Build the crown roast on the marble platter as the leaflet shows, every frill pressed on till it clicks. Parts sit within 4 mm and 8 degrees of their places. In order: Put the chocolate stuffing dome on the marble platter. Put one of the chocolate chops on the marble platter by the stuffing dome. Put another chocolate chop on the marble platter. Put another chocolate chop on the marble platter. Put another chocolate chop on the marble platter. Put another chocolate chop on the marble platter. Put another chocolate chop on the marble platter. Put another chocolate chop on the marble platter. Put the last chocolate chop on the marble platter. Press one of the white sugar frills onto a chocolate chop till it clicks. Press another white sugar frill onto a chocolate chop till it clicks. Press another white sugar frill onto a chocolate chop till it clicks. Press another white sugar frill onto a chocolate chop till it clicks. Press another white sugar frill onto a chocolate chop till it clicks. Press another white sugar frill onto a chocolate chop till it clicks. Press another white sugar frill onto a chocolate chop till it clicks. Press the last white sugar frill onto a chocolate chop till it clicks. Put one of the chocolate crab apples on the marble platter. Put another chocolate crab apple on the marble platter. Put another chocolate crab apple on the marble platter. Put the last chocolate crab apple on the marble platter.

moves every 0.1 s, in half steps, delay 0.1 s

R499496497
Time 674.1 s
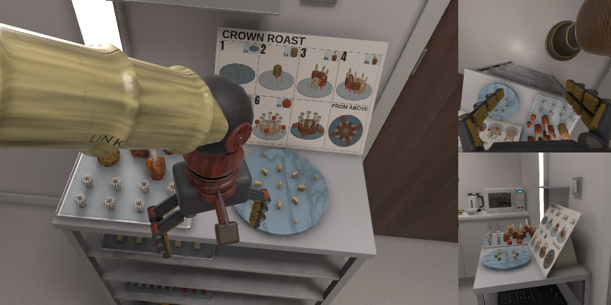C553 R498643319500600500404500472132e434515260

B504496500
R498498496 B512488500
B522478500
B528473500
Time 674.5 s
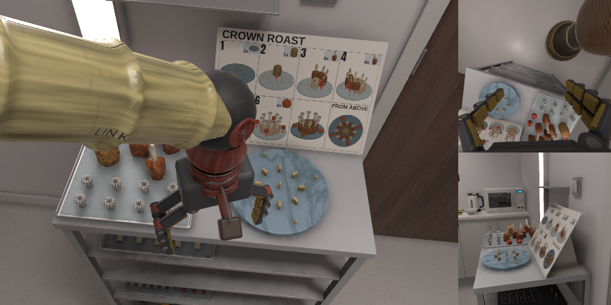C553 R500642323501600501404501472132e438515266

B527473500
B519481500
hold
hold
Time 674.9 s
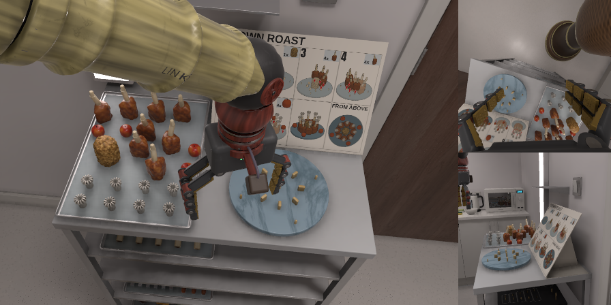C553 R507644336500600499404500472132e442515275

hold
hold
hold
hold
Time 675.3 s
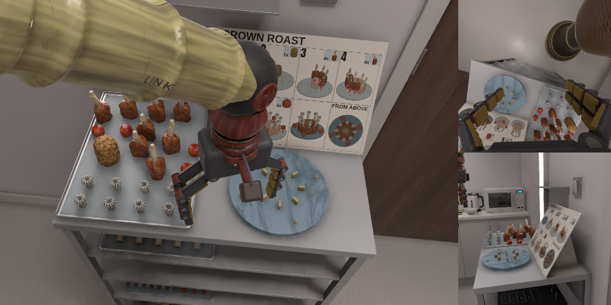C553 R506643334500600501404501472132e443515275

hold
hold
hold
hold
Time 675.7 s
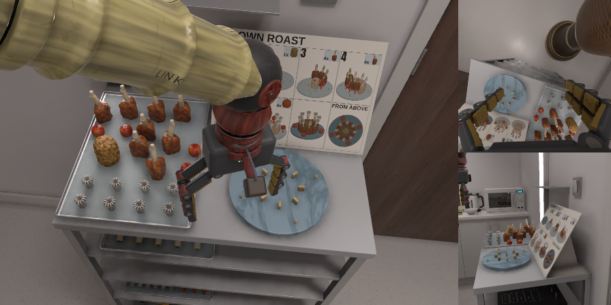C553 R506643334500600500404500472132e442515275

R491502506500498500500
R480506518500496500494
R459514535500492500500
R443520548500490500488
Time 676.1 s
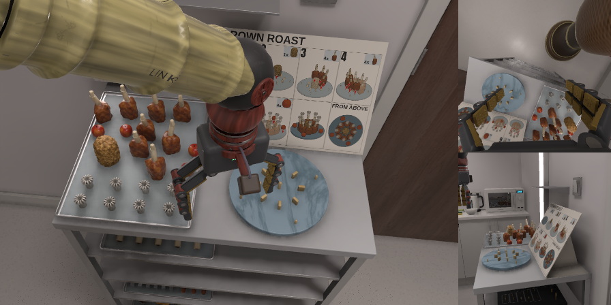C553 R502645338500600500405500469132e442516277

R430526559500486500500
R425526563502486501483
R423528566502484501500
R423530566502484501490
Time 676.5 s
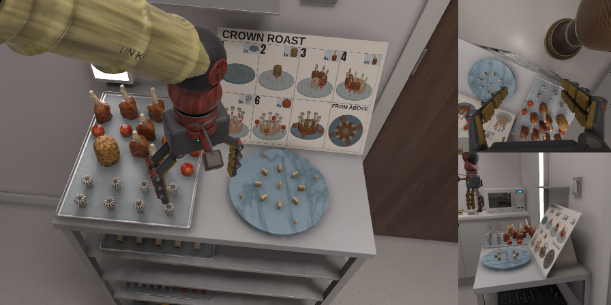C553 R488651351500600500408500460114e439518284

R422530568502484501500
R422528568502486501492
R424528569502484501500
R425528567502484501491
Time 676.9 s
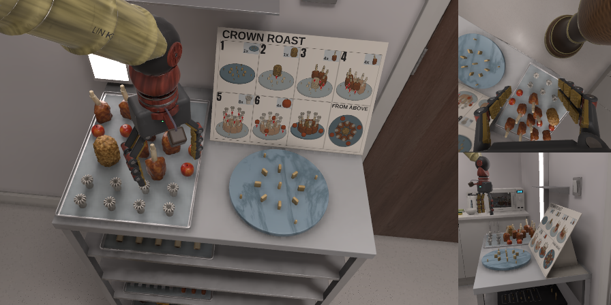C553 R472658366500600499413500450104e436521294

R423530566502484501500
R422530568503484502492
R422530568504484501500
R422528568502484501492
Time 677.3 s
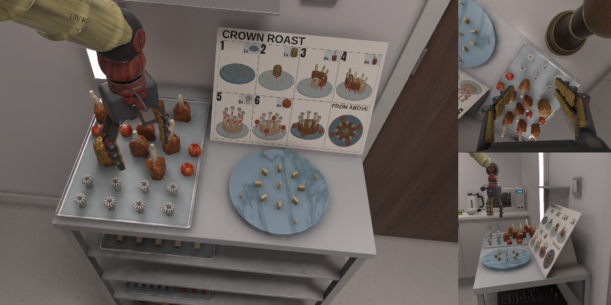C553 R456665380500600499419500441093e432527305

R422528568502486501500
R424528569502486501491
R424530569502484501500
R428528567503484502495
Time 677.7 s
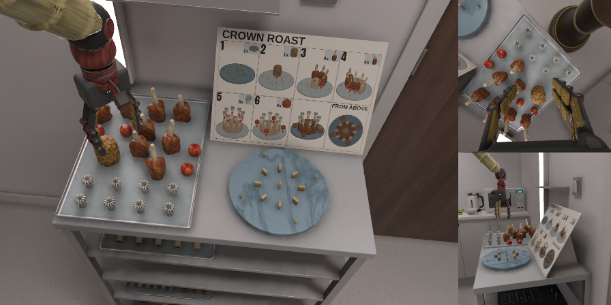C553 R440672395501600499426499433081e426534317

R438522555503488502500
R454514539503492499500
R475504519503494499500
hold
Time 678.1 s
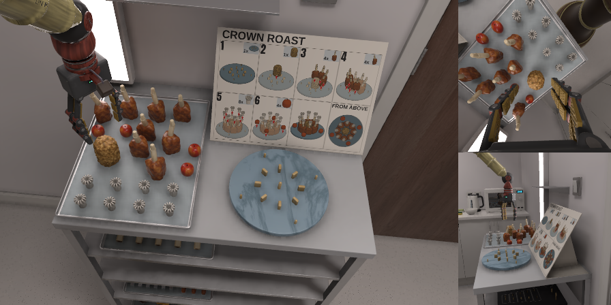C553 R430676404501600499431500428078e422539324

hold
hold
hold
R498498499
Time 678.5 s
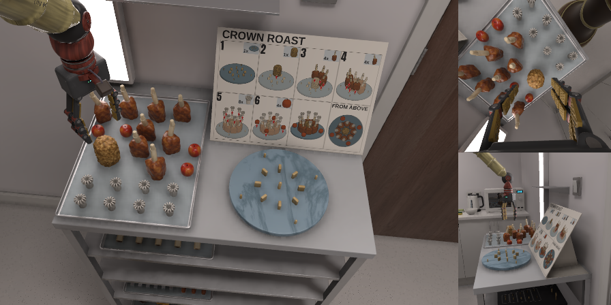C553 R430676404500600500431500427078e422539323

R498498499
hold
R498494496
hold
hold
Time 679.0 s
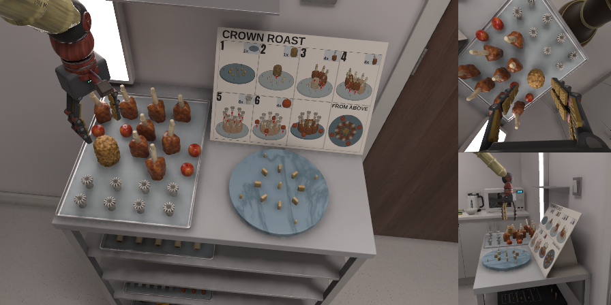C553 R430676404500600500431500427078e422539323

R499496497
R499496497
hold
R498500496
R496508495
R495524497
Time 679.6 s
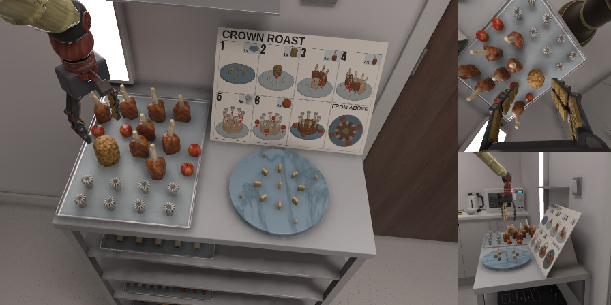C553 R430676404500600500431500427078e422539324

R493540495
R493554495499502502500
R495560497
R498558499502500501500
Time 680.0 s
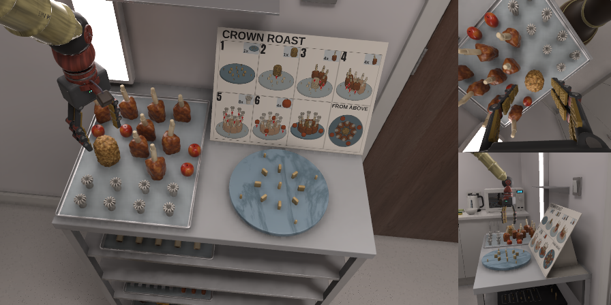C553 R429685404500600499431499428078e422545329

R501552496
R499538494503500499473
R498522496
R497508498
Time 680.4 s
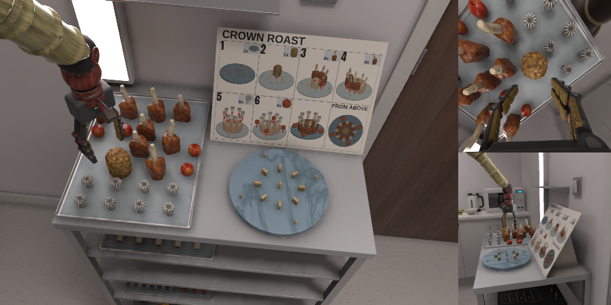C553 R429696404500600500431500428078e423550332

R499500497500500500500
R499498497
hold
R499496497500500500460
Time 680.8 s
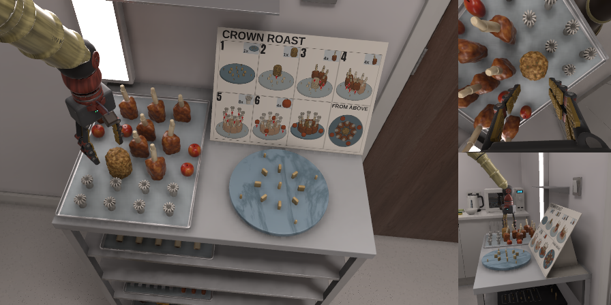C553 R429697404500600500431500428059e423550332

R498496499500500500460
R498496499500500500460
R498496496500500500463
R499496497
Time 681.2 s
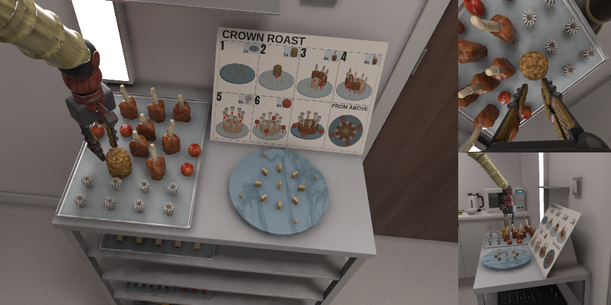C553 R429697404499600500431499428023e423550332

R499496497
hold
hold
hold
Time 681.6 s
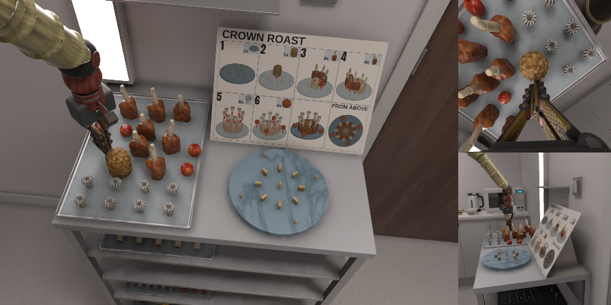C553 R429697404499600500431499428000e423550332

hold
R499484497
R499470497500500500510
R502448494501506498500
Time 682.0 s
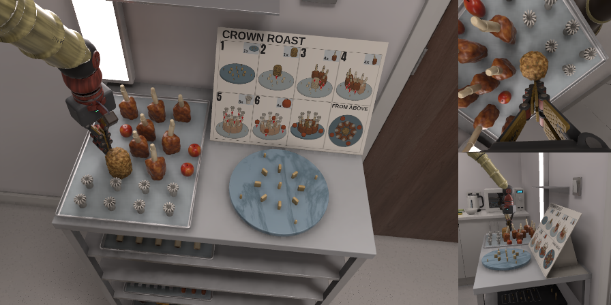C553 R429695404499600500431500428000e423549331

R507432486500516500534
R516420480500528500500
R524422473500540500540
R529442469498548499540
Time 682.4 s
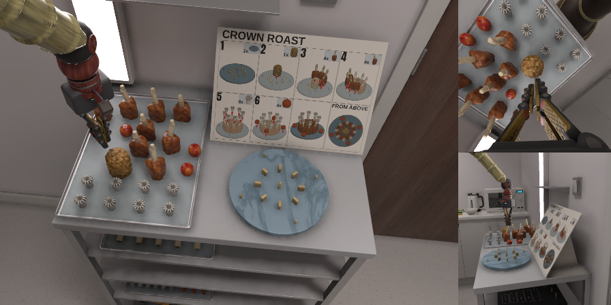C553 R432682401500600500421500438010e424539323

R529462469498550499540
R525482471498544499540
R517492478500532500540
R507496486500518500538
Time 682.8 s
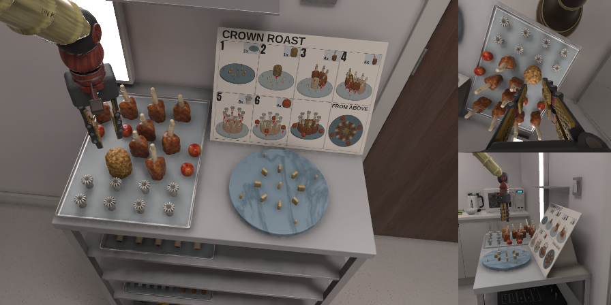C553 R437675395500600500406500467045e426535318

R502496494
hold
hold
hold
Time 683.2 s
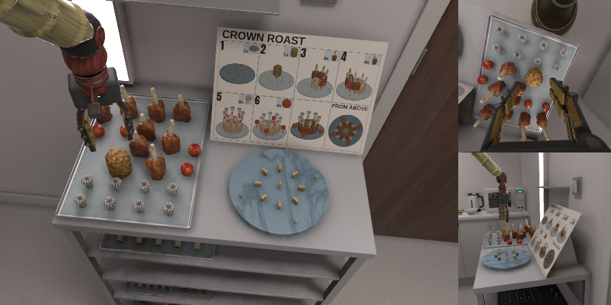C553 R438675394500600500404500472078e426535318

hold
R499504497
R499516497
R499534497
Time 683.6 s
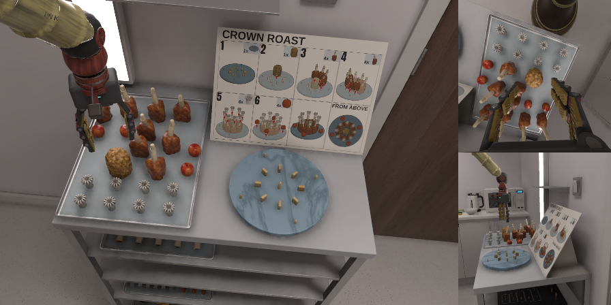C553 R438677394500600500404500472078e426536318

R499546497
R499556497
R501560496
R499554494500500500500
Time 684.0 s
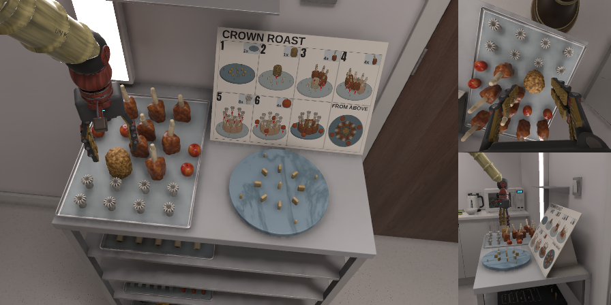C553 R438689394500600500404500472078e427542324

R498546496500500500473
R498530499
R499516497
R499502497
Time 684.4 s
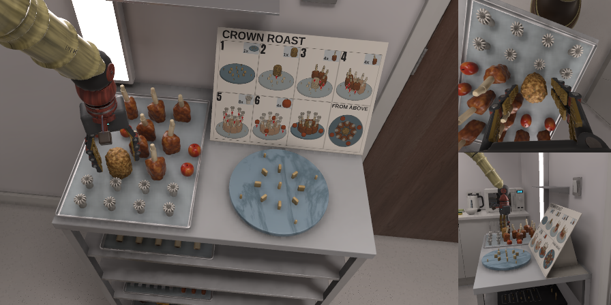C553 R438697394500600500404500472078e428547328

hold
hold
R499498497500500500460
R498498499500500500460
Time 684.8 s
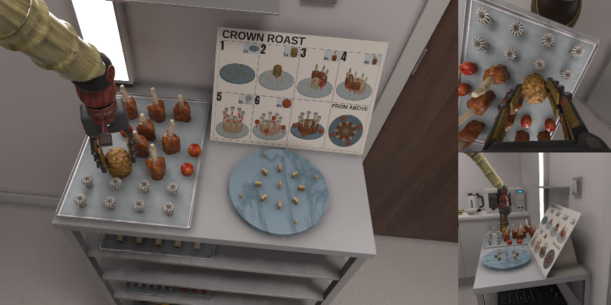C553 R438697394500600500404500472057e428547328

R497498498500500500490
R498498496500500500490
R499498497500500500490
hold
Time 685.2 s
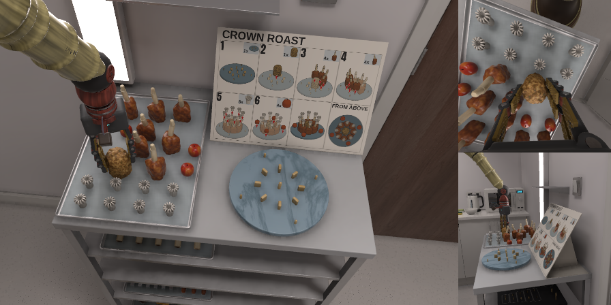C553 R438697394500600500404500472055e428547328

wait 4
R499488497
R499472497
R498442499
R498416499
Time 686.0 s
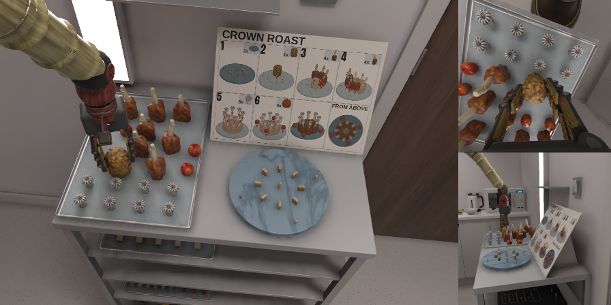C553 R438694394500600499404500472055e427544325

R499396497
R502388497
R517398497
R537418496
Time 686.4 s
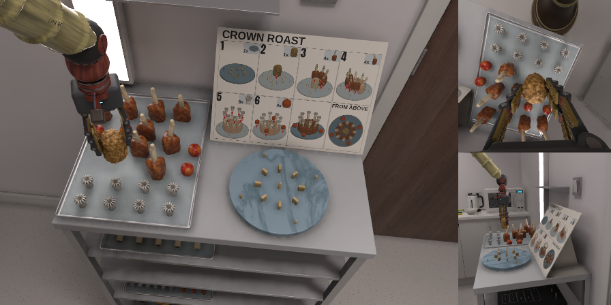C553 R439673394500600500404500472055e426533315

R566448492498502499500
R588470488500504500500
R605486485500504500500
R611492484
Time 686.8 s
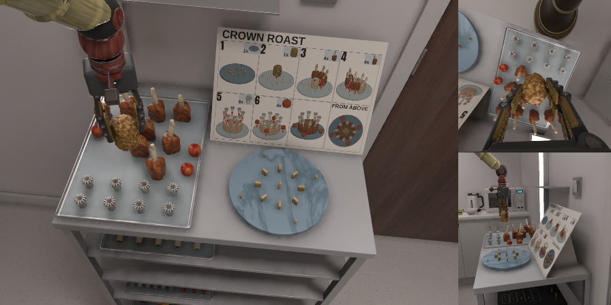C553 R453665392499600500404499474055e434531312

R613496483499502497500
R612496482501504498500
R611498484501504498500
R610502481501504498500
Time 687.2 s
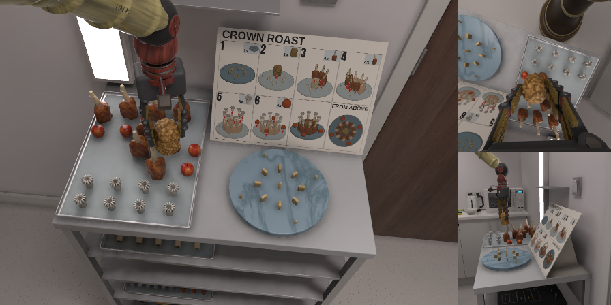C553 R477664389499600500403499476055e444534312

R611510484499504497500
R609518485499504497500
R608526484
R606530483501504498500
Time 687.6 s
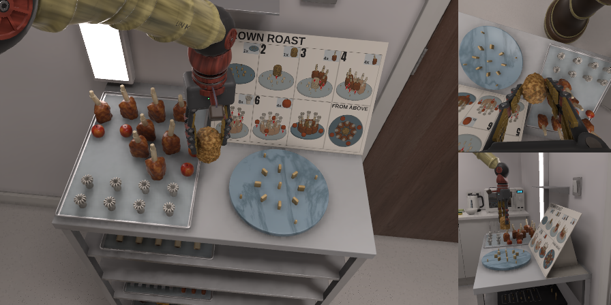C553 R500668386499600499402499478055e457540313

R605530482
R606530483501504498500
R605530485
R602530485501504498500
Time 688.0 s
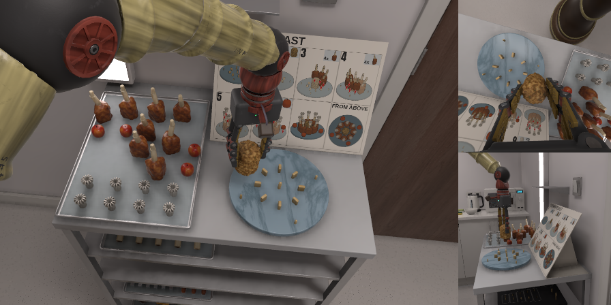C553 R523675383499600499402499481055e470550315

R584524487
R563516490
R531504494
hold
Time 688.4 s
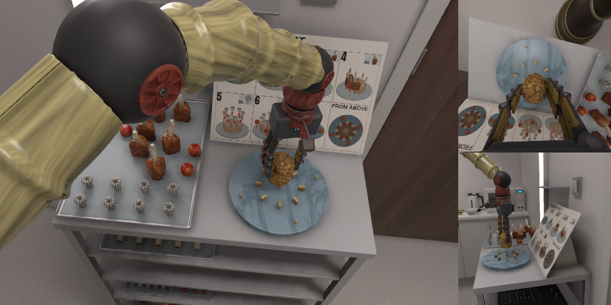C553 R540681381499600500402499482055e478557315

hold
hold
R499496497
hold
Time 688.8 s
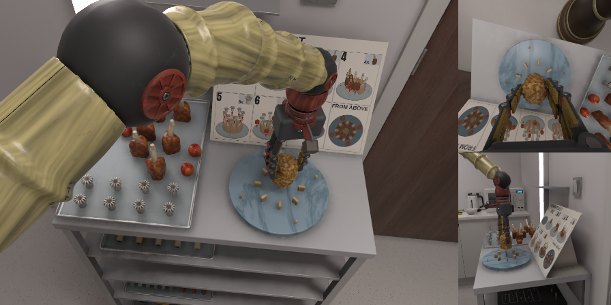C553 R539681381500600500402500482055e478557315

R499496497
R497500498501502498500
R496508499
R496516499
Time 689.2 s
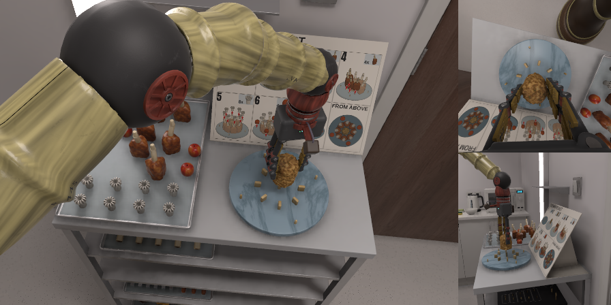C553 R540682381500600500401500483055e478557316

R498522499
R497526498
R498524496
R498520496
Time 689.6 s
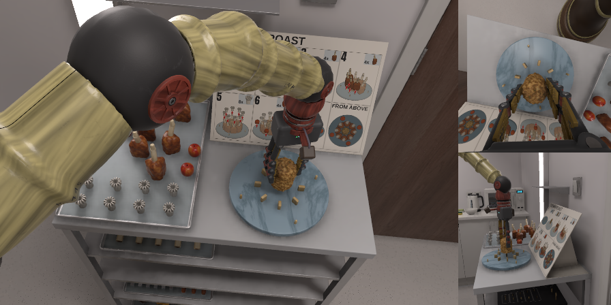C553 R539687381500600500401500483055e479560317

R499516497
R498514499
R498512499
R498510499
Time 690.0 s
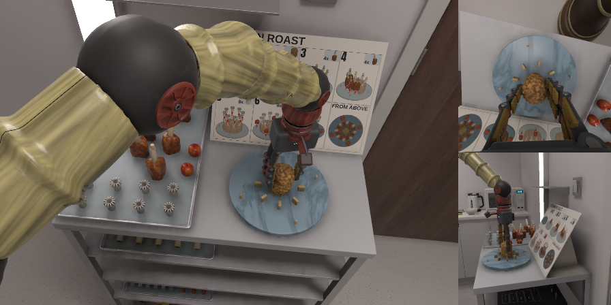C553 R539692381500600500401500483055e480563318

R498504499
hold
hold
R498500499500500500515
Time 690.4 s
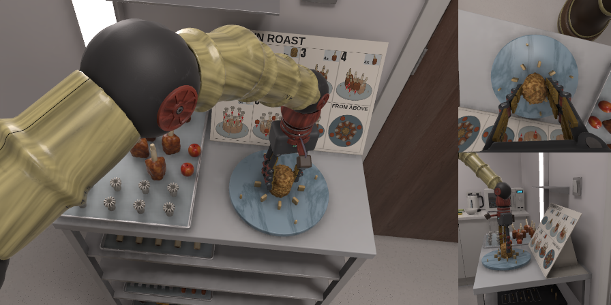C553 R539693381500600500401500483055e480563318

R498498499
hold
hold
hold
R499492494
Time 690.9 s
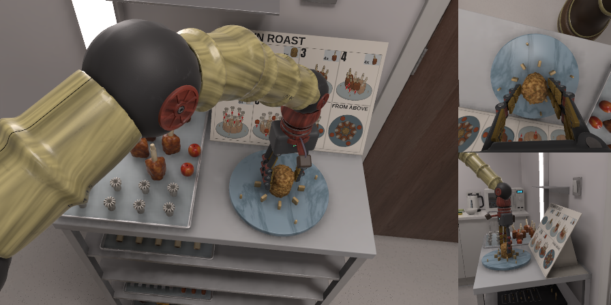C553 R539693382500600500401500483070e480563318

hold
hold
hold
hold
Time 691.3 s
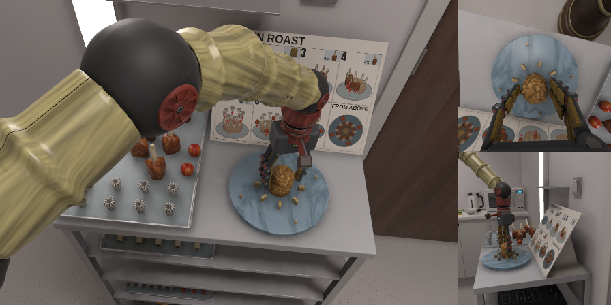C553 R539693381500600500401500483070e480563318

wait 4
R497496498
hold
hold
hold
R498484496
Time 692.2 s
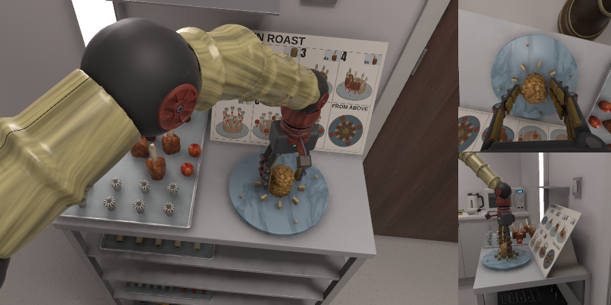C553 R539693381500600500401500483070e480563318

R498470496
R497444498
R491430499500500500497
R474424502
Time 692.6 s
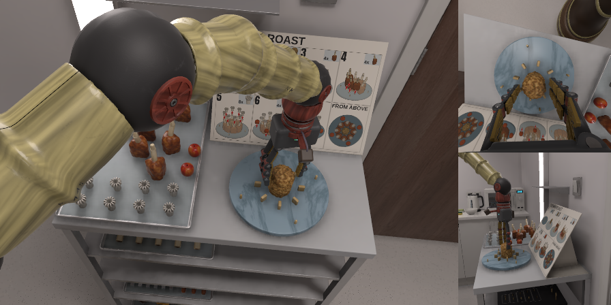C553 R539683381500600500401500483070e477557316

R453438504500500500492
R426460510500498500500
R406478513500496500491
R393490514
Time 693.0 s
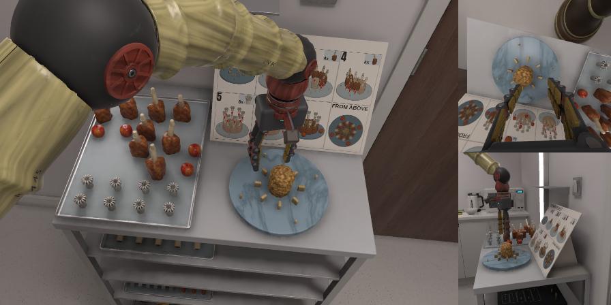C553 R525675384501600500402501482059e468548315

R392492516499498502493
R393494514499498502500
R393494514499496502493
R392494513
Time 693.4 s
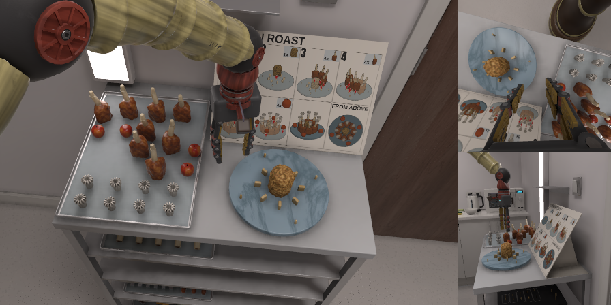C553 R503674387501600500402501480049e457543316

R391494515502498501493
R391494515502498501500
R391494515501496503493
R392492516
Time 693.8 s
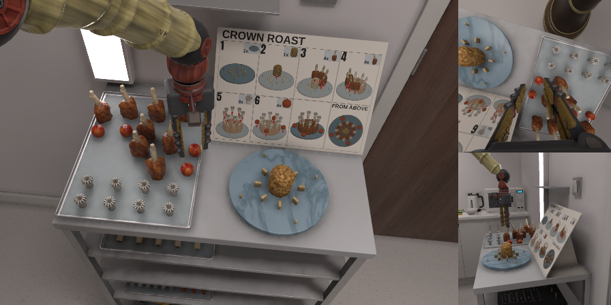C553 R480674391501600500402501478039e446539316

R398494515499498502496
R414496512
R435496506499498502500
R464496502501498503500
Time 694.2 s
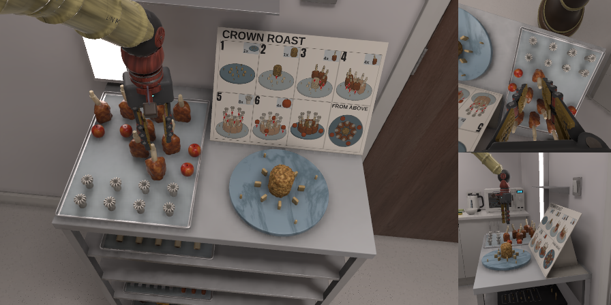C553 R462673394501600499403501477035e437537317

hold
R499496497
hold
hold
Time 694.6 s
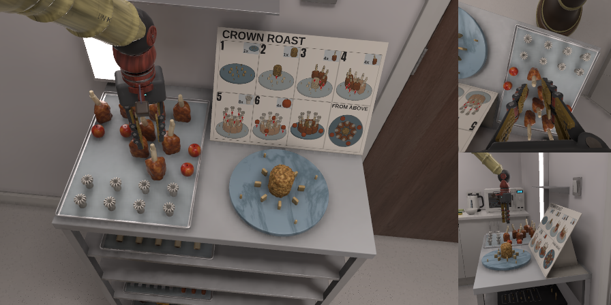C553 R461673394500600500403500476035e437537317

R498506499501502498500
R498516499501504498500
R501534498500506500500
R503544499500506500500
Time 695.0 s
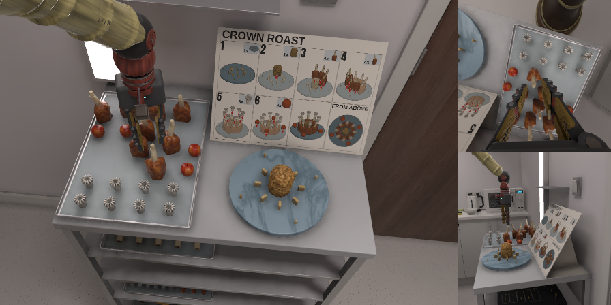C553 R461677395500600500402500479035e437539319

R501550498
R499544497503502499475
R498530496
R498516496
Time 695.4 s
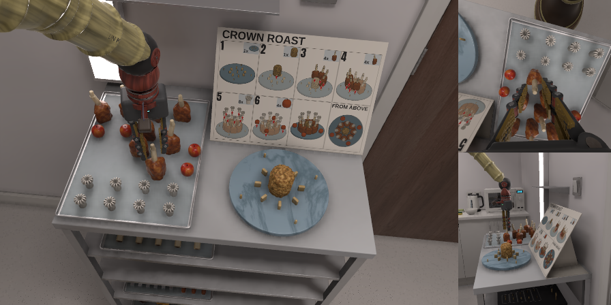C553 R461687395500600500402500481035e438544323

R497504498500500500500
hold
hold
R499496497500500500477
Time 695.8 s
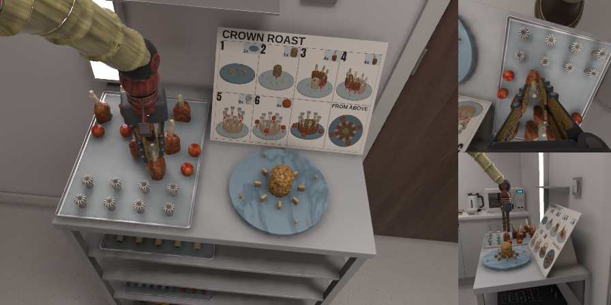C553 R461688395500600500402500481014e439544324

hold
hold
hold
hold
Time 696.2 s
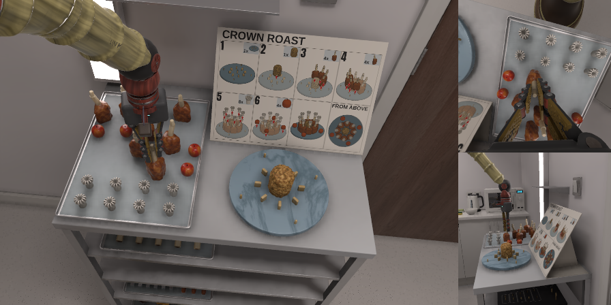C553 R461688395500600500402500481013e439545324

hold
R499484497
R504472498500498500500
R518456498500496500500
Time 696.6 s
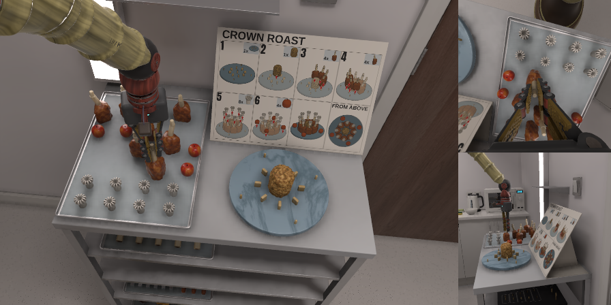C553 R462686395500600500402500480012e438543322

R537448496500492500500
R564444498500486500500
R587446497500482500500
R599450497500478500500
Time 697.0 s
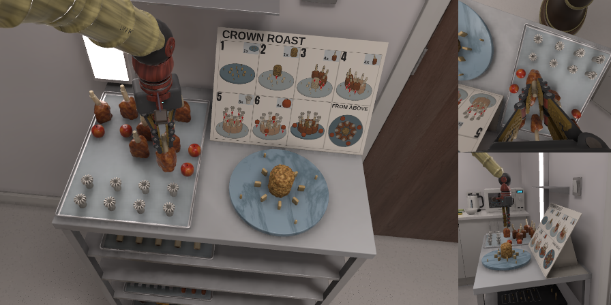C553 R474676395500600500404500472012e443540319

R603456495500478500500
R604462496501478498500
R607470496499476497500
R609478497499476497500
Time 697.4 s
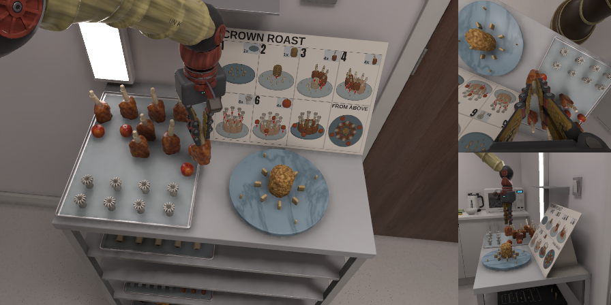C553 R496668394500600500410500456012e453541317

R612488496500476500500
R612494496501476498500
R607496496501476498500
R587494497501480498500
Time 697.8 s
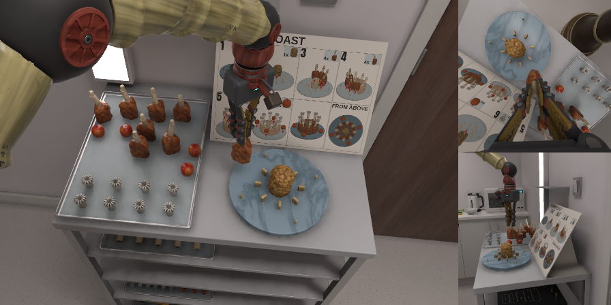C553 R519667394499600500419499441012e465549318

R564494495501486498500
R532494495
R509496497
hold
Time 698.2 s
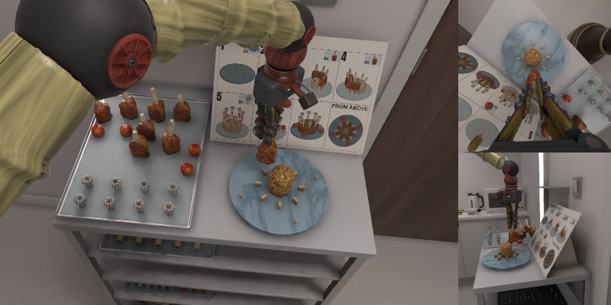C553 R528667394500600500423500436012e470552319

hold
R498496499500498500500
hold
R499502497
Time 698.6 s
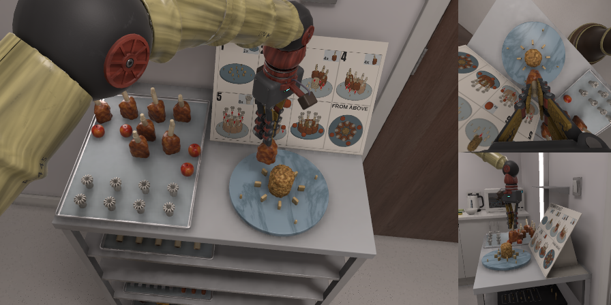C553 R528667394500600500424500436012e470552319

R498510496
R498524496501500498500
R498536499
R498542496499498497500
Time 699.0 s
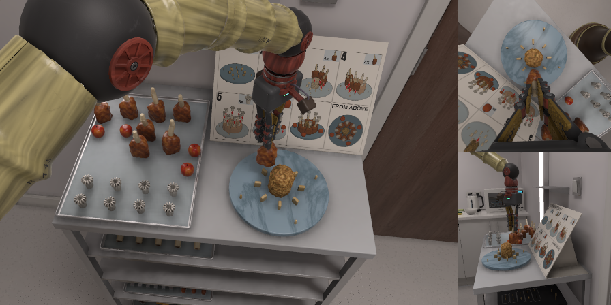C553 R528673394500600500424500436012e470554320

R499542497
R498534496
R498528496
R498520496
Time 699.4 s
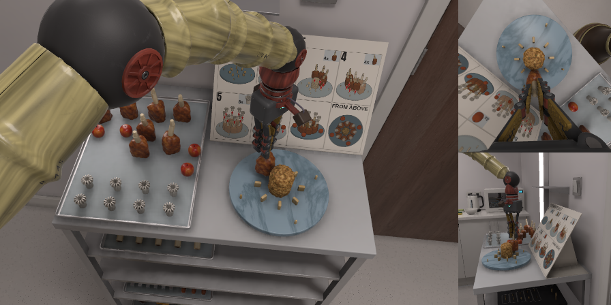C553 R528681394501600500424501435012e472558322

R499518497
R499510497
R498504499
hold
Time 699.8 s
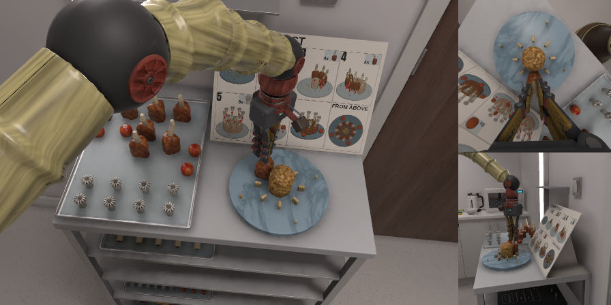C553 R528684394501600500424501435012e472560323

hold
R499498497502500501514
R499496497
hold
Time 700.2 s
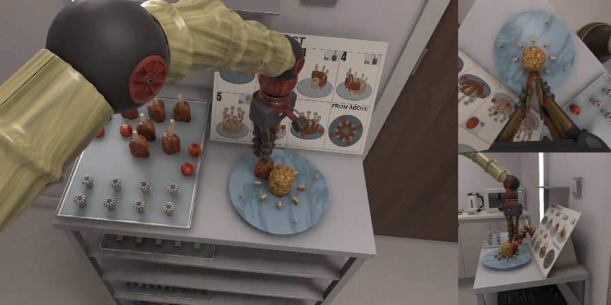C553 R529684394501600500424501435012e472560323

hold
hold
hold
hold
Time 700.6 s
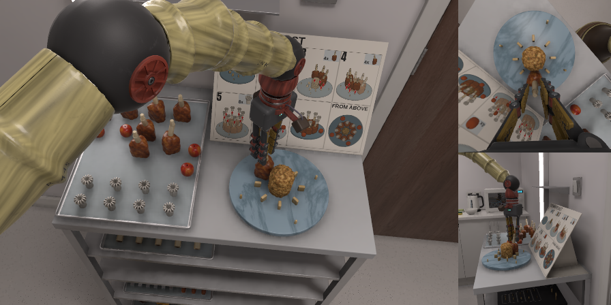C553 R529684394501600500424501435026e472560323

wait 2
R497484498
R497468498
R496444499
R490430500500502500500
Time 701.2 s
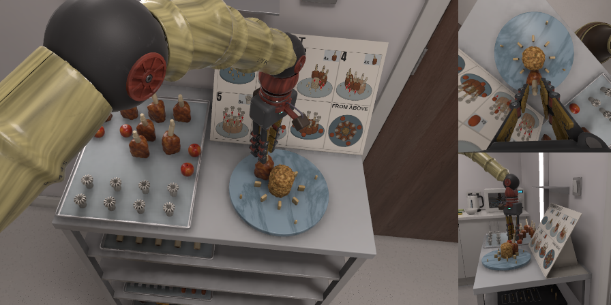C553 R528680394501600500424501435026e471557321

R472428512502504501500
R451444525506508502500
R428470538509510504500
R412490547511514505503
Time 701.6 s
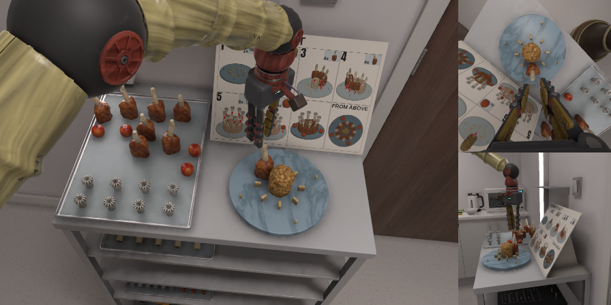C553 R522668398501600503421503438026e465550320

R404502555511516505500
R401506556511516505504
R401506556513516506500
R399506555514516505500
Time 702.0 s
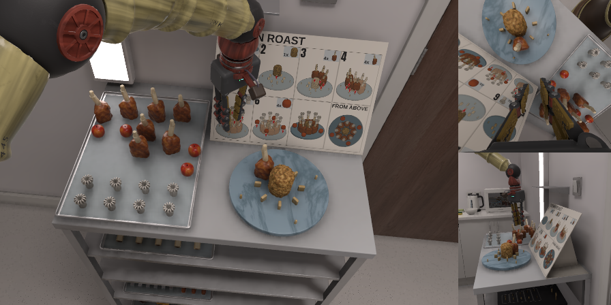C553 R502669410498599511415504447030e456548323

R399506555514516505500
R398504556514516505500
R401504556514518505500
R401506556513518502503
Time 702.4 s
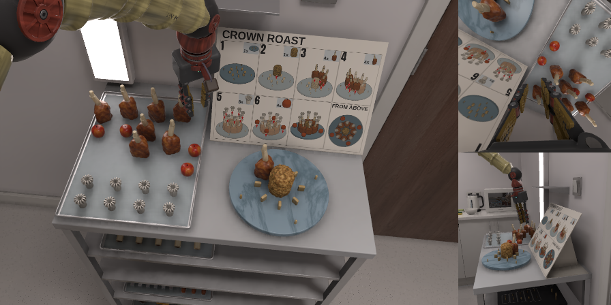C553 R481671422497598520409506458030e447547326

R401506556513516502500
R405506554513514502504
R421504545512512503500
R441500533511510502500
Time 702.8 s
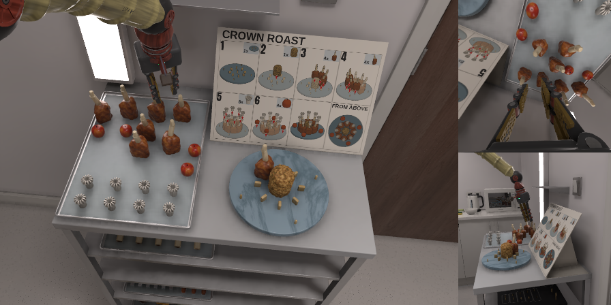C553 R461673434499596528405508469034e437548330

R468498515
R489496502
hold
hold
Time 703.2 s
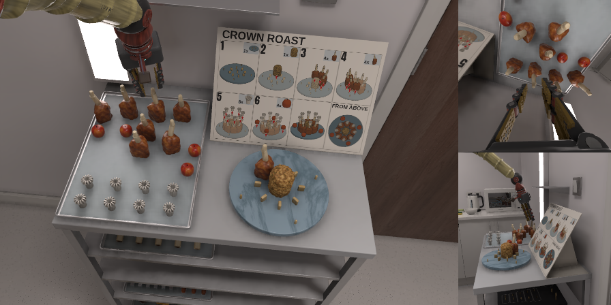C553 R456674437499595532404508473034e435549330

hold
hold
R499504502
R498514506
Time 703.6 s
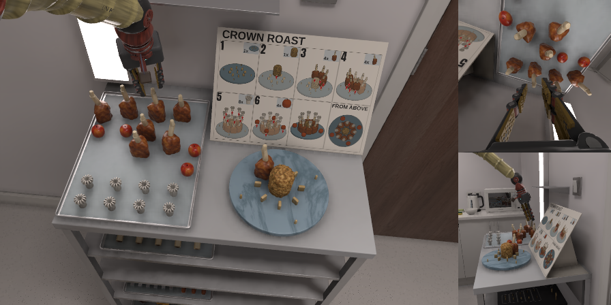C553 R456674437499595532404508473034e435549331

R499532512
R499542516
R499548516500498500500
R498542513503498499475
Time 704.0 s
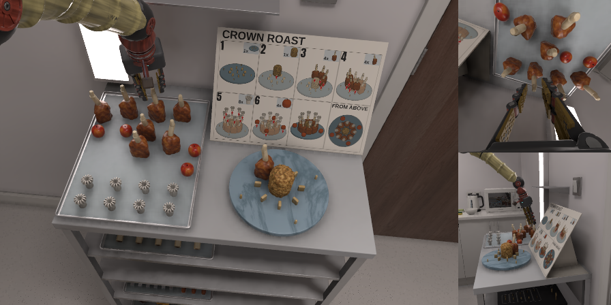C553 R456683441499595531404508472034e436556336

R498528506
R499512502
R498502499500500500500
hold
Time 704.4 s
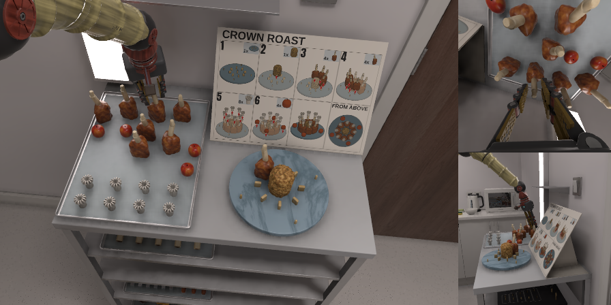C553 R456688442499595532404508472025e437559338

hold
R499496497500500500483
hold
hold
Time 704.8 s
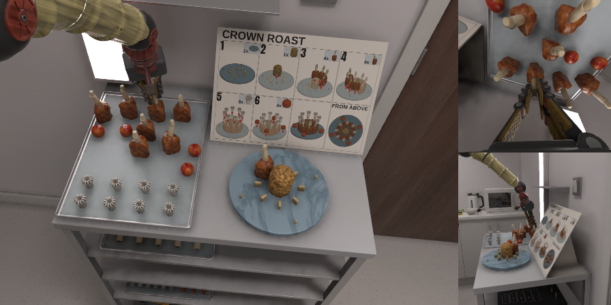C553 R456688443499595532404508472014e437559338

hold
hold
hold
R498486496
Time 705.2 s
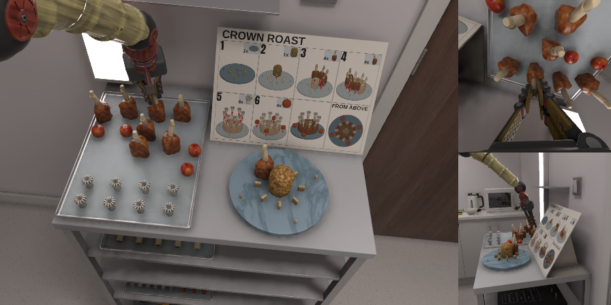C553 R456688442499595532404508472013e437559338

R498472492
R500448486
R505430475500502500500
R519420465500510500500
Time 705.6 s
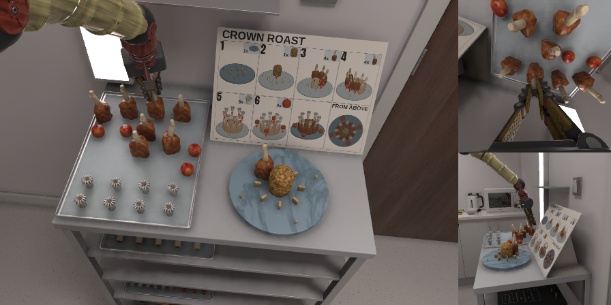C553 R456679440499595532404508472013e436553333

R538422458500518500500
R561436454500526500500
R579448455498534499500
R589456455498540499500
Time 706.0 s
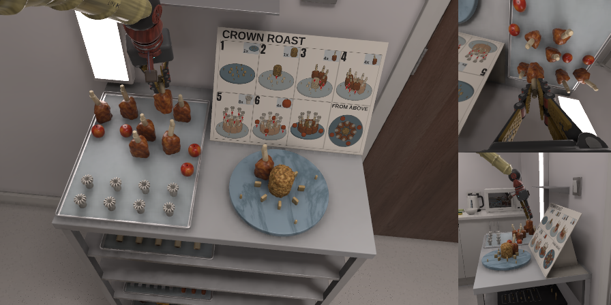C553 R468666431504595532401508489013e439543324

R594458455498542499500
R595456454500542500500
R596458452500542500500
R596458452499544497500
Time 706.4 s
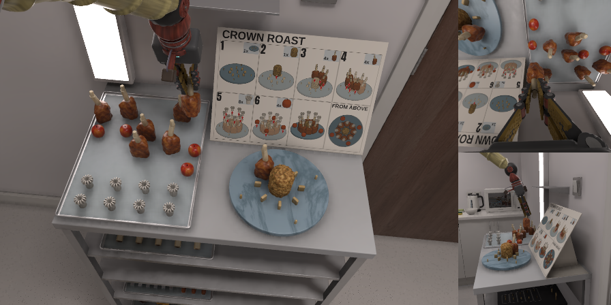C553 R487658422513595530402507519013e444538318

R596462452498544499500
R595466454498544499500
R596476452498544499500
R599486451499544497500
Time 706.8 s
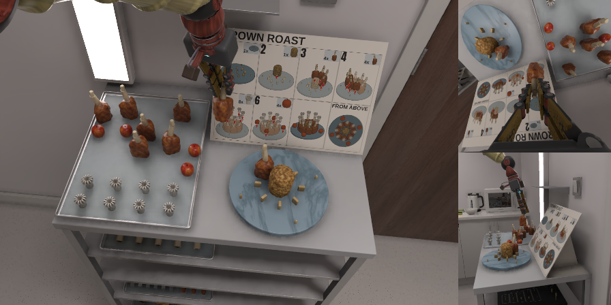C553 R507652413521595523412508548013e449537314

R600492450501544498500
R600494450501544498500
R600496450499546497500
R602494451499546497500
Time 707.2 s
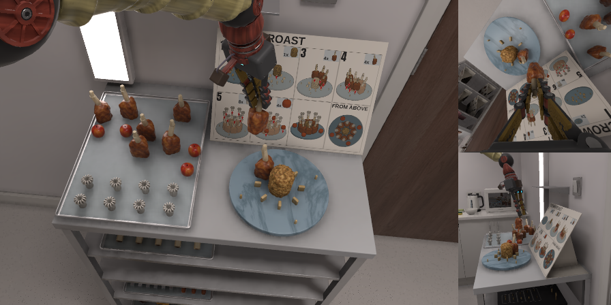C553 R528652403527595516432507573013e457539313

R597498450498544499500
R588506453498540499500
R573520460499534497500
R550540473501524498500
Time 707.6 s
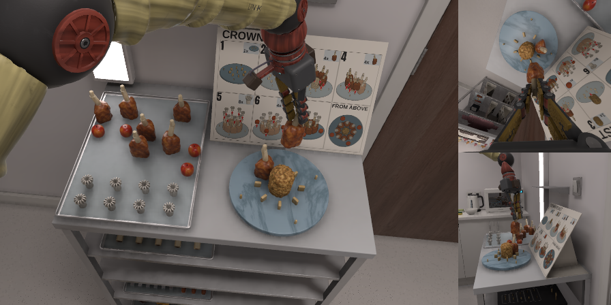C553 R547654394531595507455508589013e466545313

R526556484501512498500
R508558491
R501546496501502498500
R497524498
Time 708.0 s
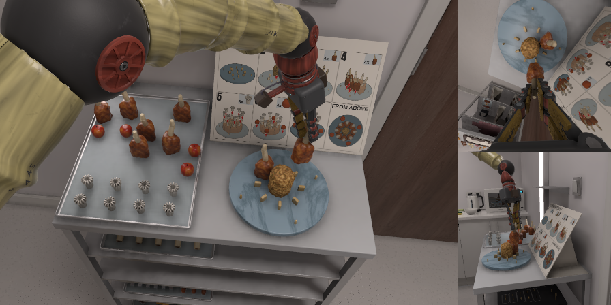C553 R551666392531595505460508592013e470551316

R497504498500500500500
hold
hold
hold
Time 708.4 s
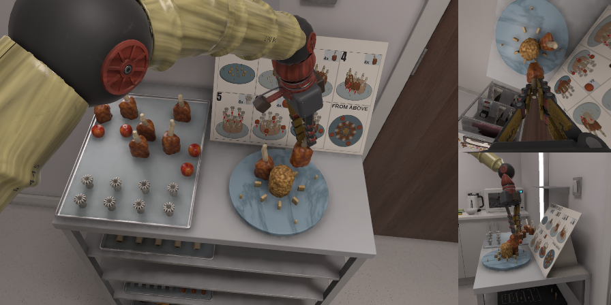C553 R551667392531595505461508592013e470551316

R499504497
R499512497
R499526497
R499534497501498498500
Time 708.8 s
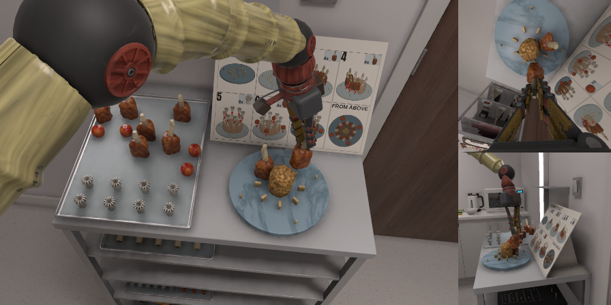C553 R551670392531595505461508592013e471553317

R498542496
R498538496
R498534496
R499526497
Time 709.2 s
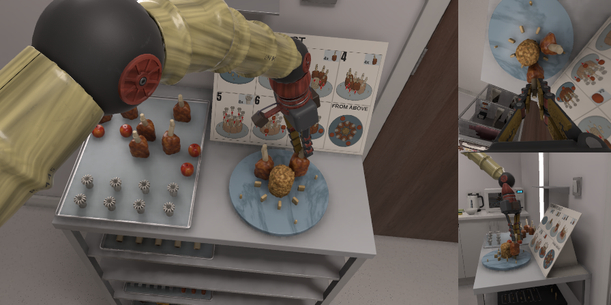C553 R551679392532595506460508591013e472557319

R498520496
R498516496
R498510496
R499504497
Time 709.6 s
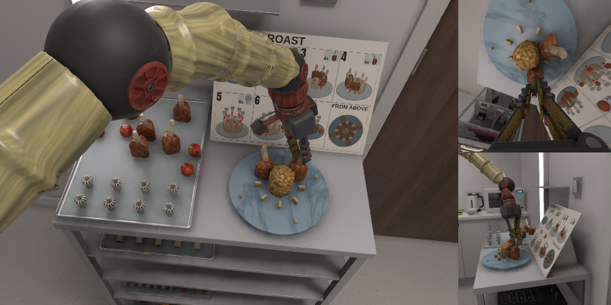C553 R551684392532595506460508591013e473560320

hold
hold
R497498498500500500513
hold
hold
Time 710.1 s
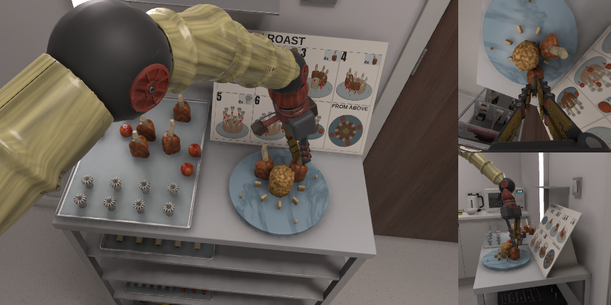C553 R551684392532595505460508591013e473560320

hold
hold
hold
hold
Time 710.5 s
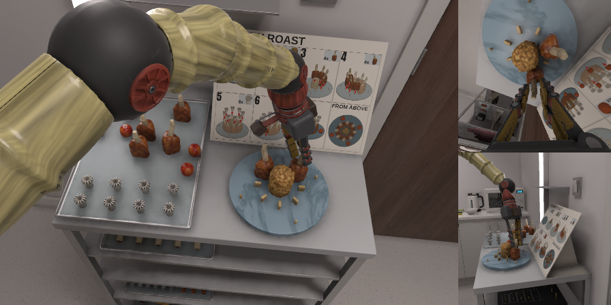C553 R551684392532595505460508591026e473560320

hold
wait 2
R499484497
R498468499
R494444501
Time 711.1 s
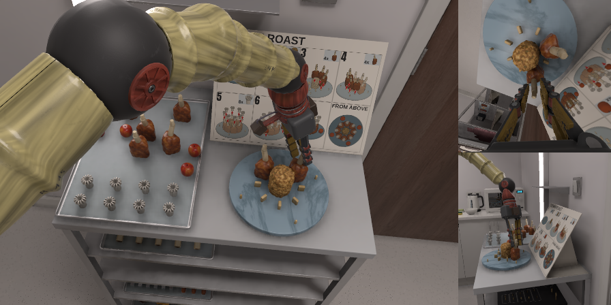C553 R551682392532595505460508591026e473559319

R487428505500498500500
R469426510501496503500
R447444514498492506500
R422470519496488509500
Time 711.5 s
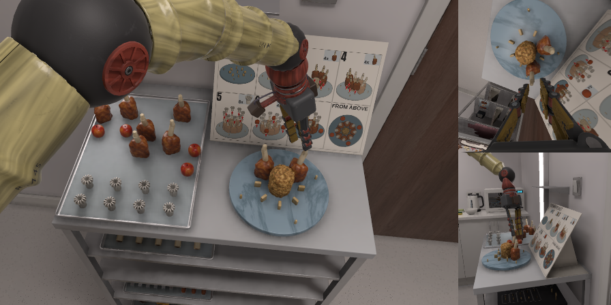C553 R545669394530595506457507590026e468551317

R404490526497484512503
R393504526497484512500
R390506526497484512504
R388506525495482514500
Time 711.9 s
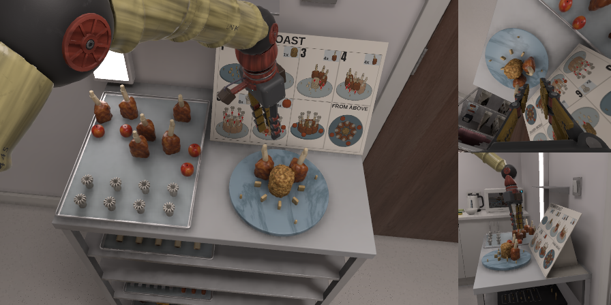C553 R524669400522597507447506584027e460547319

R388508525495482514505
R388508525495482514500
R387508527495484514500
R387506527495484514500
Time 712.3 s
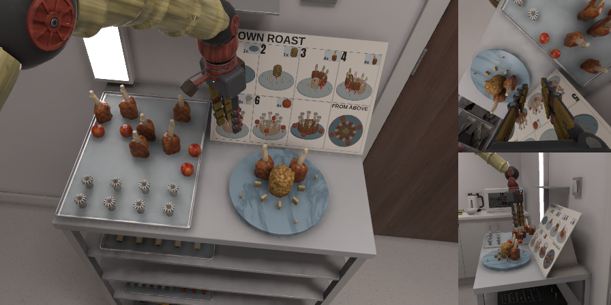C553 R501671406512599505436504577032e452547323

R388506525494484513500
R390506526494482513500
R394506524494484513503
R410504521495488511500
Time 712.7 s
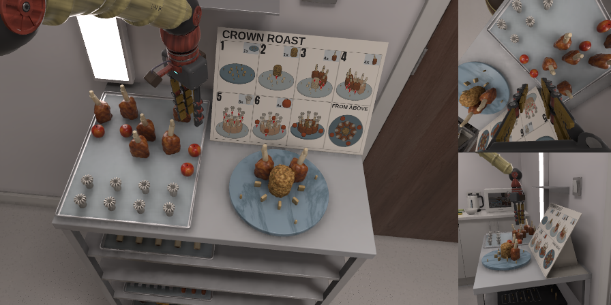C553 R479673412504600502427502568032e444548327

R433504512497490508500
R464500507
R488498499501498503500
hold
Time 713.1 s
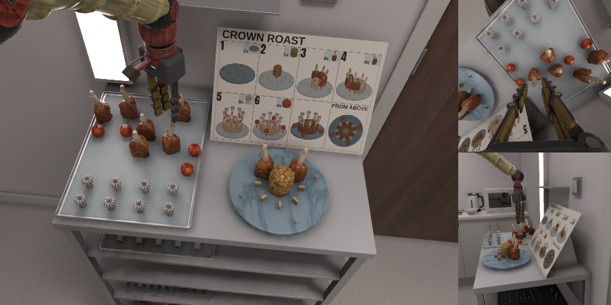C553 R470674415501600500424500565035e441548329

hold
hold
hold
hold
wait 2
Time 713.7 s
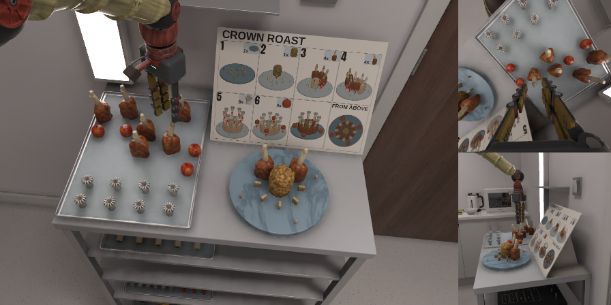C553 R470674414500600500424500565035e441549329

R499504497
R499514497
R499532497
R500544500500502500500
R499550497
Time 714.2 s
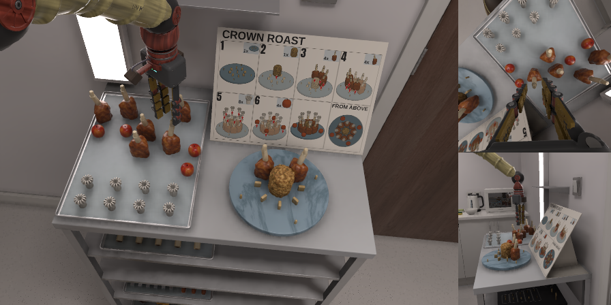C553 R470679415500600500424500565035e442552332

R499544497500500500475
R499530497
R499516497
hold
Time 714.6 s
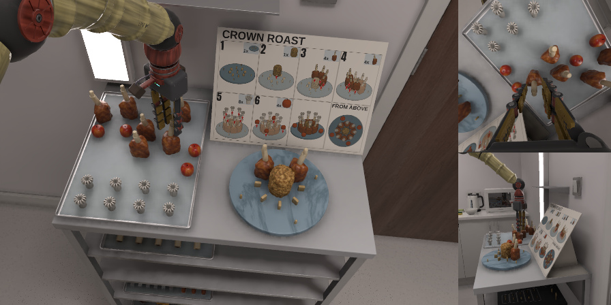C553 R470688415500600499424500565031e443556334

hold
R497496498500500500480
Re502502511
hold
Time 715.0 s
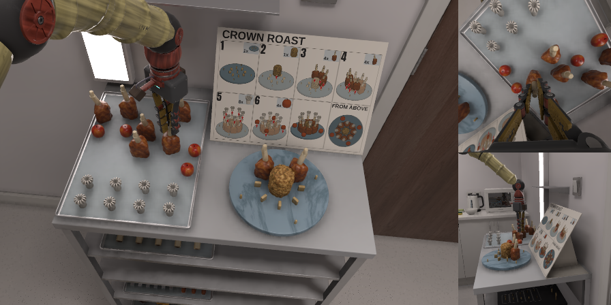C553 R470688415500600500424500565013e443556334

hold
hold
hold
R499486497
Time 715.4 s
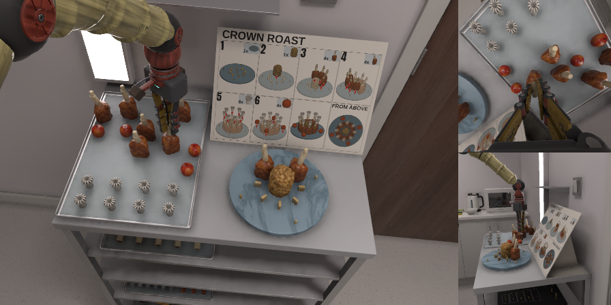C553 R470688415500600500424500565012e443556334

R502474497
R515452493501496498500
R528438488500492500500
R549426485500488500500
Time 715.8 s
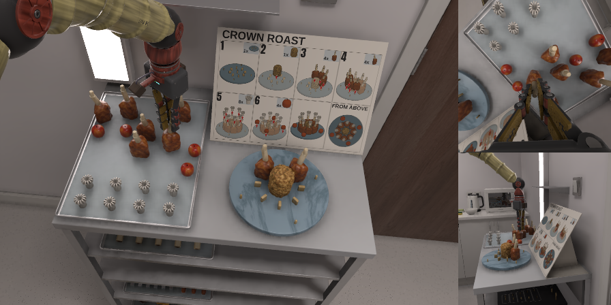C553 R472682414500600500423500564012e444552331

R566426482500484500500
R577426480500480500500
R581428478500478500500
R584430477500478500500
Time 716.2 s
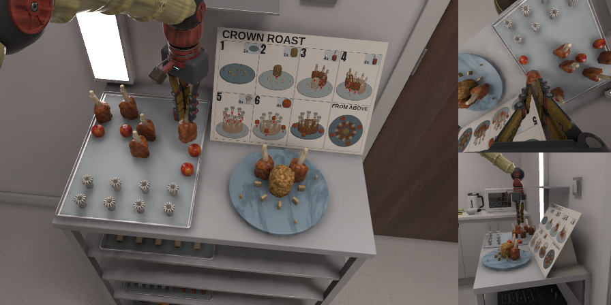C553 R486668411500600500416500554012e450546325

R584432477498478499500
R586438477498478499500
R589452473500478500500
R594470472500476500500
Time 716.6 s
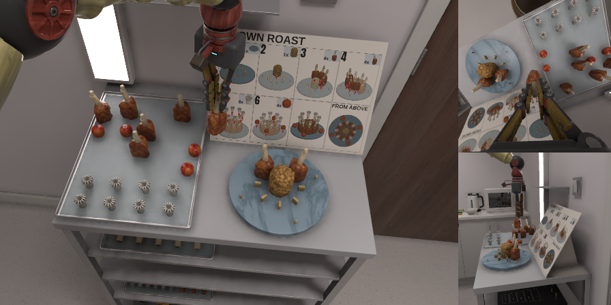C553 R504655406500600500408500540012e457545321

R601482472501474498500
R604492472501472498500
R601496472501474498500
R590506475498476499500
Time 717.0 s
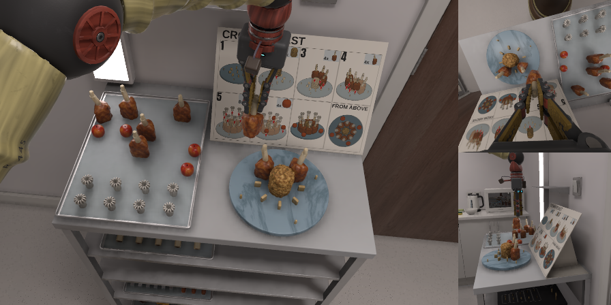C553 R525652401499600500402499522012e468550320

R574518478498480499500
R549540485501486498500
R527556489501492498500
R509556494
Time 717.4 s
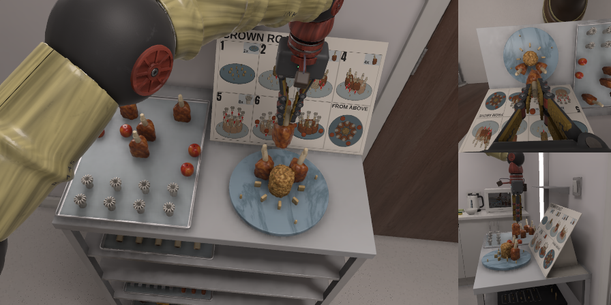C553 R540659398499600500400499509012e475558321

R501546496
R498524496
hold
hold
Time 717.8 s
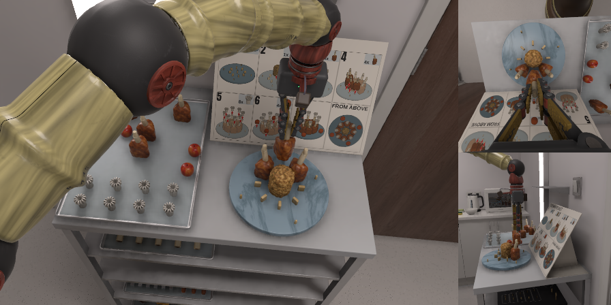C553 R540668397500600499400500508012e476561322

hold
hold
hold
hold
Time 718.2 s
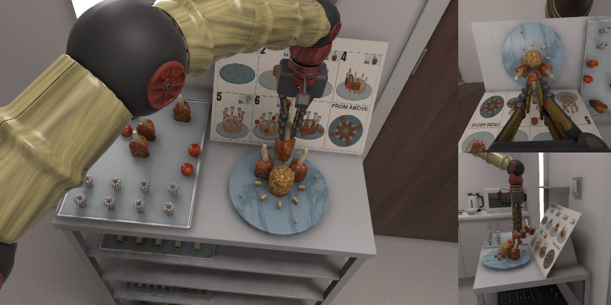C553 R540668397500600500400500508012e477561322

R498502499
R498510499
R499524497
R499536497498500499500
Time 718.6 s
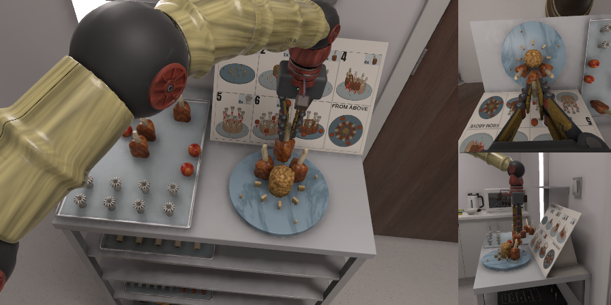C553 R540670398500600500400500508012e477562323

R499542497
R498540499
R498534496
R496528495
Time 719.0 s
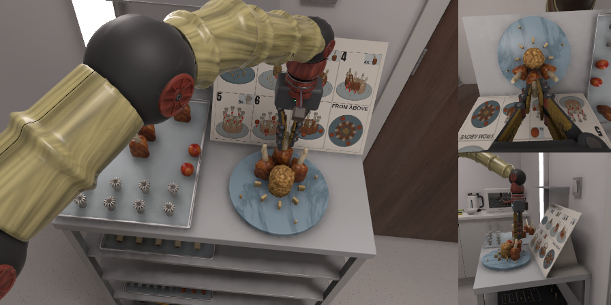C553 R541680398500600499400500508012e478567325

R498518496
R498516496
R499510497
R499506497
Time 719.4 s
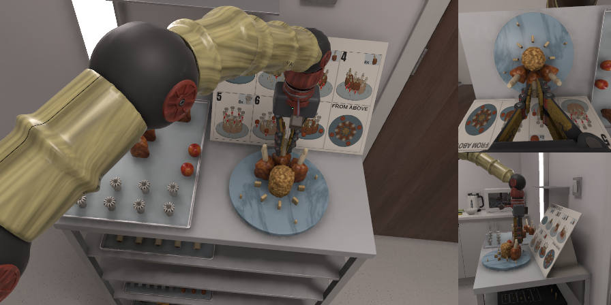C553 R541684398500600499400500508012e479569325

hold
hold
R498498499500500500514
hold
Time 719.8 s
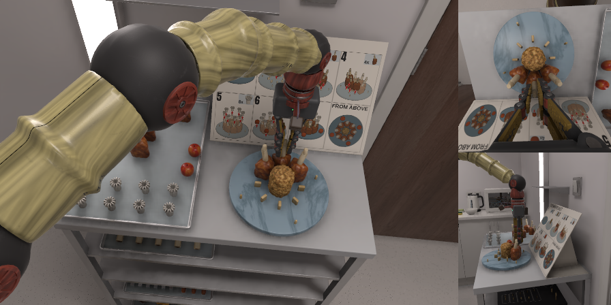C553 R541684398500600499400500508012e479570326

hold
R498496496
hold
R498492496
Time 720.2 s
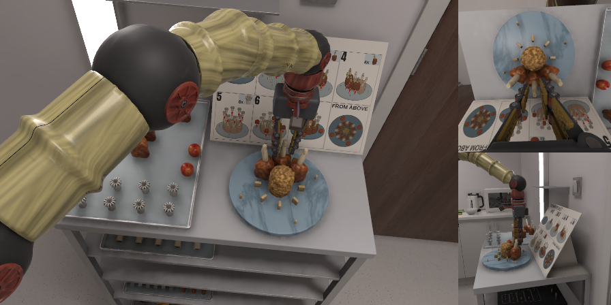C553 R541684398500600499400500508026e479569325

hold
hold
R499486497
R498472496
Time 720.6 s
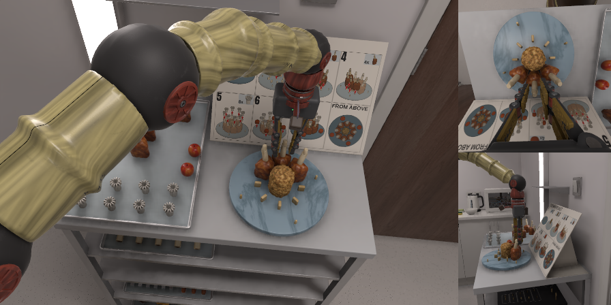C553 R541684398500600498400500508026e479569325

R497446498
R493430500
R479426510503500499500
R459444518503502499500
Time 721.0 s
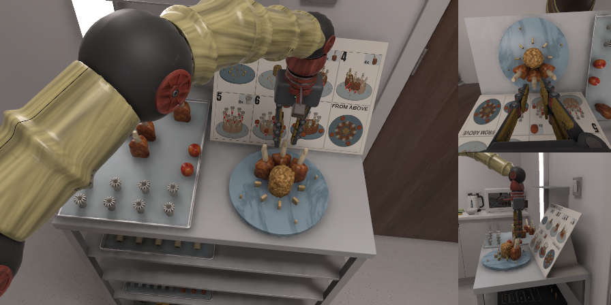C553 R539672399500600500400500508026e476563323

R437468532504502501500
R422488543506500499503
R411502548507500500500
R408504549507500500504
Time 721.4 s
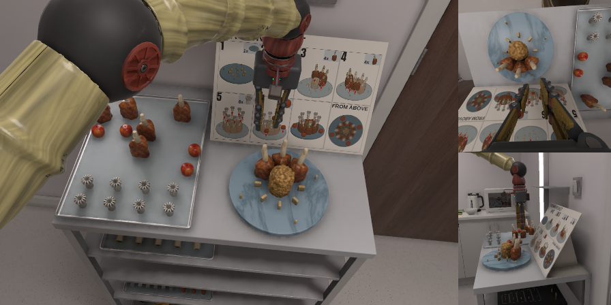C553 R524669407501600503400501509027e468557325

R407504548507502500500
R407504548507502500500
R407504550509500501500
R407506550509500501500
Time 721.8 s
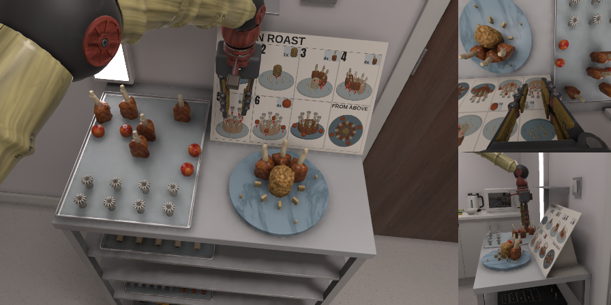C553 R505670418501600508401501510030e459555329

R408506549508500498500
R408506549508500498503
R408504549509502501500
R410506547509502501504
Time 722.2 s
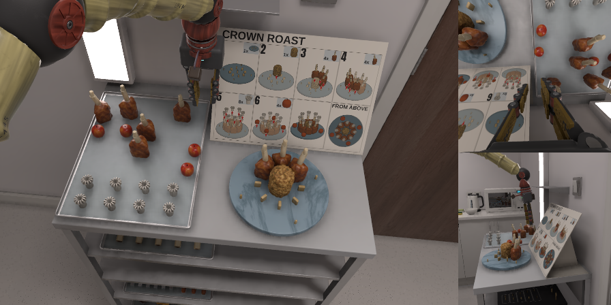C553 R486672429502599514401501511030e449555333

R425504538507500500500
R445502528
R471498514504500501500
hold
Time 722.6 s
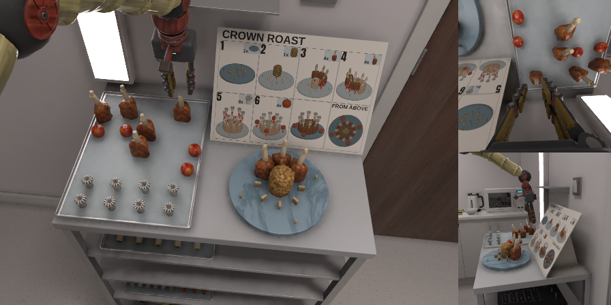C553 R474674436502599517401501511034e444556335

hold
hold
hold
hold
hold
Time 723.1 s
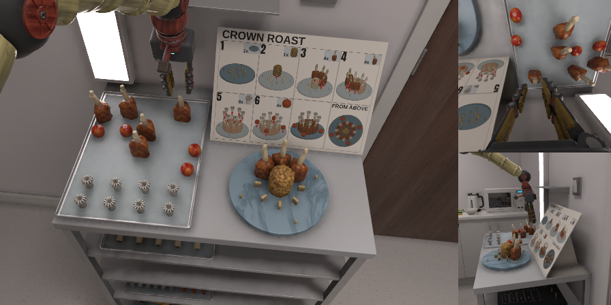C553 R474674436502598518401500511034e444556335

R498504499
R498516499500502500500
R497534501
R497544505500502500500
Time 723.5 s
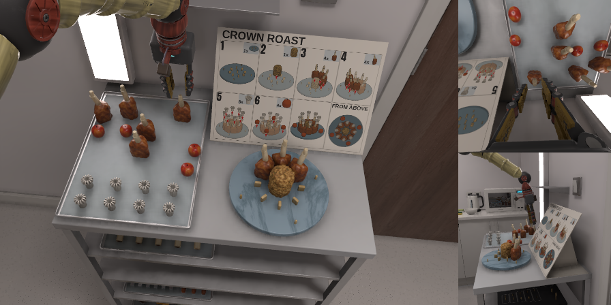C553 R474678437502598517401500512034e444558337

R498548506
R499542504500500500475
R499528502
R498514499
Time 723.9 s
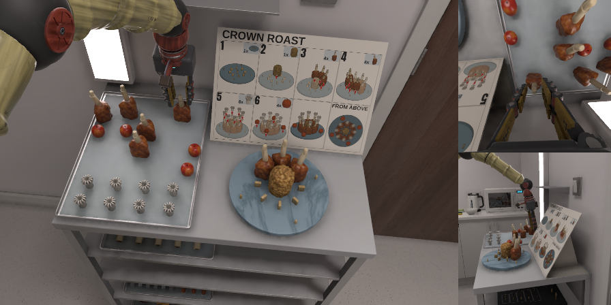C553 R474687438502599517401500512034e445564340

hold
hold
hold
R498496499500500500475
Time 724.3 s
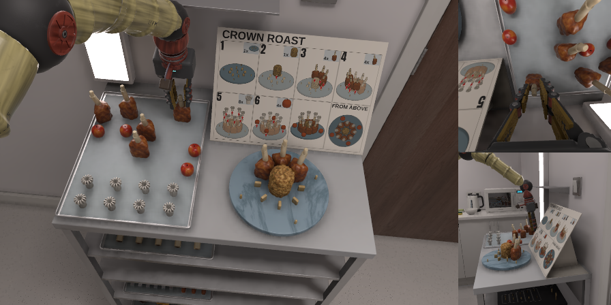C553 R474688438502599517401500512017e445565340

hold
hold
hold
hold
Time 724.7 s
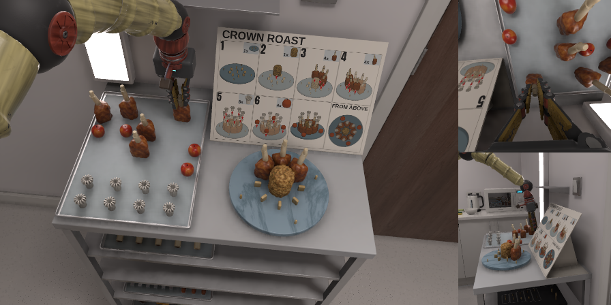C553 R474688438502599517401500512013e445565340

hold
hold
hold
R498486496
R500472493
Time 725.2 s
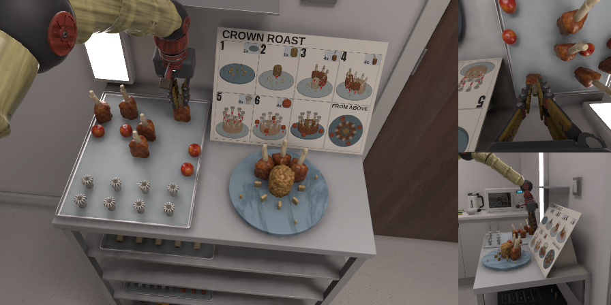C553 R474688438502599517401500512012e445565340

R506448487500498500500
R515432479500492500500
R534424465500480500500
R550428452500470500500
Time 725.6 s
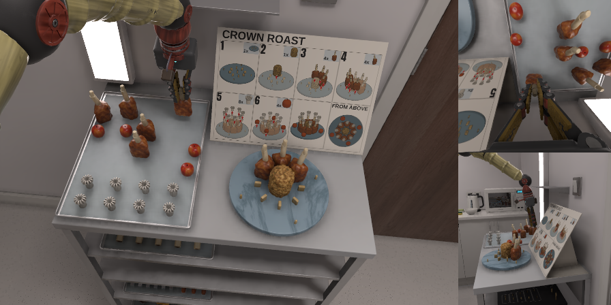C553 R478676434501599517400500506012e446557335

R569436445500462500500
R580444441500456500500
R584448441499452502500
R584448441499452502500
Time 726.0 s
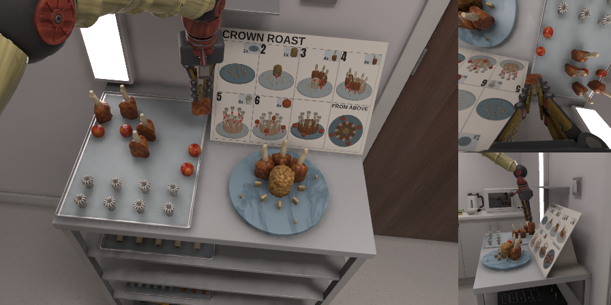C553 R493665423495598517403500475012e454550326

R582448440498452499500
R582450440499452497500
R583454438501450498500
R587462436500450500500
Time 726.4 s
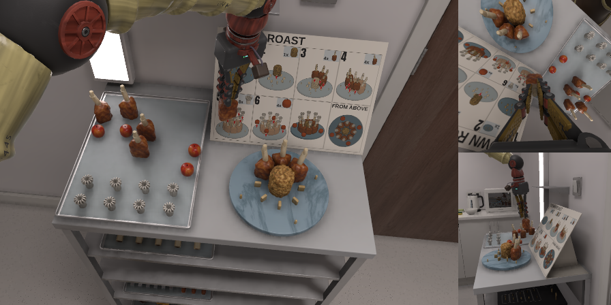C553 R511655411490598515417500444012e463547320

R590476436500450500500
R590486436500448500500
R591494434500448500500
R591496434498448499500
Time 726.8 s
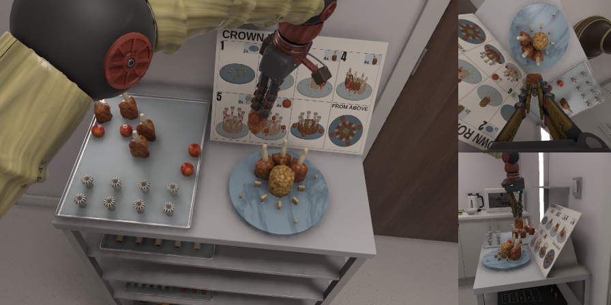C553 R530652398485598510444500417012e474551316

R591496434498448499500
R588496435500448500500
R581506439501452498500
R569518448501460498500
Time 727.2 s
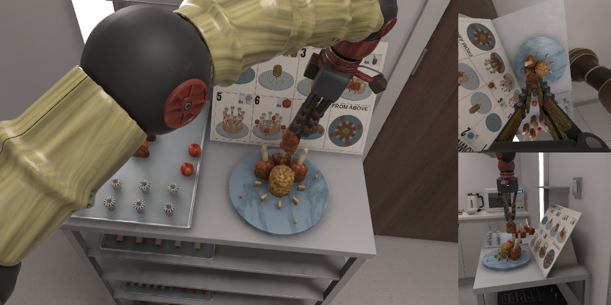C553 R549653385483598504477500403012e485559313

R545540463501472498500
R526556476500482500500
R508558488
R501546496
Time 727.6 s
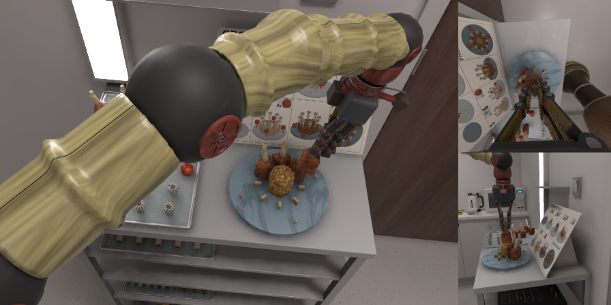C553 R556664380482598501492500400012e490567313

R497524498
hold
hold
hold
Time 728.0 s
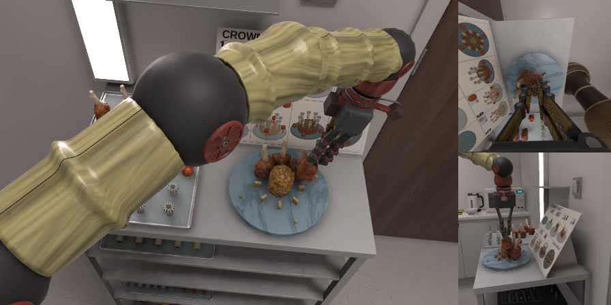C553 R556667380483598501491500400012e491568313

R499496497
hold
hold
hold
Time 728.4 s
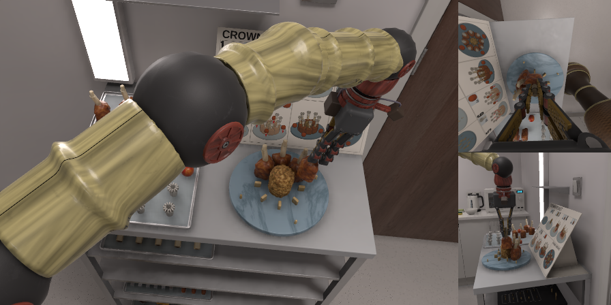C553 R556667380482598501491500400012e491568314

R498502496
R498510496
R499526497499500497500
R501536498
R499542497
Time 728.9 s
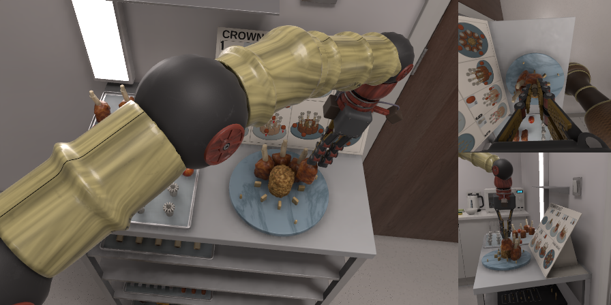C553 R556671380483599501491500400012e491571314

R499540497501498498500
R498534496
R498526496
R498520496
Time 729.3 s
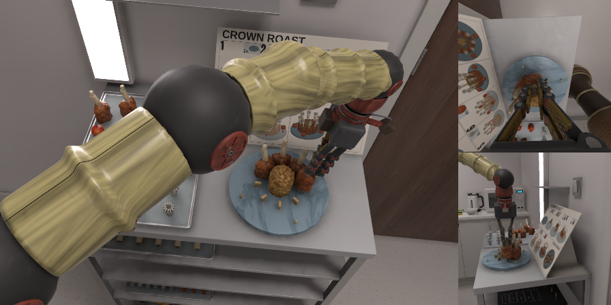C553 R556680380484599501492500400012e492574315

R498520496
R498514496
R499504497
hold
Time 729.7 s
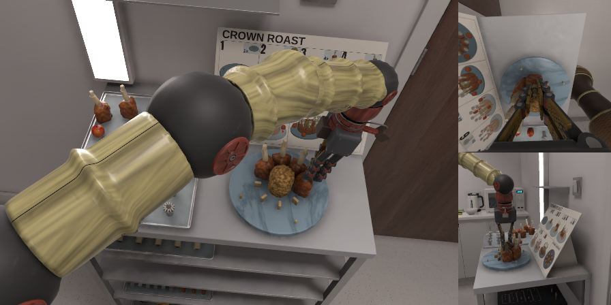C553 R556684380484599501492500400012e493576316

hold
R498498499500500500514
hold
hold
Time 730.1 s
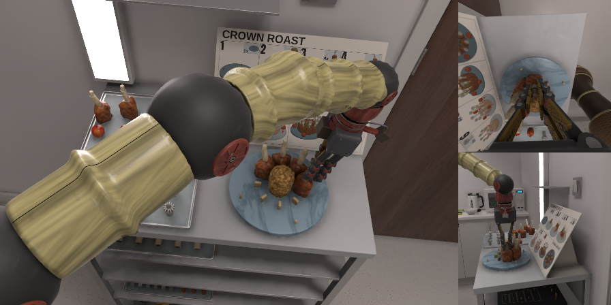C553 R557684380484599501492500400012e493577316

hold
hold
R498496496
hold
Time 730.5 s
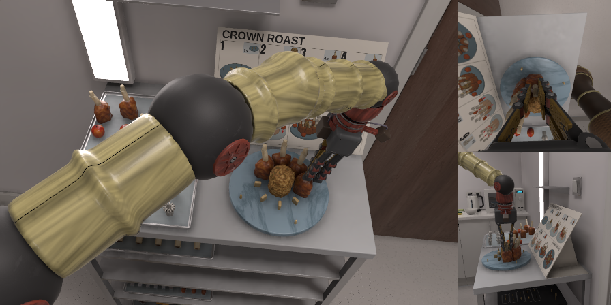C553 R557685380484599501492500400025e493577316

hold
hold
hold
R498484499
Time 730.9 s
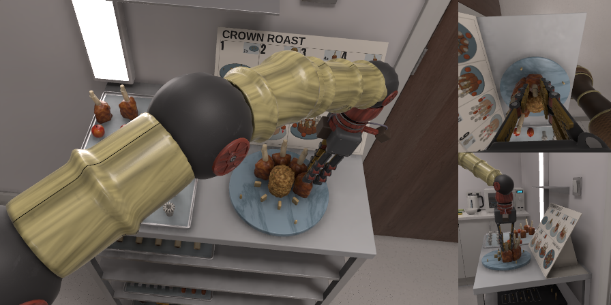C553 R557684380484599501492500400026e493576316

R497468498
R494442498
R487428501500502500500
R472428510500508500500
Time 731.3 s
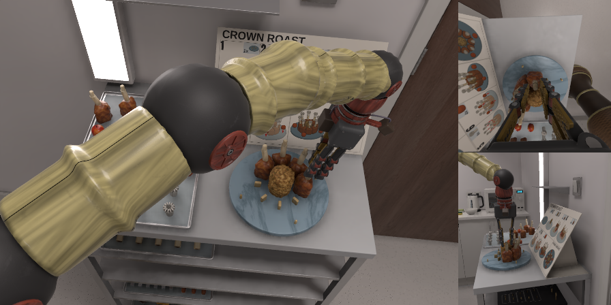C553 R556675380484599501492500400026e491571315

R451442522502512501500
R423468535502516504500
R406488545502520504500
R398500546502522504500
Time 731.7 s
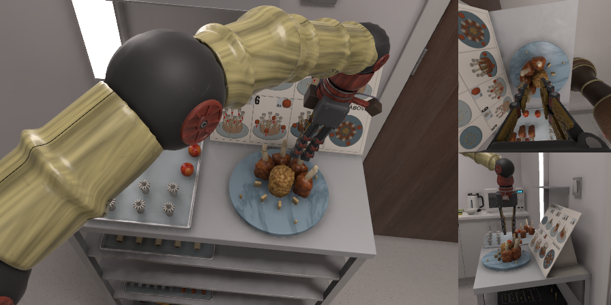C553 R542668387483598504480501402026e483561316

R397500548502524504503
R395502547505524503500
R394502549505524503500
R394500549505524503500
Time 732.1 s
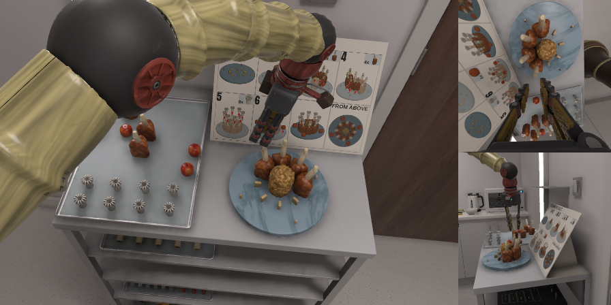C553 R520669398482598510464503407029e472555318

R394502549502524504500
R397502548503522502500
R397502548505522503500
R395502547505524503500
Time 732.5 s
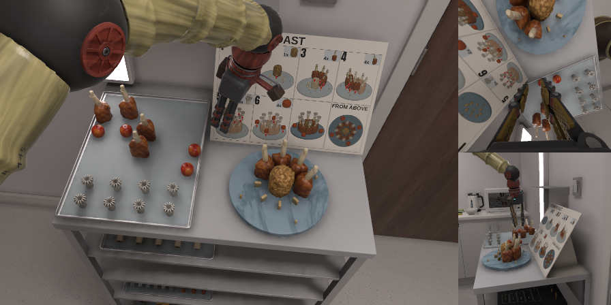C553 R499671409482597515449504414029e461551321

R394500549505524503500
R394502549506524502500
R396502550506524502503
R397502548506524502500
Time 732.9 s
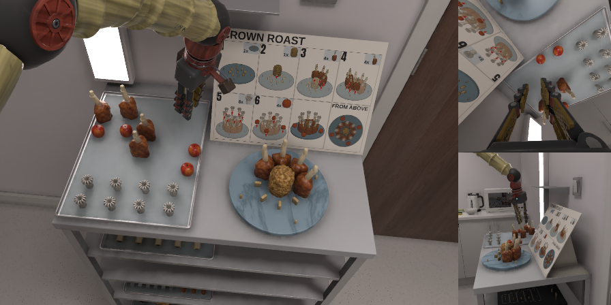C553 R477672420484597521434506425029e450548325

R397502548503522502504
R395502547504522501500
R394502549506524502500
R397500548506524502500
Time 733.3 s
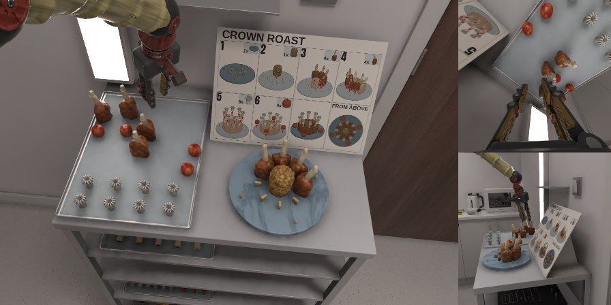C553 R455673431488596526423507437033e439548328

R401500546506522502500
R418500538504518501500
R438500527504514501500
R468498515
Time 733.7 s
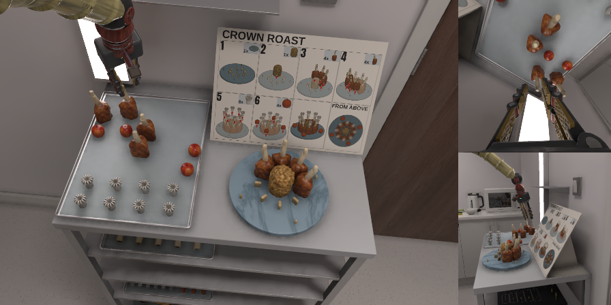C553 R438674439491595530415508448033e429549332

R489498502502502501500
hold
hold
hold
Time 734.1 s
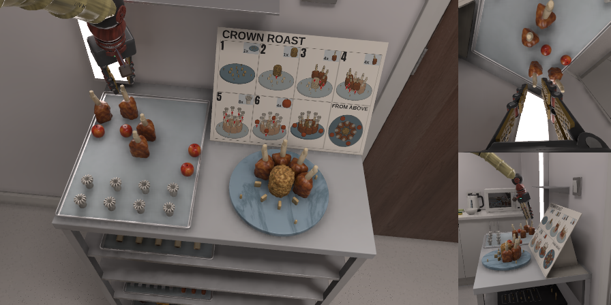C553 R437674440491595531414508449033e429549332

hold
R497504498500502500500
R497514501500504500500
R497530505500506500500
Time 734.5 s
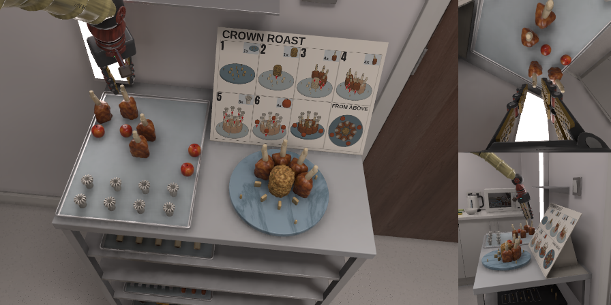C553 R437676440491595531414508450033e429550333

R495542511
R494546513500502500500
R495540511500502500476
R495526507
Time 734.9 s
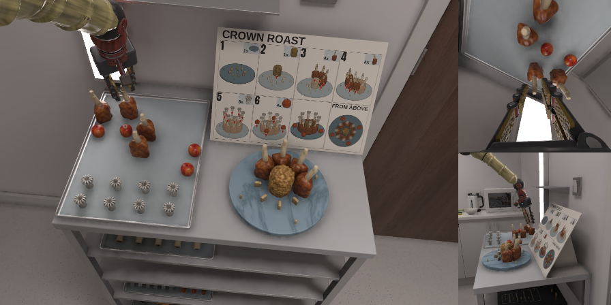C553 R436685443492595530412508453033e429557338

R497514501
hold
hold
hold
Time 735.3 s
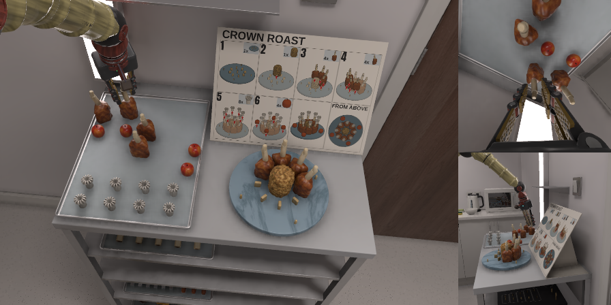C553 R436688444492595531412508453026e429558339

R498496499500500500474
Re499502512
hold
hold
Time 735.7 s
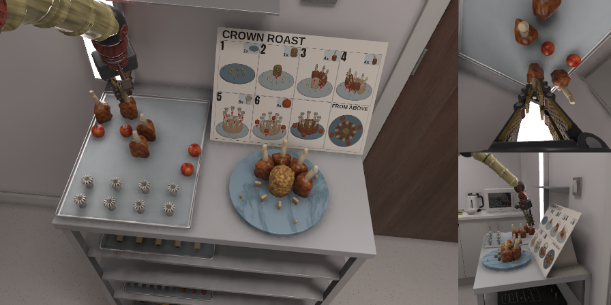C553 R436688444492595531412508453014e429558339

hold
hold
hold
hold
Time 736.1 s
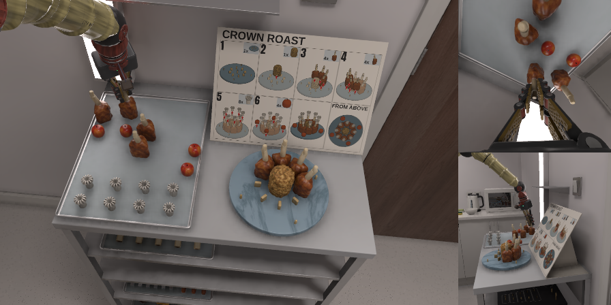C553 R436688444492595531412508453013e429558339

R499486494
R498472492
R502446487
R503424478
R507404468
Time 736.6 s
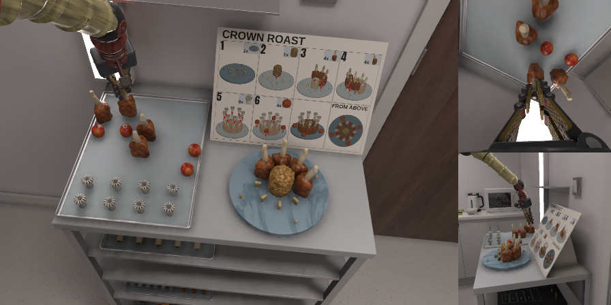C553 R436681442492595531412508453013e428552335

R510398461
R519406458500496500500
R533426455500494500500
R554454452500488500500
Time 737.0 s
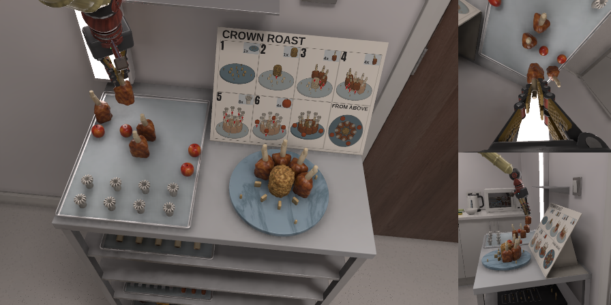C553 R439662435492595532413509452013e429539324

R572478448497484501500
R586496442497480501500
R591504441500478500500
R592506440500478500500
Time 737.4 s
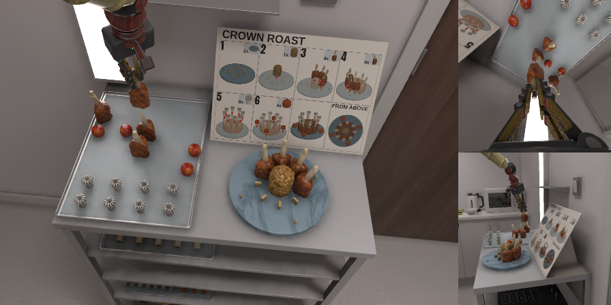C553 R455659424488595530419508441013e438537318

R593506438498478499500
R592508440498478499500
R592508440500478500500
R591508441501478498500
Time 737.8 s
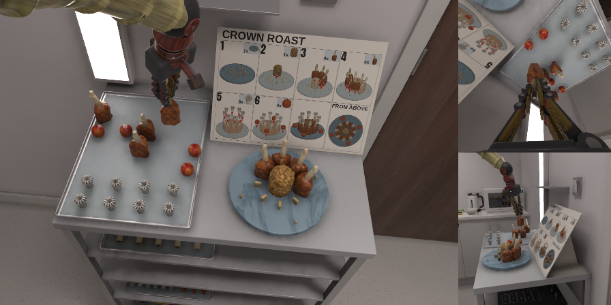C553 R474661412483595527430508429013e449538314

R594506441501478498500
R594508441498478499500
R594508441498478499500
R593508442498478499500
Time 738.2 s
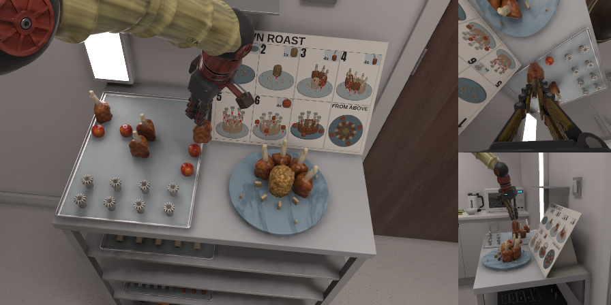C553 R494664400479595524442508419013e460541311

R591506441501478498500
R591506441501478498500
R588506442501478498500
R574506452498482499500
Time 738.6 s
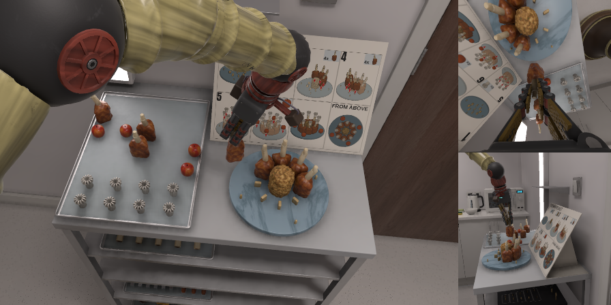C553 R514666388475595521456508411013e471546308

R554504464498488499500
R527500482
R507494493501498498500
hold
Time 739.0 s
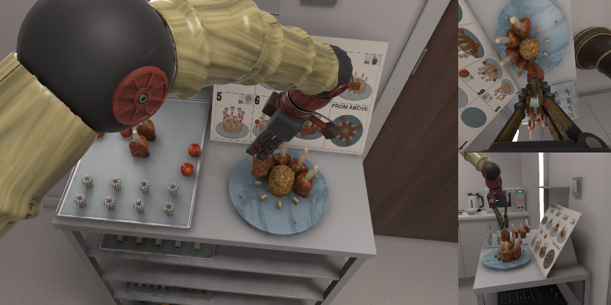C553 R524667382474595519463508408013e475548307

hold
hold
hold
hold
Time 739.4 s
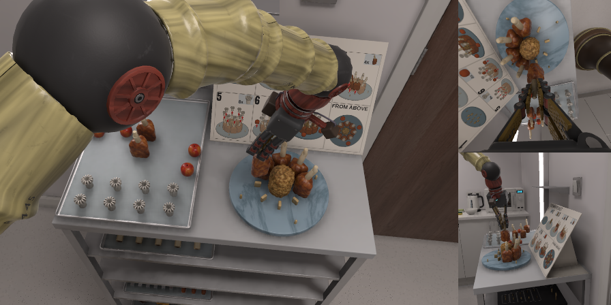C553 R523667382474595519463508407013e475548307

R498502496
R498512496
R498526496500498500500
R499536494501498498500
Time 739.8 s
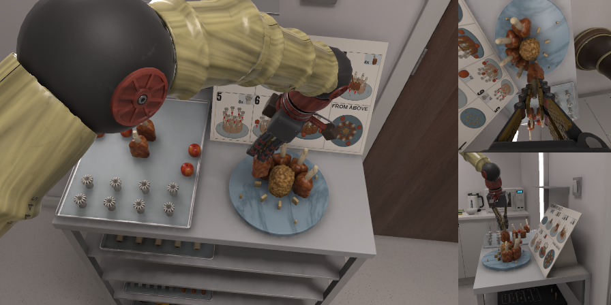C553 R523669382474595519463508407013e476550307

R499542494
R499540497
R498534496
R498526496
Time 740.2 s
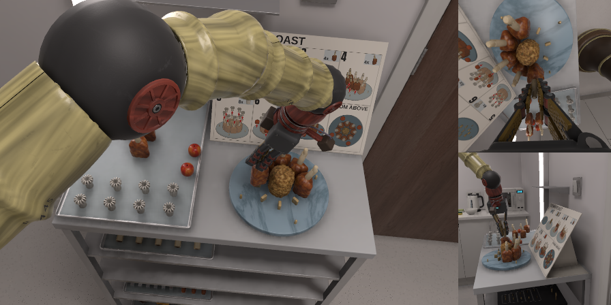C553 R524678382474595519464509407013e478554309

R498520496
R499516497
R499510497
R499504497
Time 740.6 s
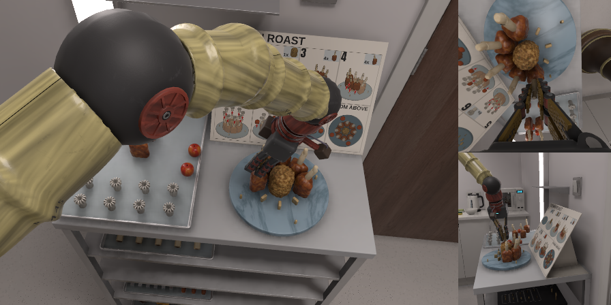C553 R524683382475595519464509407013e479556310

hold
hold
R497498498498500499513
hold
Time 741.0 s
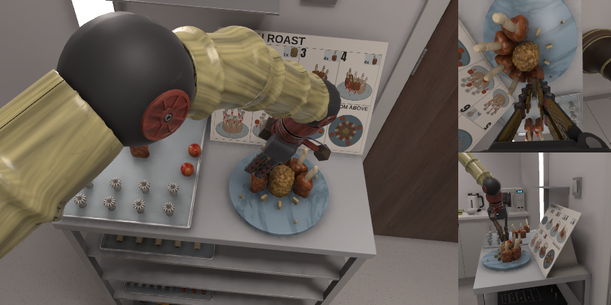C553 R524684382475595519464509407013e479556310

hold
hold
R499494497
hold
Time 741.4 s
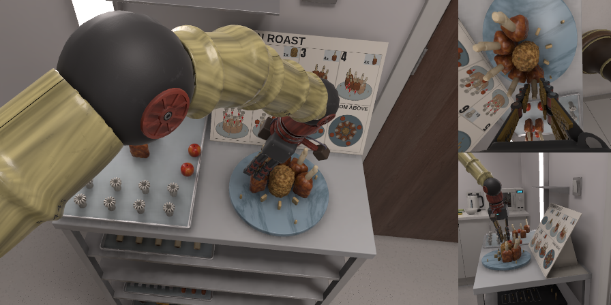C553 R524684382475595518464508407026e479556310

hold
hold
R497486498
R492476497500502500500
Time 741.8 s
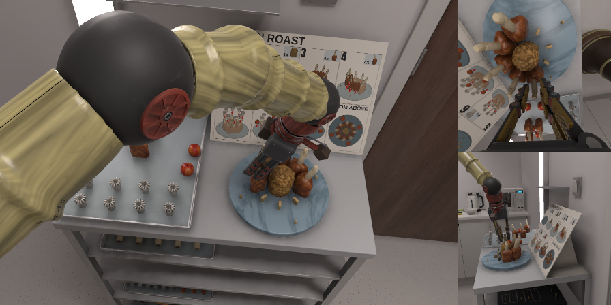C553 R524683382475595518464508407026e479556310

R477464501499510497500
R458460508498518496503
R433466517495530494500
R413478525493540493500
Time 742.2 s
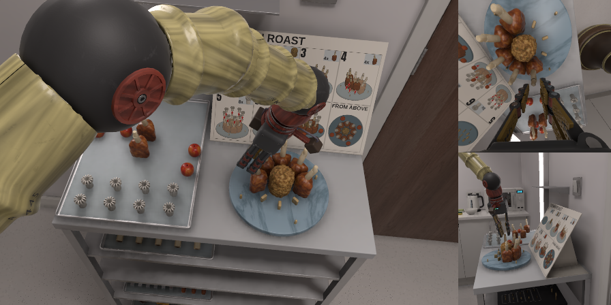C553 R516677384480596519453508412026e471548309

R399488530491548492500
R398490532490550493500
R396492531489550495500
R398492532489550495500
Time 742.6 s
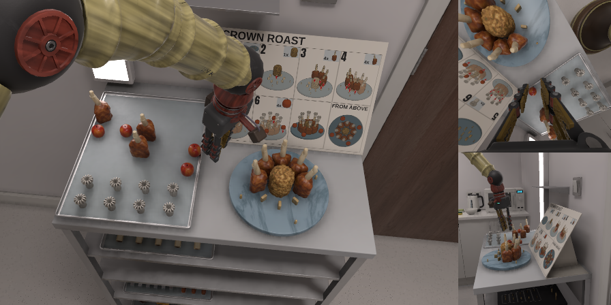C553 R495675391492598518426506433029e456541311

R396492531488550497500
R395492532488552497503
R394492531487552498500
R394494531486552500505
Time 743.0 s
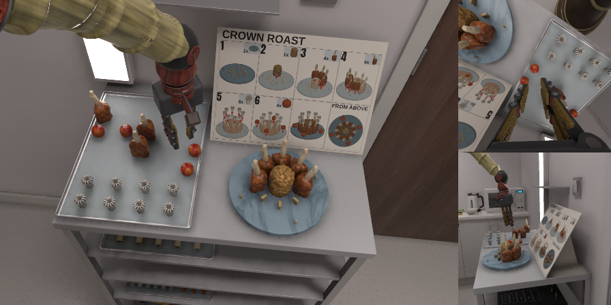C553 R473675398500599510407503464029e443538316

R396492531487552501500
R400492529489550502500
R416494523491542503500
R437494517493530503500
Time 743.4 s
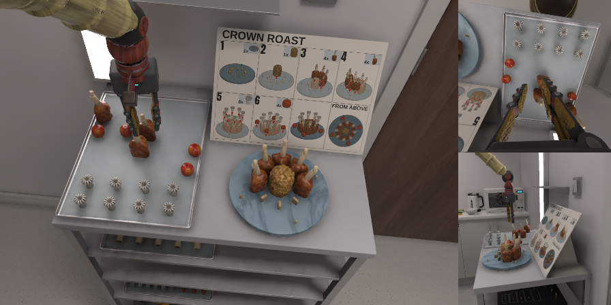C553 R453674405501600501400501497034e433540323

R466496508496516502500
hold
hold
R499496497502500501500
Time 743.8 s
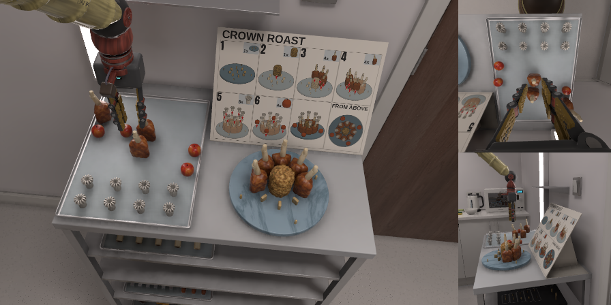C553 R449674406500600499400500504034e431541324

hold
hold
R499496497
hold
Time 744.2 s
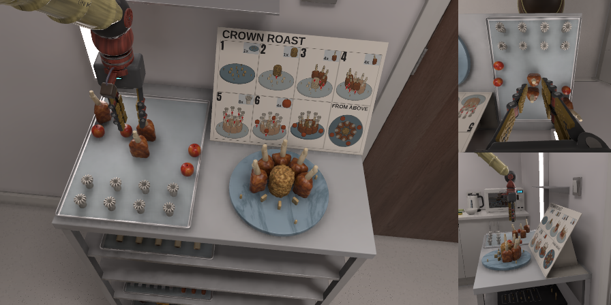C553 R449674406500600500400500504034e431541324

hold
R499496497
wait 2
R499504497
R499516497
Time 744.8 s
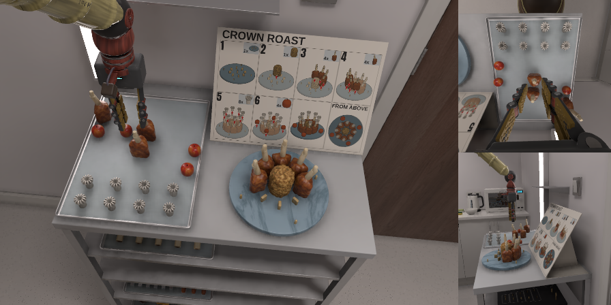C553 R449674406500600500400500504034e431541324

R501534496
R501546498
R499550497
R499544497503500499475
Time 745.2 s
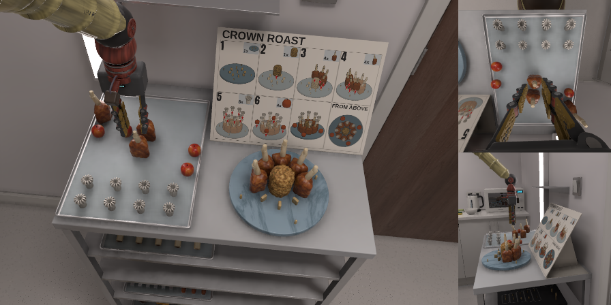C553 R450682406500600499400500504034e432546328

R498530496
R498514496
hold
R499498497500500500500
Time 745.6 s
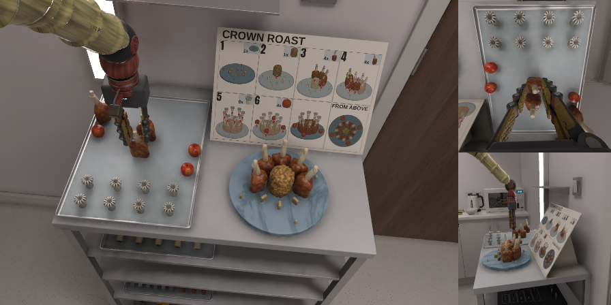C553 R449688406500600500400500504034e433548329

R499496497500500500468
hold
hold
hold
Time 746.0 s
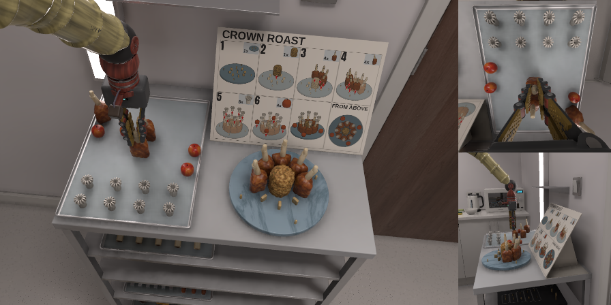C553 R450688406500600500400500504013e433548329

hold
hold
hold
hold
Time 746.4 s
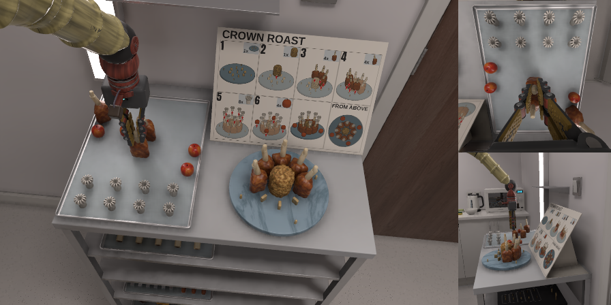C553 R450688406500600500400500504012e433548329

hold
hold
R497496498
hold
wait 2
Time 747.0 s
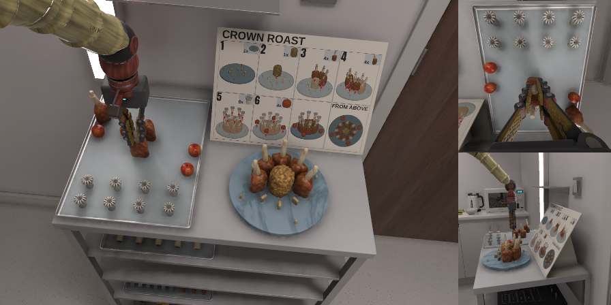C553 R449688406500600500400500504012e433548330

R499486497
R502474497
R514454490
R530442482
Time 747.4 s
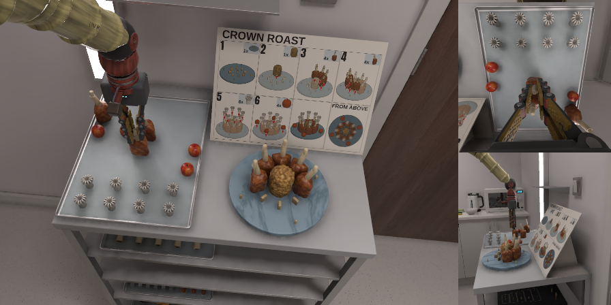C553 R450684406500600501400500504012e433546327

R551436472
R567436466500502500500
R578438461
R584442458497502501500
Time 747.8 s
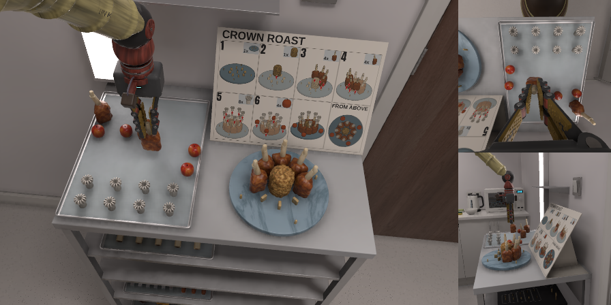C553 R463672400500600501400500505012e438538319

R584442458
R584442458
R584440458499502497500
R585444457
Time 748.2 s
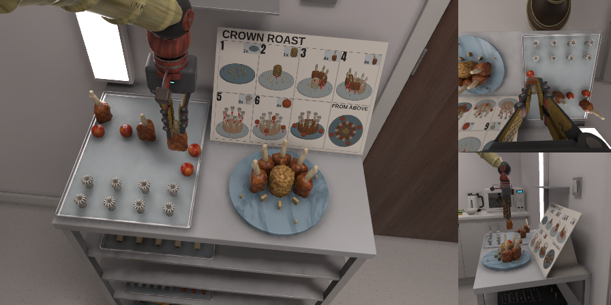C553 R481660391499600500400499506012e444533311

R588452456
R591462456
R594476455500502500500
R595488454
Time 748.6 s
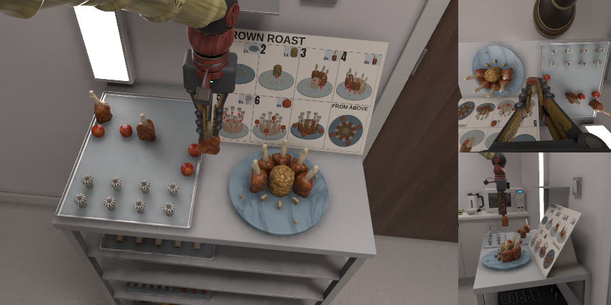C553 R500653383500600500400499507012e451531305

R596494452
R596494452499502497500
R597494450
R594498451
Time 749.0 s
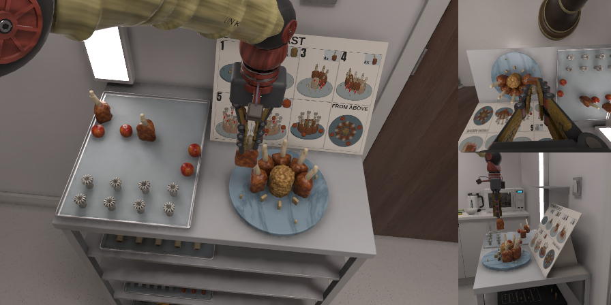C553 R521653373499600500400499508012e461534302

R585506457
R571522464
R547542474498502499500
R525556485
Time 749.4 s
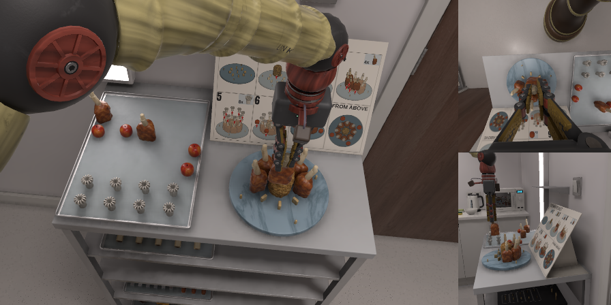C553 R536657366499600500400499509012e470539302

R507556493
R499544497501500498500
R497522498
R496506495
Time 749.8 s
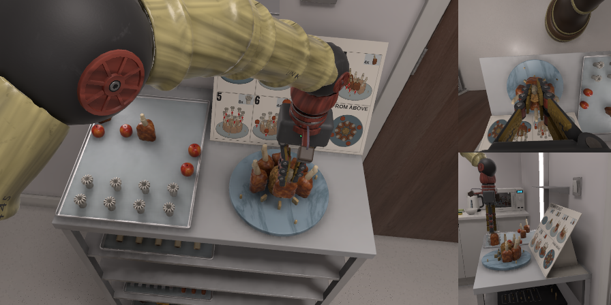C553 R538668365500600499400500509012e472543304

hold
hold
hold
hold
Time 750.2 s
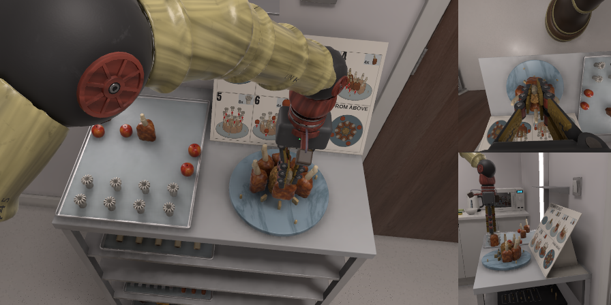C553 R538668365500600500400500509012e472543304

R498496499
hold
R499502497
R499510497
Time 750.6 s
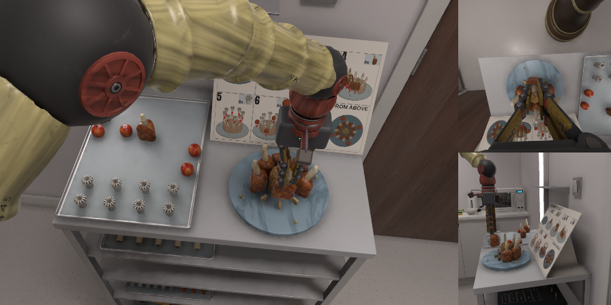C553 R538668365500600500400500509012e473543304

R499524497
R499536497501500498500
R498542496
R498540496
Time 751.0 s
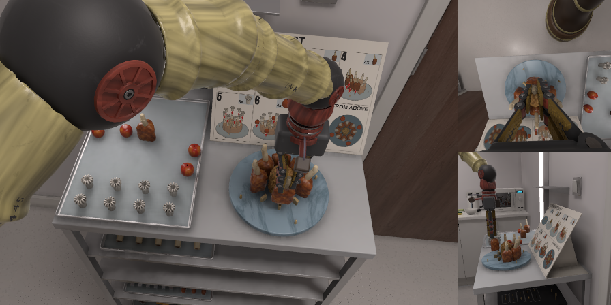C553 R538676365500600500400500509012e475547306

R499532497
R499526497
R498520496
R497518498
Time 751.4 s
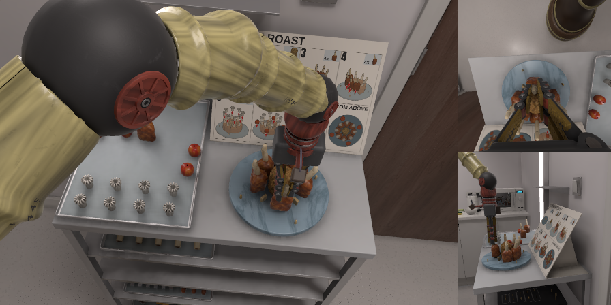C553 R538682365501600500400501509012e476550307

R497510498
R497504498
hold
hold
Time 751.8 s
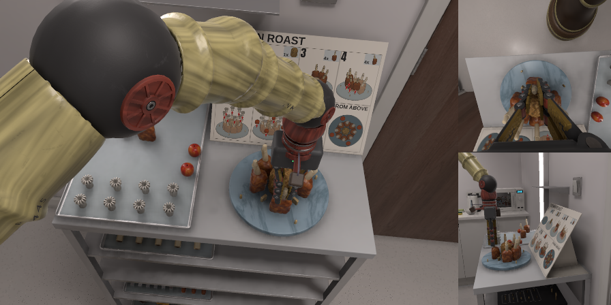C553 R538684365501600500400501509012e476551308

R499498497502498501514
hold
hold
hold
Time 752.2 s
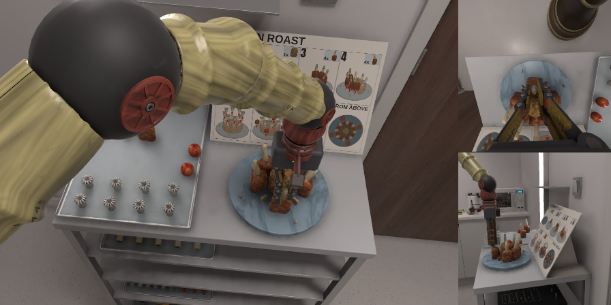C553 R538684365501600500400501508015e477551308

hold
hold
hold
hold
hold
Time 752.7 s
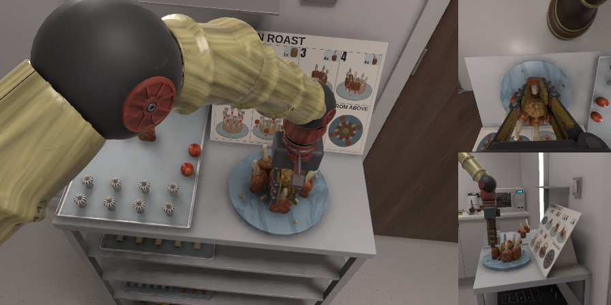C553 R538684365501600501400501508026e477551307

R497484498
R497468498
R498440499
R495422497
R487414505
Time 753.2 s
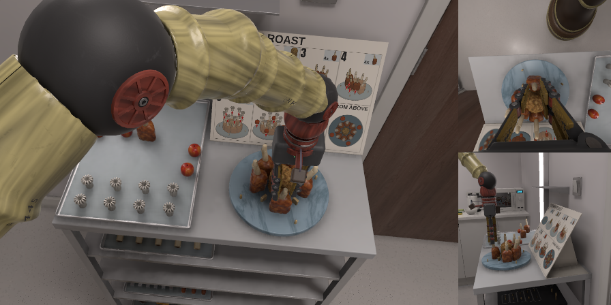C553 R538677365501600501400501508026e474545305

R471422514
R450446531497502501500
R430474542497502501503
R413498552499500502503
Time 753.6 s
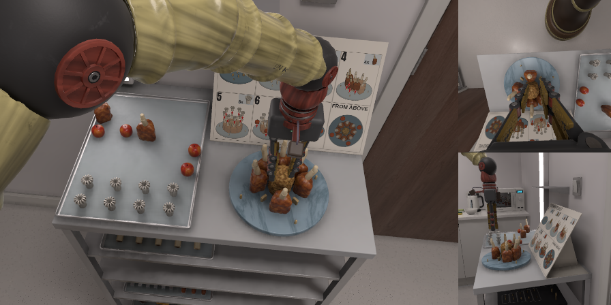C553 R530663370501600500400501509026e466540305

R407506558
R403510557
R403508557502502501500
R403508557
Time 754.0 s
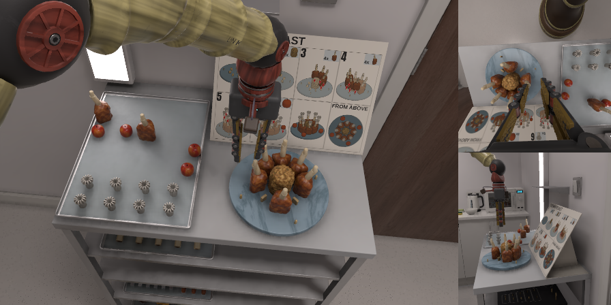C553 R511666382501600500400501509029e458539311

R404508558
R404510558
R404510558
R403510560500500500503
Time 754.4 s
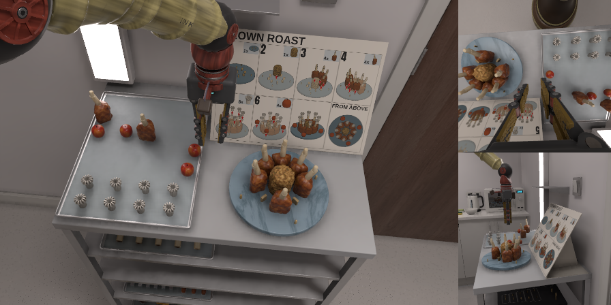C553 R492668395501600500400501510029e449541318

R402510559
R403510557502502501500
R404508558502502501504
R406508559
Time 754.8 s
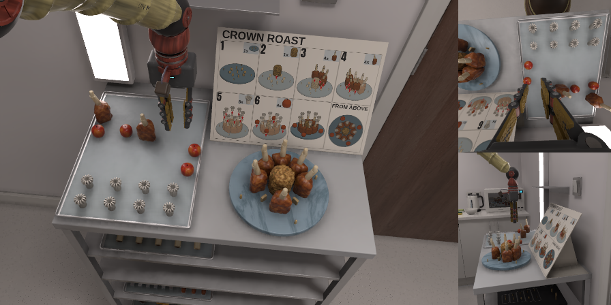C553 R471671408501600499401501511033e441545326

R408508556
R423508544
R442504531
R470500516
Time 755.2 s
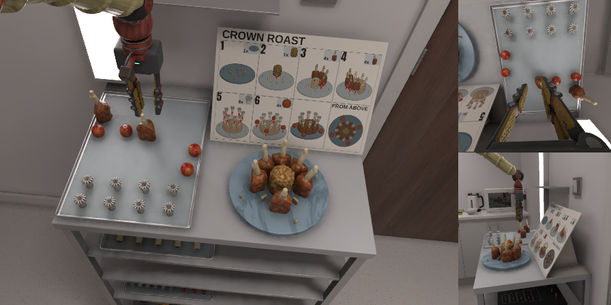C553 R454674419501600499401501511033e433549332

Re498502513
R499494497
R501496496502500501500
hold
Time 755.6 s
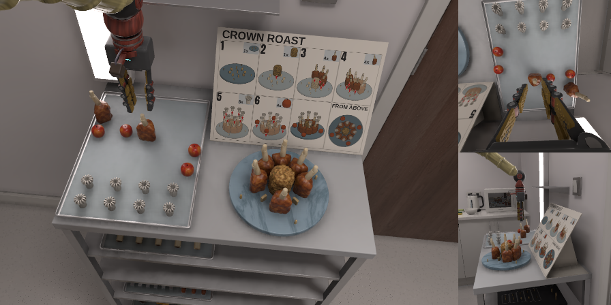C553 R452674420500600500401500511033e433549333

R497496498
hold
hold
R499504497
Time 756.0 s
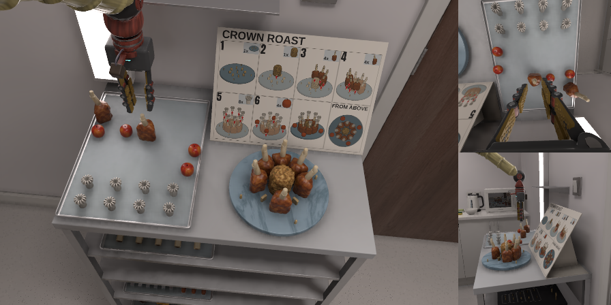C553 R452674420500600500401500511033e433549333

R499516497
R497534498
R497546498
R497550498
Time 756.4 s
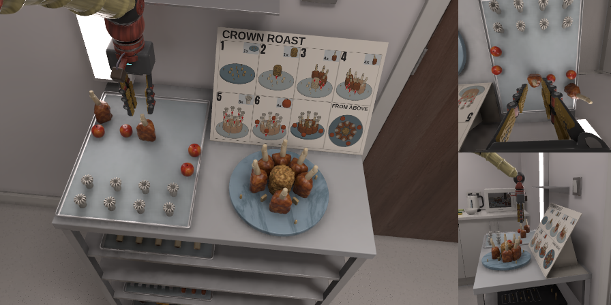C553 R452679421500600500401500511033e433552335

R498544496500500500476
R499530497
R498516496
R499504497
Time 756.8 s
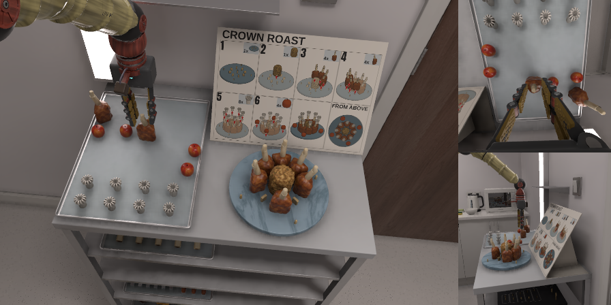C553 R452688421500600500401500511033e434556337

hold
hold
R498494499500500500473
hold
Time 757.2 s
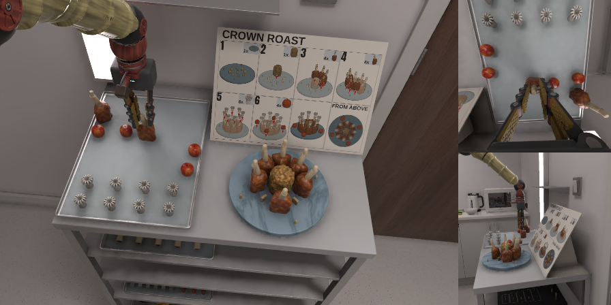C553 R452688421500600500401500511015e434556338

hold
hold
hold
hold
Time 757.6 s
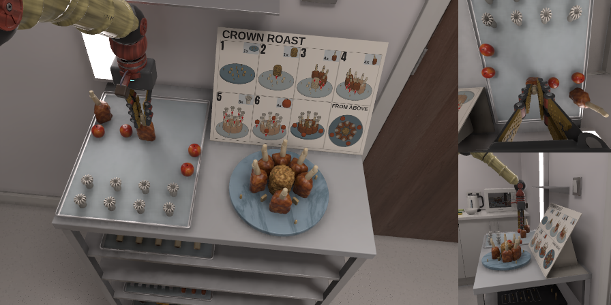C553 R452688421500600500401500511013e434556338

hold
hold
R501486496
R502472494500502500500
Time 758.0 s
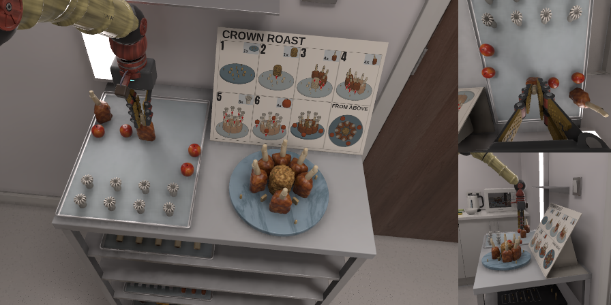C553 R452688421500600500401500511012e434556337

R513452487502506501500
R527440478500508500500
R549432463500514500500
R565432455500518500500
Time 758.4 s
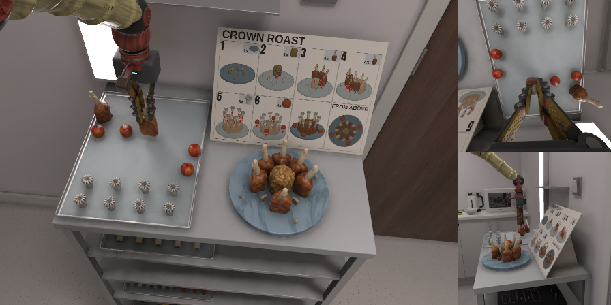C553 R457677417500600500401500517012e436549331

R575434447500522500500
R577436444498524499500
R579436445498524499500
R579436445498524499500
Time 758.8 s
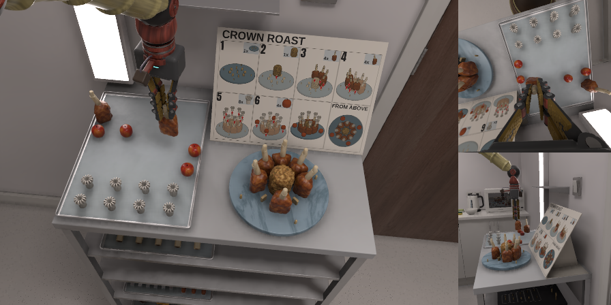C553 R474664406500600501406499533012e442540321

R580440443498524499500
R580446443498524499500
R584458441498524499500
R588472439498526499500
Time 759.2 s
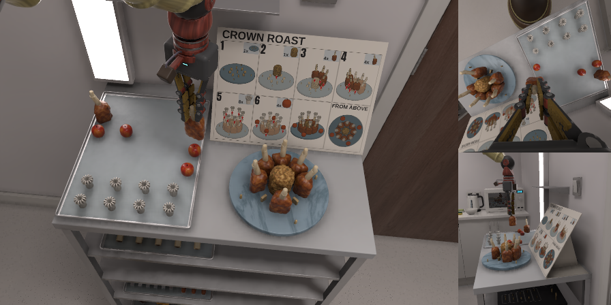C553 R491654395500600500413500549012e448534312

R592484437500528500500
R593492435500528500500
R593496435498526499500
R590498436499526497500
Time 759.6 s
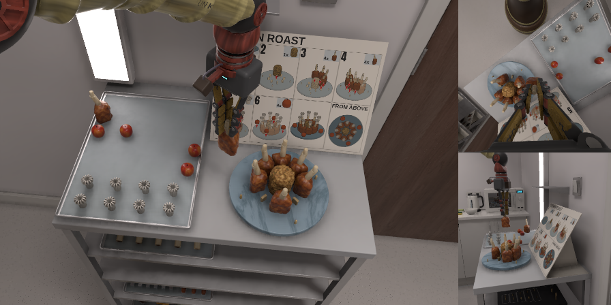C553 R510653382499600500424499565012e456534306

R583506443499524497500
R571518449499522497500
R549540463498516499500
R527556478
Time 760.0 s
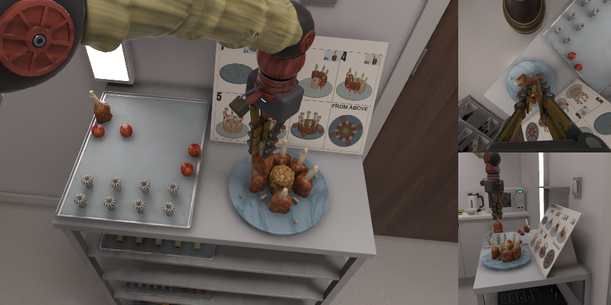C553 R525657372499600500435500576012e464536304

R508558488500504500500
R501546496501502498500
R497524498
hold
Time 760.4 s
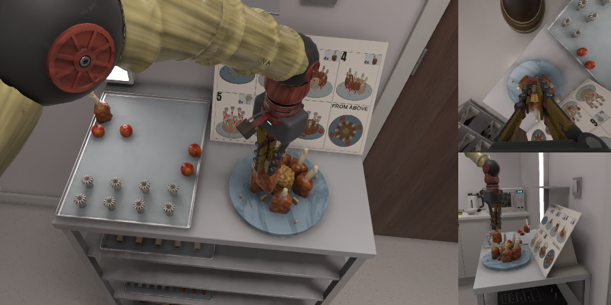C553 R527668371500600500436500577012e467541306

hold
hold
hold
hold
R499504497
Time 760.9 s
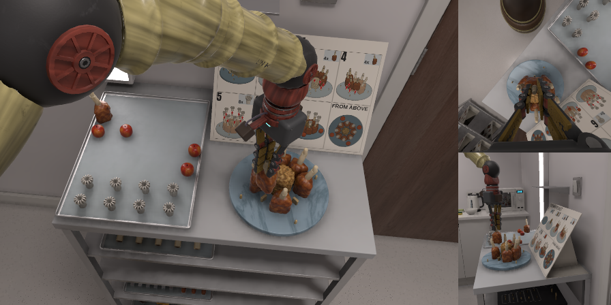C553 R527668371500600500436500577012e467541306

R498512496
R498524496502498501500
R498534496
R498542496
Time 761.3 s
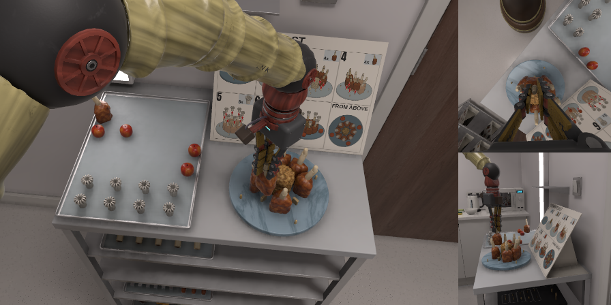C553 R527672371499600500435499576012e469543307

R499542497
R498534499
R497526498
R498520496
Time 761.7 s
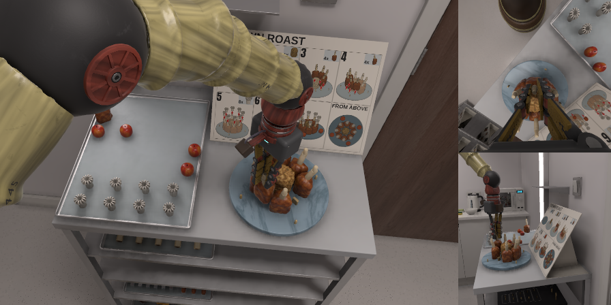C553 R527681371499600500435499576012e471547310

R497516498
R499510497
R499504497
hold
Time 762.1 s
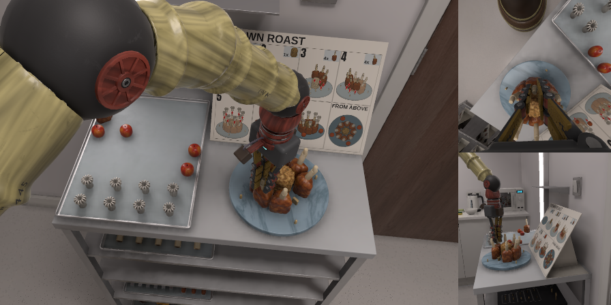C553 R527684371499600500435499576012e472549310

R497498498
hold
hold
R498498496500500500514
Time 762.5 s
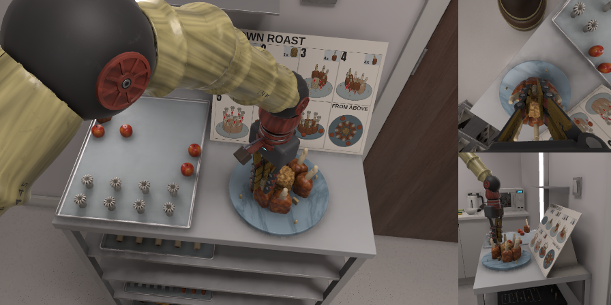C553 R527684371500600501435499576012e472549310

hold
hold
hold
hold
hold
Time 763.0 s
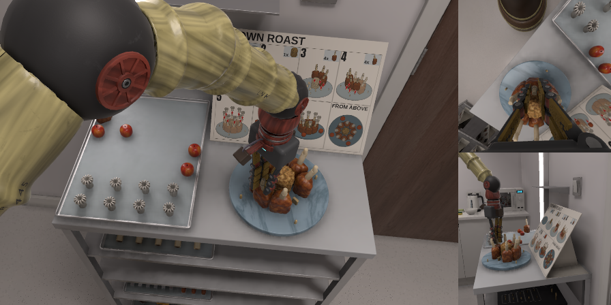C553 R527685371500600500435499576024e472549310

hold
hold
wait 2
R498484499
R498468499
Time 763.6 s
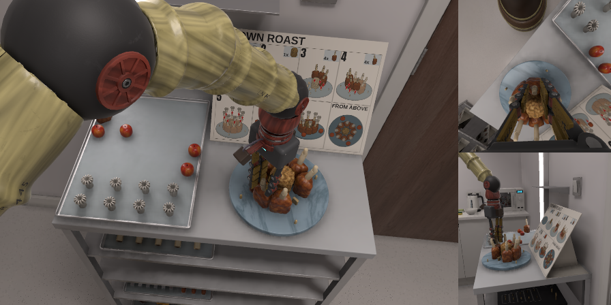C553 R527684371500600500435499576026e471548310

R499440497
R497420498
R485412504502504501500
R470422516502508501500
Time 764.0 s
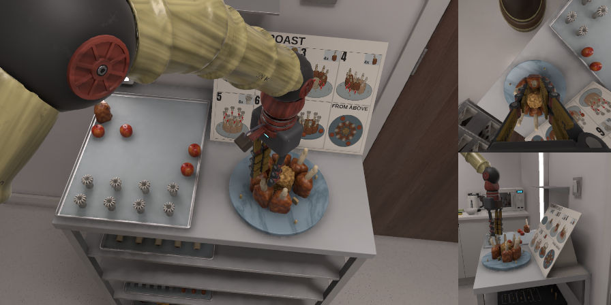C553 R526670371500600501436499577026e467541306

R446448529501516503500
R426474541501522503500
R409496552502528501500
R401504556503530502503
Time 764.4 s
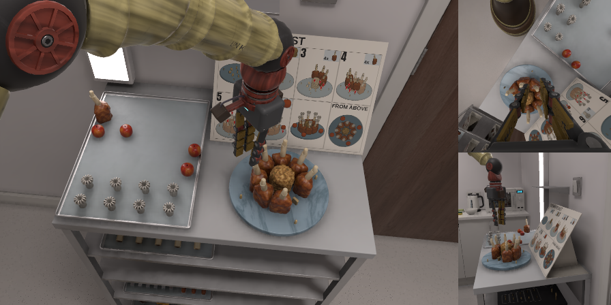C553 R512664380499600502448498585026e459537308

R397508555503530502500
R398506556503530502500
R398506556504530501500
R398506556506530502500
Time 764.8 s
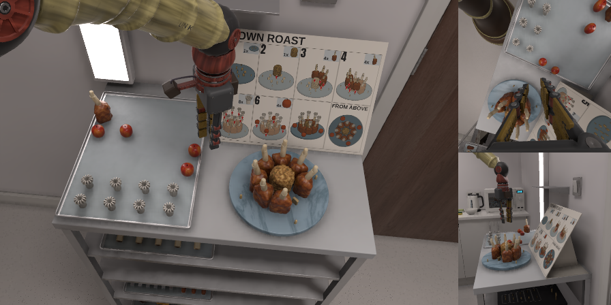C553 R491666392499600504468496595029e450537313

R398506556506530502500
R399506555505530503500
R398508556503530502500
R398508556504532501500
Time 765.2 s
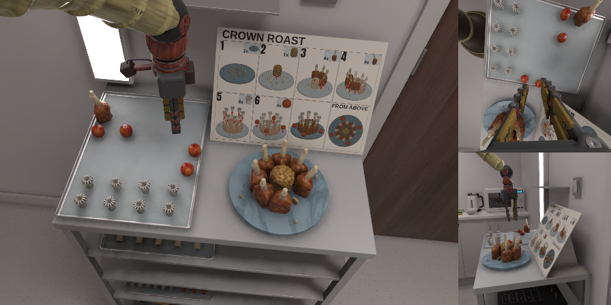C553 R470668404499600507489493599029e441538319

R398506556504532501503
R398506556506530502500
R400506558506530502500
R400506558506530499500
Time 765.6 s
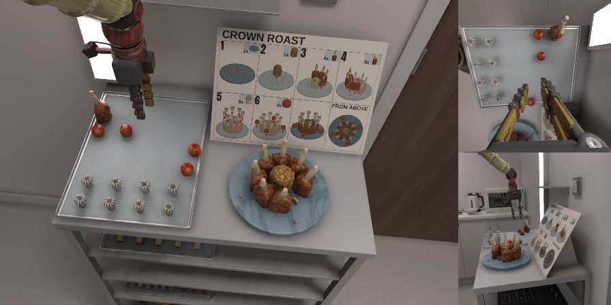C553 R449670417501600510512490599033e431541325

R399506555506530499500
R398506556506530499500
R399508555504530501500
R405506554504528501500
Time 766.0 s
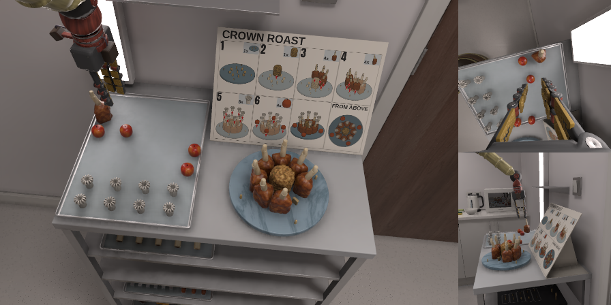C553 R428673429505599511533488594032e420547332

R422504543504524501500
R441500533506518499500
R468500515503510499500
hold
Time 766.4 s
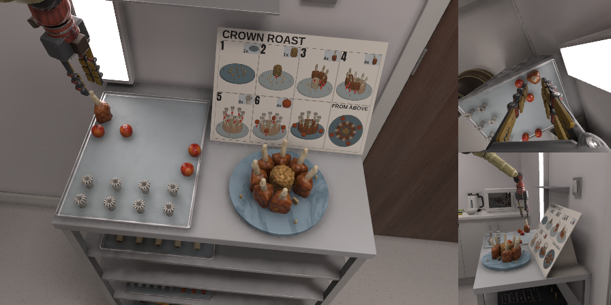C553 R415674437507599512545486588032e413552337

hold
hold
R499496497
R498498499
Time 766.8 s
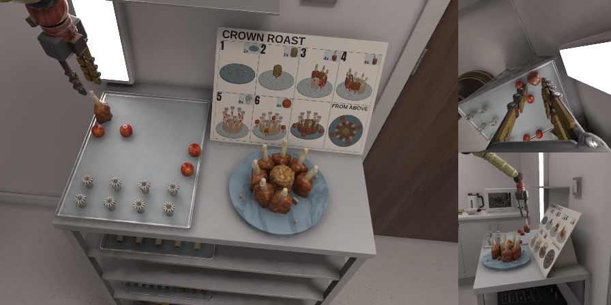C553 R416674437506599513545486588032e413552337

R498506499500498500500
R501516498
R503532499500496500500
R504544501
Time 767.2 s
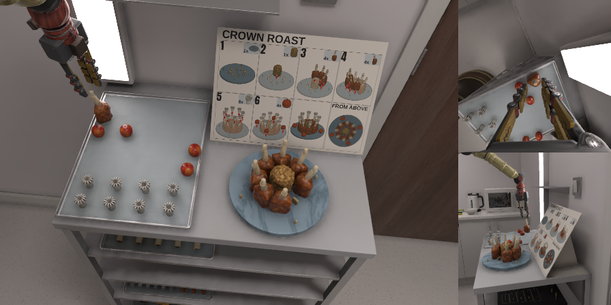C553 R416678437506599513544486589032e413554338

R503550502500496500500
R502544504502498501477
R502530501
R501516498
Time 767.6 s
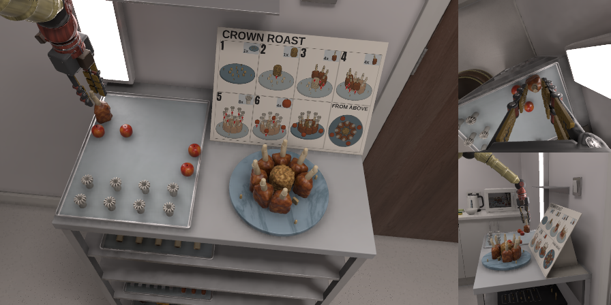C553 R416688438506599513542486590032e414560342

R499502497501500498500
hold
hold
R499496497500500500476
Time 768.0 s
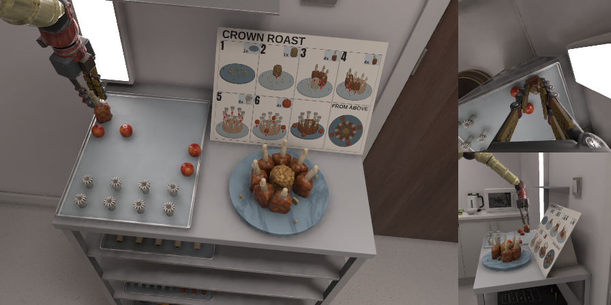C553 R416688438506599513542486589016e414560342

hold
hold
hold
hold
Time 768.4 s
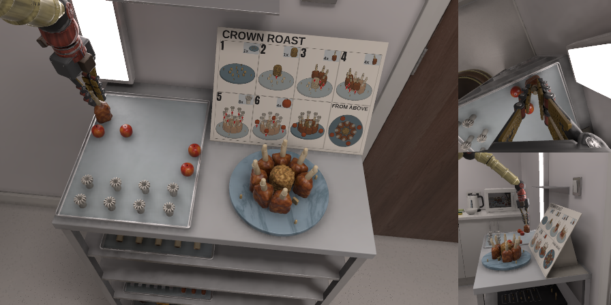C553 R417688438506599513542486590013e414560342

hold
hold
hold
R499486497
R502474494500498500500
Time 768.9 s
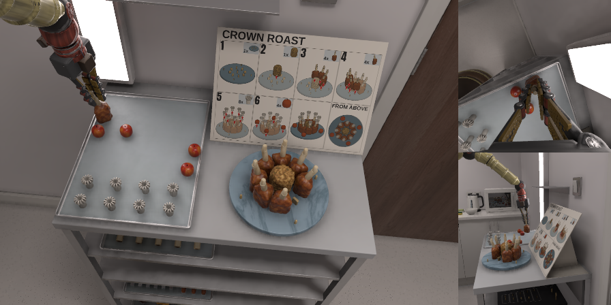C553 R417688438506599513542486590013e414560342

R515456486500492500500
R531446475500484500500
R555444465500474500500
R574448456500464500500
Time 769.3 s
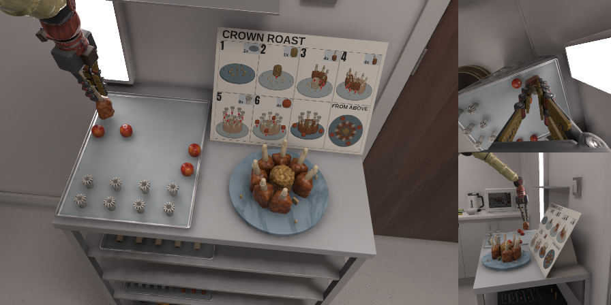C553 R423679434505599514532485594013e417552336

R586454452499460502500
R592456451500456500500
R594458451498456499500
R593456450498456499500
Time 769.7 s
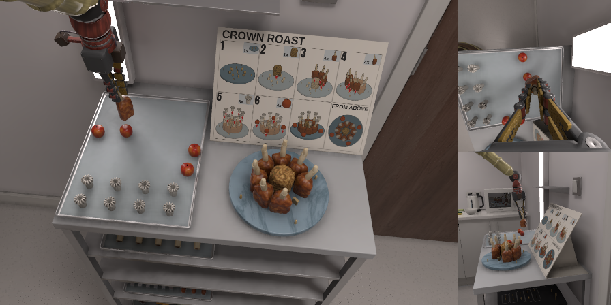C553 R442670424500599515503485599013e428543327

R592456451498456499500
R592456451498456499500
R593456450498456499500
R593456450500456500500
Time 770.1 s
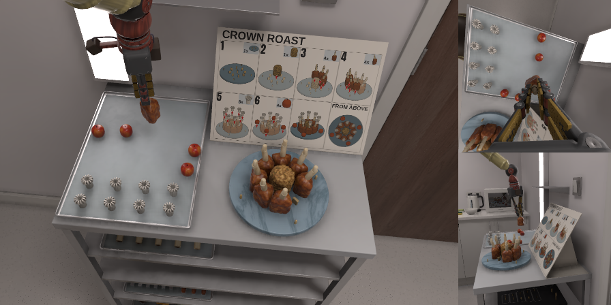C553 R461662415496599514472485595013e437538319

R593458450500454500500
R593458450498454499500
R593466450498454499500
R594474448498454499500
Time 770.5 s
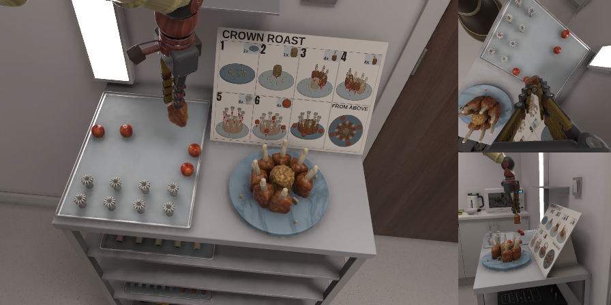C553 R481654404491599512443485581013e446535313

R597484447500454500500
R598490449501454498500
R598496446501454498500
R598496446499454497500
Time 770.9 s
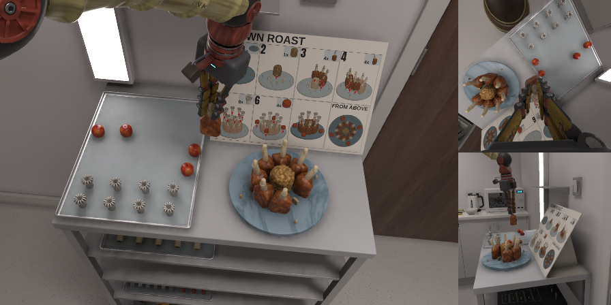C553 R501653394488599509419485557013e457537310

R598496446498452499500
R599496447500452500500
R598496446500452500500
R598496446501452498500
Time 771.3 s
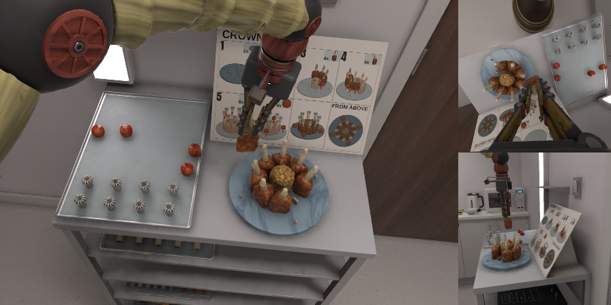C553 R522653383485599504405485527013e468542308

R598496446499454497500
R597498447499454497500
R586506452501458498500
R574520459500464500500
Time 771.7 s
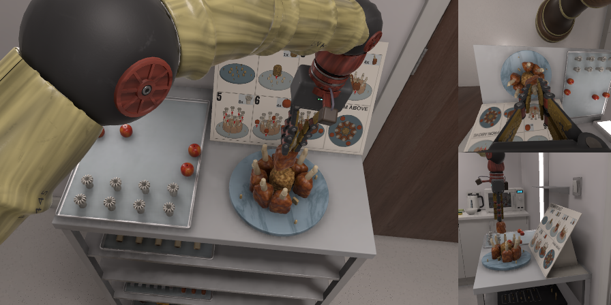C553 R542654373485599500401485495013e479548307

R549540471500476500500
R527556482499486497500
R508558491499494497500
R499546497
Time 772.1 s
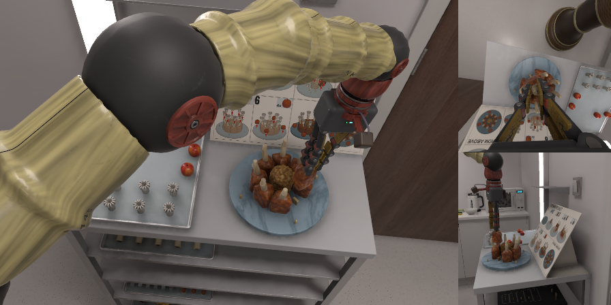C553 R550664369486599497403485483013e485556308

R497524498
hold
R498494496
hold
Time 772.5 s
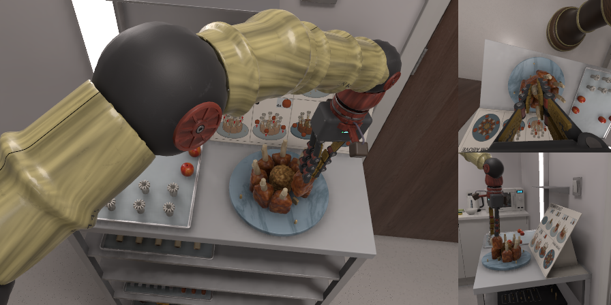C553 R550668369486599497403486483013e486557308

hold
hold
R499502497
R499510497
R498524496501500498500
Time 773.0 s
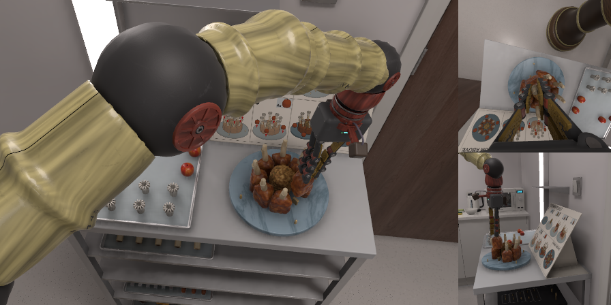C553 R550669369486599497403486483013e486558309

R498536496
R498542496
R498540496
R499534497
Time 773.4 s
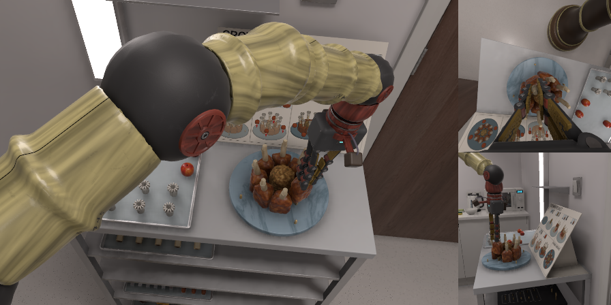C553 R550677369486599497403486483013e487562310

R498526496
R498518496
R498516496
R498510496
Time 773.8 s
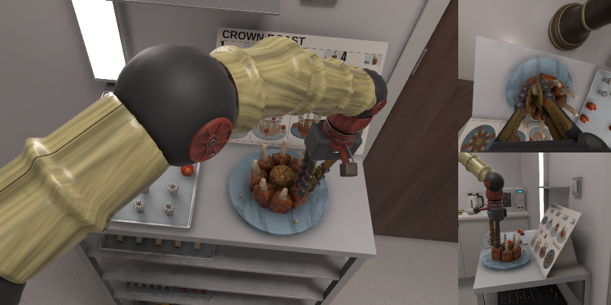C553 R550683369487599498402486483013e488564311

R498506496
hold
hold
R497498498500498500513
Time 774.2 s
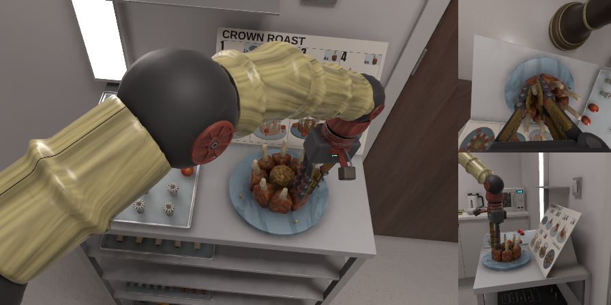C553 R550684369487599498402486483013e489565311

hold
R498498499500500500500
hold
hold
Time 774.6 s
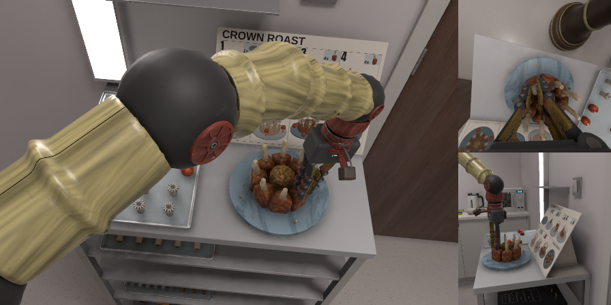C553 R550685369487599498403487482015e489565311

hold
R498494496
hold
hold
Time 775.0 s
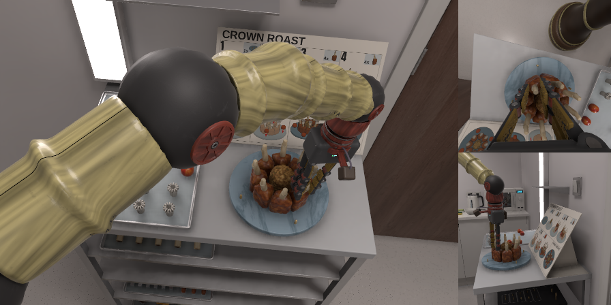C553 R550685369487599498403486482026e488565311

hold
R499484497
R501470498
R503444499
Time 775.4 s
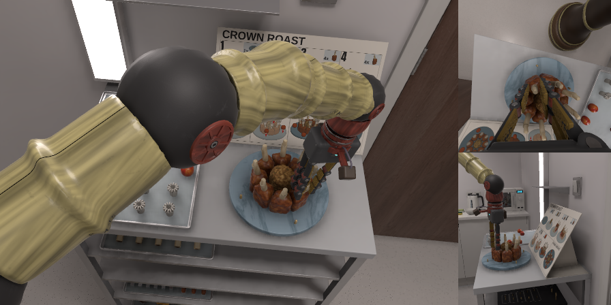C553 R551682369487599498403487482026e488564310

R498428499500500500503
R479424503501500498500
R452440503501500498505
R419464505501500496500
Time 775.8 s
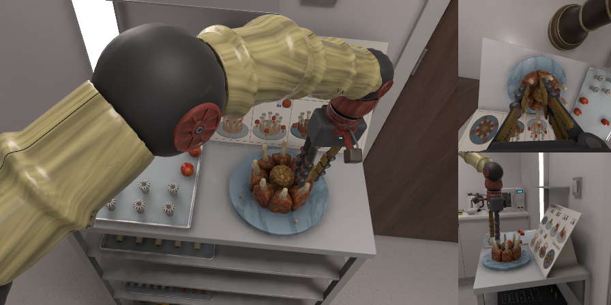C553 R546669370488599499402488482028e483555308

R399480506501500496506
R385492508501498496500
R385496508501498496500
R386506507501500496500
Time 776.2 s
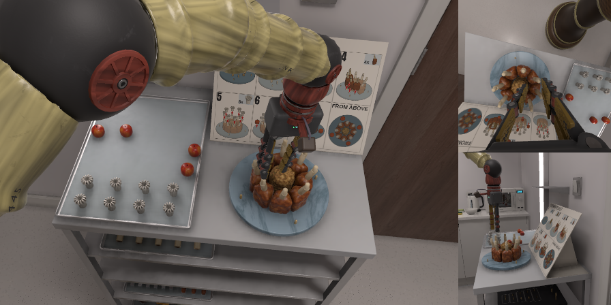C553 R524667372492600499402492481034e469543307

R389516506501500496505
R392528506
R393538507499498497504
R396548506501500496500
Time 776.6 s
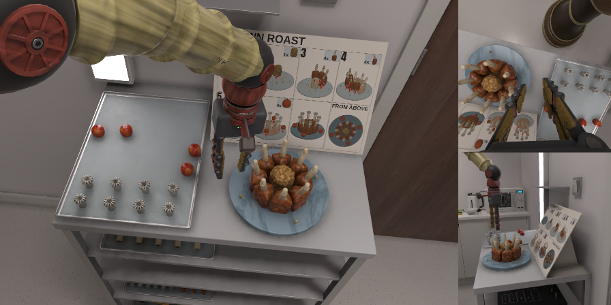C553 R502673374495600499402495481041e457539308

R396550506501500496500
R397550505502500497500
R402548505502498497503
R418540502
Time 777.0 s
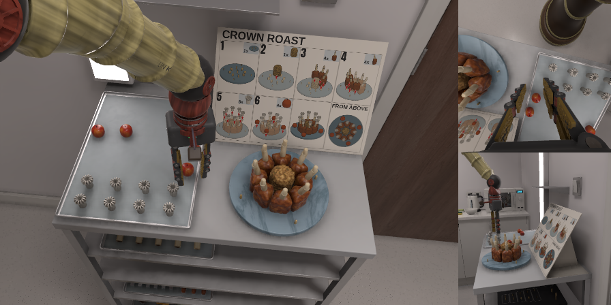C553 R481685376499600499402499481044e448539312

R440528503501500498500
R467514499
hold
hold
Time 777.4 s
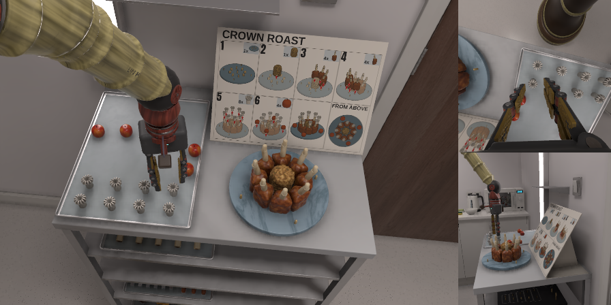C553 R473689376500600500402500481044e444540314

hold
hold
hold
R499504502
R502512504501502498500
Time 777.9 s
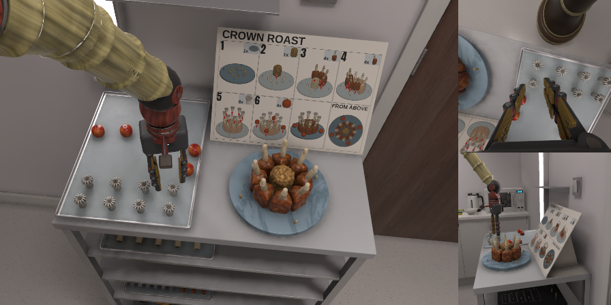C553 R473689376500600500402500481044e445541314

R504528505
R505540503500502500500
R503546499500502500500
R501540498503502499478
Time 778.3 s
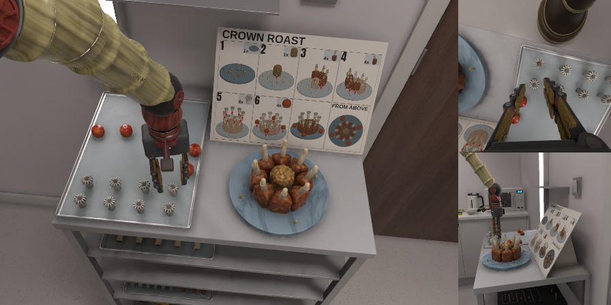C553 R474696378500600500402500482044e447546318

R498526496
R498514496
R498502499500500500500
hold
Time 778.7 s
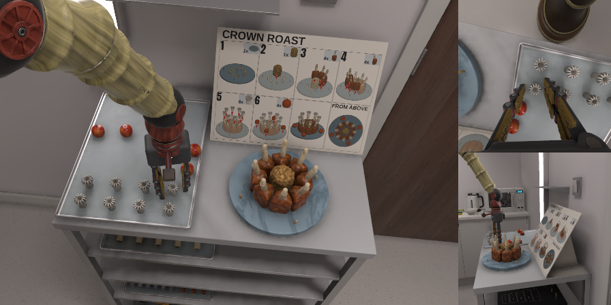C553 R474702378500600501401500483042e448549320

R498496499
R498498496500500500467
hold
hold
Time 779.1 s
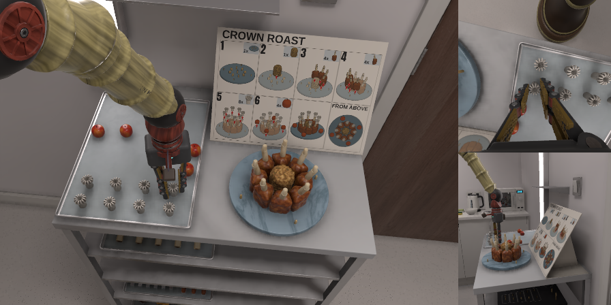C553 R474702378500600500401500483026e448549320

hold
R499496497
hold
hold
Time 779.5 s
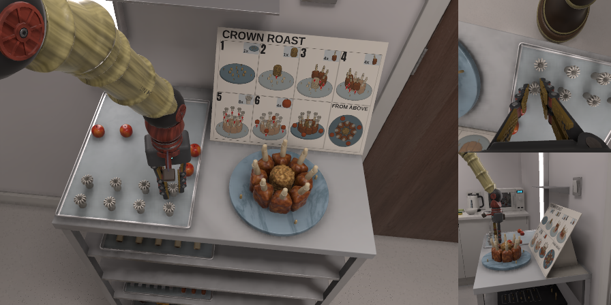C553 R474702378500600500402500483025e448549320

hold
R498490499
R498478499
R499456497
R502436497
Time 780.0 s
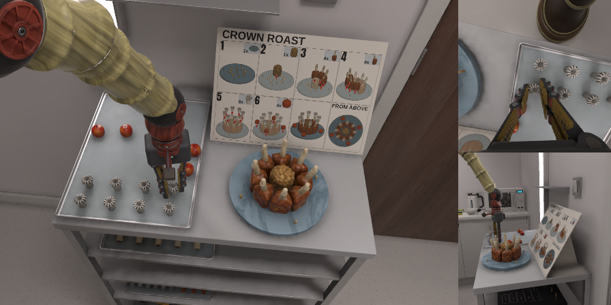C553 R474699378500600500401500483025e447546318

R516420494500496500500
R534416492500494500500
R561426489500492500500
R582438486499488502500
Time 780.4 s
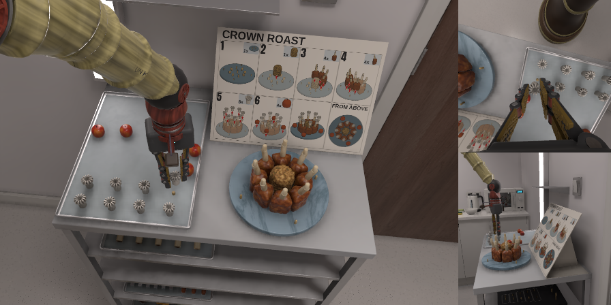C553 R479684377500600501402501480025e447538311

R596448483497486501500
R602450485498486499500
R602452482499484497500
R602452482501484498500
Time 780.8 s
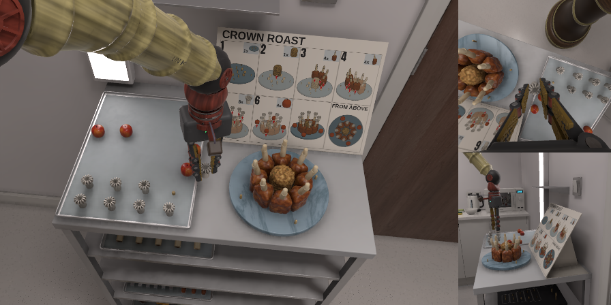C553 R499674374499600500404500470025e455537307

R602452482500486500500
R599452483498486499500
R583462484499488497500
R560472487499490497500
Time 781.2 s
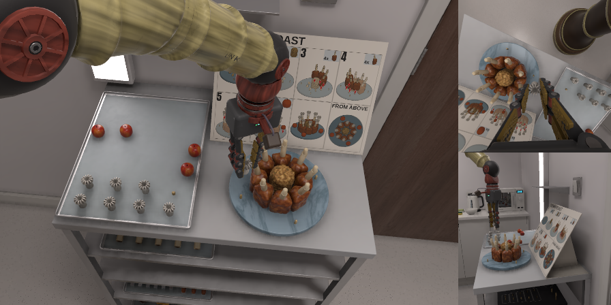C553 R520664371499600500408499460025e463538304

R529482493
hold
hold
hold
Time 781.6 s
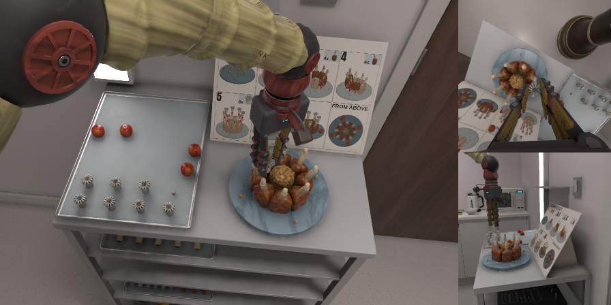C553 R526662370500600500410500457025e465538304

hold
hold
hold
R499502497
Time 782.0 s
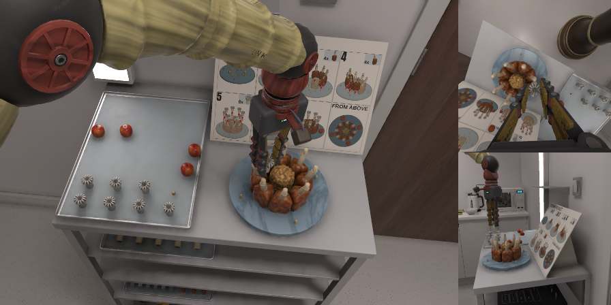C553 R526662370500600500410500457025e465538304

R499508497
R498520499
R498528499
R497534498
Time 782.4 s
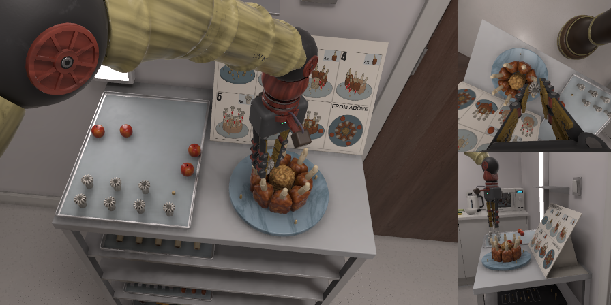C553 R526665370500600500410500457025e466540305

R498532496
R498524496
R498516496
R497510498
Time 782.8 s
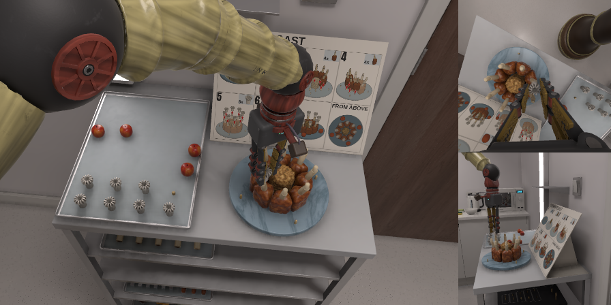C553 R526672370500600500410500457025e467543307

R498506499
hold
hold
hold
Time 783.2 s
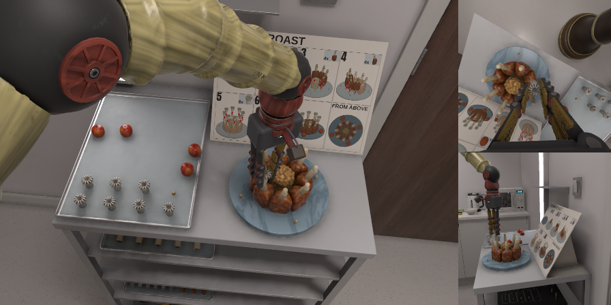C553 R526674371500600500410500457025e468544307

R498498496
R498502496
R498510496
R499514497
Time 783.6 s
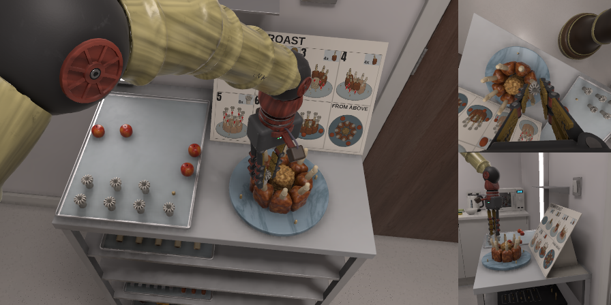C553 R526675370500600500410500457025e468544307

R499516497
R499516497
R498518496
R498520499
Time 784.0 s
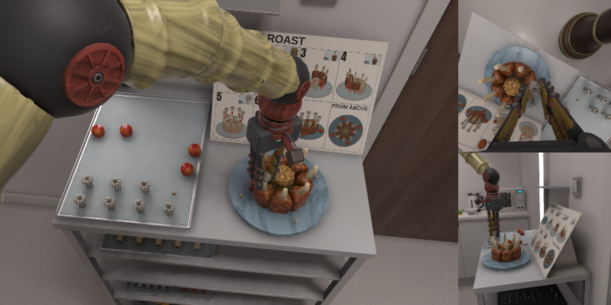C553 R526676370501600501410501457025e469545308

hold
hold
hold
R498510496502500501513
R498500496
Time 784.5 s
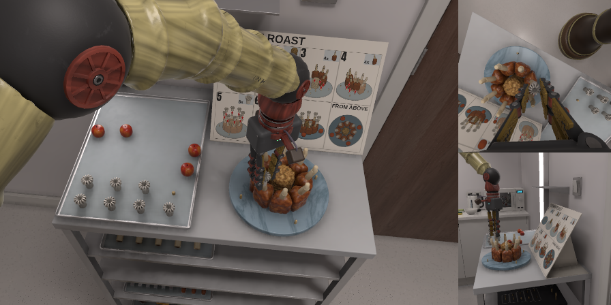C553 R526676371500600500410500457025e469546308

R498498496
hold
Re507498507
hold
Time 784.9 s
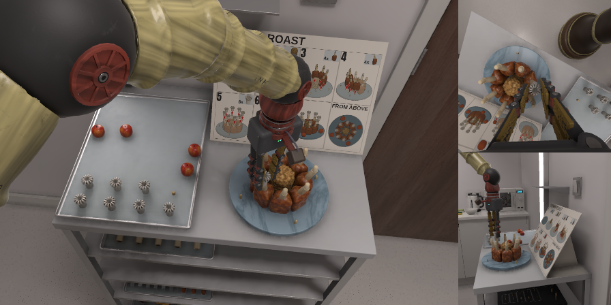C553 R526677371500600500409500457035e469545308

hold
hold
hold
hold
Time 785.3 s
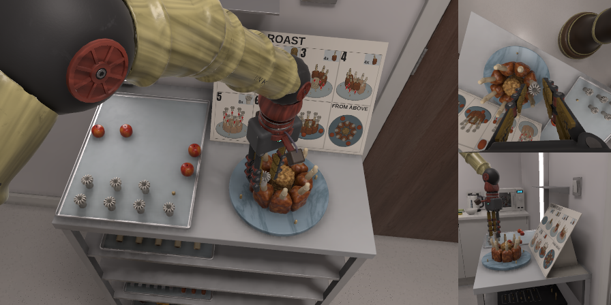C553 R526676370500600500410500457038e469544308

R499484497
R497472498
R492454497500502500500
R479448495500504500500
R459458496500508500500
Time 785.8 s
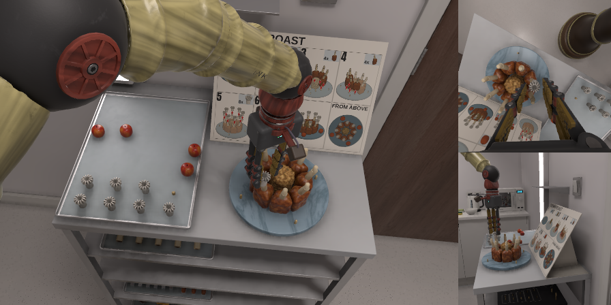C553 R525670370500600501409500458038e466540305

R434480494500510500500
R415504493499514502500
R402518494499516502503
R398524493500516500503
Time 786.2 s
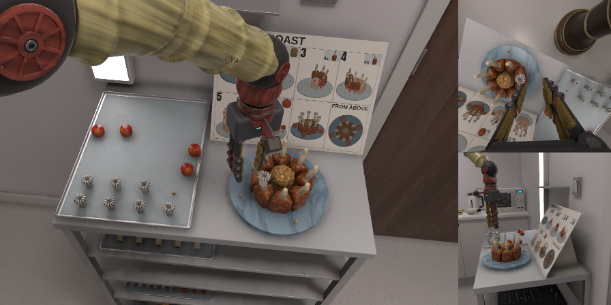C553 R511668370500600500406500466038e457535304

R396524492500516500500
R396524489500518500500
R396526489499518502500
R397526490501518503500
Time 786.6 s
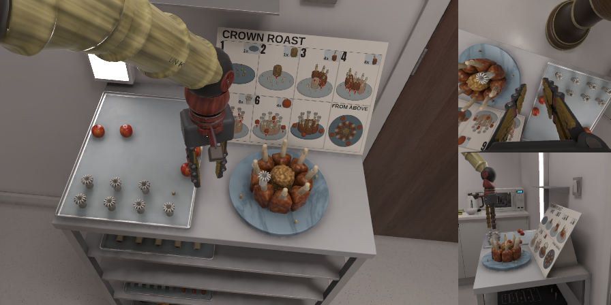C553 R490674369501600500402501478041e448532304

R398526493501516503500
R396526492502516501500
R396526492500518500500
R397524490500518500503
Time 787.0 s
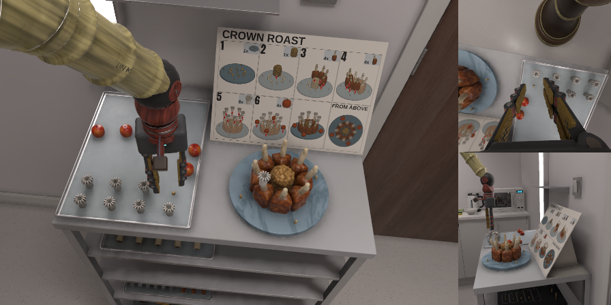C553 R468680368501600501401501490041e439531305

R397524490501516503500
R398524493501516503500
R402526491501516503500
R418520492502514501500
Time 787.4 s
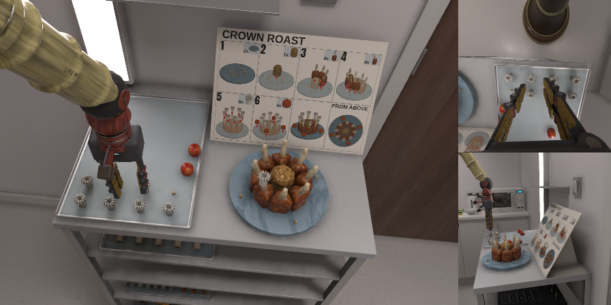C553 R447686367501600500400501502044e430532307

R438514494502510501500
R466504496
hold
hold
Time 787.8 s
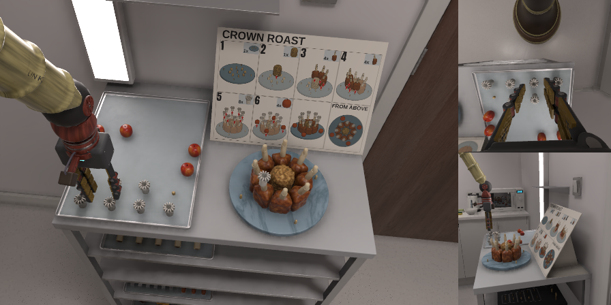C553 R436689366501600501400501509044e426533308

Re504502515
hold
hold
R502504501500502500500
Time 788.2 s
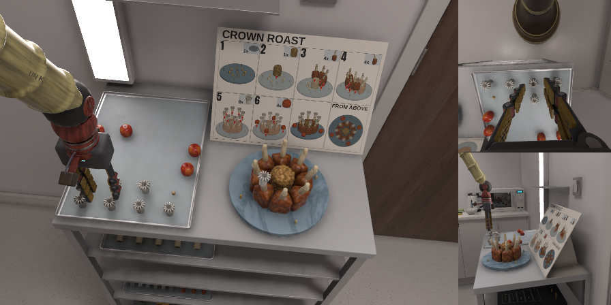C553 R437689366500600501400500508044e426532308

R503514502
R505530503
R506542502500502500500
R503546499
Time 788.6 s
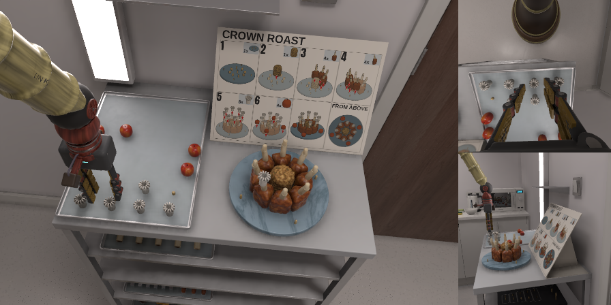C553 R437693367500600500400500509044e427536313

R501540498500500500477
R499526497
R499514497
hold
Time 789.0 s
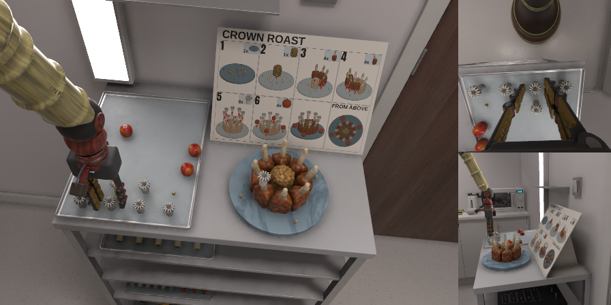C553 R438701367500600500400500510044e428541317

R498500496
hold
R498498499500500500464
hold
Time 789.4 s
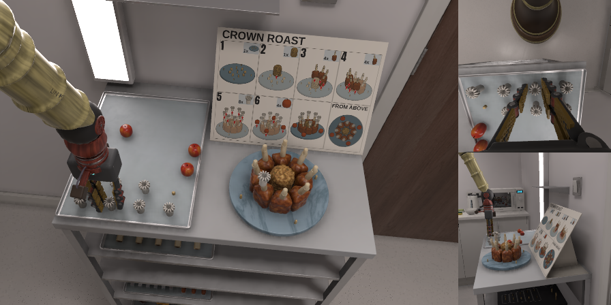C553 R438702367500600500400500510026e428541317

R499496497
hold
hold
hold
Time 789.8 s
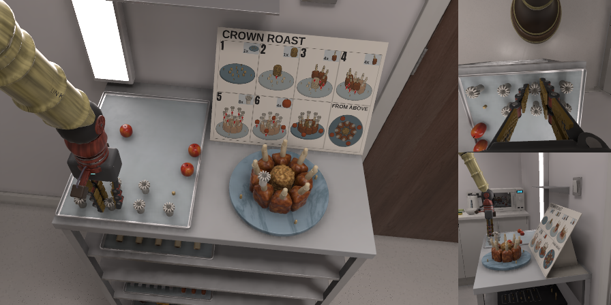C553 R438702367500600500400500510025e428541317

hold
hold
R498490499
R501480498
R512464501
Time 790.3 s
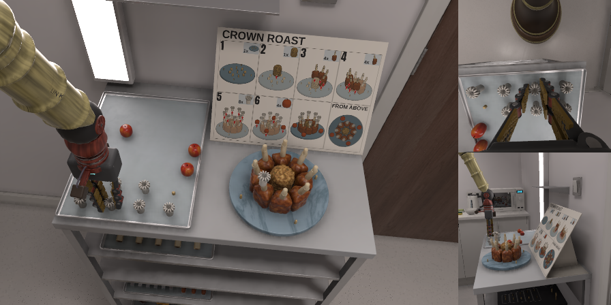C553 R438701367500600500400500510025e428540316

R528452502
R555446508
R575448510
R594452516
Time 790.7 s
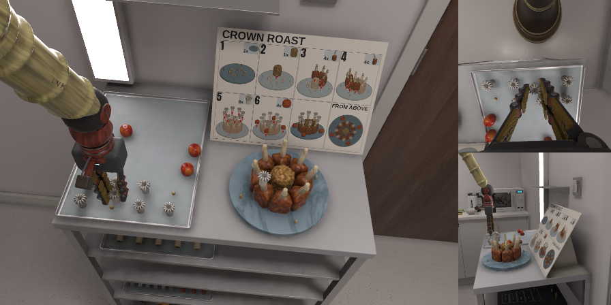C553 R446692368500600500400500510025e433535311

R603454520
R606458519
R606456519
R604456518
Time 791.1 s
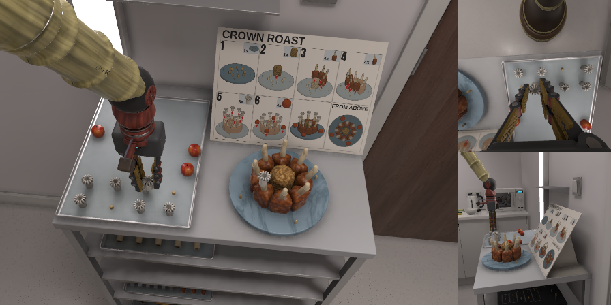C553 R467683372499600500400499510025e442535309

R604454518
R604456518
R604456518
R604458518
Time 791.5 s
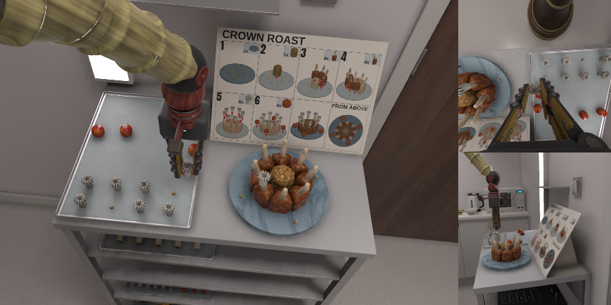C553 R489675377499600500400499510025e451536309

R604456518501498498500
R604456518
R601456516
R583464513
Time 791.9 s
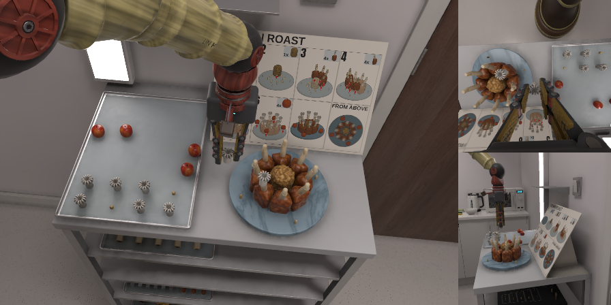C553 R511666381499600500400499509025e461540310

R561472510
R529484503
R508492498
hold
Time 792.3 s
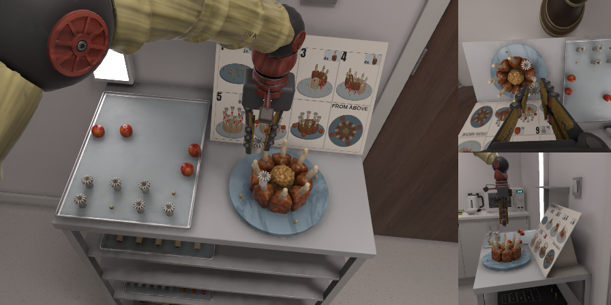C553 R522662383500600500400500509025e464542311

hold
hold
hold
hold
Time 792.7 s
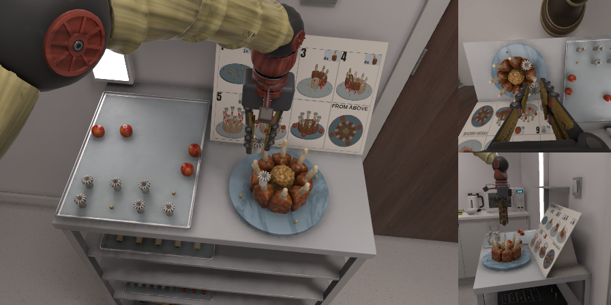C553 R522662383500600500400500509025e464542311

R499500497
R497508498
R497520498
R498528499
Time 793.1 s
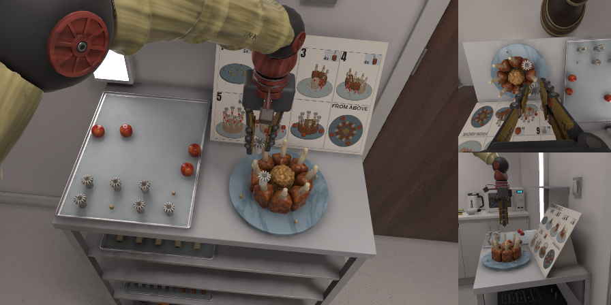C553 R522664383500600500400500509025e465543311

R499532497
R499532497
R498528496
R498518496
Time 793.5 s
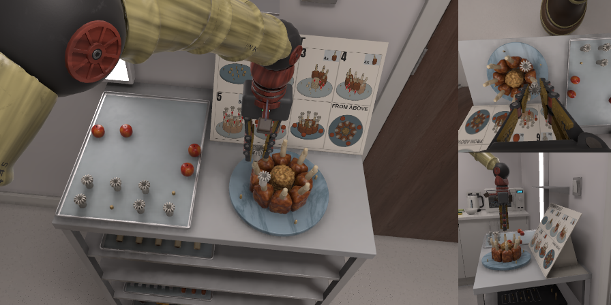C553 R522671383500600500400500509025e467546313

R498508496
R497504498
R498500499
hold
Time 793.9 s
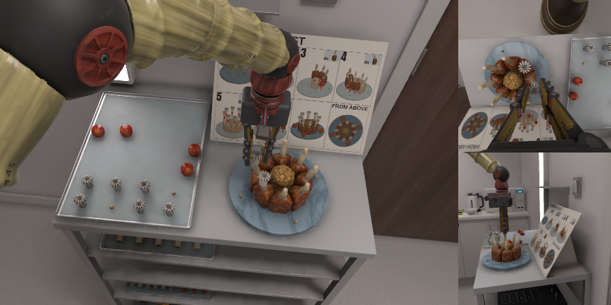C553 R522674383500600500400500509025e467547314

hold
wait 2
R498498496
R498502496
R498510496
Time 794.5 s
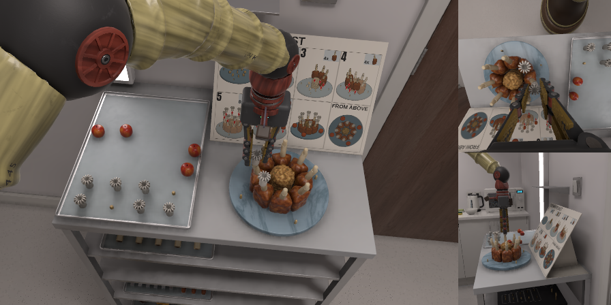C553 R522674383500600500400500509025e467547314

R499514497
R499516497
R498518496
R498522496
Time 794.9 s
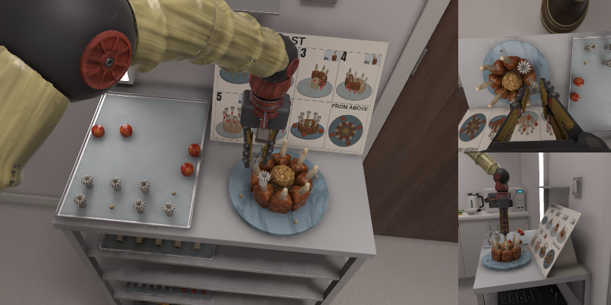C553 R522676383500600500400500509025e468548315

hold
R499522497
hold
hold
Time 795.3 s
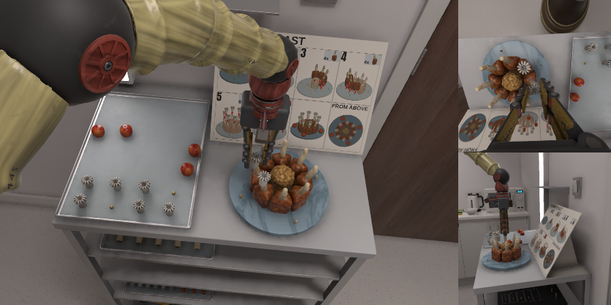C553 R522676383500600500400500509025e468549315

R498510496500500500513
R498500496
R498498496
hold
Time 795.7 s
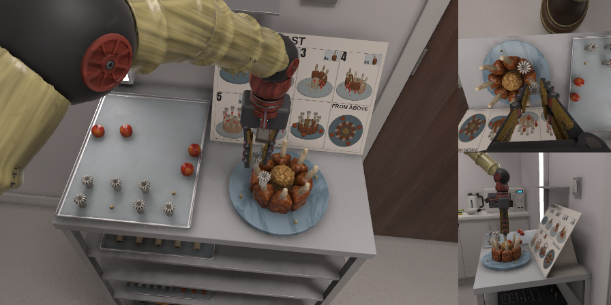C553 R522676383500600500400500509025e468549315

hold
hold
hold
hold
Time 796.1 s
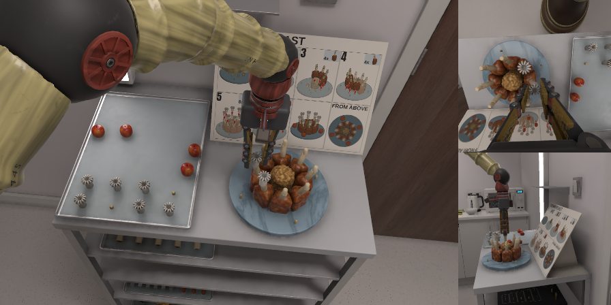C553 R522676383500600500400500509031e468548315

hold
hold
hold
hold
R499486497
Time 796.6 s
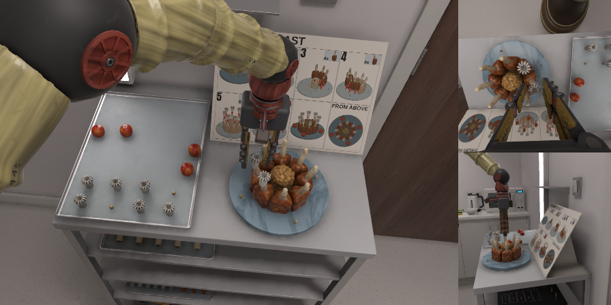C553 R522676383500600500400500509038e467548314

R497472498
R492456497
R479450495500502500500
R460460494500506500500
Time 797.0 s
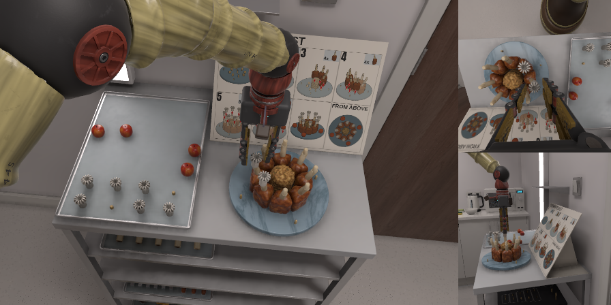C553 R521671383500600500400500509038e465544312

R437482493500508500503
R415510493500508500503
R404526492500510500500
R399534489499510502500
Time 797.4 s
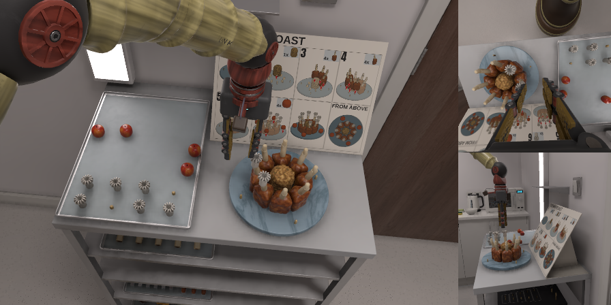C553 R507669382500600500401500514040e457539311

R399534489499510502500
R399534489500510500500
R397534488500512500500
R399534489502512501500
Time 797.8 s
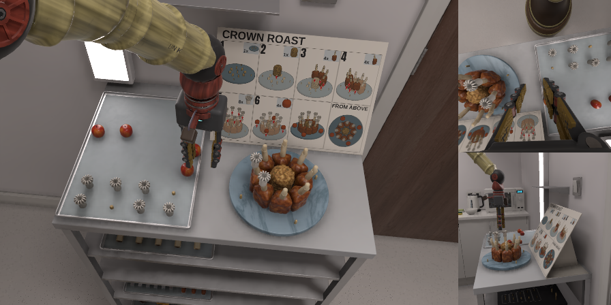C553 R486677380501600500402501522041e448537312

R400534490501510503503
R399536489499510502500
R403532489500510500500
R419526491502510501500
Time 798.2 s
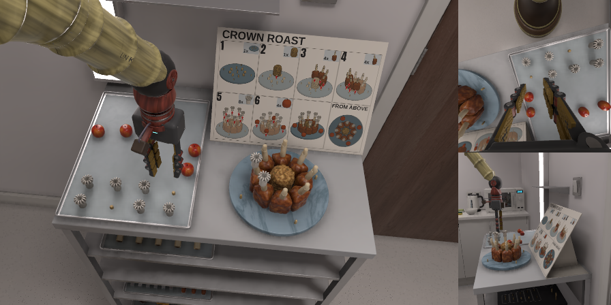C553 R466685379501600500405501530041e439538314

R440518493
R469508496501504503500
hold
R499496497
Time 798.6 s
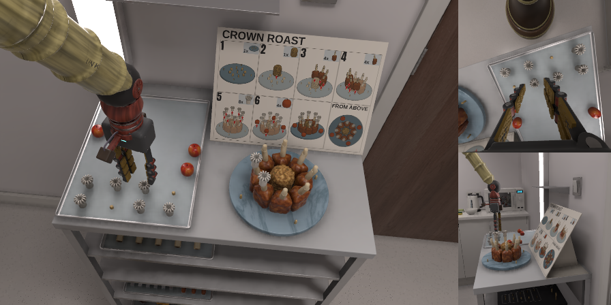C553 R455689378500600500406500534044e436538315

hold
hold
hold
R500504500
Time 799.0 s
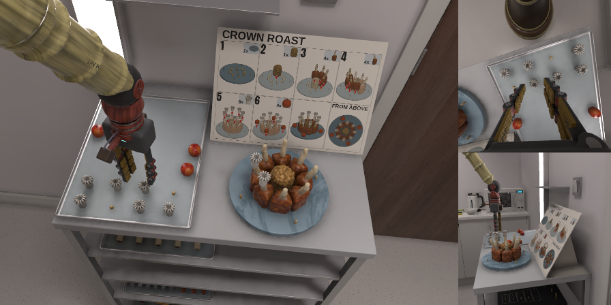C553 R455689378500600500406500534044e436538315

R503514502
R502530504501498498500
R502540504
R500544500
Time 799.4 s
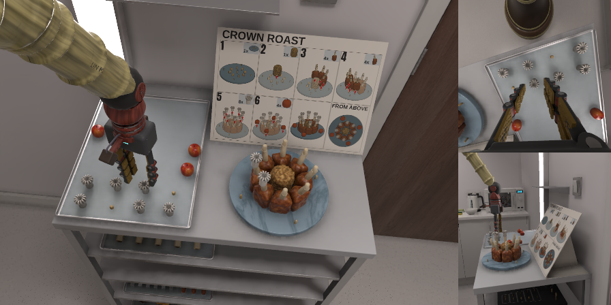C553 R456694379500600500406500533044e437542319

R501540498500500500478
R499528497
R499514497
hold
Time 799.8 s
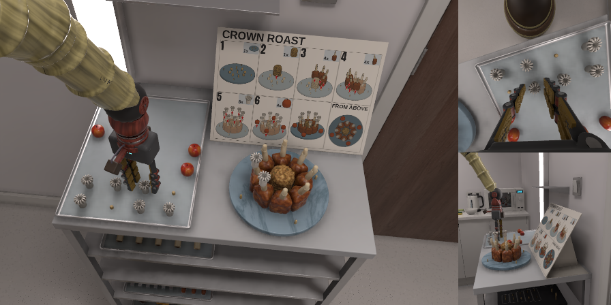C553 R456702379500600500406500533044e438546322

R498498496
hold
R498498499500500500466
hold
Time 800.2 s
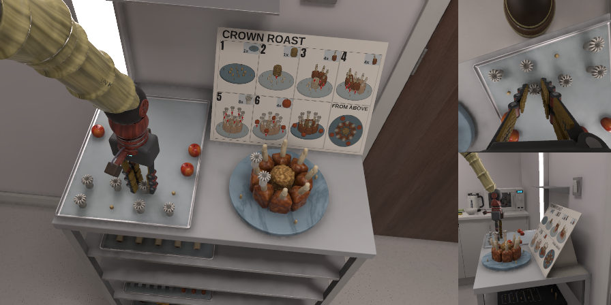C553 R456702379500600500406500533026e438547322

hold
hold
hold
hold
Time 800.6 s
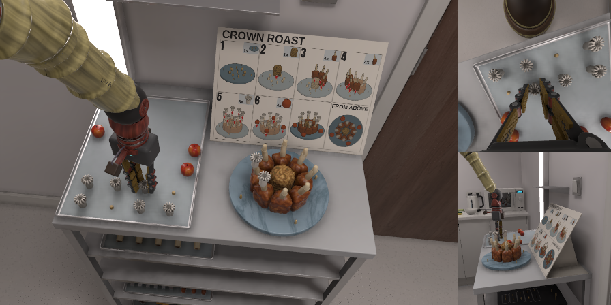C553 R456702379500600500406500533025e438547322

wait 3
R498498496
hold
hold
R499490497
R501482498
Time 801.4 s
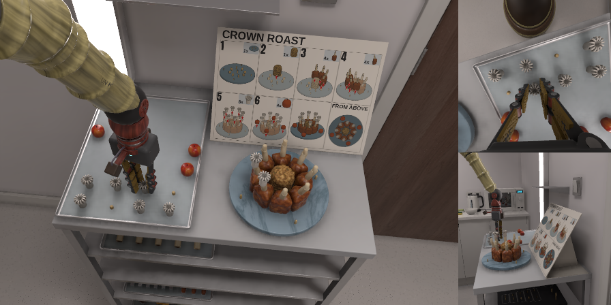C553 R456702379500600500406500533025e438546322

R513464502500502500500
R527450504500504500500
R552442509500506500500
R575442515500508500500
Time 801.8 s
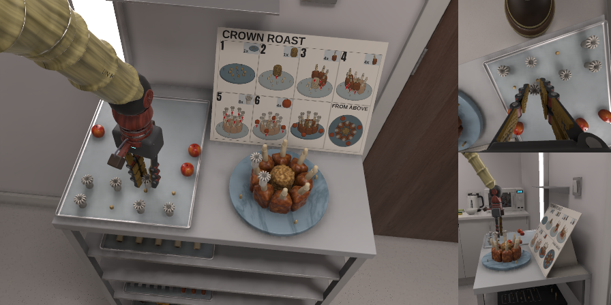C553 R462693380500600500406500535025e440542318

R593444520500510500500
R600448520500510500500
R603450520499512497500
R603450520499512497500
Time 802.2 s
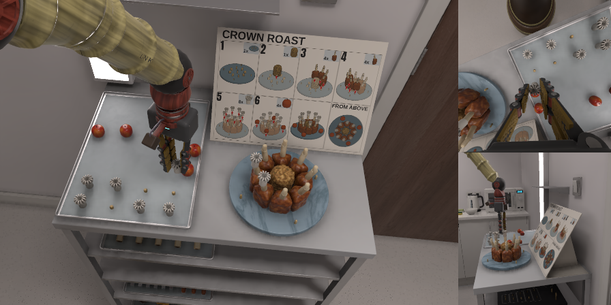C553 R482683385499600500409499542025e448542316

R601450519501512498500
R601450519501512498500
R601448519501512498500
R603450520499510497500
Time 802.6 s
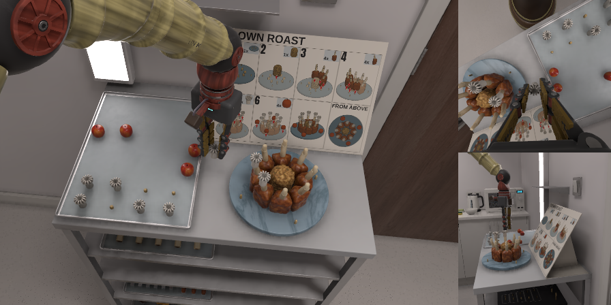C553 R504673389499600500413500550025e458544316

R602450521501510498500
R597452521500510500500
R582458515501510498500
R559468509501508498500
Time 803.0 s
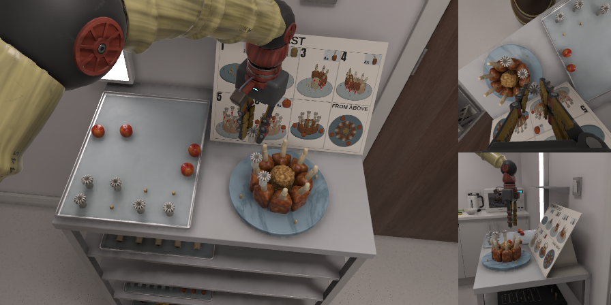C553 R524664394499600500417499556025e467549318

R529482503
R507490500
hold
hold
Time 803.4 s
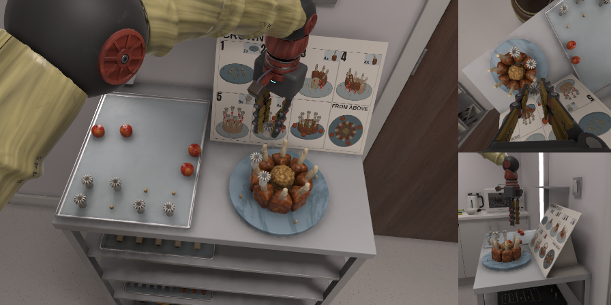C553 R528662394500600500418500557025e469550318

hold
hold
R499502497
R498508496
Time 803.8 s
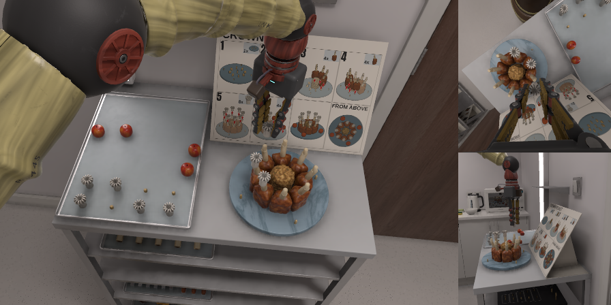C553 R528663394500600500418500557025e469550318

R497518498
R497528498
R498534496
R498532496
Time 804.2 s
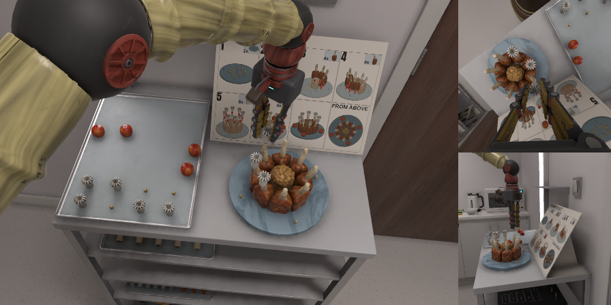C553 R528669394500600500418500557025e470553319

R498524496
R498516496
R498510496
hold
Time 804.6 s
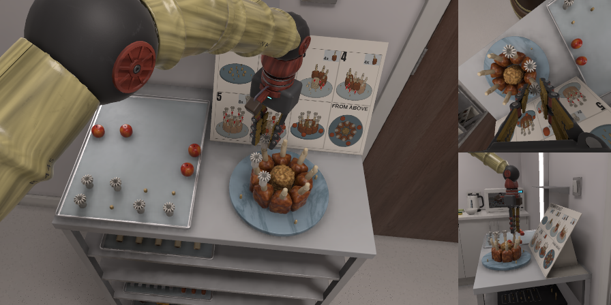C553 R528673394500600500418500557025e470555320

R498500499
hold
hold
R498496496
hold
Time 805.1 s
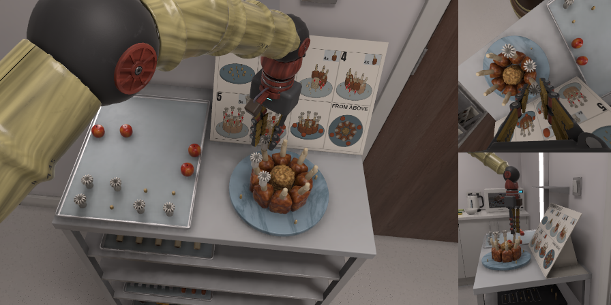C553 R528674394500600500418500557025e470555320

R498498496
R498502496
R499510497498500499500
R499516497
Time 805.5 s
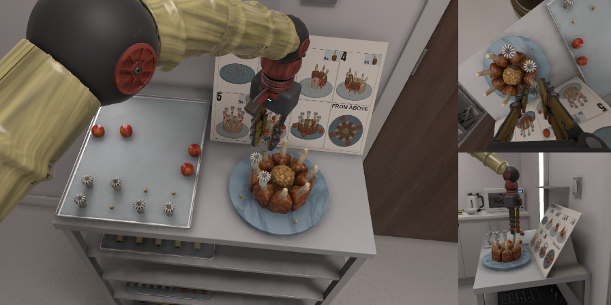C553 R528675394500600500418500557025e471556321

R497516498
R498518496
R498520496
R498524496
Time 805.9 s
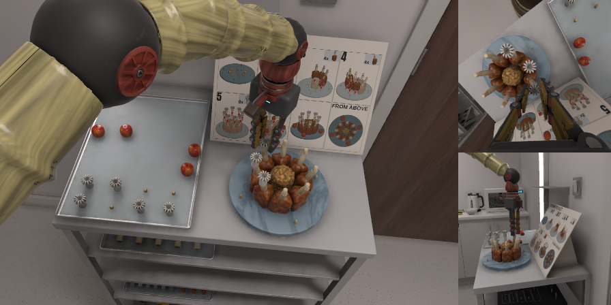C553 R528676394501600500418501557025e471557322

hold
hold
R496512495500500500513
R496502495
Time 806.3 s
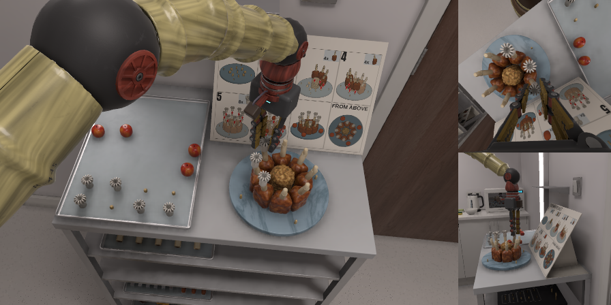C553 R528676395501600500418501557025e471558322

R496500495
hold
R496494495
hold
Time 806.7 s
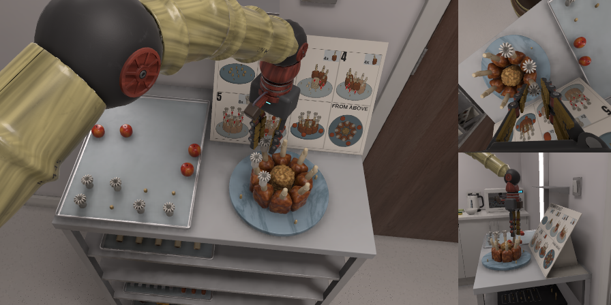C553 R528677395500600499418501557038e471557321

hold
hold
hold
R499486497
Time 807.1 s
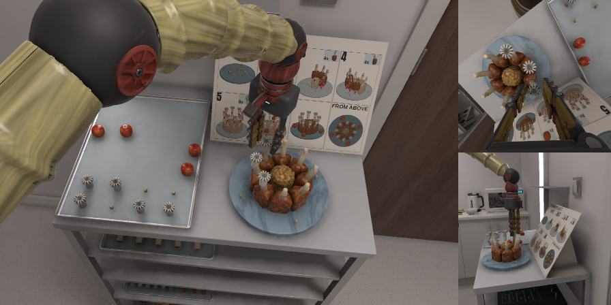C553 R528676394501600500418501557038e471557321

R498470496
R488450497
R473442494
R448446491
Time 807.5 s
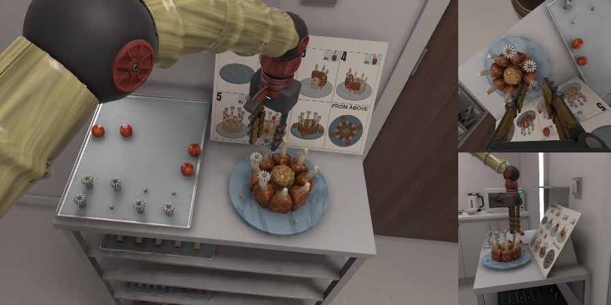C553 R526670394501600500418501557038e468551319

R423462488
R401480485
R389490485499500502503
R384496481
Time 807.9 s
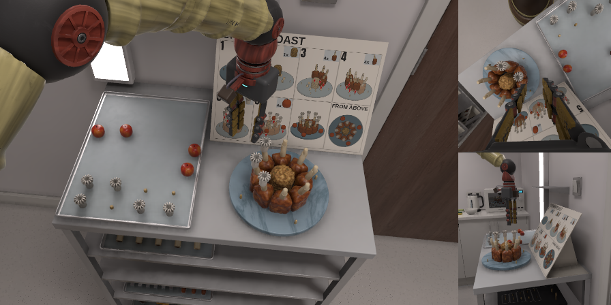C553 R510664392501600500418501557038e457542315

R386496482
R386498482
R386500482
R386508482
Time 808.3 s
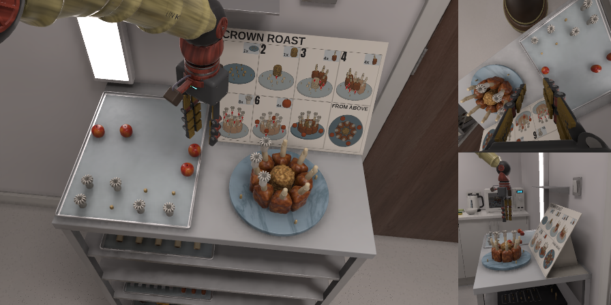C553 R486664389501600500418501557041e445535311

R390516483
R393528483
R395538484502500501500
R395544484
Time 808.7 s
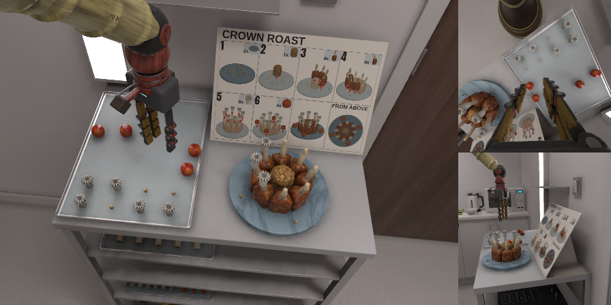C553 R463669386501600500418501557041e435532310

R395546484
R396544485
R396544485501500503503
R396546485
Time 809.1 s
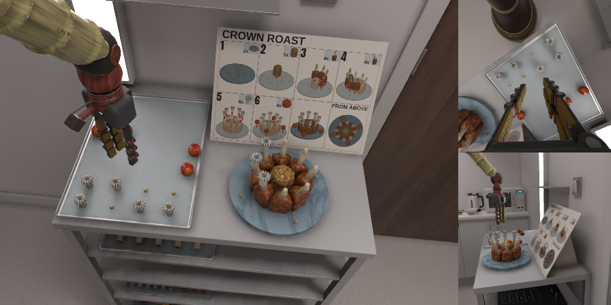C553 R442679384501600500418501557041e426534313

R401544485
R417536487
R437524489
R467510495
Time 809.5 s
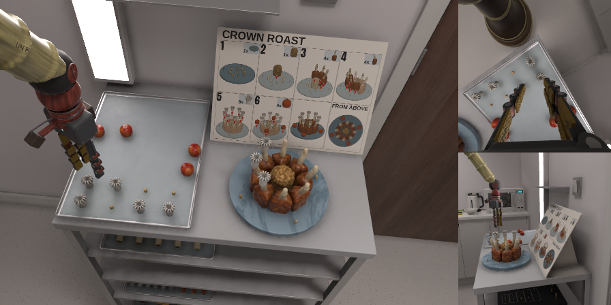C553 R423688381501600500418501557044e418537316

R489502495
hold
R501498498500500500500
hold
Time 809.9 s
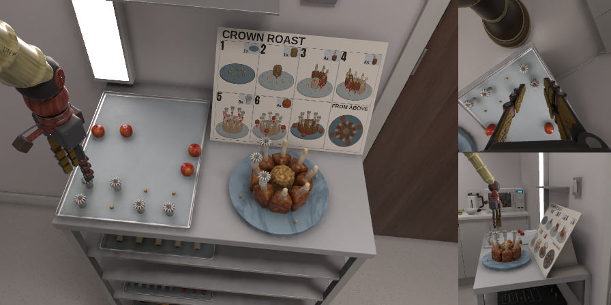C553 R420689381500600500418500557044e418537316

hold
R503502499
R506512502
R505528503
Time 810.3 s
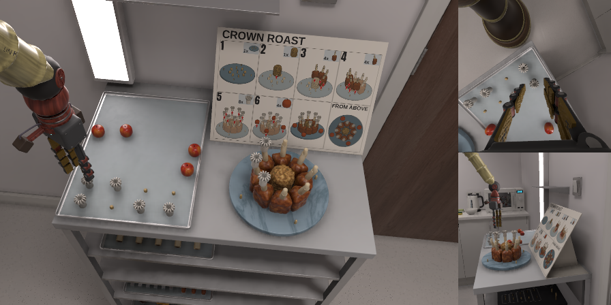C553 R421690381500600500418500557044e418538317

R505540503
R502544501
R501540498502498501478
R499526497
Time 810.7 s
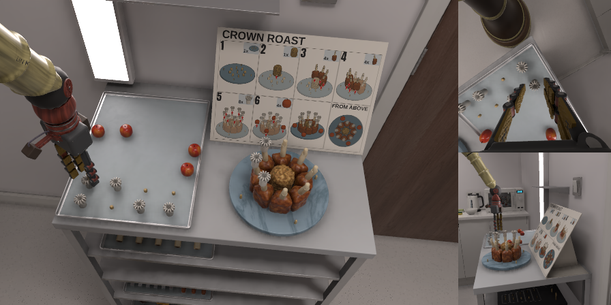C553 R421699382500600499418500557044e419544323

R501514496
hold
hold
R498498499500500500467
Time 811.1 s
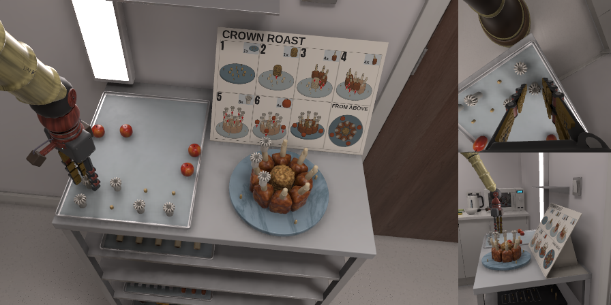C553 R421702382500600500418500557029e419545324

hold
R499498497
hold
hold
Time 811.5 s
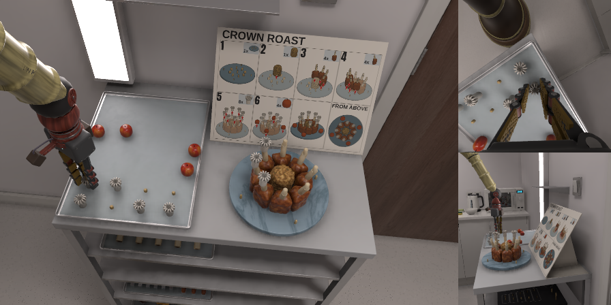C553 R421702382500600500418500557025e419545324

hold
R499490497
R501480498
R512462501501504498500
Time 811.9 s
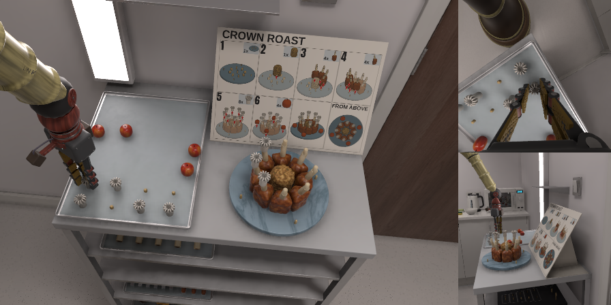C553 R421701382500600500418500557025e419544323

R528450502500508500500
R553440505500514500500
R574436509500518500500
R590438511498522499500
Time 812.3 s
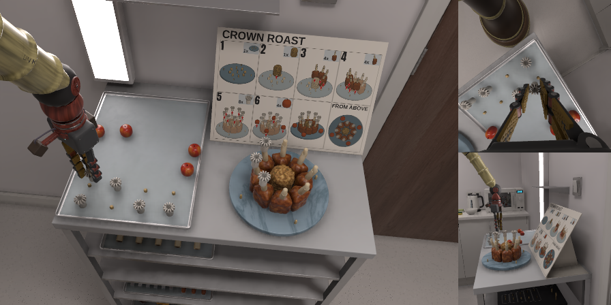C553 R429691383500600501422499562025e424538317

R597440513498524499500
R599442515498526499500
R600442513498526499500
R601442511499526497500
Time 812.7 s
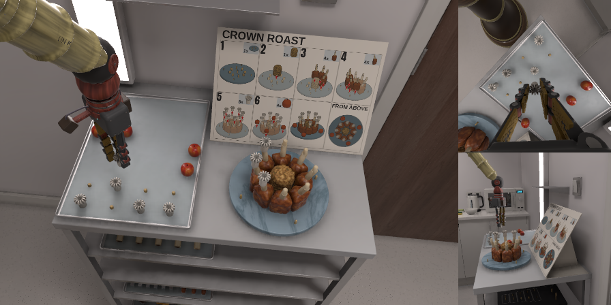C553 R449679386499600500434499575025e433535314

R600442510499526497500
R599442512501526498500
R599446512501526498500
R603454512499526497500
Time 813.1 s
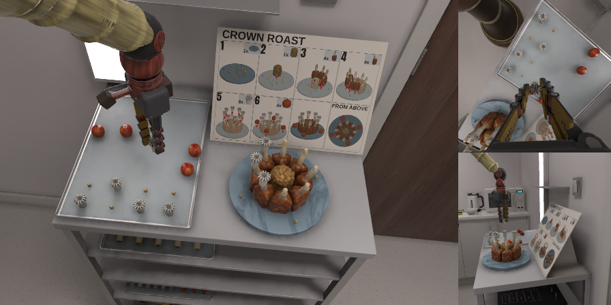C553 R470668389499600500449499586025e441534311

R606466512498528499500
R609478514500528500500
R612490514501528498500
R612496514499528497500
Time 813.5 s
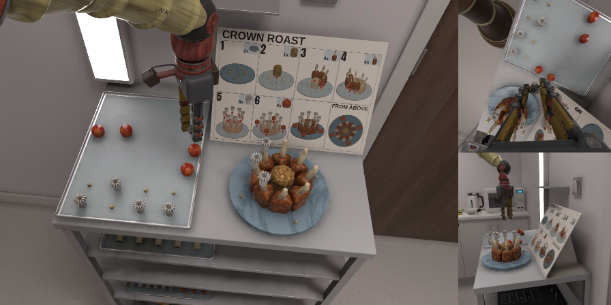C553 R493662392499600500467500594025e452539314

R612496514499530497500
R612496514501530498500
R612496514502528497500
R610496513502528497500
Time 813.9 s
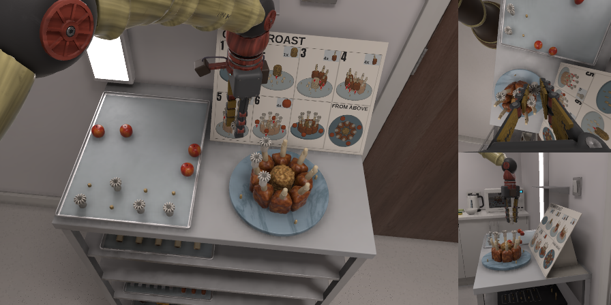C553 R517662395499600499488500599025e465548318

R607496513501528498500
R590496511501524498500
R566498506501518498500
R533496501
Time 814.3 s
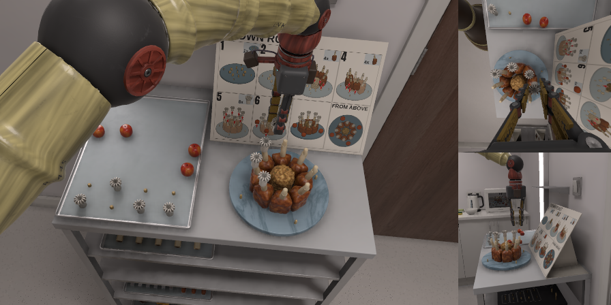C553 R538662398499600500506500600025e475559321

hold
hold
hold
hold
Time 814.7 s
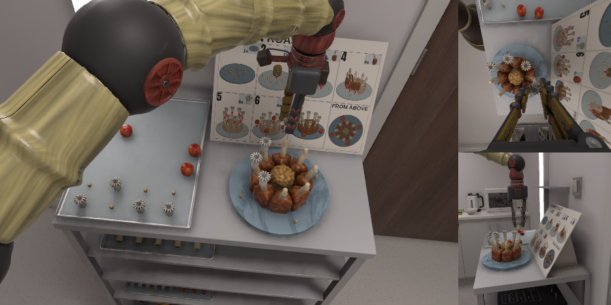C553 R540662398500600500508500600025e476559321

hold
hold
hold
hold
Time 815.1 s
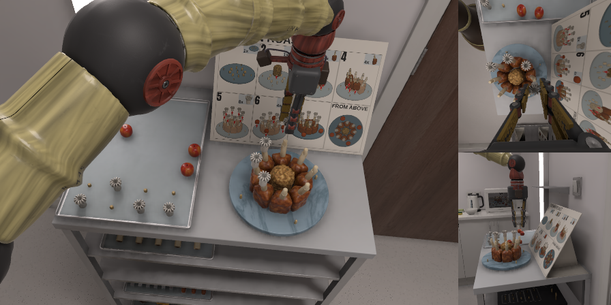C553 R541662399500600500508500600025e476560321

hold
hold
R497494498
hold
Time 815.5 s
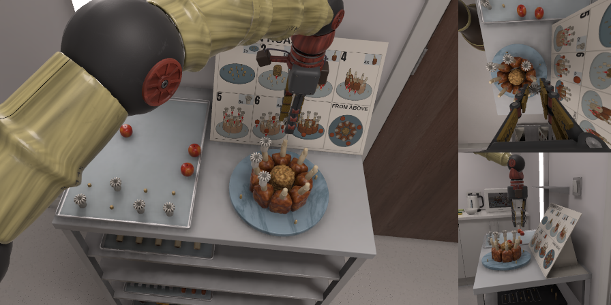C553 R540662399500600500508500600025e476560321

hold
hold
R498502496
R501508496
R501520496
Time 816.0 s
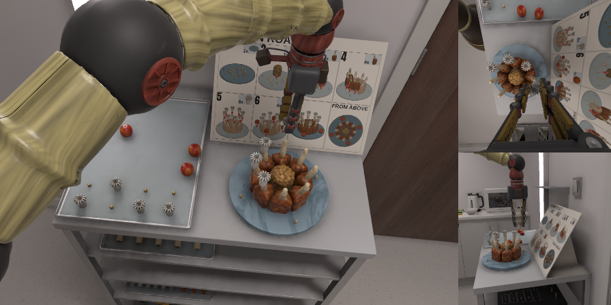C553 R540663399500600500508500600025e476560322

R499528497499502497500
R499534497
R498532496
R498524496
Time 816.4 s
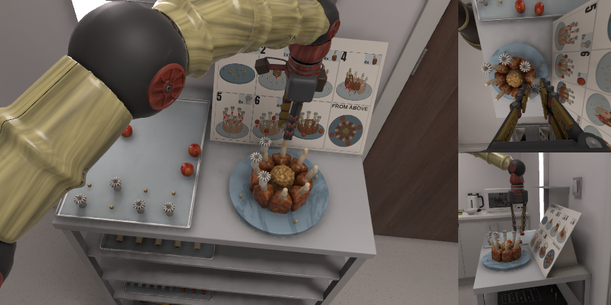C553 R540669398501600499509500600025e477563323

R498518496
R499510497
hold
R499498497
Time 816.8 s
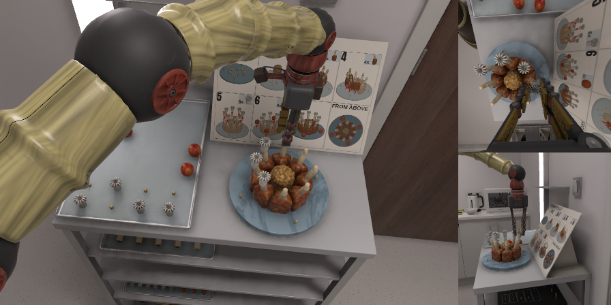C553 R541674398501600500509500600025e477564323

hold
hold
R497498498
R497502498
R498506496
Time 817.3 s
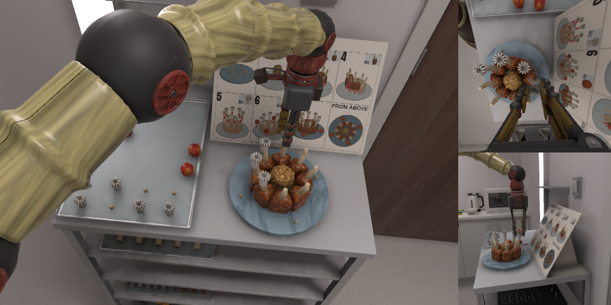C553 R540674398501600500509500600025e477565324

R499508497
R498512496
R498512496
R498518496
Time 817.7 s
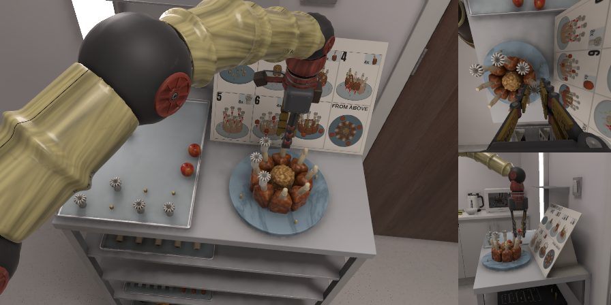C553 R541675399501600500509500600025e477566324

R498524496499500502500
R498526496
hold
R496526495
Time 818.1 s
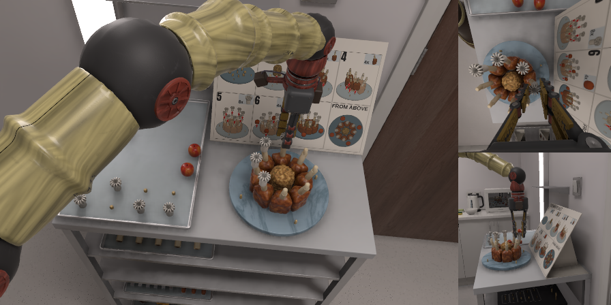C553 R541676399500600500509500600025e478567325

hold
hold
R496512495500500500513
R496500495
R496498495
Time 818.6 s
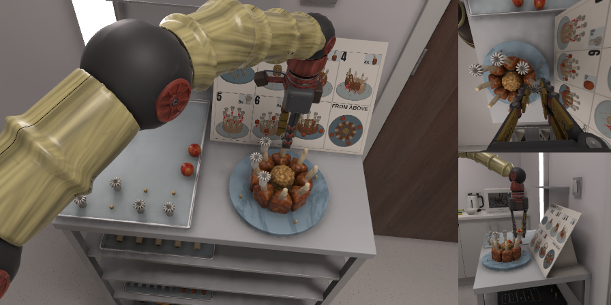C553 R541676399500600499509501600025e478567325

hold
hold
R496492495
hold
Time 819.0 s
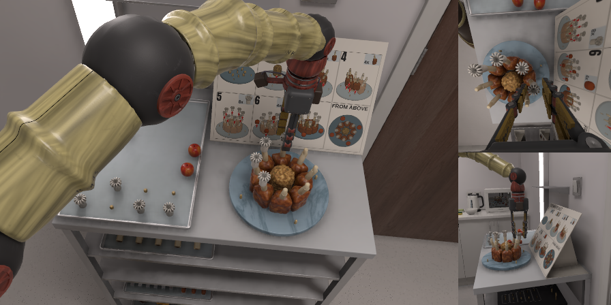C553 R541676399500600500509500600038e478566324

hold
R498496496
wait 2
R498484496
R497470498
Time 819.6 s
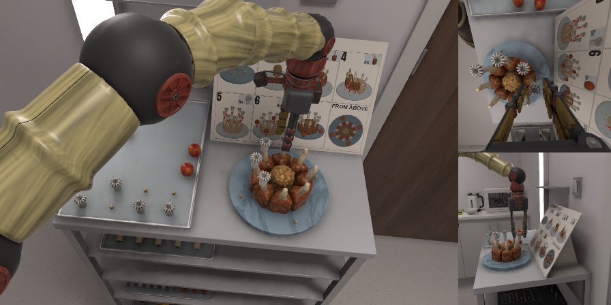C553 R541676398500600500509500600038e477565324

R491452496
R476442493
R452446489
R428460485
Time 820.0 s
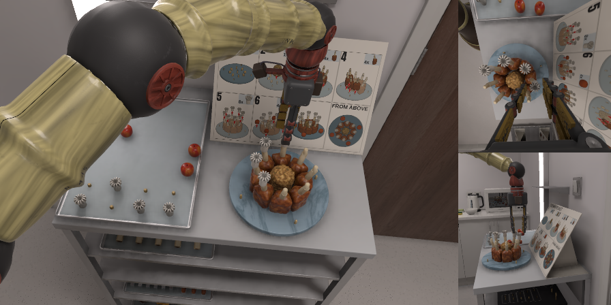C553 R538667398501600500509500600038e473557321

R406480482
R395490479500500500503
R389496477
R389496477
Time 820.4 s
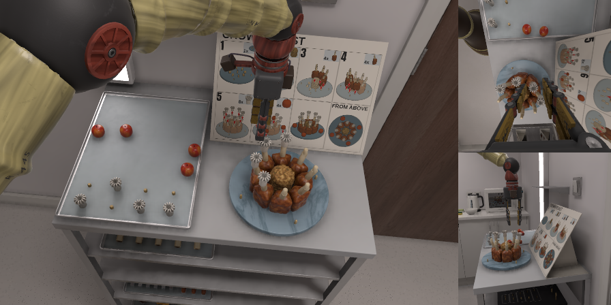C553 R518664395501600500509500600038e461545317

R389496477
R389500477
R391506479
R394516478
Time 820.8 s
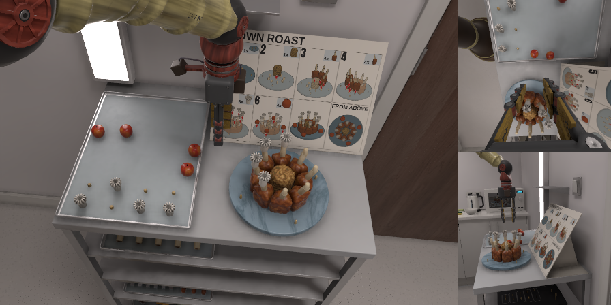C553 R495664391501600500509500600041e449537313

R398530479
R400540480
R402544481
R400544480
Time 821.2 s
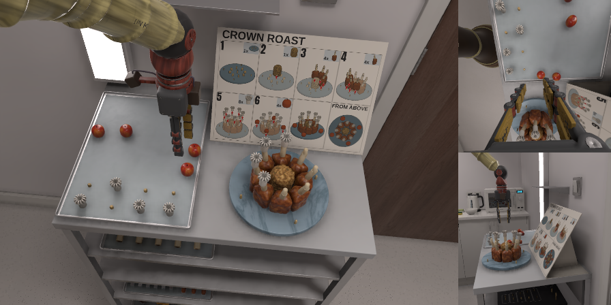C553 R474671387501600500509500600041e441535312

R401544478
R401546478501500503503
R403544479
R406544482
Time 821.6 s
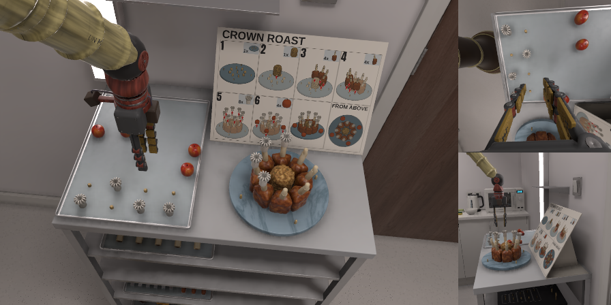C553 R454681383501600500509500600041e432536314

R422536483
R441526486
R468510493
R489502495
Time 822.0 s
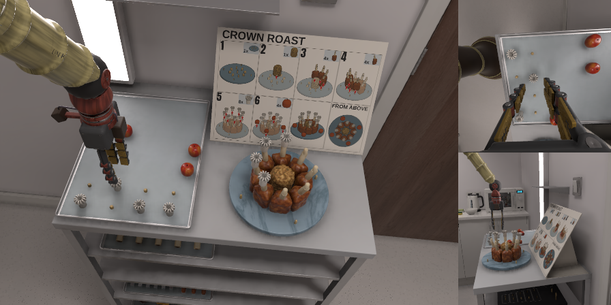C553 R439689381500600500509500600044e427538316

hold
hold
hold
hold
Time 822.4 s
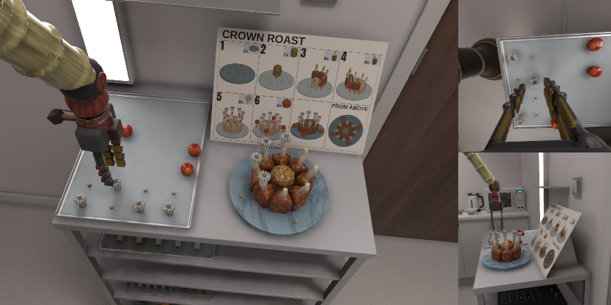C553 R439689381500600500509500600044e427538316

R497496498
hold
R499500497
R499508497
R499522497
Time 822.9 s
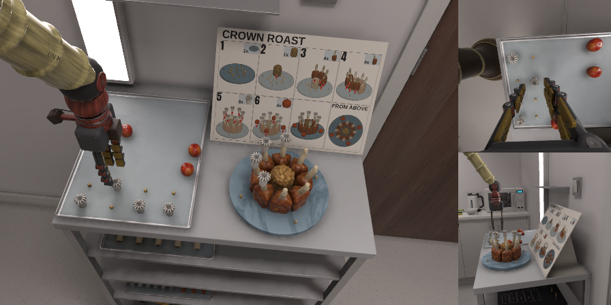C553 R439689381500600500509500600044e427539316

R498536499
R499544497501502498500
R498542499
R498534496500500500478
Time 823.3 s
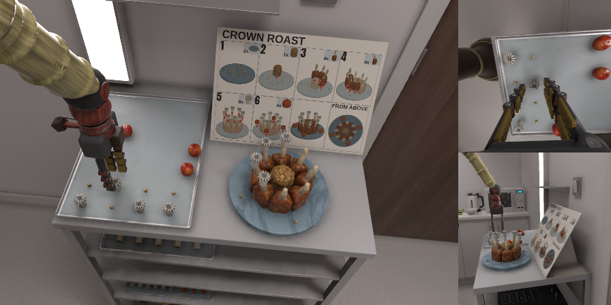C553 R439698381500600500510500600044e428544321

R498520496
R501508496
R499498497
hold
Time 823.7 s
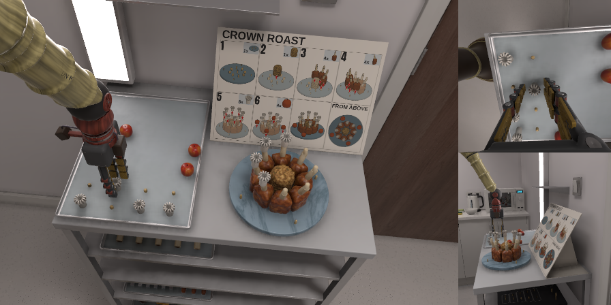C553 R439702381500600500510500600043e428546323

hold
R498498499501500498467
hold
R499498497500500500500
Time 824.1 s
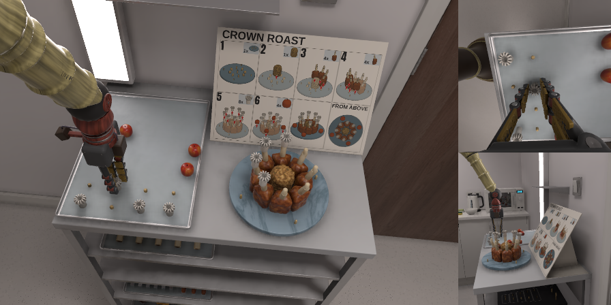C553 R439702381501600500510500600026e428546323

hold
hold
hold
hold
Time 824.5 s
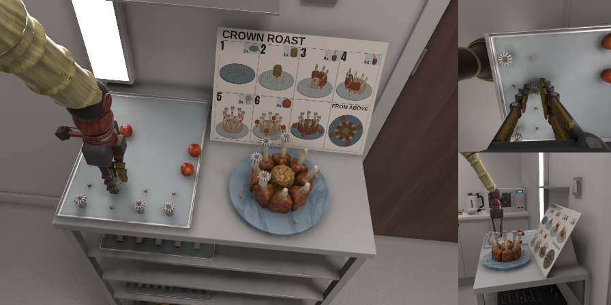C553 R439702381500600500510500600025e428546323

hold
R498490499
R499480497
R509462497
R522450493
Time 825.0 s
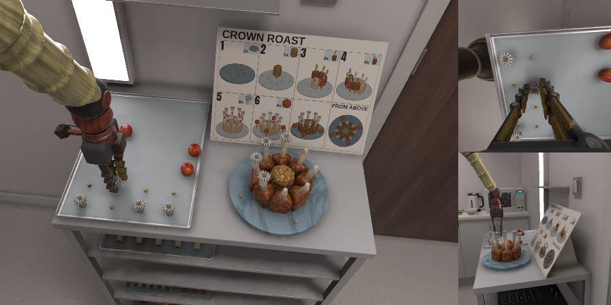C553 R439699381500600500510500600025e428544321

R543438491
R562434487
R578434485
R586436484
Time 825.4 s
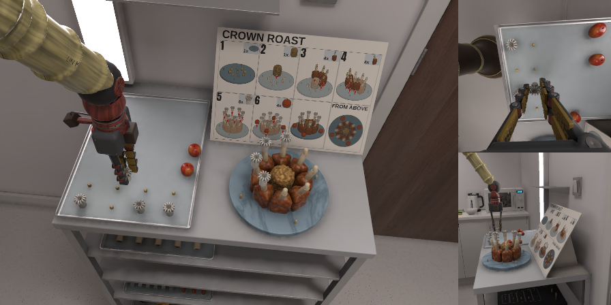C553 R451686378500600501510499600025e433536313

R589438483
R591436485
R589436483
R590436482
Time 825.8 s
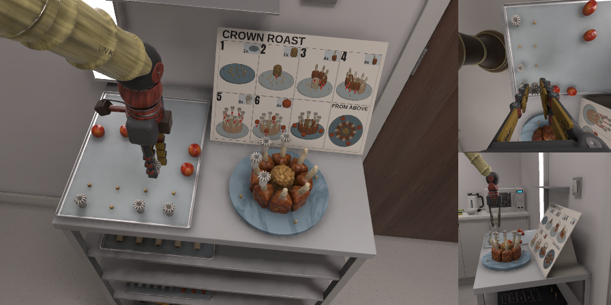C553 R470674375500600500510500600025e440532306

R590440482
R592448483
R596462483
R600474481
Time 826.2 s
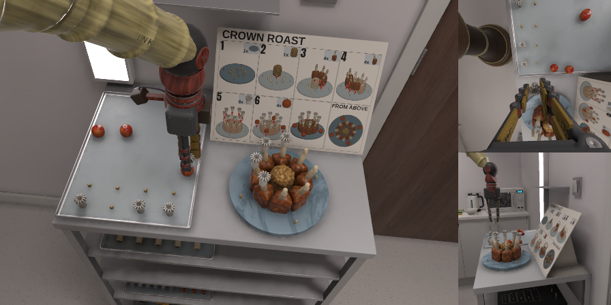C553 R490663372500600500510500600025e447530301

R603486481
R606492480
R607496479501498498500
R607496479501498498500
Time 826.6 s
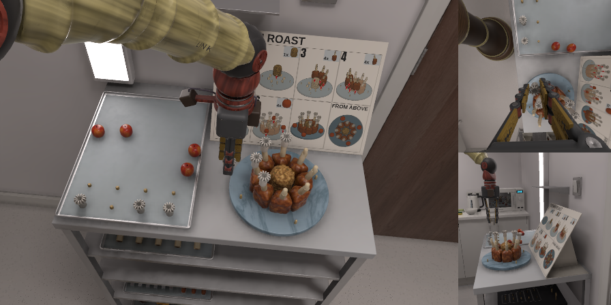C553 R512662368500600500509500600025e457533301

R605498478
R601498480
R583496484
R562496487
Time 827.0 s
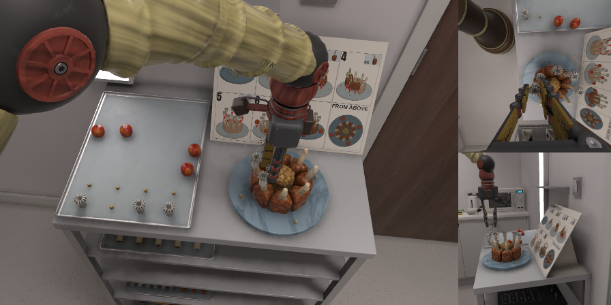C553 R533662365499600500509500600025e468539301

R532496493
hold
hold
hold
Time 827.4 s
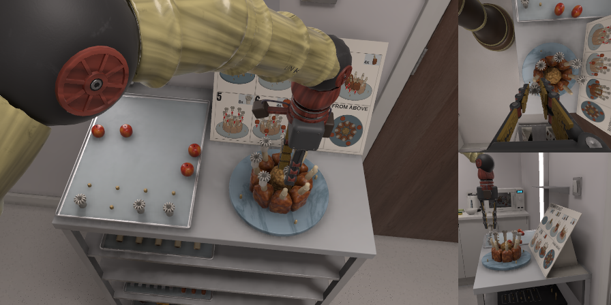C553 R537662364500600500509500600025e470540301

hold
hold
hold
R498496496
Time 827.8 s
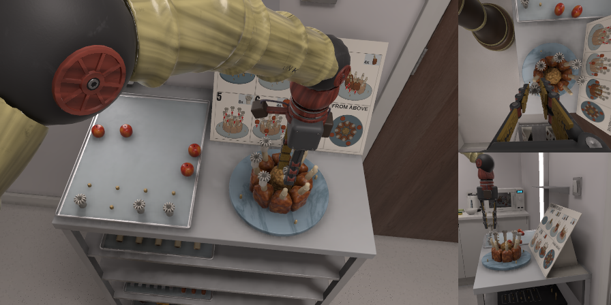C553 R537662364500600500509500600025e470540301

R498498496
R499504497
R501514496
R502524497
R502532497
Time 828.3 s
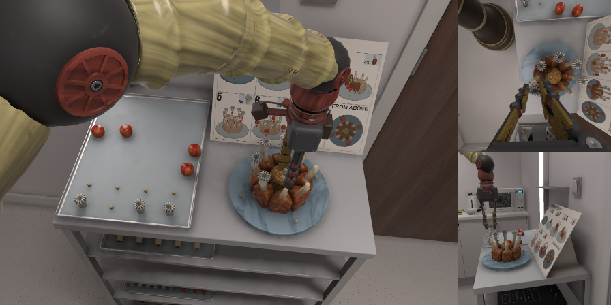C553 R537664364500600500509500600025e471542302

R499534497
R498530496
R498522496
R498514496
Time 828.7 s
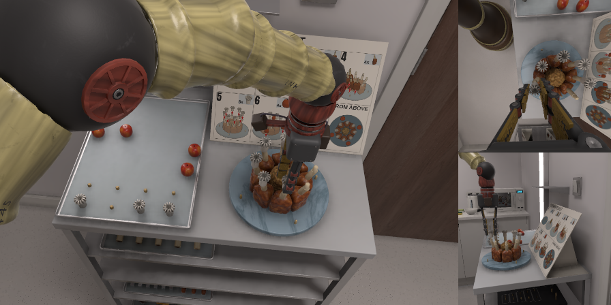C553 R538671364500600500509500600025e473545304

R499506497
hold
R499498497
hold
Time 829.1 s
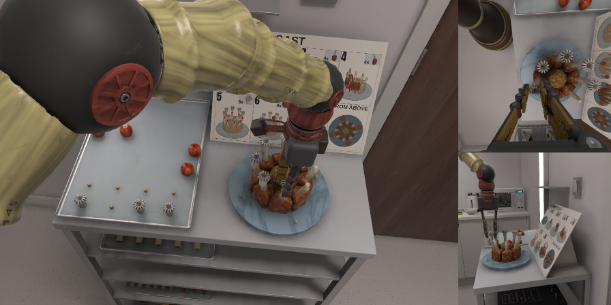C553 R538674364500600500509500600025e474545304

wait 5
R499500497
R499502497
R499508497
R498512499500500500500
R497514498
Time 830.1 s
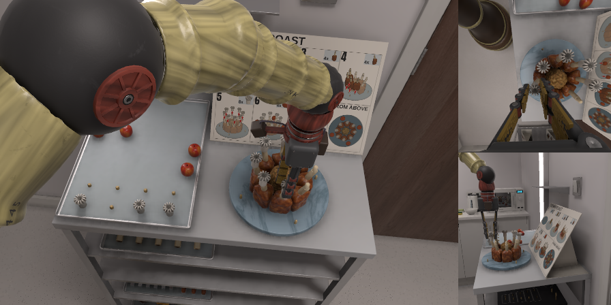C553 R538675364500600500509500600025e474547305

R498514499
R499518497
R499520497
hold
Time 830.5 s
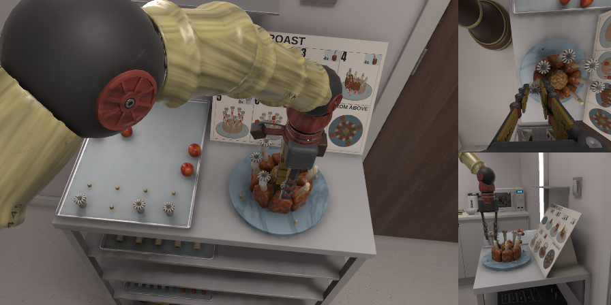C553 R538676364500600500509500600025e475548305

hold
R497518498
hold
R497516498502500501513
R497508498
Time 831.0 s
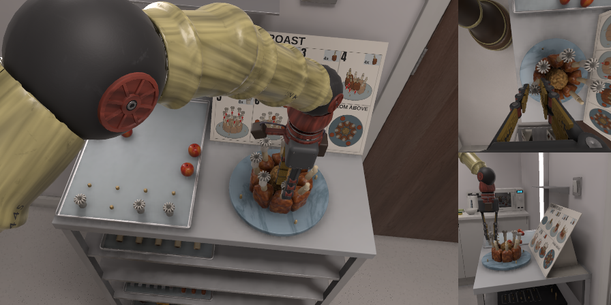C553 R538676364500600500509500600025e475548306

R495500497
R495498497
hold
R496492495501500498500
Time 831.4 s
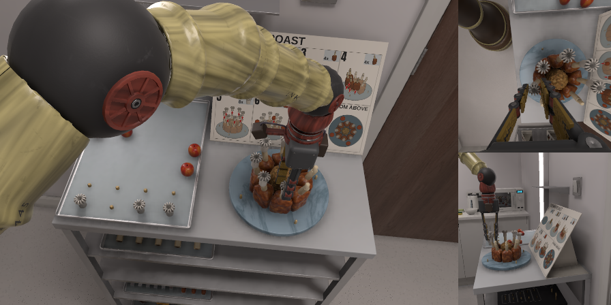C553 R538677364499600500509500600035e475547305

hold
hold
hold
hold
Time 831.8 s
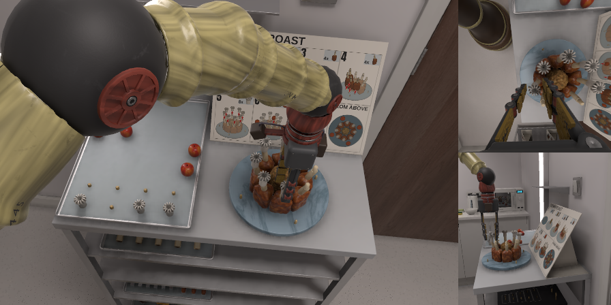C553 R538676364500600500509500600038e474547305

R499496497
R498492496
R498484496
R497470498
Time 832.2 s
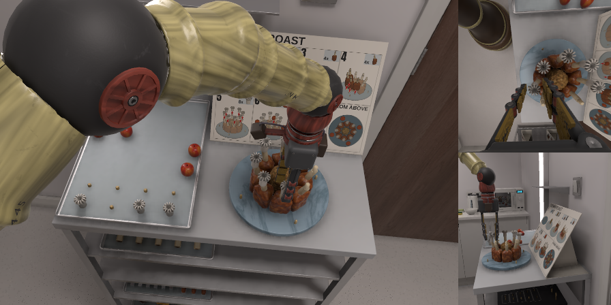C553 R538676364500600500509500600038e474546305

R497448498
R489432498500496500500
R472440498500488500500
R451462498499478502500
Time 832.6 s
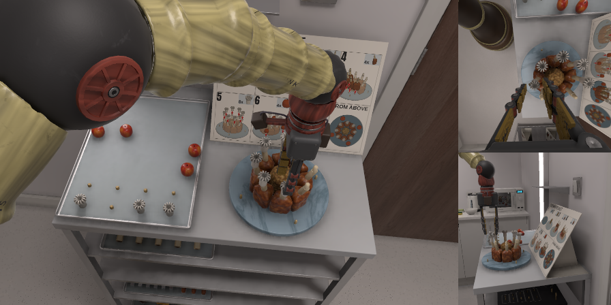C553 R537665364500600500507500600038e470540302

R426496498499466502500
R410524497500458500503
R397542495500454500500
R394544495500454500504
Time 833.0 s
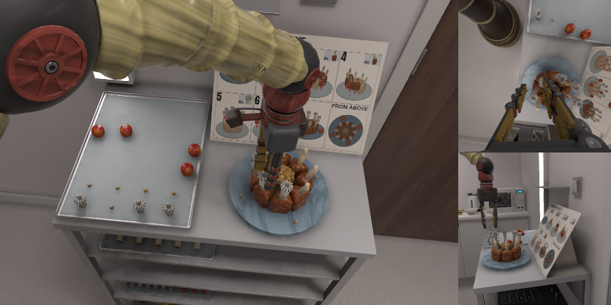C553 R521666364501600500482500598038e461536301

R396544496501452503500
R396544496501452503500
R396544496502452501500
R396544496500452500500
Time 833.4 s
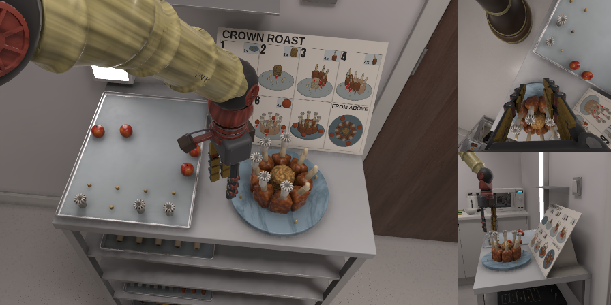C553 R499676364500600500449500586042e453535303

R396544496499454502500
R400542497501456503500
R417536497502462501500
R437526496502472501500
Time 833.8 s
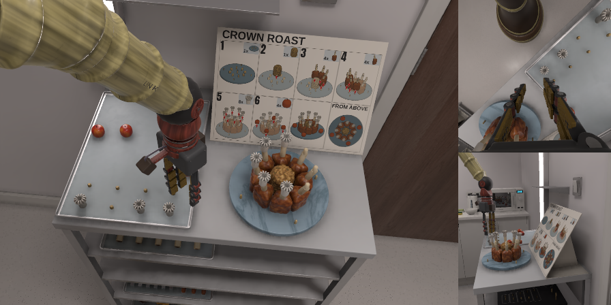C553 R478686364500600500424501565042e446536306

R465510498502484501500
hold
hold
hold
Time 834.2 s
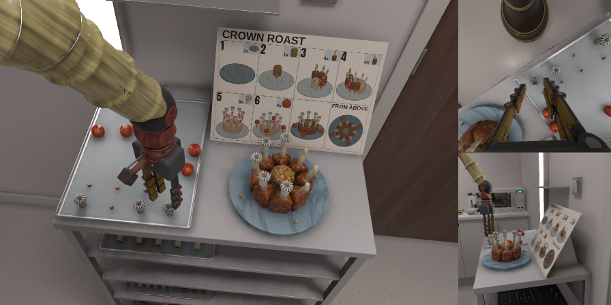C553 R472689364501600500418500557042e444536307

hold
hold
R498504499
R501514498
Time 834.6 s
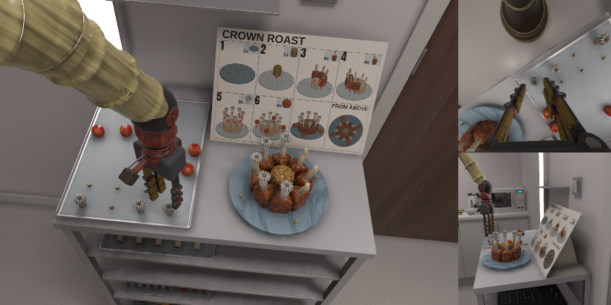C553 R472689364500600500418500557042e444536307

R501530498499498502500
R501542498
R499546497
R499538497501500498480
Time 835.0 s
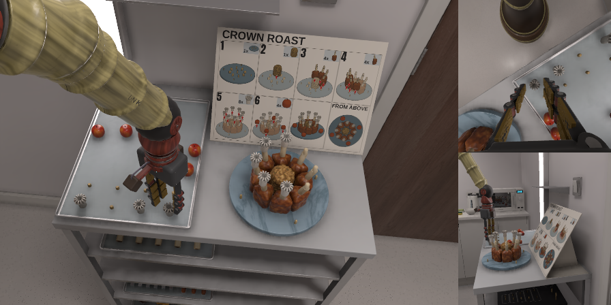C553 R473698364499600499418500557042e447542312

R498524496
R498514496
hold
hold
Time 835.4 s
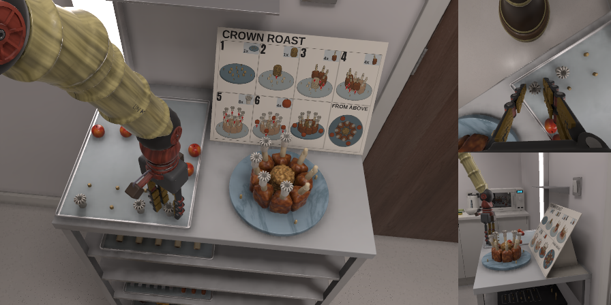C553 R473702364500600500418500557034e448544314

hold
R498498499500500500474
hold
Re505496511
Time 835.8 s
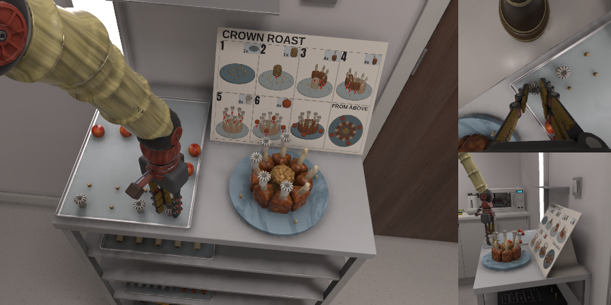C553 R473702364500600499418500557025e448545314

hold
hold
hold
R498490496
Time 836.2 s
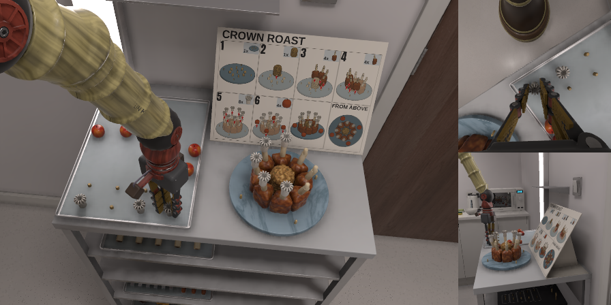C553 R473702364500600500418500557025e448544314

R499478497
R504456498
R511438498
R527424499500502500500
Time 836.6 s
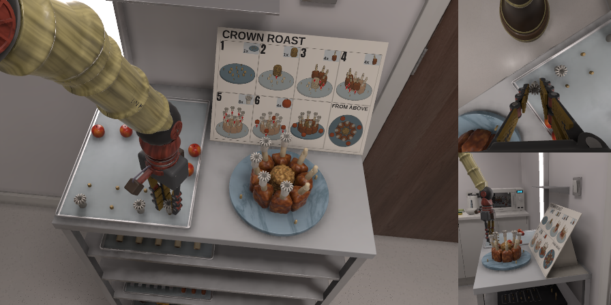C553 R474695364500600500418500557025e446539311

R548420501500506500500
R571422503500508500500
R585428503500508500500
R593430503500510500500
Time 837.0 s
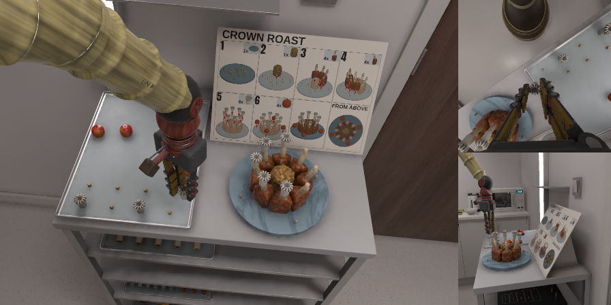C553 R487679365500600500420499560025e449534304

R593430503498510499500
R594434501498510499500
R595440502498510499500
R600452503501510498500
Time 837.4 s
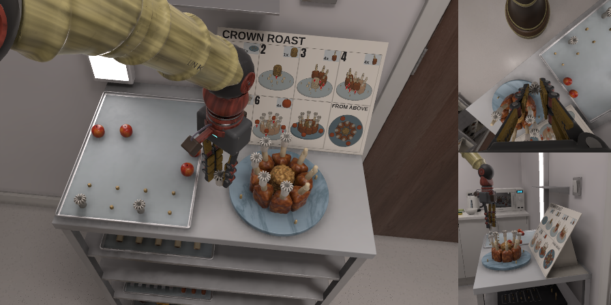C553 R507666366499600500425499566025e456533301

R604466504501510498500
R607482503501510498500
R611492504499512497500
R611496504499512497500
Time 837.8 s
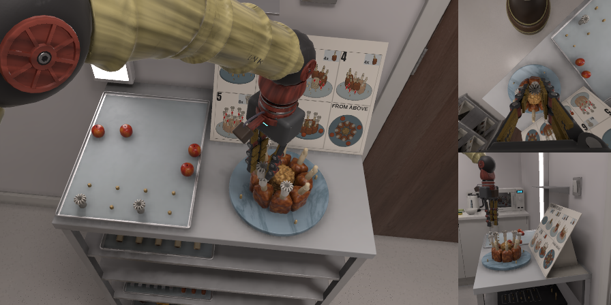C553 R530662367499600500430499572025e467538303

R607496503499512497500
R589496501501510498500
R566498499501506498500
R534496499
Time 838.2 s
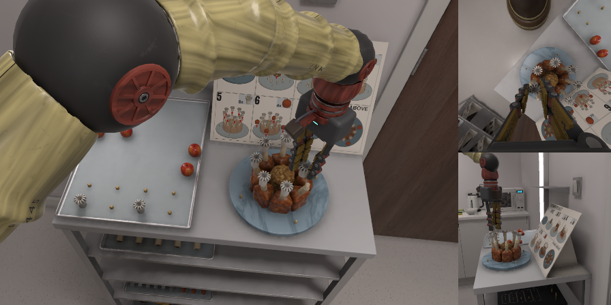C553 R549662368499600500435499576025e478547305

R508496498
hold
hold
hold
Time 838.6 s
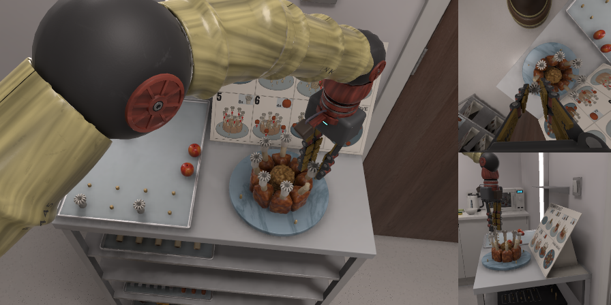C553 R550662368500600500435500576025e479548305

hold
hold
hold
R497500498
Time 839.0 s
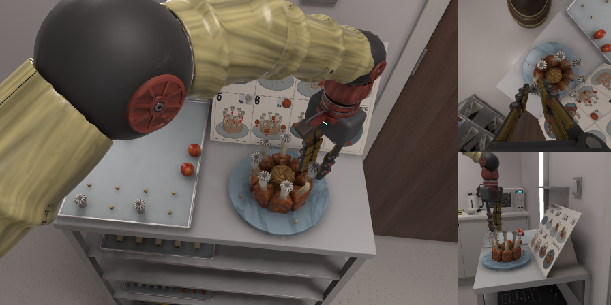C553 R551662368500600500435500576025e479548305

R497508498501502498500
R499520497
R499528497
R499532497
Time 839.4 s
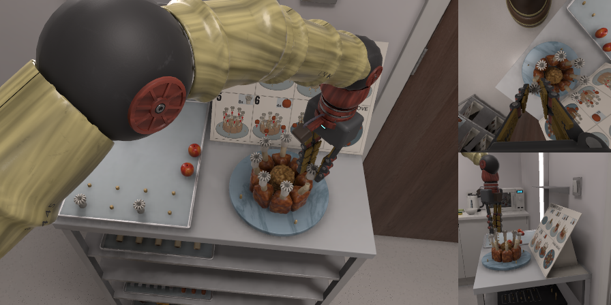C553 R551666368500600500436500577025e480550306

R499532497
R498526496
R497518498
R497508498
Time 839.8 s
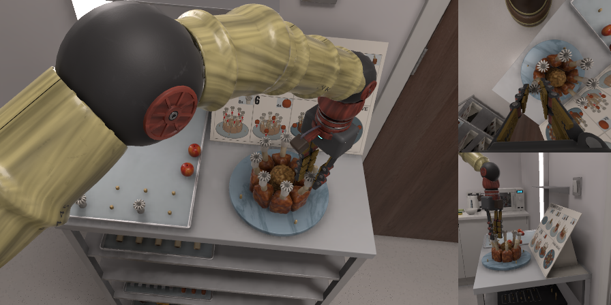C553 R551673368500600500436500577025e481552307

R499502497
R499498497
hold
hold
R498498496
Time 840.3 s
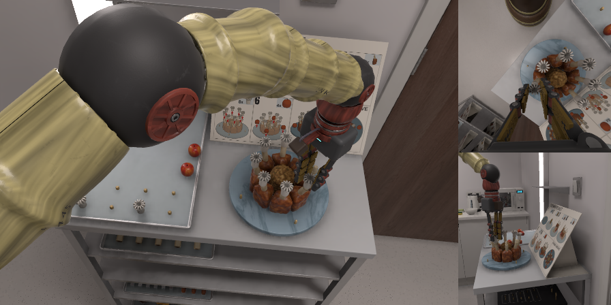C553 R551674368500600500436500577025e481553307

R498502496
R499510497
R498514499
R498516499
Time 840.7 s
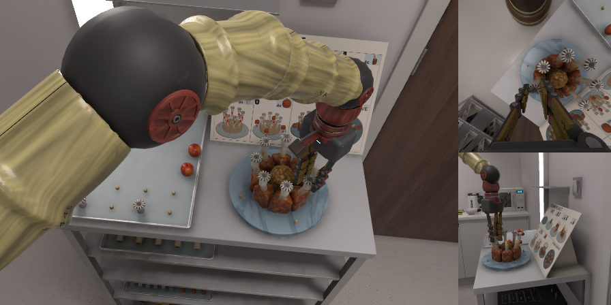C553 R551675368500600500436500577025e482554308

R497516498
R498520496
R497522498
hold
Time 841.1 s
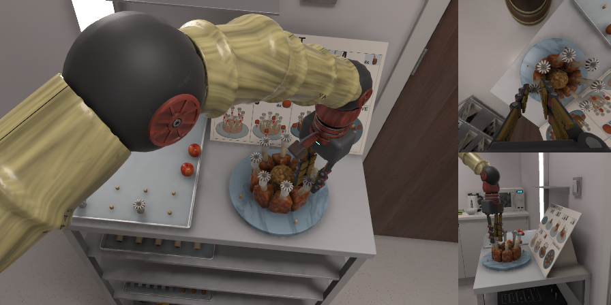C553 R551676368500600500436500577025e482555308

hold
R498510496500500500513
R496500495
hold
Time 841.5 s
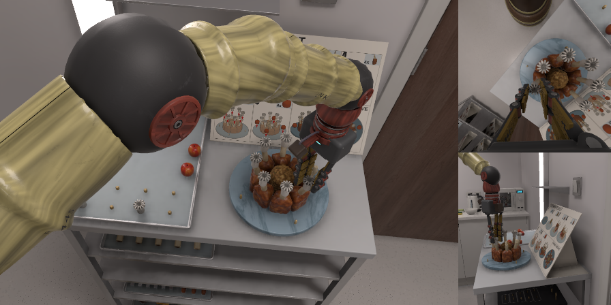C553 R551676368500600500436500577025e482555308

R496498495
hold
hold
hold
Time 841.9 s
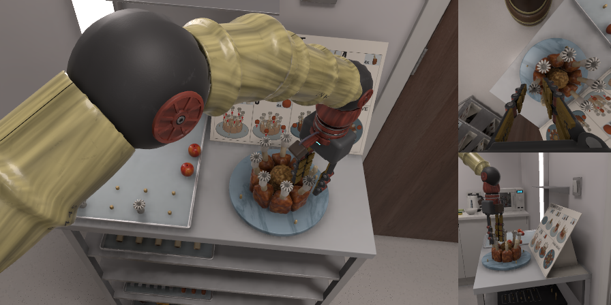C553 R551676368500600500436500577038e482554308

hold
hold
R498486499
R498470499
R497446498
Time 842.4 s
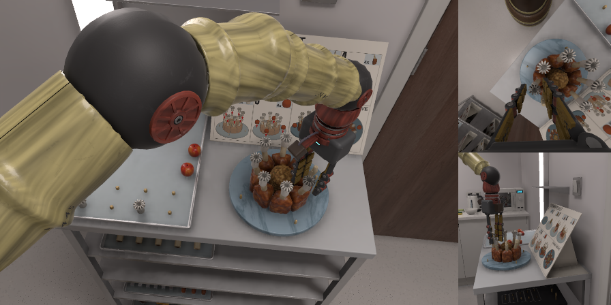C553 R551675368500600500436500577038e481553307

R491430496500498500500
R473432496500494500500
R452450496500488500500
R425482497500482500500
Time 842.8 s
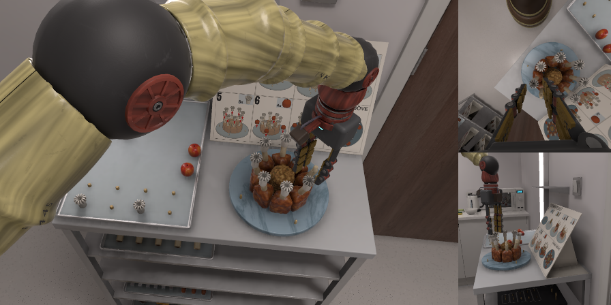C553 R547663368501600500434500575038e475545304

R406504496500478500500
R392522494499476502500
R392524494499476502503
R392526494499474502500
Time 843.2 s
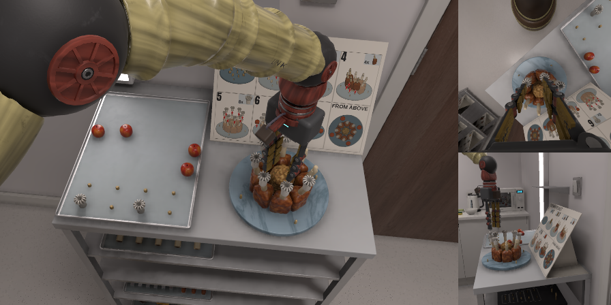C553 R528665368501600500423501564038e465538303

R392524494501474503500
R391524493501474503500
R391524493502474501504
R390526495500474500500
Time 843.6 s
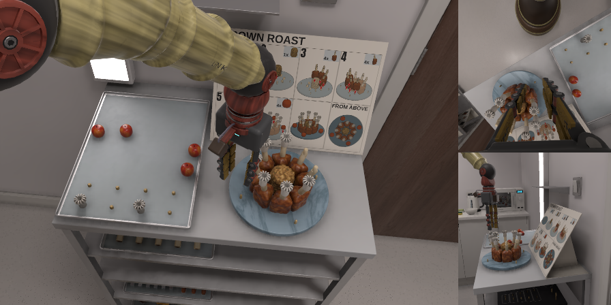C553 R505671367501600500412500548042e454534302

R391524496499474502500
R392526494499474502500
R394524495501474503500
R391526493501476503500
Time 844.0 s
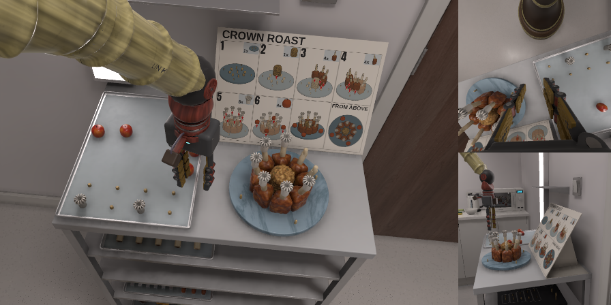C553 R483677367501600500405501531042e445532303

R392524494502476501500
R400530494502476501500
R413532496501478503503
R440536495499486502500
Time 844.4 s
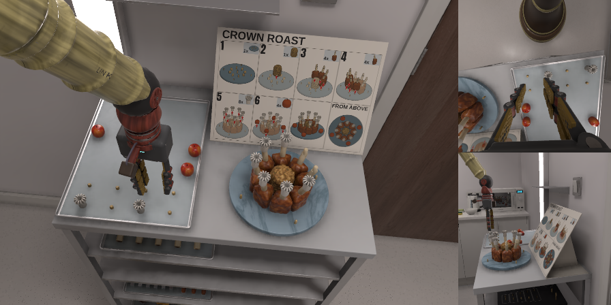C553 R462683366501600500401501514042e436532306

R467534495499492502500e495516528
R488520497e503510521
Re503504509
R499496497
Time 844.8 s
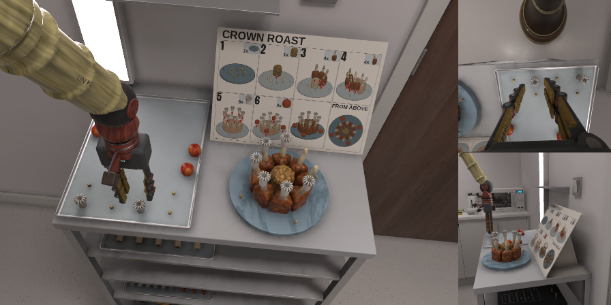C553 R455689366500600500400500509045e436534309

hold
hold
hold
hold
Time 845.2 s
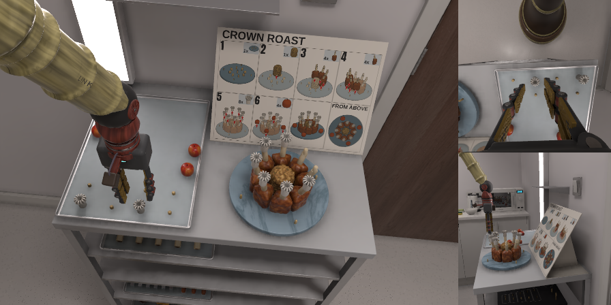C553 R455689366500600500400500509045e436534309

hold
R499504497
R497514498
R495530497502500501500
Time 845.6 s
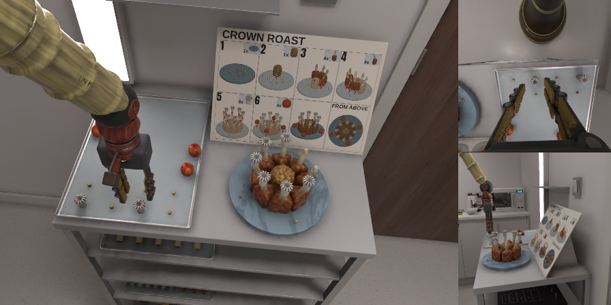C553 R456690366500600500400500509045e436535310

R495542497
R498546496
R499538497501502498477
R499526497
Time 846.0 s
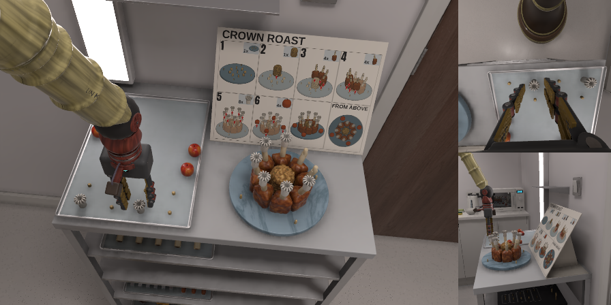C553 R455699366499600500400500509045e438541315

R498514496
hold
hold
R498496499500500500468
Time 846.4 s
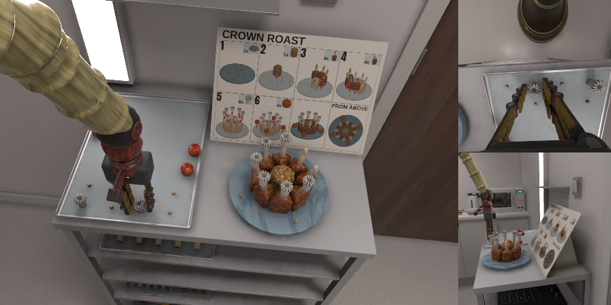C553 R455702366500600500400500510028e438542316

hold
hold
R499496497
hold
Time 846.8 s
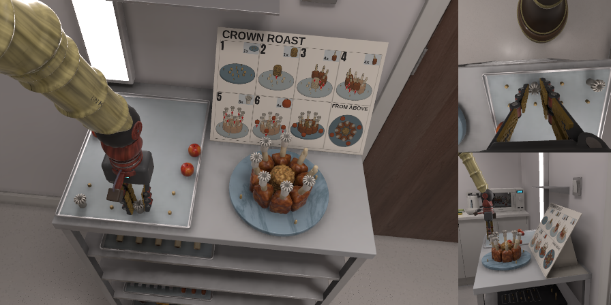C553 R455702366500600500400500510025e438542316

hold
R499490497
R501480498
R510462500
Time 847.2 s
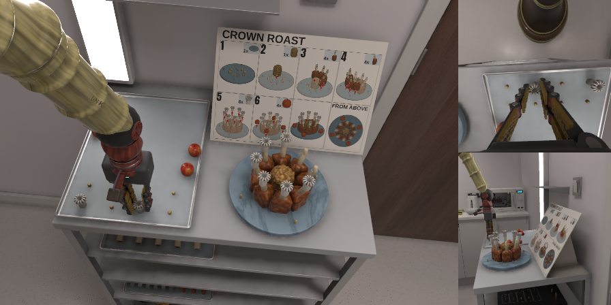C553 R455701366500600500400500510025e438541315

R523448501
R545438504
R565434508
R583434511
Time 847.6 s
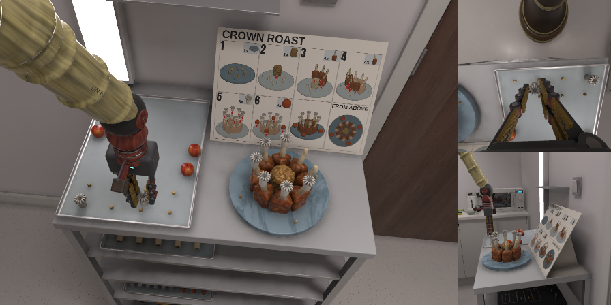C553 R462691367500600501400500510025e440535309

R590438511
R593438510
R593438510
R593436510
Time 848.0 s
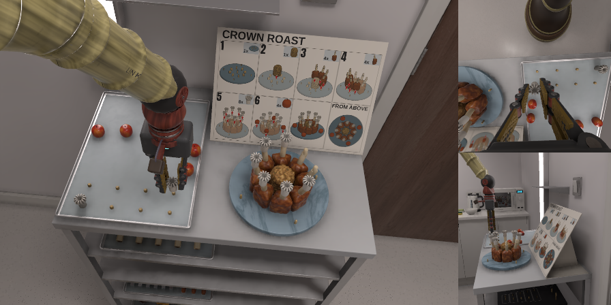C553 R481678369499600500400499510025e447533305

R593438510
R594442511
R594448511
R600460513
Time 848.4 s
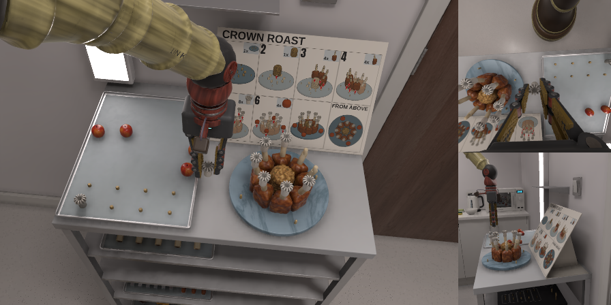C553 R500666372500600500400500509025e454533304

R603474512
R606488512
R607494513501498498500
R607496513
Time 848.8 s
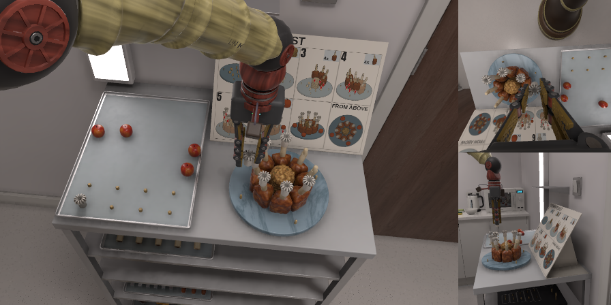C553 R522662375499600500400499509025e466540307

R609496514501500498500
R609496511
R604498511
R586496508
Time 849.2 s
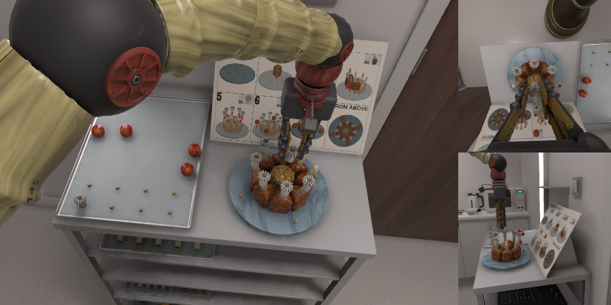C553 R545662378499600500400499509025e479552311

R563496507
R531496504
hold
hold
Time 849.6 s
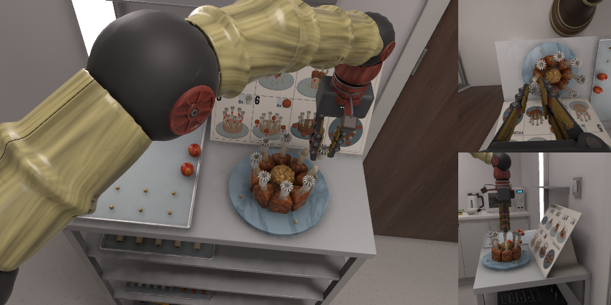C553 R557662380499600500400499509025e484557312

R496494495
hold
hold
hold
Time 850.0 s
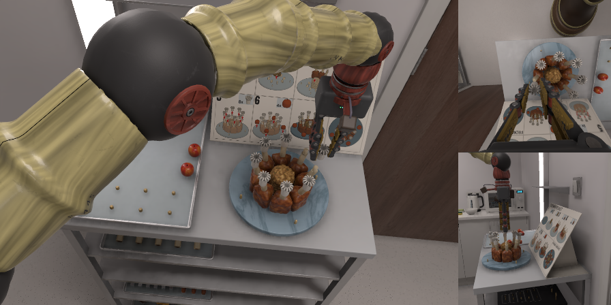C553 R557662379500600500400500509025e484557312

hold
R498500499
R498506499
R498520499
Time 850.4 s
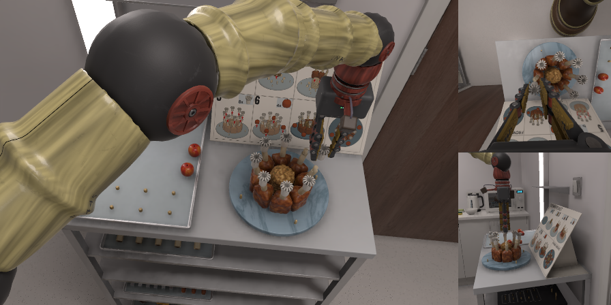C553 R557663380500600500400500509025e484558312

R498528499
R498532499
R499530497
R498526496
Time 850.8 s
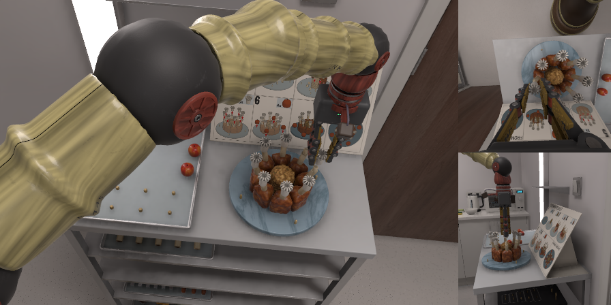C553 R557669380500600500400500509025e485561314

R498518496
R498508496
R498504496
hold
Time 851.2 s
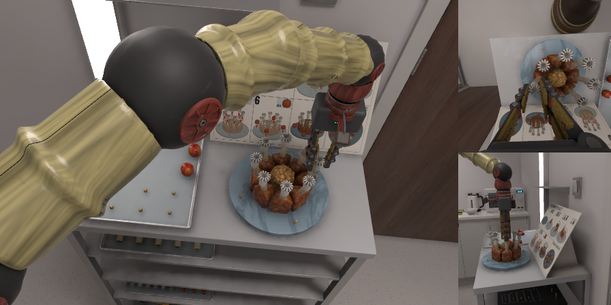C553 R557673380500600500400500509025e485562314

hold
hold
R497498498
R497502498
R498510496
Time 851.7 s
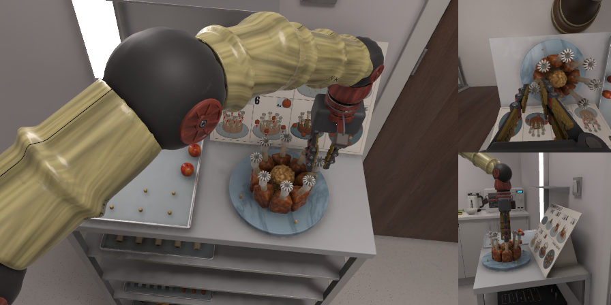C553 R557674380500600500400500509025e486563314

R499514497
R499516497
R498518496
R498522496
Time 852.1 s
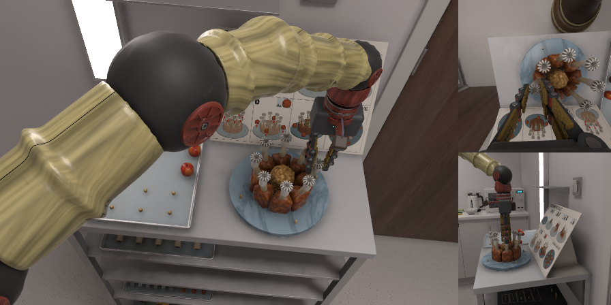C553 R557676380500600500400500509025e486564315

R498524496
hold
hold
R498510496500500500513
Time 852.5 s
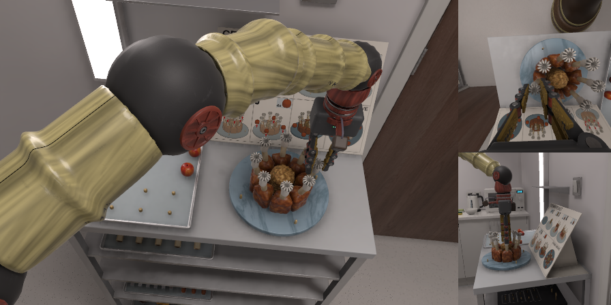C553 R557676380500600500400500509025e487565315

R496500495
R496498495
hold
hold
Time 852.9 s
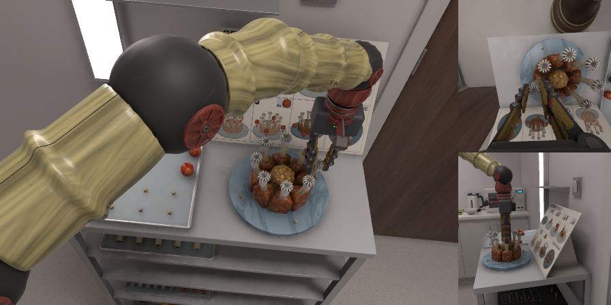C553 R557676380499600500400499509025e486564315

R496496495
hold
hold
hold
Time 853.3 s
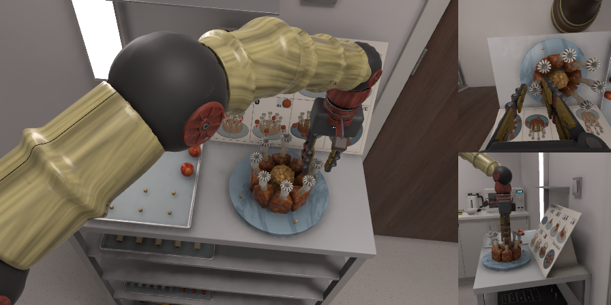C553 R557676380500600500400500509038e486563314

hold
R499484497
R499468497
R497444498
R488428497
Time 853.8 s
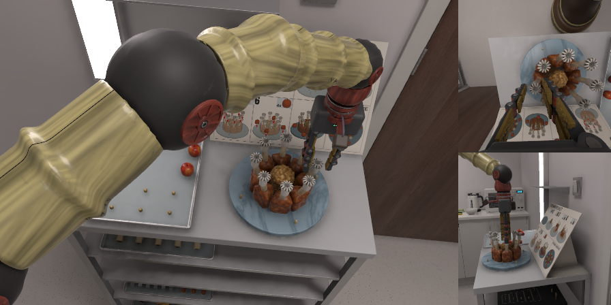C553 R557673380500600500400500509038e485561314

R467424495
R445438492
R417462489
R397482490
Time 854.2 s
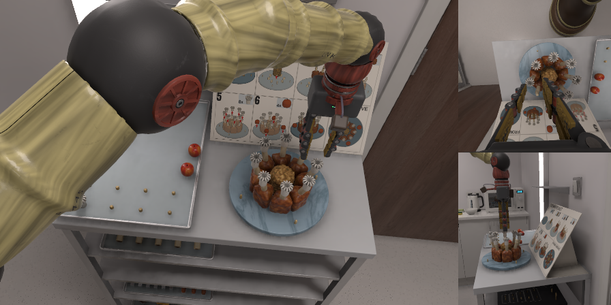C553 R549659379500600501400500509038e477549310

R387494488
R387496488500500500503
R385496487499500502503
R385496487499500502503
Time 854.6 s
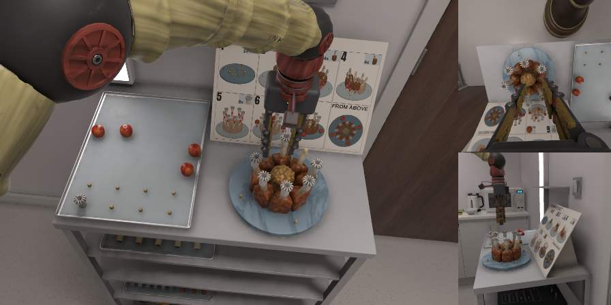C553 R526659377501600501400501509038e463538306

R385494487499500502503
R384496489
R384498489
R387504488
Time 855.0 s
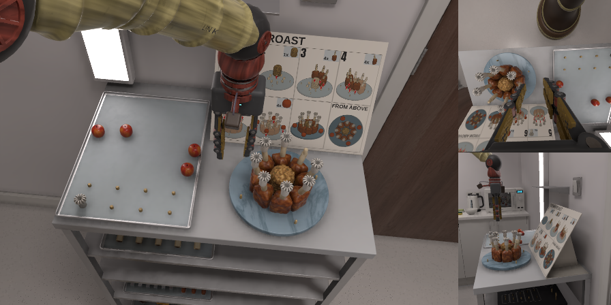C553 R502659375501600500400501509041e451530303

R388512486
R390522487
R393534490
R394540488
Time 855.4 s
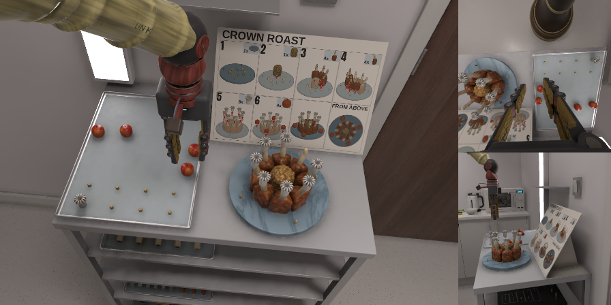C553 R479662373501600500400501509041e441527301

R394542488
R394542488502500501503
R394542488
R394542488
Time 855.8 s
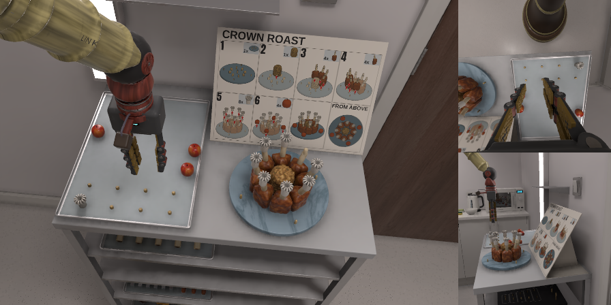C553 R458672372501600500400501509041e432528303

R394544488
R396544489
R397544488
R400540490
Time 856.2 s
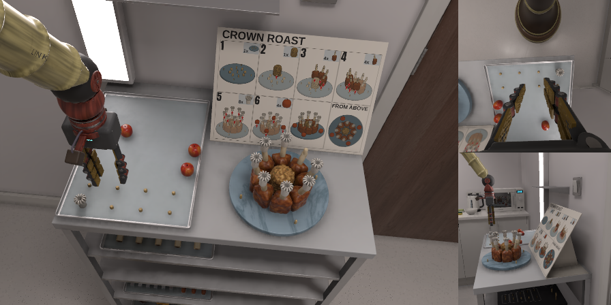C553 R436682370501600500400501509044e423530307

R415532490
R438524491
R466512496
hold
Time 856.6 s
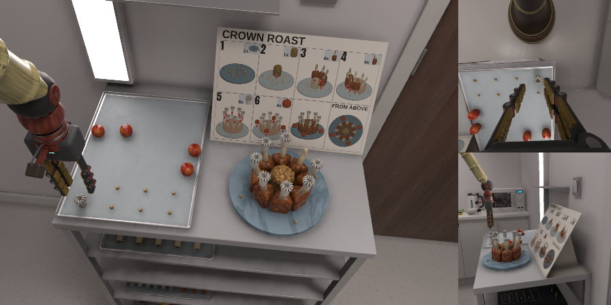C553 R420689369501600500400501509044e417533309

hold
hold
hold
hold
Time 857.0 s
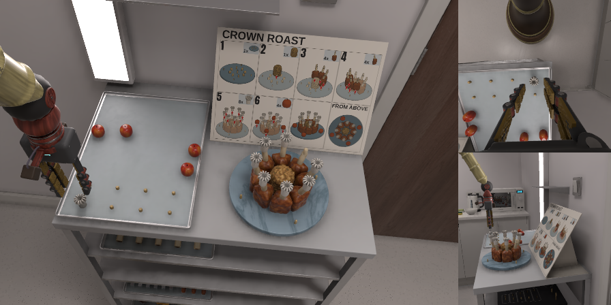C553 R420689369500600500400500509044e417533309

hold
hold
R501498498
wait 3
R502504497
R502514497
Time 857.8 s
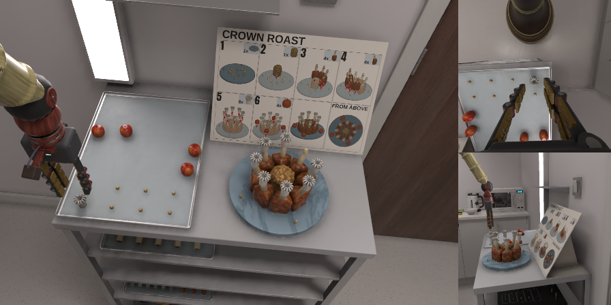C553 R420689369500600500400500509044e418533310

R502530497499498502500
R501542496
R501546496
R501538498501500498478
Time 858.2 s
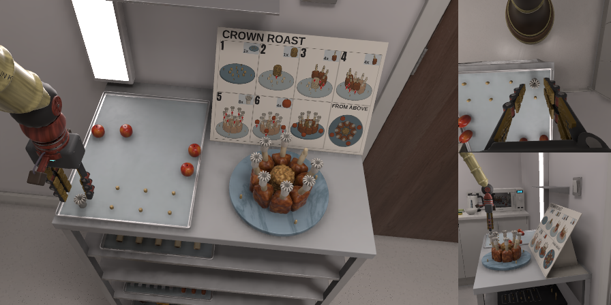C553 R420696368499600499400499508044e418538315

R499526497
R499514497
R499504497
hold
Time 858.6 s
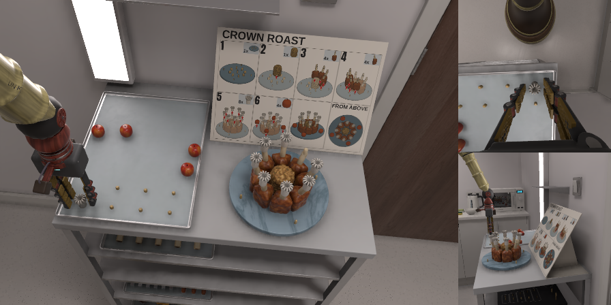C553 R420702369500600500400500508036e418541318

hold
R501496498500500500490
R501498498500500500490
R499496497500500500490
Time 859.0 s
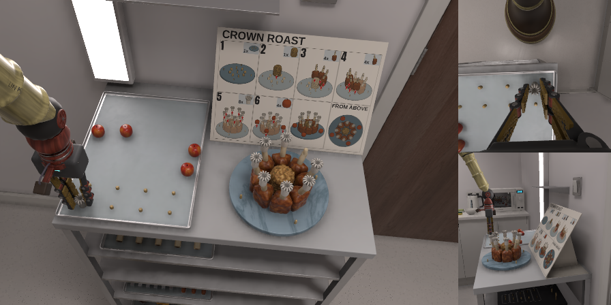C553 R420702368500600500400500508025e418541318

R499496497
hold
hold
R498490499
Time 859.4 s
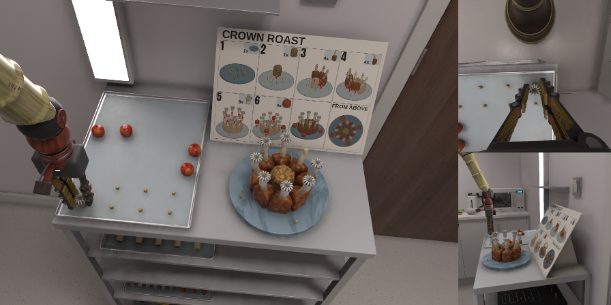C553 R420702368500600500400500508025e418541318

R501480498
R514464500500498500500
R530450502500496500500
R555442508500492500500
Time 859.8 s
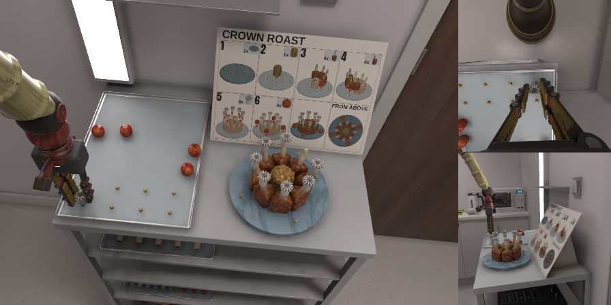C553 R423696369500600500400500507025e420537314

R576440513500486500500
R592442517500484500500
R601446519498484499500
R604448518498482499500
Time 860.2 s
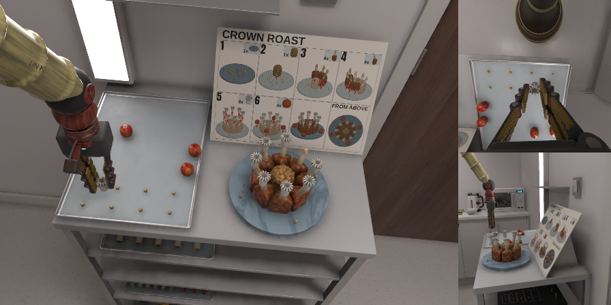C553 R441684372499600500400499497025e428532309

R604448518498482499500
R604446518501482498500
R602446517501482498500
R602446517499482497500
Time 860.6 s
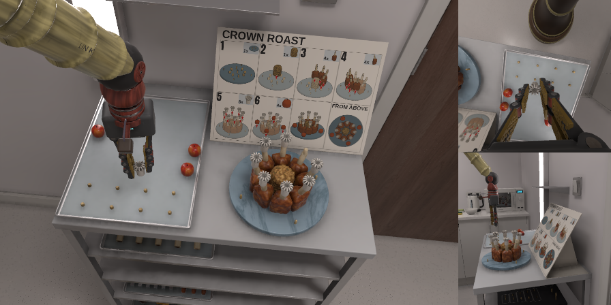C553 R463674376499600500401499484025e437531306

R602446517499482497500
R604452518499482497500
R606458519501482498500
R608470519501482498500
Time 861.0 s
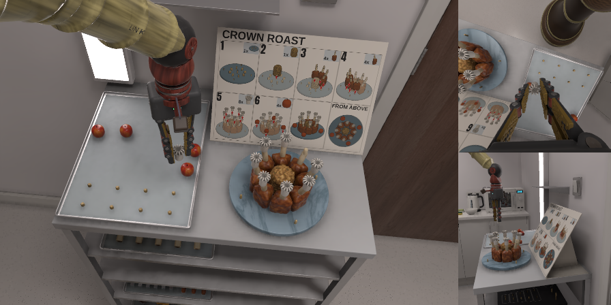C553 R485664380499600500404499471025e446532307

R611480518501482498500
R612490516499480497500
R613496519499480497500
R613498519501480498500
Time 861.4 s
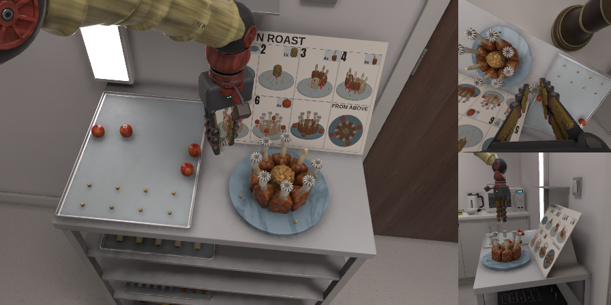C553 R508662385499600499409499458025e458538311

R613498519501482498500
R613496519501482498500
R613496519501480498500
R611498518501480498500
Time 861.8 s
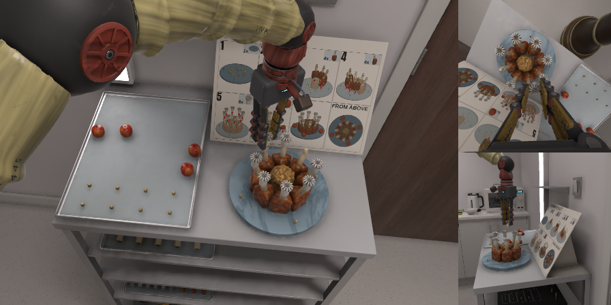C553 R532662389499600499416499445025e471550316

R607498517501482498500
R590498513502484497500
R566496509502488497500
R531496504
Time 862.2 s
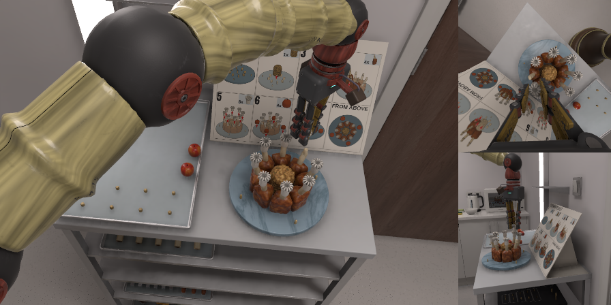C553 R552662392499600499423499436025e482563319

R507494500
hold
hold
hold
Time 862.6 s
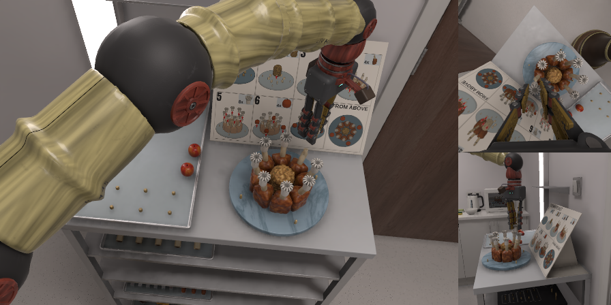C553 R553662393500600500423500436025e482563320

hold
hold
hold
R496494495
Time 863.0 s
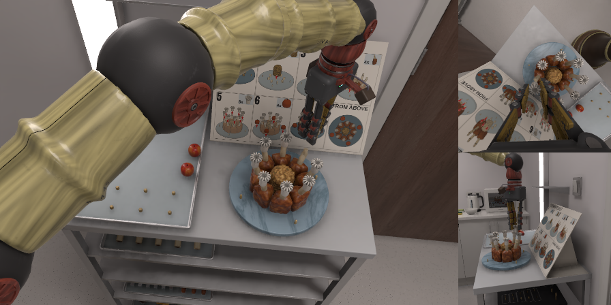C553 R553662393500600500423500436025e483564320

R496494495
hold
hold
hold
R497502498
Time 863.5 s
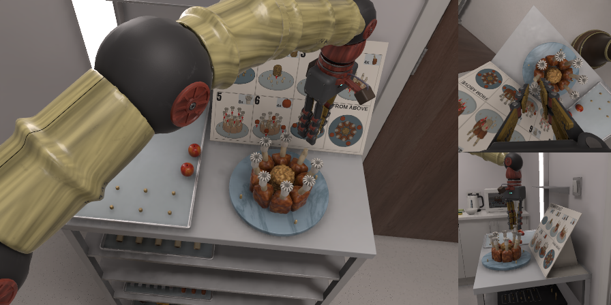C553 R553662393500600500423500436025e482563320

R495508497
R493518495502500501500
R493526495
R495532497
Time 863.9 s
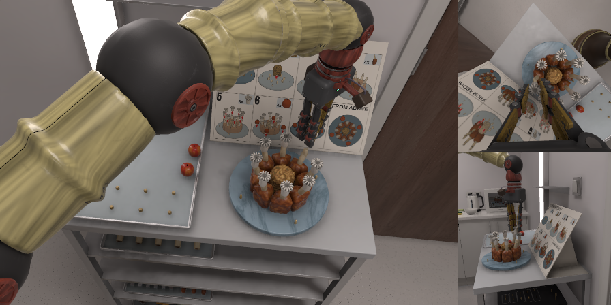C553 R552666393500600500423500436025e483565320

R495532497
R497526498
R498518496
R498510496
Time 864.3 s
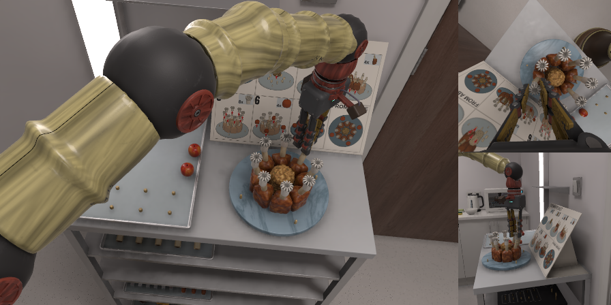C553 R552673393500600500423500436025e483567321

R498504496
hold
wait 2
R498498496
R498500496
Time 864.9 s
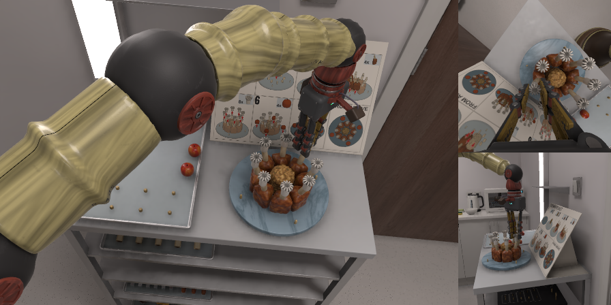C553 R552674393500600500423500436025e484568321

R498506496
R499510497
R497512498
R497512498
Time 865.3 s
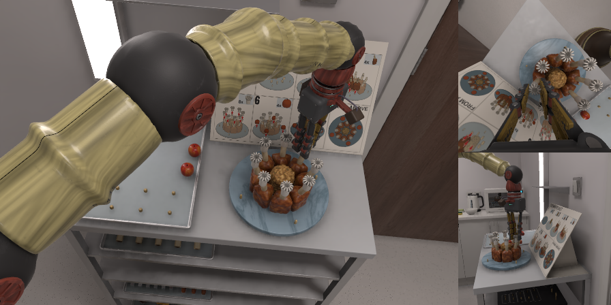C553 R552675393500600500423500436025e484569321

R498518496
R498524496
R496526495
R495526497
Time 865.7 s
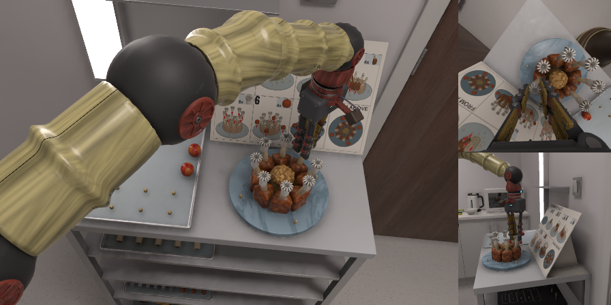C553 R552676393500600501423500436025e484570322

hold
hold
hold
R495512494499500502513
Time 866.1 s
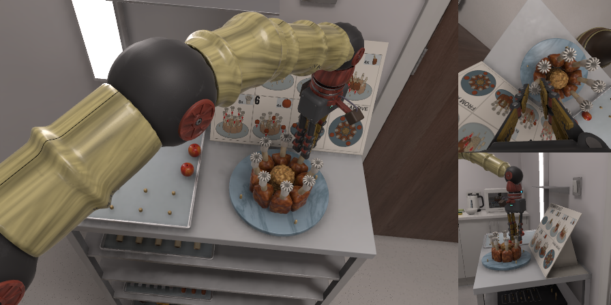C553 R553676393500600500423501436025e484571322

R493500493
R495498494
hold
R495494494
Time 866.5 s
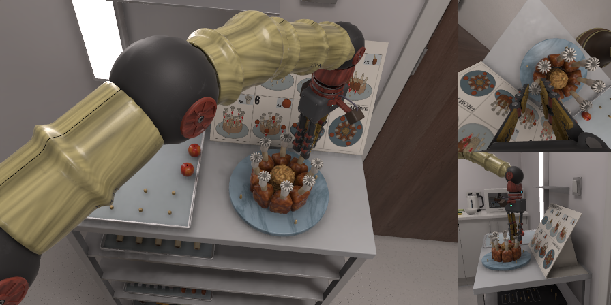C553 R552677393499600499423499436030e484570322

hold
hold
hold
hold
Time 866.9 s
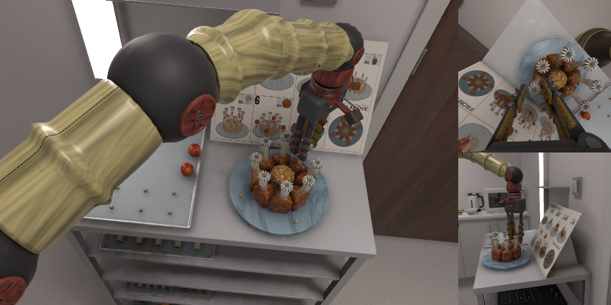C553 R552676392500600500423500436038e484569321

R499486497
R497472498
R491452496501496498500
R479442495500490500503
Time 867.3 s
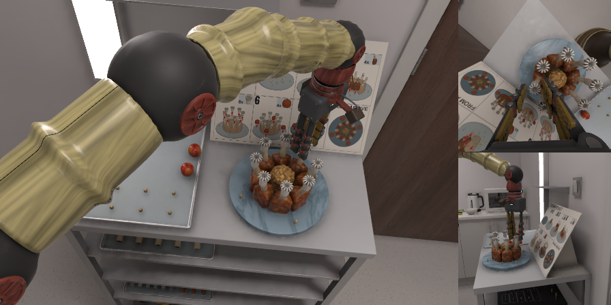C553 R552673393500600500423500436038e483566320

R456444497497480498500
R433460498495470497504
R410478501495460494500
R399490499495454494504
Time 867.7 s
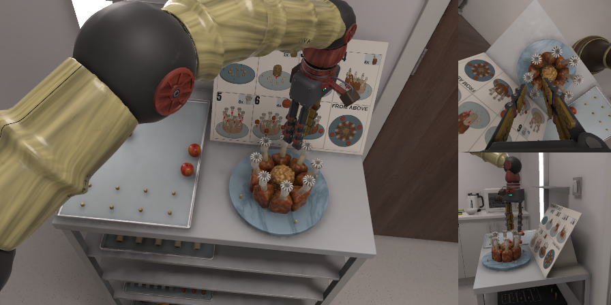C553 R542664393502600498435500424042e474555319

R395496498495452494500
R395502498497452493500
R399512499497454493500
R403526499497456493503
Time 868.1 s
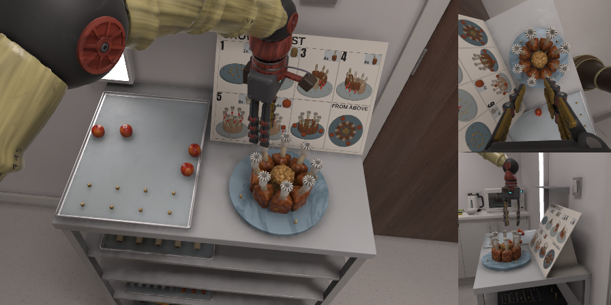C553 R520664393509600498465501406045e460545318

R409542498497460493500
R412554498499460494500
R413558499499460494500
R413556499499462494504
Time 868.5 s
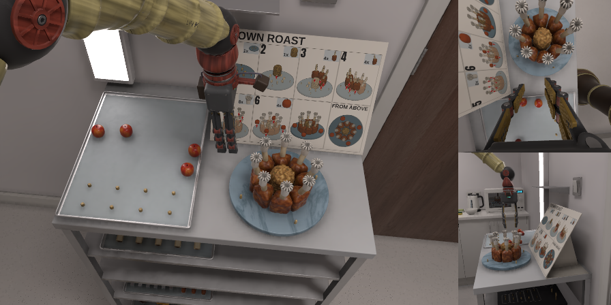C553 R502674393515599499494500400048e451544319

R413558499502462494500
R417556497502464494500
R432546497501470496500
R450532499502476497500
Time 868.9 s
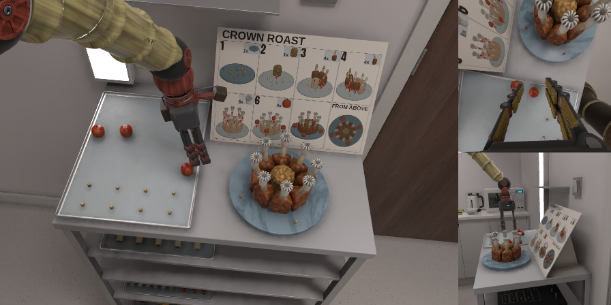C553 R485687394519598504520500402052e443545322

R472516498
R489502498
hold
hold
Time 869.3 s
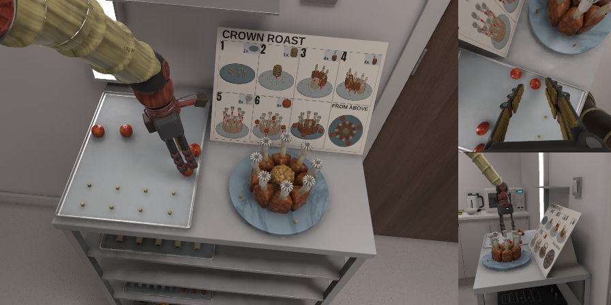C553 R480690394520598506528500404052e441546322

R497504498
R496514499
R494528498
R494540498
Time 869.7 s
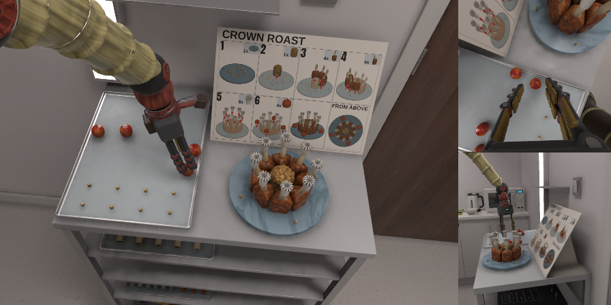C553 R479693394520598506528500404052e442548324

R495544497
R498536499500498500476
R499524497
R498512496500500500500
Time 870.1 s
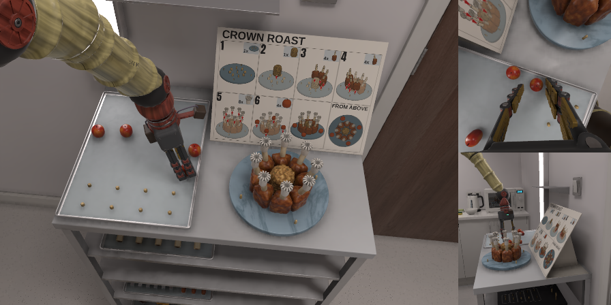C553 R479702394520598506529500404052e443553327

R498502496
hold
hold
R499498497500500500460
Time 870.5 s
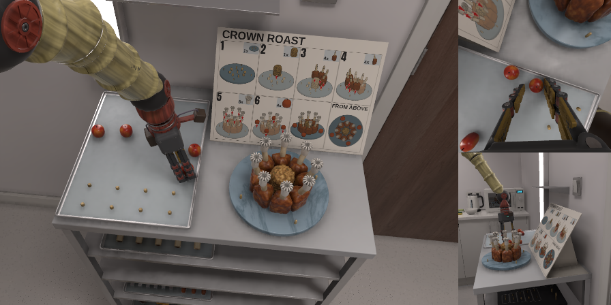C553 R479703394520598506528500404038e443554328

R499498497500500500466
hold
hold
hold
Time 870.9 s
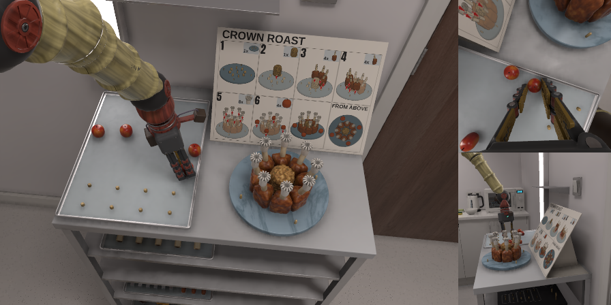C553 R479703394520598506528500404032e443554328

hold
hold
hold
R499488497
R502478497
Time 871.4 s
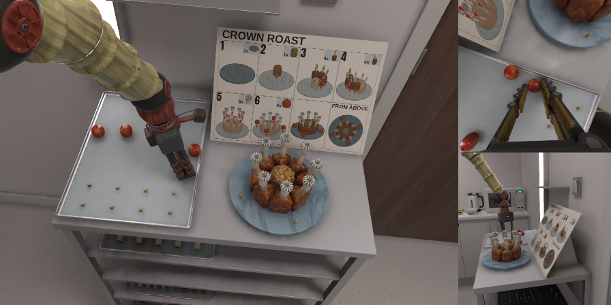C553 R479703394519598506528500404032e443553327

R511462491500502500500
R525454478500506500500
R547452467500510500500
R564458456500514500500
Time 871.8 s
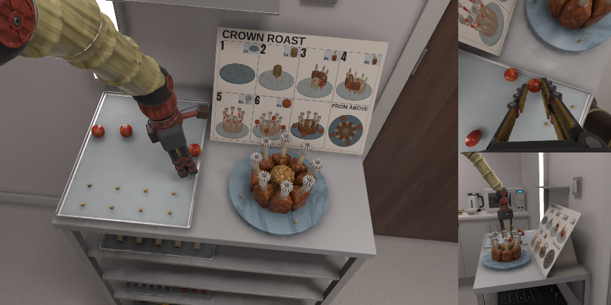C553 R482696392520598505526500403032e445548323

R576466450500516500500
R580470443500518500500
R580470443498518499500
R576472446499518497500
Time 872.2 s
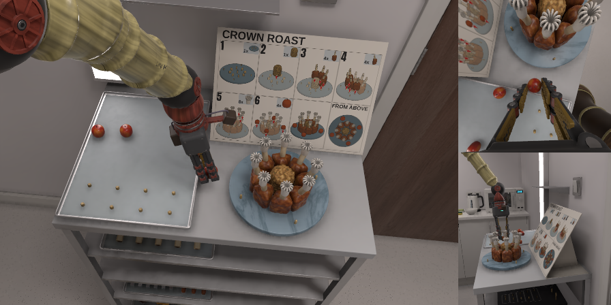C553 R499689381519598503514501401032e452544315

R563478454499514497500
R545482466498510499500
R524486483498506499500
R507492493
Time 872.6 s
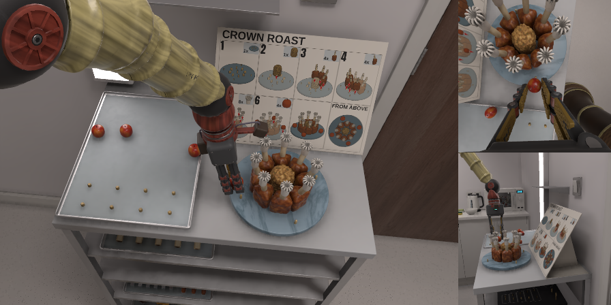C553 R511686373520598501505500400032e456542312

hold
hold
hold
hold
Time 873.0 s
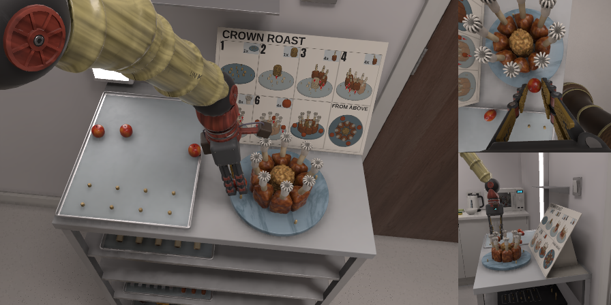C553 R511686373521598500505499400032e456542312

R501500498
R504506501
R506516502503500499500
R506526502
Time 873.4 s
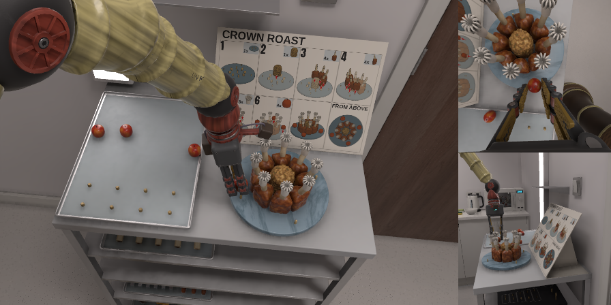C553 R512688373520598501505500400032e457544312

R504534498
R501534498
R498528496
R495524497
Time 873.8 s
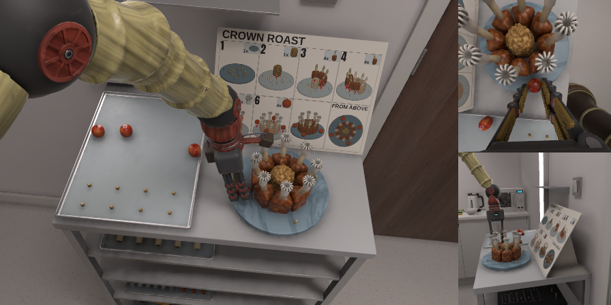C553 R513695374520598501505500400032e460548315

R497518498
R497514498
R498510499
R498504499
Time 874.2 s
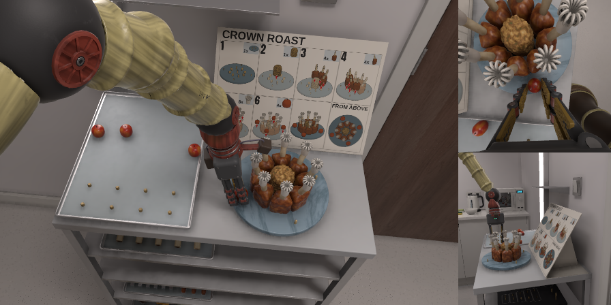C553 R513699373521598501505500400032e460551316

R498500499
hold
hold
R498500499500500500510
R498498499
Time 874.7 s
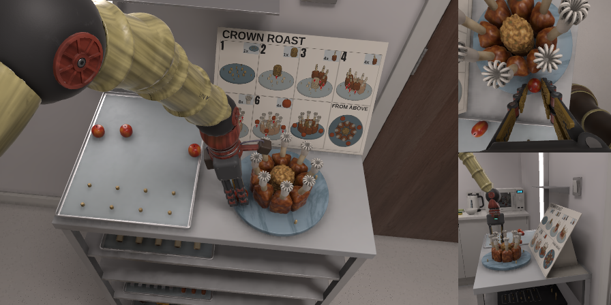C553 R513699373521598501505500400032e460551317

hold
hold
hold
hold
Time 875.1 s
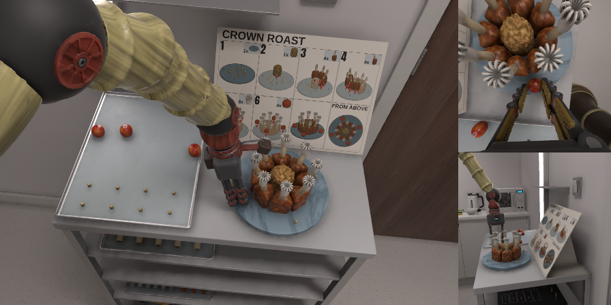C553 R513699374521598501505500400040e460551317

hold
hold
hold
hold
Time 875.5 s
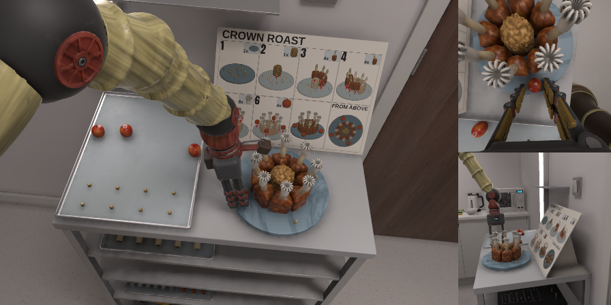C553 R513699374521598501505500400042e460551317

R497486498
R491472499
R480454501
R468446505
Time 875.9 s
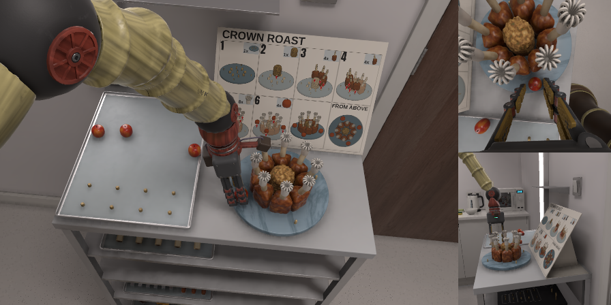C553 R511695374521598501505500400042e458548315

R450450517
R432464529501500503503
R418484538499500504500
R411494548499500504500
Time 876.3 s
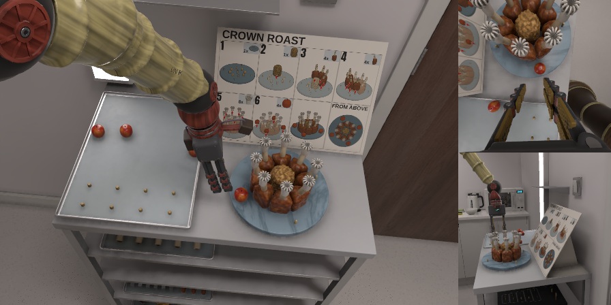C553 R498687380520598502505501400042e450543315

R406500549
R404500548499500504504
R405500546
R406500549501502506500
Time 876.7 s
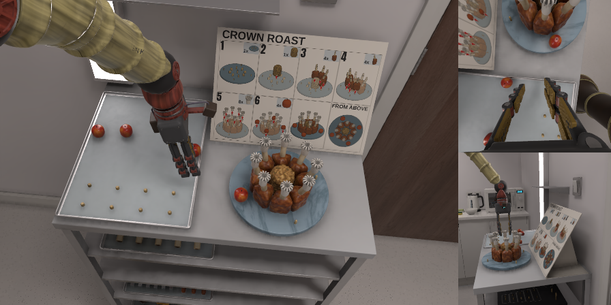C553 R479688390518598501505500400046e441544321

R406500549
R406500549
R406500549499500504500
R404500548501500506503
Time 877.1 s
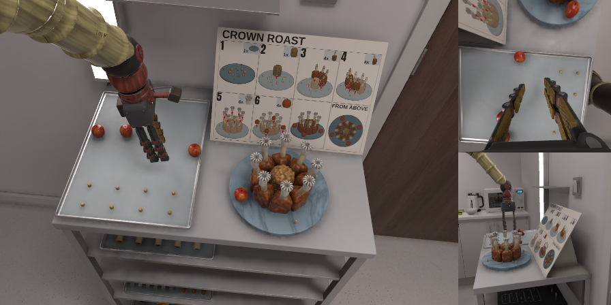C553 R459689401516599500504500400046e432547327

R406500549501500506500
R407500548502500504505
R406498549502500504500
R405500546499502504500
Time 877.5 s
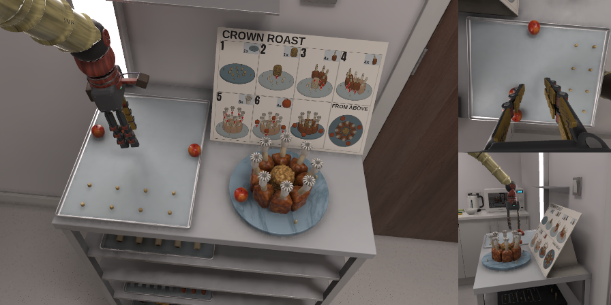C553 R440689412513599501503500400051e423551333

R406500549
R410500547502500504500
R425500538502500504500
R446496526
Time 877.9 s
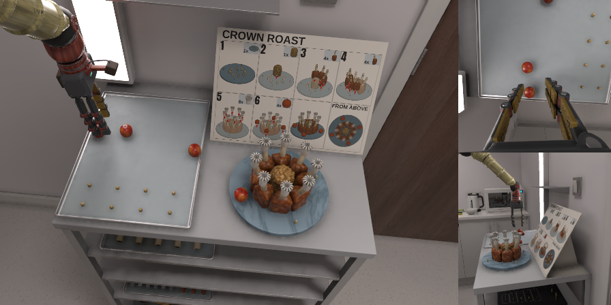C553 R422690422512599500503500400051e414556338

R470496511501500503500
hold
R500496500
hold
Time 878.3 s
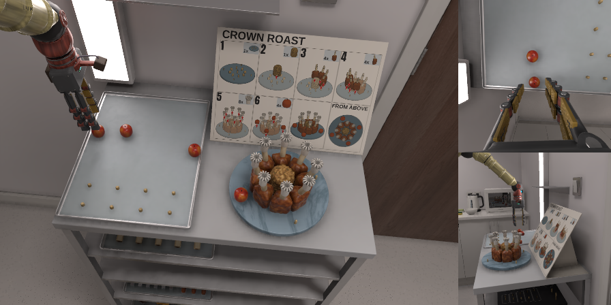C553 R418690424510599500503500400051e413557339

hold
hold
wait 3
R502496497
hold
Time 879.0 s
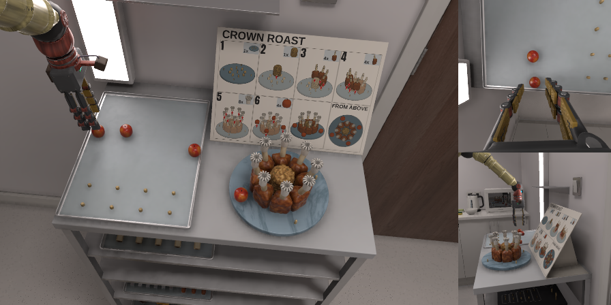C553 R418690424510599500503500400051e413558339

hold
hold
R499504497
R499514497
R499530497
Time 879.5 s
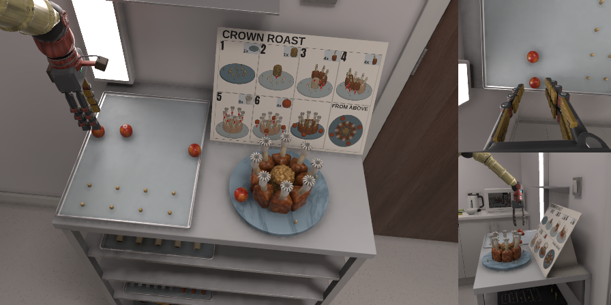C553 R418691424510599500503500400051e413559340

R501540498
R501544496
R499538497501500498477
R499526497
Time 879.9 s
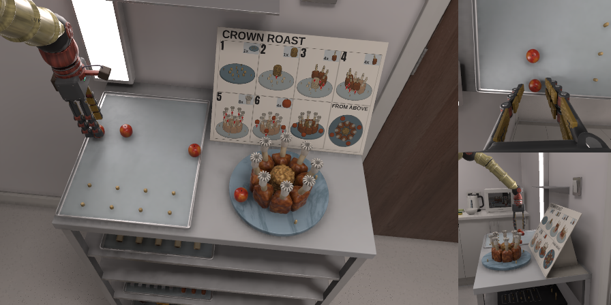C553 R418700424510599500503500400051e413564343

R499512497502500501500
hold
hold
hold
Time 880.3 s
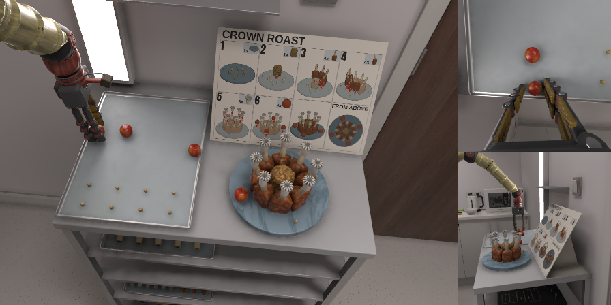C553 R418703424510599500503500400038e413565343

R499498497500500500467
hold
hold
hold
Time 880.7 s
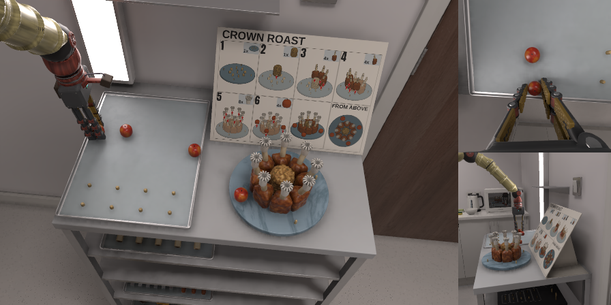C553 R418703424510599500503500400032e413565343

hold
hold
R499486497
R499472497
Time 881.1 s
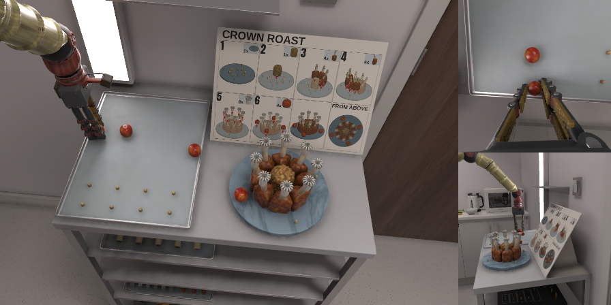C553 R418703424510599500503500400031e413565343

R508452498500504500500
R523440494500510500500
R548444490500520500500
R572458487500528500500
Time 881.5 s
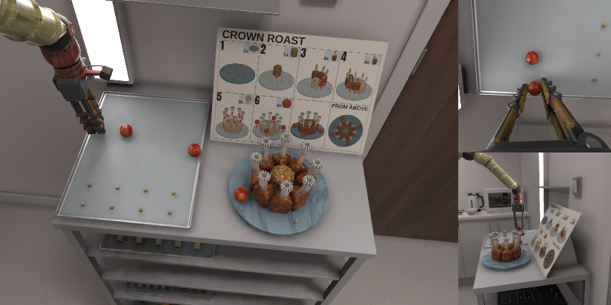C553 R421694423510599500498500400031e416558340

R595474485498538499500
R611486484498544499500
R615492482500544500500
R615492482501544498500
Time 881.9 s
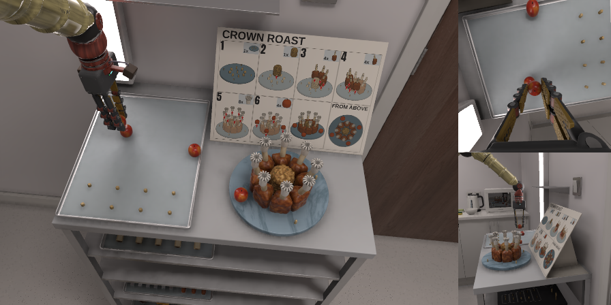C553 R442690420509600497470500404031e427557338

R612488482501546498500
R612490482499546497500
R612492482498546499500
R613492480498544499500
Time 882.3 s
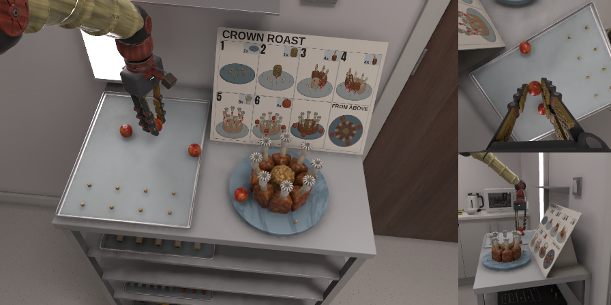C553 R466688417508599494441500419031e440559338

R613490480501544498500
R613490480501544498500
R613490480499546497500
R612492482499546497500
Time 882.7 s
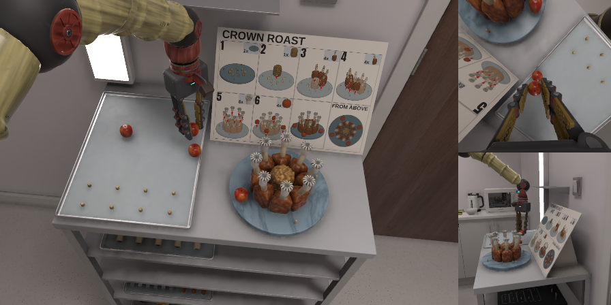C553 R489687414505600492419499442031e453564336

R613490483501544498500
R612492482501544498500
R612490482501546498500
R606492480499544497500
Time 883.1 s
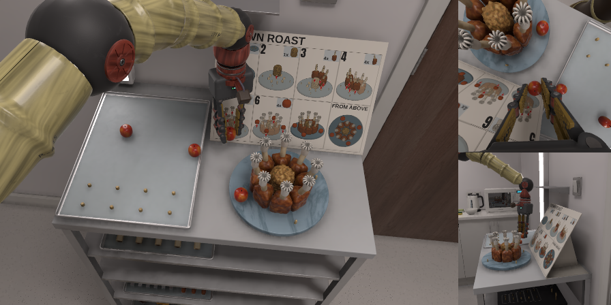C553 R513686410502599490404499471031e466571335

R589492483501536498500
R564494488501526498500
R534494492501514498500
hold
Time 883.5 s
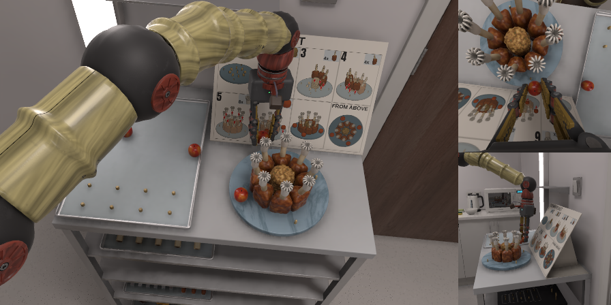C553 R531686408500599490400499495031e474578334

hold
hold
hold
hold
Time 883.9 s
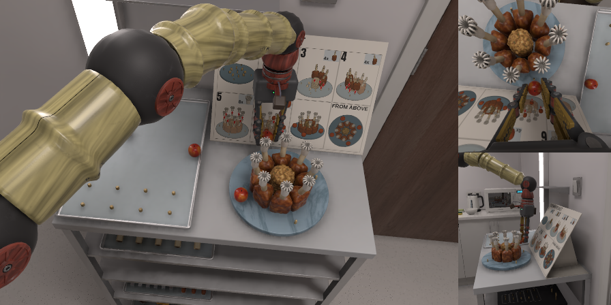C553 R531685408501600490400500495031e474578334

R500500493
R500504490
R497514486
R497522486498500499500
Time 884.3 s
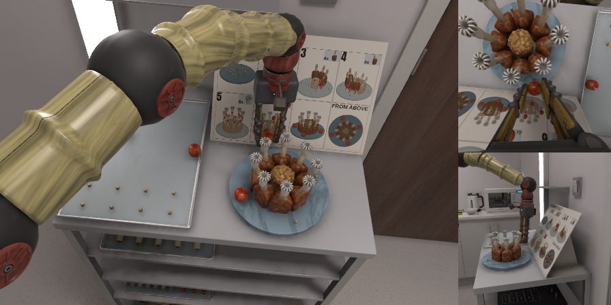C553 R531687407500600490400500495031e475578334

R498532489
R499534494500500500500
R499532497
R499524497
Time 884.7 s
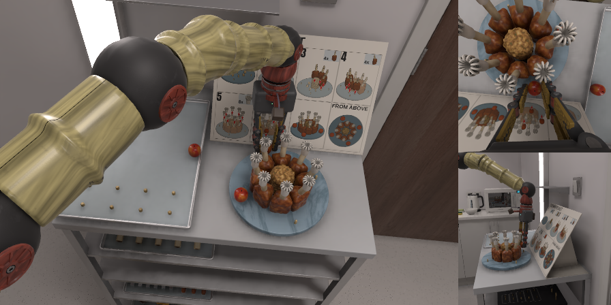C553 R531694406500599489400500495031e475582335

R498520496
R497514498
R497510498
R497504498
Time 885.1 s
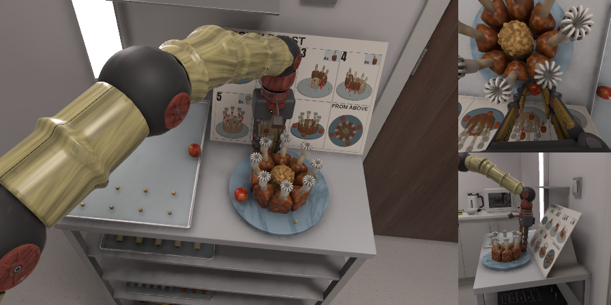C553 R531699406500599489400500495031e476584335

hold
hold
R497500498500500500511
R497498498
hold
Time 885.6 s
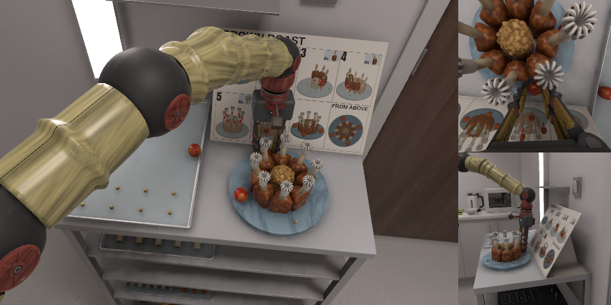C553 R531699406501599489400500495031e476584335

hold
hold
hold
hold
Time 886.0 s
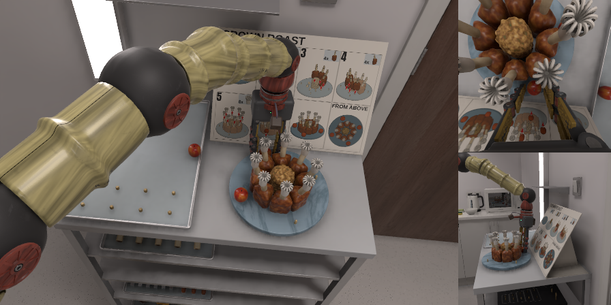C553 R531699406501599489400500495043e476584335

hold
hold
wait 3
R497496498
hold
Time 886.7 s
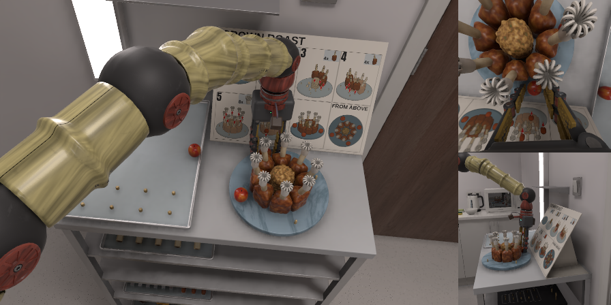C553 R531699406501599489400500495043e476584335

hold
hold
R497484498
R496470499
R489452505500504500500
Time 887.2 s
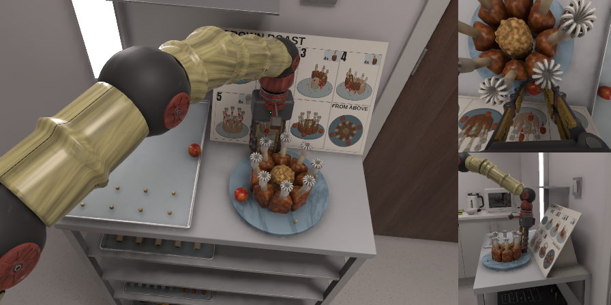C553 R531698406501599489400500495043e475583335

R480444508500508500500
R455448513500518500500
R432462514500526500503
R408482517500536500503
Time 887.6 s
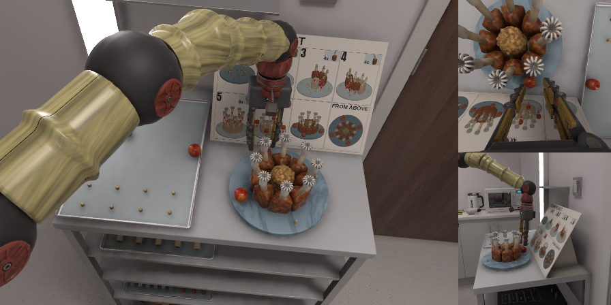C553 R525688408500599490400500504042e470575335

R398494518500542500500
R392500516499544502500
R392498516499542502504
R392500516500544500500
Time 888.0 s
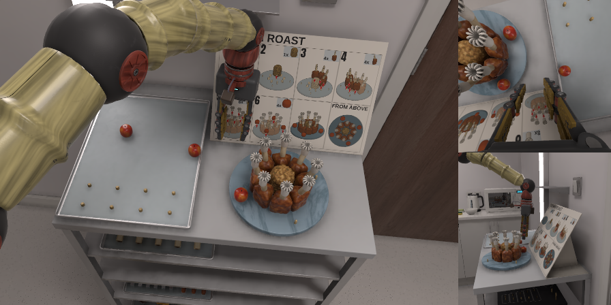C553 R504688413497599490406500533046e461570337

R392498516502544501500
R392500516502544501500
R392500516502544501503
R392500516500544500500
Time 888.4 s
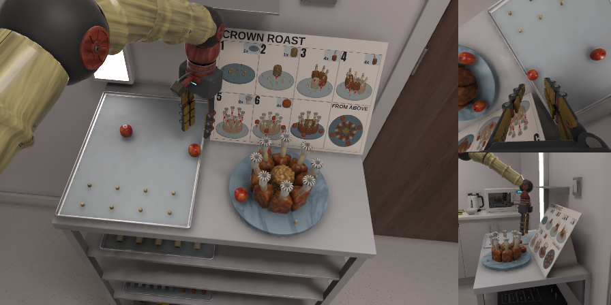C553 R482688417494600492421500561047e450565338

R392502516499544502500
R394500517499542502500
R394500517502542501500
R392500516502544501500
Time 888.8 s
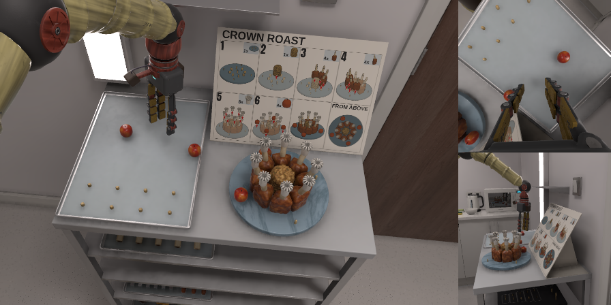C553 R460690421492599493443501582050e440563340

R396498514502542501503
R414498512502534501500
R437498508500526500500
R468498505499514502500
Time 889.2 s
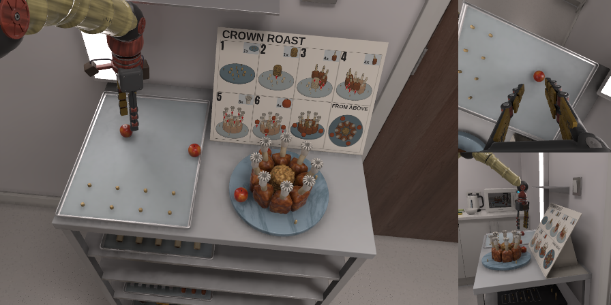C553 R440690424491600497468500595049e431561341

R489496502
R499496497502500501500
hold
hold
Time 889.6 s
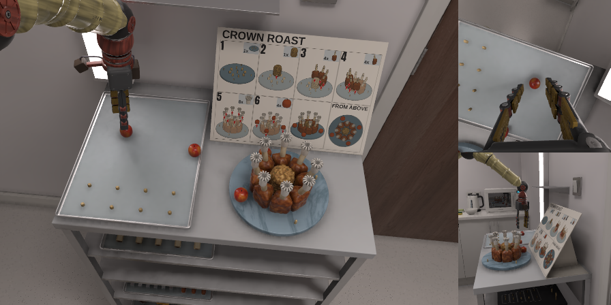C553 R438690425490599497472500596052e430561341

hold
hold
hold
hold
R499496497
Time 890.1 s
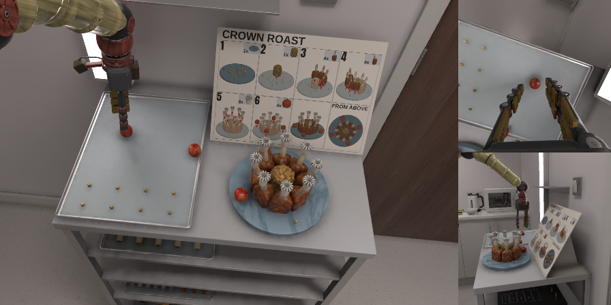C553 R437690425490599497471500596053e430561341

R499500497
R499508497
R499520497
R500536500
R498544499
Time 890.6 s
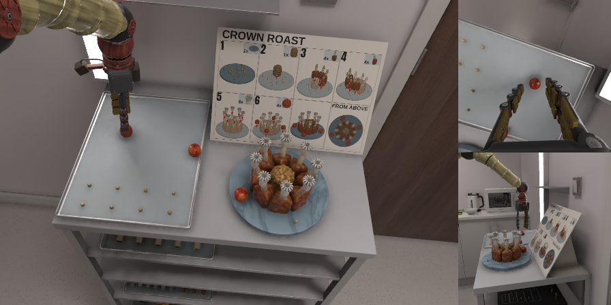C553 R438694425490599497471500596052e431564342

R499542497500502500500
R499530497500502500475
R499518497
R498506496
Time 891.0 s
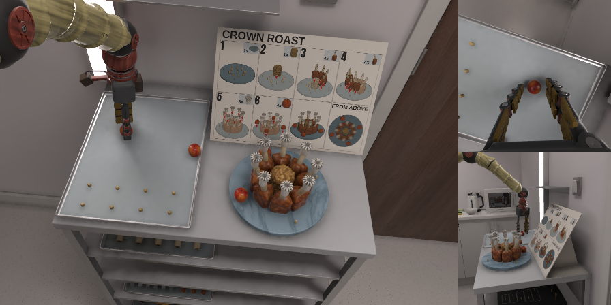C553 R438702425490599496472501596053e431569345

hold
hold
hold
R499498497500500500462
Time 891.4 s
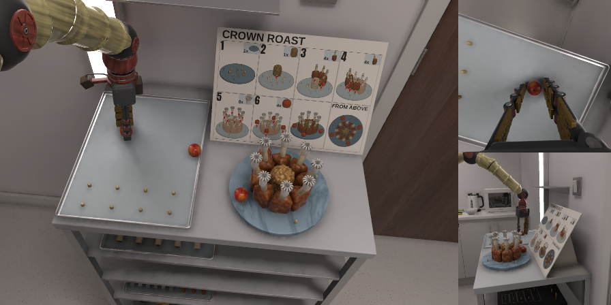C553 R438703425490599497472500596034e431569345

hold
hold
hold
hold
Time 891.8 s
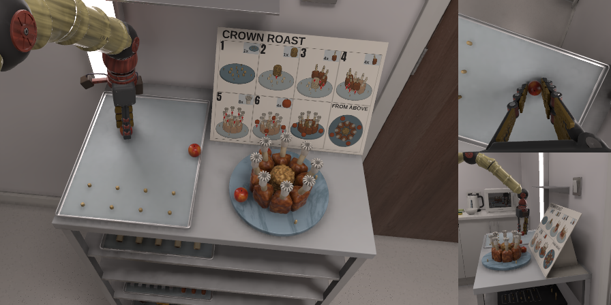C553 R438703425490599497472500596032e431569345

hold
hold
hold
R499488497
R503474495
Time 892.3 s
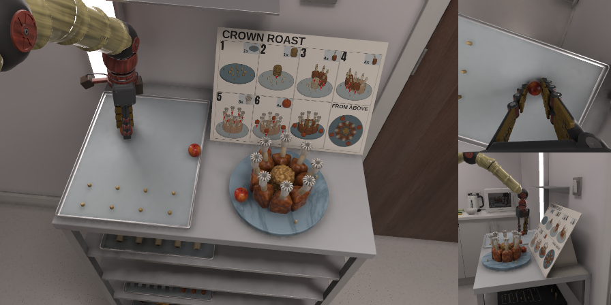C553 R438703425490599496472501596032e431569345

R519454494
R538442487
R561438481500504500500
R580442475500506500500
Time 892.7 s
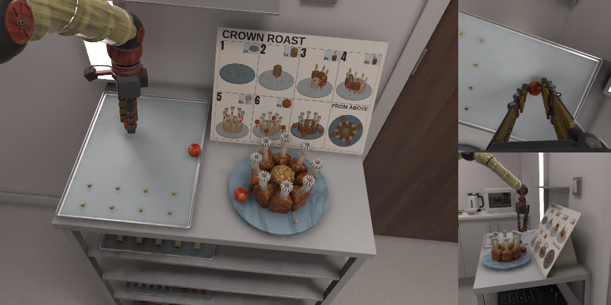C553 R445693423490599497473500596031e435562341

R596444474
R601446472500504500500
R600448471498506499500
R598448470498506499500
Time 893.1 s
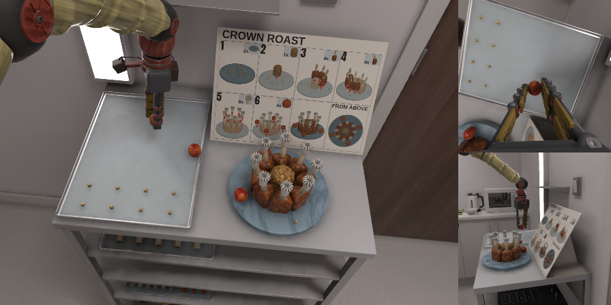C553 R466682418489599498477500597031e444557335

R600446471499506497500
R600446471
R600446471500504500500
R601448472500506500500
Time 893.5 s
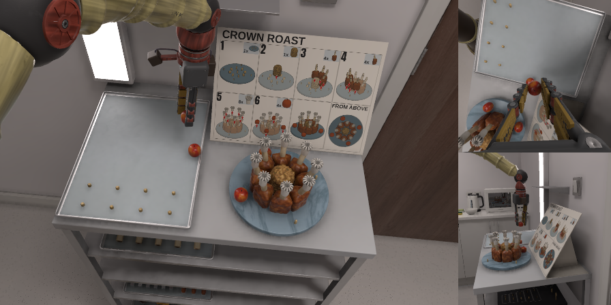C553 R487672412489599498480500598031e454553329

R602456471500506500500
R602464471498506499500
R605476470498506499500
R608486470501506498500
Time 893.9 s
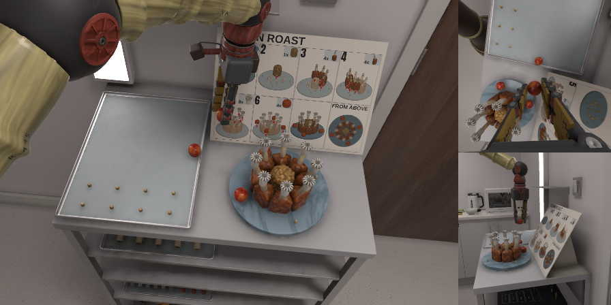C553 R509665406489599498485500599031e464555326

R609494468501506498500
R610494466501506498500
R610496466498506499500
R610496466498506499500
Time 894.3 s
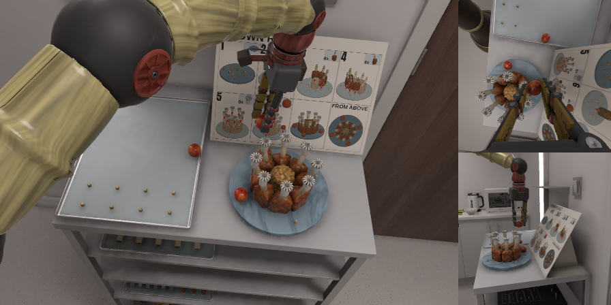C553 R532664400489599499489500599031e476562324

R609498468501506498500
R609498468501506498500
R605500468501506498500
R596506469
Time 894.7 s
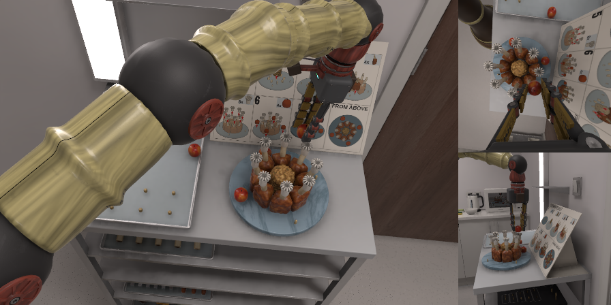C553 R555665394488599499493500600031e489575322

R573524475501504498500
R545546480
R515566486499502497500
R494576491
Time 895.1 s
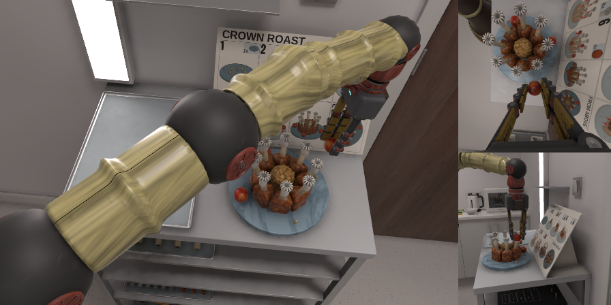C553 R567674390489599499495500600031e496589321

R486568493
R487550494
R493524495
hold
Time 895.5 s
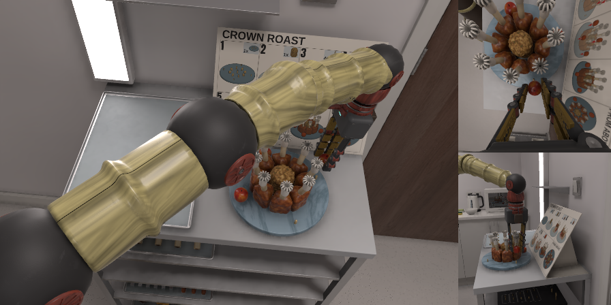C553 R565686390489599499495500600031e496591322

hold
hold
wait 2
R496496495
R495498494
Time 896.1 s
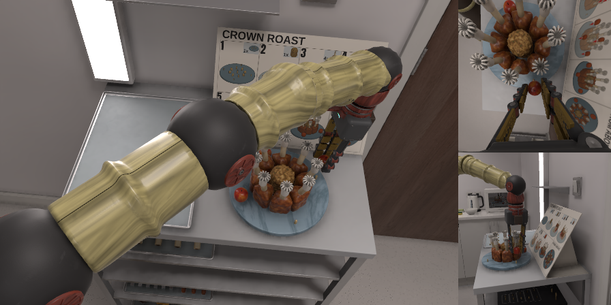C553 R565686390489599499495500600031e496591322

R493500493
R490508493
R488520492
R488530492
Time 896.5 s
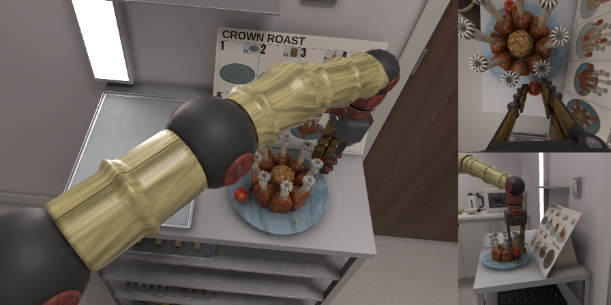C553 R564688389489599499495500600031e496590322

R493534493
R496532495
R498528496
R498522496
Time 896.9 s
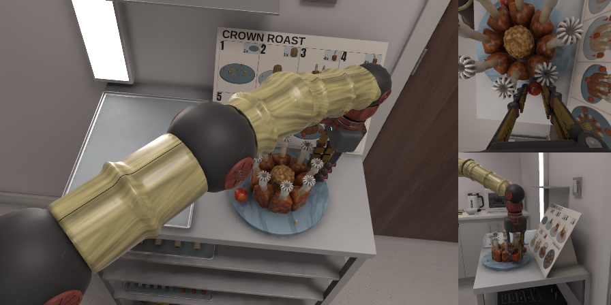C553 R563696389489599499495500600031e496594322

R498516496
R497510498
R497504498
R497502498
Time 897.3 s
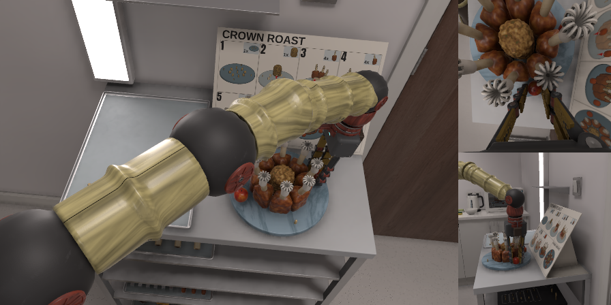C553 R563699389490599499495500600031e496596322

hold
hold
R496500495500500500511
hold
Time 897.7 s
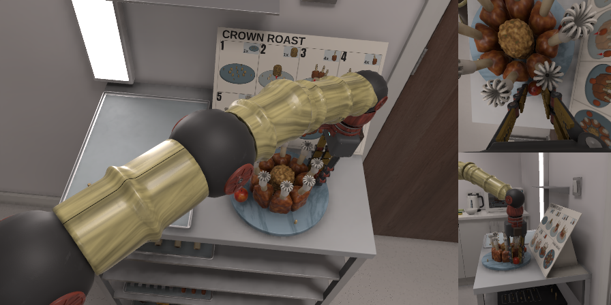C553 R563699389490599499495500600031e496596322

R496498495
hold
hold
hold
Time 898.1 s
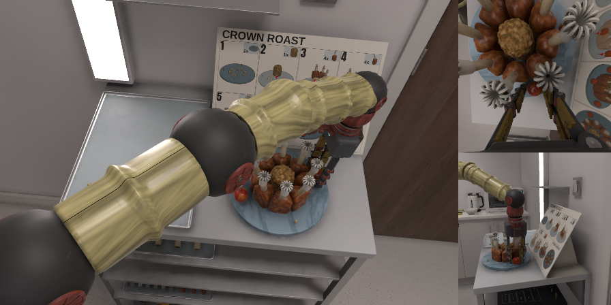C553 R563699389490599499495500600043e496596322

hold
hold
hold
R499484497
R502468497
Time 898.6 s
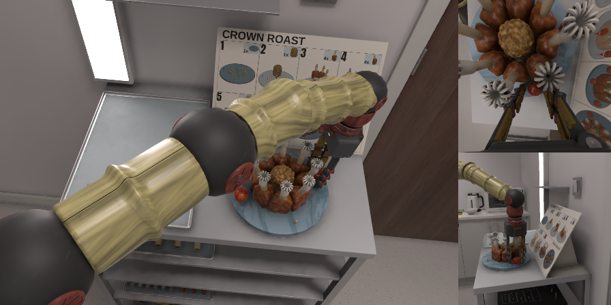C553 R563699389489599499495500600043e496595322

R507440497
R509418497
R512396496
R512388496
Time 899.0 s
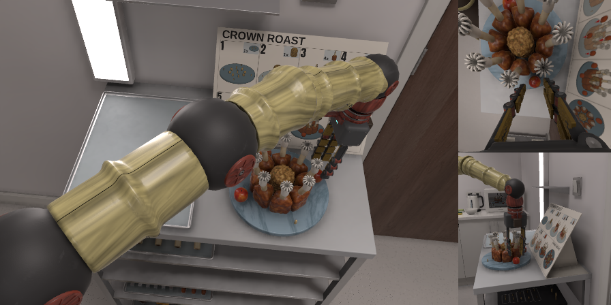C553 R566684389490599500495500600043e496589321

R507388500
R494398501501500498500
R467422506499500494500
R439446511500500490503
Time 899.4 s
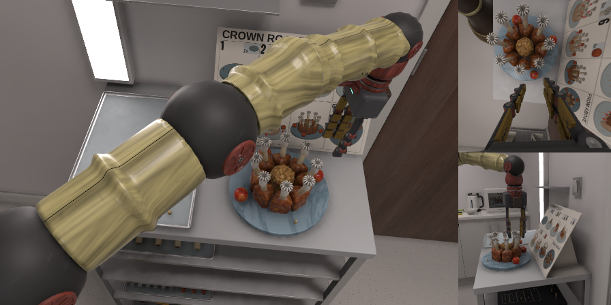C553 R565664390492600500495500600043e493578320

R410472518499500487500
R394486520501500484500
R386494521501500484500
R388496522501502484500
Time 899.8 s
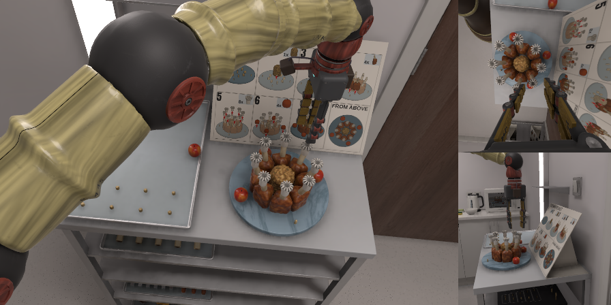C553 R545661395502600500496500600046e477558319

R390502522500502486500
R393510521500500486503
R396524521500500486500
R399538520500500486500
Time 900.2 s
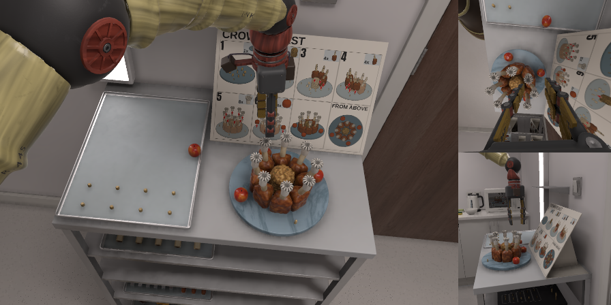C553 R523664400514599501497500600049e461548320

R402550520500500486500
R404556519502500487500
R405558518501502488500
R405558518501502488503
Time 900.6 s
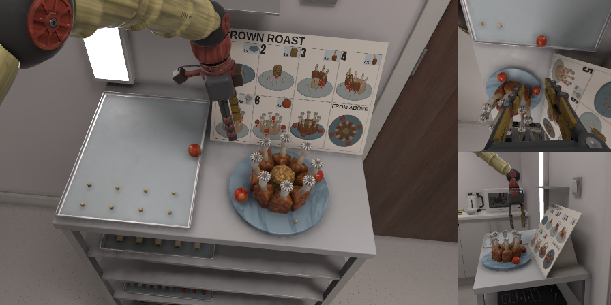C553 R503676405524597501497500600049e450549325

R407558519502500487500
R408556517502500487500
R425546514501500488500
R444532510500500493500
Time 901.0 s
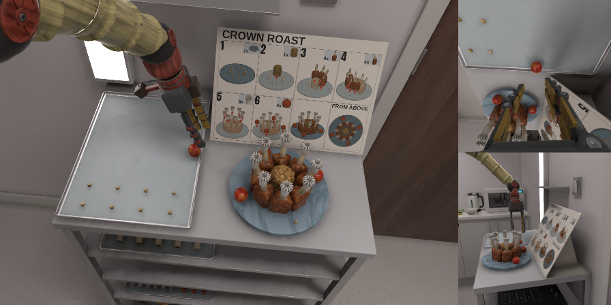C553 R485688409533595501498500600052e439554331

R471516504
hold
hold
hold
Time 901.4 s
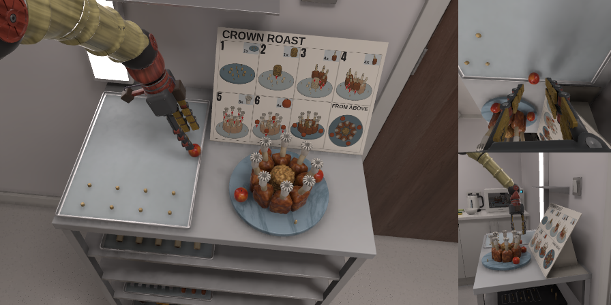C553 R481690410534594500498500600052e437556332

R497496498501500498500
R497496498
hold
R499496497
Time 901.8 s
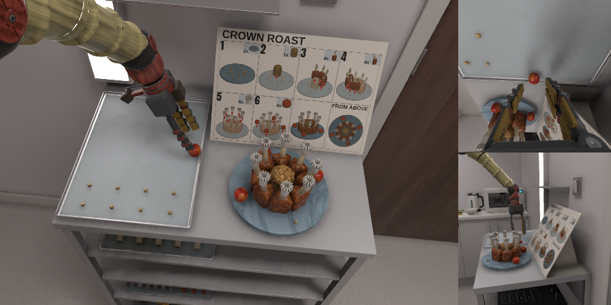C553 R481690410534594501498500600052e437556332

R504502498
R509510497
R511524495
R508538496
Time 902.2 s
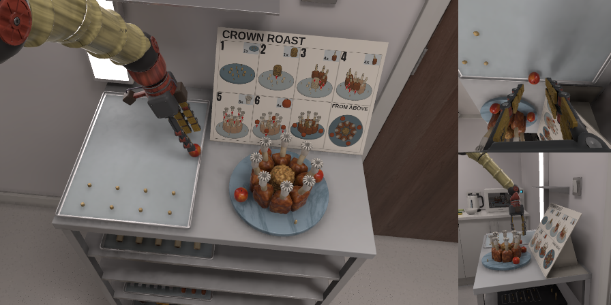C553 R483693410534594501498500600052e438558333

R504542498
R501538498500498500476
R499526497
R498514496
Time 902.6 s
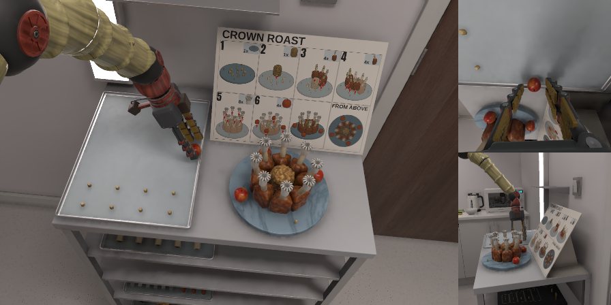C553 R484702410534594500497501600052e439563336

R498504496
hold
hold
R499496497500500500460
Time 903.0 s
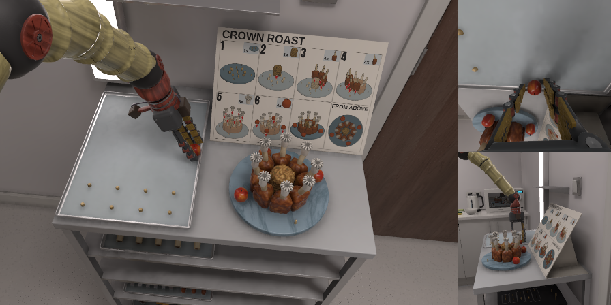C553 R483703409534594501497500600036e440564336

R499496497500500500464
hold
hold
hold
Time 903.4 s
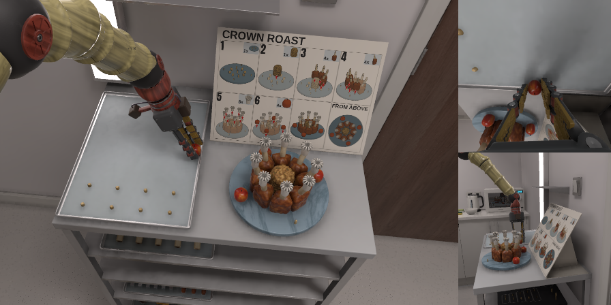C553 R484703409534594501497500600032e440564336

hold
hold
hold
R499486497
R499474494
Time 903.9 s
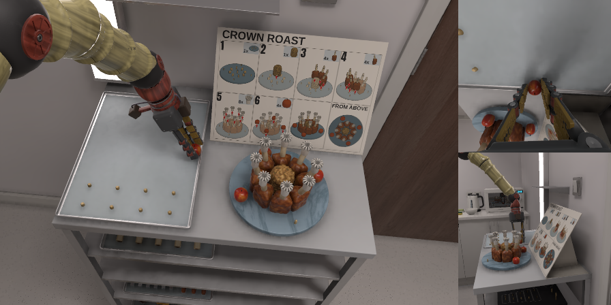C553 R484702409534594501497500600032e440563336

R505458482500492500500
R515452464500484500500
R528450442502472501500
R536456423500464500500
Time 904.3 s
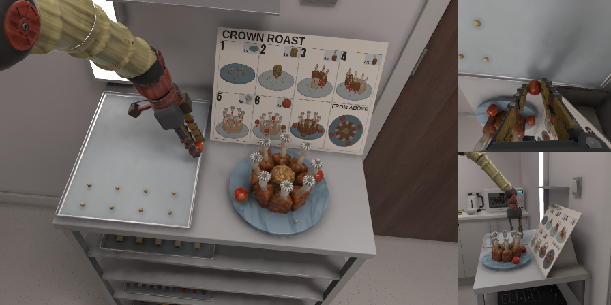C553 R487694403534594505486500599032e441554329

R542462410500458500500
R544466407500456500500
R546468405499454502500
R544468404497454501500
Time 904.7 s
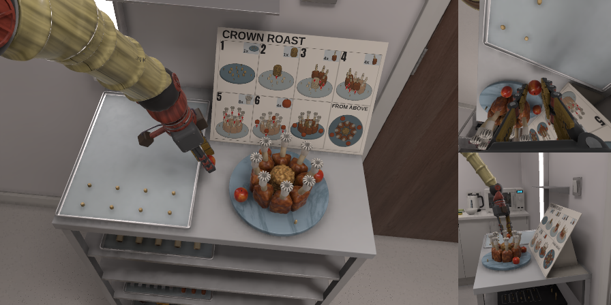C553 R496687384530594516455499589032e446541313

R543468406498456499500
R541470409498458499500
R534474426498464499500
R526480445497472501500
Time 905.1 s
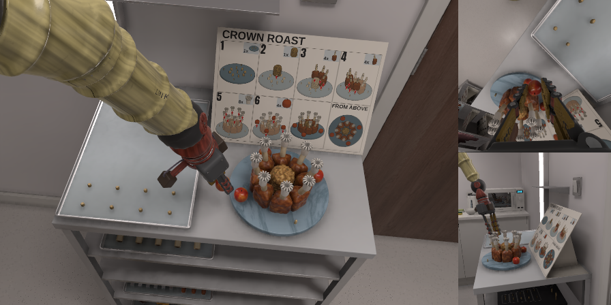C553 R504682366525594524431499572032e452531301

R521484456499478502500
R519484458500478500500
R522484454500476500500
R524482454500474500500
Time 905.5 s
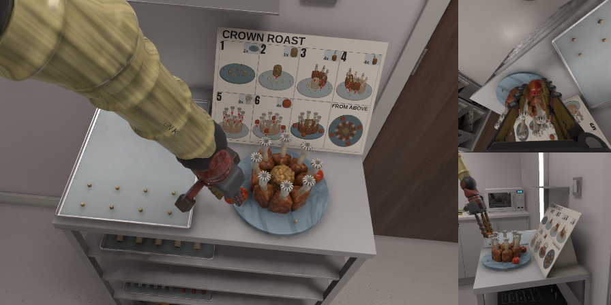C553 R509679358521594527420500561032e456527295

R527482453500472500500
R531484458500468500500
R541486468500458500500
R552490480500450500500
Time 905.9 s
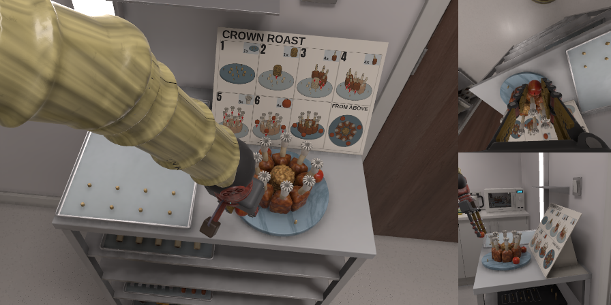C553 R516676350513594531408499540032e459528287

R562494491500448500500
R562498499501446498500
R562498501501446498500
R559496502501446498500
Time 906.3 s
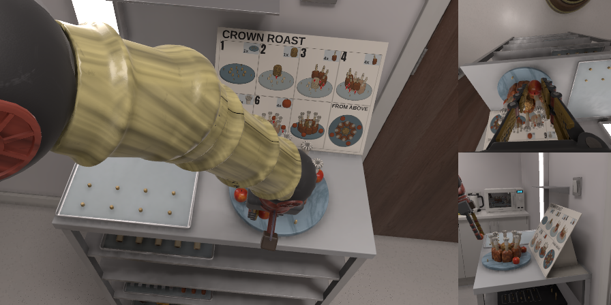C553 R529676349500594534400499502032e469535285

R559494502501448498500
R560496500501448498500
R559500502501450498500
R554508503501452498500
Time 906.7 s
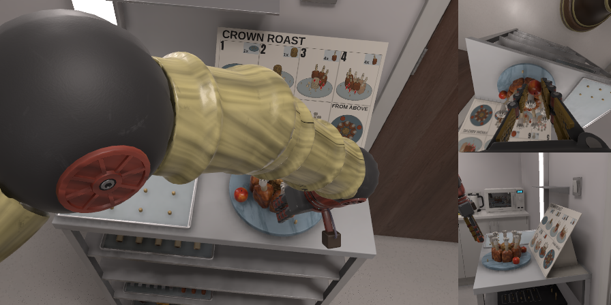C553 R542676350488594532406500465032e481543287

R542520507501462498500
R528532509501474498500
R509540511501486498500
R499536509
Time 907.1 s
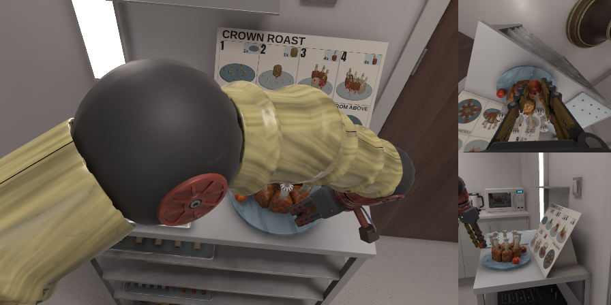C553 R549683352481594529416500446032e489553291

hold
R497502498
hold
hold
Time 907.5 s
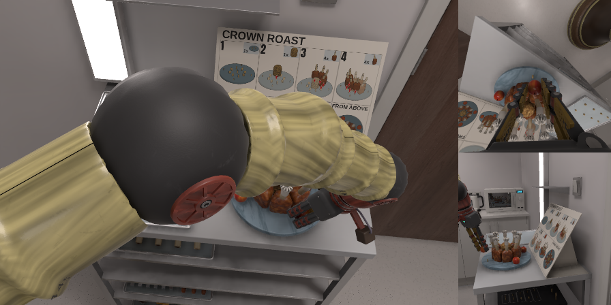C553 R548686353482594529416501446032e489554292

hold
hold
hold
R499498502499500502500
R498502506
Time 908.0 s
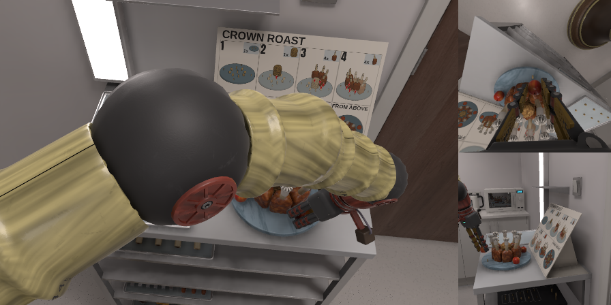C553 R548686353482594529416500446032e490555292

R499512512
R498520513
R497530508
R498534503
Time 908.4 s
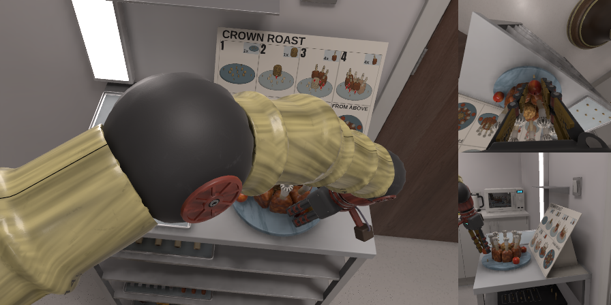C553 R548689356481594528416499446032e491559295

R498532499
R497528498
R497520498
R497514498
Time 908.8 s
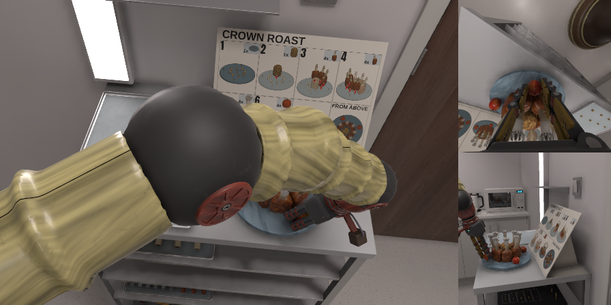C553 R548697356481594528416499446032e493563296

R499510497
R499506497
hold
hold
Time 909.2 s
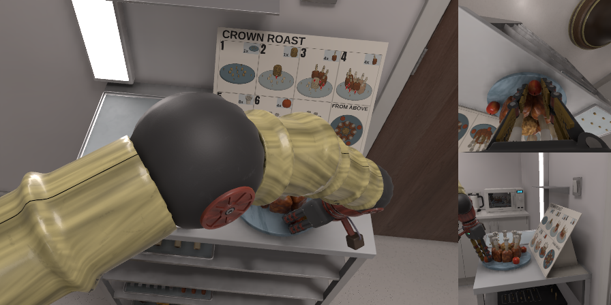C553 R548699356481594529416499446032e494564296

R498500499500500500511
R498498499
hold
hold
hold
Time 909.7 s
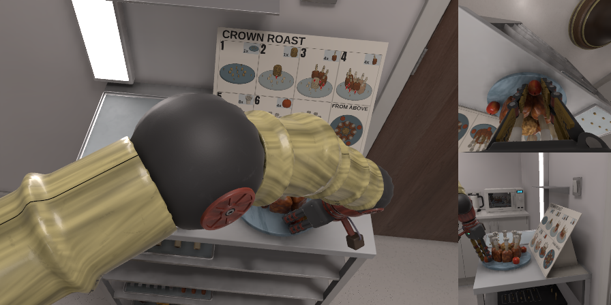C553 R548699356481594529416499446037e494564296

hold
hold
hold
hold
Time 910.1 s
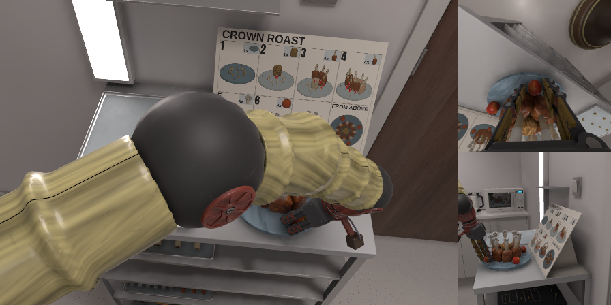C553 R548699356481594529416499446043e494564296

R501486496
R503474492
R506452485
R504436476500500500505
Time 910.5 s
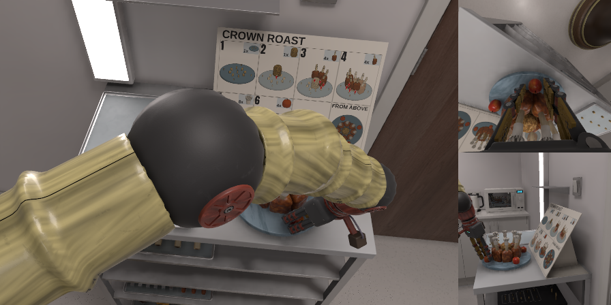C553 R549695355481594529416499446043e493561295

R507416468
R504410462500500500510
R505410457
R504412455499498502509
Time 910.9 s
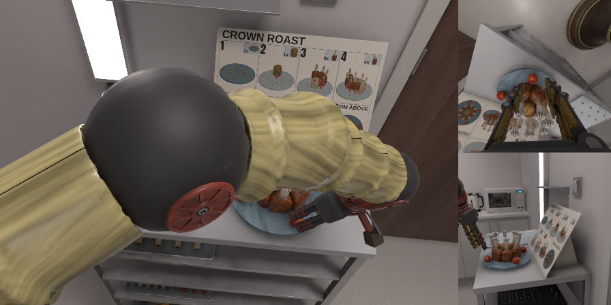C553 R550677348482594529416500446053e488550288

R504412452
R504412455499500502504
R503426461
R502446470
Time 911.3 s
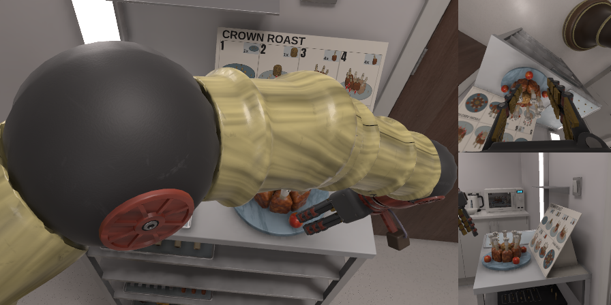C553 R551661339482594529416500446060e483540281

R499470484
hold
hold
R499498497
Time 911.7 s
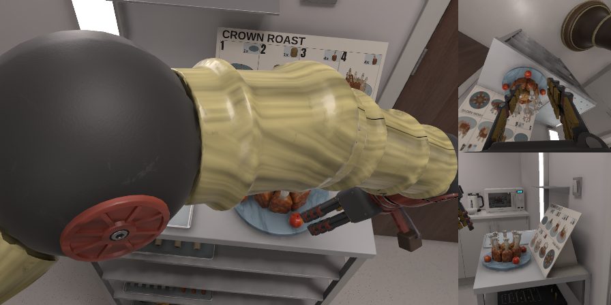C553 R551657338481594528416499446060e482539280

hold
hold
hold
hold
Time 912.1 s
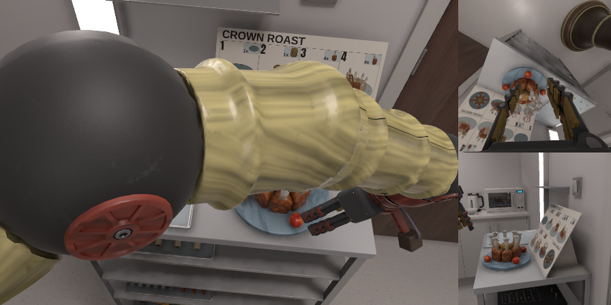C553 R551657337481594528416499446060e482539280

hold
hold
hold
hold
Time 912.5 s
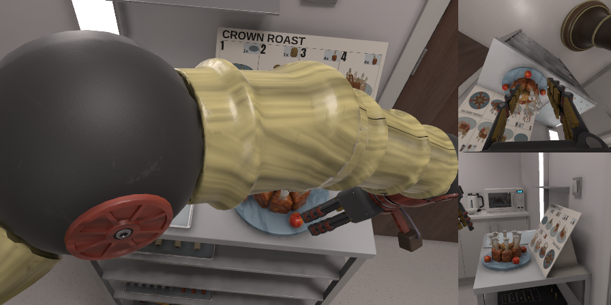C553 R551657337481594528416499446060e482539280

hold
hold
hold
hold
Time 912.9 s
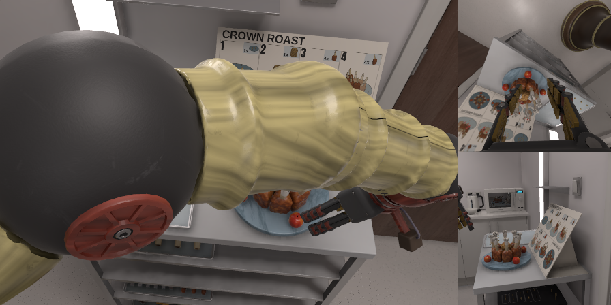C553 R551657337481594528416499446060e482539280

done
